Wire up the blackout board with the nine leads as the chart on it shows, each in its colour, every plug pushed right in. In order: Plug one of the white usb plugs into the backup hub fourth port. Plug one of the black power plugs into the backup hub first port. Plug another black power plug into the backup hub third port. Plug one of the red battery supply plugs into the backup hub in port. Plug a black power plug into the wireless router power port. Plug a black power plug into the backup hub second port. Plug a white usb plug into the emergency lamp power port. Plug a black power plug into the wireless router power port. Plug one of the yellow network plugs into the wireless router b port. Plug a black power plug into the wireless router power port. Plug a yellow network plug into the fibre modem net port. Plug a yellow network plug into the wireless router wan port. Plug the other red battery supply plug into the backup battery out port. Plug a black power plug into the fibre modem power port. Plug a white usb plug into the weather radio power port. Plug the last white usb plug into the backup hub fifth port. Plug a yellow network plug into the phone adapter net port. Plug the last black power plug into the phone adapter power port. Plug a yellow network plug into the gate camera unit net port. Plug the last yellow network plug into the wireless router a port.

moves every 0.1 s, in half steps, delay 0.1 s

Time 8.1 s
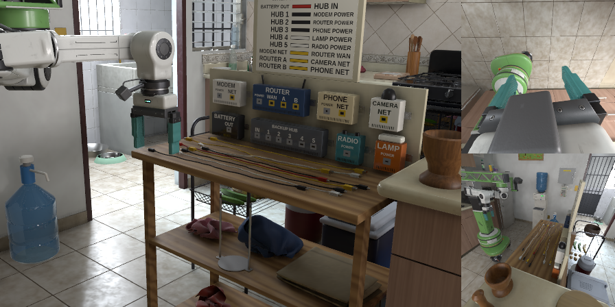C516 R459574523500600500586500449094e386517477

hold
B502498499
B508491496
B515483493
B522476490
B528469487
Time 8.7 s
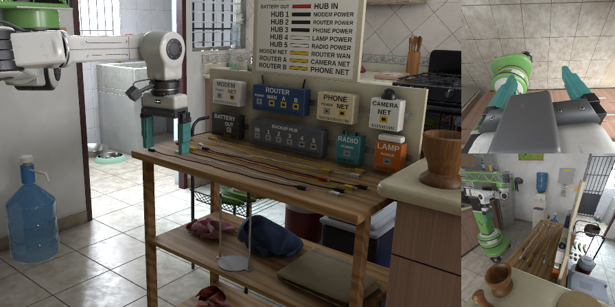C516 R469574522500600500585500447094e395517478

B533462484
B538457482
B541454481
B542453481
B541453481
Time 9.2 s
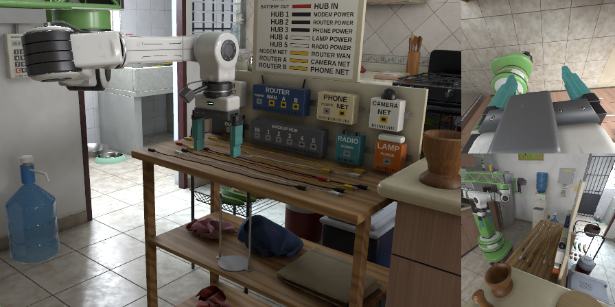C516 R502574518500600500581500441094e425517479

B540454481
B538457482
B534462484
B528468487
B522475490
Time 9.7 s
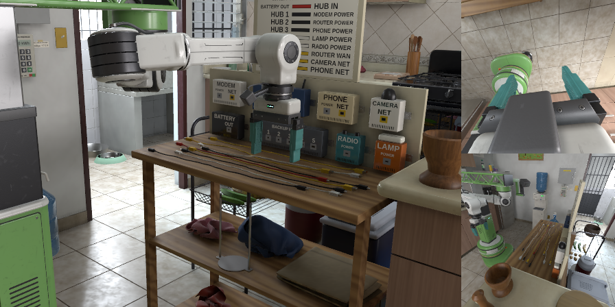C516 R533575511500600500577500436094e453517477

B515484493
B508492496
hold
hold
hold
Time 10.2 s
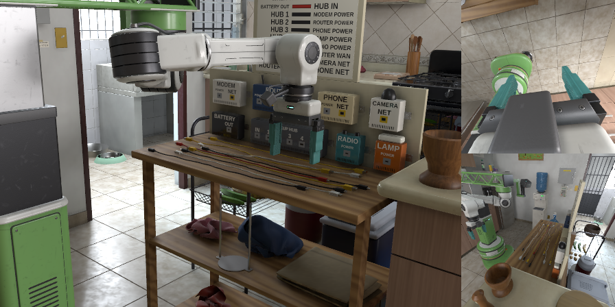C516 R539574509500600500576500435094e459517477

E500504
E500524
E499553
E498578
E498587
E498574
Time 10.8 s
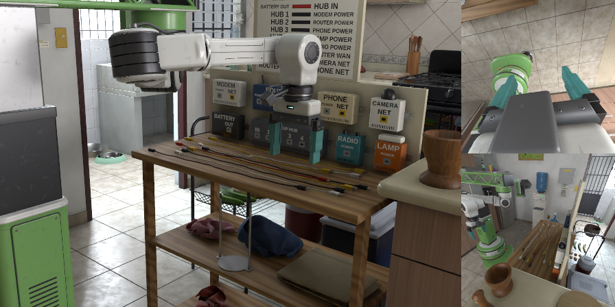C516 R539574509500600500576500435094e459517477

hold
hold
hold
hold
hold
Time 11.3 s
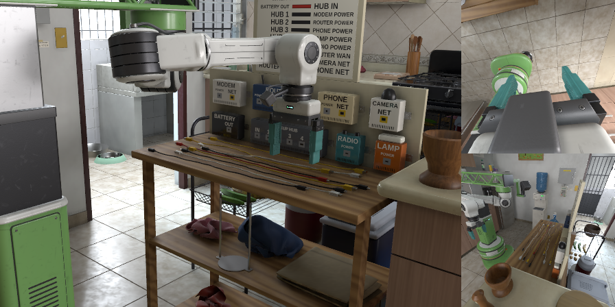C516 R539574509500600500576500435094e459517477

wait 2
R504502521501502498460
R508504545504502498460
R512506565506502494460
R515506581509504493500
R517508596510506492460e548508505
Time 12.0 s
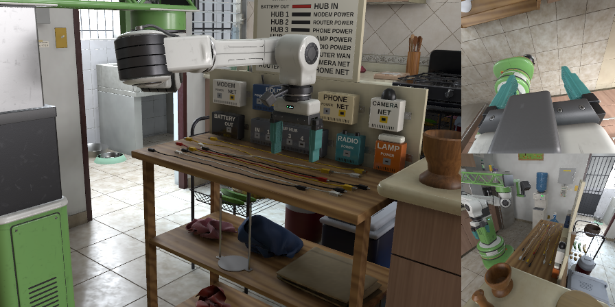C516 R541575520503600503575500434084e465519477

R518510606510506492460e556504508
R519510609510506492460
R521510610511506490464
R521510610511506490500
R519508604510506492500e576512521
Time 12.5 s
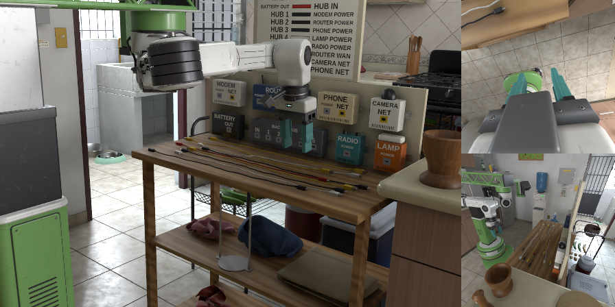C516 R546578549511599511571500429043e483522480

R512506570506504494500
R506502534505502496500
R502500513
R502500513
R502502513501500498500
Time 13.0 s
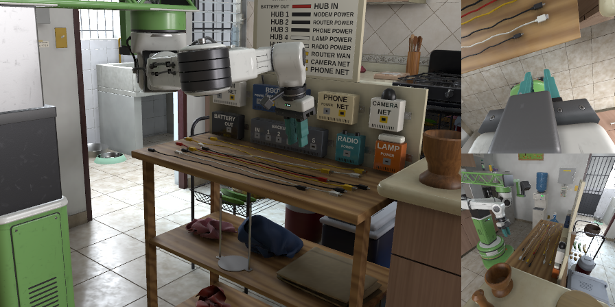C516 R548579562516598515569500427025e491523483

R502502513
R502500513501500498500
R504500514
R504500514503502499500e513518505
R504500514e514534504
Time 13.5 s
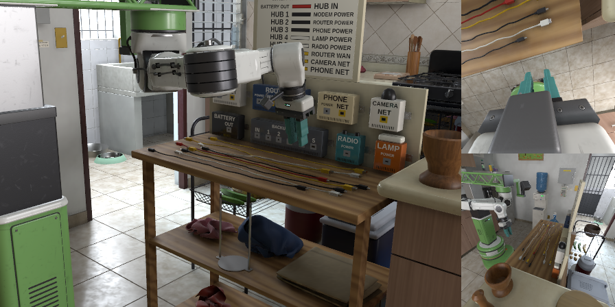C516 R549580566517597516569500427025e494525484

R505500512e518546506
R505500512501500498500e515546506
R507496520500498496500e528590516
R508492526500496496500e542652539
R507496520502498497500e541680564
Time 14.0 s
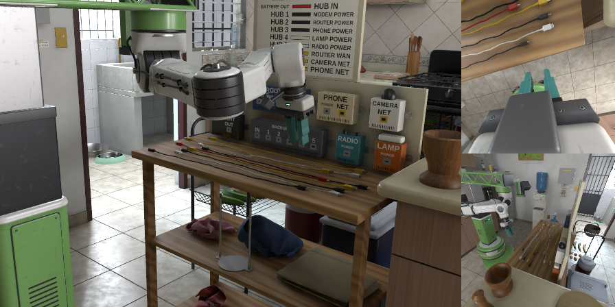C516 R551579570519597517569499428025e501548488

R501506505500504500500e531684586
R503514527502508501500e536644596
R513516573505508496500e552584593
R518512603505506491500e561542582
R516510610506506490500e558506562
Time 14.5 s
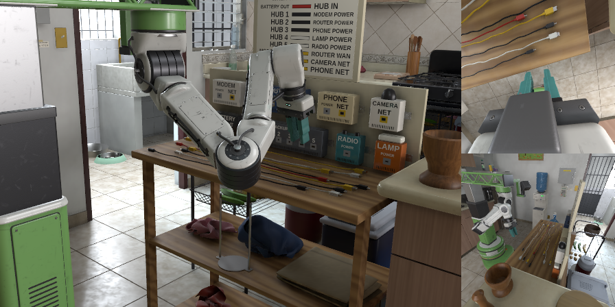C516 R553581582522596520566500425025e513579512

R516508610509506489500e557466534
R519508609510506487500e559434521
R521508610509506489500e563430530
R521508610509506489500e558460555
R519508605509506489500e549490571
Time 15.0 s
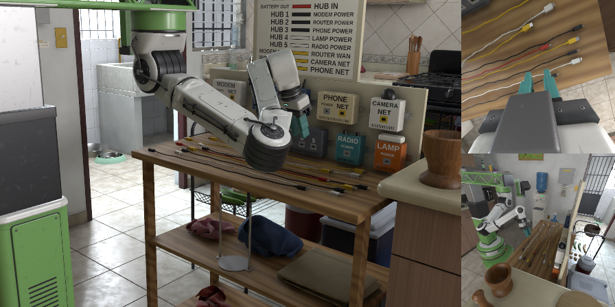C516 R558584612532592524561499421025e529567523

R517506594509506489500e537504571
R515504576508504491500e527506560
R513504561506502494500e519504546
R508504542505502496500e513502533
R505502524
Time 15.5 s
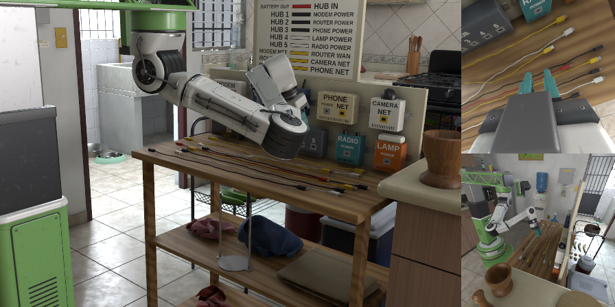C516 R562585633540587528558500419025e536567538

R503500511
R502498504501500498500
hold
hold
hold
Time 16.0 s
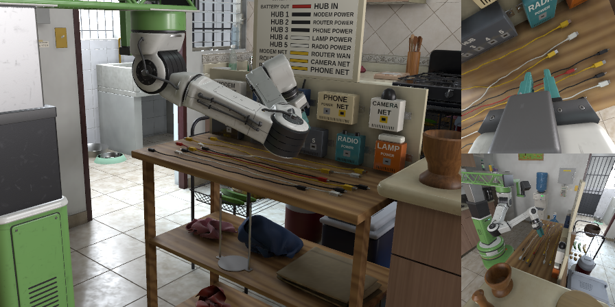C516 R563586635541587529558500418025e537568539

R505504499500506500500
R515508498500514500500
R526512495500522500500
R532516493500526500500
R536518494500530500500
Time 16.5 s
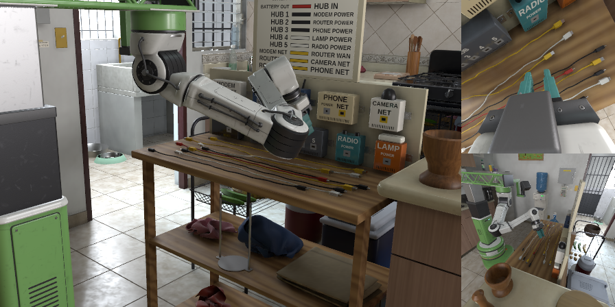C516 R568588634545587523545500411025e537569541

R540520491500534500500
R543520490500536500500e504504521
R543520490500536500500e506500522
R540520491498534499500e506500525
R540520491498534499500e509490519
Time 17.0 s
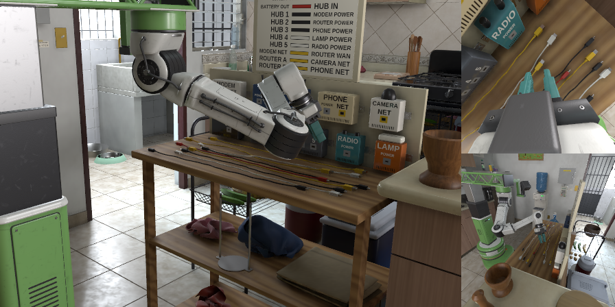C516 R579594632549587507514500401025e538570548

R540518491500534500500e513478517
R541518489501536498500e511484521
R540518491501536498500e507498527
R540518491500534500500e505502531
R540518491500534500500e506502534
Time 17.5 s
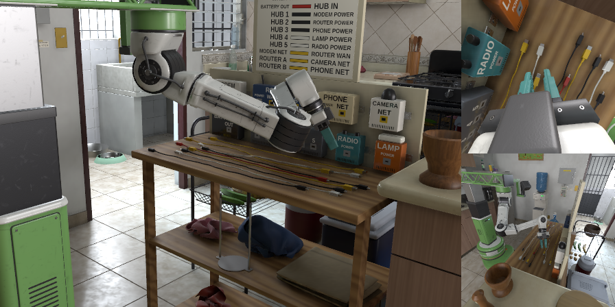C516 R590599629549587491481500402025e541568554

R540518491500536500500e505502535
R540516491500536500500e504500537
R537516492501534498500e504498537
R533518492499530497500
R527520493500526500500
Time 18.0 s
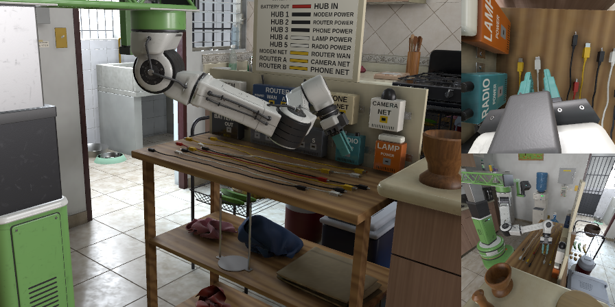C516 R600604627544587475451500413025e542568564

R519522495500522500500
R510524494500516500500
R505520496
R504514498
hold
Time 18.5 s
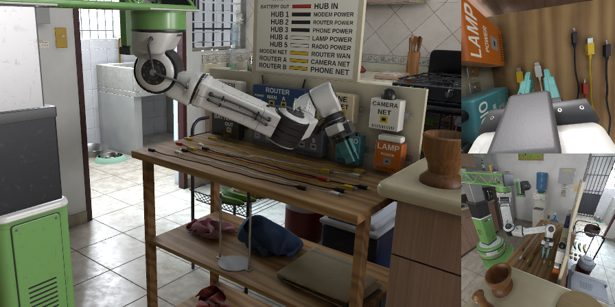C516 R604610626540587470441500419025e541570568

hold
hold
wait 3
R504514498
R509530496501502498500
R509540496e496512502
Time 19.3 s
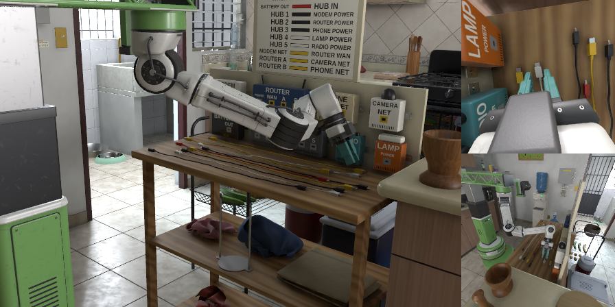C516 R604612626540587471441500419025e540571568

R505540499e496510502
R504528498
R501516498
hold
R500502500
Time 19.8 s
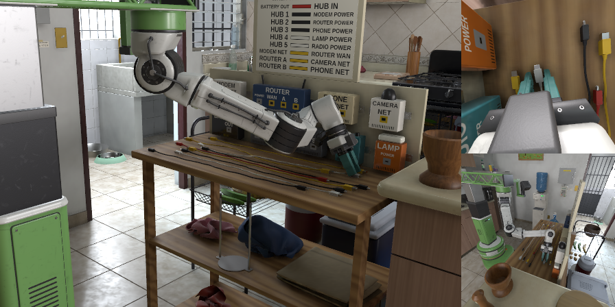C516 R606620625540587470440500420025e539573568

R500500500500500500475
hold
hold
hold
hold
hold
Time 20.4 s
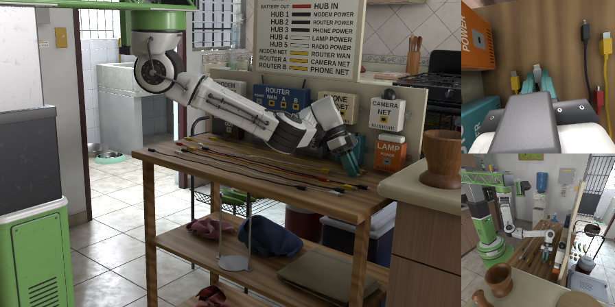C516 R606620625540587470440500420016e539573568

hold
hold
R500480500500498500500
R498462503500492500500
R492454509500484500500
R485456517498476499500e508482482
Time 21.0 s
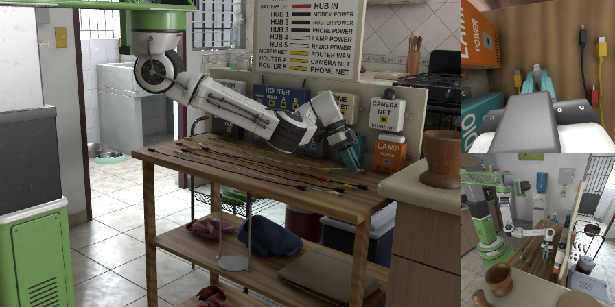C516 R605614626542587473446501416016e540571567

R480454525498470499500e508480482
R474454531499466502500e507480483
R471460534501466503500e506482485
R469468537500464500500
R467472541500464500500
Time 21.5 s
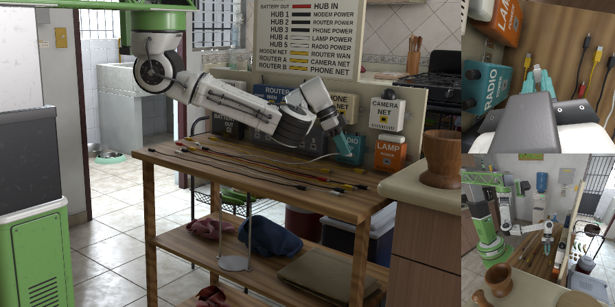C516 R598603635549586487474500403016e542566562

R464476541500464500500
R462484545500466500500
R461490547500466500500e503492499
R458494547500464500500e503492499
R455496548502464501500e501498503
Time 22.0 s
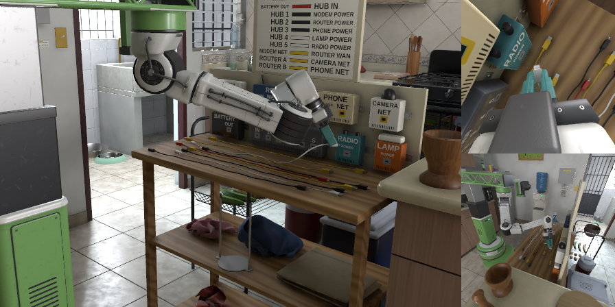C516 R588599647551586503507500400016e543565562

R454498550502464501500e500500507
R455500548500464500500e502498508
R455504548500464500500e501498510
R457508549500464500500e501498510
R458510547500464500500
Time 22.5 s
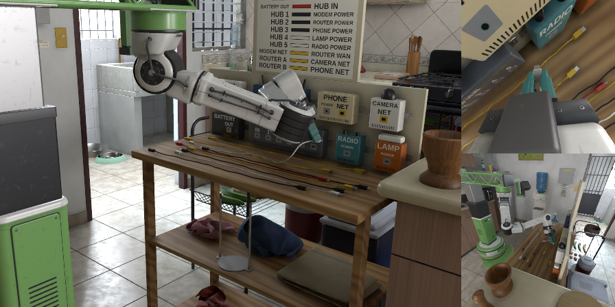C516 R576600660547586520540500408016e543564564

R457512544499466502500
R457518544501466503500
R458524543502464501500
R466526538501468498500e497508505
R473526533500472500500e499502506
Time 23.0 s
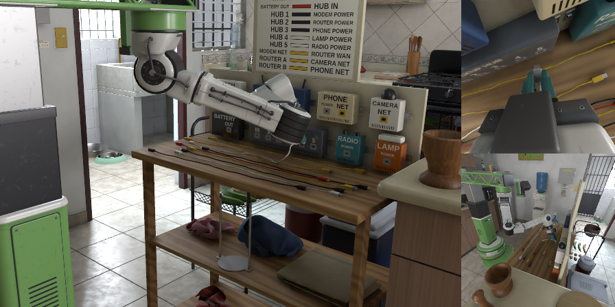C516 R565605672538586533567500426016e542566567

R485522529500478500500e499502509
R497518524502484501500e499502509
R503510518502490501500
R507504511
hold
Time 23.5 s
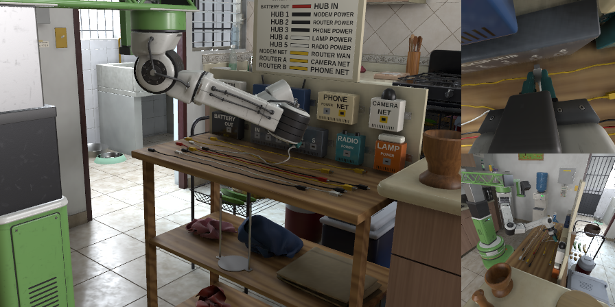C516 R564609678532586539576500435016e542566570

R502500501
hold
hold
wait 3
R503498502
R508498507499500497500
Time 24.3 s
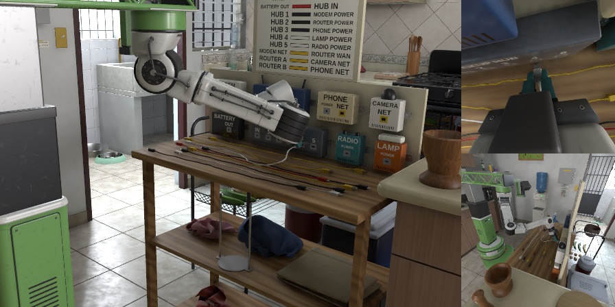C516 R564609678533586539576501435016e542566570

R509498508
R507500509
R507500509
R507500509
R508500510
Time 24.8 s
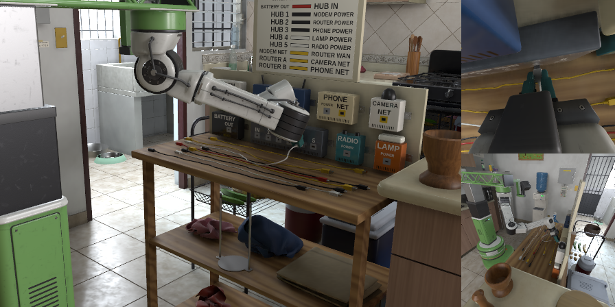C516 R566609680533586538576499435016e543566572

R512500512
R513500513
R514502515
hold
hold
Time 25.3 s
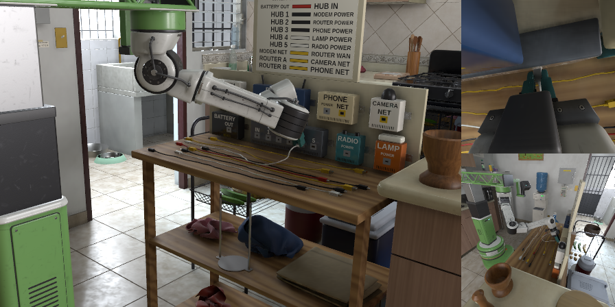C516 R567609681533587537576499435016e543565574

R505500503
R499500497
R498500496
hold
hold
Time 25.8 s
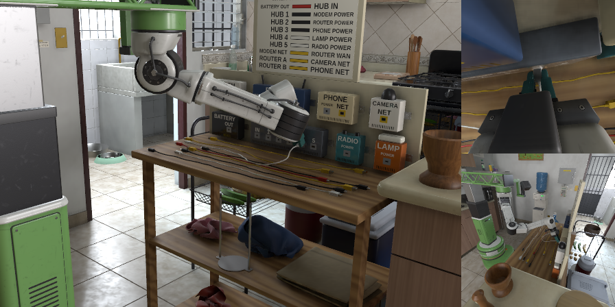C516 R567609681534586539576499435016e542566573

R500498500500500500500
hold
hold
hold
R498498499500500500510
R498498499500500500509
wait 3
R501500498
hold
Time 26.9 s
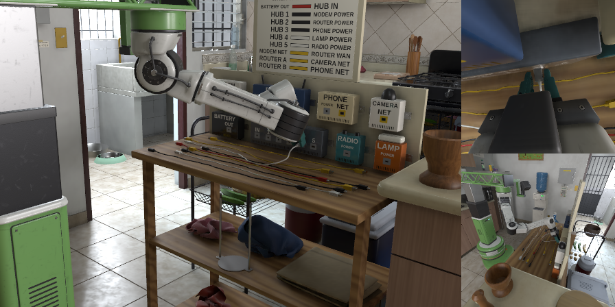C516 R567609681534586539576499435025e542566573

R500500500
hold
hold
R499482495500504500500
R496464486500508500500
R493464473500516500500
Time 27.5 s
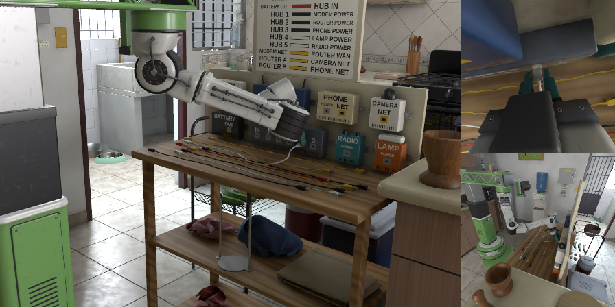C516 R567605680535586538574500433025e543565572

R493478456500524500500
R494490443500532500500e498506471
R494496431499536502500
R493500426499536502500
R491500425500536500500
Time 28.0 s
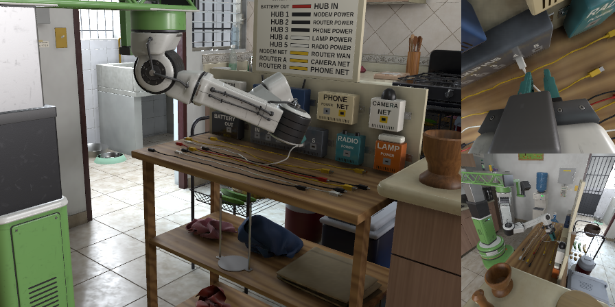C516 R565602664543586527552500415025e542568564

R491502425500538500500e490518466
R492502423499538502500
R492502423497538501500
R490502422497536501500e493504465
R489504424499536502500e502476457
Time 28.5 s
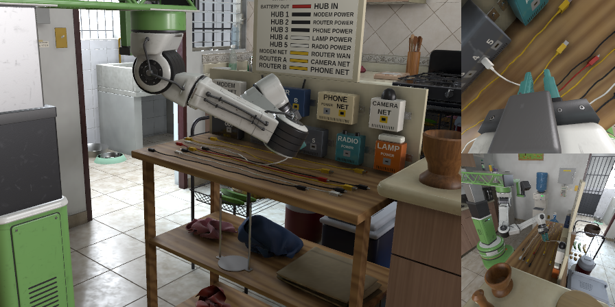C516 R563603643550586510520500402025e539572554

R490502422500538500500e509458454
R489502424500538500500e509454457
R489502424499536502500e508452458
R490502422499536502500e506448459
R490502422499538502500e504446458
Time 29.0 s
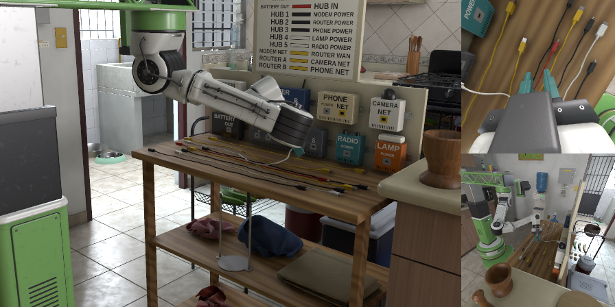C516 R560604622550586493486500401025e541560542

R489502424499538502500e503444460
R488504426499536502500e500444461
R488504426500536500500e497442461
R488502426500536500500e495440462
R489504433499534502500e493448468
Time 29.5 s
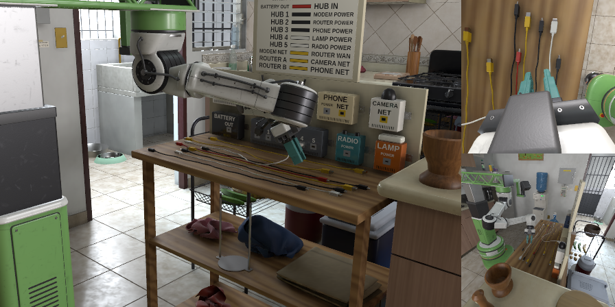C516 R557605602544586477453500412025e540545531

R492508442499530502500e494456475
R496516460500522500500e494482483
R498522476500516500500
R501522491
R502516497
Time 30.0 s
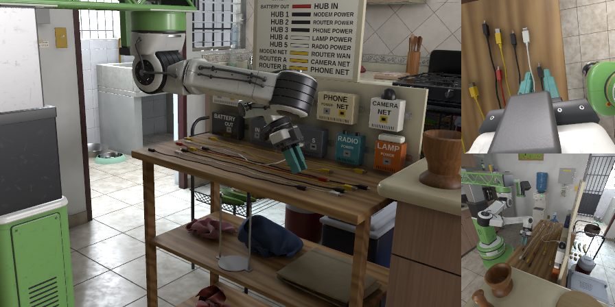C516 R556609592539587469437500422025e539541527

hold
hold
hold
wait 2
R500516500500502500493
R501532498500504500500
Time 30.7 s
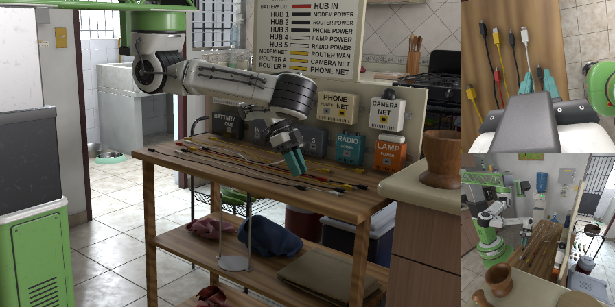C516 R556611592539587468437500422025e538543527

R504540498500504500500
R505540496500504500500e498520503
R503530499e499512502
R501516498e499508502
Re499502497
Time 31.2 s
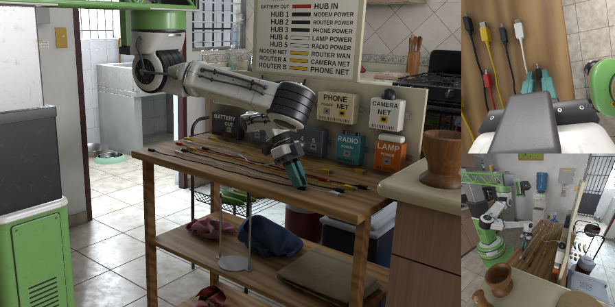C516 R557619592538587467435500424018e538548528

hold
hold
R498504499500500500482
hold
hold
hold
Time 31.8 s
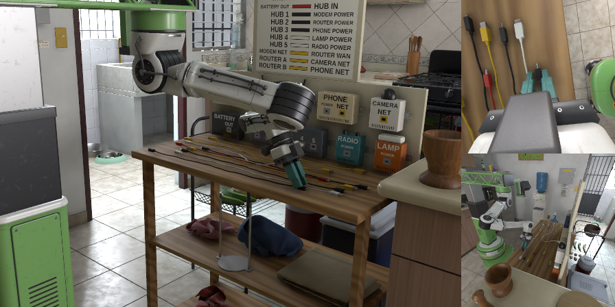C516 R557620592539586468435501424018e538548528

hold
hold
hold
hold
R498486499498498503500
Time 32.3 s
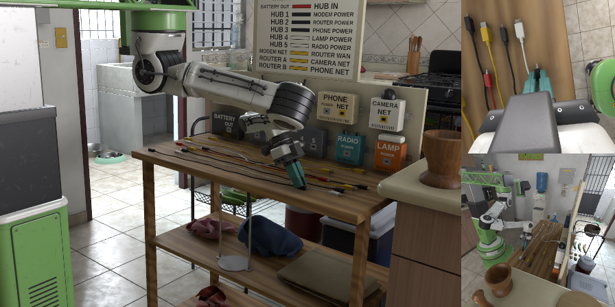C516 R557619592539586468435501424011e538548528

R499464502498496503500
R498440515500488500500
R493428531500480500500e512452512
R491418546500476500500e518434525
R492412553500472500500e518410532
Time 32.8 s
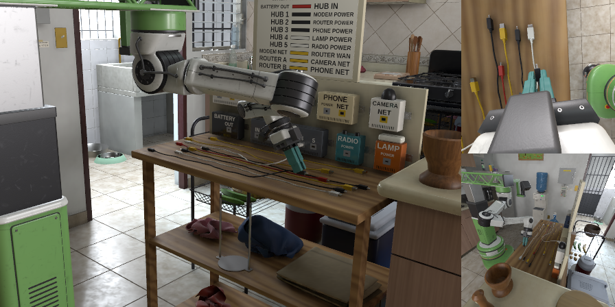C516 R556604598542587473446500416012e540537530

R490410557500470500500e514408536
R491412562500470500500e511426537
R495424571500468500500e511448541
R502436583500468500500e513462549
R509454594500468500500e514476562
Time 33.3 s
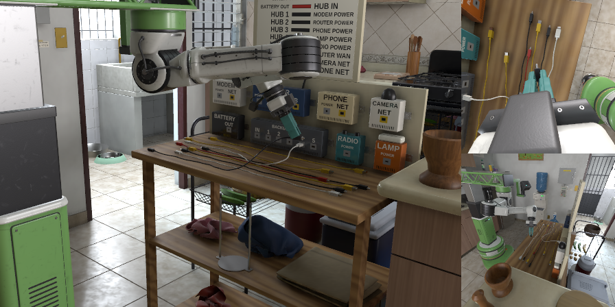C516 R554582616548587486473500404011e544519541

R513472603500468500500e517488570
R518486606500468500500e516498572
R520496607502470501500e512502574
R520500607502470501500
R517500608501468498500
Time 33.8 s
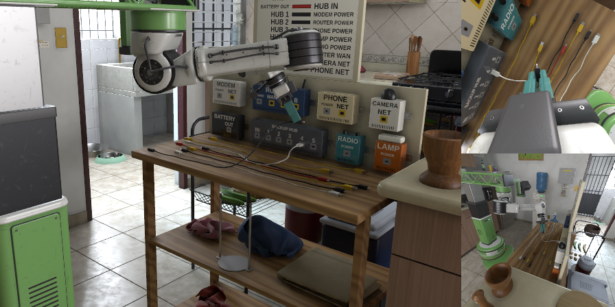C516 R559579645549587500501499400011e548518561

R507500606501468498500
R490500603501466498500
R462500591503464499500
R437504579502464501500
R421512567500466500500
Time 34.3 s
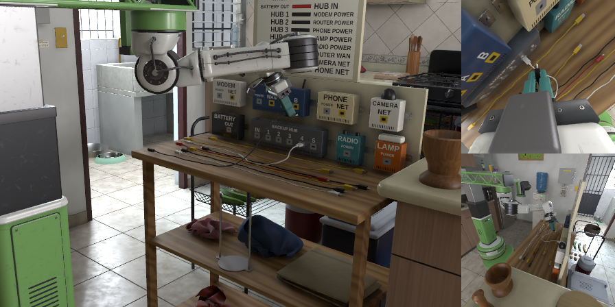C516 R552579671547587516533500405011e548522579

R418524561500466500500
R429544560500466500500e494530550
R446562563500466500500e492534549
R463576566502468501500e492544544
R477580563502470501500
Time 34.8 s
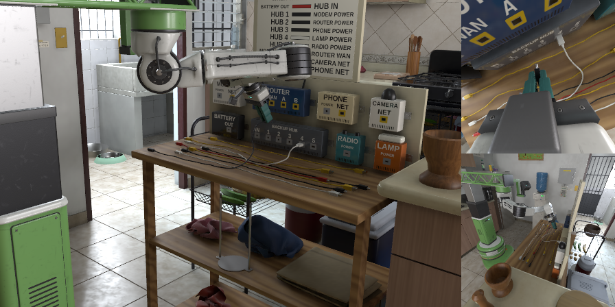C516 R536592688540587529560499420011e546530593

R484576558502472501500
R488568551501476498500
R498550543501482498500e490526524
R506534534502486501500
R510516522
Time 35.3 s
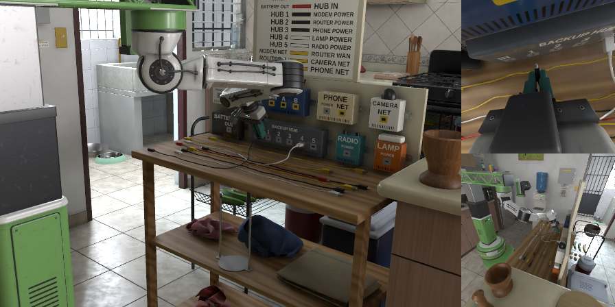C516 R534608701533587537575500434011e543540601

R509508512500498500500
R506502506
hold
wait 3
R502498501
R504498505504500498500
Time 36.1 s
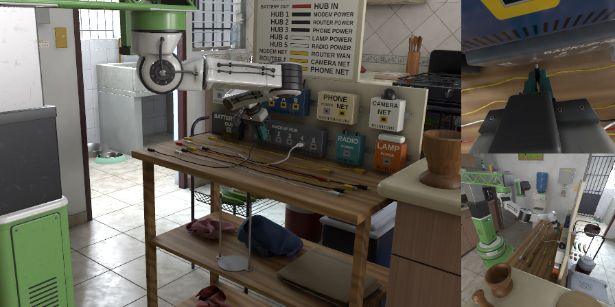C516 R535609703533587537576500435011e542541601

R508500507
R508500507
R507498509
R508496510
R510496511
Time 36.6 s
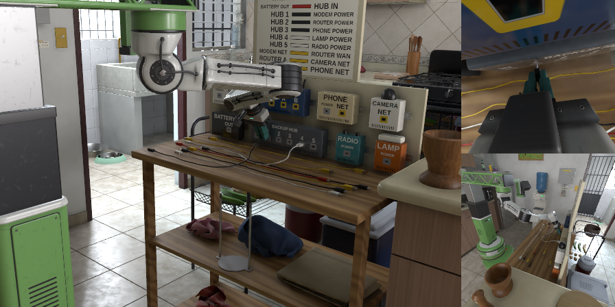C516 R536609705533586538576500434011e542542602

R512496512
R512498514
R514498515
R514498515
hold
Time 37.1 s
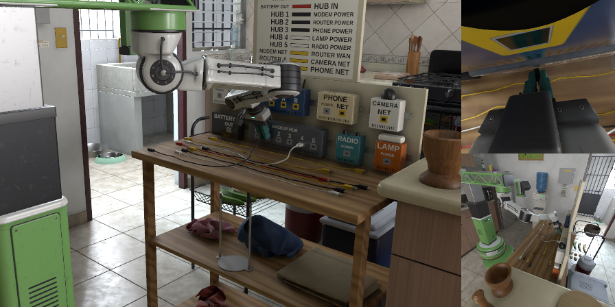C516 R538609706533587537576500434011e542541603

hold
R504498505e501496498
R500498500
R499498497
hold
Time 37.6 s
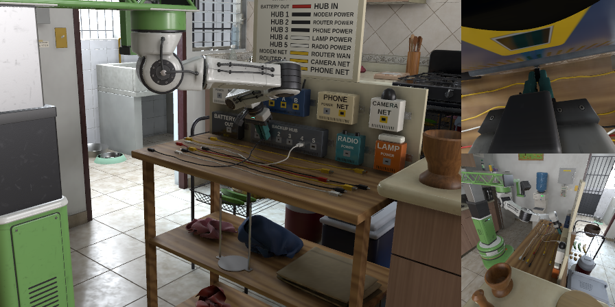C516 R538609706533586538576500434011e542541603

hold
R498498499500500500514
hold
hold
hold
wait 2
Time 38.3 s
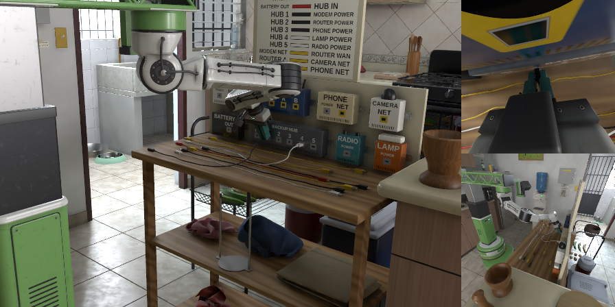C516 R537609706533586539576500435021e542541603

hold
hold
R500498500
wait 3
R498482496500496500500
R491464495500492500500
R479464492500484500500
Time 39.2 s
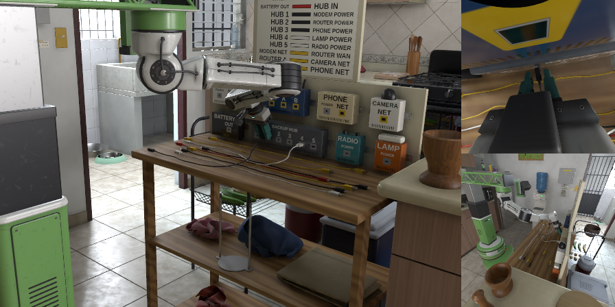C516 R537606705533586539577500436025e543539601

R465478493500476500500
R450490494500470500500e505486487
R441496493500466500500e504490489
R435498492500464500500e503490490
R435500492500462500500e502492492
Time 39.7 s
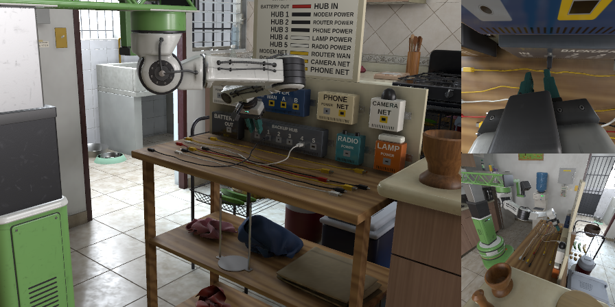C516 R525602704522586546591500458025e544535598

R434502489499462502500e503494495
R434502489499464502500e502496497
R434500489500464500500e501492503
R433498491500462500500
R433504491499462502500
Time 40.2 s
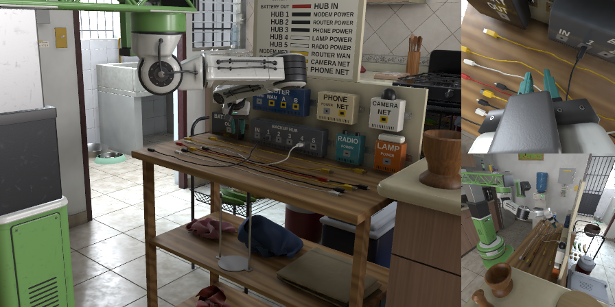C516 R507602701505586551600499491025e544533598

R434504489499464502500
R434500489500464500500
R433502488500462500500
R433504488500462500500
R434502486499464502500e492474521
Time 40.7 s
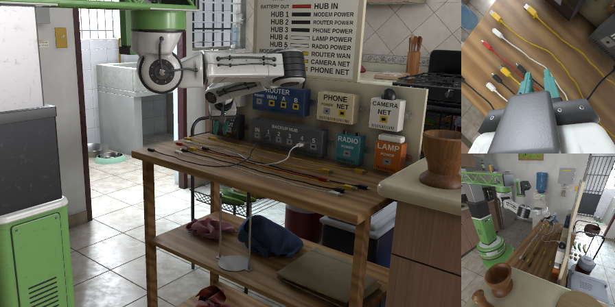C516 R489603698487586549597500526025e543532601

R434502489499464502500e489474526
R434502489500464500500e488478528
R435504487498464499500e487484530
R436502486498464499500e483484532
R442504489500466500500e484484530
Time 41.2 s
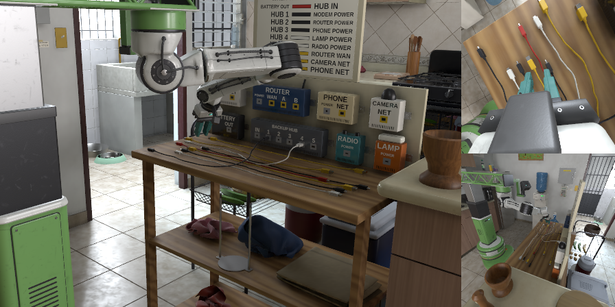C516 R472604695472587541582500557025e540526608

R452508490500470500500
R468516495500478500500
R480524498500484500500
R490522501
R496514502
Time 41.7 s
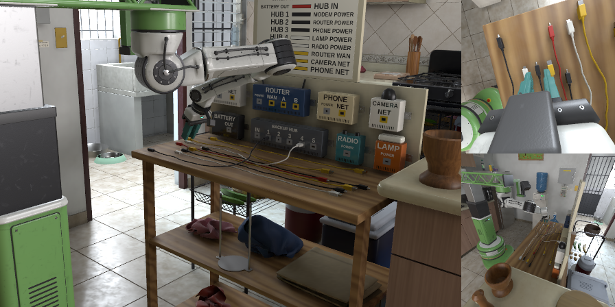C516 R462609693463587534568500573025e537527614

hold
hold
hold
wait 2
R495516501
R491532504
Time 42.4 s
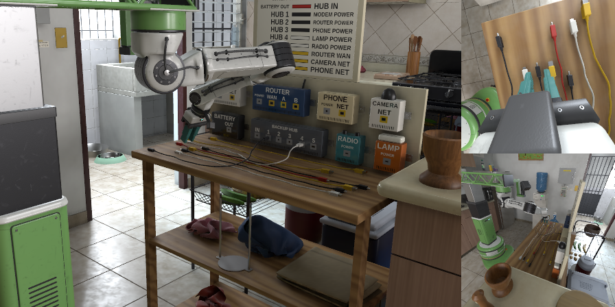C516 R461611694463587534568500573025e537529614

R490542506
R494540503500498500500
R496528502
R497516501500500500500e496506507
Re499500502
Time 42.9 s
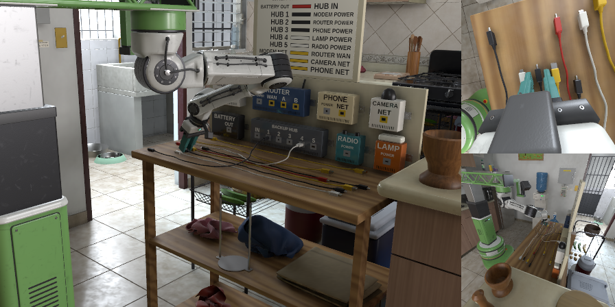C516 R460620695463587534567500574025e535536617

hold
R500500500
R500502500500500500475
hold
hold
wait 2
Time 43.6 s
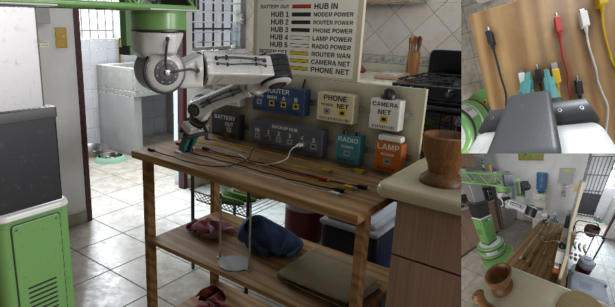C516 R460620695463587534567500574025e535536617

hold
hold
hold
hold
hold
R500480500500502500500
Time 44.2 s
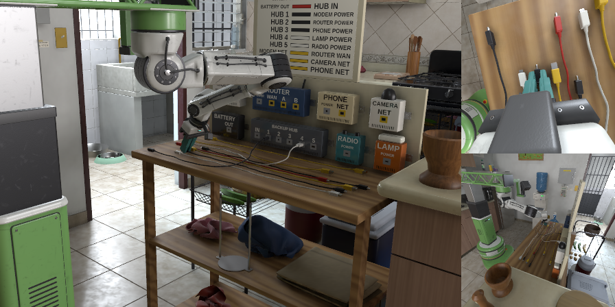C516 R460620695463587534567500574011e535536617

R504456500500506500500
R517436499500516500500
R529426498500524500500e514452473
R540416498500530500500
R547408495500534500500
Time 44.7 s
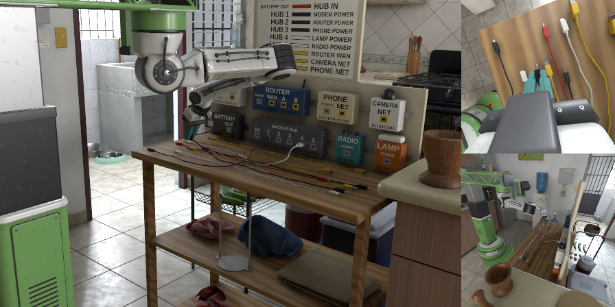C516 R466603694469587540579500561011e539526611

R552406494500536500500
R557412494500536500500e510440455
R566426495499538502500e506440455
R576442494500538500500
R587460491500536500500
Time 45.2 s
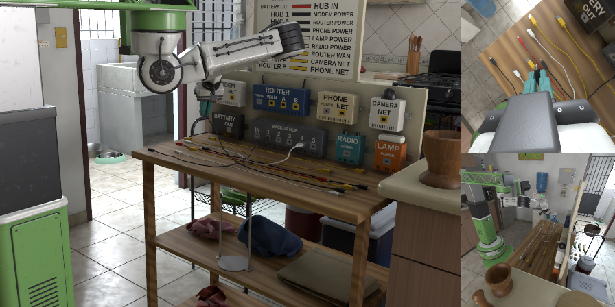C516 R483582693484587548595500530011e542511598

R598476488500536500500
R605490488500536500500e513492447
R609496488500536500500e509496454
R610500486498538499500e509496454
R611504485500538500500e506506462
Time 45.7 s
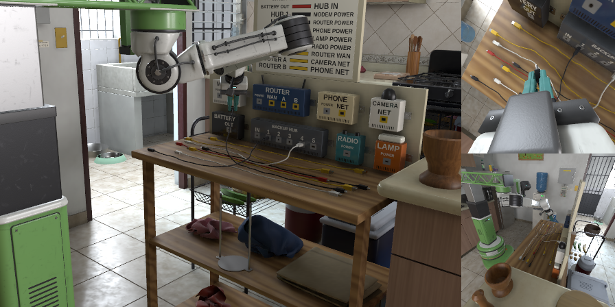C516 R511579689501587550600501497011e545509584

R604510485501536498500e507512469
R599522486501536498500e507518476
R589540487500538500500
R580558487500538500500
R572572489500536500500
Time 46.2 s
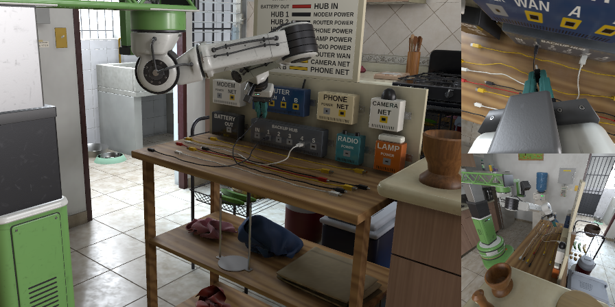C516 R536587686518587546593501463011e547517578

R563582491500536500500e508566507
R553580492499534497500e505562512
R545572494499530497500e504556514
R538554502500522500500e501546514
R532538509500516500500
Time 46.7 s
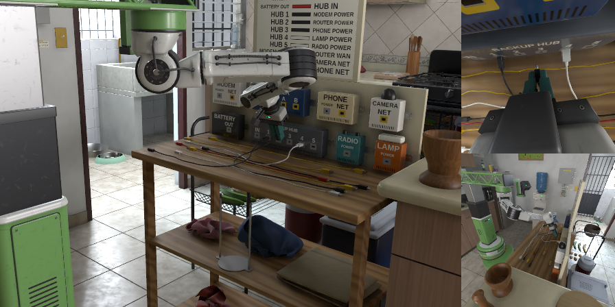C516 R551607684530587539578500438011e548532580

R519520511
R510506511
hold
hold
hold
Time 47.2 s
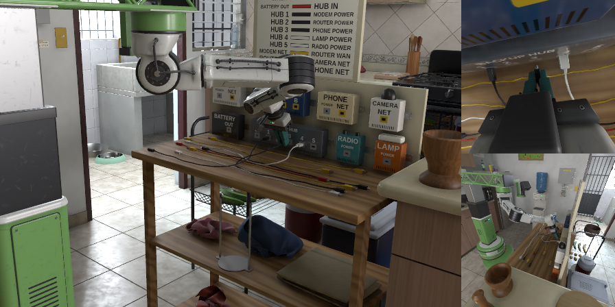C516 R554610686532587538576500435011e548535583

R500498500500502500500
hold
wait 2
R502500501501500498500
R506498506504498498500
R507498509
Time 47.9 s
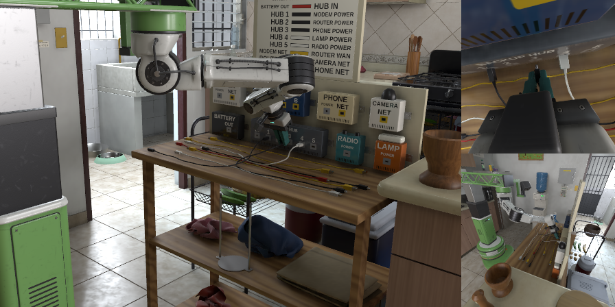C516 R554610687533586538576500435011e548536583

R507498509501500498500
R507500509e498494511
R508500510
R508498510
R510498511
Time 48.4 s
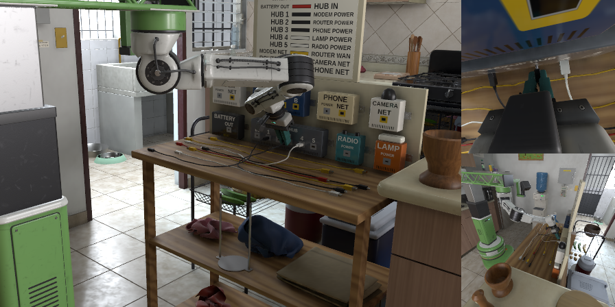C516 R556610689533586539576500435011e547535585

R511498513
R512498514
R514500515
hold
hold
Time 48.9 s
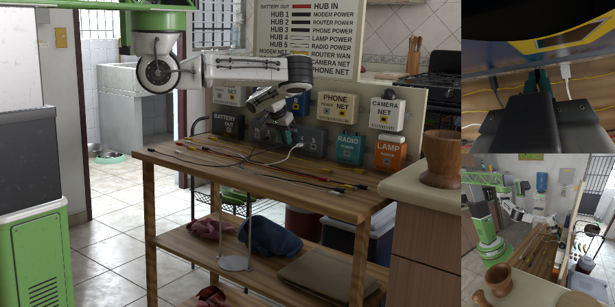C516 R557610690533587538576500435011e547535586

R502498504
R498498499
R499498497
hold
R498498499
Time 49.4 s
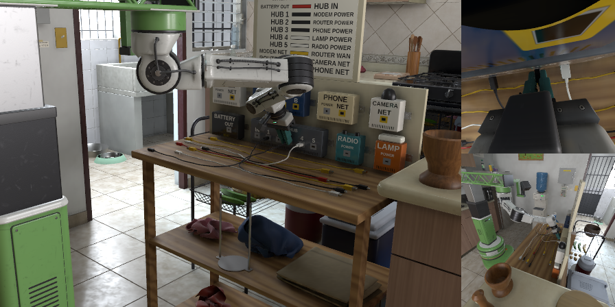C516 R557610690534586539576500435011e547536585

hold
hold
R498498499500500500514
hold
hold
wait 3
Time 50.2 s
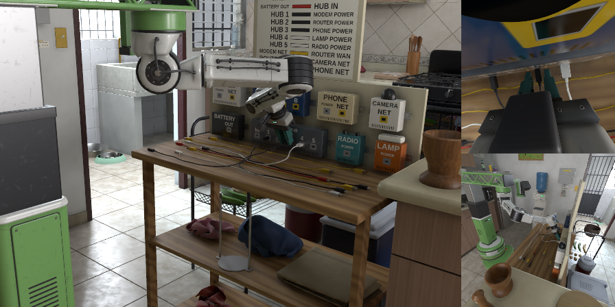C516 R557610690534586539576500435025e547536585

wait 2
R499480495500502500500
R497464489500506500500e502474492
R502462478500516500500e504474489
R507472465500524500500
R513480450500532500500
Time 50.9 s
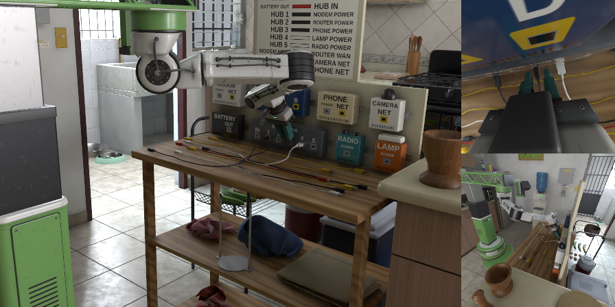C516 R557603686537586536570500429025e548531582

R517486440500536500500e504490470
R517488436500536500500e503486472
R518488434500538500500e502488469
R518488434499538502500
R518494434497536501500
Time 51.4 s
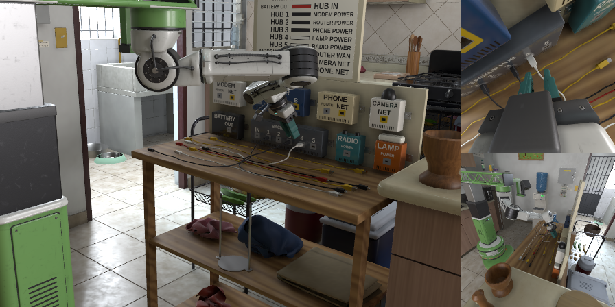C516 R561600670546586523543501410025e549529574

R518488434498536499500
R516494433500538500500e500492472
R519498432500538500500
R519500432499536502500
R516504433499536502500
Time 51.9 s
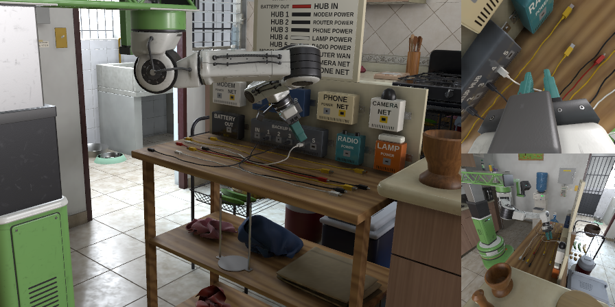C516 R566598652551586505510500400025e549528565

R516504433500538500500e498500471
R515508435500538500500
R516510433499538502500
R514514434499536502500
R515514435498536499500
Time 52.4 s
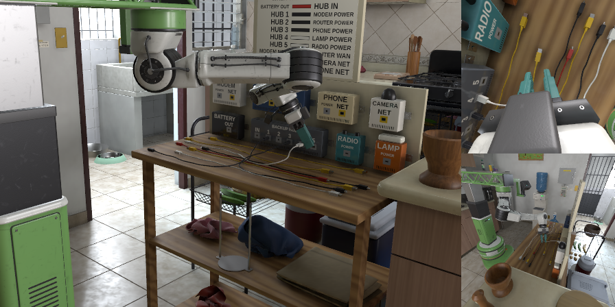C516 R571600634549587488475500403025e548531556

R515514435498536499500e497506473
R514514436500536500500e496504472
R511514442500534500500
R510516452500530500500
R508522467500522500500
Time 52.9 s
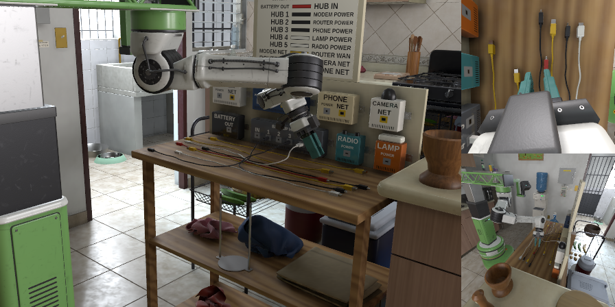C516 R574604617542586473445500416025e547533549

R505526480500516500500
R503522490
R502516497
R501508498500500500500
hold
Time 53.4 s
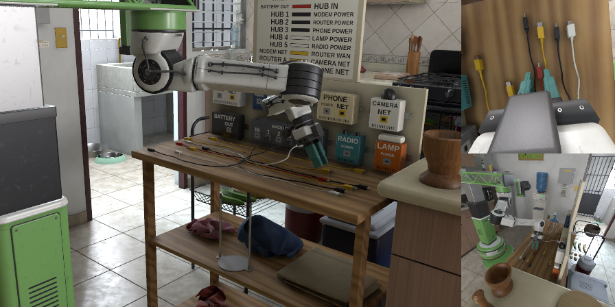C516 R576610613539586469437500422025e547537549

R500498500
hold
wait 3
R503514499499502502493
R505532496e500516507
R505540496500502500500e500518504
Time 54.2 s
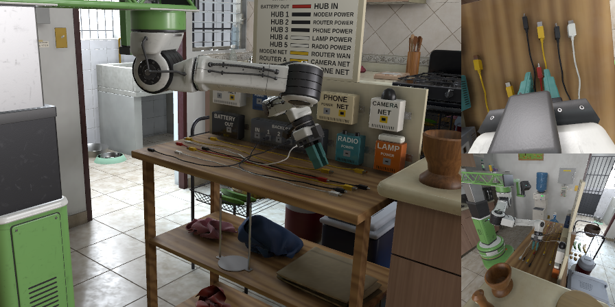C516 R576612613538587468437499423025e547539549

R503538495e499518502
R502528497500502500500
R501516498
R500508500
hold
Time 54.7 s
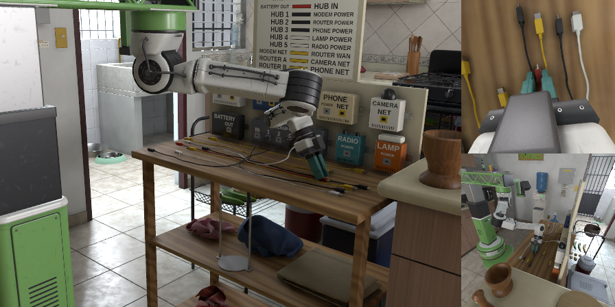C516 R577619612538586467436500424018e547542550

R500504500
R500504500502500501482
hold
hold
hold
hold
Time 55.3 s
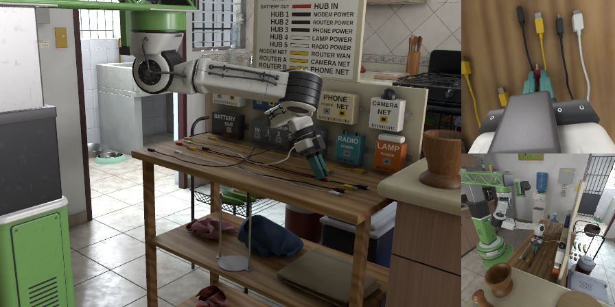C516 R577619612538587468436500424011e546542550

hold
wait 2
R498484499499498502500
R496462502499494502500
R491440515500486500500e503462499
R485428529500478500500e504450505
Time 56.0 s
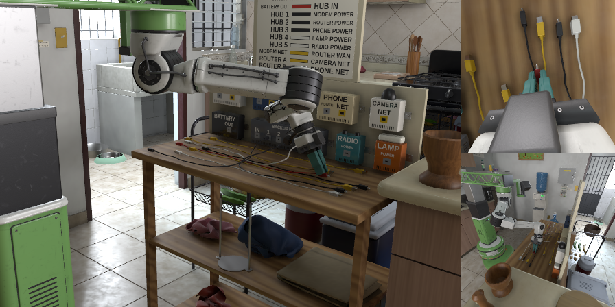C516 R576612614540587470440500420011e547538549

R480418542500472500500
R476410549500468500500
R473408554500468500500e501442517
R471412557500466500500e500442523
R466424566500466500500e501450531
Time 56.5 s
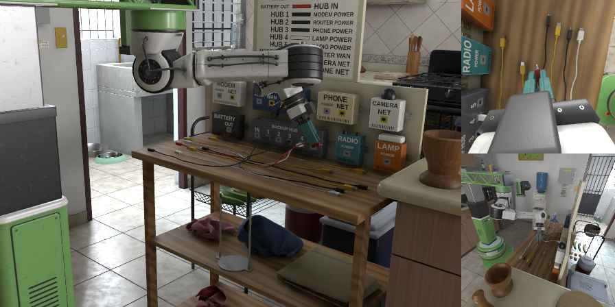C516 R570589627547587483465500406011e547523553

R459436573500464500500e501462538
R453456584500464500500e502478555
R450474592500464500500e503488565
R448488595500466500500e502494571
R446494596500466500500e500500574
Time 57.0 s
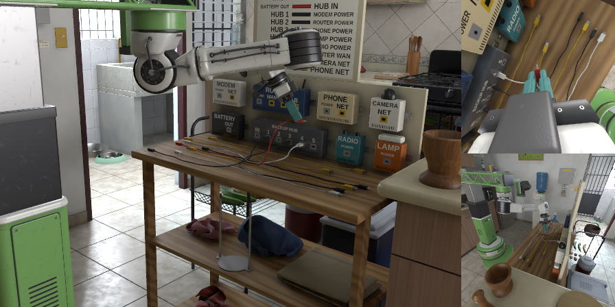C516 R557578650550587498498499400011e548517568

R444500595500466500500e497504575
R444500595502468501500e494508578
R446502596502468501500e491506574
R445502597500466500500e487506576
R444510595500466500500e486510571
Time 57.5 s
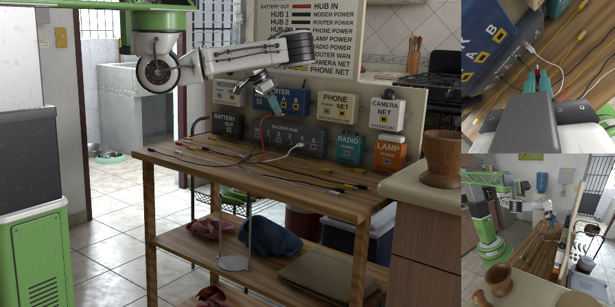C516 R542579676548587513529499404011e546518589

R445522593502464501500e485518565
R450542584503464499500e485534561
R455560576501464498500e487546553
R459574569500464500500e488550544
R463580562502466501500e488550537
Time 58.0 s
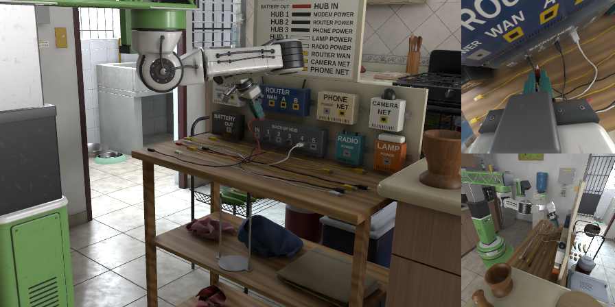C516 R529591698541587528558499419011e541527605

R468578553502470501500
R475568546502474501500
R487554538500478500500
R498536531500484500500
R507520520e495508509
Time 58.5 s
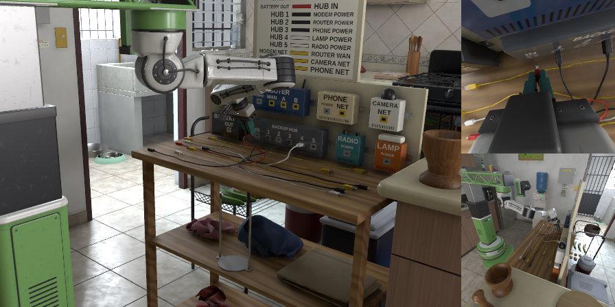C516 R524608710533587537575499434011e538538612

R507508511e497502505
R506502506e498502503
hold
R501500498
hold
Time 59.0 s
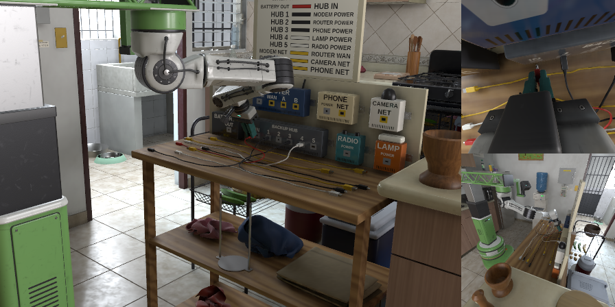C516 R525609712533587537575500434011e537538613

hold
hold
R502500501503498499500
R504500505
R506500506503500499500
R507498509
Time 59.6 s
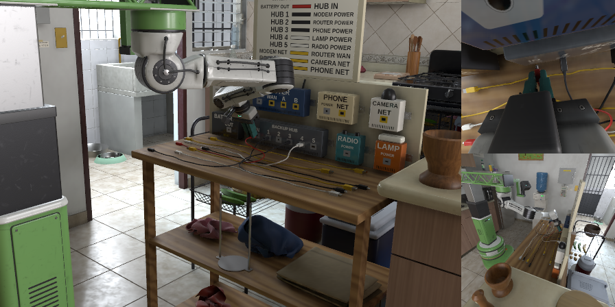C516 R526609713533586539576500435011e538539613

R507500509
R507500509
R508498510
R510498511
R512500512
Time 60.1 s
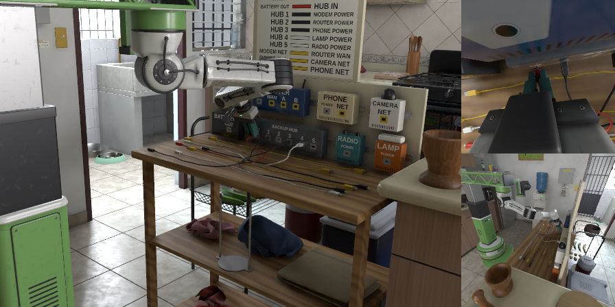C516 R527609715533586538576500435011e537539614

R514500515
R514500515
hold
hold
R505500503e501496498
R501500498
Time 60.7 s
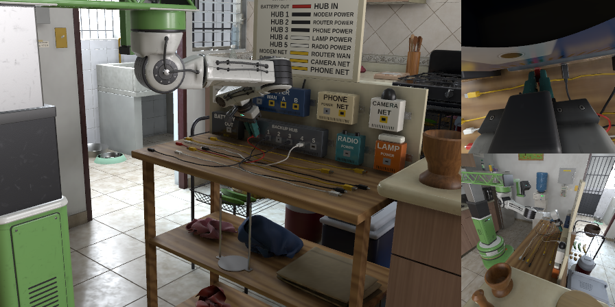C516 R528609715532587538576500435011e537539614

R499500497
hold
hold
R499498497500500500514
hold
hold
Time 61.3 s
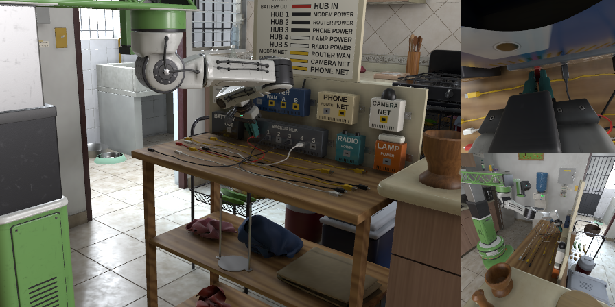C516 R528609715533586539576501435011e537539614

hold
hold
hold
R499500502
hold
hold
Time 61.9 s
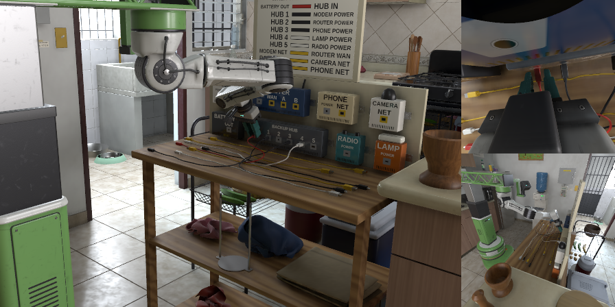C516 R527609715533586539576500435025e537539614

hold
R499480495500502500500
R500460488500504500500
R515456467500514500500e513468478
R534466443500524500500e521472464
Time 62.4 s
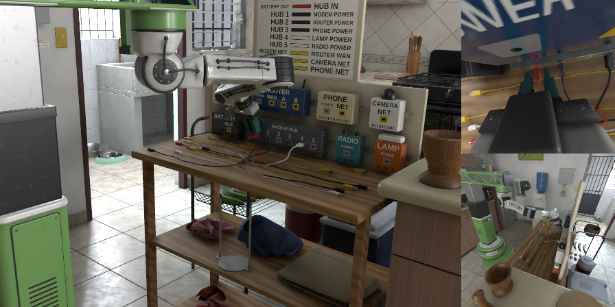C516 R528603712535586538573501431025e538535611

R550474423498530499500e526480448
R557480411498532499500e529486436
R561484408500534500500e529486431
R562490407499534502500e523488430
R562494407499534502500e519492432
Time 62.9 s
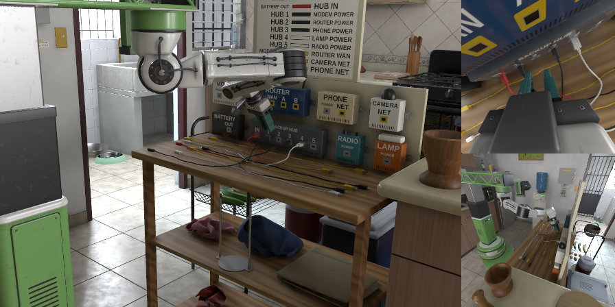C516 R544598689544586526549500413025e545531594

R562494407500534500500e517496429
R562498407500534500500e514494429
R562502407497534501500e509500433
R561496408498534499500e507494432
R560502406500534500500e505498433
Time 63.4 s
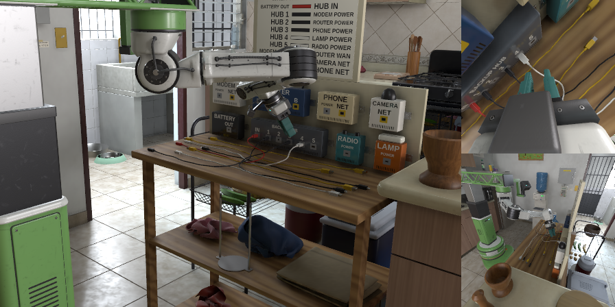C516 R560598664550586510520500402025e549530575

R560500406500534500500e501494436
R559506407500534500500e499500434
R558510406499534502500e496506440
R558506406498534499500e496502440
R559510407498532499500e494500443
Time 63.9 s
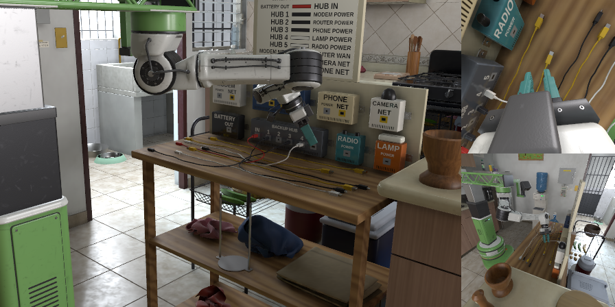C516 R577598638550586494488501401025e548529558

R559514407500532500500e491508444
R559510407500534500500e491508448
R557512408500534500500e490508454
R557512408500534500500e489504459
R557514408500532500500e490504462
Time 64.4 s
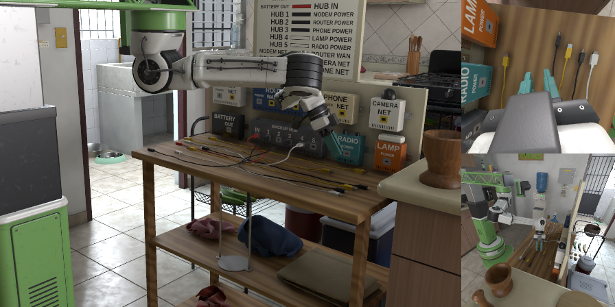C516 R592602613546586479458501409025e546531544

R552514417500530500500
R543514428500528500500
R531522448500520500500
R520526470498514499500
R510524487
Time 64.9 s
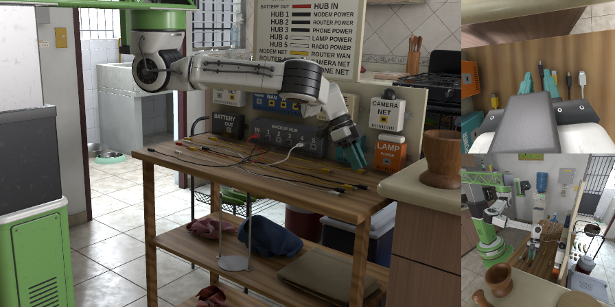C516 R603608596540587470439500421025e544536539

R505516496500502500500
R501506498
hold
hold
hold
hold
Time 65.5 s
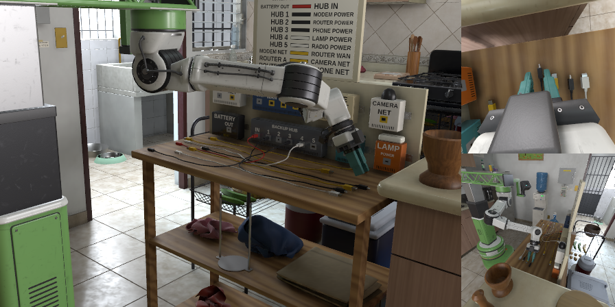C516 R603610596540587469438500421025e544537539

R499516497500502500500e503502506
R500532496500504500500
R502540497500504500500
R502540497
R501530498500502500500
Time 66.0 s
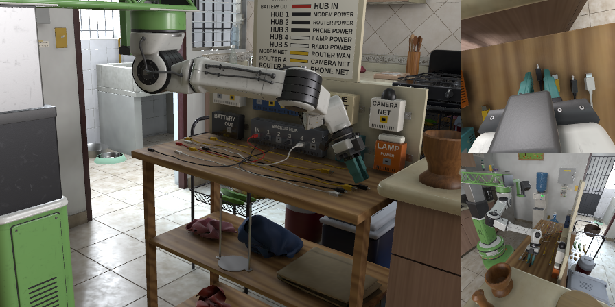C516 R604618595539587468436500423025e544541541

R500516500
hold
hold
R500498500500500500475
hold
hold
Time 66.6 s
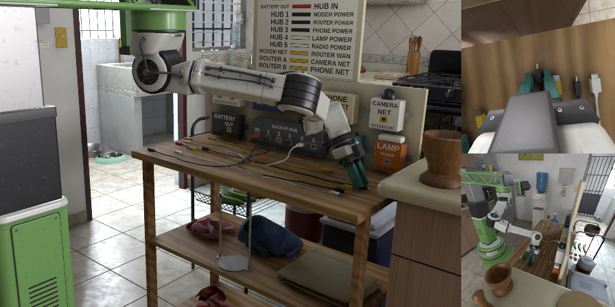C516 R604620595538587468436500423025e544543541

hold
hold
hold
hold
hold
R500480500500498500500
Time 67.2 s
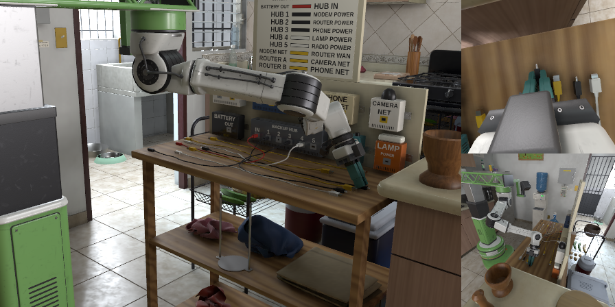C516 R604620595538587468436500423011e544543541

R498458503500494500500e501468494
R490438513500488500500e502456492
R482426527500482500500e501454491
R477416535500476500500
R474406540500472500500e497438494
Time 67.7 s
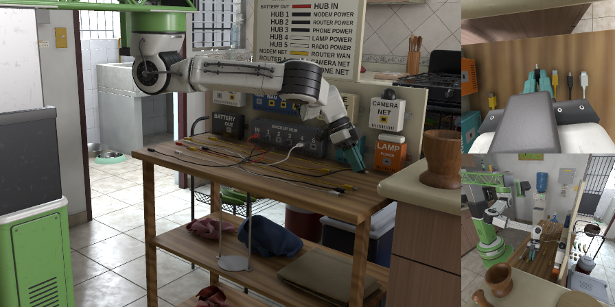C516 R601603600543586473447500415011e544532538

R471406545499472502500e497434498
R470404547499472502500e496440500
R468406546499472502500e495446501
R467408548500472500500e492442505
R463416555500470500500e494448510
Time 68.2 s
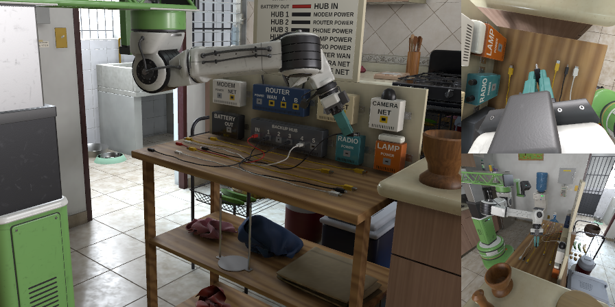C516 R592578613548586485471500404011e542516539

R457426565500468500500e497460517
R448446576500468500500e503472527
R441466584500468500500e506480541
R436482588502470501500e510488550
R435492590502472501500e511494556
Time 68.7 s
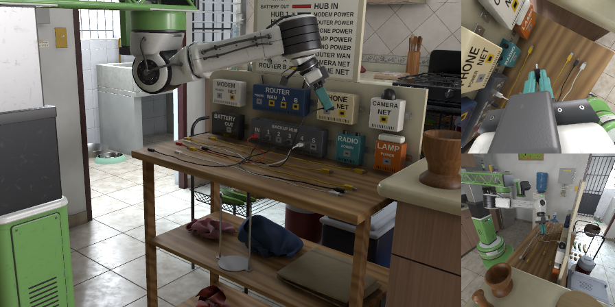C516 R578565633550586500501500400011e543508547

R436498592500472500500e512498558
R434500591500470500500e511502564
R434500591500470500500e508502565
R435500590500472500500e506502569
R435500590500472500500e503502569
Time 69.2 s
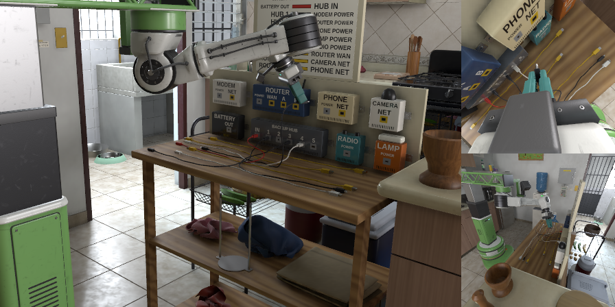C516 R560565658549586513527500404011e546508565

R433498590502472501500e500504570
R433500590502470501500e497506572
R434502589500470500500e493504575
R434508589500472500500e492512577
R434514589500472500500e489516577
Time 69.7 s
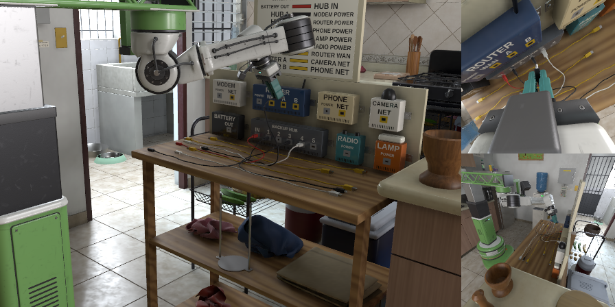C516 R542566682543587526552500414011e545510586

R434520589500470500500e486520575
R437524586502470501500e483522571
R442526578502474501500e483524564
R450526568500478500500e483522557
R469522556500482500500e485522545
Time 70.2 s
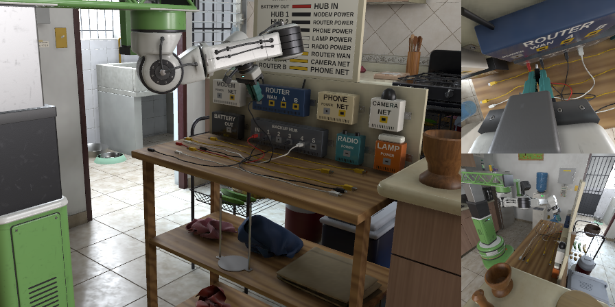C516 R526572704535587535571499430011e540515605

R488516544502486501500e490516529
R501510526502492501500
R505506515
hold
R502500501
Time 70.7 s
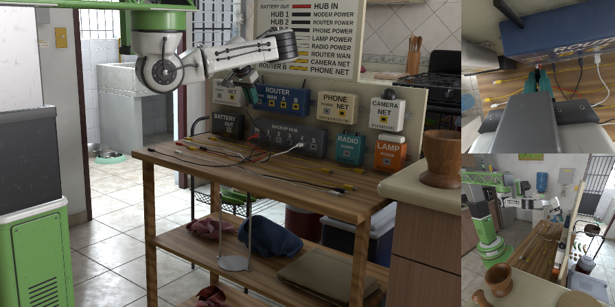C516 R525575711532587538576500435011e538518609

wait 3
R502498501501500498500
R505498503
R508498507501500498500
R507498509
R507498509
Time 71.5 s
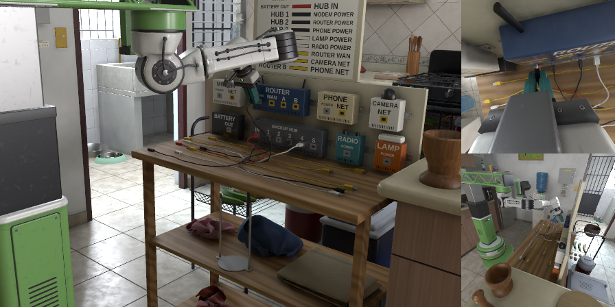C516 R527575712533586538576500435011e538518610

R509498508
R510496511
R512498512
R513498513
R514498515
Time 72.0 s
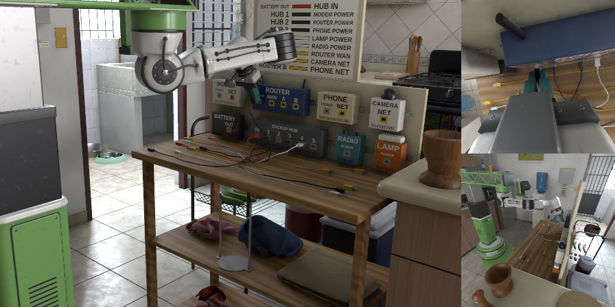C516 R528575714532587537576499435011e538519611

R514498515
hold
hold
R505498503
R501498498
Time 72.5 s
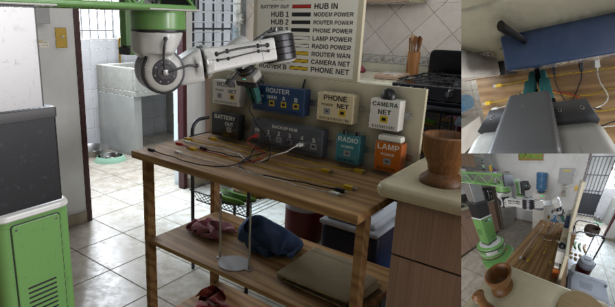C516 R528575714532587537576499435011e537519611

R499498497
hold
hold
R499498497501500498514
hold
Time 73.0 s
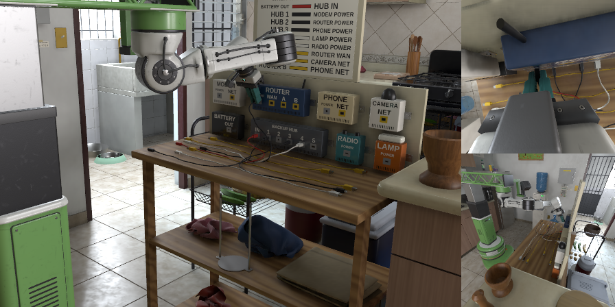C516 R528575714533586538576500435011e538520611

hold
hold
hold
R500498500
hold
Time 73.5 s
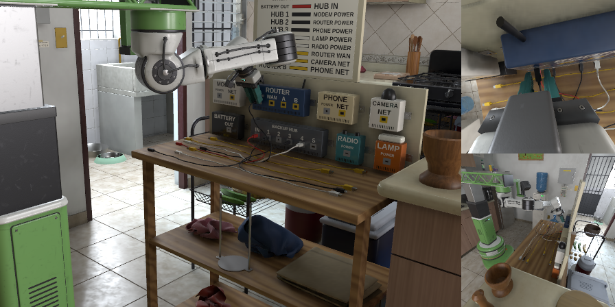C516 R528575714534586539576500435025e538519611

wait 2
R497482498500498500500e499480495
R491464495500494500500e499470490
R480462491500484500500
R467474490499476502500
R453484489500468500500
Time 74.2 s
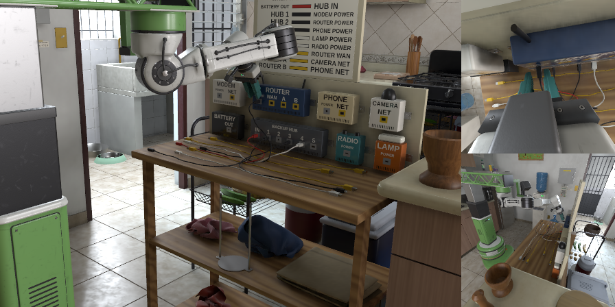C516 R525569713530586541581500441025e538515608

R444490485500464500500
R442496484500464500500
R444502485500464500500e506498485
R445508486499462502500
R448512486499462502500
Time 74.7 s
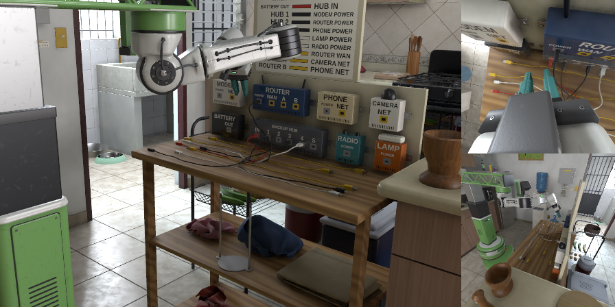C516 R510568709515586549596499471025e541515603

R450520487499464502500
R454526487500464500500
R458534489500464500500
R462540489500464500500e505522496
R464546490500462500500e504524498
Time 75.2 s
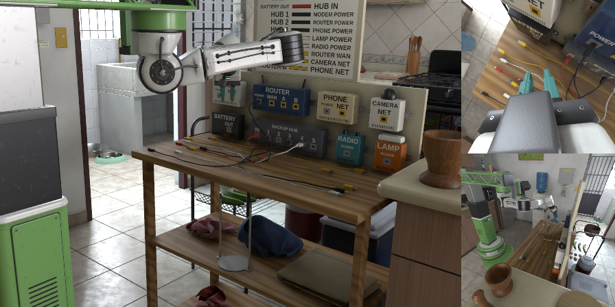C516 R498575706498586551600500505025e542521601

R467548490500462500500e504528498
R467552490499464502500e501528503
R467552490500464500500
R469552489500464500500
R469552489500464500500
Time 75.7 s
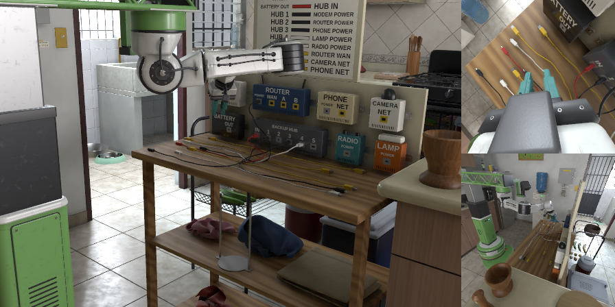C516 R489588703481586547592499539025e543528601

R469554489500464500500
R471552490500464500500
R473550491498466499500
R476544493498470499500e494516515
R482540494500478500500e493512517
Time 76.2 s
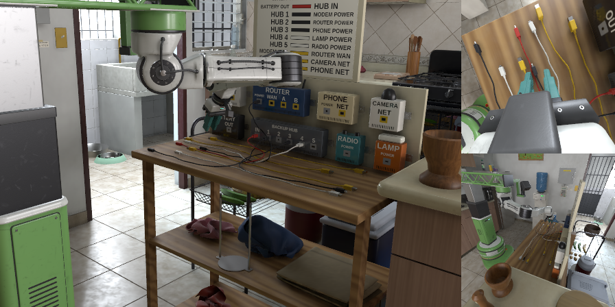C516 R481603700467587538575499567025e541535605

R489534498500484500500e495518509
R495526501e496516507
R497516501
hold
R500500500
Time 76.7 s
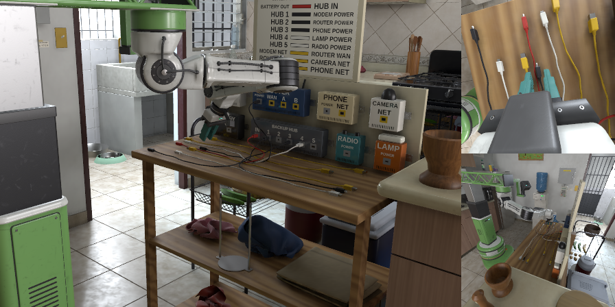C516 R479610700463587534568500574025e541538607

hold
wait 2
R495514504500500500493
R490530508
R489540507
R492540505500502500500
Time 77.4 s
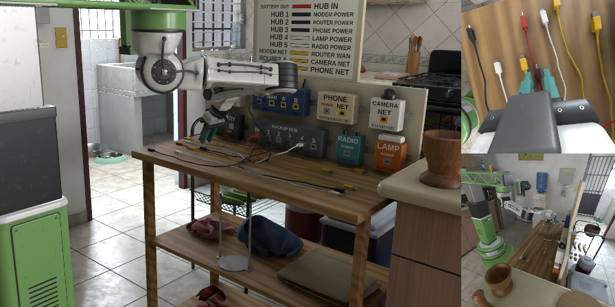C516 R478614701463587534568500574018e539543609

R496530502
R497518501
hold
hold
R500504500500500500482
hold
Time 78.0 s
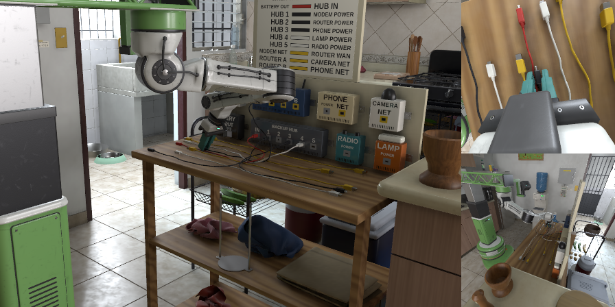C516 R477619702463587534568500573018e539546609

hold
hold
hold
hold
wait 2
R502486501500504500500e502486501
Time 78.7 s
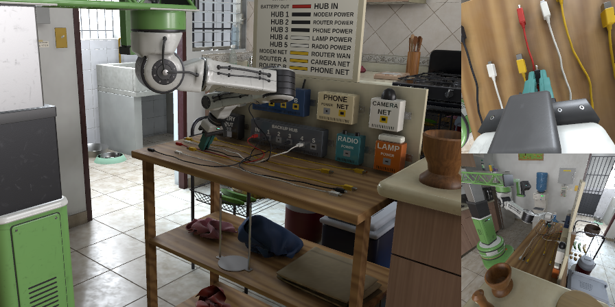C516 R477619702463586534568500573011e539546609

R506468501500508500500
R518460501500516500500
R532464498500524500500
R545466494500530500500
R553464492500534500500
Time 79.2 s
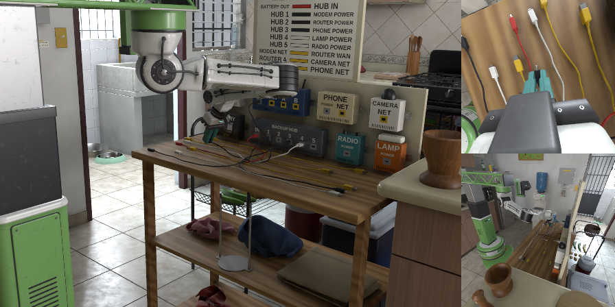C516 R483611701470587540580500560011e541542604

R558466492500536500500
R560470493500538500500e514488464
R561472492500536500500
R561474492501536498500
R562476490501536498500
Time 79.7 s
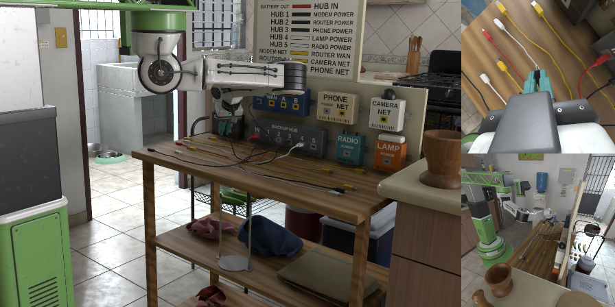C516 R500603699485586548596500529011e545539594

R562480490500536500500
R563484491500536500500e506494478
R566490490500536500500
R565492488500536500500
R565494488500536500500
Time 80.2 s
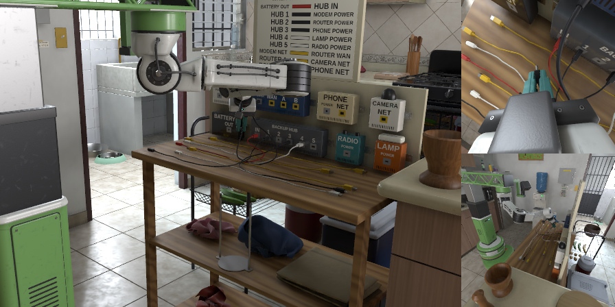C516 R517599696502586550600500496011e547539587

R564498489500536500500
R564502489500536500500e501508491
R563506488498536499500e501506491
R558508488498536499500e499510497
R554512490501536498500e499512497
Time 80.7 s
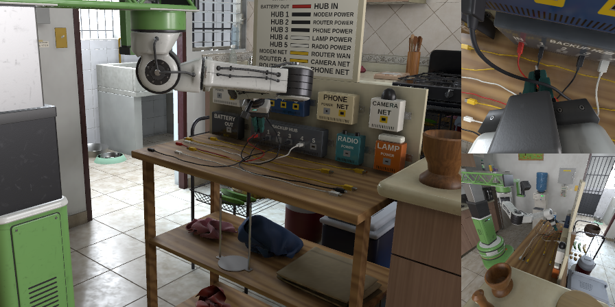C516 R534600693518587546593500463011e547542584

R549516492501536498500
R535526493500534500500
R520536498500530500500
R513532505500522500500
R513524510500516500500
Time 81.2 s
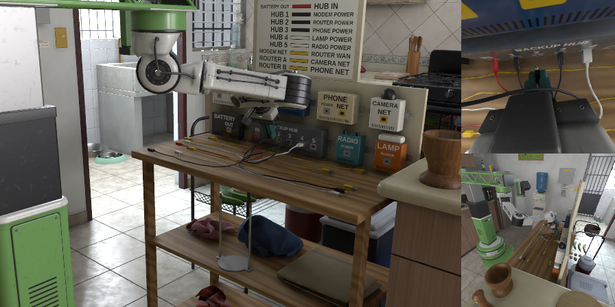C516 R542607693531587539578500438011e546549587

R513512510
R508506510
hold
hold
R500498500500502500500
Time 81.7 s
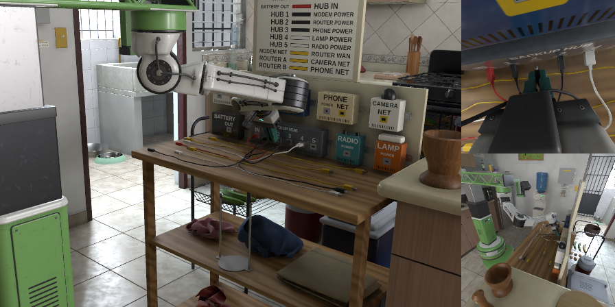C516 R544609695532587538576500435011e545550589

hold
R500500500500500500500
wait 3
R501498503
R506500506501500498500
R507500509e500494504
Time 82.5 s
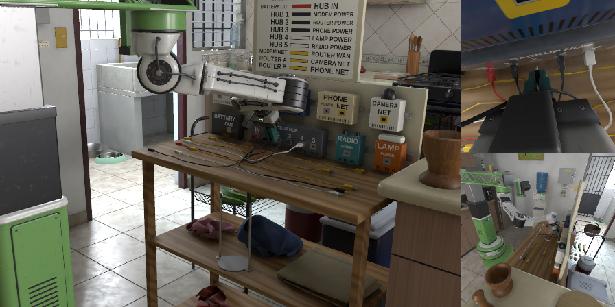C516 R545609695533586538576500435011e545550590

R507500509
R507498509
R507500509
R508500510
R510498511503500499500
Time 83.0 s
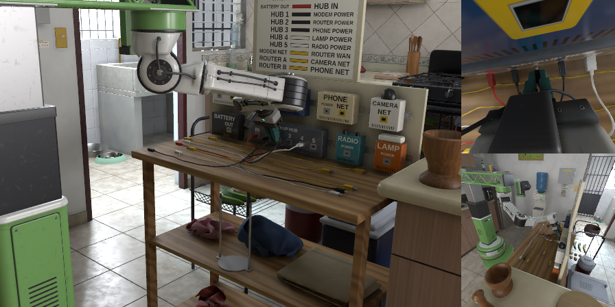C516 R546610697533587537576499435011e544549592

R511494513
R512492514
R512492514
R512494514
hold
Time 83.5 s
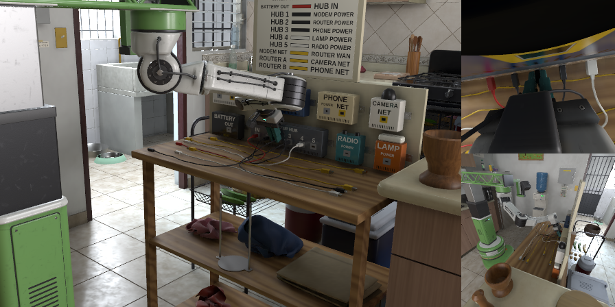C516 R548610698532587537576500435011e544549593

hold
hold
R502492504
R498492499
hold
R498492499
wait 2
R500498500500500500500
hold
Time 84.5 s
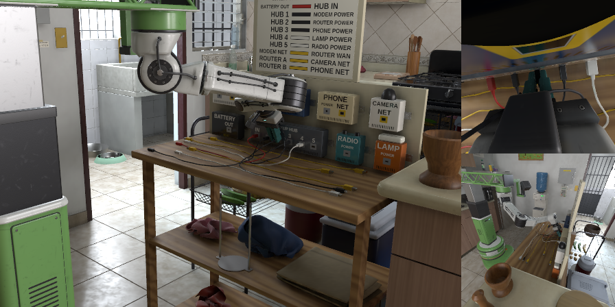C516 R548610698533586538576500435011e544550592

hold
hold
R500498500500500500500
hold
hold
hold
R500498500500500500514
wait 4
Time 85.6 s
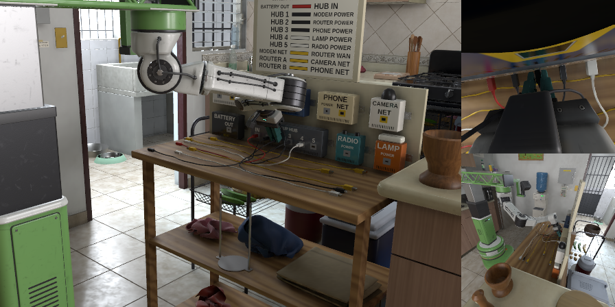C516 R548609699533587538576500435023e544550593

hold
hold
hold
R496478495501498498500
R492452493503494499500
R494430494503486499500e512456479
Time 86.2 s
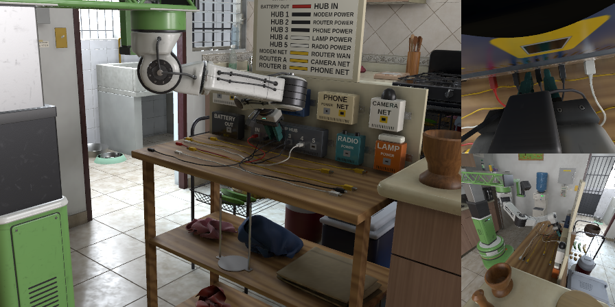C516 R547605698533586539577500436025e545548591

R494418499500476500500
R493404500498470499500
R495396501499466502500e509428480
R488398505499462502500
R479406508500462500500
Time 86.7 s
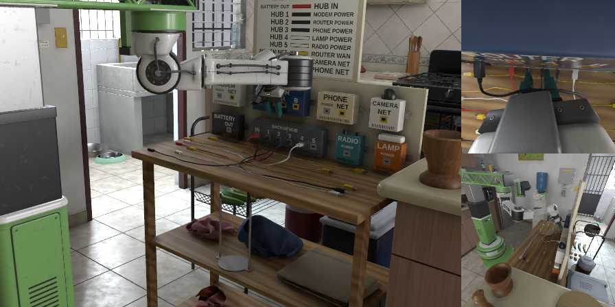C516 R545580698520586547592500460025e547531586

R461424514500462500500
R446442521499462502500e494462518
R426464531499464502500e493476528
R411480536500464500500e490490541
R398492539500462500500e487498550
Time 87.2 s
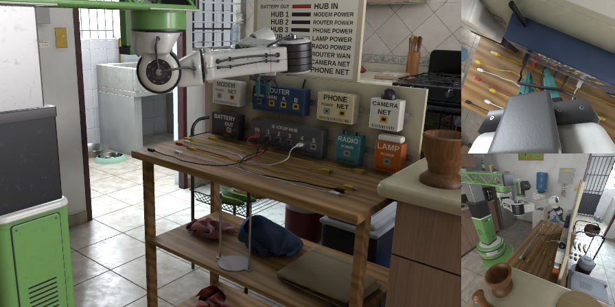C516 R528566705503586551600500494025e546523591

R395498540500462500500e484498555
R393504539500462500500e480506560
R389508539501462503500e480510558
R391522535501462503500e478516557
R409542532499462502500
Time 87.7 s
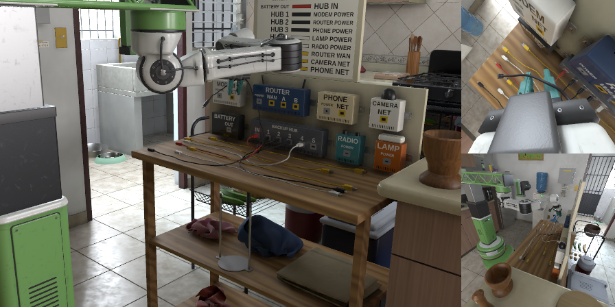C516 R500569715486586549596499529025e540525607

R415556529499462502500
R420566529500462500500
R422572526500462500500e470546550
R423576524500464500500e467544548
R426576526500464500500e463542550
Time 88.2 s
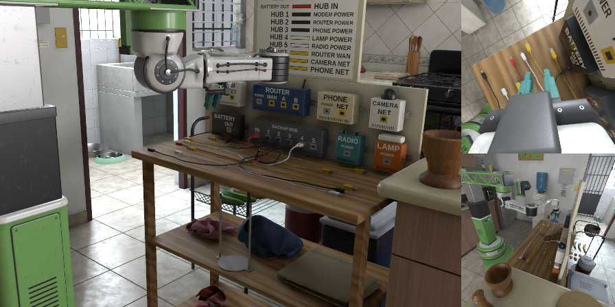C516 R479587723470587540580500560025e533536621

R427578524500464500500e458542552
R434570521500468500500
R443558517501472498500
R460556513500478500500
R476544509500486500500
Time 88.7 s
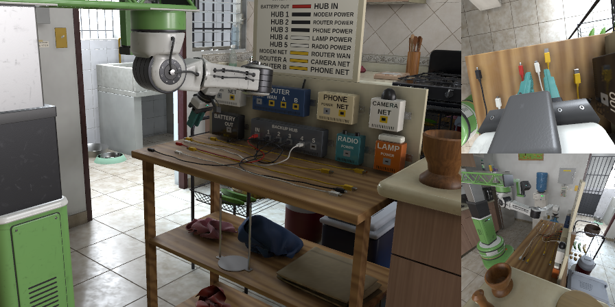C516 R462605728460587529559500580025e522547633

R490530506
R496516502
R500506500502500501500
hold
hold
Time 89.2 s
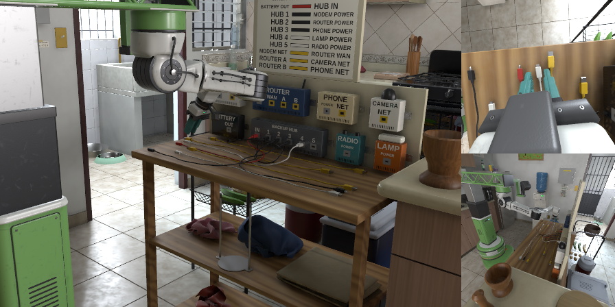C516 R461610729459586529557500582025e520550634

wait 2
R496514502498502499500e494498506
R494532503498504499500
R491540504500504500500
R494538503500504500500
R496528502
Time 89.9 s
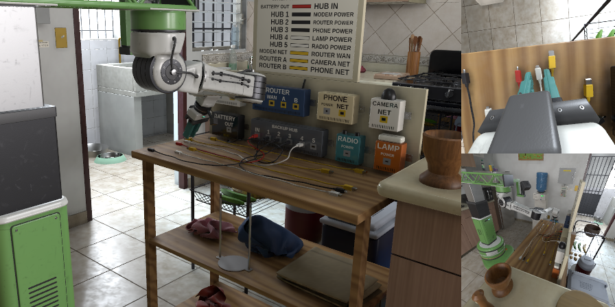C516 R460617730460587529559501581025e518553635

R499518502
hold
hold
R500498500503500499475
hold
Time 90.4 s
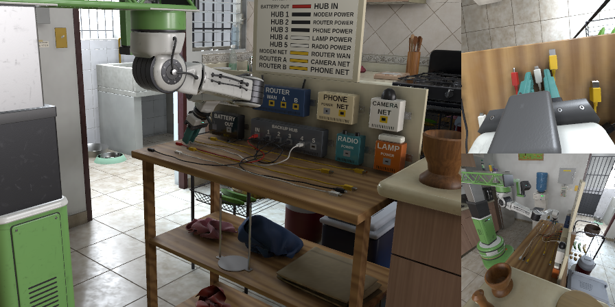C516 R459620730460587529560500580025e517555635

R501500498500500500500
hold
R500498500
hold
hold
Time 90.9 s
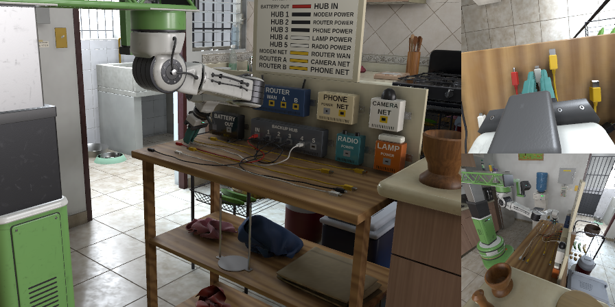C516 R459620730460587530560500580013e517555635

hold
R501480498500502500500
R509462493500506500500e516476493
R531460479500512500500e535476472
R554470464500518500500e550484451
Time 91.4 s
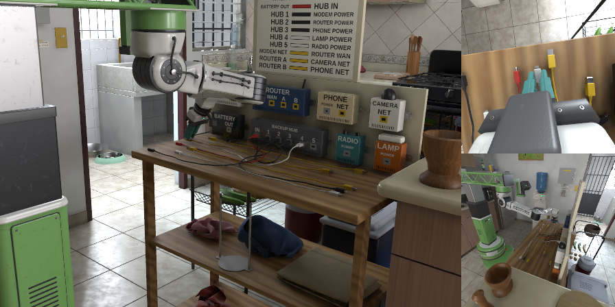C516 R462614728462587532564500577013e521551632

R575476452500522500500e559488435
R585478446500524500500e561490425
R589480444499524502500e558492418
R587482443499524502500e552492417
R588482441498524499500e545488420
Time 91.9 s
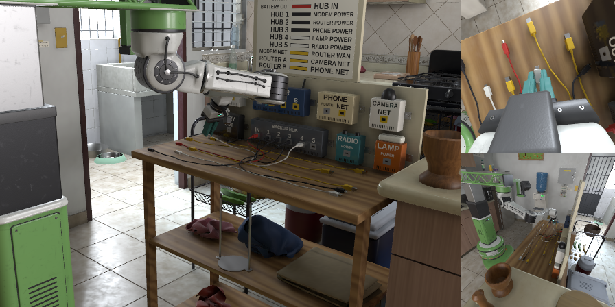C516 R485608714469586540579500561013e537549612

R590482442498526499500e540490417
R590482442500526500500e535488418
R589482444500524500500
R589482444500524500500
R590480442500526500500
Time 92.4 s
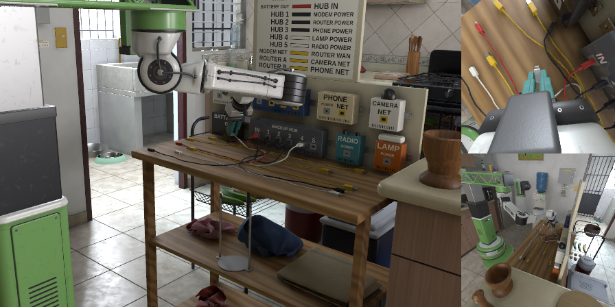C516 R509604698480587546591500541013e545546589

R590480442500526500500e515486423
R590482442498524499500e512484425
R588486441498524499500e507488425
R591488440500526500500e503492428
R591492440500526500500e501492428
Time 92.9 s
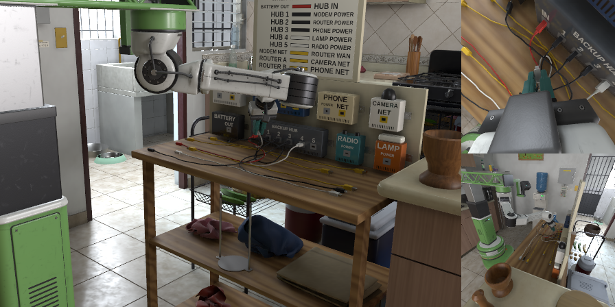C516 R534599682491587549598500518013e548544568

R591496440500524500500e498494433
R591500440500524500500e494498439
R591504440500526500500e492500442
R590508439498526499500e491504448
R590508439498526499500e491504453
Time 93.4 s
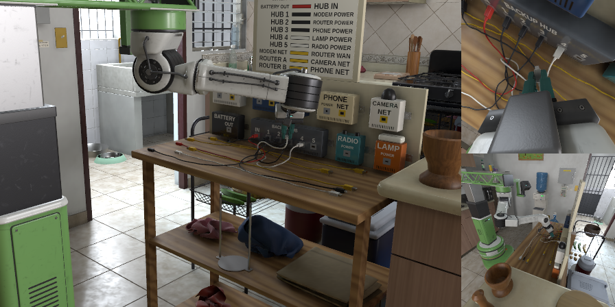C516 R558600666503587550600500494013e547543551

R591510440500526500500e490502457
R591510440500524500500e490502462
R591510437500524500500e490506466
R591510437500526500500e491506472
R590510439501526498500e492502474
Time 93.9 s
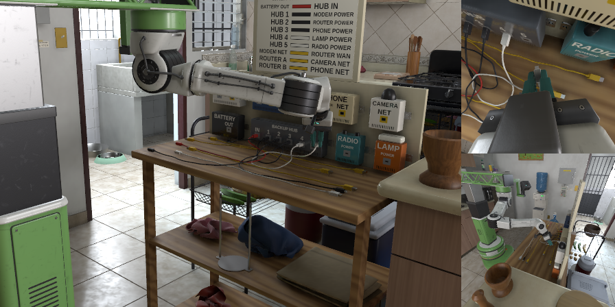C516 R583603649514587548596501471013e544545541

R590510439499526497500
R591512437498526499500
R591512440500526500500
R590510439500526500500e499502497
R590510439498524499500e501498503
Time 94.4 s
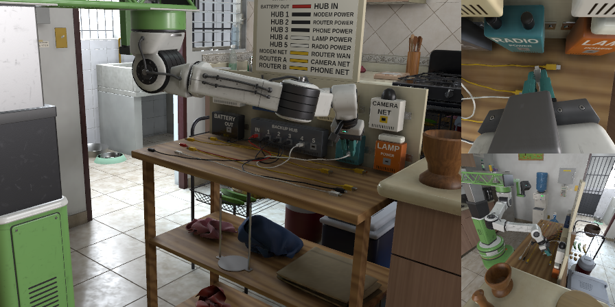C516 R607606633525587543586501449013e543546538

R582508444499522497500e503500506
R572510452501520498500e505506512
R558508472500518500500e505502519
R545508492500512500500
R528506503498506499500
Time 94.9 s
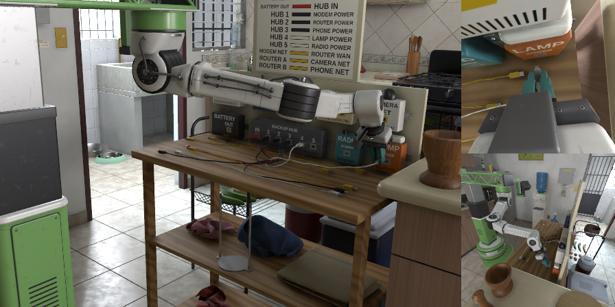C516 R625609623532587538576500435013e544547543

R515504506
hold
hold
hold
hold
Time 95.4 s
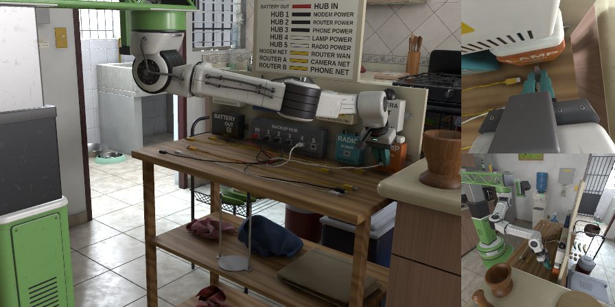C516 R627609624532587537576500435013e545547545

hold
R501500503501500498500
R505500508504500498500
R507500509
R507500509
R505500508
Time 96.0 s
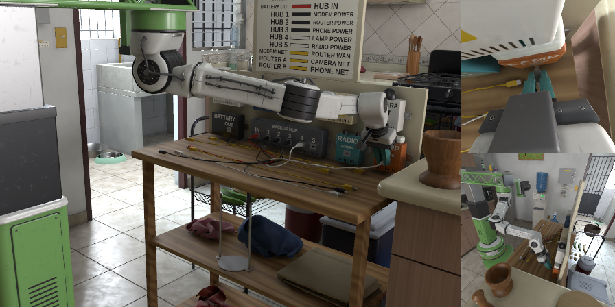C516 R628609626533586539576500435013e545548546

R505500508
R507498509
R508498510
R511498513
R512498514
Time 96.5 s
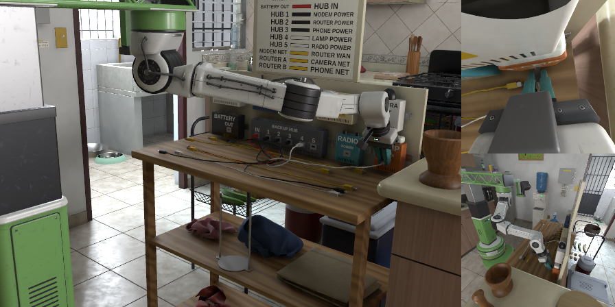C516 R629609627532587538576500435013e545548549

R512498514
hold
hold
R502498504
R498498499
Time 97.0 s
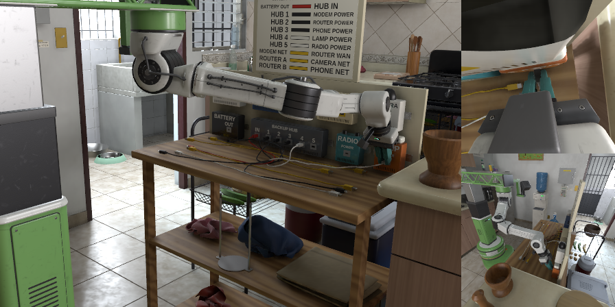C516 R630609627532587538576500435013e546548550

hold
R498498499
hold
hold
R498498499500500500512
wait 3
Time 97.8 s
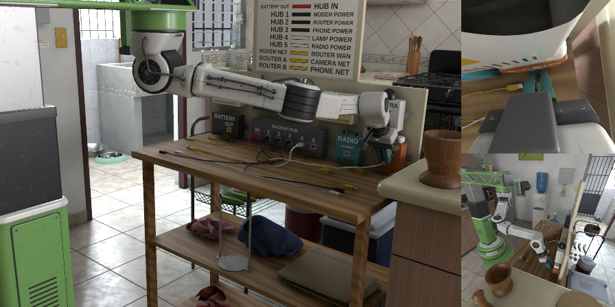C516 R630609627533586538575500434016e545548549

hold
hold
hold
hold
R497480498
R488460500500498500500e499474483
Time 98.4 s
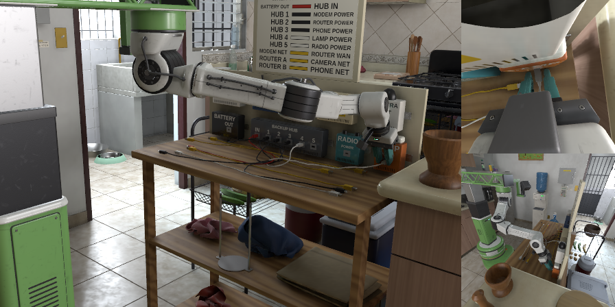C516 R629608627533586538576500434025e545548548

R466460517500496500500e498474480
R443472541500494500500e498486485
R427484557500494500500e500492493
R419488566500494500500e500496500
R413490572500492500500e505498512
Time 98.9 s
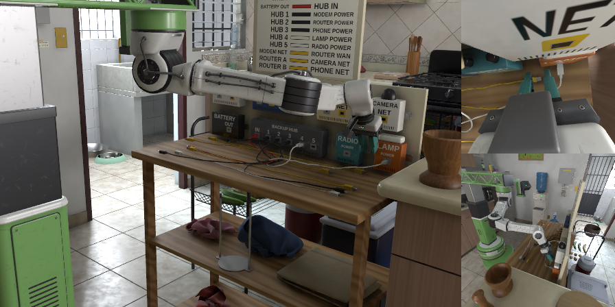C516 R614601638532586540579500438025e545543545

R412492574500492500500e504500516
R413492572502492501500e506502522
R414492570501492503500e505504526
R414494570499492502500e507500535
R413494572500494500500e507500539
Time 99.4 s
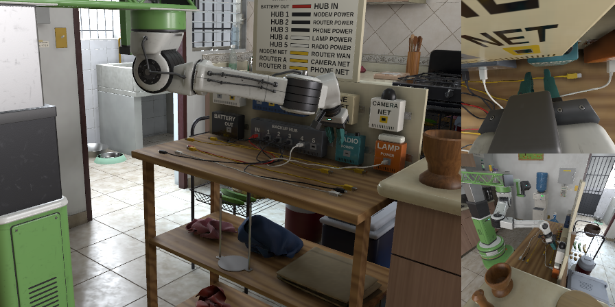C516 R591599657528586542583500444025e547544551

R413494572500494500500e507502544
R413492572500492500500e505506550
R414494570500492500500e505504554
R413496572500492500500e504504560
R415498573500492500500e501506568
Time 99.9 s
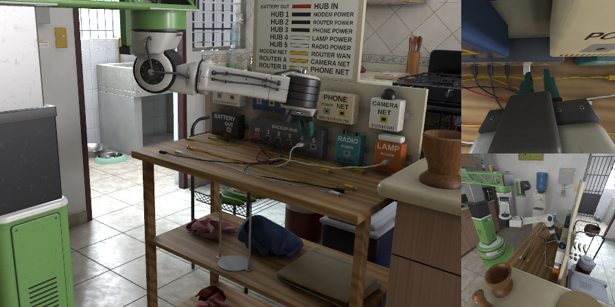C516 R567598677526586544586500449025e548545565

R413498572500492500500e499504569
R414498570500494500500e496502570
R414500570499494502500e492504577
R413500572502492501500e488504579
R413500572500492500500
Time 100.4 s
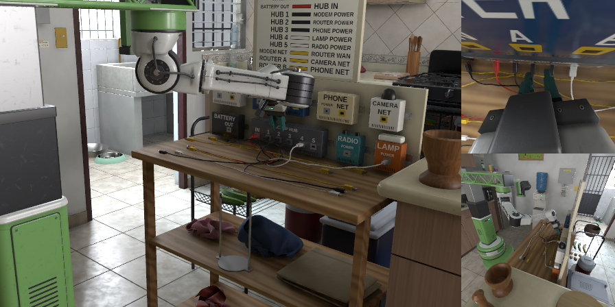C516 R544597696523586545589500455025e546545585

R414502570500492500500
R414504570500494500500e475504581
R414508570500494500500e470504582
R414512570500492500500e464506584
R414518570500492500500e459510581
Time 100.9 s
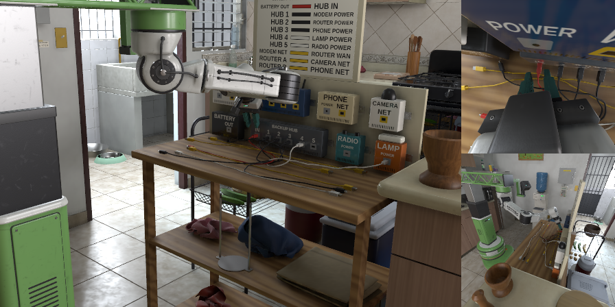C516 R521599715520587546592500461025e539547608

R415522568502492501500e456516574
R423522564502494501500e455514569
R435522555500494500500e457510561
R456526539
R477530523500496500500
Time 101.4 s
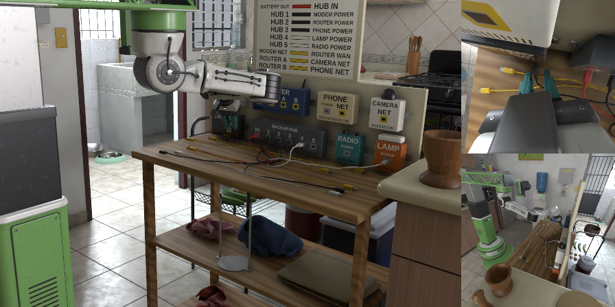C516 R502606731517587547594500466025e528550625

R493526512
R497516505
R499506502
hold
hold
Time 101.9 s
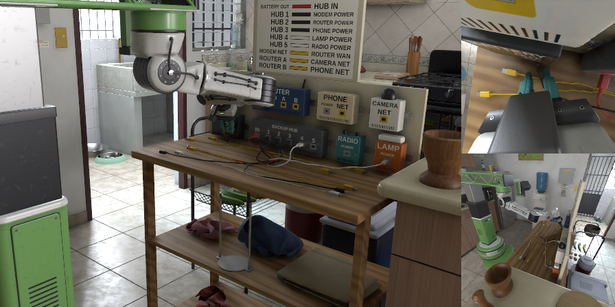C516 R501610733516587547595500468025e526553627

R501500498
hold
hold
hold
R502512501500496500500
R503528502501494498500
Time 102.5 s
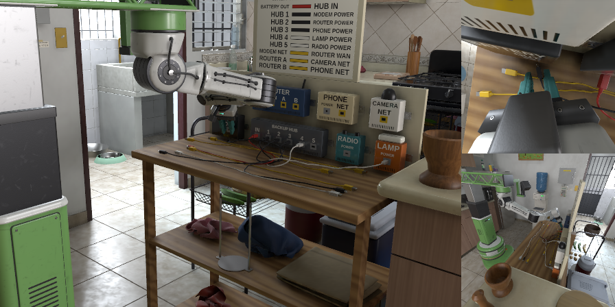C516 R501611733516587547595500469025e526554626

R502536504501494498500
R502536504500494500500e496514500
R501524503
R500514500
R499506502
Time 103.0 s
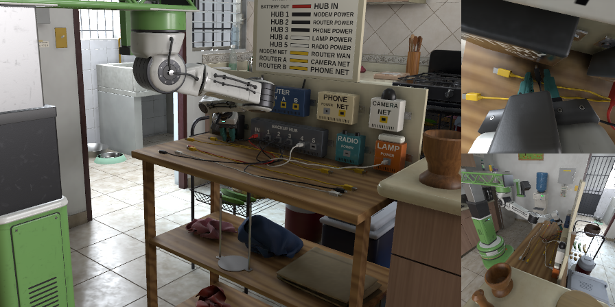C516 R502619733514587548596500472025e525557626

hold
hold
R499498497500500500475
hold
R500500500
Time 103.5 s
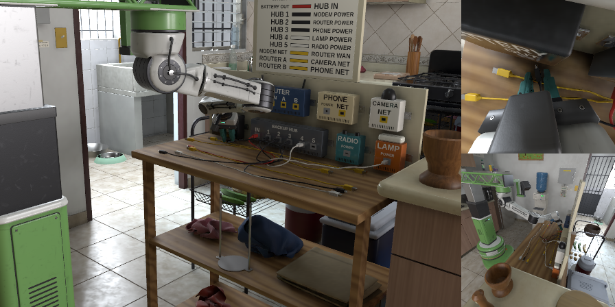C516 R502619733514587548596500472025e525557626

hold
hold
hold
hold
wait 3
R501480498
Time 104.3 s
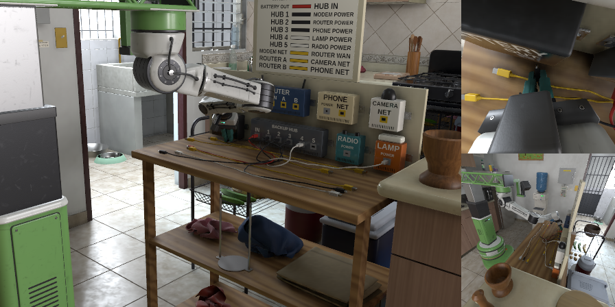C516 R502619734514587548596500472011e525557626

R503460495503504499500
R514446485504510500500e520474486
R525442470505514499500
R534432458506518497500
R538428451506522497500
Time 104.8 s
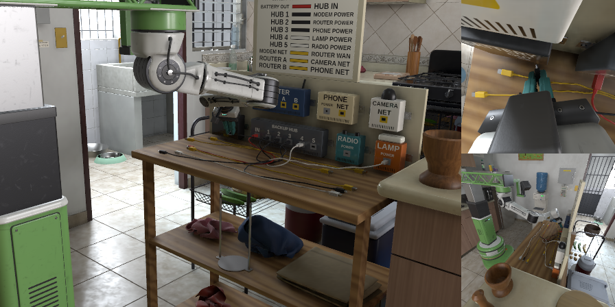C516 R506607729519585550594500465011e531552620

R541424450508522495500e533470459
R541424450508522495500e531466460
R540422452508524495500e527466462
R539422453508524495500e523468465
R534428458508520495500e519468472
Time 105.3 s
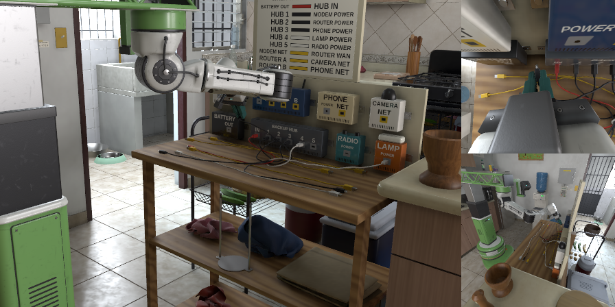C516 R516587716533580551584500446011e539544610

R532436466505518496500
R530456481502516497500
R525474496504512498500
R520490505
R512498507501502498500
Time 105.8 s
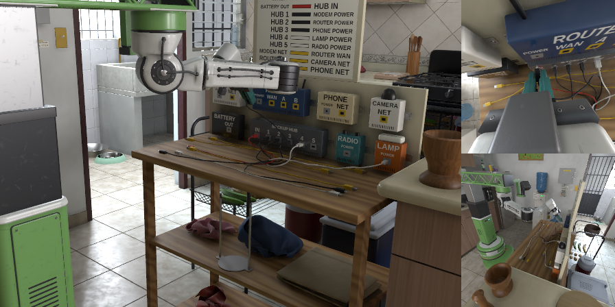C516 R524574710542576549576500435011e541540606

hold
hold
hold
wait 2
R501500503
R503500506
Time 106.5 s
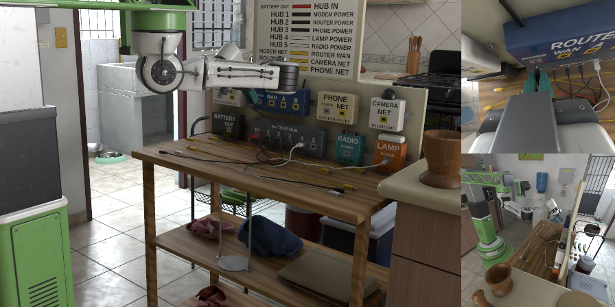C516 R526575711543576549575500434011e540540607

R507500509
R507500509
R507498509
R507498509
R508498510
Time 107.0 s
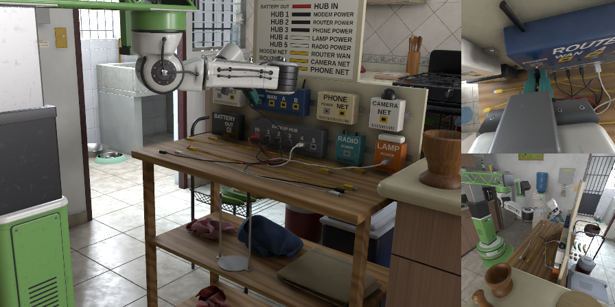C516 R527575713542577548575500434011e540540608

R510498511
R512498514e500492500
R514498515
R514498515504498498500
R510498511
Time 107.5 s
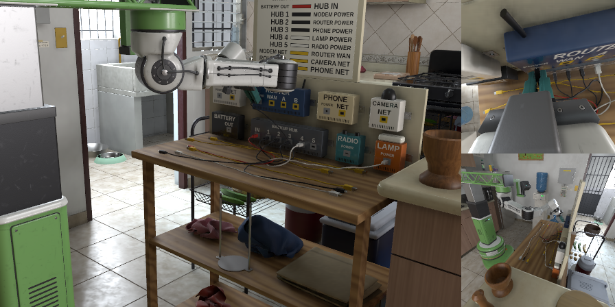C516 R528575714542577548576500434011e539538609

hold
hold
R504498505
R500498500
R498498499
hold
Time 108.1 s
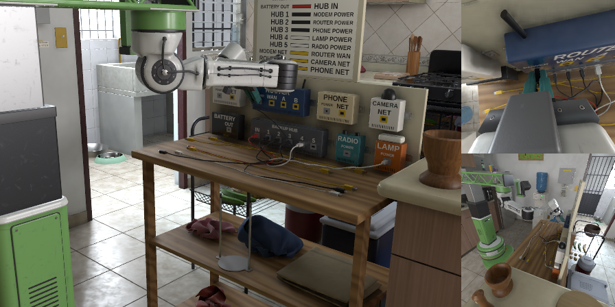C516 R528575714542576549576500435011e540539608

hold
R498498499500500500514
hold
hold
hold
hold
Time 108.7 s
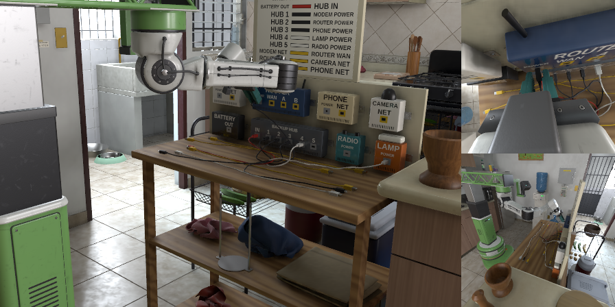C516 R528575714542576549576500435025e540539609

hold
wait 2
R497480498500496500500
R493464496500492500500
R483472501499484502500
R472494509496476502500
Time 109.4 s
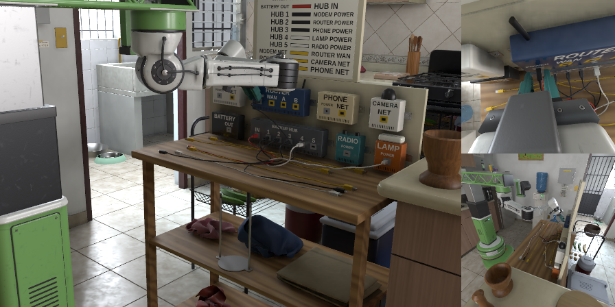C516 R527570714540576551579500438025e540537607

R460508516497468501500e501498498
R451518520497464501500e499502502
R448524521496462502500e497510505
R448528521496462502500e496512507
R450528522496462502500e495512509
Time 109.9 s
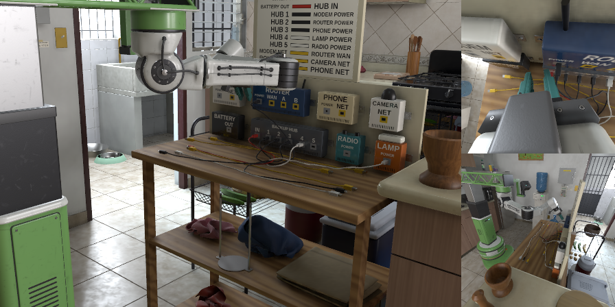C516 R515574718522579558594499465025e540538608

R448528521496462502500e494512510
R448528521497462501500e493510512
R448530521497464501500e491508515
R447530520496464500500e489508519
R448530518496462500500e488506521
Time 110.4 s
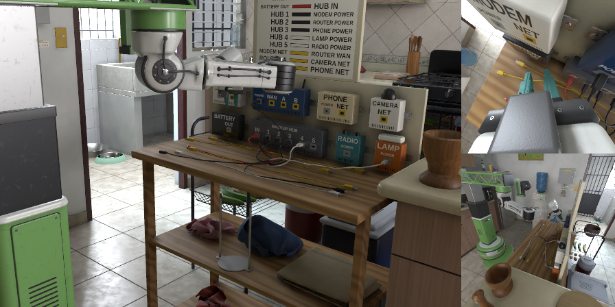C516 R501582724500581559600500500025e537541613

R449528519496462500500e487502522
R449528519496462500500e483502529
R448528518496462500500e481504528
R449528519496464500500e478502533
R450530517496464500500e476506532
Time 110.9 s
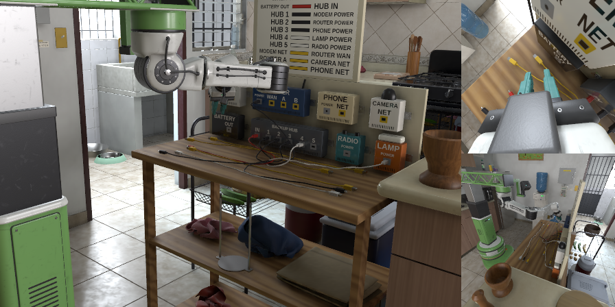C516 R487590729481583552594500535025e532541621

R450530517497462498500e473508533
R450528517498462499500e469504540
R450530517497464498500
R451530515498464496500
R451528515498462496500
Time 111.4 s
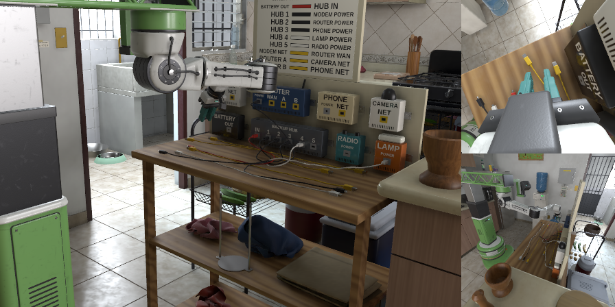C516 R474599734466585540576500564025e524544631

R457528514497466498500
R465528512497470498500
R476528509499478497500
R485528505501484498500
R492524502
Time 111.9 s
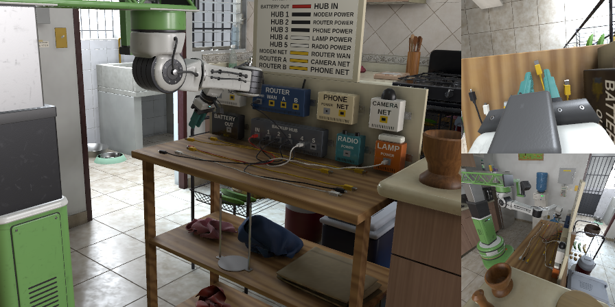C516 R464607737459587528556500583025e514548639

R496516502500498500500
hold
hold
hold
hold
R500500500
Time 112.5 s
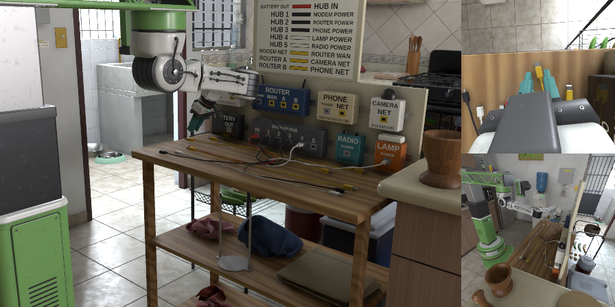C516 R464610738458587527554500584025e513549640

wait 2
R495514501500498500500
R491532504e487512506
R491542504500498500500e485512510
R495538504e486514508
R498528503e489516503
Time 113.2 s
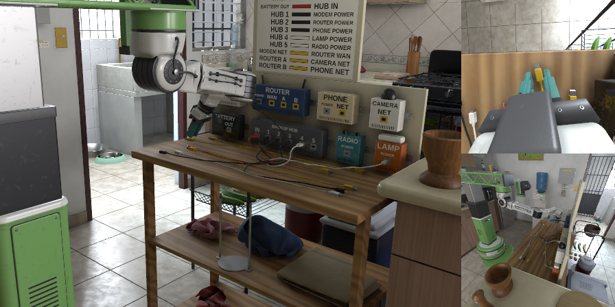C516 R462618739458587526553500585025e510552641

R499516502
hold
hold
R500500500500500500475
hold
hold
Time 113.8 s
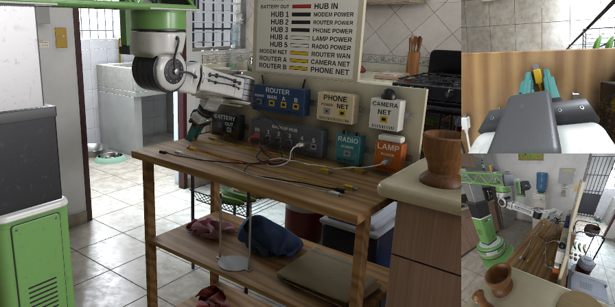C516 R462620739458587526553500585024e509554642

hold
hold
hold
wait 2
R501478498500502500500
R505458496500506500500
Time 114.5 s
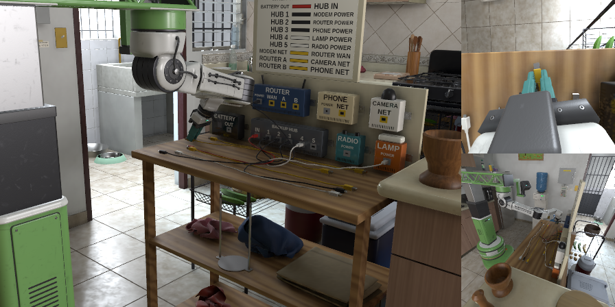C516 R462620739458587526553500585014e510553641

R521442489500516500500
R536438479500526500500e553464466
R548432470500532500500e561456455
R554432464500534500500
R556436456500536500500
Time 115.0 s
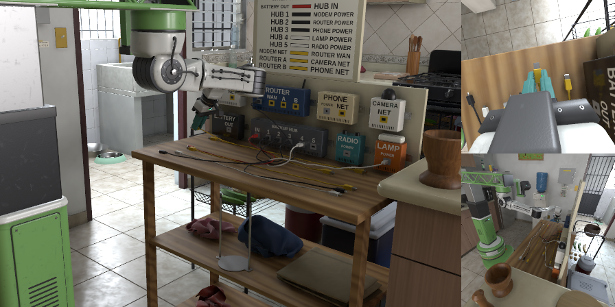C516 R470604734464587535570500572014e523544632

R554444448499538502500
R550456439499538502500e553472434
R546470430498538499500e550480427
R544484422498538499500e546488427
R543492416500538500500
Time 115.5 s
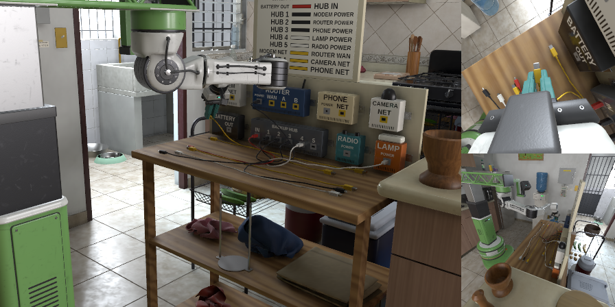C516 R484592718479587545590500543014e538538613

R544494414500536500500
R548492419499536502500
R558492430499538502500e525498426
R568488440500538500500
R579482454498538499500
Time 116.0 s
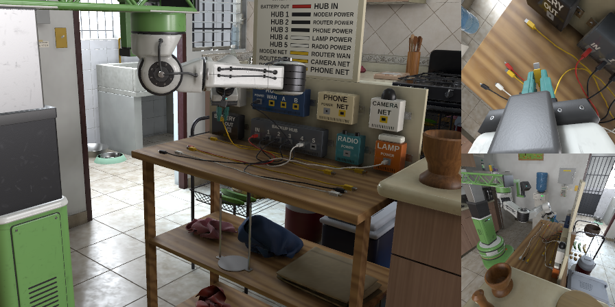C516 R498589697495586550600500509014e546538592

R587480463497538501500
R593472472500538500500e511480451
R597472474500538500500
R599472475500538500500
R599472475500538500500
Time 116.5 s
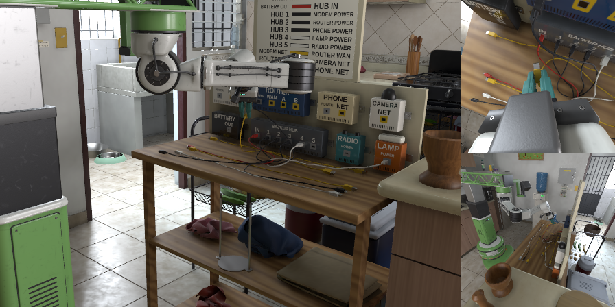C516 R523583688513587548596501474014e548535579

R600470476499538497500e505476473
R598470476498536499500e504474477
R588474478500534500500e502484480
R577480483500530500500
R562488493501524498500
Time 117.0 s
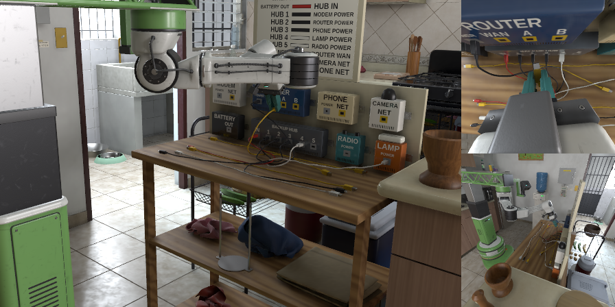C516 R548576681528587541582500443014e549531573

R545496503500518500500
R525500508
R513502510
hold
hold
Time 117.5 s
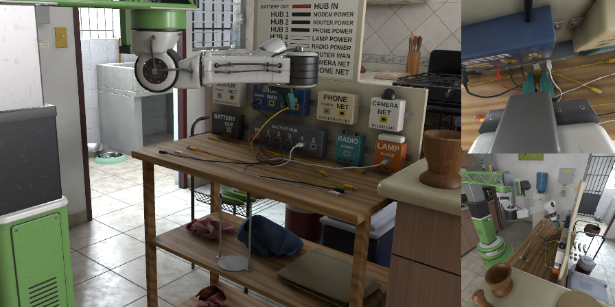C516 R557575682532587538576500435014e549531575

hold
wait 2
R501498503501500498500
R505498508502502497500e501494503
R507500509
R507498509
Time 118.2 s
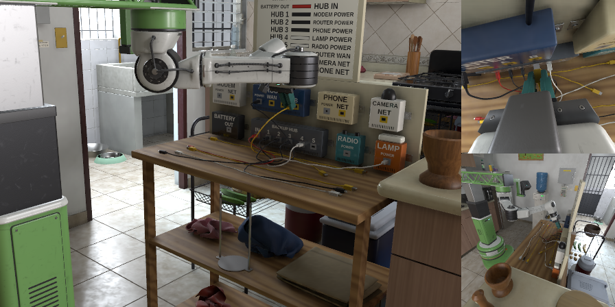C516 R558575683533586538575500434014e549530576

R507498509
R507498509
R507498509
R508498510501500498500
R508498510
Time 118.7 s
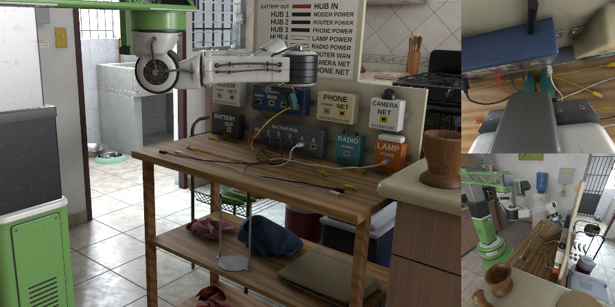C516 R559575685533586538575500434014e548530578

R508498510
R512498512
R512498514
R512498514
hold
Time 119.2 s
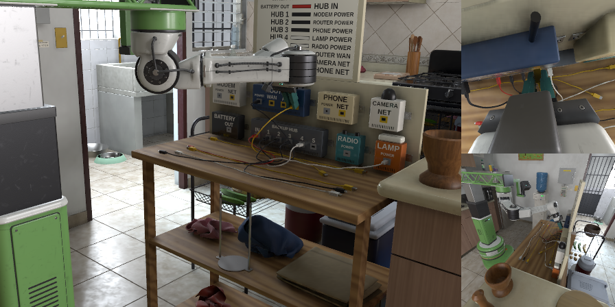C516 R561575687533587537575500434014e548530580

hold
R503500502
R499500497
R498498496
hold
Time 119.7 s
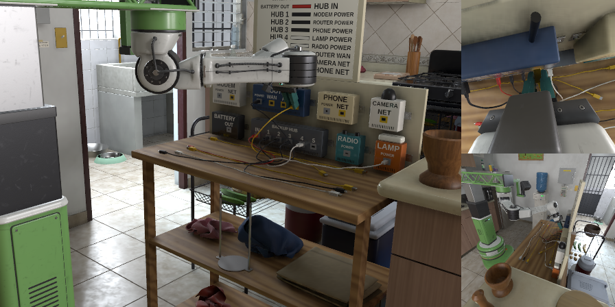C516 R561575687534586539576500434014e548531579

hold
R500498500
hold
hold
hold
R498498499500500500511
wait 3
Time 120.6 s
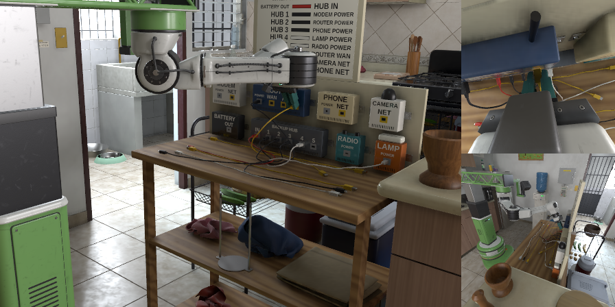C516 R560575687534586539576500434025e548531579

R501500498
hold
R500500500
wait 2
R495480497500498500520
R487464495500494500500
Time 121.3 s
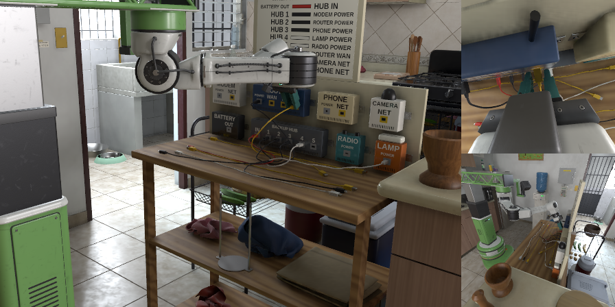C516 R560575687534586538576500435025e548530578

R470472499500486500500
R453494509500476500500
R434512517500470500500e499502506
R422522521500466500500
R417528523499464502500
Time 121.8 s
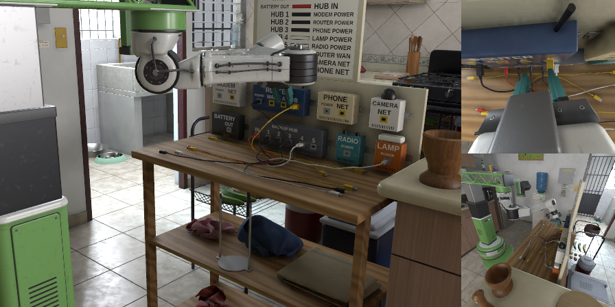C516 R549572689526586544587499450045e548530579

R416530524499464502500
R414530523500464500500e497516524
R414530523500464500500e495516527
R417530526500464500500e494516534
R420532529500464500500e493514535
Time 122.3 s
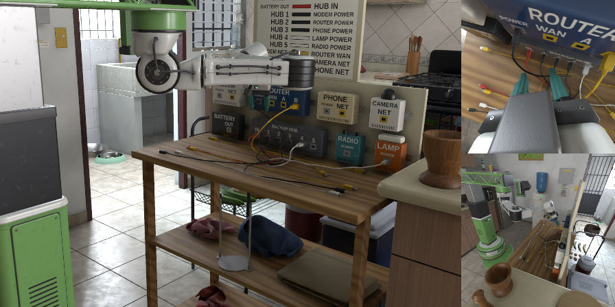C516 R526580695510586550598499482045e547535586

R424532534499464502500
R429530542499464502500
R437532551500464500500
R445532558500464500500
R451532564500464500500e476508565
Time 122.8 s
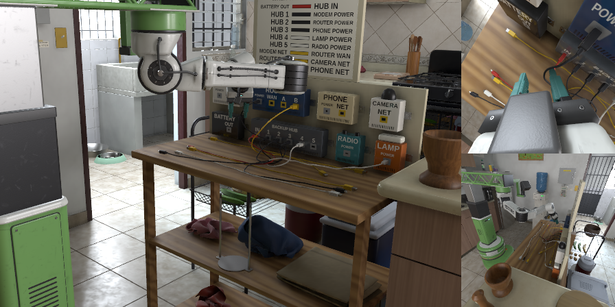C516 R507589707493587550599499516045e543540600

R453532568500464500500e470508570
R454532570500464500500e465510570
R451532571500464500500e459514573
R448534572500462500500e451516578
R456534571500464500500e446518575
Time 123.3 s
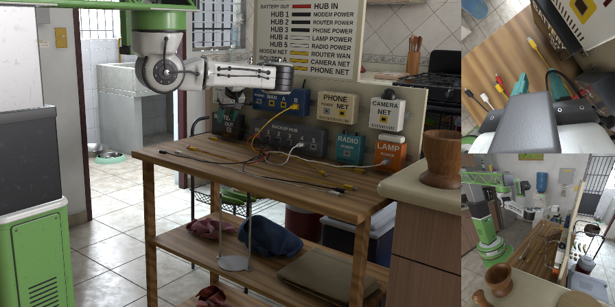C516 R494598725477587544588499548045e533543620

R463530562500468500500e446516568
R467528552500472500500e446514563
R476530537500478500500e456514546
R487532522500486500500
R495526509503492499500
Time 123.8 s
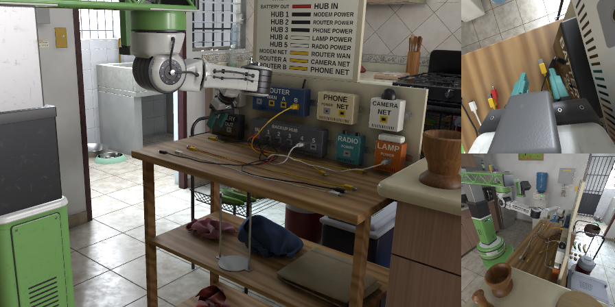C516 R486607739466587536573500569045e520547634

R496516502
R500506500500500500500
hold
hold
hold
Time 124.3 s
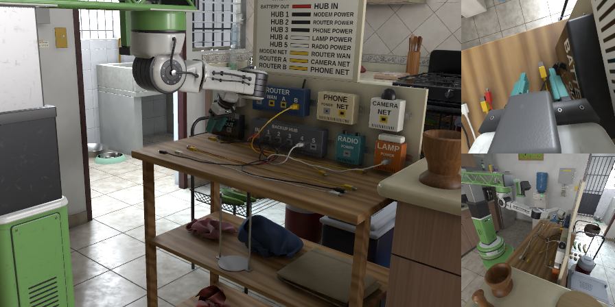C516 R485610740465587536571500570045e520549635

hold
R502500497500506500470
R505502491500512500500
R510506487500518500500
R512506484500522500500
R514508480500526500500
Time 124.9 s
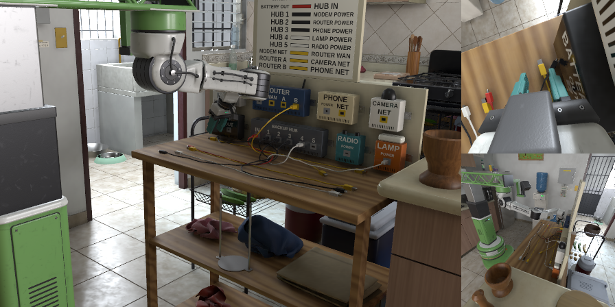C516 R487611738469587539578500563035e523549631

R517510480500530500500
R516512481500532500500e520504475
R516514481500530500500e517506475
R514514485500528500500e511510481
R509516489500526500500
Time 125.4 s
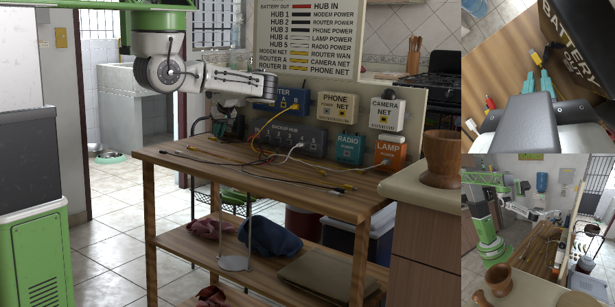C516 R491614733481587546592500539015e528551624

R506520494500520500500
R503524499500512500500
R501520503500506500500
R499514502
hold
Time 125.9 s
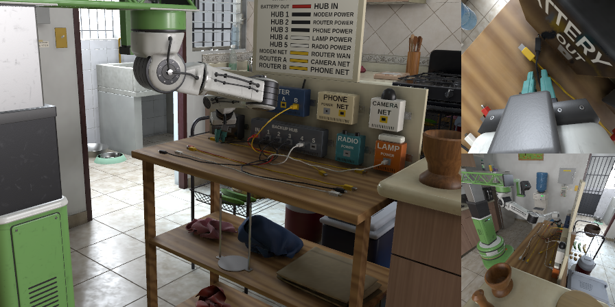C516 R492619732487587548596500526015e527556624

hold
R500498500500500500485
hold
hold
hold
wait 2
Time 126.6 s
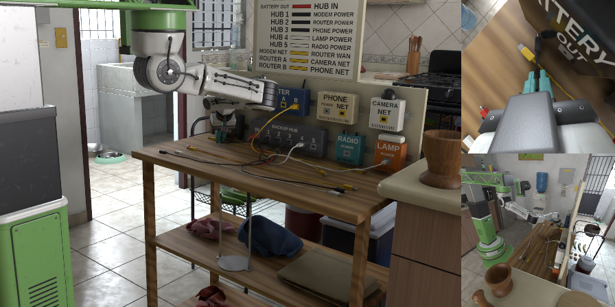C516 R492620732487587548596500526004e527556624

hold
hold
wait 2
R500488493
R499476486
R497462477e519476483
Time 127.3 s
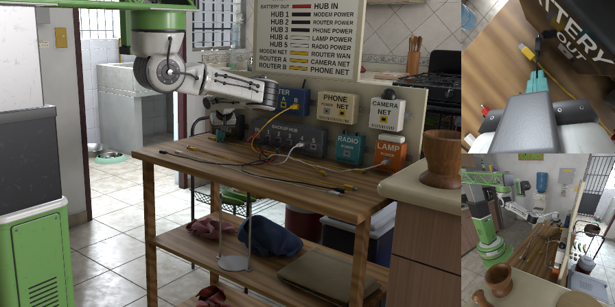C516 R492617731487587548596500526003e528555622

R493454468
R485458447
R475474432500498500500
R472502430500496500500e525510454
R472528437e515522463
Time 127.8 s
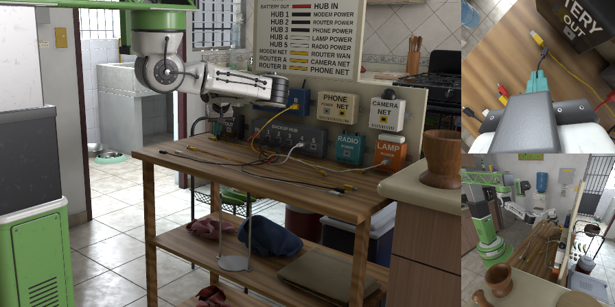C516 R487610717487587548596500527003e535552613

R480542456e506530474
R488542474e500528484
R494532487e498522492
R497518494500500500523
R498508496
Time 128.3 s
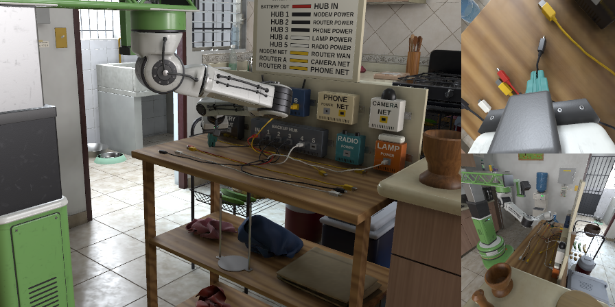C516 R484619710486587548596500528003e536558608

hold
hold
hold
hold
hold
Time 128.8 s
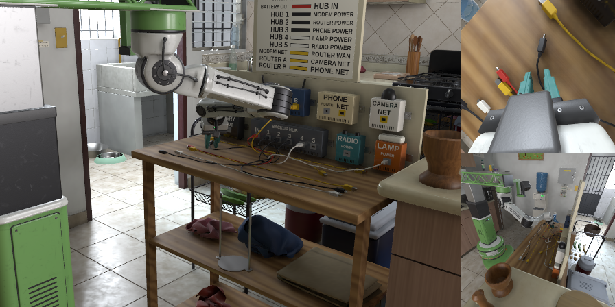C516 R484619709486587548596500528026e536559608

hold
hold
R502482501
R500464507500502500500
R497460528500508500500
R492466549500512500500
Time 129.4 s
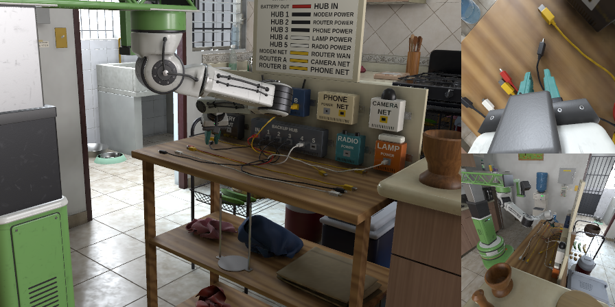C516 R484614712487587548597500525026e536556610

R494476553500510500500
R495484544500508500500
R497492528500506500500
R498496515e492494514
R500498507e499490506
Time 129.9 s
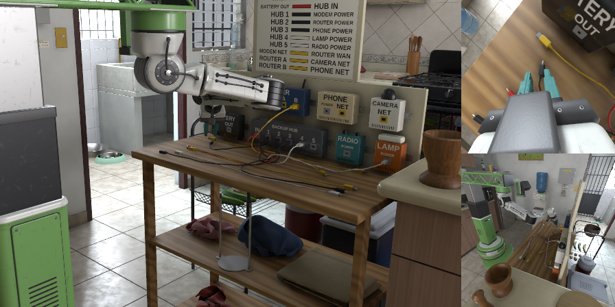C516 R483610722491587549598500519026e531554619

Re499498502
hold
hold
hold
R500504500500508500500
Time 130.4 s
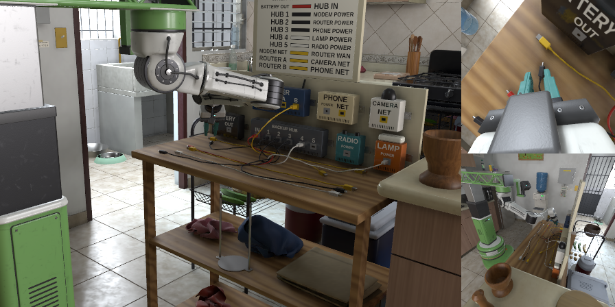C516 R483610722491587549598500519026e531553619

R501508503500514500500
R500514507500520500500
R504516509500526500500
R504520509501528498500e485518514
R503522506501528498500
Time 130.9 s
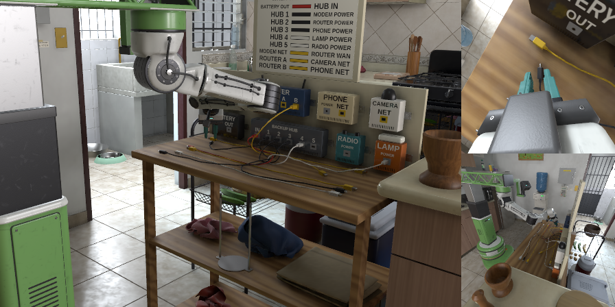C516 R483614724501587550600500499026e528558622

R502524504500524500500
R501526503500518500500
R501522503
R502514501
R502506501
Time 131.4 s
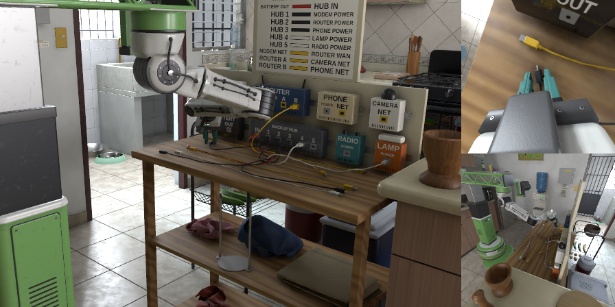C516 R484620725507587550599500486026e525563623

R500502500
hold
R500500500500500500475
R500500500
hold
hold
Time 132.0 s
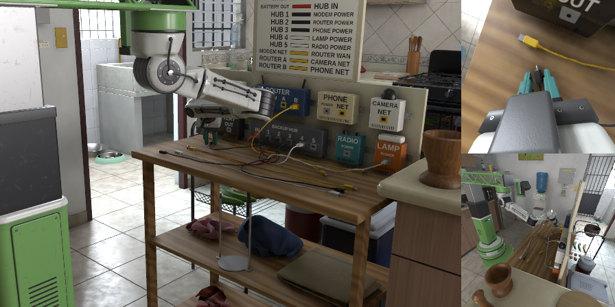C516 R484620725507587550599500486018e525563623

hold
hold
hold
hold
R501480498500502500500
R506458497500506500500e509474501
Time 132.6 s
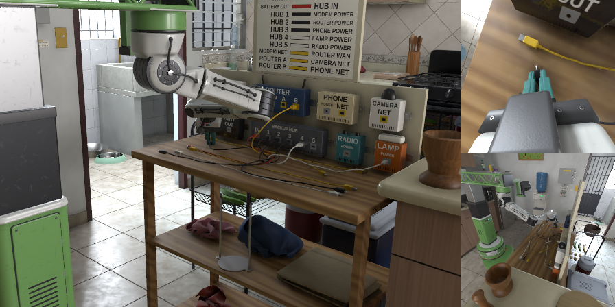C516 R484620725507587549599500486011e525563623

R528444489500514500500e518468492
R547438479500520500500e525470482
R564432475500524500500e529468475
R572426473500528500500e530462473
R575424472500530500500e529458475
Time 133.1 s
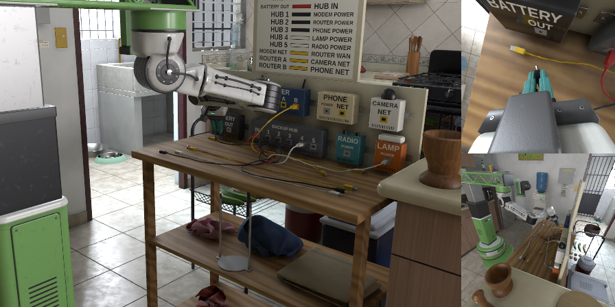C516 R495603721515586548595500470011e531554618

R575422472498530499500
R574420469498530499500
R570422467500530500500
R565428469500528500500e520460475
R557440474500524500500e515458483
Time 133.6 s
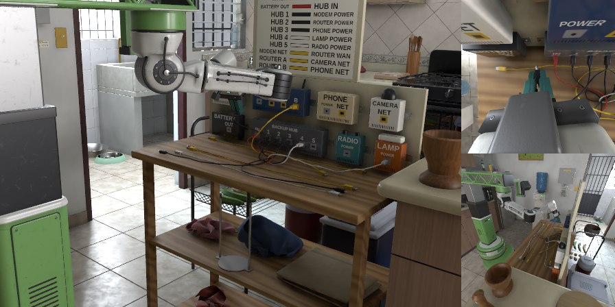C516 R515583712528586542583500445011e538543612

R547458484498518499500
R539474497500514500500
R525490505500508500500
R512498507
R506502506
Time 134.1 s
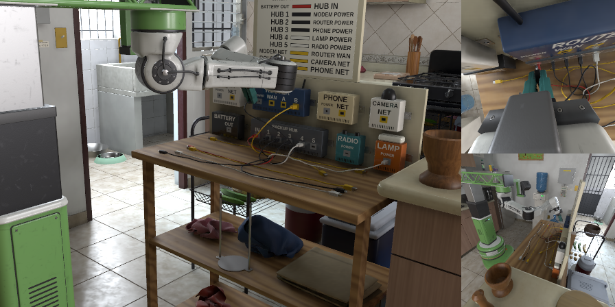C516 R525575710533587537575500434011e539539611

hold
hold
R498498499
hold
hold
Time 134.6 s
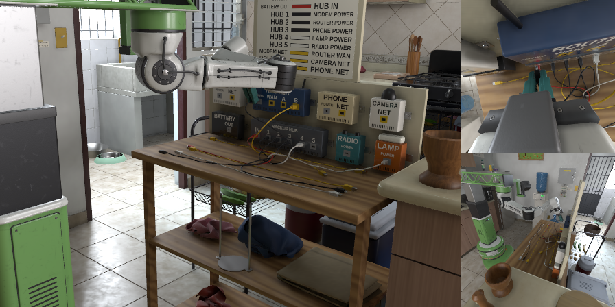C516 R525575711533587538575500434011e539539611

hold
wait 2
R502500504
R505500508503500499500
R507500509
R508498507
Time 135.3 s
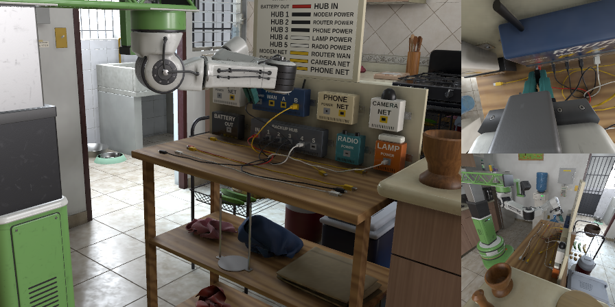C516 R526575712533586539575500434011e538539611

R507498509
R507498509
R507500509
R510500511
R510500511
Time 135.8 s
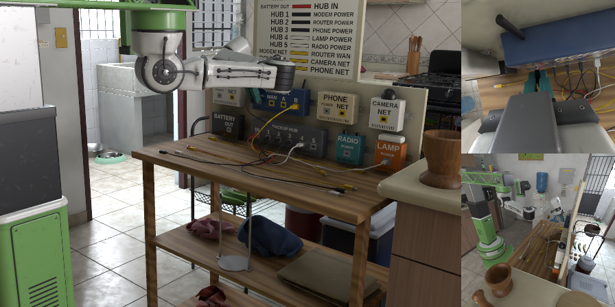C516 R528575714533586538575500434011e538539612

R511500513
R512500514
hold
hold
R512502512509500493500
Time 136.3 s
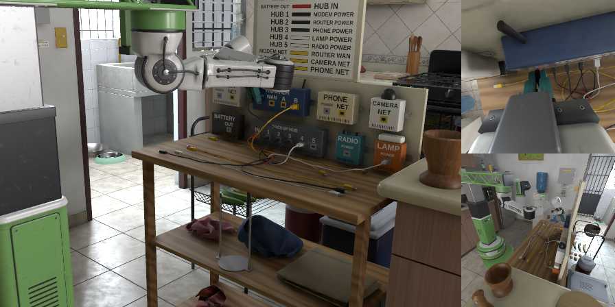C516 R528575714532587537575500434011e537539613

R511502513512500491500
R512502512512500491500
R506502506510500492500
R506502506508500495500
hold
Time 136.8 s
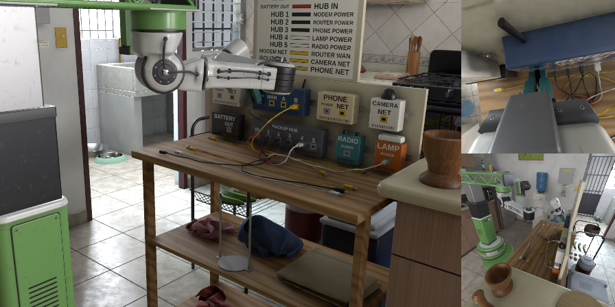C516 R529575715537583542575500434011e538541611

hold
R503500502
R498500499e503494495
R499500497e503496495
hold
hold
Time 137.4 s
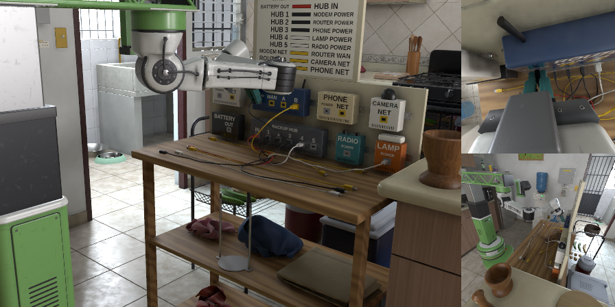C516 R529575715537582544576500434011e539541611

hold
R498500499500500500514
hold
hold
hold
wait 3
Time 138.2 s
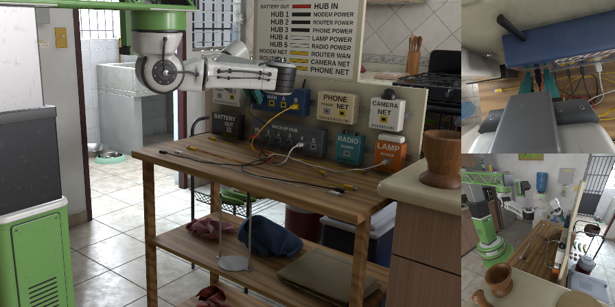C516 R529575715537582544576500434025e539541610

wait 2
R499496497500500500514
R498480496498498499500
R492464498498492499500
R477468507499484502500
R464484518499476502500
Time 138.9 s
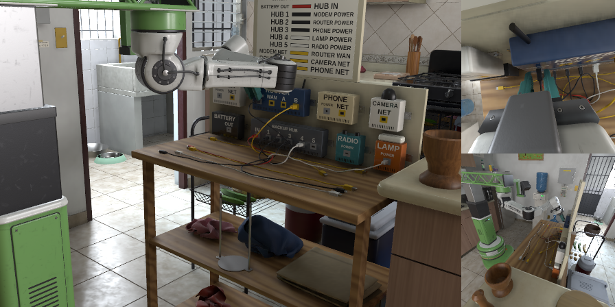C516 R526570715535582545579500439032e539538611

R450498533499468502500e492490518
R443506538497462501500
R439508540497462501500
R438508542499462502500
R436510541499462502500e482500531
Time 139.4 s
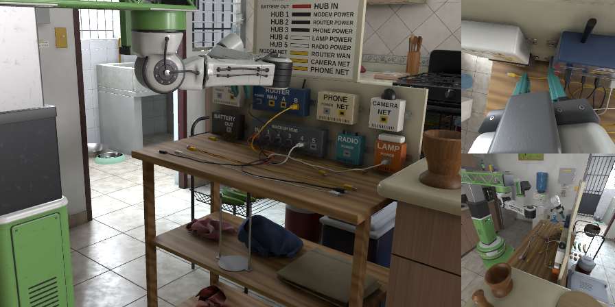C516 R511571725517584552595500468039e535538617

R437512539499462502500
R440514539497462501500
R443518538497462501500
R447522534500462500500
R453528528500462500500e481508524
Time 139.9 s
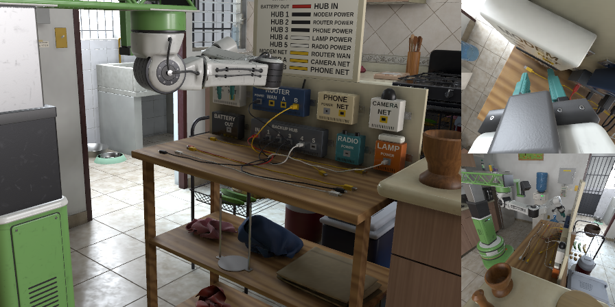C516 R495576735498585553600500504039e529539626

R461536523498462499500
R468542518498462499500
R475552511497462501500
R483558506497462501500
R490564501498462499500
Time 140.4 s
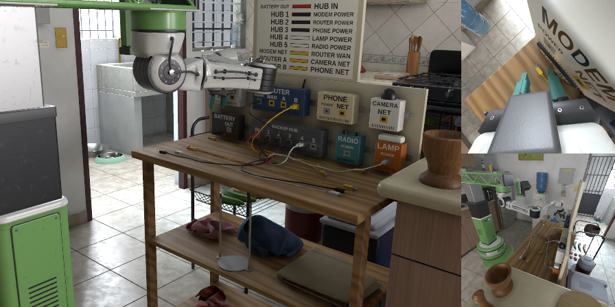C516 R487589740480586547592501539039e525544630

R494568499498464499500e489524507
R495564497500466500500
R495558497500470500500
R497550498498476499500
R496542502499484497500
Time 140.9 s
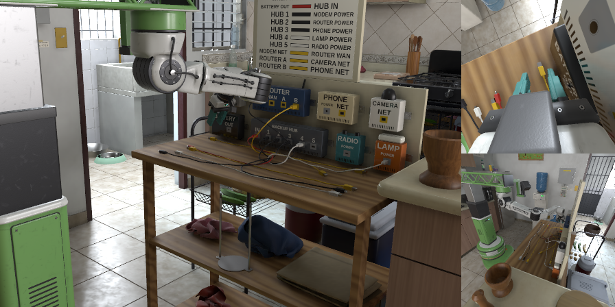C516 R486606739467586538577501564039e521552632

R496528502501492498500
R497518501
hold
hold
hold
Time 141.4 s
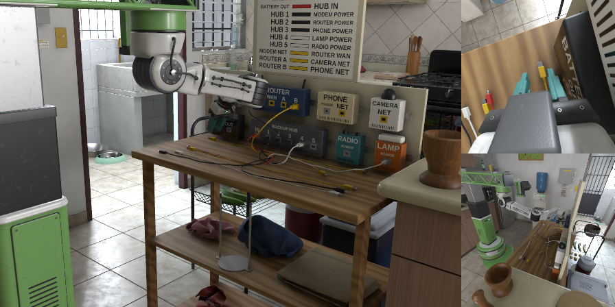C516 R485610740467586538575500567039e519554633

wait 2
R498514503498496499500
R494528506498492499500
R492536505499492502500
R495534504500494500500e485510510
R498526503500496500500
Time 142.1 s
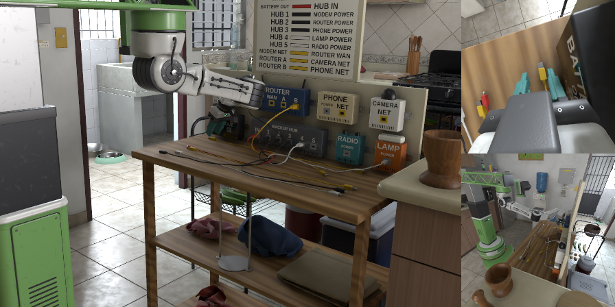C516 R484616741465587535571501570039e516557635

R497514501
R500506500
hold
hold
R500498500500500500480
hold
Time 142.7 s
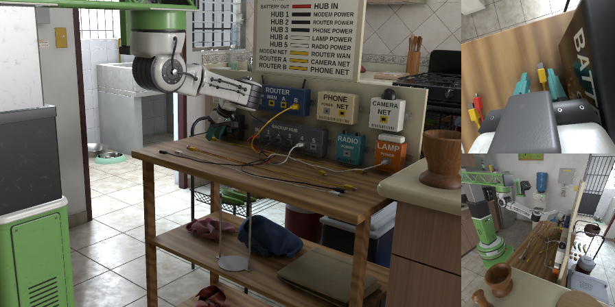C516 R484619741464587535570501571039e515557636

hold
hold
hold
hold
R498500499
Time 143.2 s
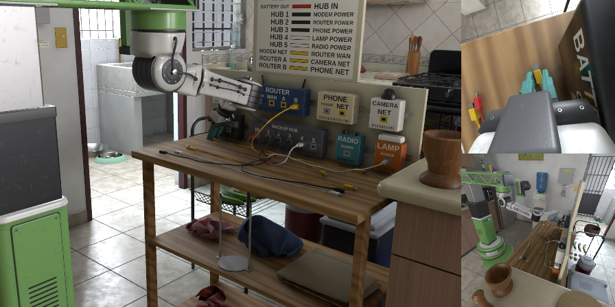C516 R484619741464587535570501571019e515557636

R498504499
R500506500
R500504500
R500502500
R500500500500500500481
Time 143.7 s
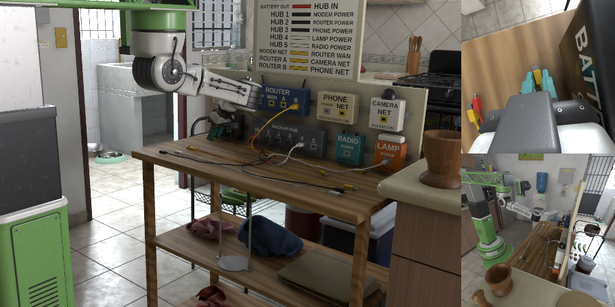C516 R484620741464587535570501571019e515558636

hold
hold
hold
hold
hold
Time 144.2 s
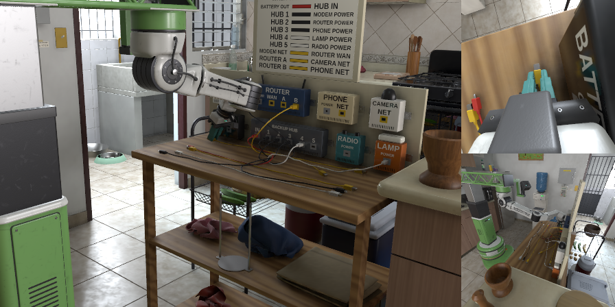C516 R484620741464587534570501571014e514558636

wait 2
R500482500500504500500
R500466500500508500500
R503462499500516500500
R503464499500524500500
R504462500500530500500e521482484
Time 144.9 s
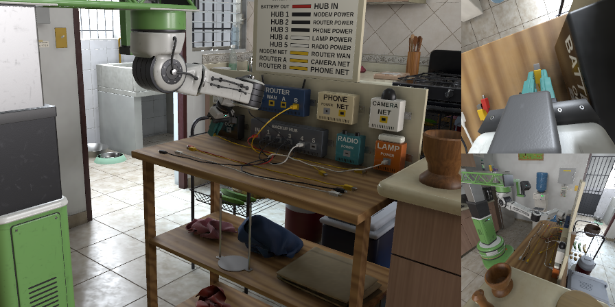C516 R484613741469587538578501562014e518555634

R505460499500534500500e522476487
R505462499500536500500
R508462498500536500500
R506462497500534500500
R508460495500536500500
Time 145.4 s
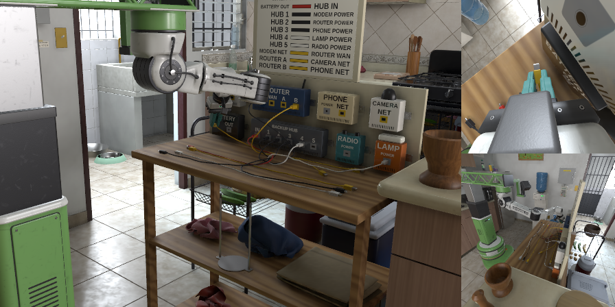C516 R486602741483587546594501534014e522551631

R509462493500536500500
R509462493500536500500
R509464493500536500500e503480502
R510464492500536500500
R511464490500534500500
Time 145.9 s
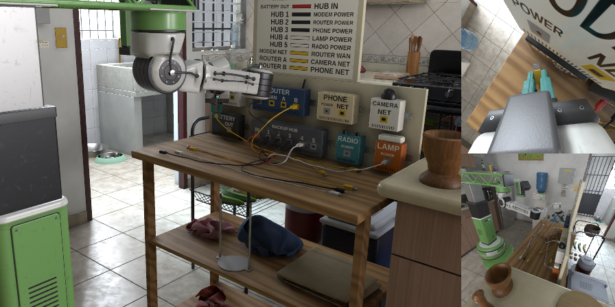C516 R489592739499587550600501501014e523547631

R511464490500534500500
R511464490500536500500
R513464487500536500500
R514466485500536500500
R513466482498536499500e495476509
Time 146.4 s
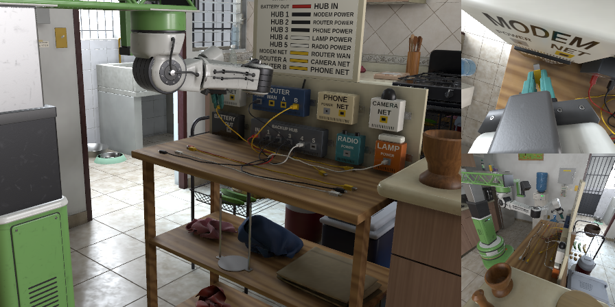C516 R492583736515587548595501468014e523543632

R513466482498536499500e494472510
R515468483500534500500
R514474485500532500500
R513478489500528500500
R513486498500522500500
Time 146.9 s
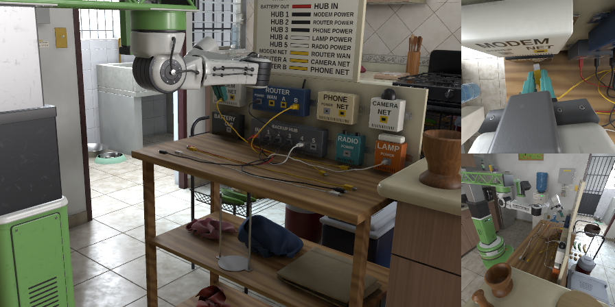C516 R496575732529587541581501441014e521538634

R515494506500516500500
R513500510498510499500
R509502508
hold
R502500501
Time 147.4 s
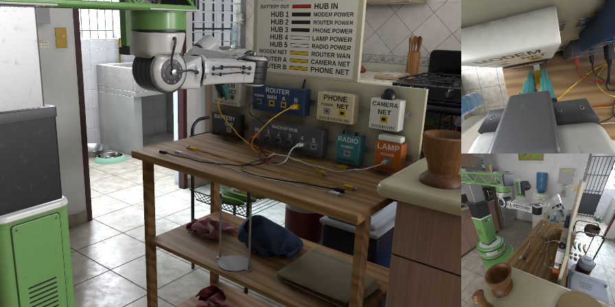C516 R499575733532587537576500434014e519538636

hold
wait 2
R502500501503500499500
R504500505
R507500509501500498500
R507498509501500498500
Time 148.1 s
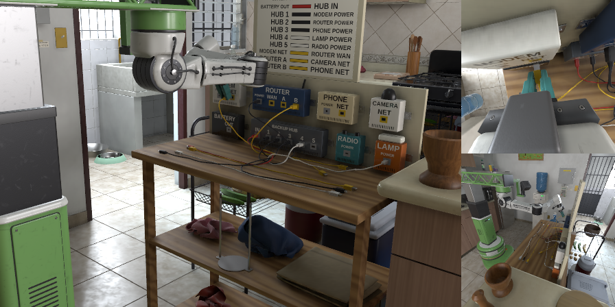C516 R500575735533586538576500435014e519538637

R507498509
R507498509
R507498509
R507498509e498490503
R508498510
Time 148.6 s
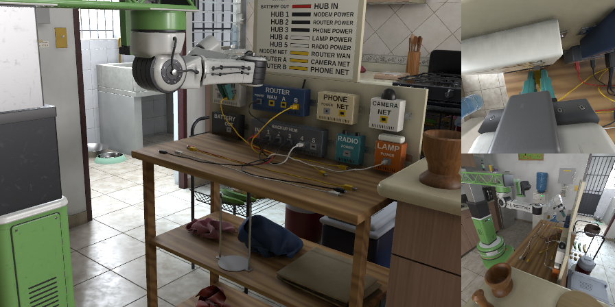C516 R501575737533586538576500434014e518537637

R508498510
R512500512
R512500514
R511500513
hold
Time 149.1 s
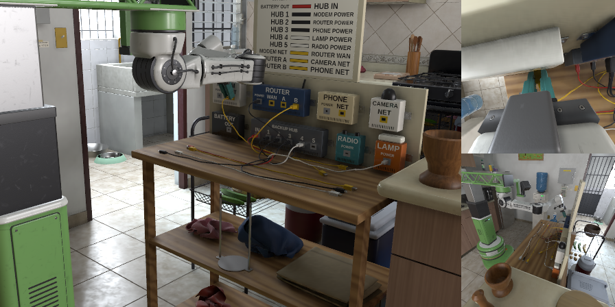C516 R502575738533587538576500434014e518537638

hold
R503500502
R499500497
hold
hold
hold
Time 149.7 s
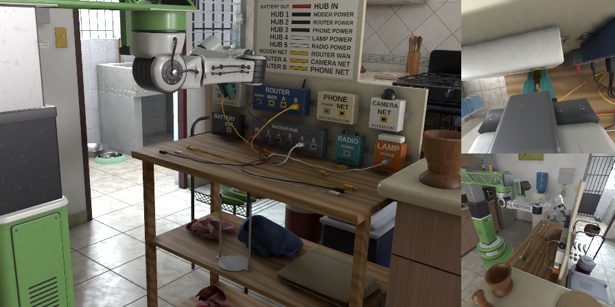C516 R502575738533586539576501435014e518537638

R498498499500500500511
hold
hold
hold
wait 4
R497480494500500500530
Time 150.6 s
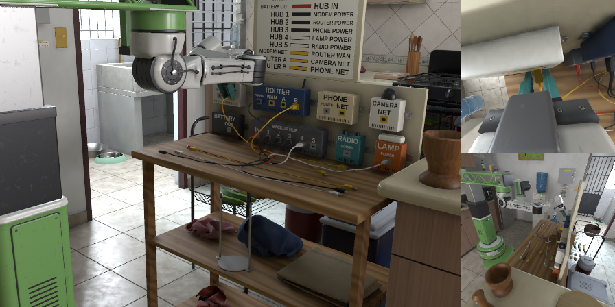C516 R502575738533586539576501435025e518537638

R498462487500504500500
R517454471500512500500
R539460453500518500500e530478473
R558468434500524500500e543480458
R566478423498526499500e546494450
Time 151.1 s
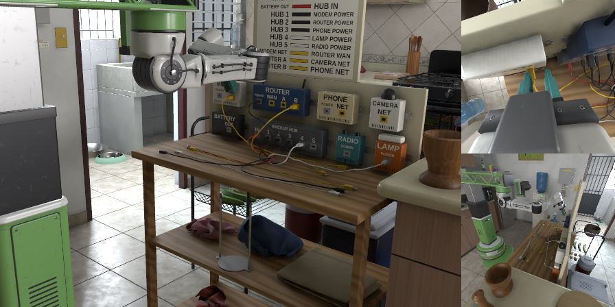C516 R507566730537586536569501428037e524532632

R570486416498526499500e548500442
R567490414500526500500
R563492409500526500500
R561498408499528502500
R561500408499528502500
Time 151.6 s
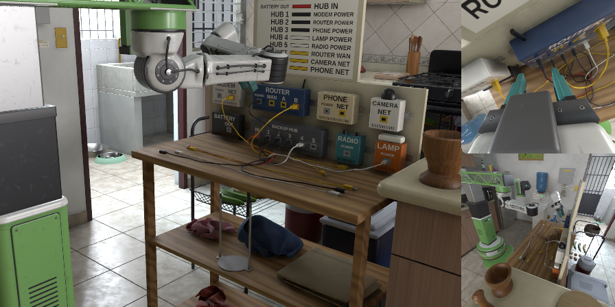C516 R525563707544586526550501413055e536535615

R561500408497528501500
R564502408498526499500
R566502411498526499500
R572500417499528502500
R578500423499528502500
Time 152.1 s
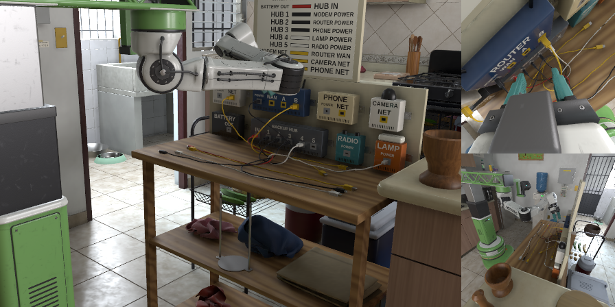C516 R542563683549586514527501404055e544540597

R584500429498526499500
R586500433498526499500
R587500435500528500500
R587500435500528500500
R587498435500526500500
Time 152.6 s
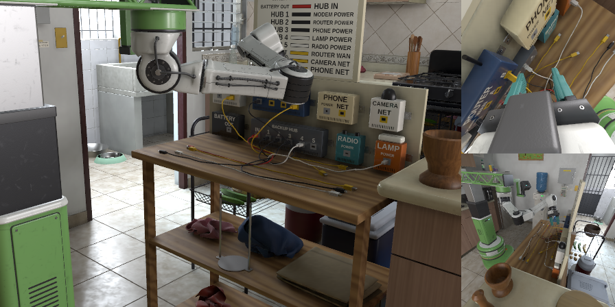C516 R565563664550586501501500400055e547543583

R587500435500526500500
R586504437500526500500
R583512438498528499500
R572536445498532499500e509378442
R559562456501534498500e504318446
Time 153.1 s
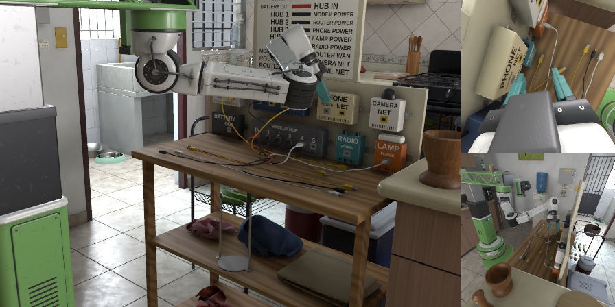C516 R588566648549587488477500403055e549537573

R542586457501536498500e500398481
R519604476502532501500e501520510
R500608496502526501500
R499604497500526500500e501562531
R498598499500524500500e497554528
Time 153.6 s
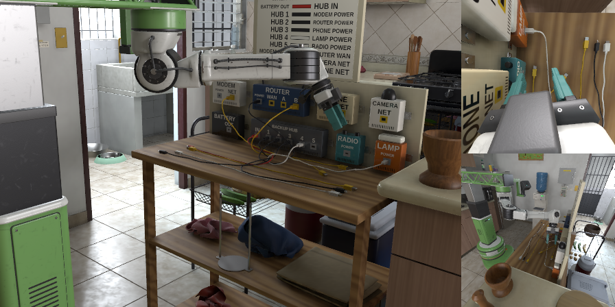C516 R595590641544586475450500414055e549534574

R501584503500520500500e495546527
R506564506500514500500
R506550513500508500500
R507528511
R506514506
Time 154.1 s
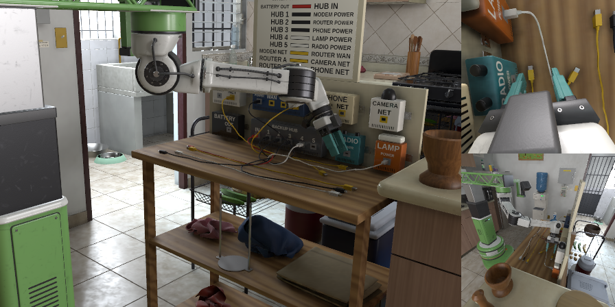C516 R596609643539586468438500422055e547543581

R503504502
hold
hold
hold
hold
R498514499502504501500
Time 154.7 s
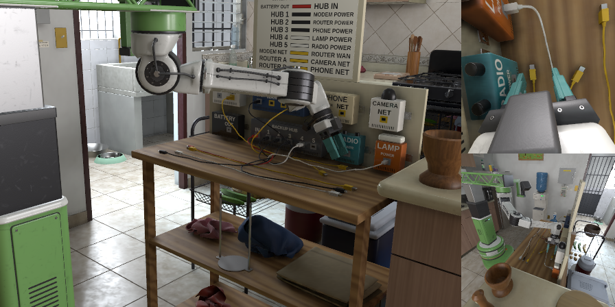C516 R597610643540586469438500422055e547544581

R498528499502510501500
R501536498
R502534497500506500500
R502528497
R501514498e498502503
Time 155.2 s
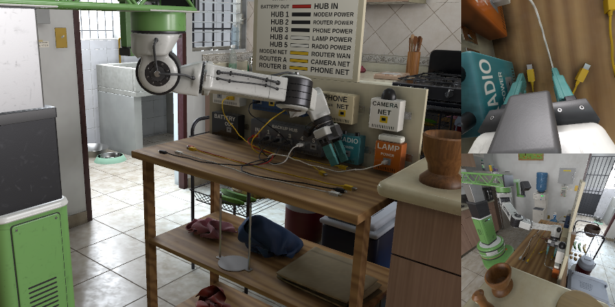C516 R597618643537587467433500426055e546549584

R501504498
hold
hold
R500500500500500500464
hold
hold
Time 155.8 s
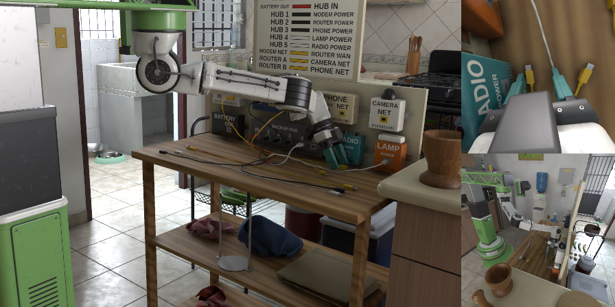C516 R597619643537587467433500426055e546549584

hold
hold
hold
hold
hold
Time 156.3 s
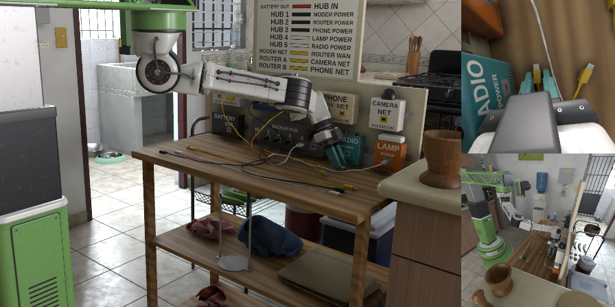C516 R597619643537587467433500426019e546549584

hold
R500502500
R500506500500500500481
hold
hold
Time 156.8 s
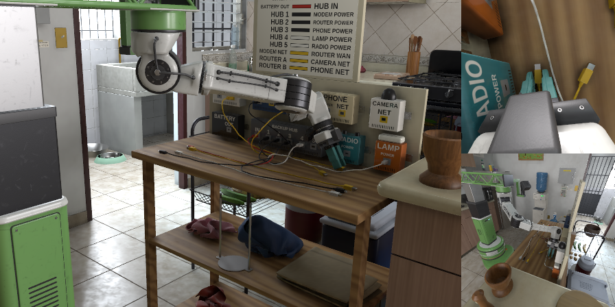C516 R598620643537587467433500426019e546550584

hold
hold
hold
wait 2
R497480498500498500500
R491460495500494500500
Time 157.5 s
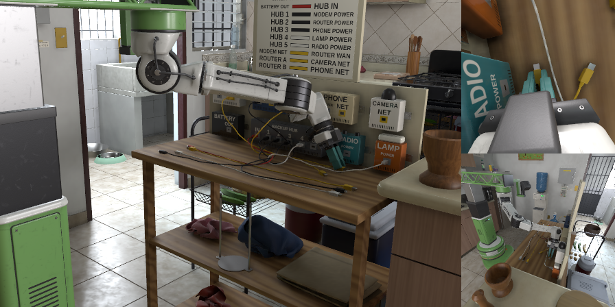C516 R597620643537587467433500426014e546549583

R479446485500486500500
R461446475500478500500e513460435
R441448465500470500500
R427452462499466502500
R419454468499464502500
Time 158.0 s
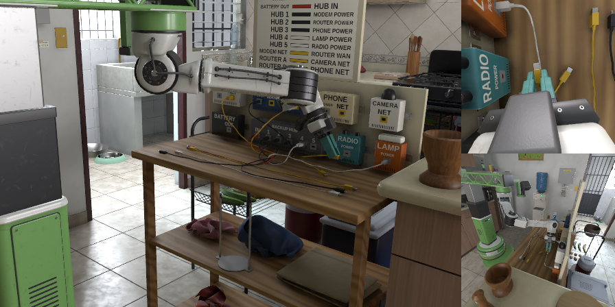C516 R587606637544587475449501414015e549540565

R414456477499464502500e497468438
R411458489500464500500e498466460
R408460499499464502500e496470467
R407460508499464502500e500474484
R410456514499464502500
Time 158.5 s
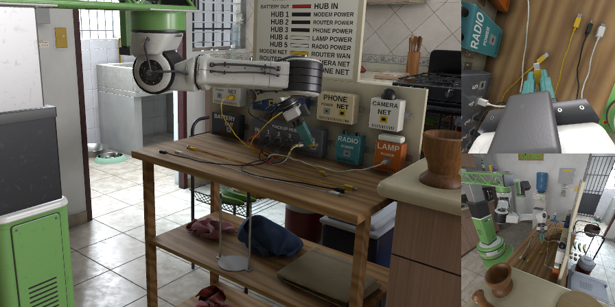C516 R564594634549587491481501402014e548532554

R416456527499464502500
R423452540499464502500e503468527
R431448554500464500500e502462543
R435446564500464500500e503464550
R442450570500464500500
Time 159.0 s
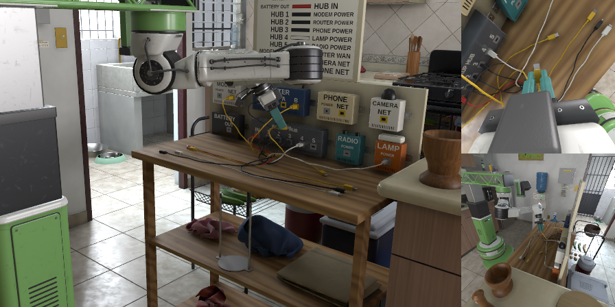C516 R543581644549587508515500401014e548524562

R448458572500466500500
R462466568500470500500
R472478560499476502500e498484543
R481486547502482501500
R487490534502488501500
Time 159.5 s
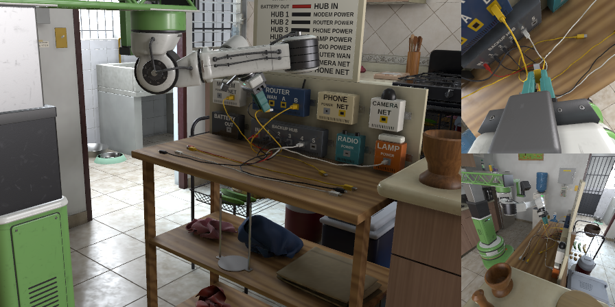C516 R532573661545587520541500409014e548520575

R494494518500494500500
R499498506
hold
hold
hold
R494496518500492500500
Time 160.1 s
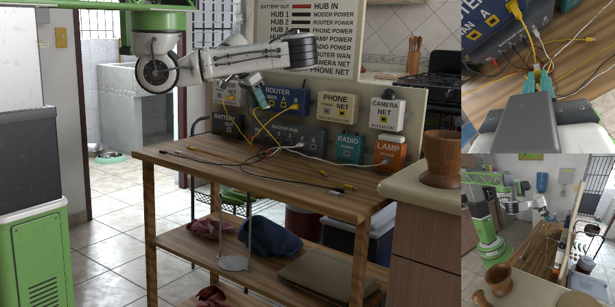C516 R531572665545587522544500410014e548519577

R489492538500486500500
R487490557500480500500
R488490572502474501500
R498496585502468501500e491504546
R509504591500466500500e491508546
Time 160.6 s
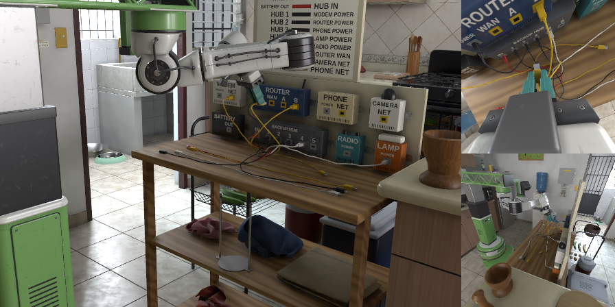C516 R528570679540587530559500420014e546520587

R519510586500470500500e493514540
R525514575503476499500e493514531
R529516557503484499500e495516525
R526518539e497514517
R519512523e498512511
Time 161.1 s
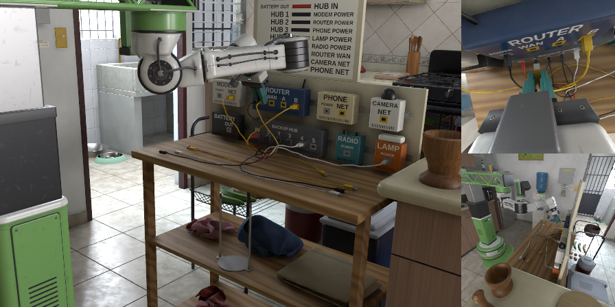C516 R534574698532587537575500434014e544524596

R509508512
R503502506
R502500501
hold
hold
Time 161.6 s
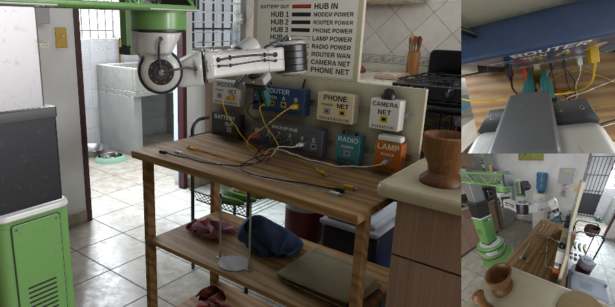C516 R536575701533587538575500434014e544525597

hold
R502498501
R504498505501498498500
R507498509
R507500509
R507500509
R508500507
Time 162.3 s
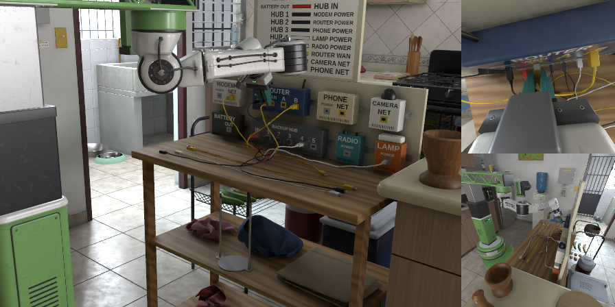C516 R538575702533586538576500435014e544525598

R508498507
R508498510
R510498511
R510498511
R511500513
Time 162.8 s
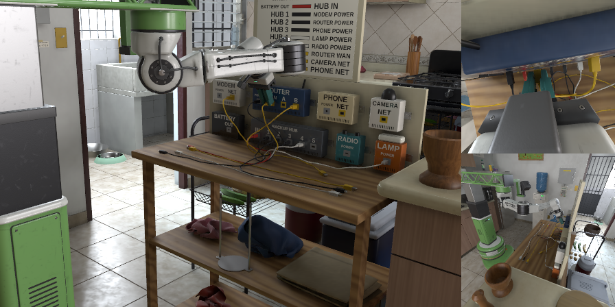C516 R539575704532587538576500435014e543525599

R512500514
R512500512
hold
hold
R503500502
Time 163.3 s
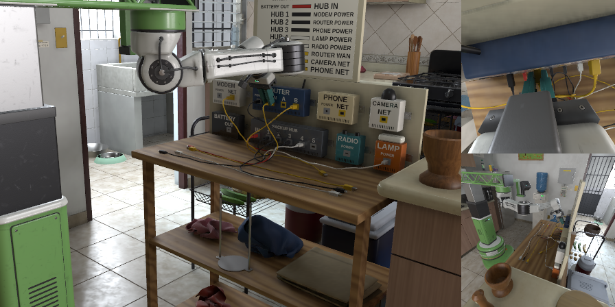C516 R540575705532587537576500435014e543525600

R499500497e502496492
R498500496
hold
hold
R499498497500500500511
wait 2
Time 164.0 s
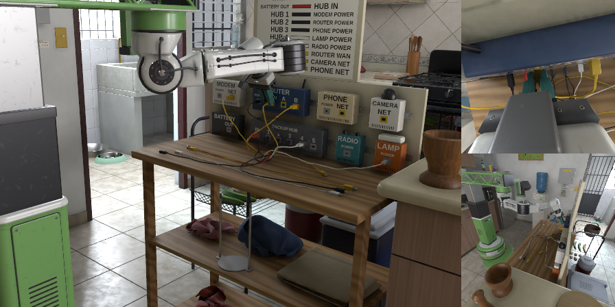C516 R540575705533586539576500435014e544525599

hold
hold
hold
hold
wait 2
R495482497
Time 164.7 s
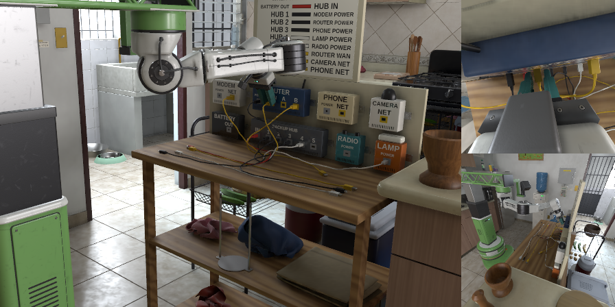C516 R540575705533586539576500435025e544525599

R489462496500496500500
R477448496500486500500
R463446499500476500500
R445448502500470500500e498466492
R431456503500466500500
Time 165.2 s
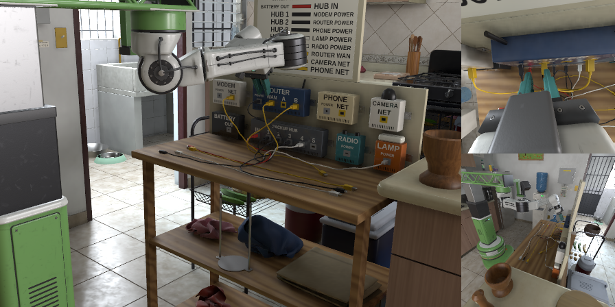C516 R532563704526586544585500448025e543518597

R424464504500464500500
R421474504499464502500
R419486503497464501500
R416496504500464500500e495494513
R419510503500464500500e495504516
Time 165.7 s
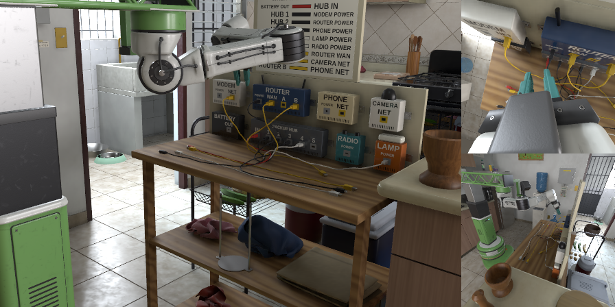C516 R510557705511586549598500479025e542516600

R425524502500464500500e497518517
R431540503499464502500
R436550502499466502500
R442560500500466500500
R446566501500464500500
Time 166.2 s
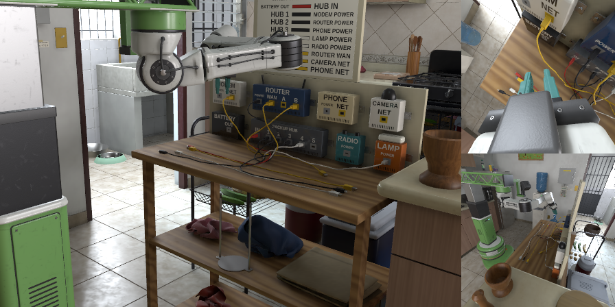C516 R492568706494587550599500512025e541524604

R449570500500464500500e496540514
R449572500500464500500
R452572499500464500500
R452572499500464500500
R450572498500466500500e490542517
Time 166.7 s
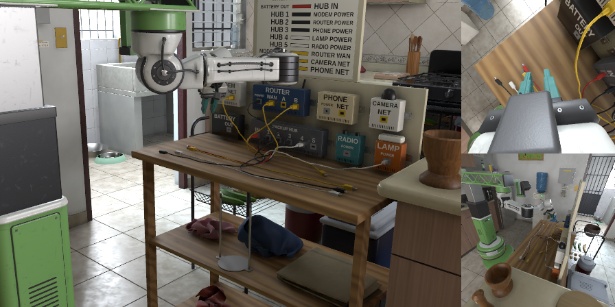C516 R478588706478587545590500545025e540536609

R452572499500466500500e488534521
R456568500500468500500
R463560499499472502500
R472550500500478500500
R483544501500486500500
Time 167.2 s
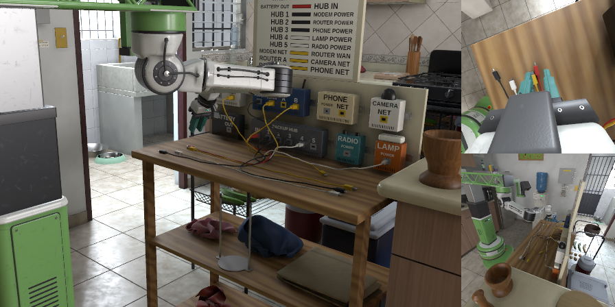C516 R467606706467587537574500567025e536545614

R492528502
R497516501
R500506500
hold
hold
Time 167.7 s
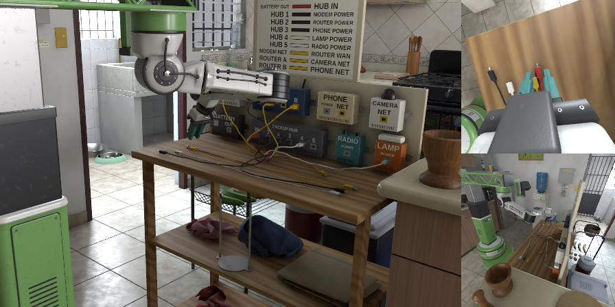C516 R466610706465587536572500569025e535548615

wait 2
R490504508500498500493
R481512517500496500500e485504521
R473522521500494500500e478510529
R472530523e477512531
R480536518500496500500e481520521
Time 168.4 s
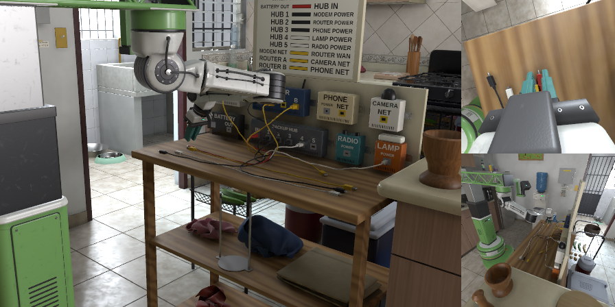C516 R461615710464587535570500571018e531550620

R489530510e488520509
R495520504e494514503
R500514500e498510499
R505506496e504502493
R511500490
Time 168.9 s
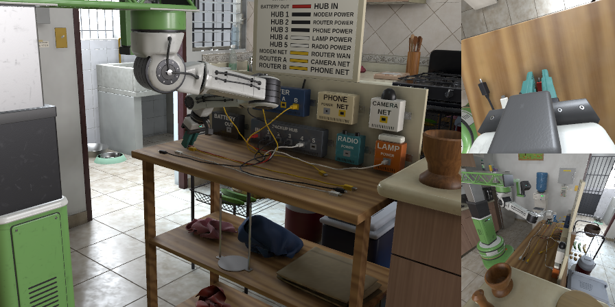C516 R460620712464587534569500572018e529553622

R517498482
R522500478
R517500482
R511500490
R505498496
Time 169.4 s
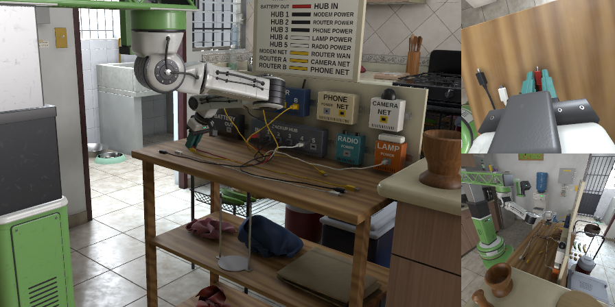C516 R465620707464587534569500572018e533553617

hold
hold
hold
hold
R500500500500500500482
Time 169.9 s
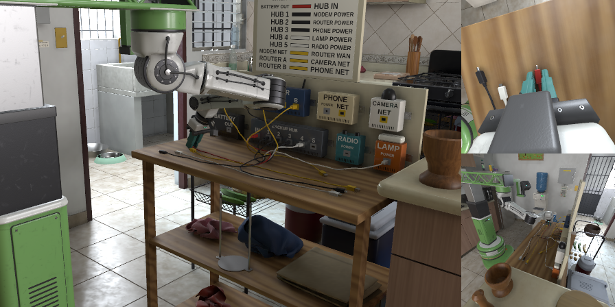C516 R465620707464587534569500572018e533553617

hold
hold
hold
hold
hold
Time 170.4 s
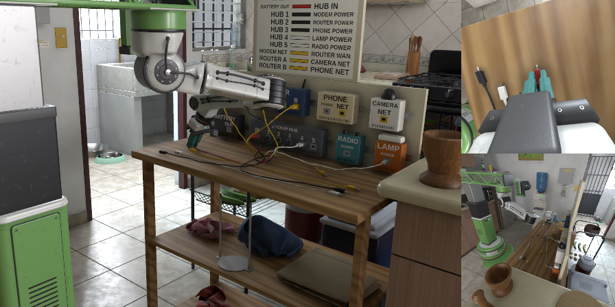C516 R465620707464587534569500572011e533553617

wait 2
R500484500503504499500
R502470501504508498500
R508470507505516496500
R511480513506526494500e499500502
R514486520508532491500
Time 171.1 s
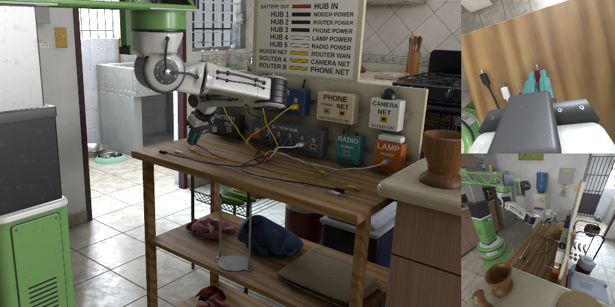C516 R466615708469586540575497566011e533552616

R520490526507534488500
R521492527506536490500
R523492528507536488500
R524494526505536487500
R524494526505536487500
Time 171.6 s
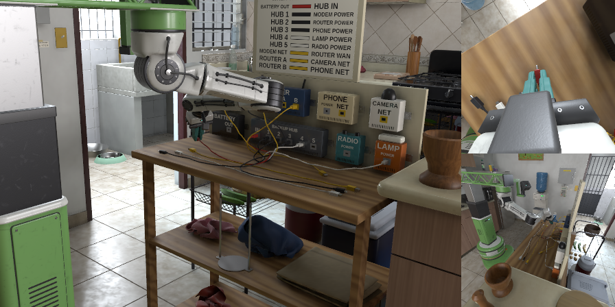C516 R471613715493586551591485538011e529557620

R524494526504536486500e475500534
R524494526503536488500e473496538
R525494524501536487500e471496537
R525494524501536487500e465498540
R523494523501536487500e461498542
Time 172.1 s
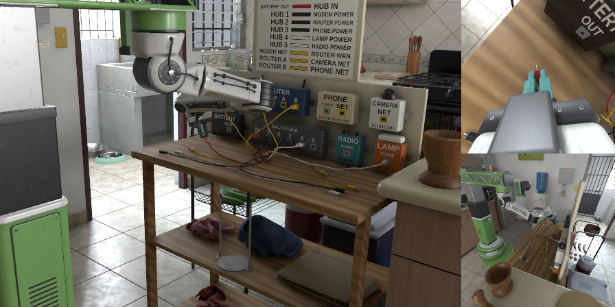C516 R478611722521584551596473505011e522556630

R524494521499536486500e458498543
R524494521499536486500e455496545
R524494521498536487500e453492544
R523494520496536486500
R523494520495536488500
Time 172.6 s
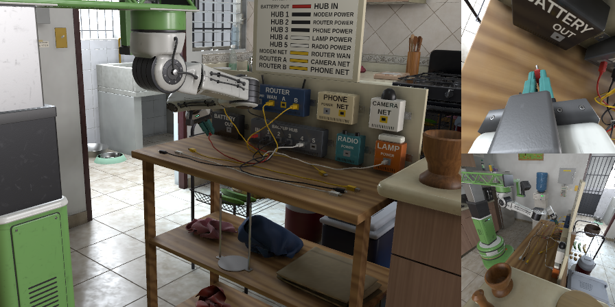C516 R485610728546580538588461474011e510555641

R522494518495536488500
R524494519494536487500
R522496518493532489500
R521498515493528491500
R524500514497522494500
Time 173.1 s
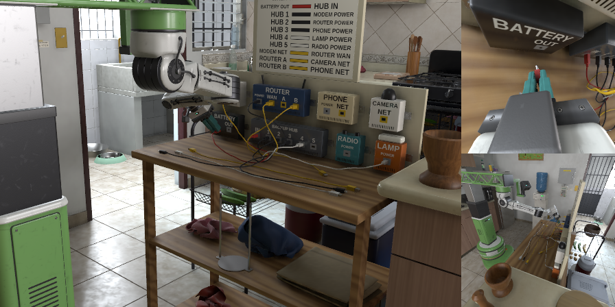C516 R491609733564576516571450450011e494554651

R523500516499514495500
R518500513499506497500
R513500510
hold
hold
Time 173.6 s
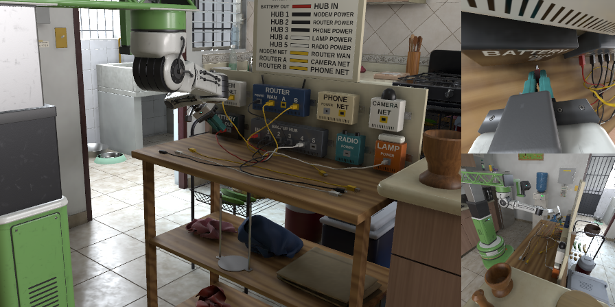C516 R496609737567574508565448445011e489554653

hold
hold
R500500500
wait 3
R502498501
R506500506
R508500507501502498500e494494503
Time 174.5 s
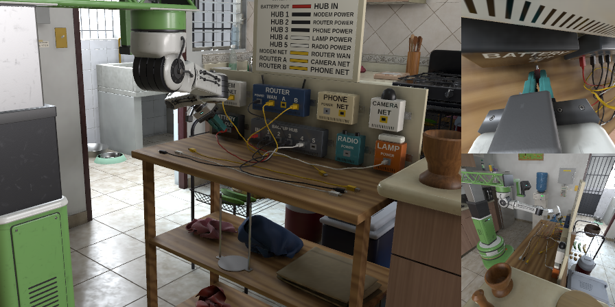C516 R496609737567574509565448445011e488554653

R507500509e494490503
R507498509e494494503
R507498509
R508498510
R510498511
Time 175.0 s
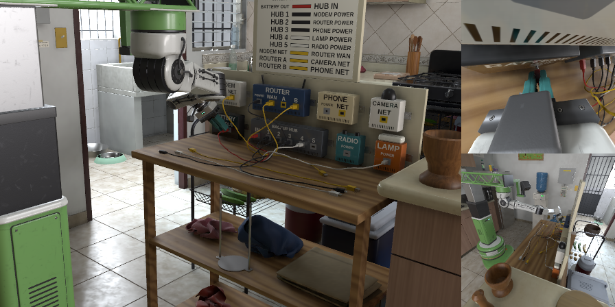C516 R498610739567573508564447444011e486553654

R512498512503498499500
R512498514
R512498514
R508498510
hold
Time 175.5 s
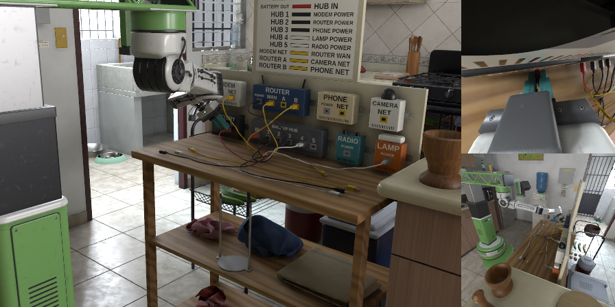C516 R499610740567574507564447444011e484553655

hold
R505498503
R499498497
hold
R499498497
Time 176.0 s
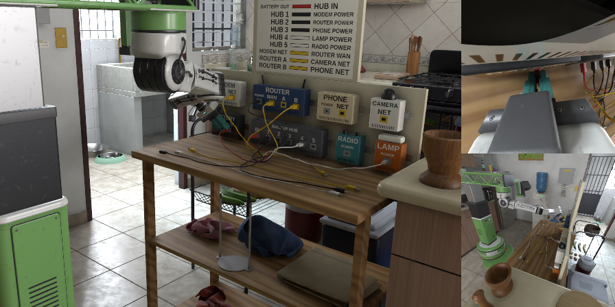C516 R499610740567573509565448444011e486553654

hold
hold
R499498497500500500514
hold
hold
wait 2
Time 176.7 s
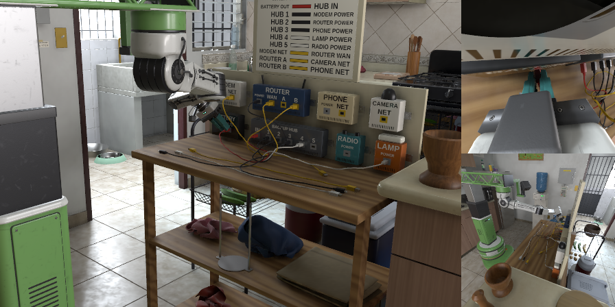C516 R499609740567573509565448444022e486553654

hold
hold
hold
R488482505500498500500
R476468505501494503500
R466466494504484505500
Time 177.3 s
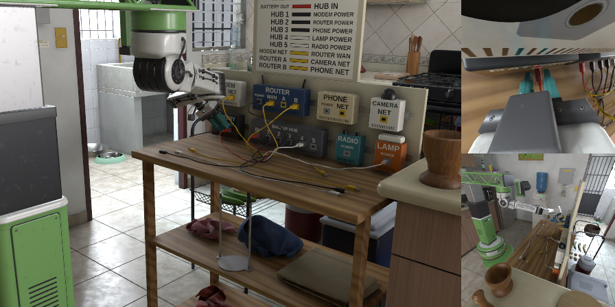C516 R496606741567574511566449445025e487552654

R464474479505476508500
R457478463504470509500e577494464
R451480453506466510500e576496461
R451484450506464510500e572498457
R453486454505464512500e565498457
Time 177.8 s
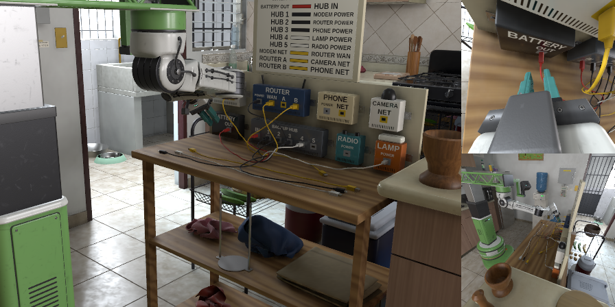C516 R485600731554577532583457464025e506550645

R459488459502464513500
R467488466502462513500
R474490478502462513500
R480494486500464512500
R483498490500464512500
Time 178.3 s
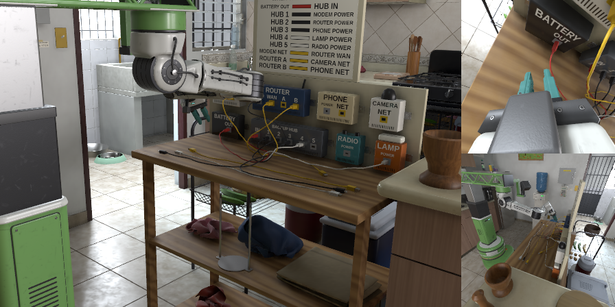C516 R476597723531581549594467494025e519551635

R482498487499464513500e536498463
R477500480497462512500e532498466
R468500472497462512500e530502464
R459504459497464512500e528506465
R452506451496464511500e524508468
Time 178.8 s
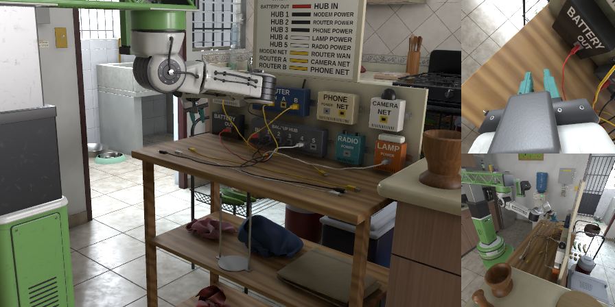C516 R469597717504584554594478528025e527551625

R448510443495464513500e521508468
R447510441495464513500
R446512438494462510500
R446516438492462509500
R447518436492464509500e510504483
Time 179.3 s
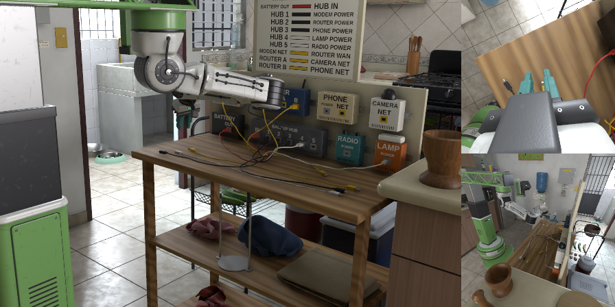C516 R454601701478586546580489559025e532554618

R449518437492464509500e508502486
R453516442490466508500e506502490
R460518451491470507500e502500497
R470524468494478506500e500502500
R481528484495484504500e496508502
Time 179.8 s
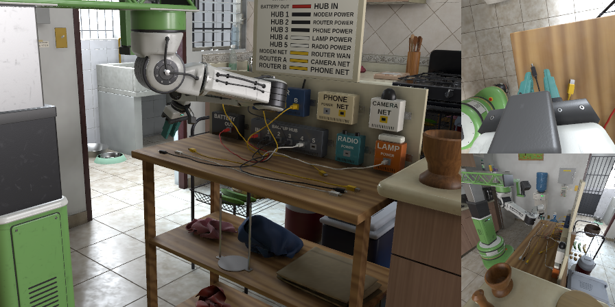C516 R443606687461587531561498579025e533555615

R491524495
R497516498
R500508500
hold
hold
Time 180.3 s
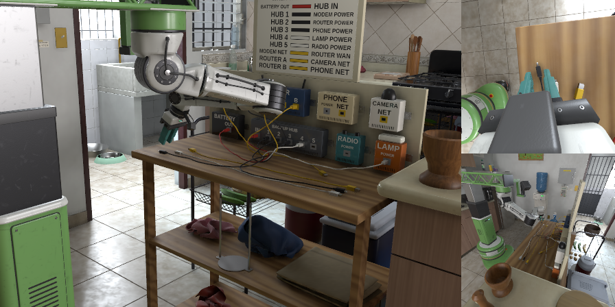C516 R442610686459587529558500582025e532557615

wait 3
R496514502500498500500
R494530503500496500500
R492540502
R494538503500498500500
R496528502
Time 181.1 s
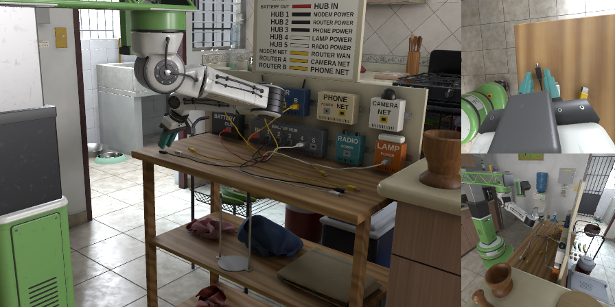C516 R440617687459587528556500583025e530561616

R499516502
R500506500
hold
hold
R500500500500500500475
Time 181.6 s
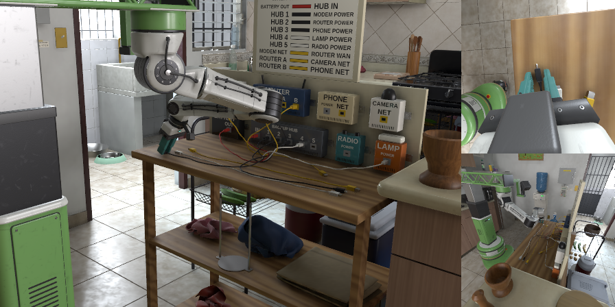C516 R440620687459587528556500583025e530563616

hold
hold
hold
hold
hold
hold
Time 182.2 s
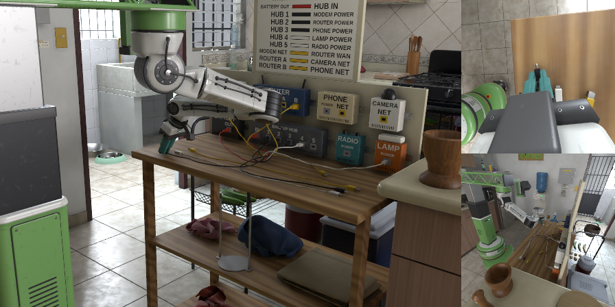C516 R440620687459587528556500583011e530563616

hold
R502480501500504500500
R504464505500508500500
R511460513500516500500e504480505
R517466526500524500500
R525468536500532500500
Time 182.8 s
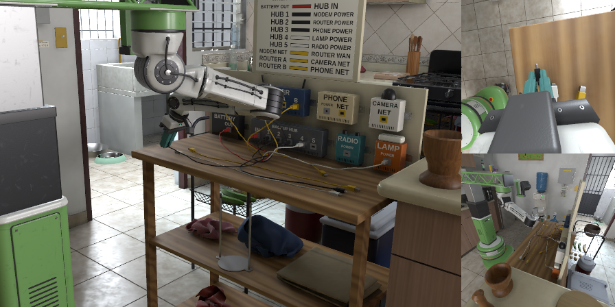C516 R442612690462587532565500576011e531560617

R532470544500536500500
R534470548500536500500
R534470548500536500500
R534470548501538498500e493490517
R535472546501538498500e492488518
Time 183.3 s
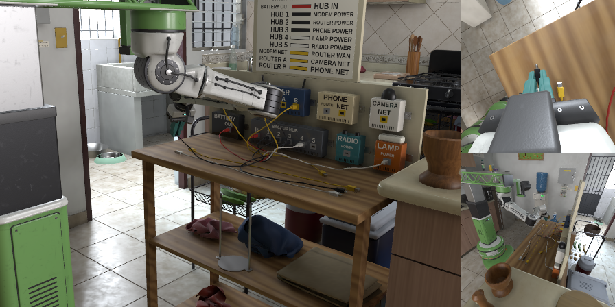C516 R451605703475587543587500550011e529559620

R535470546500536500500e491488520
R534470545500536500500e489488522
R534468545501536498500e486488524
R535468544501536498500e486484524
R535466544500538500500e485480526
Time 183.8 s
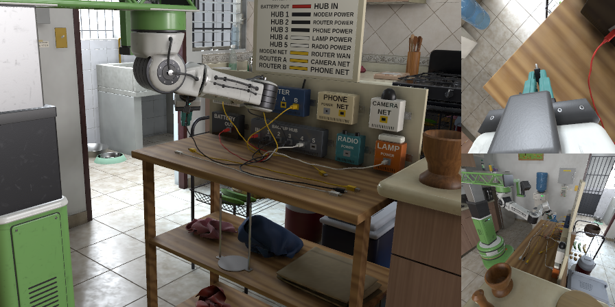C516 R461596715491587549598500518011e526555626

R535466544502538501500e484478528
R535466544500536500500e481480528
R534464541500536500500e477482531
R534464541501536498500e477476531
R534464541501538498500e474476531
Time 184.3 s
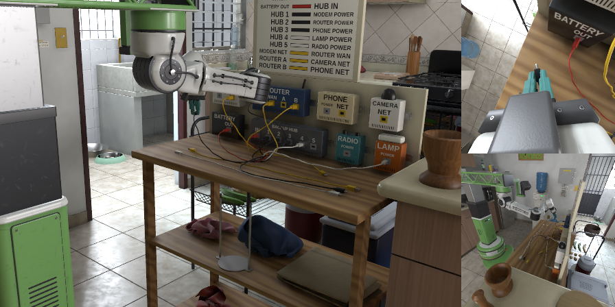C516 R470587727508587549599500483011e520549634

R534464541500538500500e472474532
R532466540500536500500e469474533
R532464540501536498500e467474532
R533466538501536498500e467470532
R531468534500534500500
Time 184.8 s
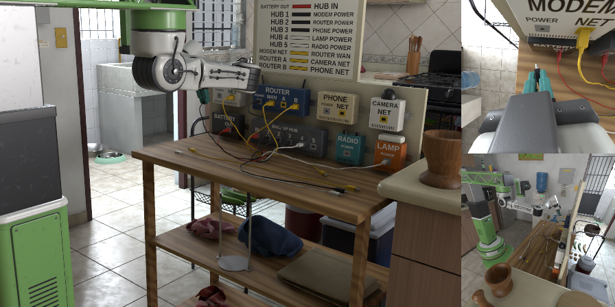C516 R479578738525587543587500450011e512542642

R527474532500530500500
R523482528501522498500
R521494524501516498500
R516500516
R510502511
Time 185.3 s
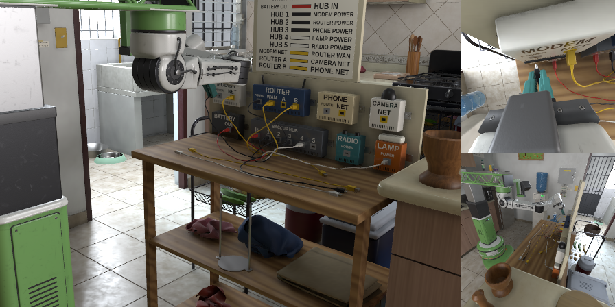C516 R485575745532587538576500435011e505539648

R506500506502500501500
hold
hold
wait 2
R502500501
R504500505499502497500
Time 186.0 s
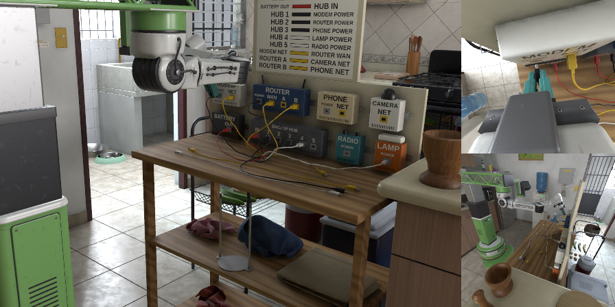C516 R486575746532587538576501435011e505539648

R508500507
R507500509501500498500
R508500507
R508498510
R510498511
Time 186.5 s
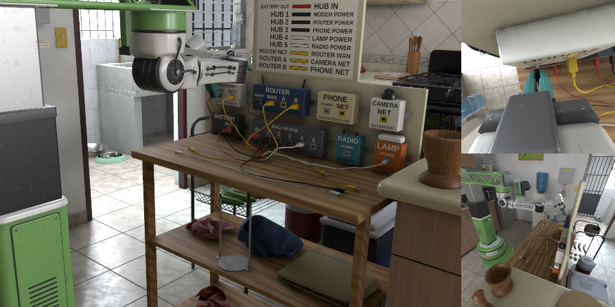C516 R487575747533586538576499435011e503539649

R512498512
R514498515
R516498516
R512498514
hold
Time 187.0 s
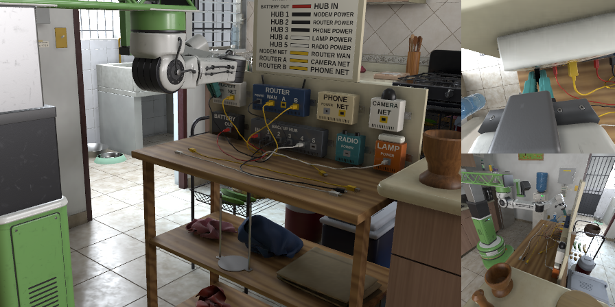C516 R489575749533587536576499435011e502538649

hold
R506498506
R501498498
R499498497
hold
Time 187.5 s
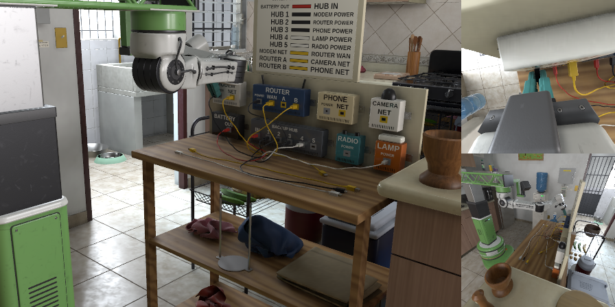C516 R489575749533586538576500435011e503539649

hold
R501498498501502498514
Re503490499
R499498497500500500500
hold
hold
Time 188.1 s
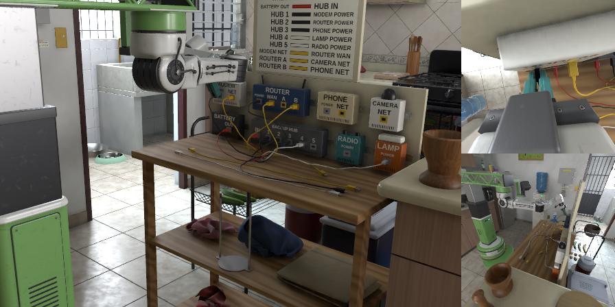C516 R488575748533586538576500435016e503538648

hold
R500500500
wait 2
R498478496500496500500
R491460492500490500500
R480458479500482500500
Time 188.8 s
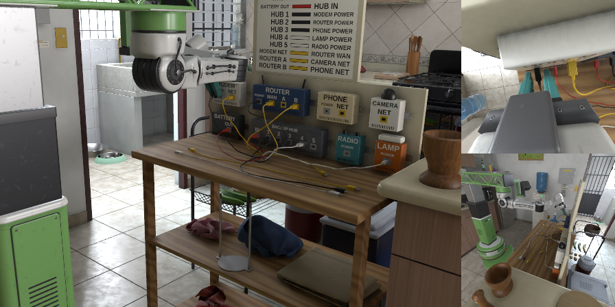C516 R488572748533586539577500436025e504536648

R468472467500474500500
R462486459500466500500
R454498452500462500500e540510472
R452504448500462500500e538510471
R450508447499462502500e535510472
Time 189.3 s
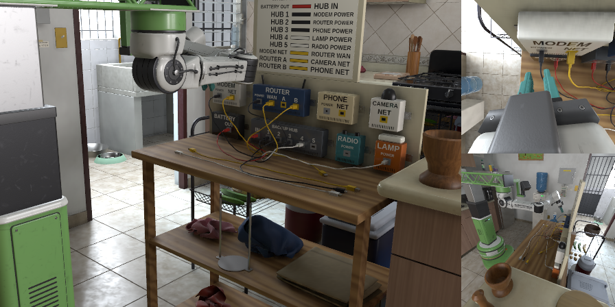C516 R478567738521586547592499460025e515537641

R452512448497462501500
R455514446498462499500
R460518446499462502500
R466526447499462502500
R472532446499460502500e532522461
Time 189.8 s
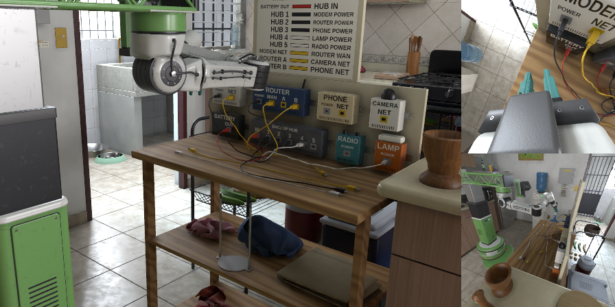C516 R467571723503586551600499494025e523543633

R476536446498460499500e531522460
R482538448498462499500e530528457
R485542447499462502500
R488544446499462502500
R489548445500462500500
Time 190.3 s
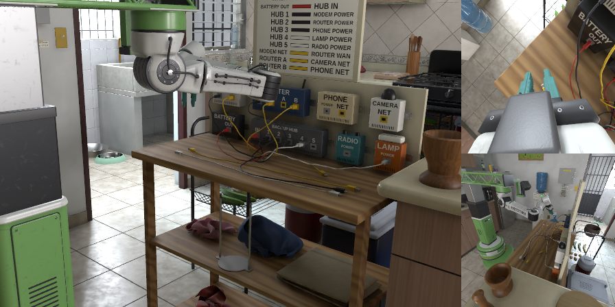C516 R461581709485586548595499530025e531551621

R490548446500462500500
R490548446498462499500
R490550446498462499500e519518456
R492552447500462500500
R493552449499466502500
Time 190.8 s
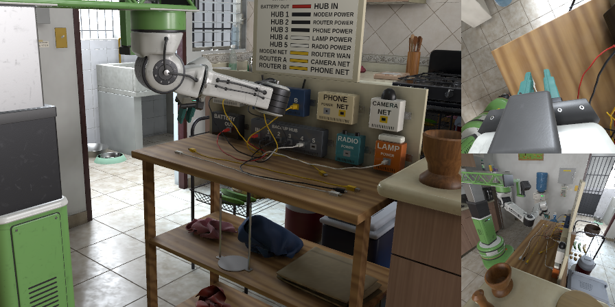C516 R459595694470587540578499562025e536558608

R492552458499470502500
R495550474498480499500
R495546488
R497534498500498500500
R499518502
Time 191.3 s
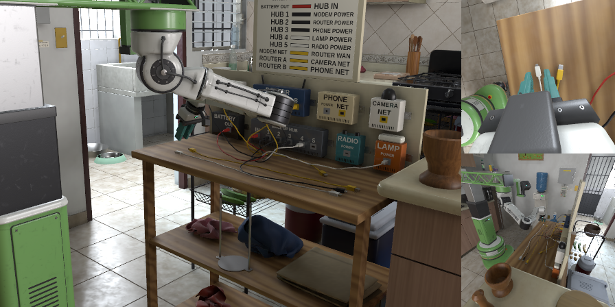C516 R457608687463587533565499576025e536565603

R500508500
hold
hold
hold
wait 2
R494514503500500500495
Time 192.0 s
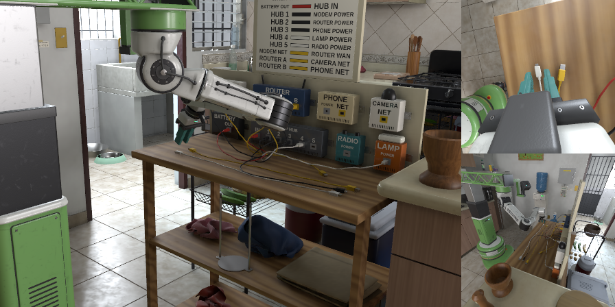C516 R457610687462587533565499576025e535566603

R490530506
R490540506
R492540505499502502500e491518504
R495528504e494510503
R497516501e498506499
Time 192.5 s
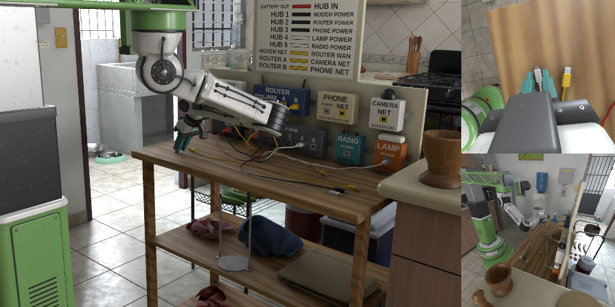C516 R455619688462586533566500575020e533570604

Re497504501
R500502500
R500498500500500500480
hold
hold
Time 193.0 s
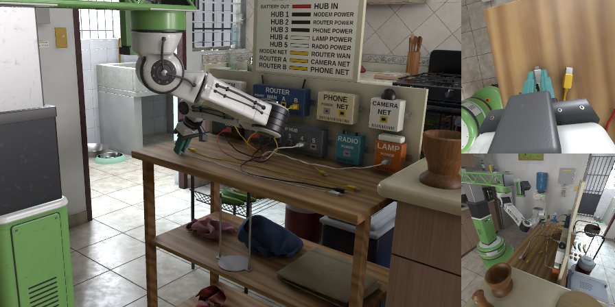C516 R455620688462586533566500575013e533571604

hold
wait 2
R501480498501502498500
R507458500501506498500
R534450506500512500500
R560452512499518502500
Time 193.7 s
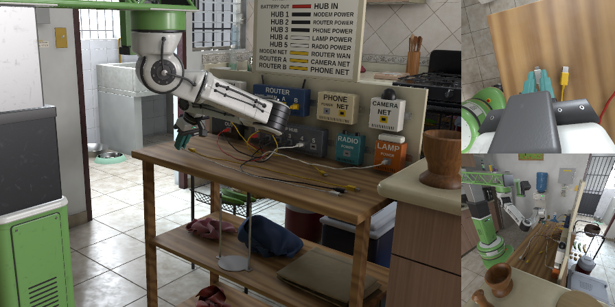C516 R458613689464587535569500572013e535568603

R583452512499522502500
R595450508498526499500
R597446493498528499500
R593442476500528500500e530464437
R589440464500528500500e529466427
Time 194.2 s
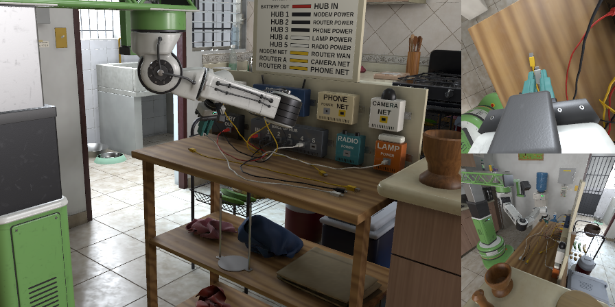C516 R482599688473587542585500553013e542560590

R585442458500528500500e524466428
R583442454500528500500
R582440451498528499500
R582440451498526499500
R582442451500526500500e508462428
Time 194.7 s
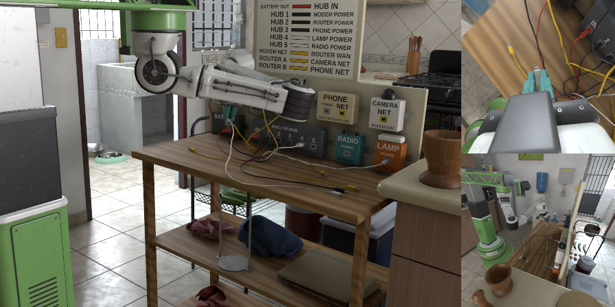C516 R505583676485587548596500530013e547551571

R587448451500528500500e504466426
R591454452500528500500e500470430
R596462455500528500500
R600470457500530500500
R605482460498530499500
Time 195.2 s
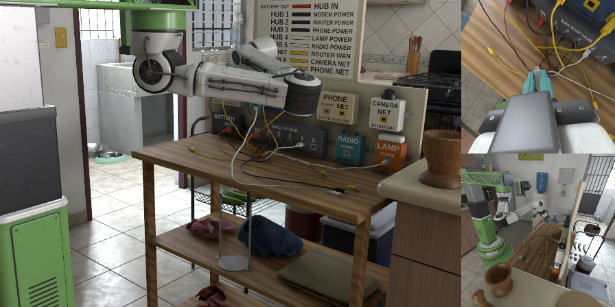C516 R530571663498586550600501503013e547544552

R609492462498528499500e492494455
R609500465500528500500e491496460
R608508466501528498500e491502464
R609512469501528498500e493506477
R609516469500528500500e495506485
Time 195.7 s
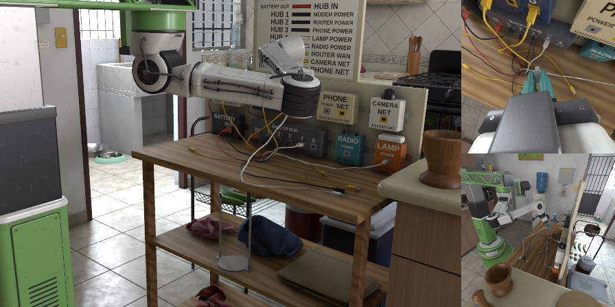C516 R559572654511587549597500477013e544544542

R609522469498530499500
R605530472499530497500
R597546474501530498500
R586564477500530500500e495530501
R567582481500530500500
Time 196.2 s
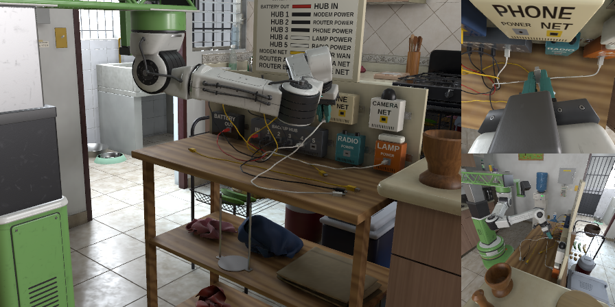C516 R587583646524587544587501452013e543550541

R548594489501528498500
R536594498501524498500
R532582505498520499500e493544524
R525564513498512499500e498526527
R521546519e501518526
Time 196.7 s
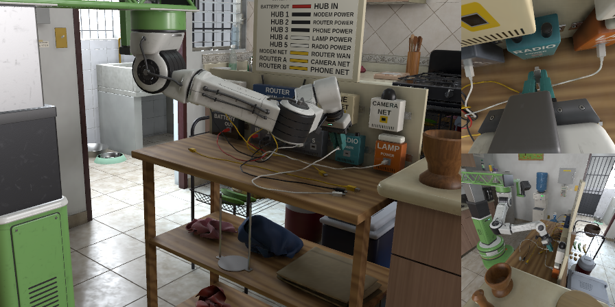C516 R598605645532587538576500435013e541562546

R513528517e500512519
R507512511
R501502505
hold
R500500500
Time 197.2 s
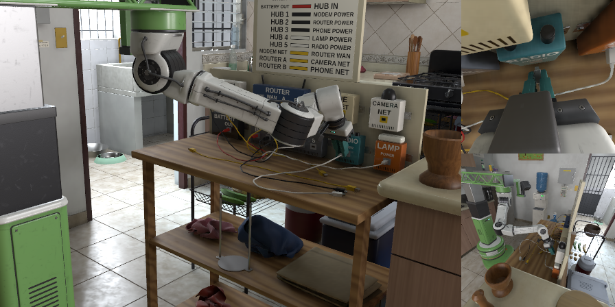C516 R600609648532587538576500435013e542563550

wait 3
R502500501503502499500
R504500505
R507500509
R507498509501500498500
R508498507
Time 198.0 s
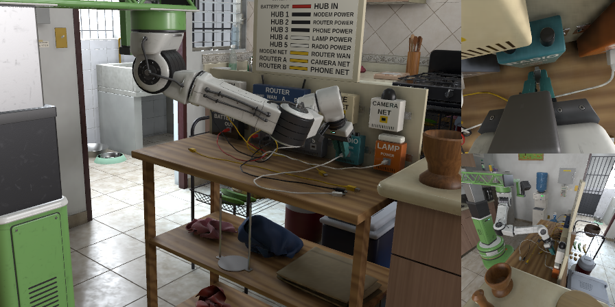C516 R601609649533586538575500434013e542564551

R506500506
R507498509
R507498509
R509498512
R511498513
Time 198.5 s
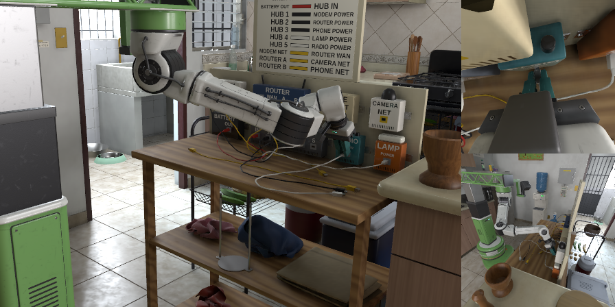C516 R602609650533586538575500434013e542563553

R512498512
hold
hold
R502498504
R498498499
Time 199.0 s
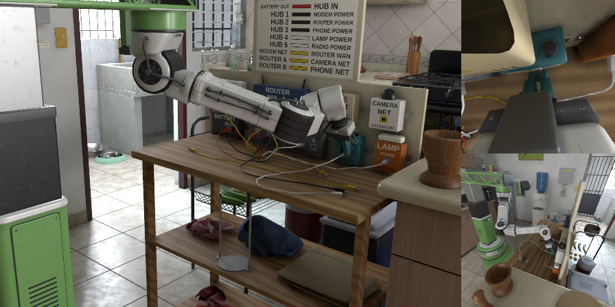C516 R603609651533587538575500434013e542563554

R498498496
hold
hold
R500498500
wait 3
R498498499500500500512
hold
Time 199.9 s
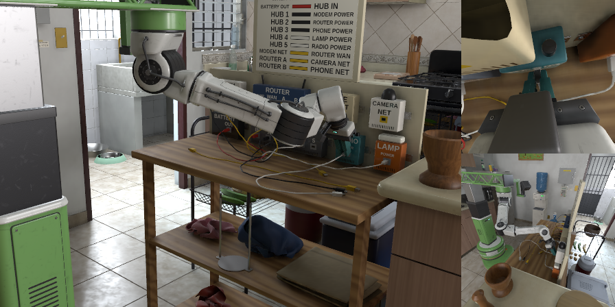C516 R603609651534586539575500434013e542564553

hold
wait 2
R500500500
hold
R500500500
hold
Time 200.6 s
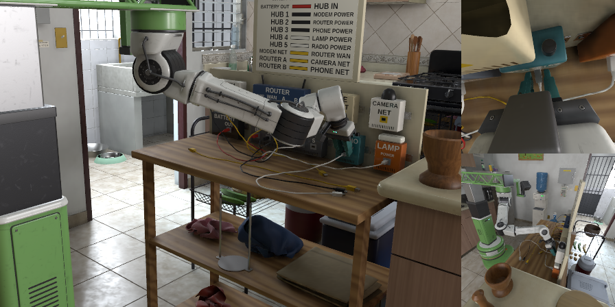C516 R603609651534586539575500434025e542564553

hold
R496480495500502500500
R492460486500506500500
R486458464500516500500
R481468442500526500500
R476476423500534500500e482506440
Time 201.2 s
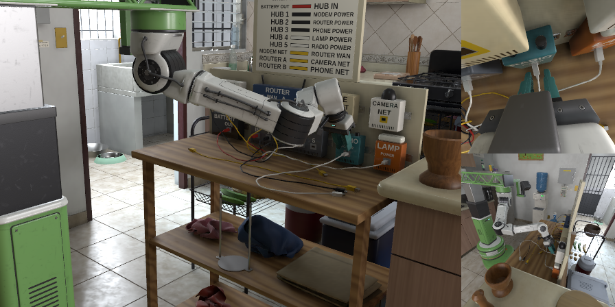C516 R600602644538586535567500426025e541563546

R471482411500538500500e476508435
R469486403499538502500e472514437
R468490402499538502500e468518439
R469496403499540502500e465520442
R468502402499540502500e461522444
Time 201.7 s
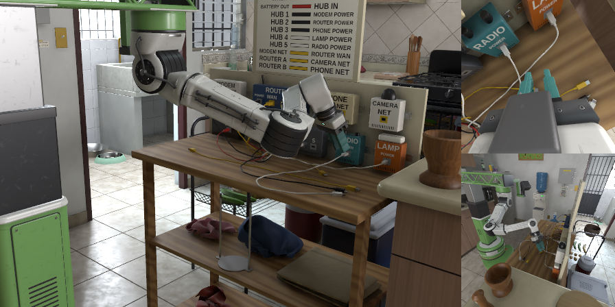C516 R592598618547586519538500407025e533567530

R469508400499540502500e459524448
R469514400499540502500e455528450
R468518402499538502500e451530453
R468522404499538502500e449530456
R470524413500536500500e450528463
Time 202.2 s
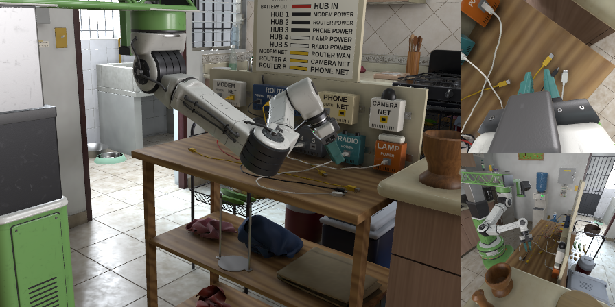C516 R583602592550586502502501400025e520575516

R475524425498532499500e456524472
R484528449497524501500e470520484
R494532471499516502500
R501526487499510502500
R502516497
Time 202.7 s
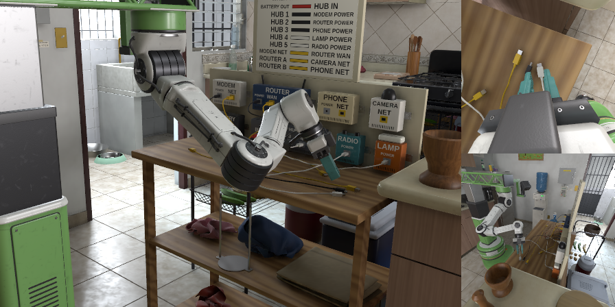C516 R580609580550586491483500402025e512580512

R500508500500500500500
hold
R500500500
hold
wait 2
R503514499
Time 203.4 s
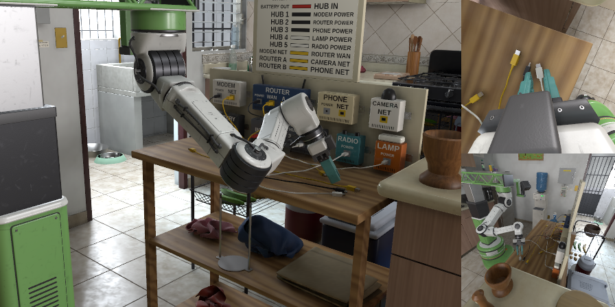C516 R580610580550586491483500402025e512581512

R505532499
R505540499
R504538498e492510502
R503528499
R503518499
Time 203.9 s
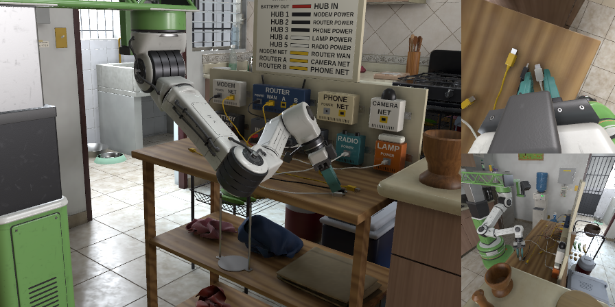C516 R581618579549586491482500402025e509584513

hold
hold
hold
R500500500499500502475
hold
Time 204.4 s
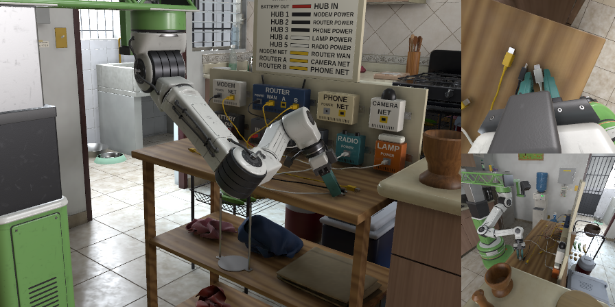C516 R581620580549587491483500402025e509584513

hold
hold
hold
hold
hold
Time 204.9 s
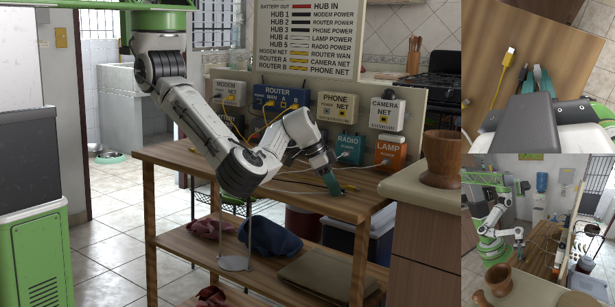C516 R581620580549587491483500402016e509584513

hold
R499478502500496500500
R498458508500492500500
R495452536500484500500
R491456567500478500500e540474519
R484462590500470500500e549474531
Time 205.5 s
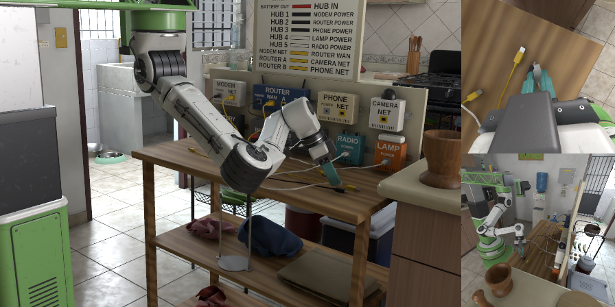C516 R580611587550587496493500400016e515580515

R478468603500466500500e548482540
R465478610500464500500e544490547
R455486608500464500500e539492548
R448492604503466499500e533496547
R444494602502466501500e532498552
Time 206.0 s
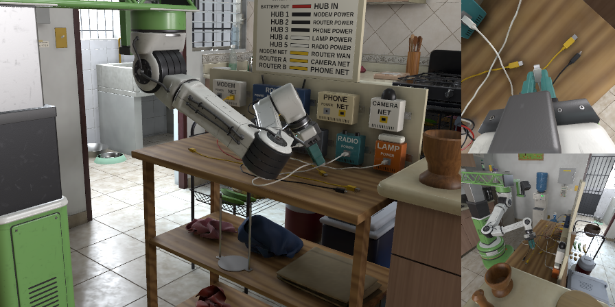C516 R570606615548587512526500403016e526576527

R446496603500464500500e533496559
R450496605500464500500e532494563
R463498606502462501500e533488566
R482498608502462501500e533484566
R514500606500462500500e533476566
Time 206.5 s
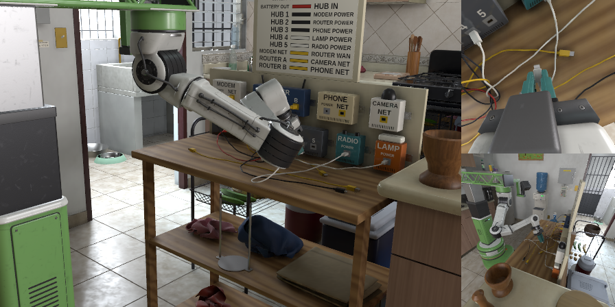C516 R559605644541587528557500418016e536574544

R540502601501464498500e530470564
R553504587503470499500e523472555
R552506573503476499500
R544512556500486500500
R535516539500494500500
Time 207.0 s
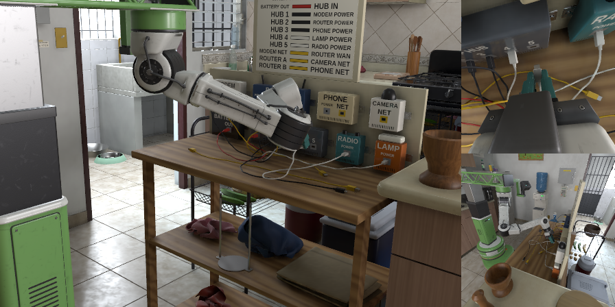C516 R570607666533587537575500434016e541568560

R523514523
R514510511
hold
R503500499
hold
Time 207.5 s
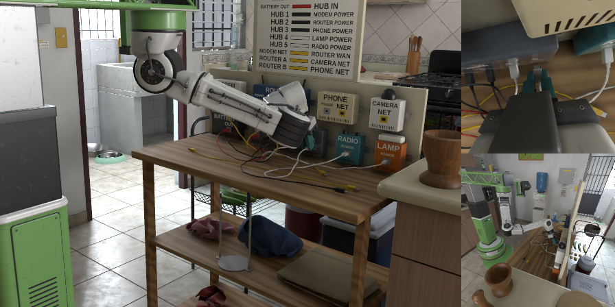C516 R574609670532587537576500435016e542568564

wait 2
R502500501501500498500
R505500503504500498500
R508500507
R509498508
R507498509
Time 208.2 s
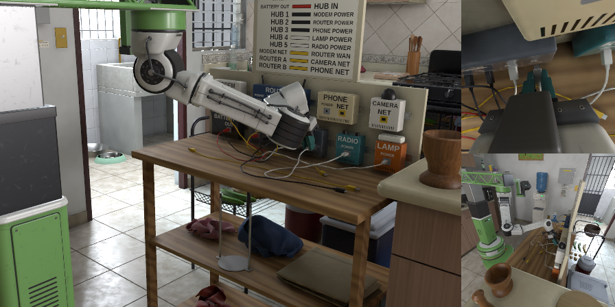C516 R575610671533586539576500435016e541568564

R507498509
R510498511
R512498512
R512498512e504492509
R514500515
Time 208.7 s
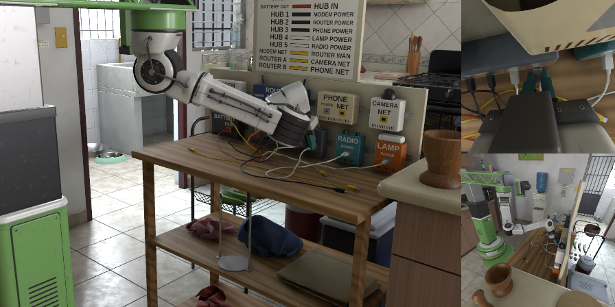C516 R576609672532587538576500435016e542567566

R512498512
hold
hold
R505500503
R499500497
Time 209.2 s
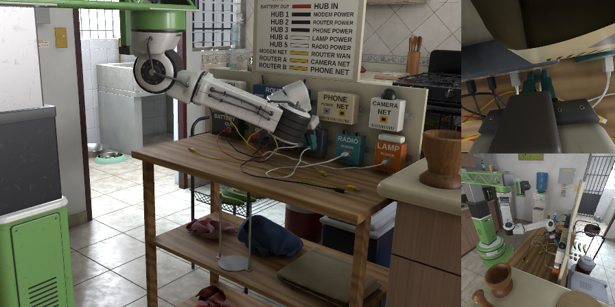C516 R577609673532587537576500435016e542567567

hold
R499498497
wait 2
R499498497500500500510
R499498497500500500509
hold
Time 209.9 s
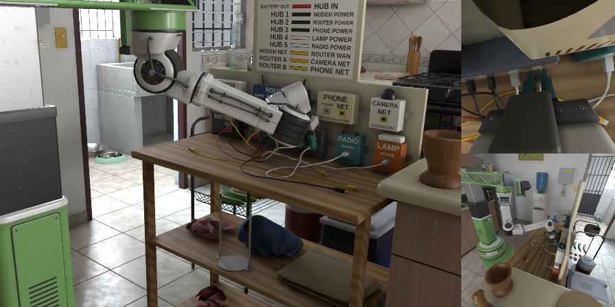C516 R577609673533586539576500435016e542568566

hold
hold
hold
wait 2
R498482496500504500500
R495464492500508500500
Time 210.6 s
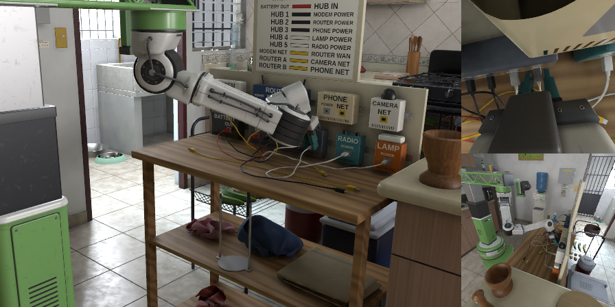C516 R577608672534586539575500434025e542567566

R498458485500518500500
R502462478497526501500e507482500
R504464470496532502500e508480502
R505464464498536503500e506484501
R503468460498540503500
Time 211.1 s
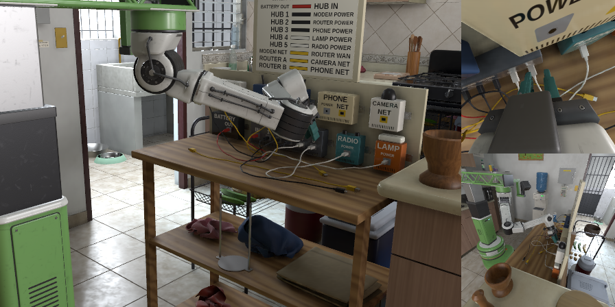C516 R577598665541587528557500418025e544563565

R501470459499540502500
R496472460499538502500
R495476457498538503500
R492478458498538503500e505484499
R488482458498538503500e512460491
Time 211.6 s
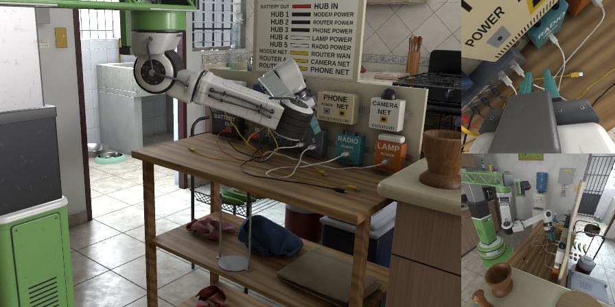C516 R576591654546588512524500403025e544562565

R486484457498540503500e515446486
R483488458498540503500e514444485
R482492459501538503500e512444488
R484494460501538503500e510442487
R487496462500538504500e509438489
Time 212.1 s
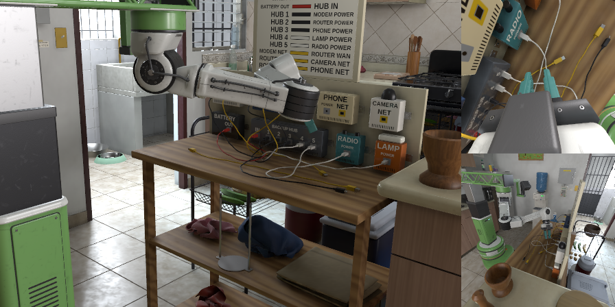C516 R572588643545589495487500401025e547547561

R490496466500538504500e507438492
R495498469501538503500e505438496
R500502472501538503500e503442502
R508504475501540503500
R514504480502540504500
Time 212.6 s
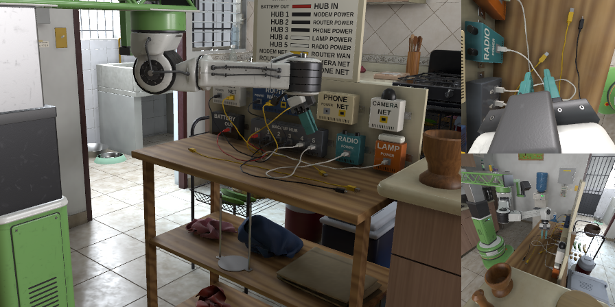C516 R571588635538590480453500412025e549533561

R515512486502538504500
R517512487501538503500
R518516490501538503500
R518520492503538502500
R518524492503538502500
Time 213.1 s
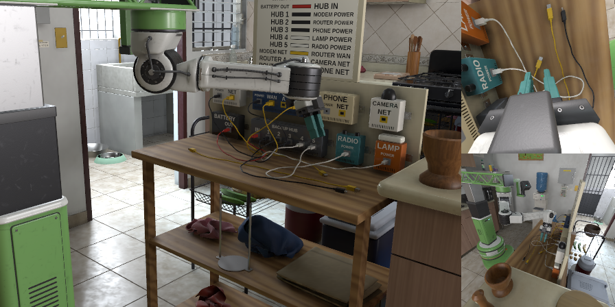C516 R576592632526592470424500435025e549538564

R516528496502538501500
R510536499502538501500e505436524
R503544499502538501500e505440524
R501538494503536499500
R497544498503530502500
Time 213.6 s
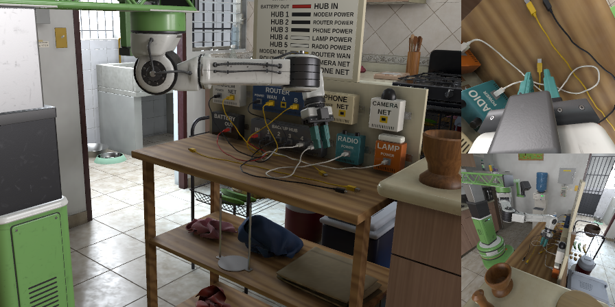C516 R578603631513593465406500465025e549535569

R499534497503522499500
R500534500502516501500
R501524498
R501516498
R501506498501500498500
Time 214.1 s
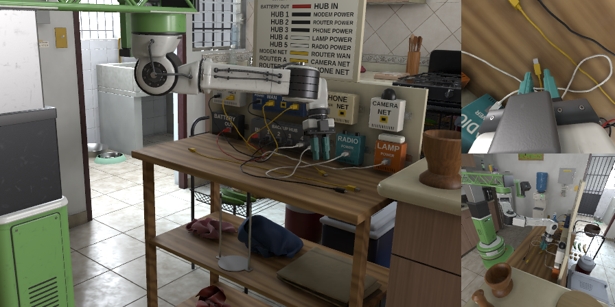C516 R578610630508593465403499477025e549541570

hold
hold
hold
hold
R501516498500502500496
R502532497
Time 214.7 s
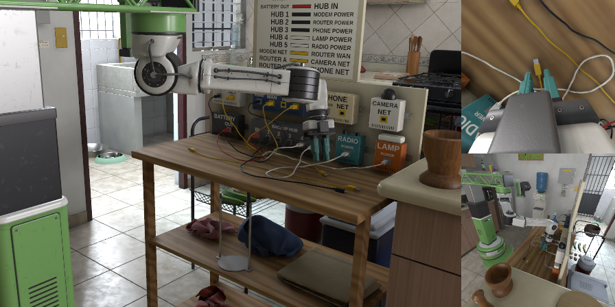C516 R579612630508593465403500478025e549541570

R502542497500502500500
R503538499500502500500
R501528498
R501516498
R501506498
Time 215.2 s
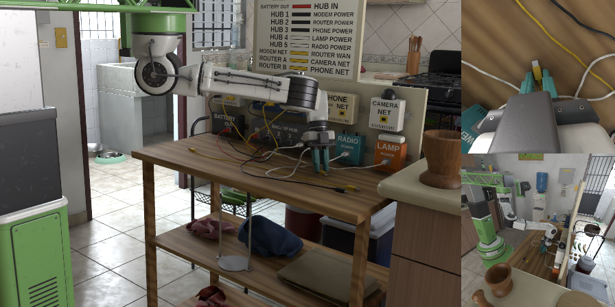C516 R579620630507593465402500479021e548547571

hold
hold
R500500500500500500479
hold
hold
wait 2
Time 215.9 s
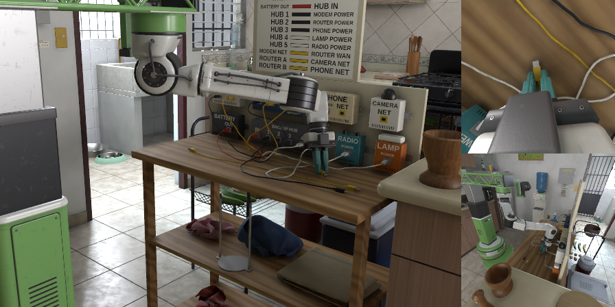C516 R579621630508593465402500479014e548547571

hold
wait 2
R500484493500494500500
R502468485500486500500e503476479
R505462480500478500500e505466473
R503466479500474500500
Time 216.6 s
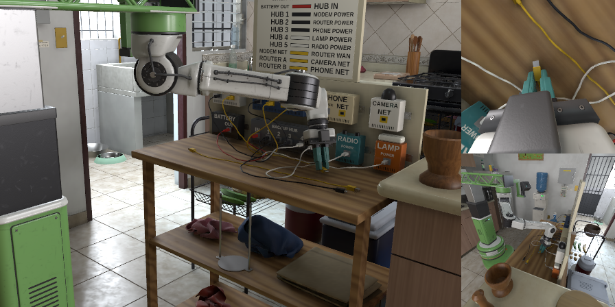C516 R580615627511593466405500470014e548543567

R501468479500468500500
R502466478500466500500
R500470477499464502500
R499472478499464502500
R500472481500464500500e496470463
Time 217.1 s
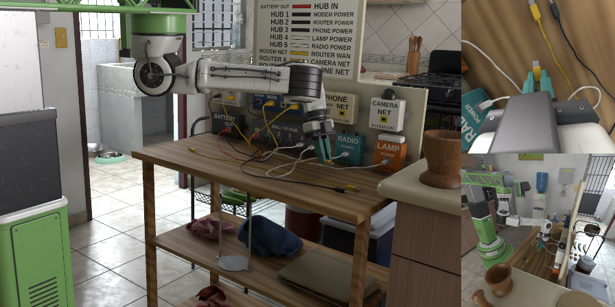C516 R580607621521593471419500441014e548537556

R500472484500464500500
R500470488500464500500
R499470495500464500500
R499468497500464500500
R499468502500464500500
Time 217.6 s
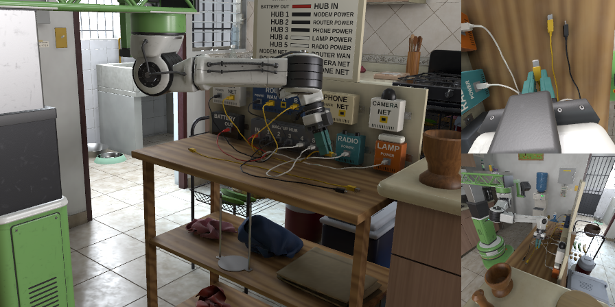C516 R580599619530593479444500417014e546530547

R500468504500464500500e493472480
R499468509500464500500e493472480
R500466512500464500500e494478483
R501466514500464500500e494478487
R499466513500464500500
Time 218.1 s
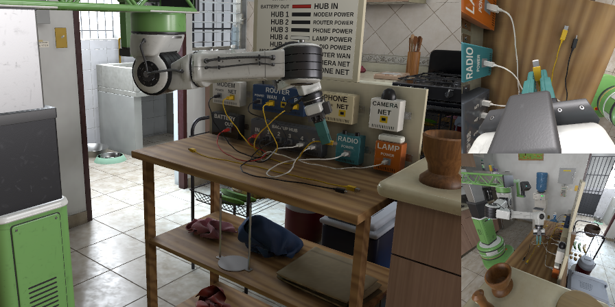C516 R580591621535593491475500403014e545523543

R499468513502466501500
R500480507502478501500
R501494503
hold
hold
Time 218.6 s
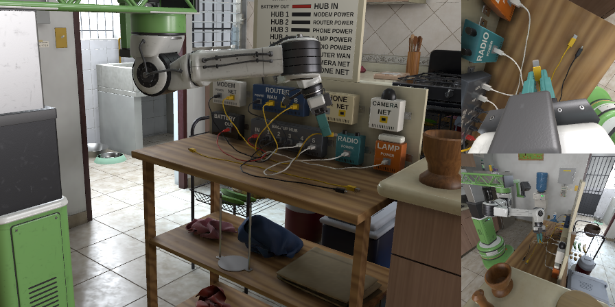C516 R580586623536593497491500400014e544522541

R500488507498486499500
R501476514498470499500e498480496
R502472520500464500500
R506476522502462501500
R508482526500462500500
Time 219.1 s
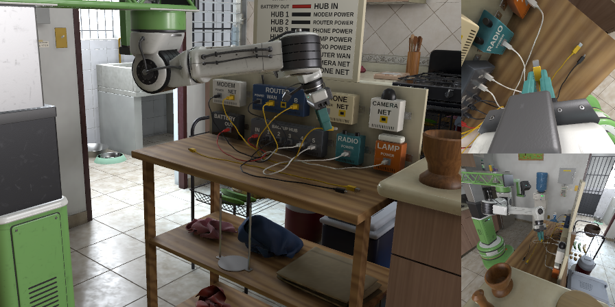C516 R581582627536593506516500401014e543519539

R509480528500464500500
R509484531500464500500
R511486532500464500500e502494508
R513488533500464500500e503494511
R513490533500464500500e504498514
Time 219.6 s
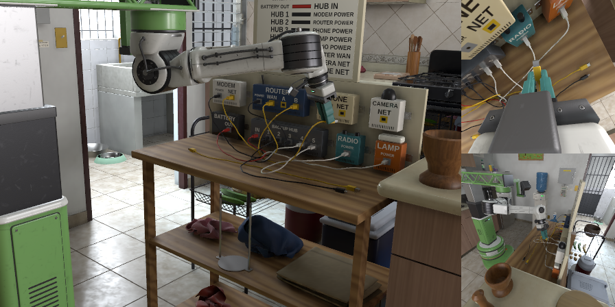C516 R583577635532593517548500412014e544518542

R515490534500464500500
R515490534500464500500
R516492535500466500500
R519494539503472499500
R523496537501482498500
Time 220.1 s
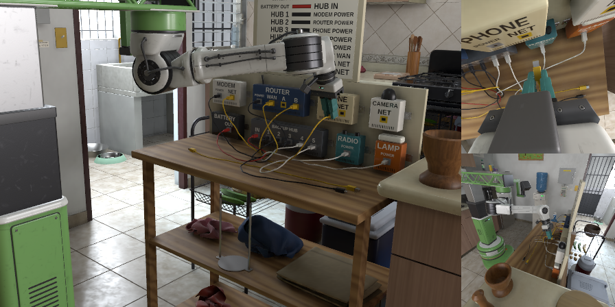C516 R588576645525593527573500432014e546520548

R526500534500492500500e509502540
R521502524e507500532
R512502514e503500518
hold
hold
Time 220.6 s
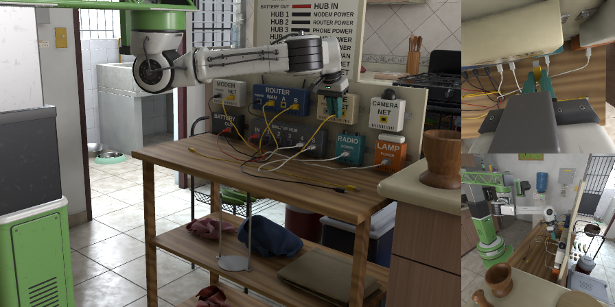C516 R592576651524593527575500434014e547520555

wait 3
R502498501
R506498506501500498500
R509498508
R508500507501498498500
R507500509
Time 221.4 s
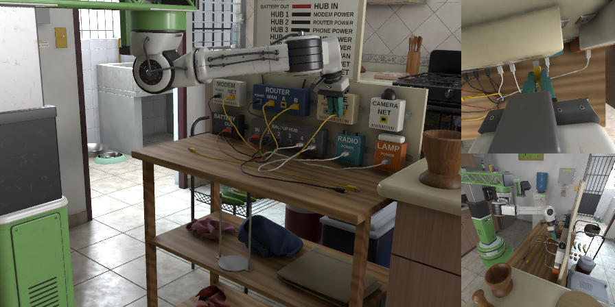C516 R594576652524593528575500434014e547521556

R506498510
R509498512
R511498516
R515500518
R502500501500500500500
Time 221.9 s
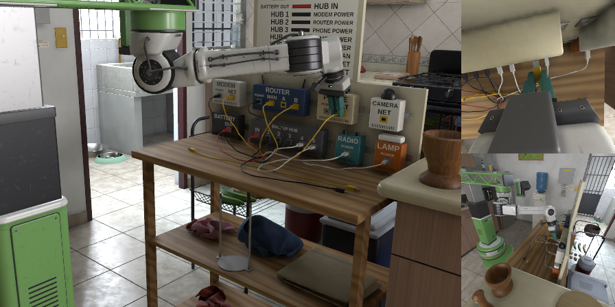C516 R594576652523594526576500435014e547520558

R501500503504500498500
hold
hold
hold
hold
R497500501504498498500
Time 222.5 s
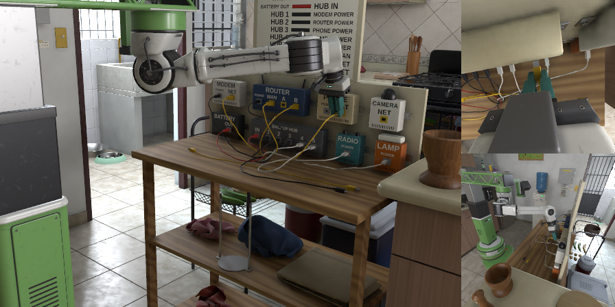C516 R594576652523594527575500434014e548521557

R495500497
R494500494501500498500
hold
hold
hold
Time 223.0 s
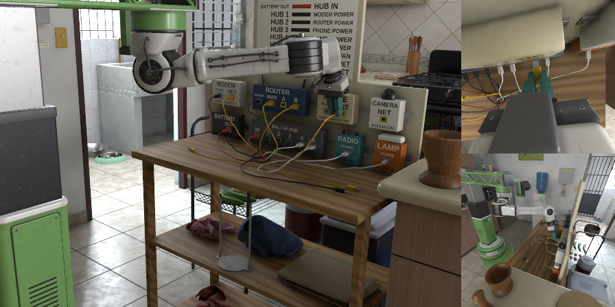C516 R593576652525593528576500435014e547521555

hold
hold
hold
hold
R501498498
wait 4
R501500503
R501500505
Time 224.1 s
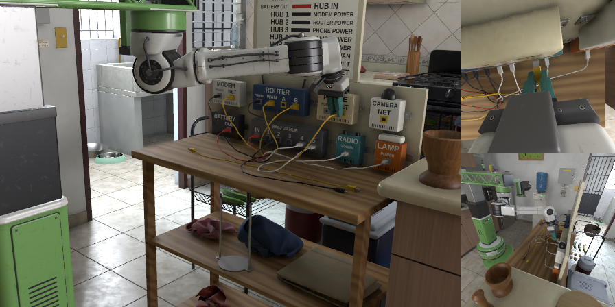C516 R593576652525593528576500435014e547521555

R505500508
R505500508
R505500508
hold
hold
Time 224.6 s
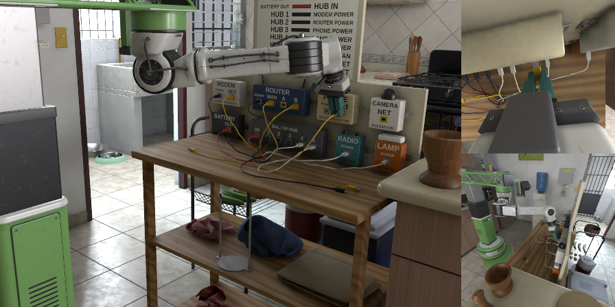C516 R594576653524593528576500435014e548521557

hold
R503498502
R506498506
R508498510
R508500510
R508500510
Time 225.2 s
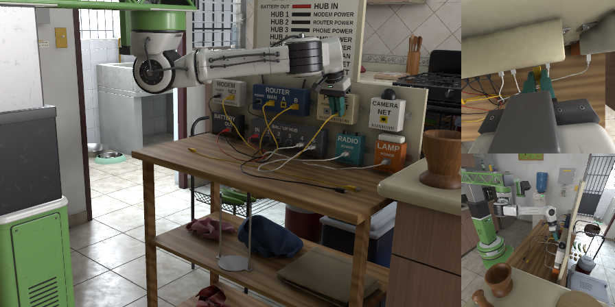C516 R595576654524593527576500435014e548522558

R510500511
R511500513
R511500513
R510500511
R510500511504500498500
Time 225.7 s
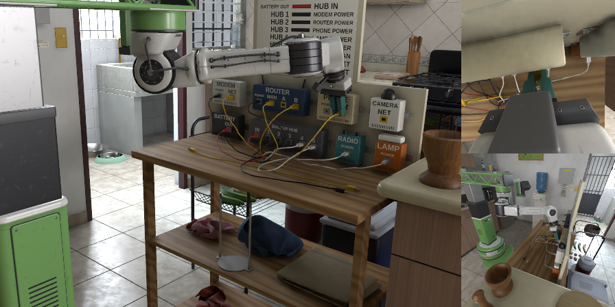C516 R596576655523593527576500435014e548522560

hold
hold
R504500505
R498500499e498496487
R498500496
hold
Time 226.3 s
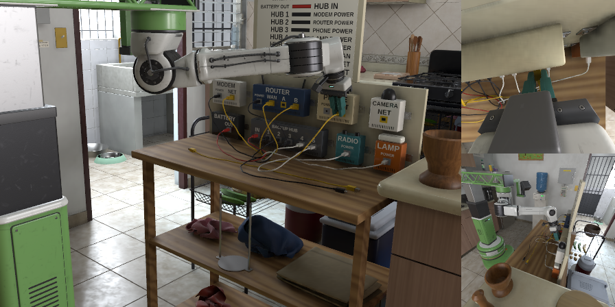C516 R596576655525593528576500435014e548521559

hold
R500498500
hold
hold
hold
R498498499500500500511
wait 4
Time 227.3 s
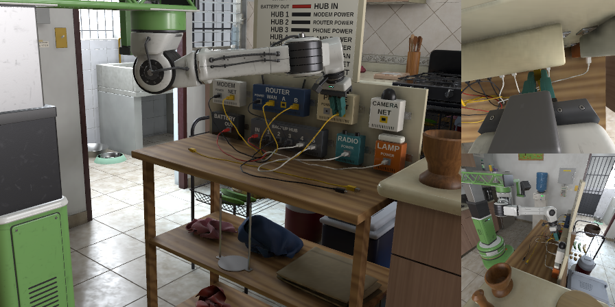C516 R596576655524593528576500435021e548521559

hold
R500500500
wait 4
R499500502
hold
hold
hold
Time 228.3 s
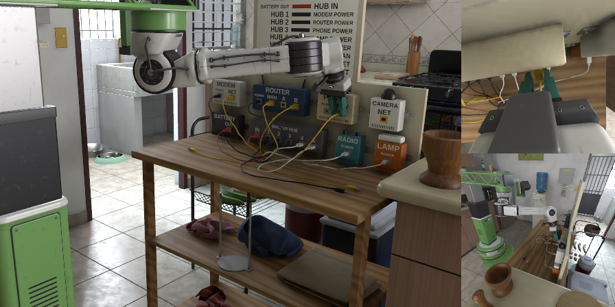C516 R596576655524593528576500435025e548522559

R498478496500504500500
R494460490500508500500
R500458477501516498500
R507466465501524498500
R510478448501532498500e491478464
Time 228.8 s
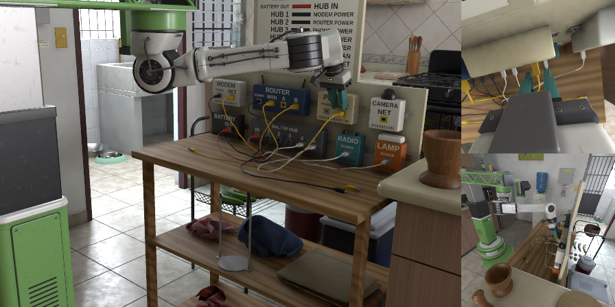C516 R596568650528592526568500426025e547517555

R510488436502536497500e488480453
R504494430502538497500e486482450
R497496431501536498500
R489500433501536498500
R484502433502538497500
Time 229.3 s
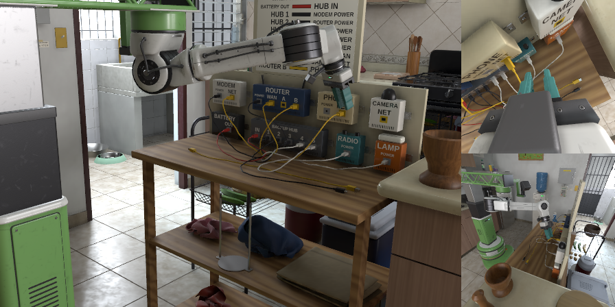C516 R596566632538591516539500408025e543513542

R478510436502538497500
R474518438499538497500e486496461
R475526441499536497500e488498470
R477534445499536497500e490504473
R480544447499538497500e494516478
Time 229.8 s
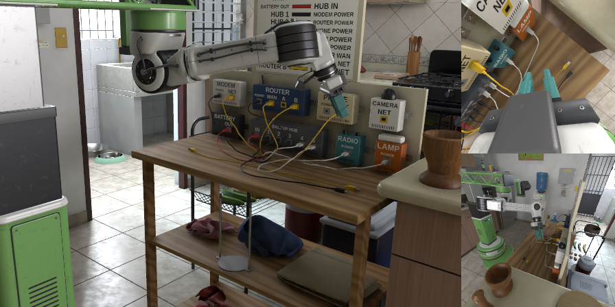C516 R590572616544590502505500400025e539513532

R484550449499538497500e497522482
R488556449499538497500e498524487
R489558452499538497500
R491560453499536497500
R492560451499536497500
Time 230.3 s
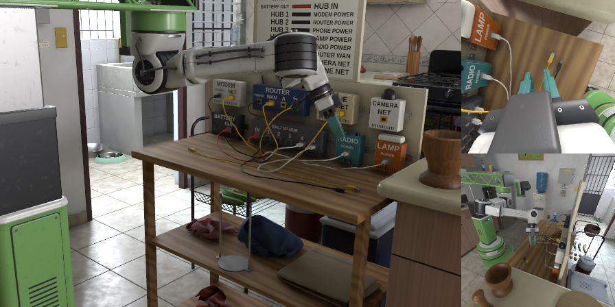C516 R586587602545588486470500405025e539521528

R489562452499538497500
R488562453498536496500e501534494
R490558457497534498500e502530497
R494550464498530499500e501532498
R496546475498522499500e503532502
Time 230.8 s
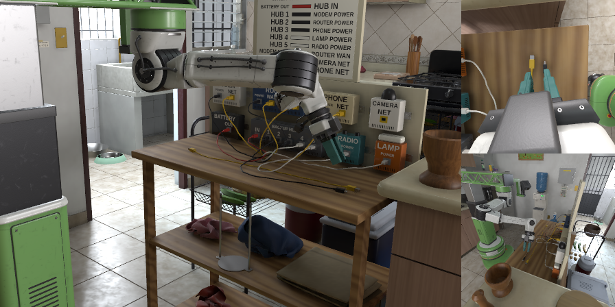C516 R584603591539587471441500419025e539531527

R500538484498516499500
R500528493
R500516496
R501506498
hold
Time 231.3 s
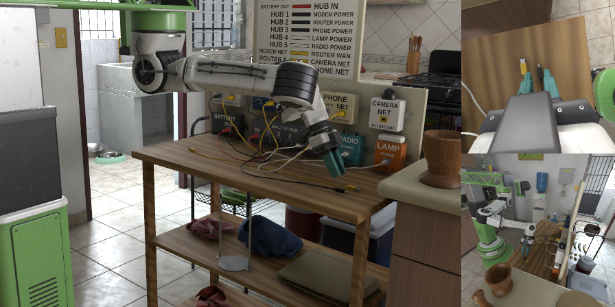C516 R584610588538587468436499424025e539535528

R499500502
hold
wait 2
R499516497501504498500
R499532497501508498500
R501540498500508500500
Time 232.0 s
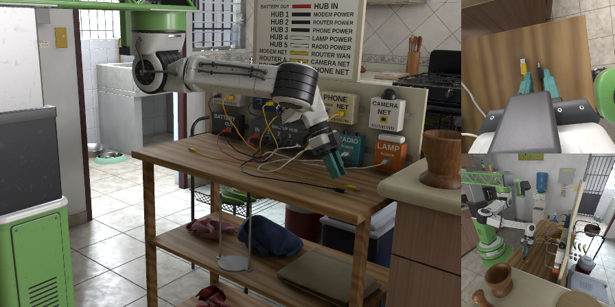C516 R584612588538587467434500425025e539538528

R502538497498506499500e502520508
R502530497e502514508
R501516498501502498500e501508505
hold
hold
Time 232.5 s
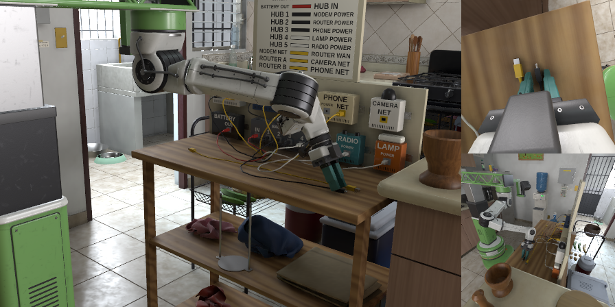C516 R584620587537586465431500428025e540542530

R500500500
R500500500500500500475
hold
hold
hold
hold
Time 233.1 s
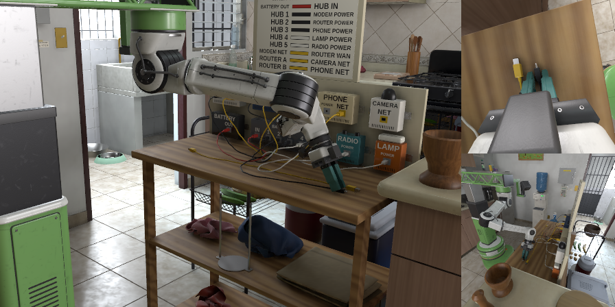C516 R584620587537586465431501428012e540542530

hold
hold
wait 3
R499480502500496500500
R498458503500490500500
R493448512500482500500
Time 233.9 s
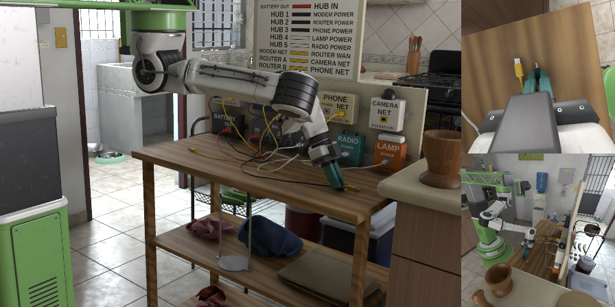C516 R584616588538586467434501425011e540540528

R486446524499474502500e500458496
R480444534500468500500e500454496
R477444540500466500500
R474444540500464500500
R473442542500464500500
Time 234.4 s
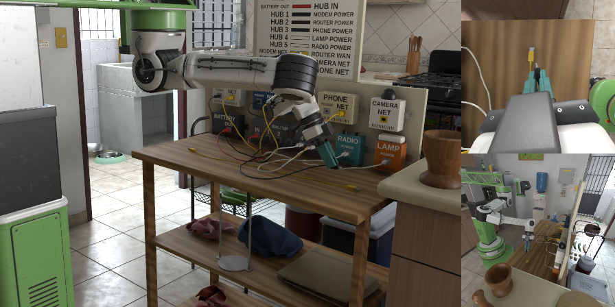C516 R579601597546586479458500409011e539529527

R473446542500464500500e497458498
R474448545499464502500
R476448549499464502500
R477450551502464501500
R480452553500464500500
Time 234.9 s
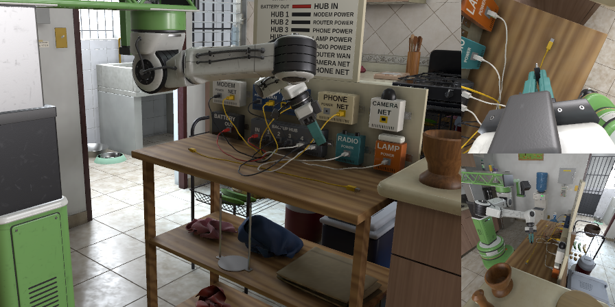C516 R572587609550586496491500400011e539519528

R481454556500464500500e501466517
R485458561500464500500e503468518
R487460562502464501500e504478521
R487462565502464501500e506482522
R489464566500464500500e507482527
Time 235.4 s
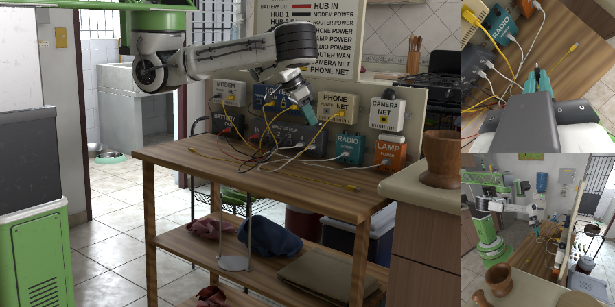C516 R568575626548587513525500403011e540512533

R495468564500464500500e507488527
R499474564500464500500e509496524
R509484563500464500500e511502525
R520492565501464498500e512508530
R530502564503464499500e512512530
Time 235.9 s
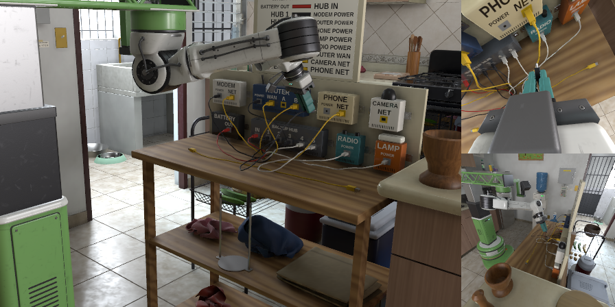C516 R569570643542587528555500417011e542511542

R536508561502464501500
R540512558500468500500
R541514557500474500500
R537516547500484500500
R531514534e508512533
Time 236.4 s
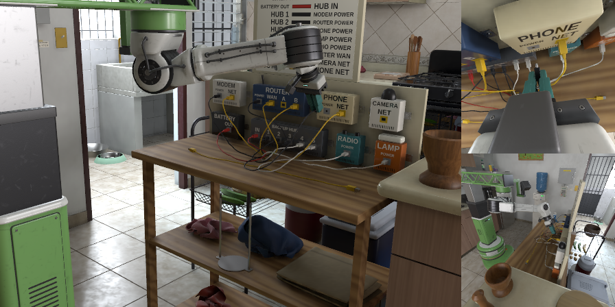C516 R579573659532587538575500434011e546516552

R520510521e505504524
R512506512501500498500
hold
R502500501
hold
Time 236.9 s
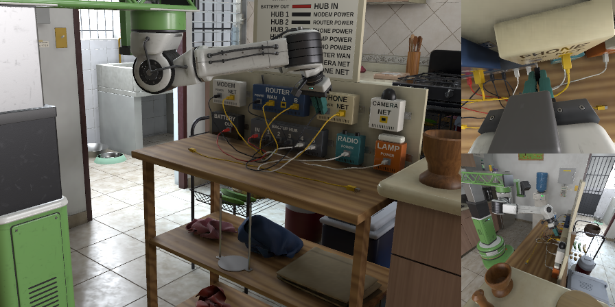C516 R582575662533586538576500434011e547517555

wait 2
R502498501
R504498505501500498500
R507498509504500498500
R507500509
R508498510
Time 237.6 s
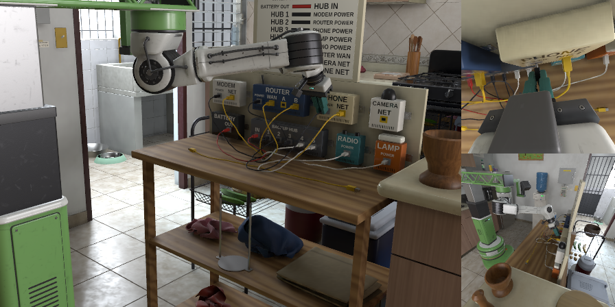C516 R583575663533586539576501435011e547518556

R510498511
R512498512
R513498513501500498500
R514500515
R516500516
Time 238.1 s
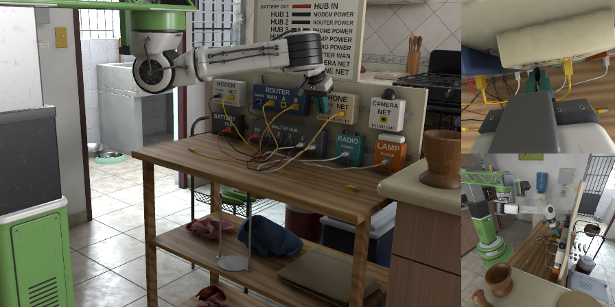C516 R585575665533587538576500435011e547518559

R512500514
hold
R502500501501500498500
hold
hold
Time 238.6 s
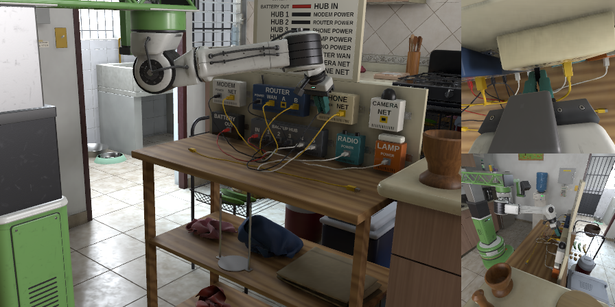C516 R585575665533587538576500435011e547518559

hold
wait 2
R499500502504500498500
R497500498
hold
hold
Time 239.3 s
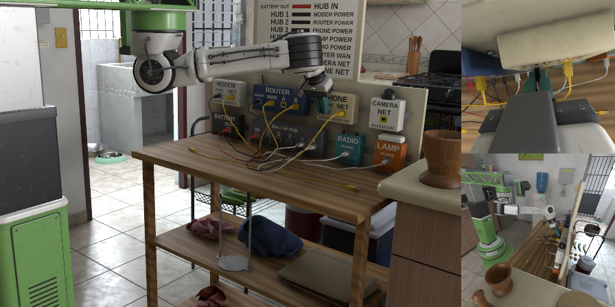C516 R585575665534586539575500434011e547519558

R497498498
hold
hold
R500498500500500500500
hold
hold
hold
R498498499500500500514
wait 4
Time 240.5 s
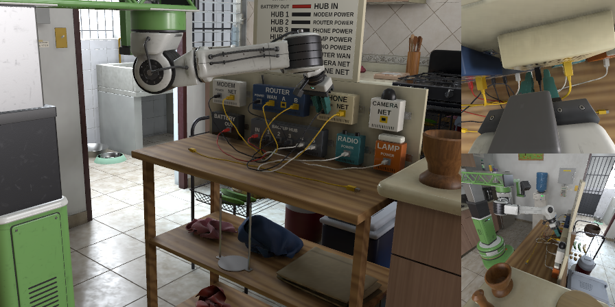C516 R585575665534586539575500434025e547519558

R500500500
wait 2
R497480494500504500500
R494460487500508500500
R497454470500518500500
R503462451500526500500e490468471
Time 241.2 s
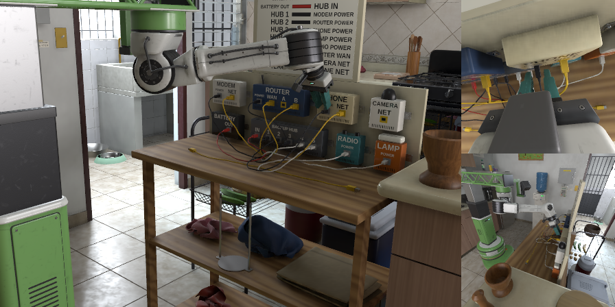C516 R584569662536586537571500429025e546515555

R505472436500532500500e487470462
R510480424499538502500e487476460
R512492421499538502500e487482460
R514498422500538500500e487488460
R514506422500538500500e487492462
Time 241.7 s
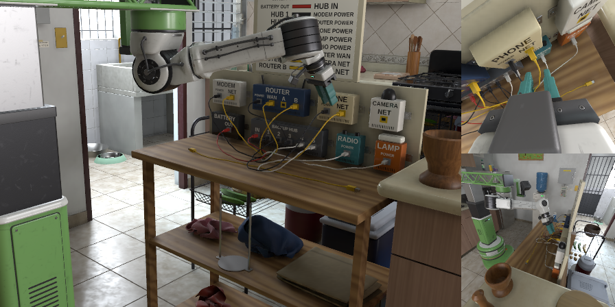C516 R587564642546586523543501410025e543509544

R515512420499538502500e488496465
R516516421499538502500e489498468
R515518423500538500500
R514520425498538499500
R514524425497538501500
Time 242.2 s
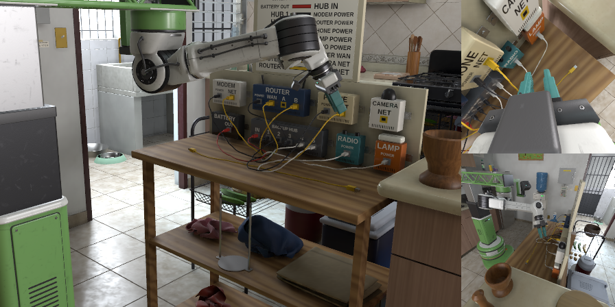C516 R591569621551586505509501400025e540510535

R513530431499538502500e493508480
R509536438500538500500e496512486
R507544446500538500500e501520491
R503552451500538500500e505526499
R501560459500538500500e509532505
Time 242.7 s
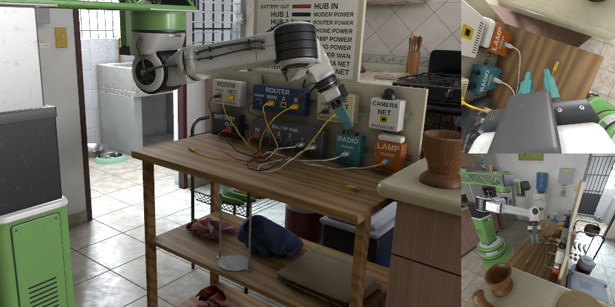C516 R593580605549586487474501404025e539514531

R500566465499538502500
R500570468499538502500
R498572471500538500500
R497570473500536500500e509542512
R498564476500530500500
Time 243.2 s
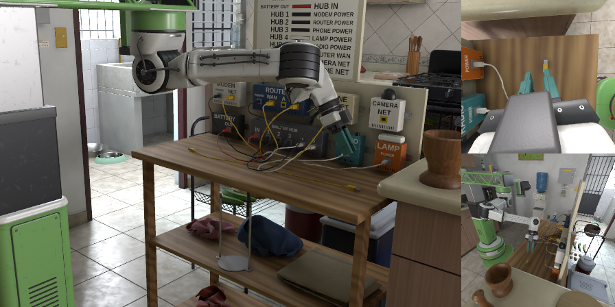C516 R593599596541587471442500419025e542527535

R500556481500520500500
R502548489500512500500
R501534494
R502518497
hold
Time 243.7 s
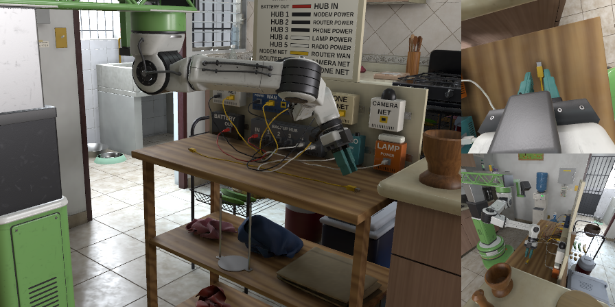C516 R594610593537587467433500426025e543534536

R500502500
hold
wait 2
R501514498500504500500e501506505
R502530497500508500500e502516508
R503540495500508500500e503524511
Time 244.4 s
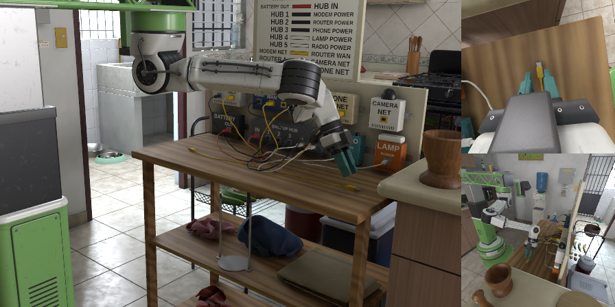C516 R594612593537587466432500427025e543536537

R503540495500506500500e500524504
R502526497
R500516500
R500506500
hold
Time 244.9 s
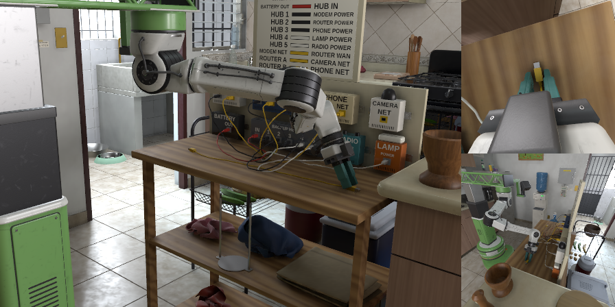C516 R594620592535587465429500429025e543540538

hold
R500498500500500500475
hold
hold
hold
hold
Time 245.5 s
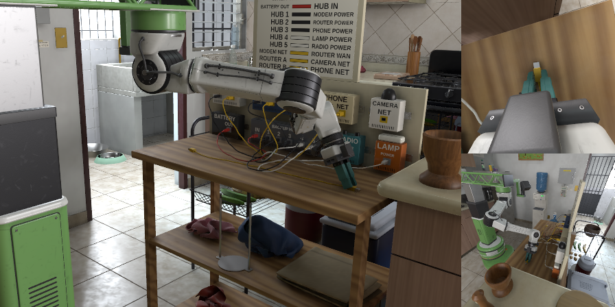C516 R594620592535587465429500429014e543540538

hold
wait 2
R500480500500494500500
R502460501500486500500
R504452500500480500500e495462481
R508454502500474500500e496460479
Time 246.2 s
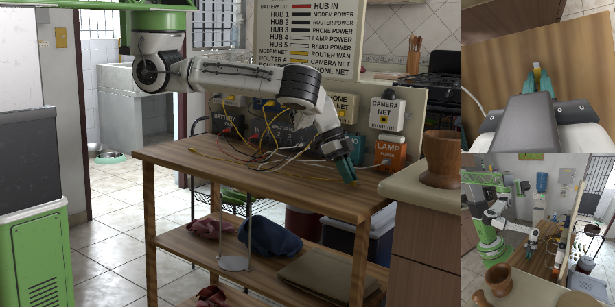C516 R595613592539587468436500423014e543535535

R509452505500468500500
R509452505500466500500
R511452504500466500500
R510452506500464500500e486460476
R512452507500464500500e485458475
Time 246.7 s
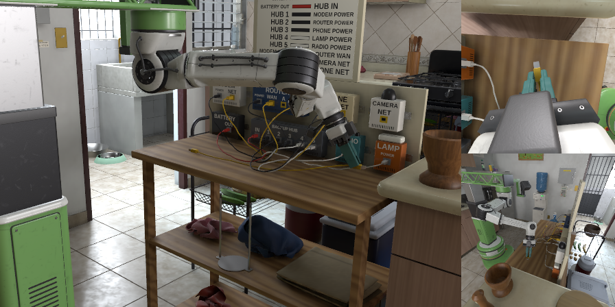C516 R597600594547586481463500407014e540525528

R511454509500464500500e483464474
R513456513500464500500e484470476
R514456515500464500500e488470486
R514460520502464501500e490476489
R517460522500464500500e490476489
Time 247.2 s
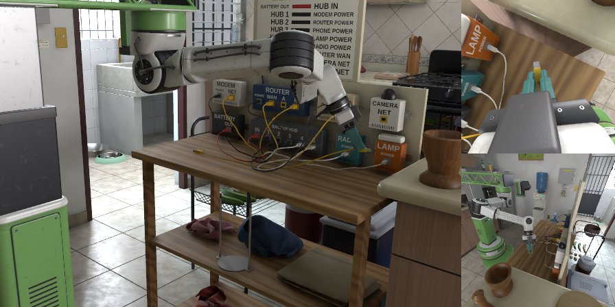C516 R601589598550587498496500400014e536517524

R518464525500464500500e493478496
R518464529500464500500e496480500
R519464530500464500500e498482503
R521464531501464498500e499482506
R521470531500464500500
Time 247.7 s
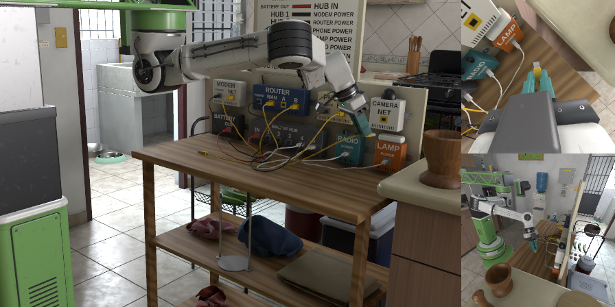C516 R606579605548586515530500405014e535511524

R520474533502464501500
R522478534502464501500
R524484535500464500500
R523490539500464500500e514502527
R525496540501466498500
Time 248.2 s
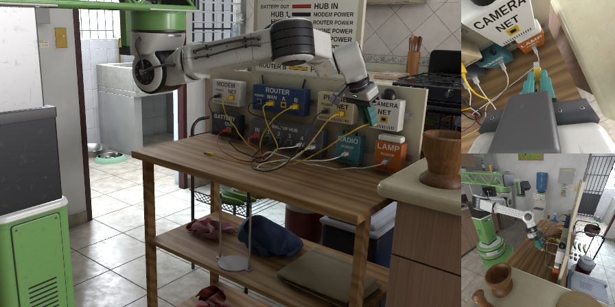C516 R612574615540587530560500420014e538511529

R525496540501468498500
R526498539500472500500
R527500537498482499500
R528504535498490499500
R520502526e511504532
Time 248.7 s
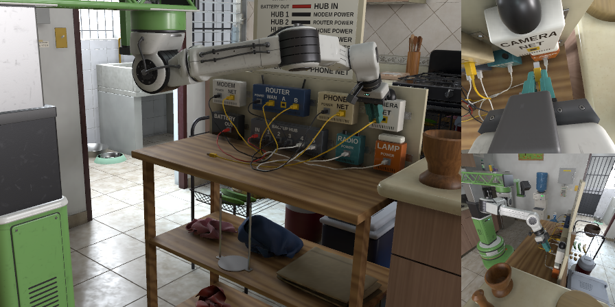C516 R620574625533587538576500434014e543516539

R511502513
R505500503
hold
hold
hold
hold
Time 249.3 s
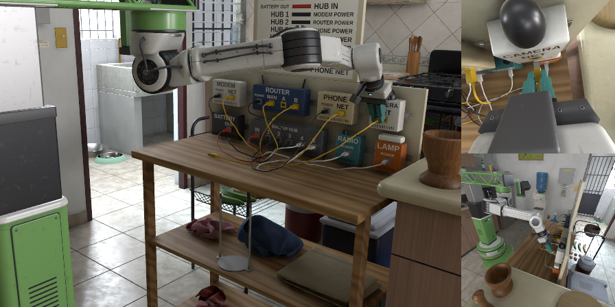C516 R621575627533587538576500435014e544516542

hold
R502498504
R506500506503500499500
R507500509
R508500507
R507498509
R507498509
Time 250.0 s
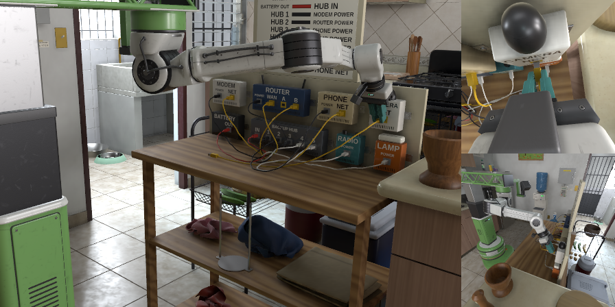C516 R623575629533586539576500435014e544518544

R508498510
R510498511
R510500511
R511500513
R512500514
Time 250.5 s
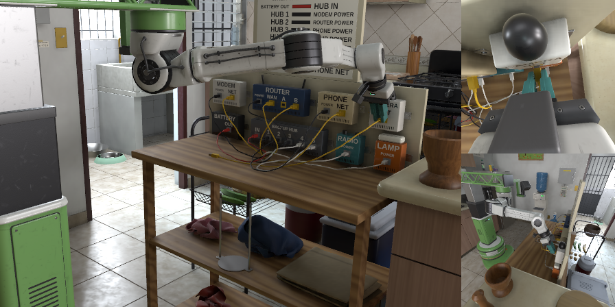C516 R624575630532587538576501435014e545518547

R514500515
R511500513
hold
hold
R504500505
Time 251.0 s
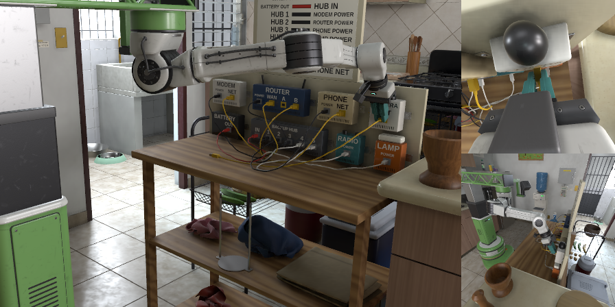C516 R625575631531587538576501435014e546518548

R498500499
hold
R498500499
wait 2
R497500501500500500511
Re498494499
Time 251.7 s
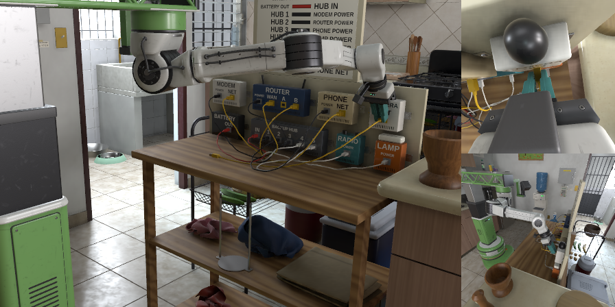C516 R625575631533586539576500435014e545519546

hold
hold
hold
hold
R501498498
hold
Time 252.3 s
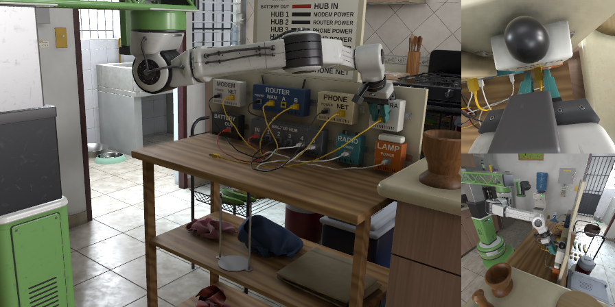C516 R624575631533586539576500435025e545518546

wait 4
R501498498
hold
hold
hold
R495480497500498500500
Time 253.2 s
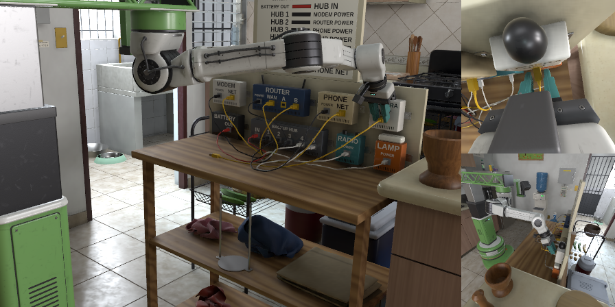C516 R625575630533586539576500435025e545518546

R488460497500496500500
R464456506500488500500e490472482
R437464521500478500500e488474477
R414470531500472500500e486476473
R401474534500470500500e488478477
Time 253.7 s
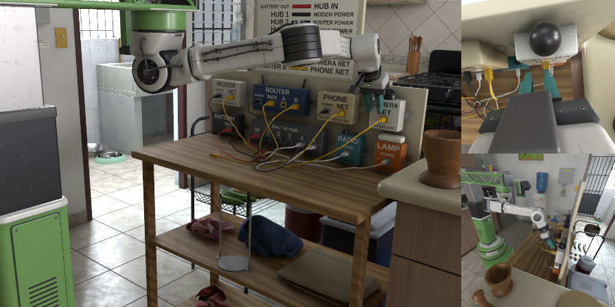C516 R615566633529586542583500444025e542512541

R396478538499470502500e487480478
R396478538499470502500e490482485
R393480539499470502500e491484488
R393480539500470500500e492484493
R395480540502470501500e496488500
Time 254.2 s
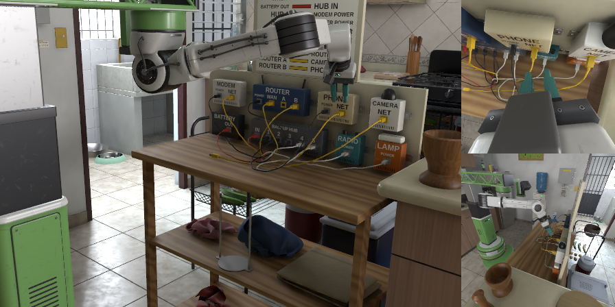C516 R587560643516586548595500468025e540506537

R396482538501468503500e498490503
R394486537499468502500e501492510
R393488539500470500500e504494514
R393492539500470500500e505494519
R394496537499470502500e508498526
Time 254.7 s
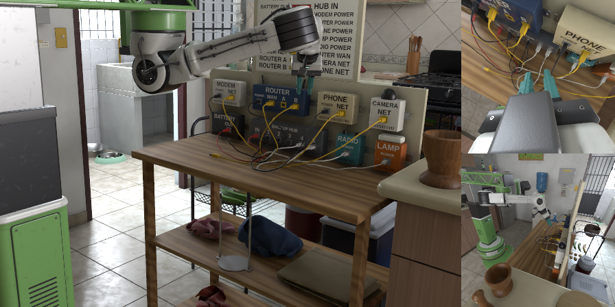C516 R558556653502586551600500496025e540504540

R393498536499470502500e509498531
R393500536500470500500e509498536
R394506537500468500500e511500541
R397516537501468503500e514508548
R403534533501466503500e517520550
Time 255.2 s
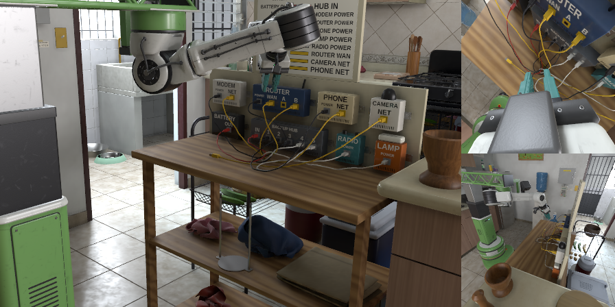C516 R530557663488586549597500525025e543504550

R414556528500466500500
R426574523500468500500
R435586520500468500500e518550548
R443592517500468500500e515554549
R447594515500470500500e512558551
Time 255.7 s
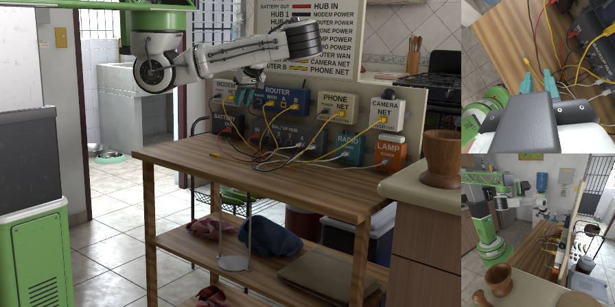C516 R509575670473586542585500553025e547516564

R450594514500472500500e509562547
R450592514500472500500e505562550
R452586514500474500500e502560548
R459576511500476500500e500550544
R472562509500482500500e497540533
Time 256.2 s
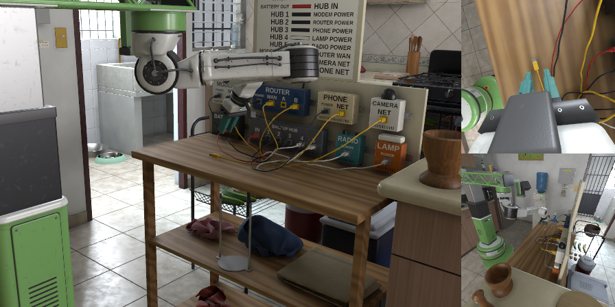C516 R495600674463587534568501573025e548532578

R484548507501490498500e498532520
R494532503e497522512
R497516501500498500500e499510506
R500506500
hold
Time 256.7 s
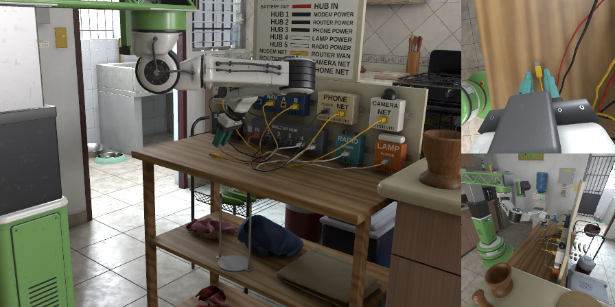C516 R492610676461587531562500578025e548537581

hold
R500498500
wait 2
R494514503500502500500
R489530507
R489540507500502500500
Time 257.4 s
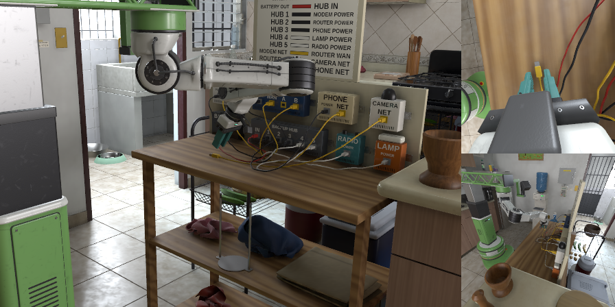C516 R491612676461587531563500578025e548539582

R492540505
R496530502
R499518502
R500506500
hold
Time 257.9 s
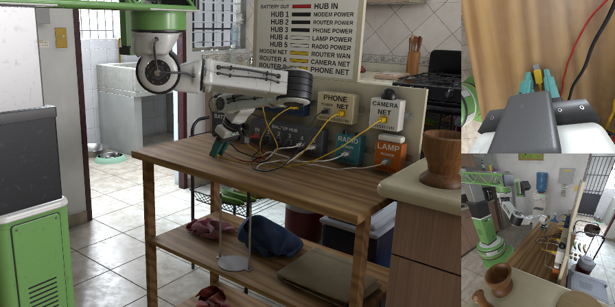C516 R490620677461587532563500577025e547545583

hold
R500500500500502500475
hold
hold
hold
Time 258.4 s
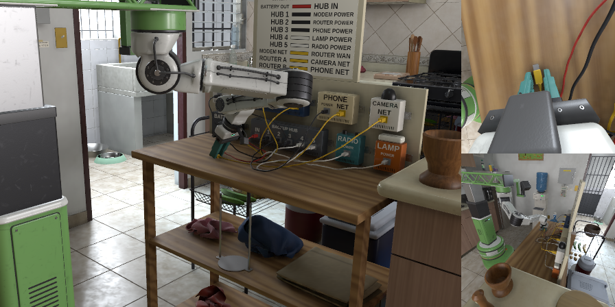C516 R490620677461587532564500577025e547545583

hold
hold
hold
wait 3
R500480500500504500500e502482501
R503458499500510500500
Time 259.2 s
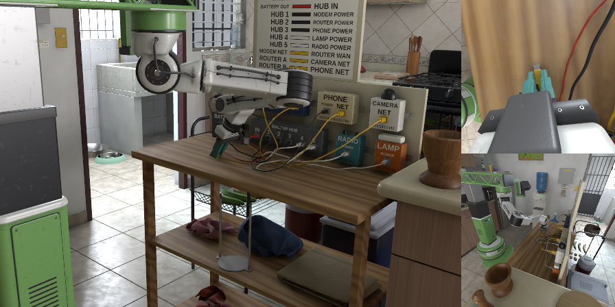C516 R490620677461587532564500577014e547543583

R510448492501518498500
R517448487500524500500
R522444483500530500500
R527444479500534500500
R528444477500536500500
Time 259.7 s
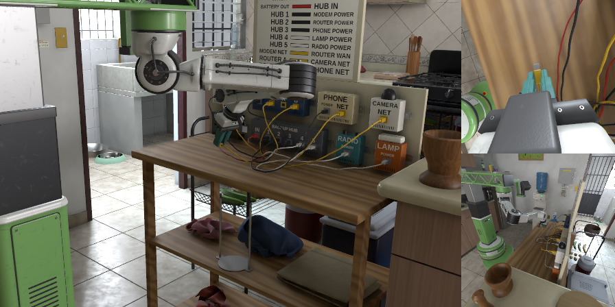C516 R494606674470587540579500561015e549537573

R528446477499536502500
R529446478500536500500e502472462
R533446480500534500500
R535448484500534500500
R538450490500536500500
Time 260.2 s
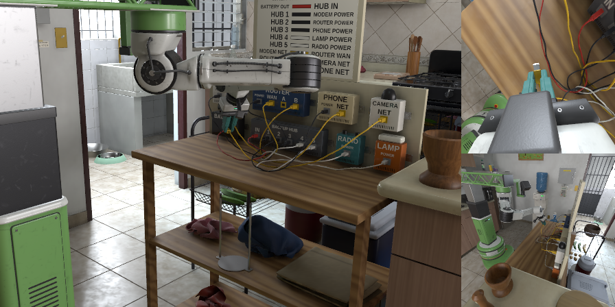C516 R502591668484587547595500532014e549531563

R541452497500536500500
R544452500500536500500
R546452504500536500500
R549454508500536500500e497464501
R551458512500536500500
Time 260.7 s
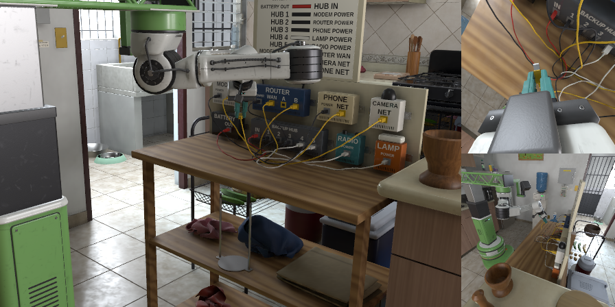C516 R514578668501587550600500498014e548523560

R549460515500534500500
R549466520500534500500
R549474524500536500500
R549486531499536497500
R549494538499536497500e499486548
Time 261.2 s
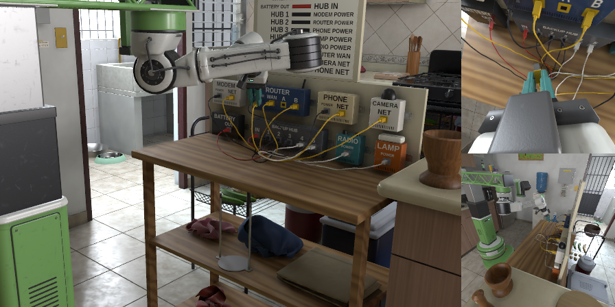C516 R528569673517587547594500465014e548518566

R549502543500536500500e498492555
R548506545500536500500e498502559
R547512546501532498500e497508556
R545516545501526498500e496508551
R538518539500516500500
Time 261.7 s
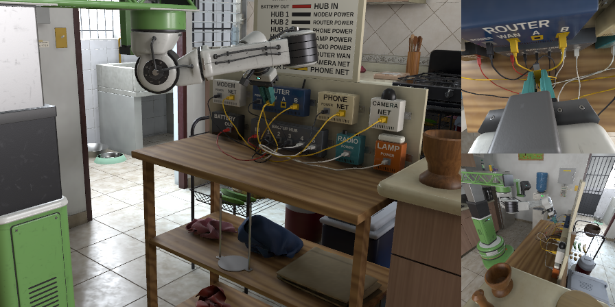C516 R541571685531587539578500438014e547518581

R527520532
R518516520
R510508511
R504502505
hold
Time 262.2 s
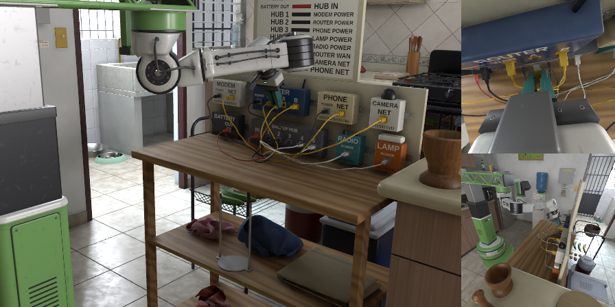C516 R547575691533587537575500434014e547521586

hold
hold
hold
hold
hold
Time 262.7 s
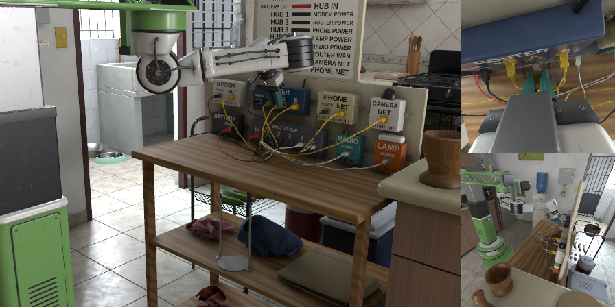C516 R547575692533587537575500434014e547521586

hold
hold
hold
hold
R502498504504500498500
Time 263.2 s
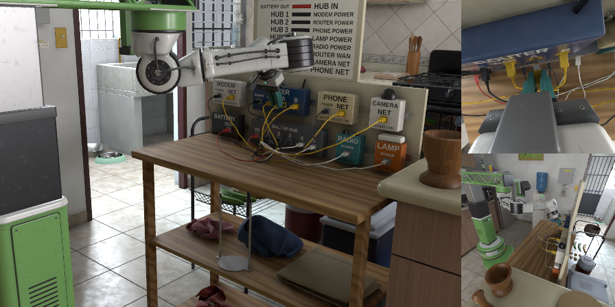C516 R547575692533587537575500434014e547521586

R507498509
R508500510
R507500509
R507500509501498498500
R507500509
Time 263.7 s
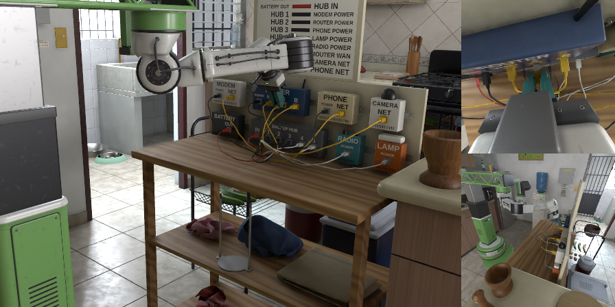C516 R548575694533586539576500435014e547522587

R508498510
R512498512
R516498516
R518498520504500498500
R502500501501500498500
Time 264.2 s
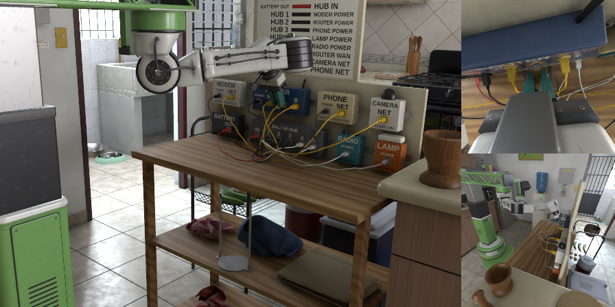C516 R548575694532587537576500435014e546522588

R502500501504500498500
hold
hold
hold
hold
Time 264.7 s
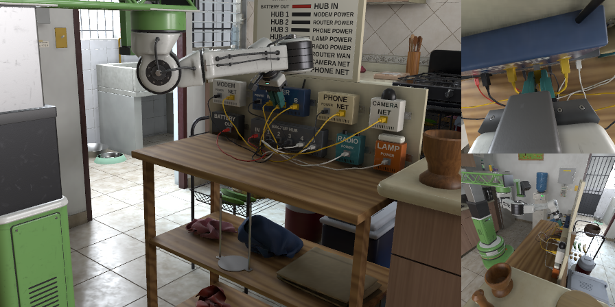C516 R549576694533587538576500435014e547523587

R498496496504500498500
R495496492
R495496492
hold
hold
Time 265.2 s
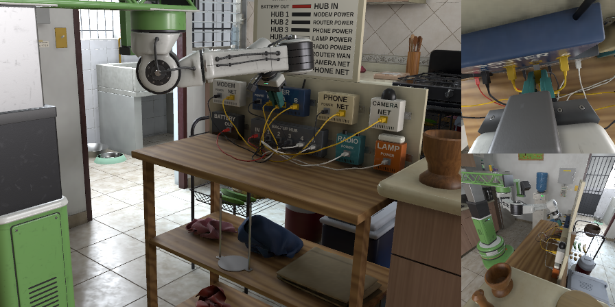C516 R548575693534586539576500435014e547523586

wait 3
R501502503
R502504504497500501500
R503502506
R505500508
R508500507
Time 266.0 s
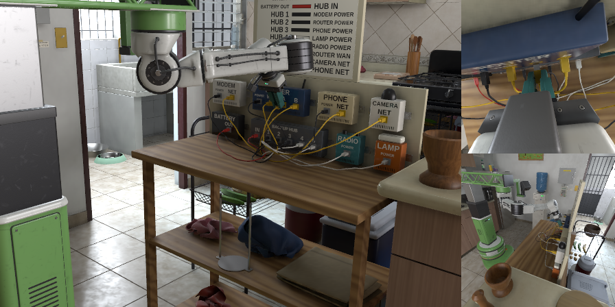C516 R549576694533586538576500435014e547523587

R506498506
R506496506
hold
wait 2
R507496509
R510496511
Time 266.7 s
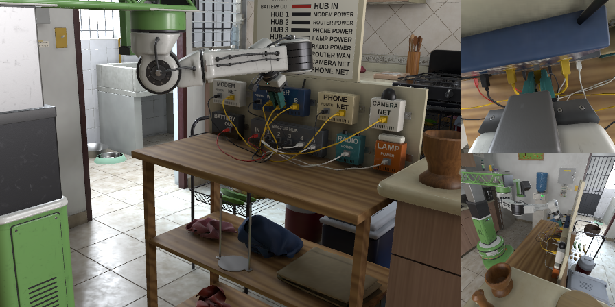C516 R549576694532587537576500435014e546523588

R511496513
R512498514
R514498515
R515498518
R518498520
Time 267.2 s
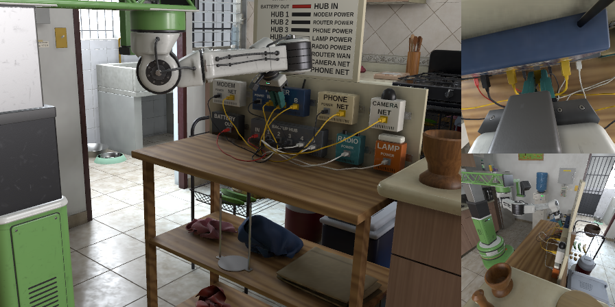C516 R549576695531588536576500435014e546523589

R520498521e498496508
R520498521e498496508
R502502501500500500500e501506498
Re501506498
R501502503
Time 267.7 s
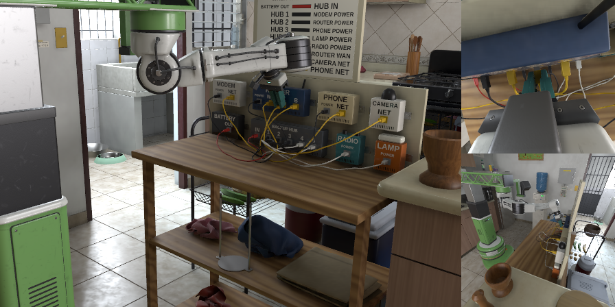C516 R549576695530589535576500435014e546522589

hold
hold
hold
R504502505504500498500
R505504508508500495500
R508504510509500493500
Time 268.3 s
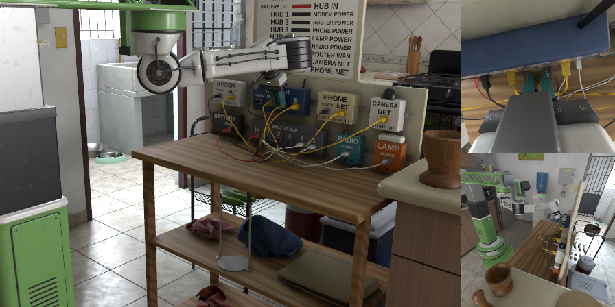C516 R549576695532588536576500435014e546523589

R509504512510500492500
hold
hold
hold
R509504512509498493500
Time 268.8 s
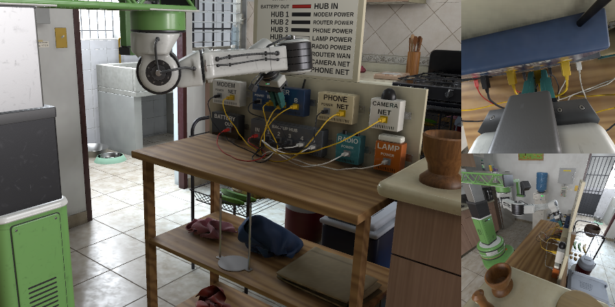C516 R549576695534586538575500434014e546524588

R509506512512498491500
R511506513512498491500
R511506513512500491500
R511506513510500492500
hold
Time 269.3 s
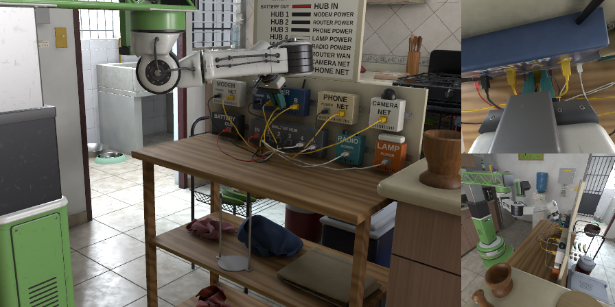C516 R549576695537583542576500435014e547526587

hold
R511504513500498500500
R511502513494498506500
R511500513490500508500
R511498513489500510500
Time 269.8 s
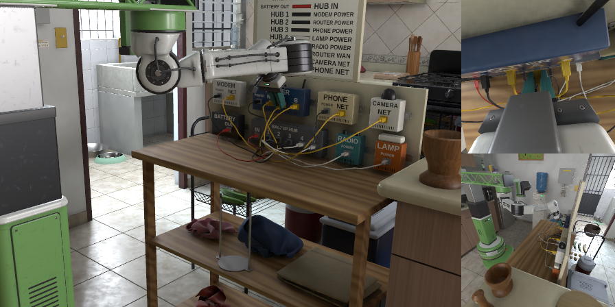C516 R549576695533587537576500435014e546524589

R511498513489500510500
R509498512492500509500
R509500512498500503500
R509500512
hold
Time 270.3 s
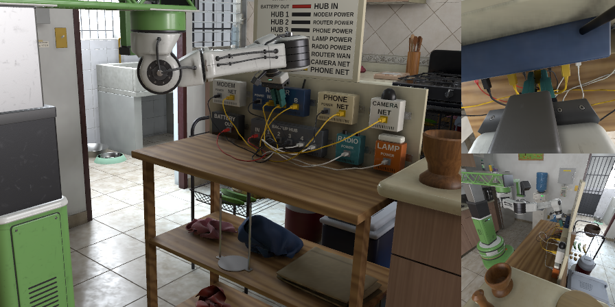C516 R550575695526592529576500435014e545522593

hold
R509500512502500501500e498496508
R509498512499500502500
R509498512498500503500
R507498511498498503500
hold
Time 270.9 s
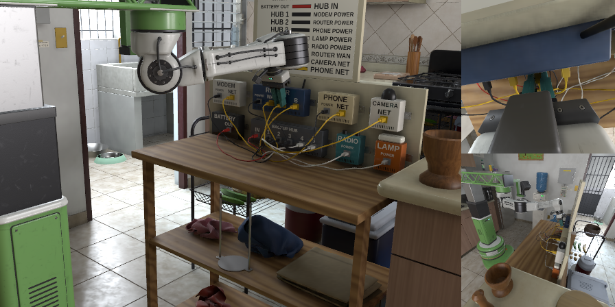C516 R550575696523594526576500434014e544520595

hold
hold
hold
R499500502
R498500499
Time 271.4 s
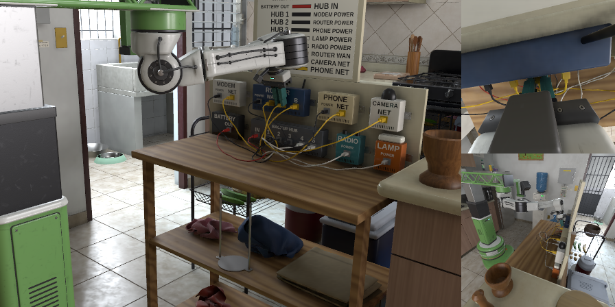C516 R551575696522594525576500435014e544520595

R497500498
R497500498500500500500
hold
hold
R500498500500500500500
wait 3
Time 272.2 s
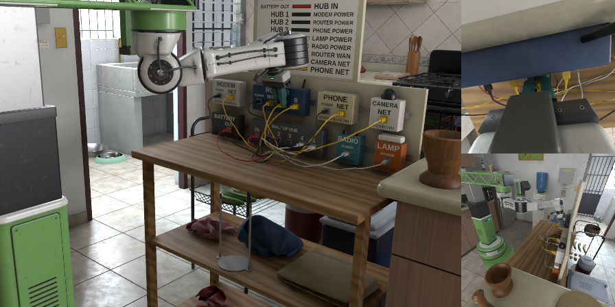C516 R551575696523594526576500435014e544520595

R498498499500500500511
hold
hold
hold
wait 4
R498482496
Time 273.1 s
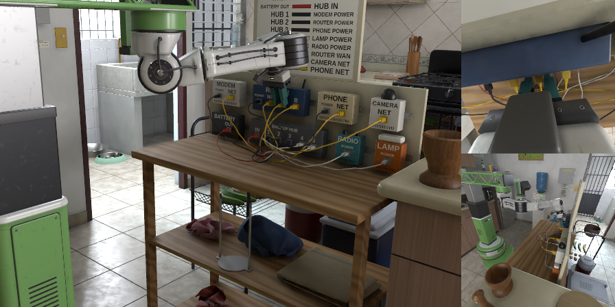C516 R550575696523594526576500435025e544520595

R492462490503500499500
R480452474505500496500
R469454458508500495500e507470453
R456460441510500492500e508470435
R447466432511500490500e508478428
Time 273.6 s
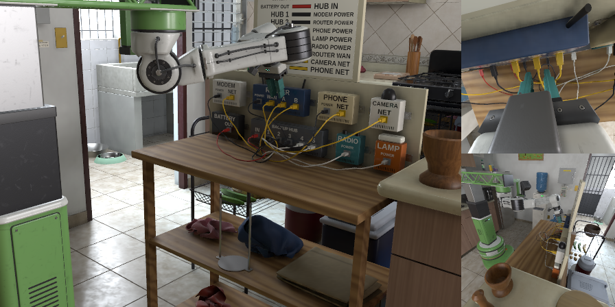C516 R544564687527591531576500435025e546514585

R443476424509500493500e506484427
R445482421505500496500e503484432
R449488426e501488443
R454492433e499488451
R463494445e498490460
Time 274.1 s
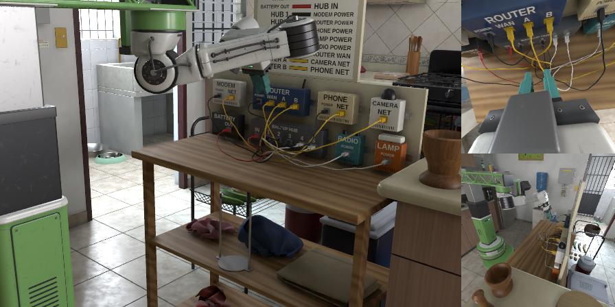C516 R530559668531588536576500435025e546510568

R473496459e497492470
R483498474e498494480
R490498485
R494500494
hold
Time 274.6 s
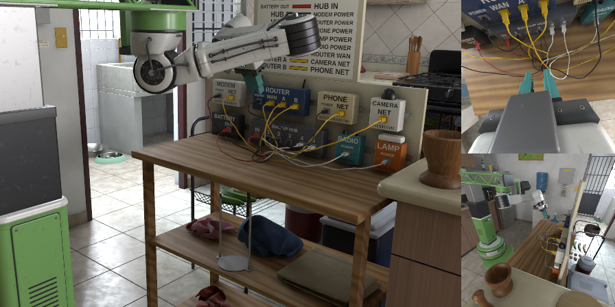C516 R525559661530589535576500435025e546509563

R500500500
hold
hold
hold
hold
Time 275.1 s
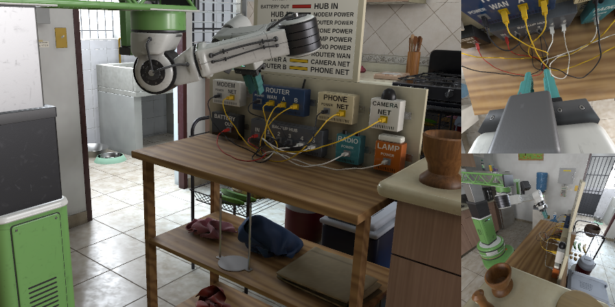C516 R525559661530589535576500435025e546509563

hold
hold
hold
hold
hold
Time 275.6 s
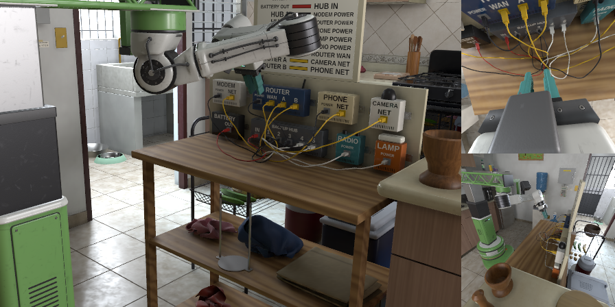C516 R525559661530589535576500435025e546509563

done
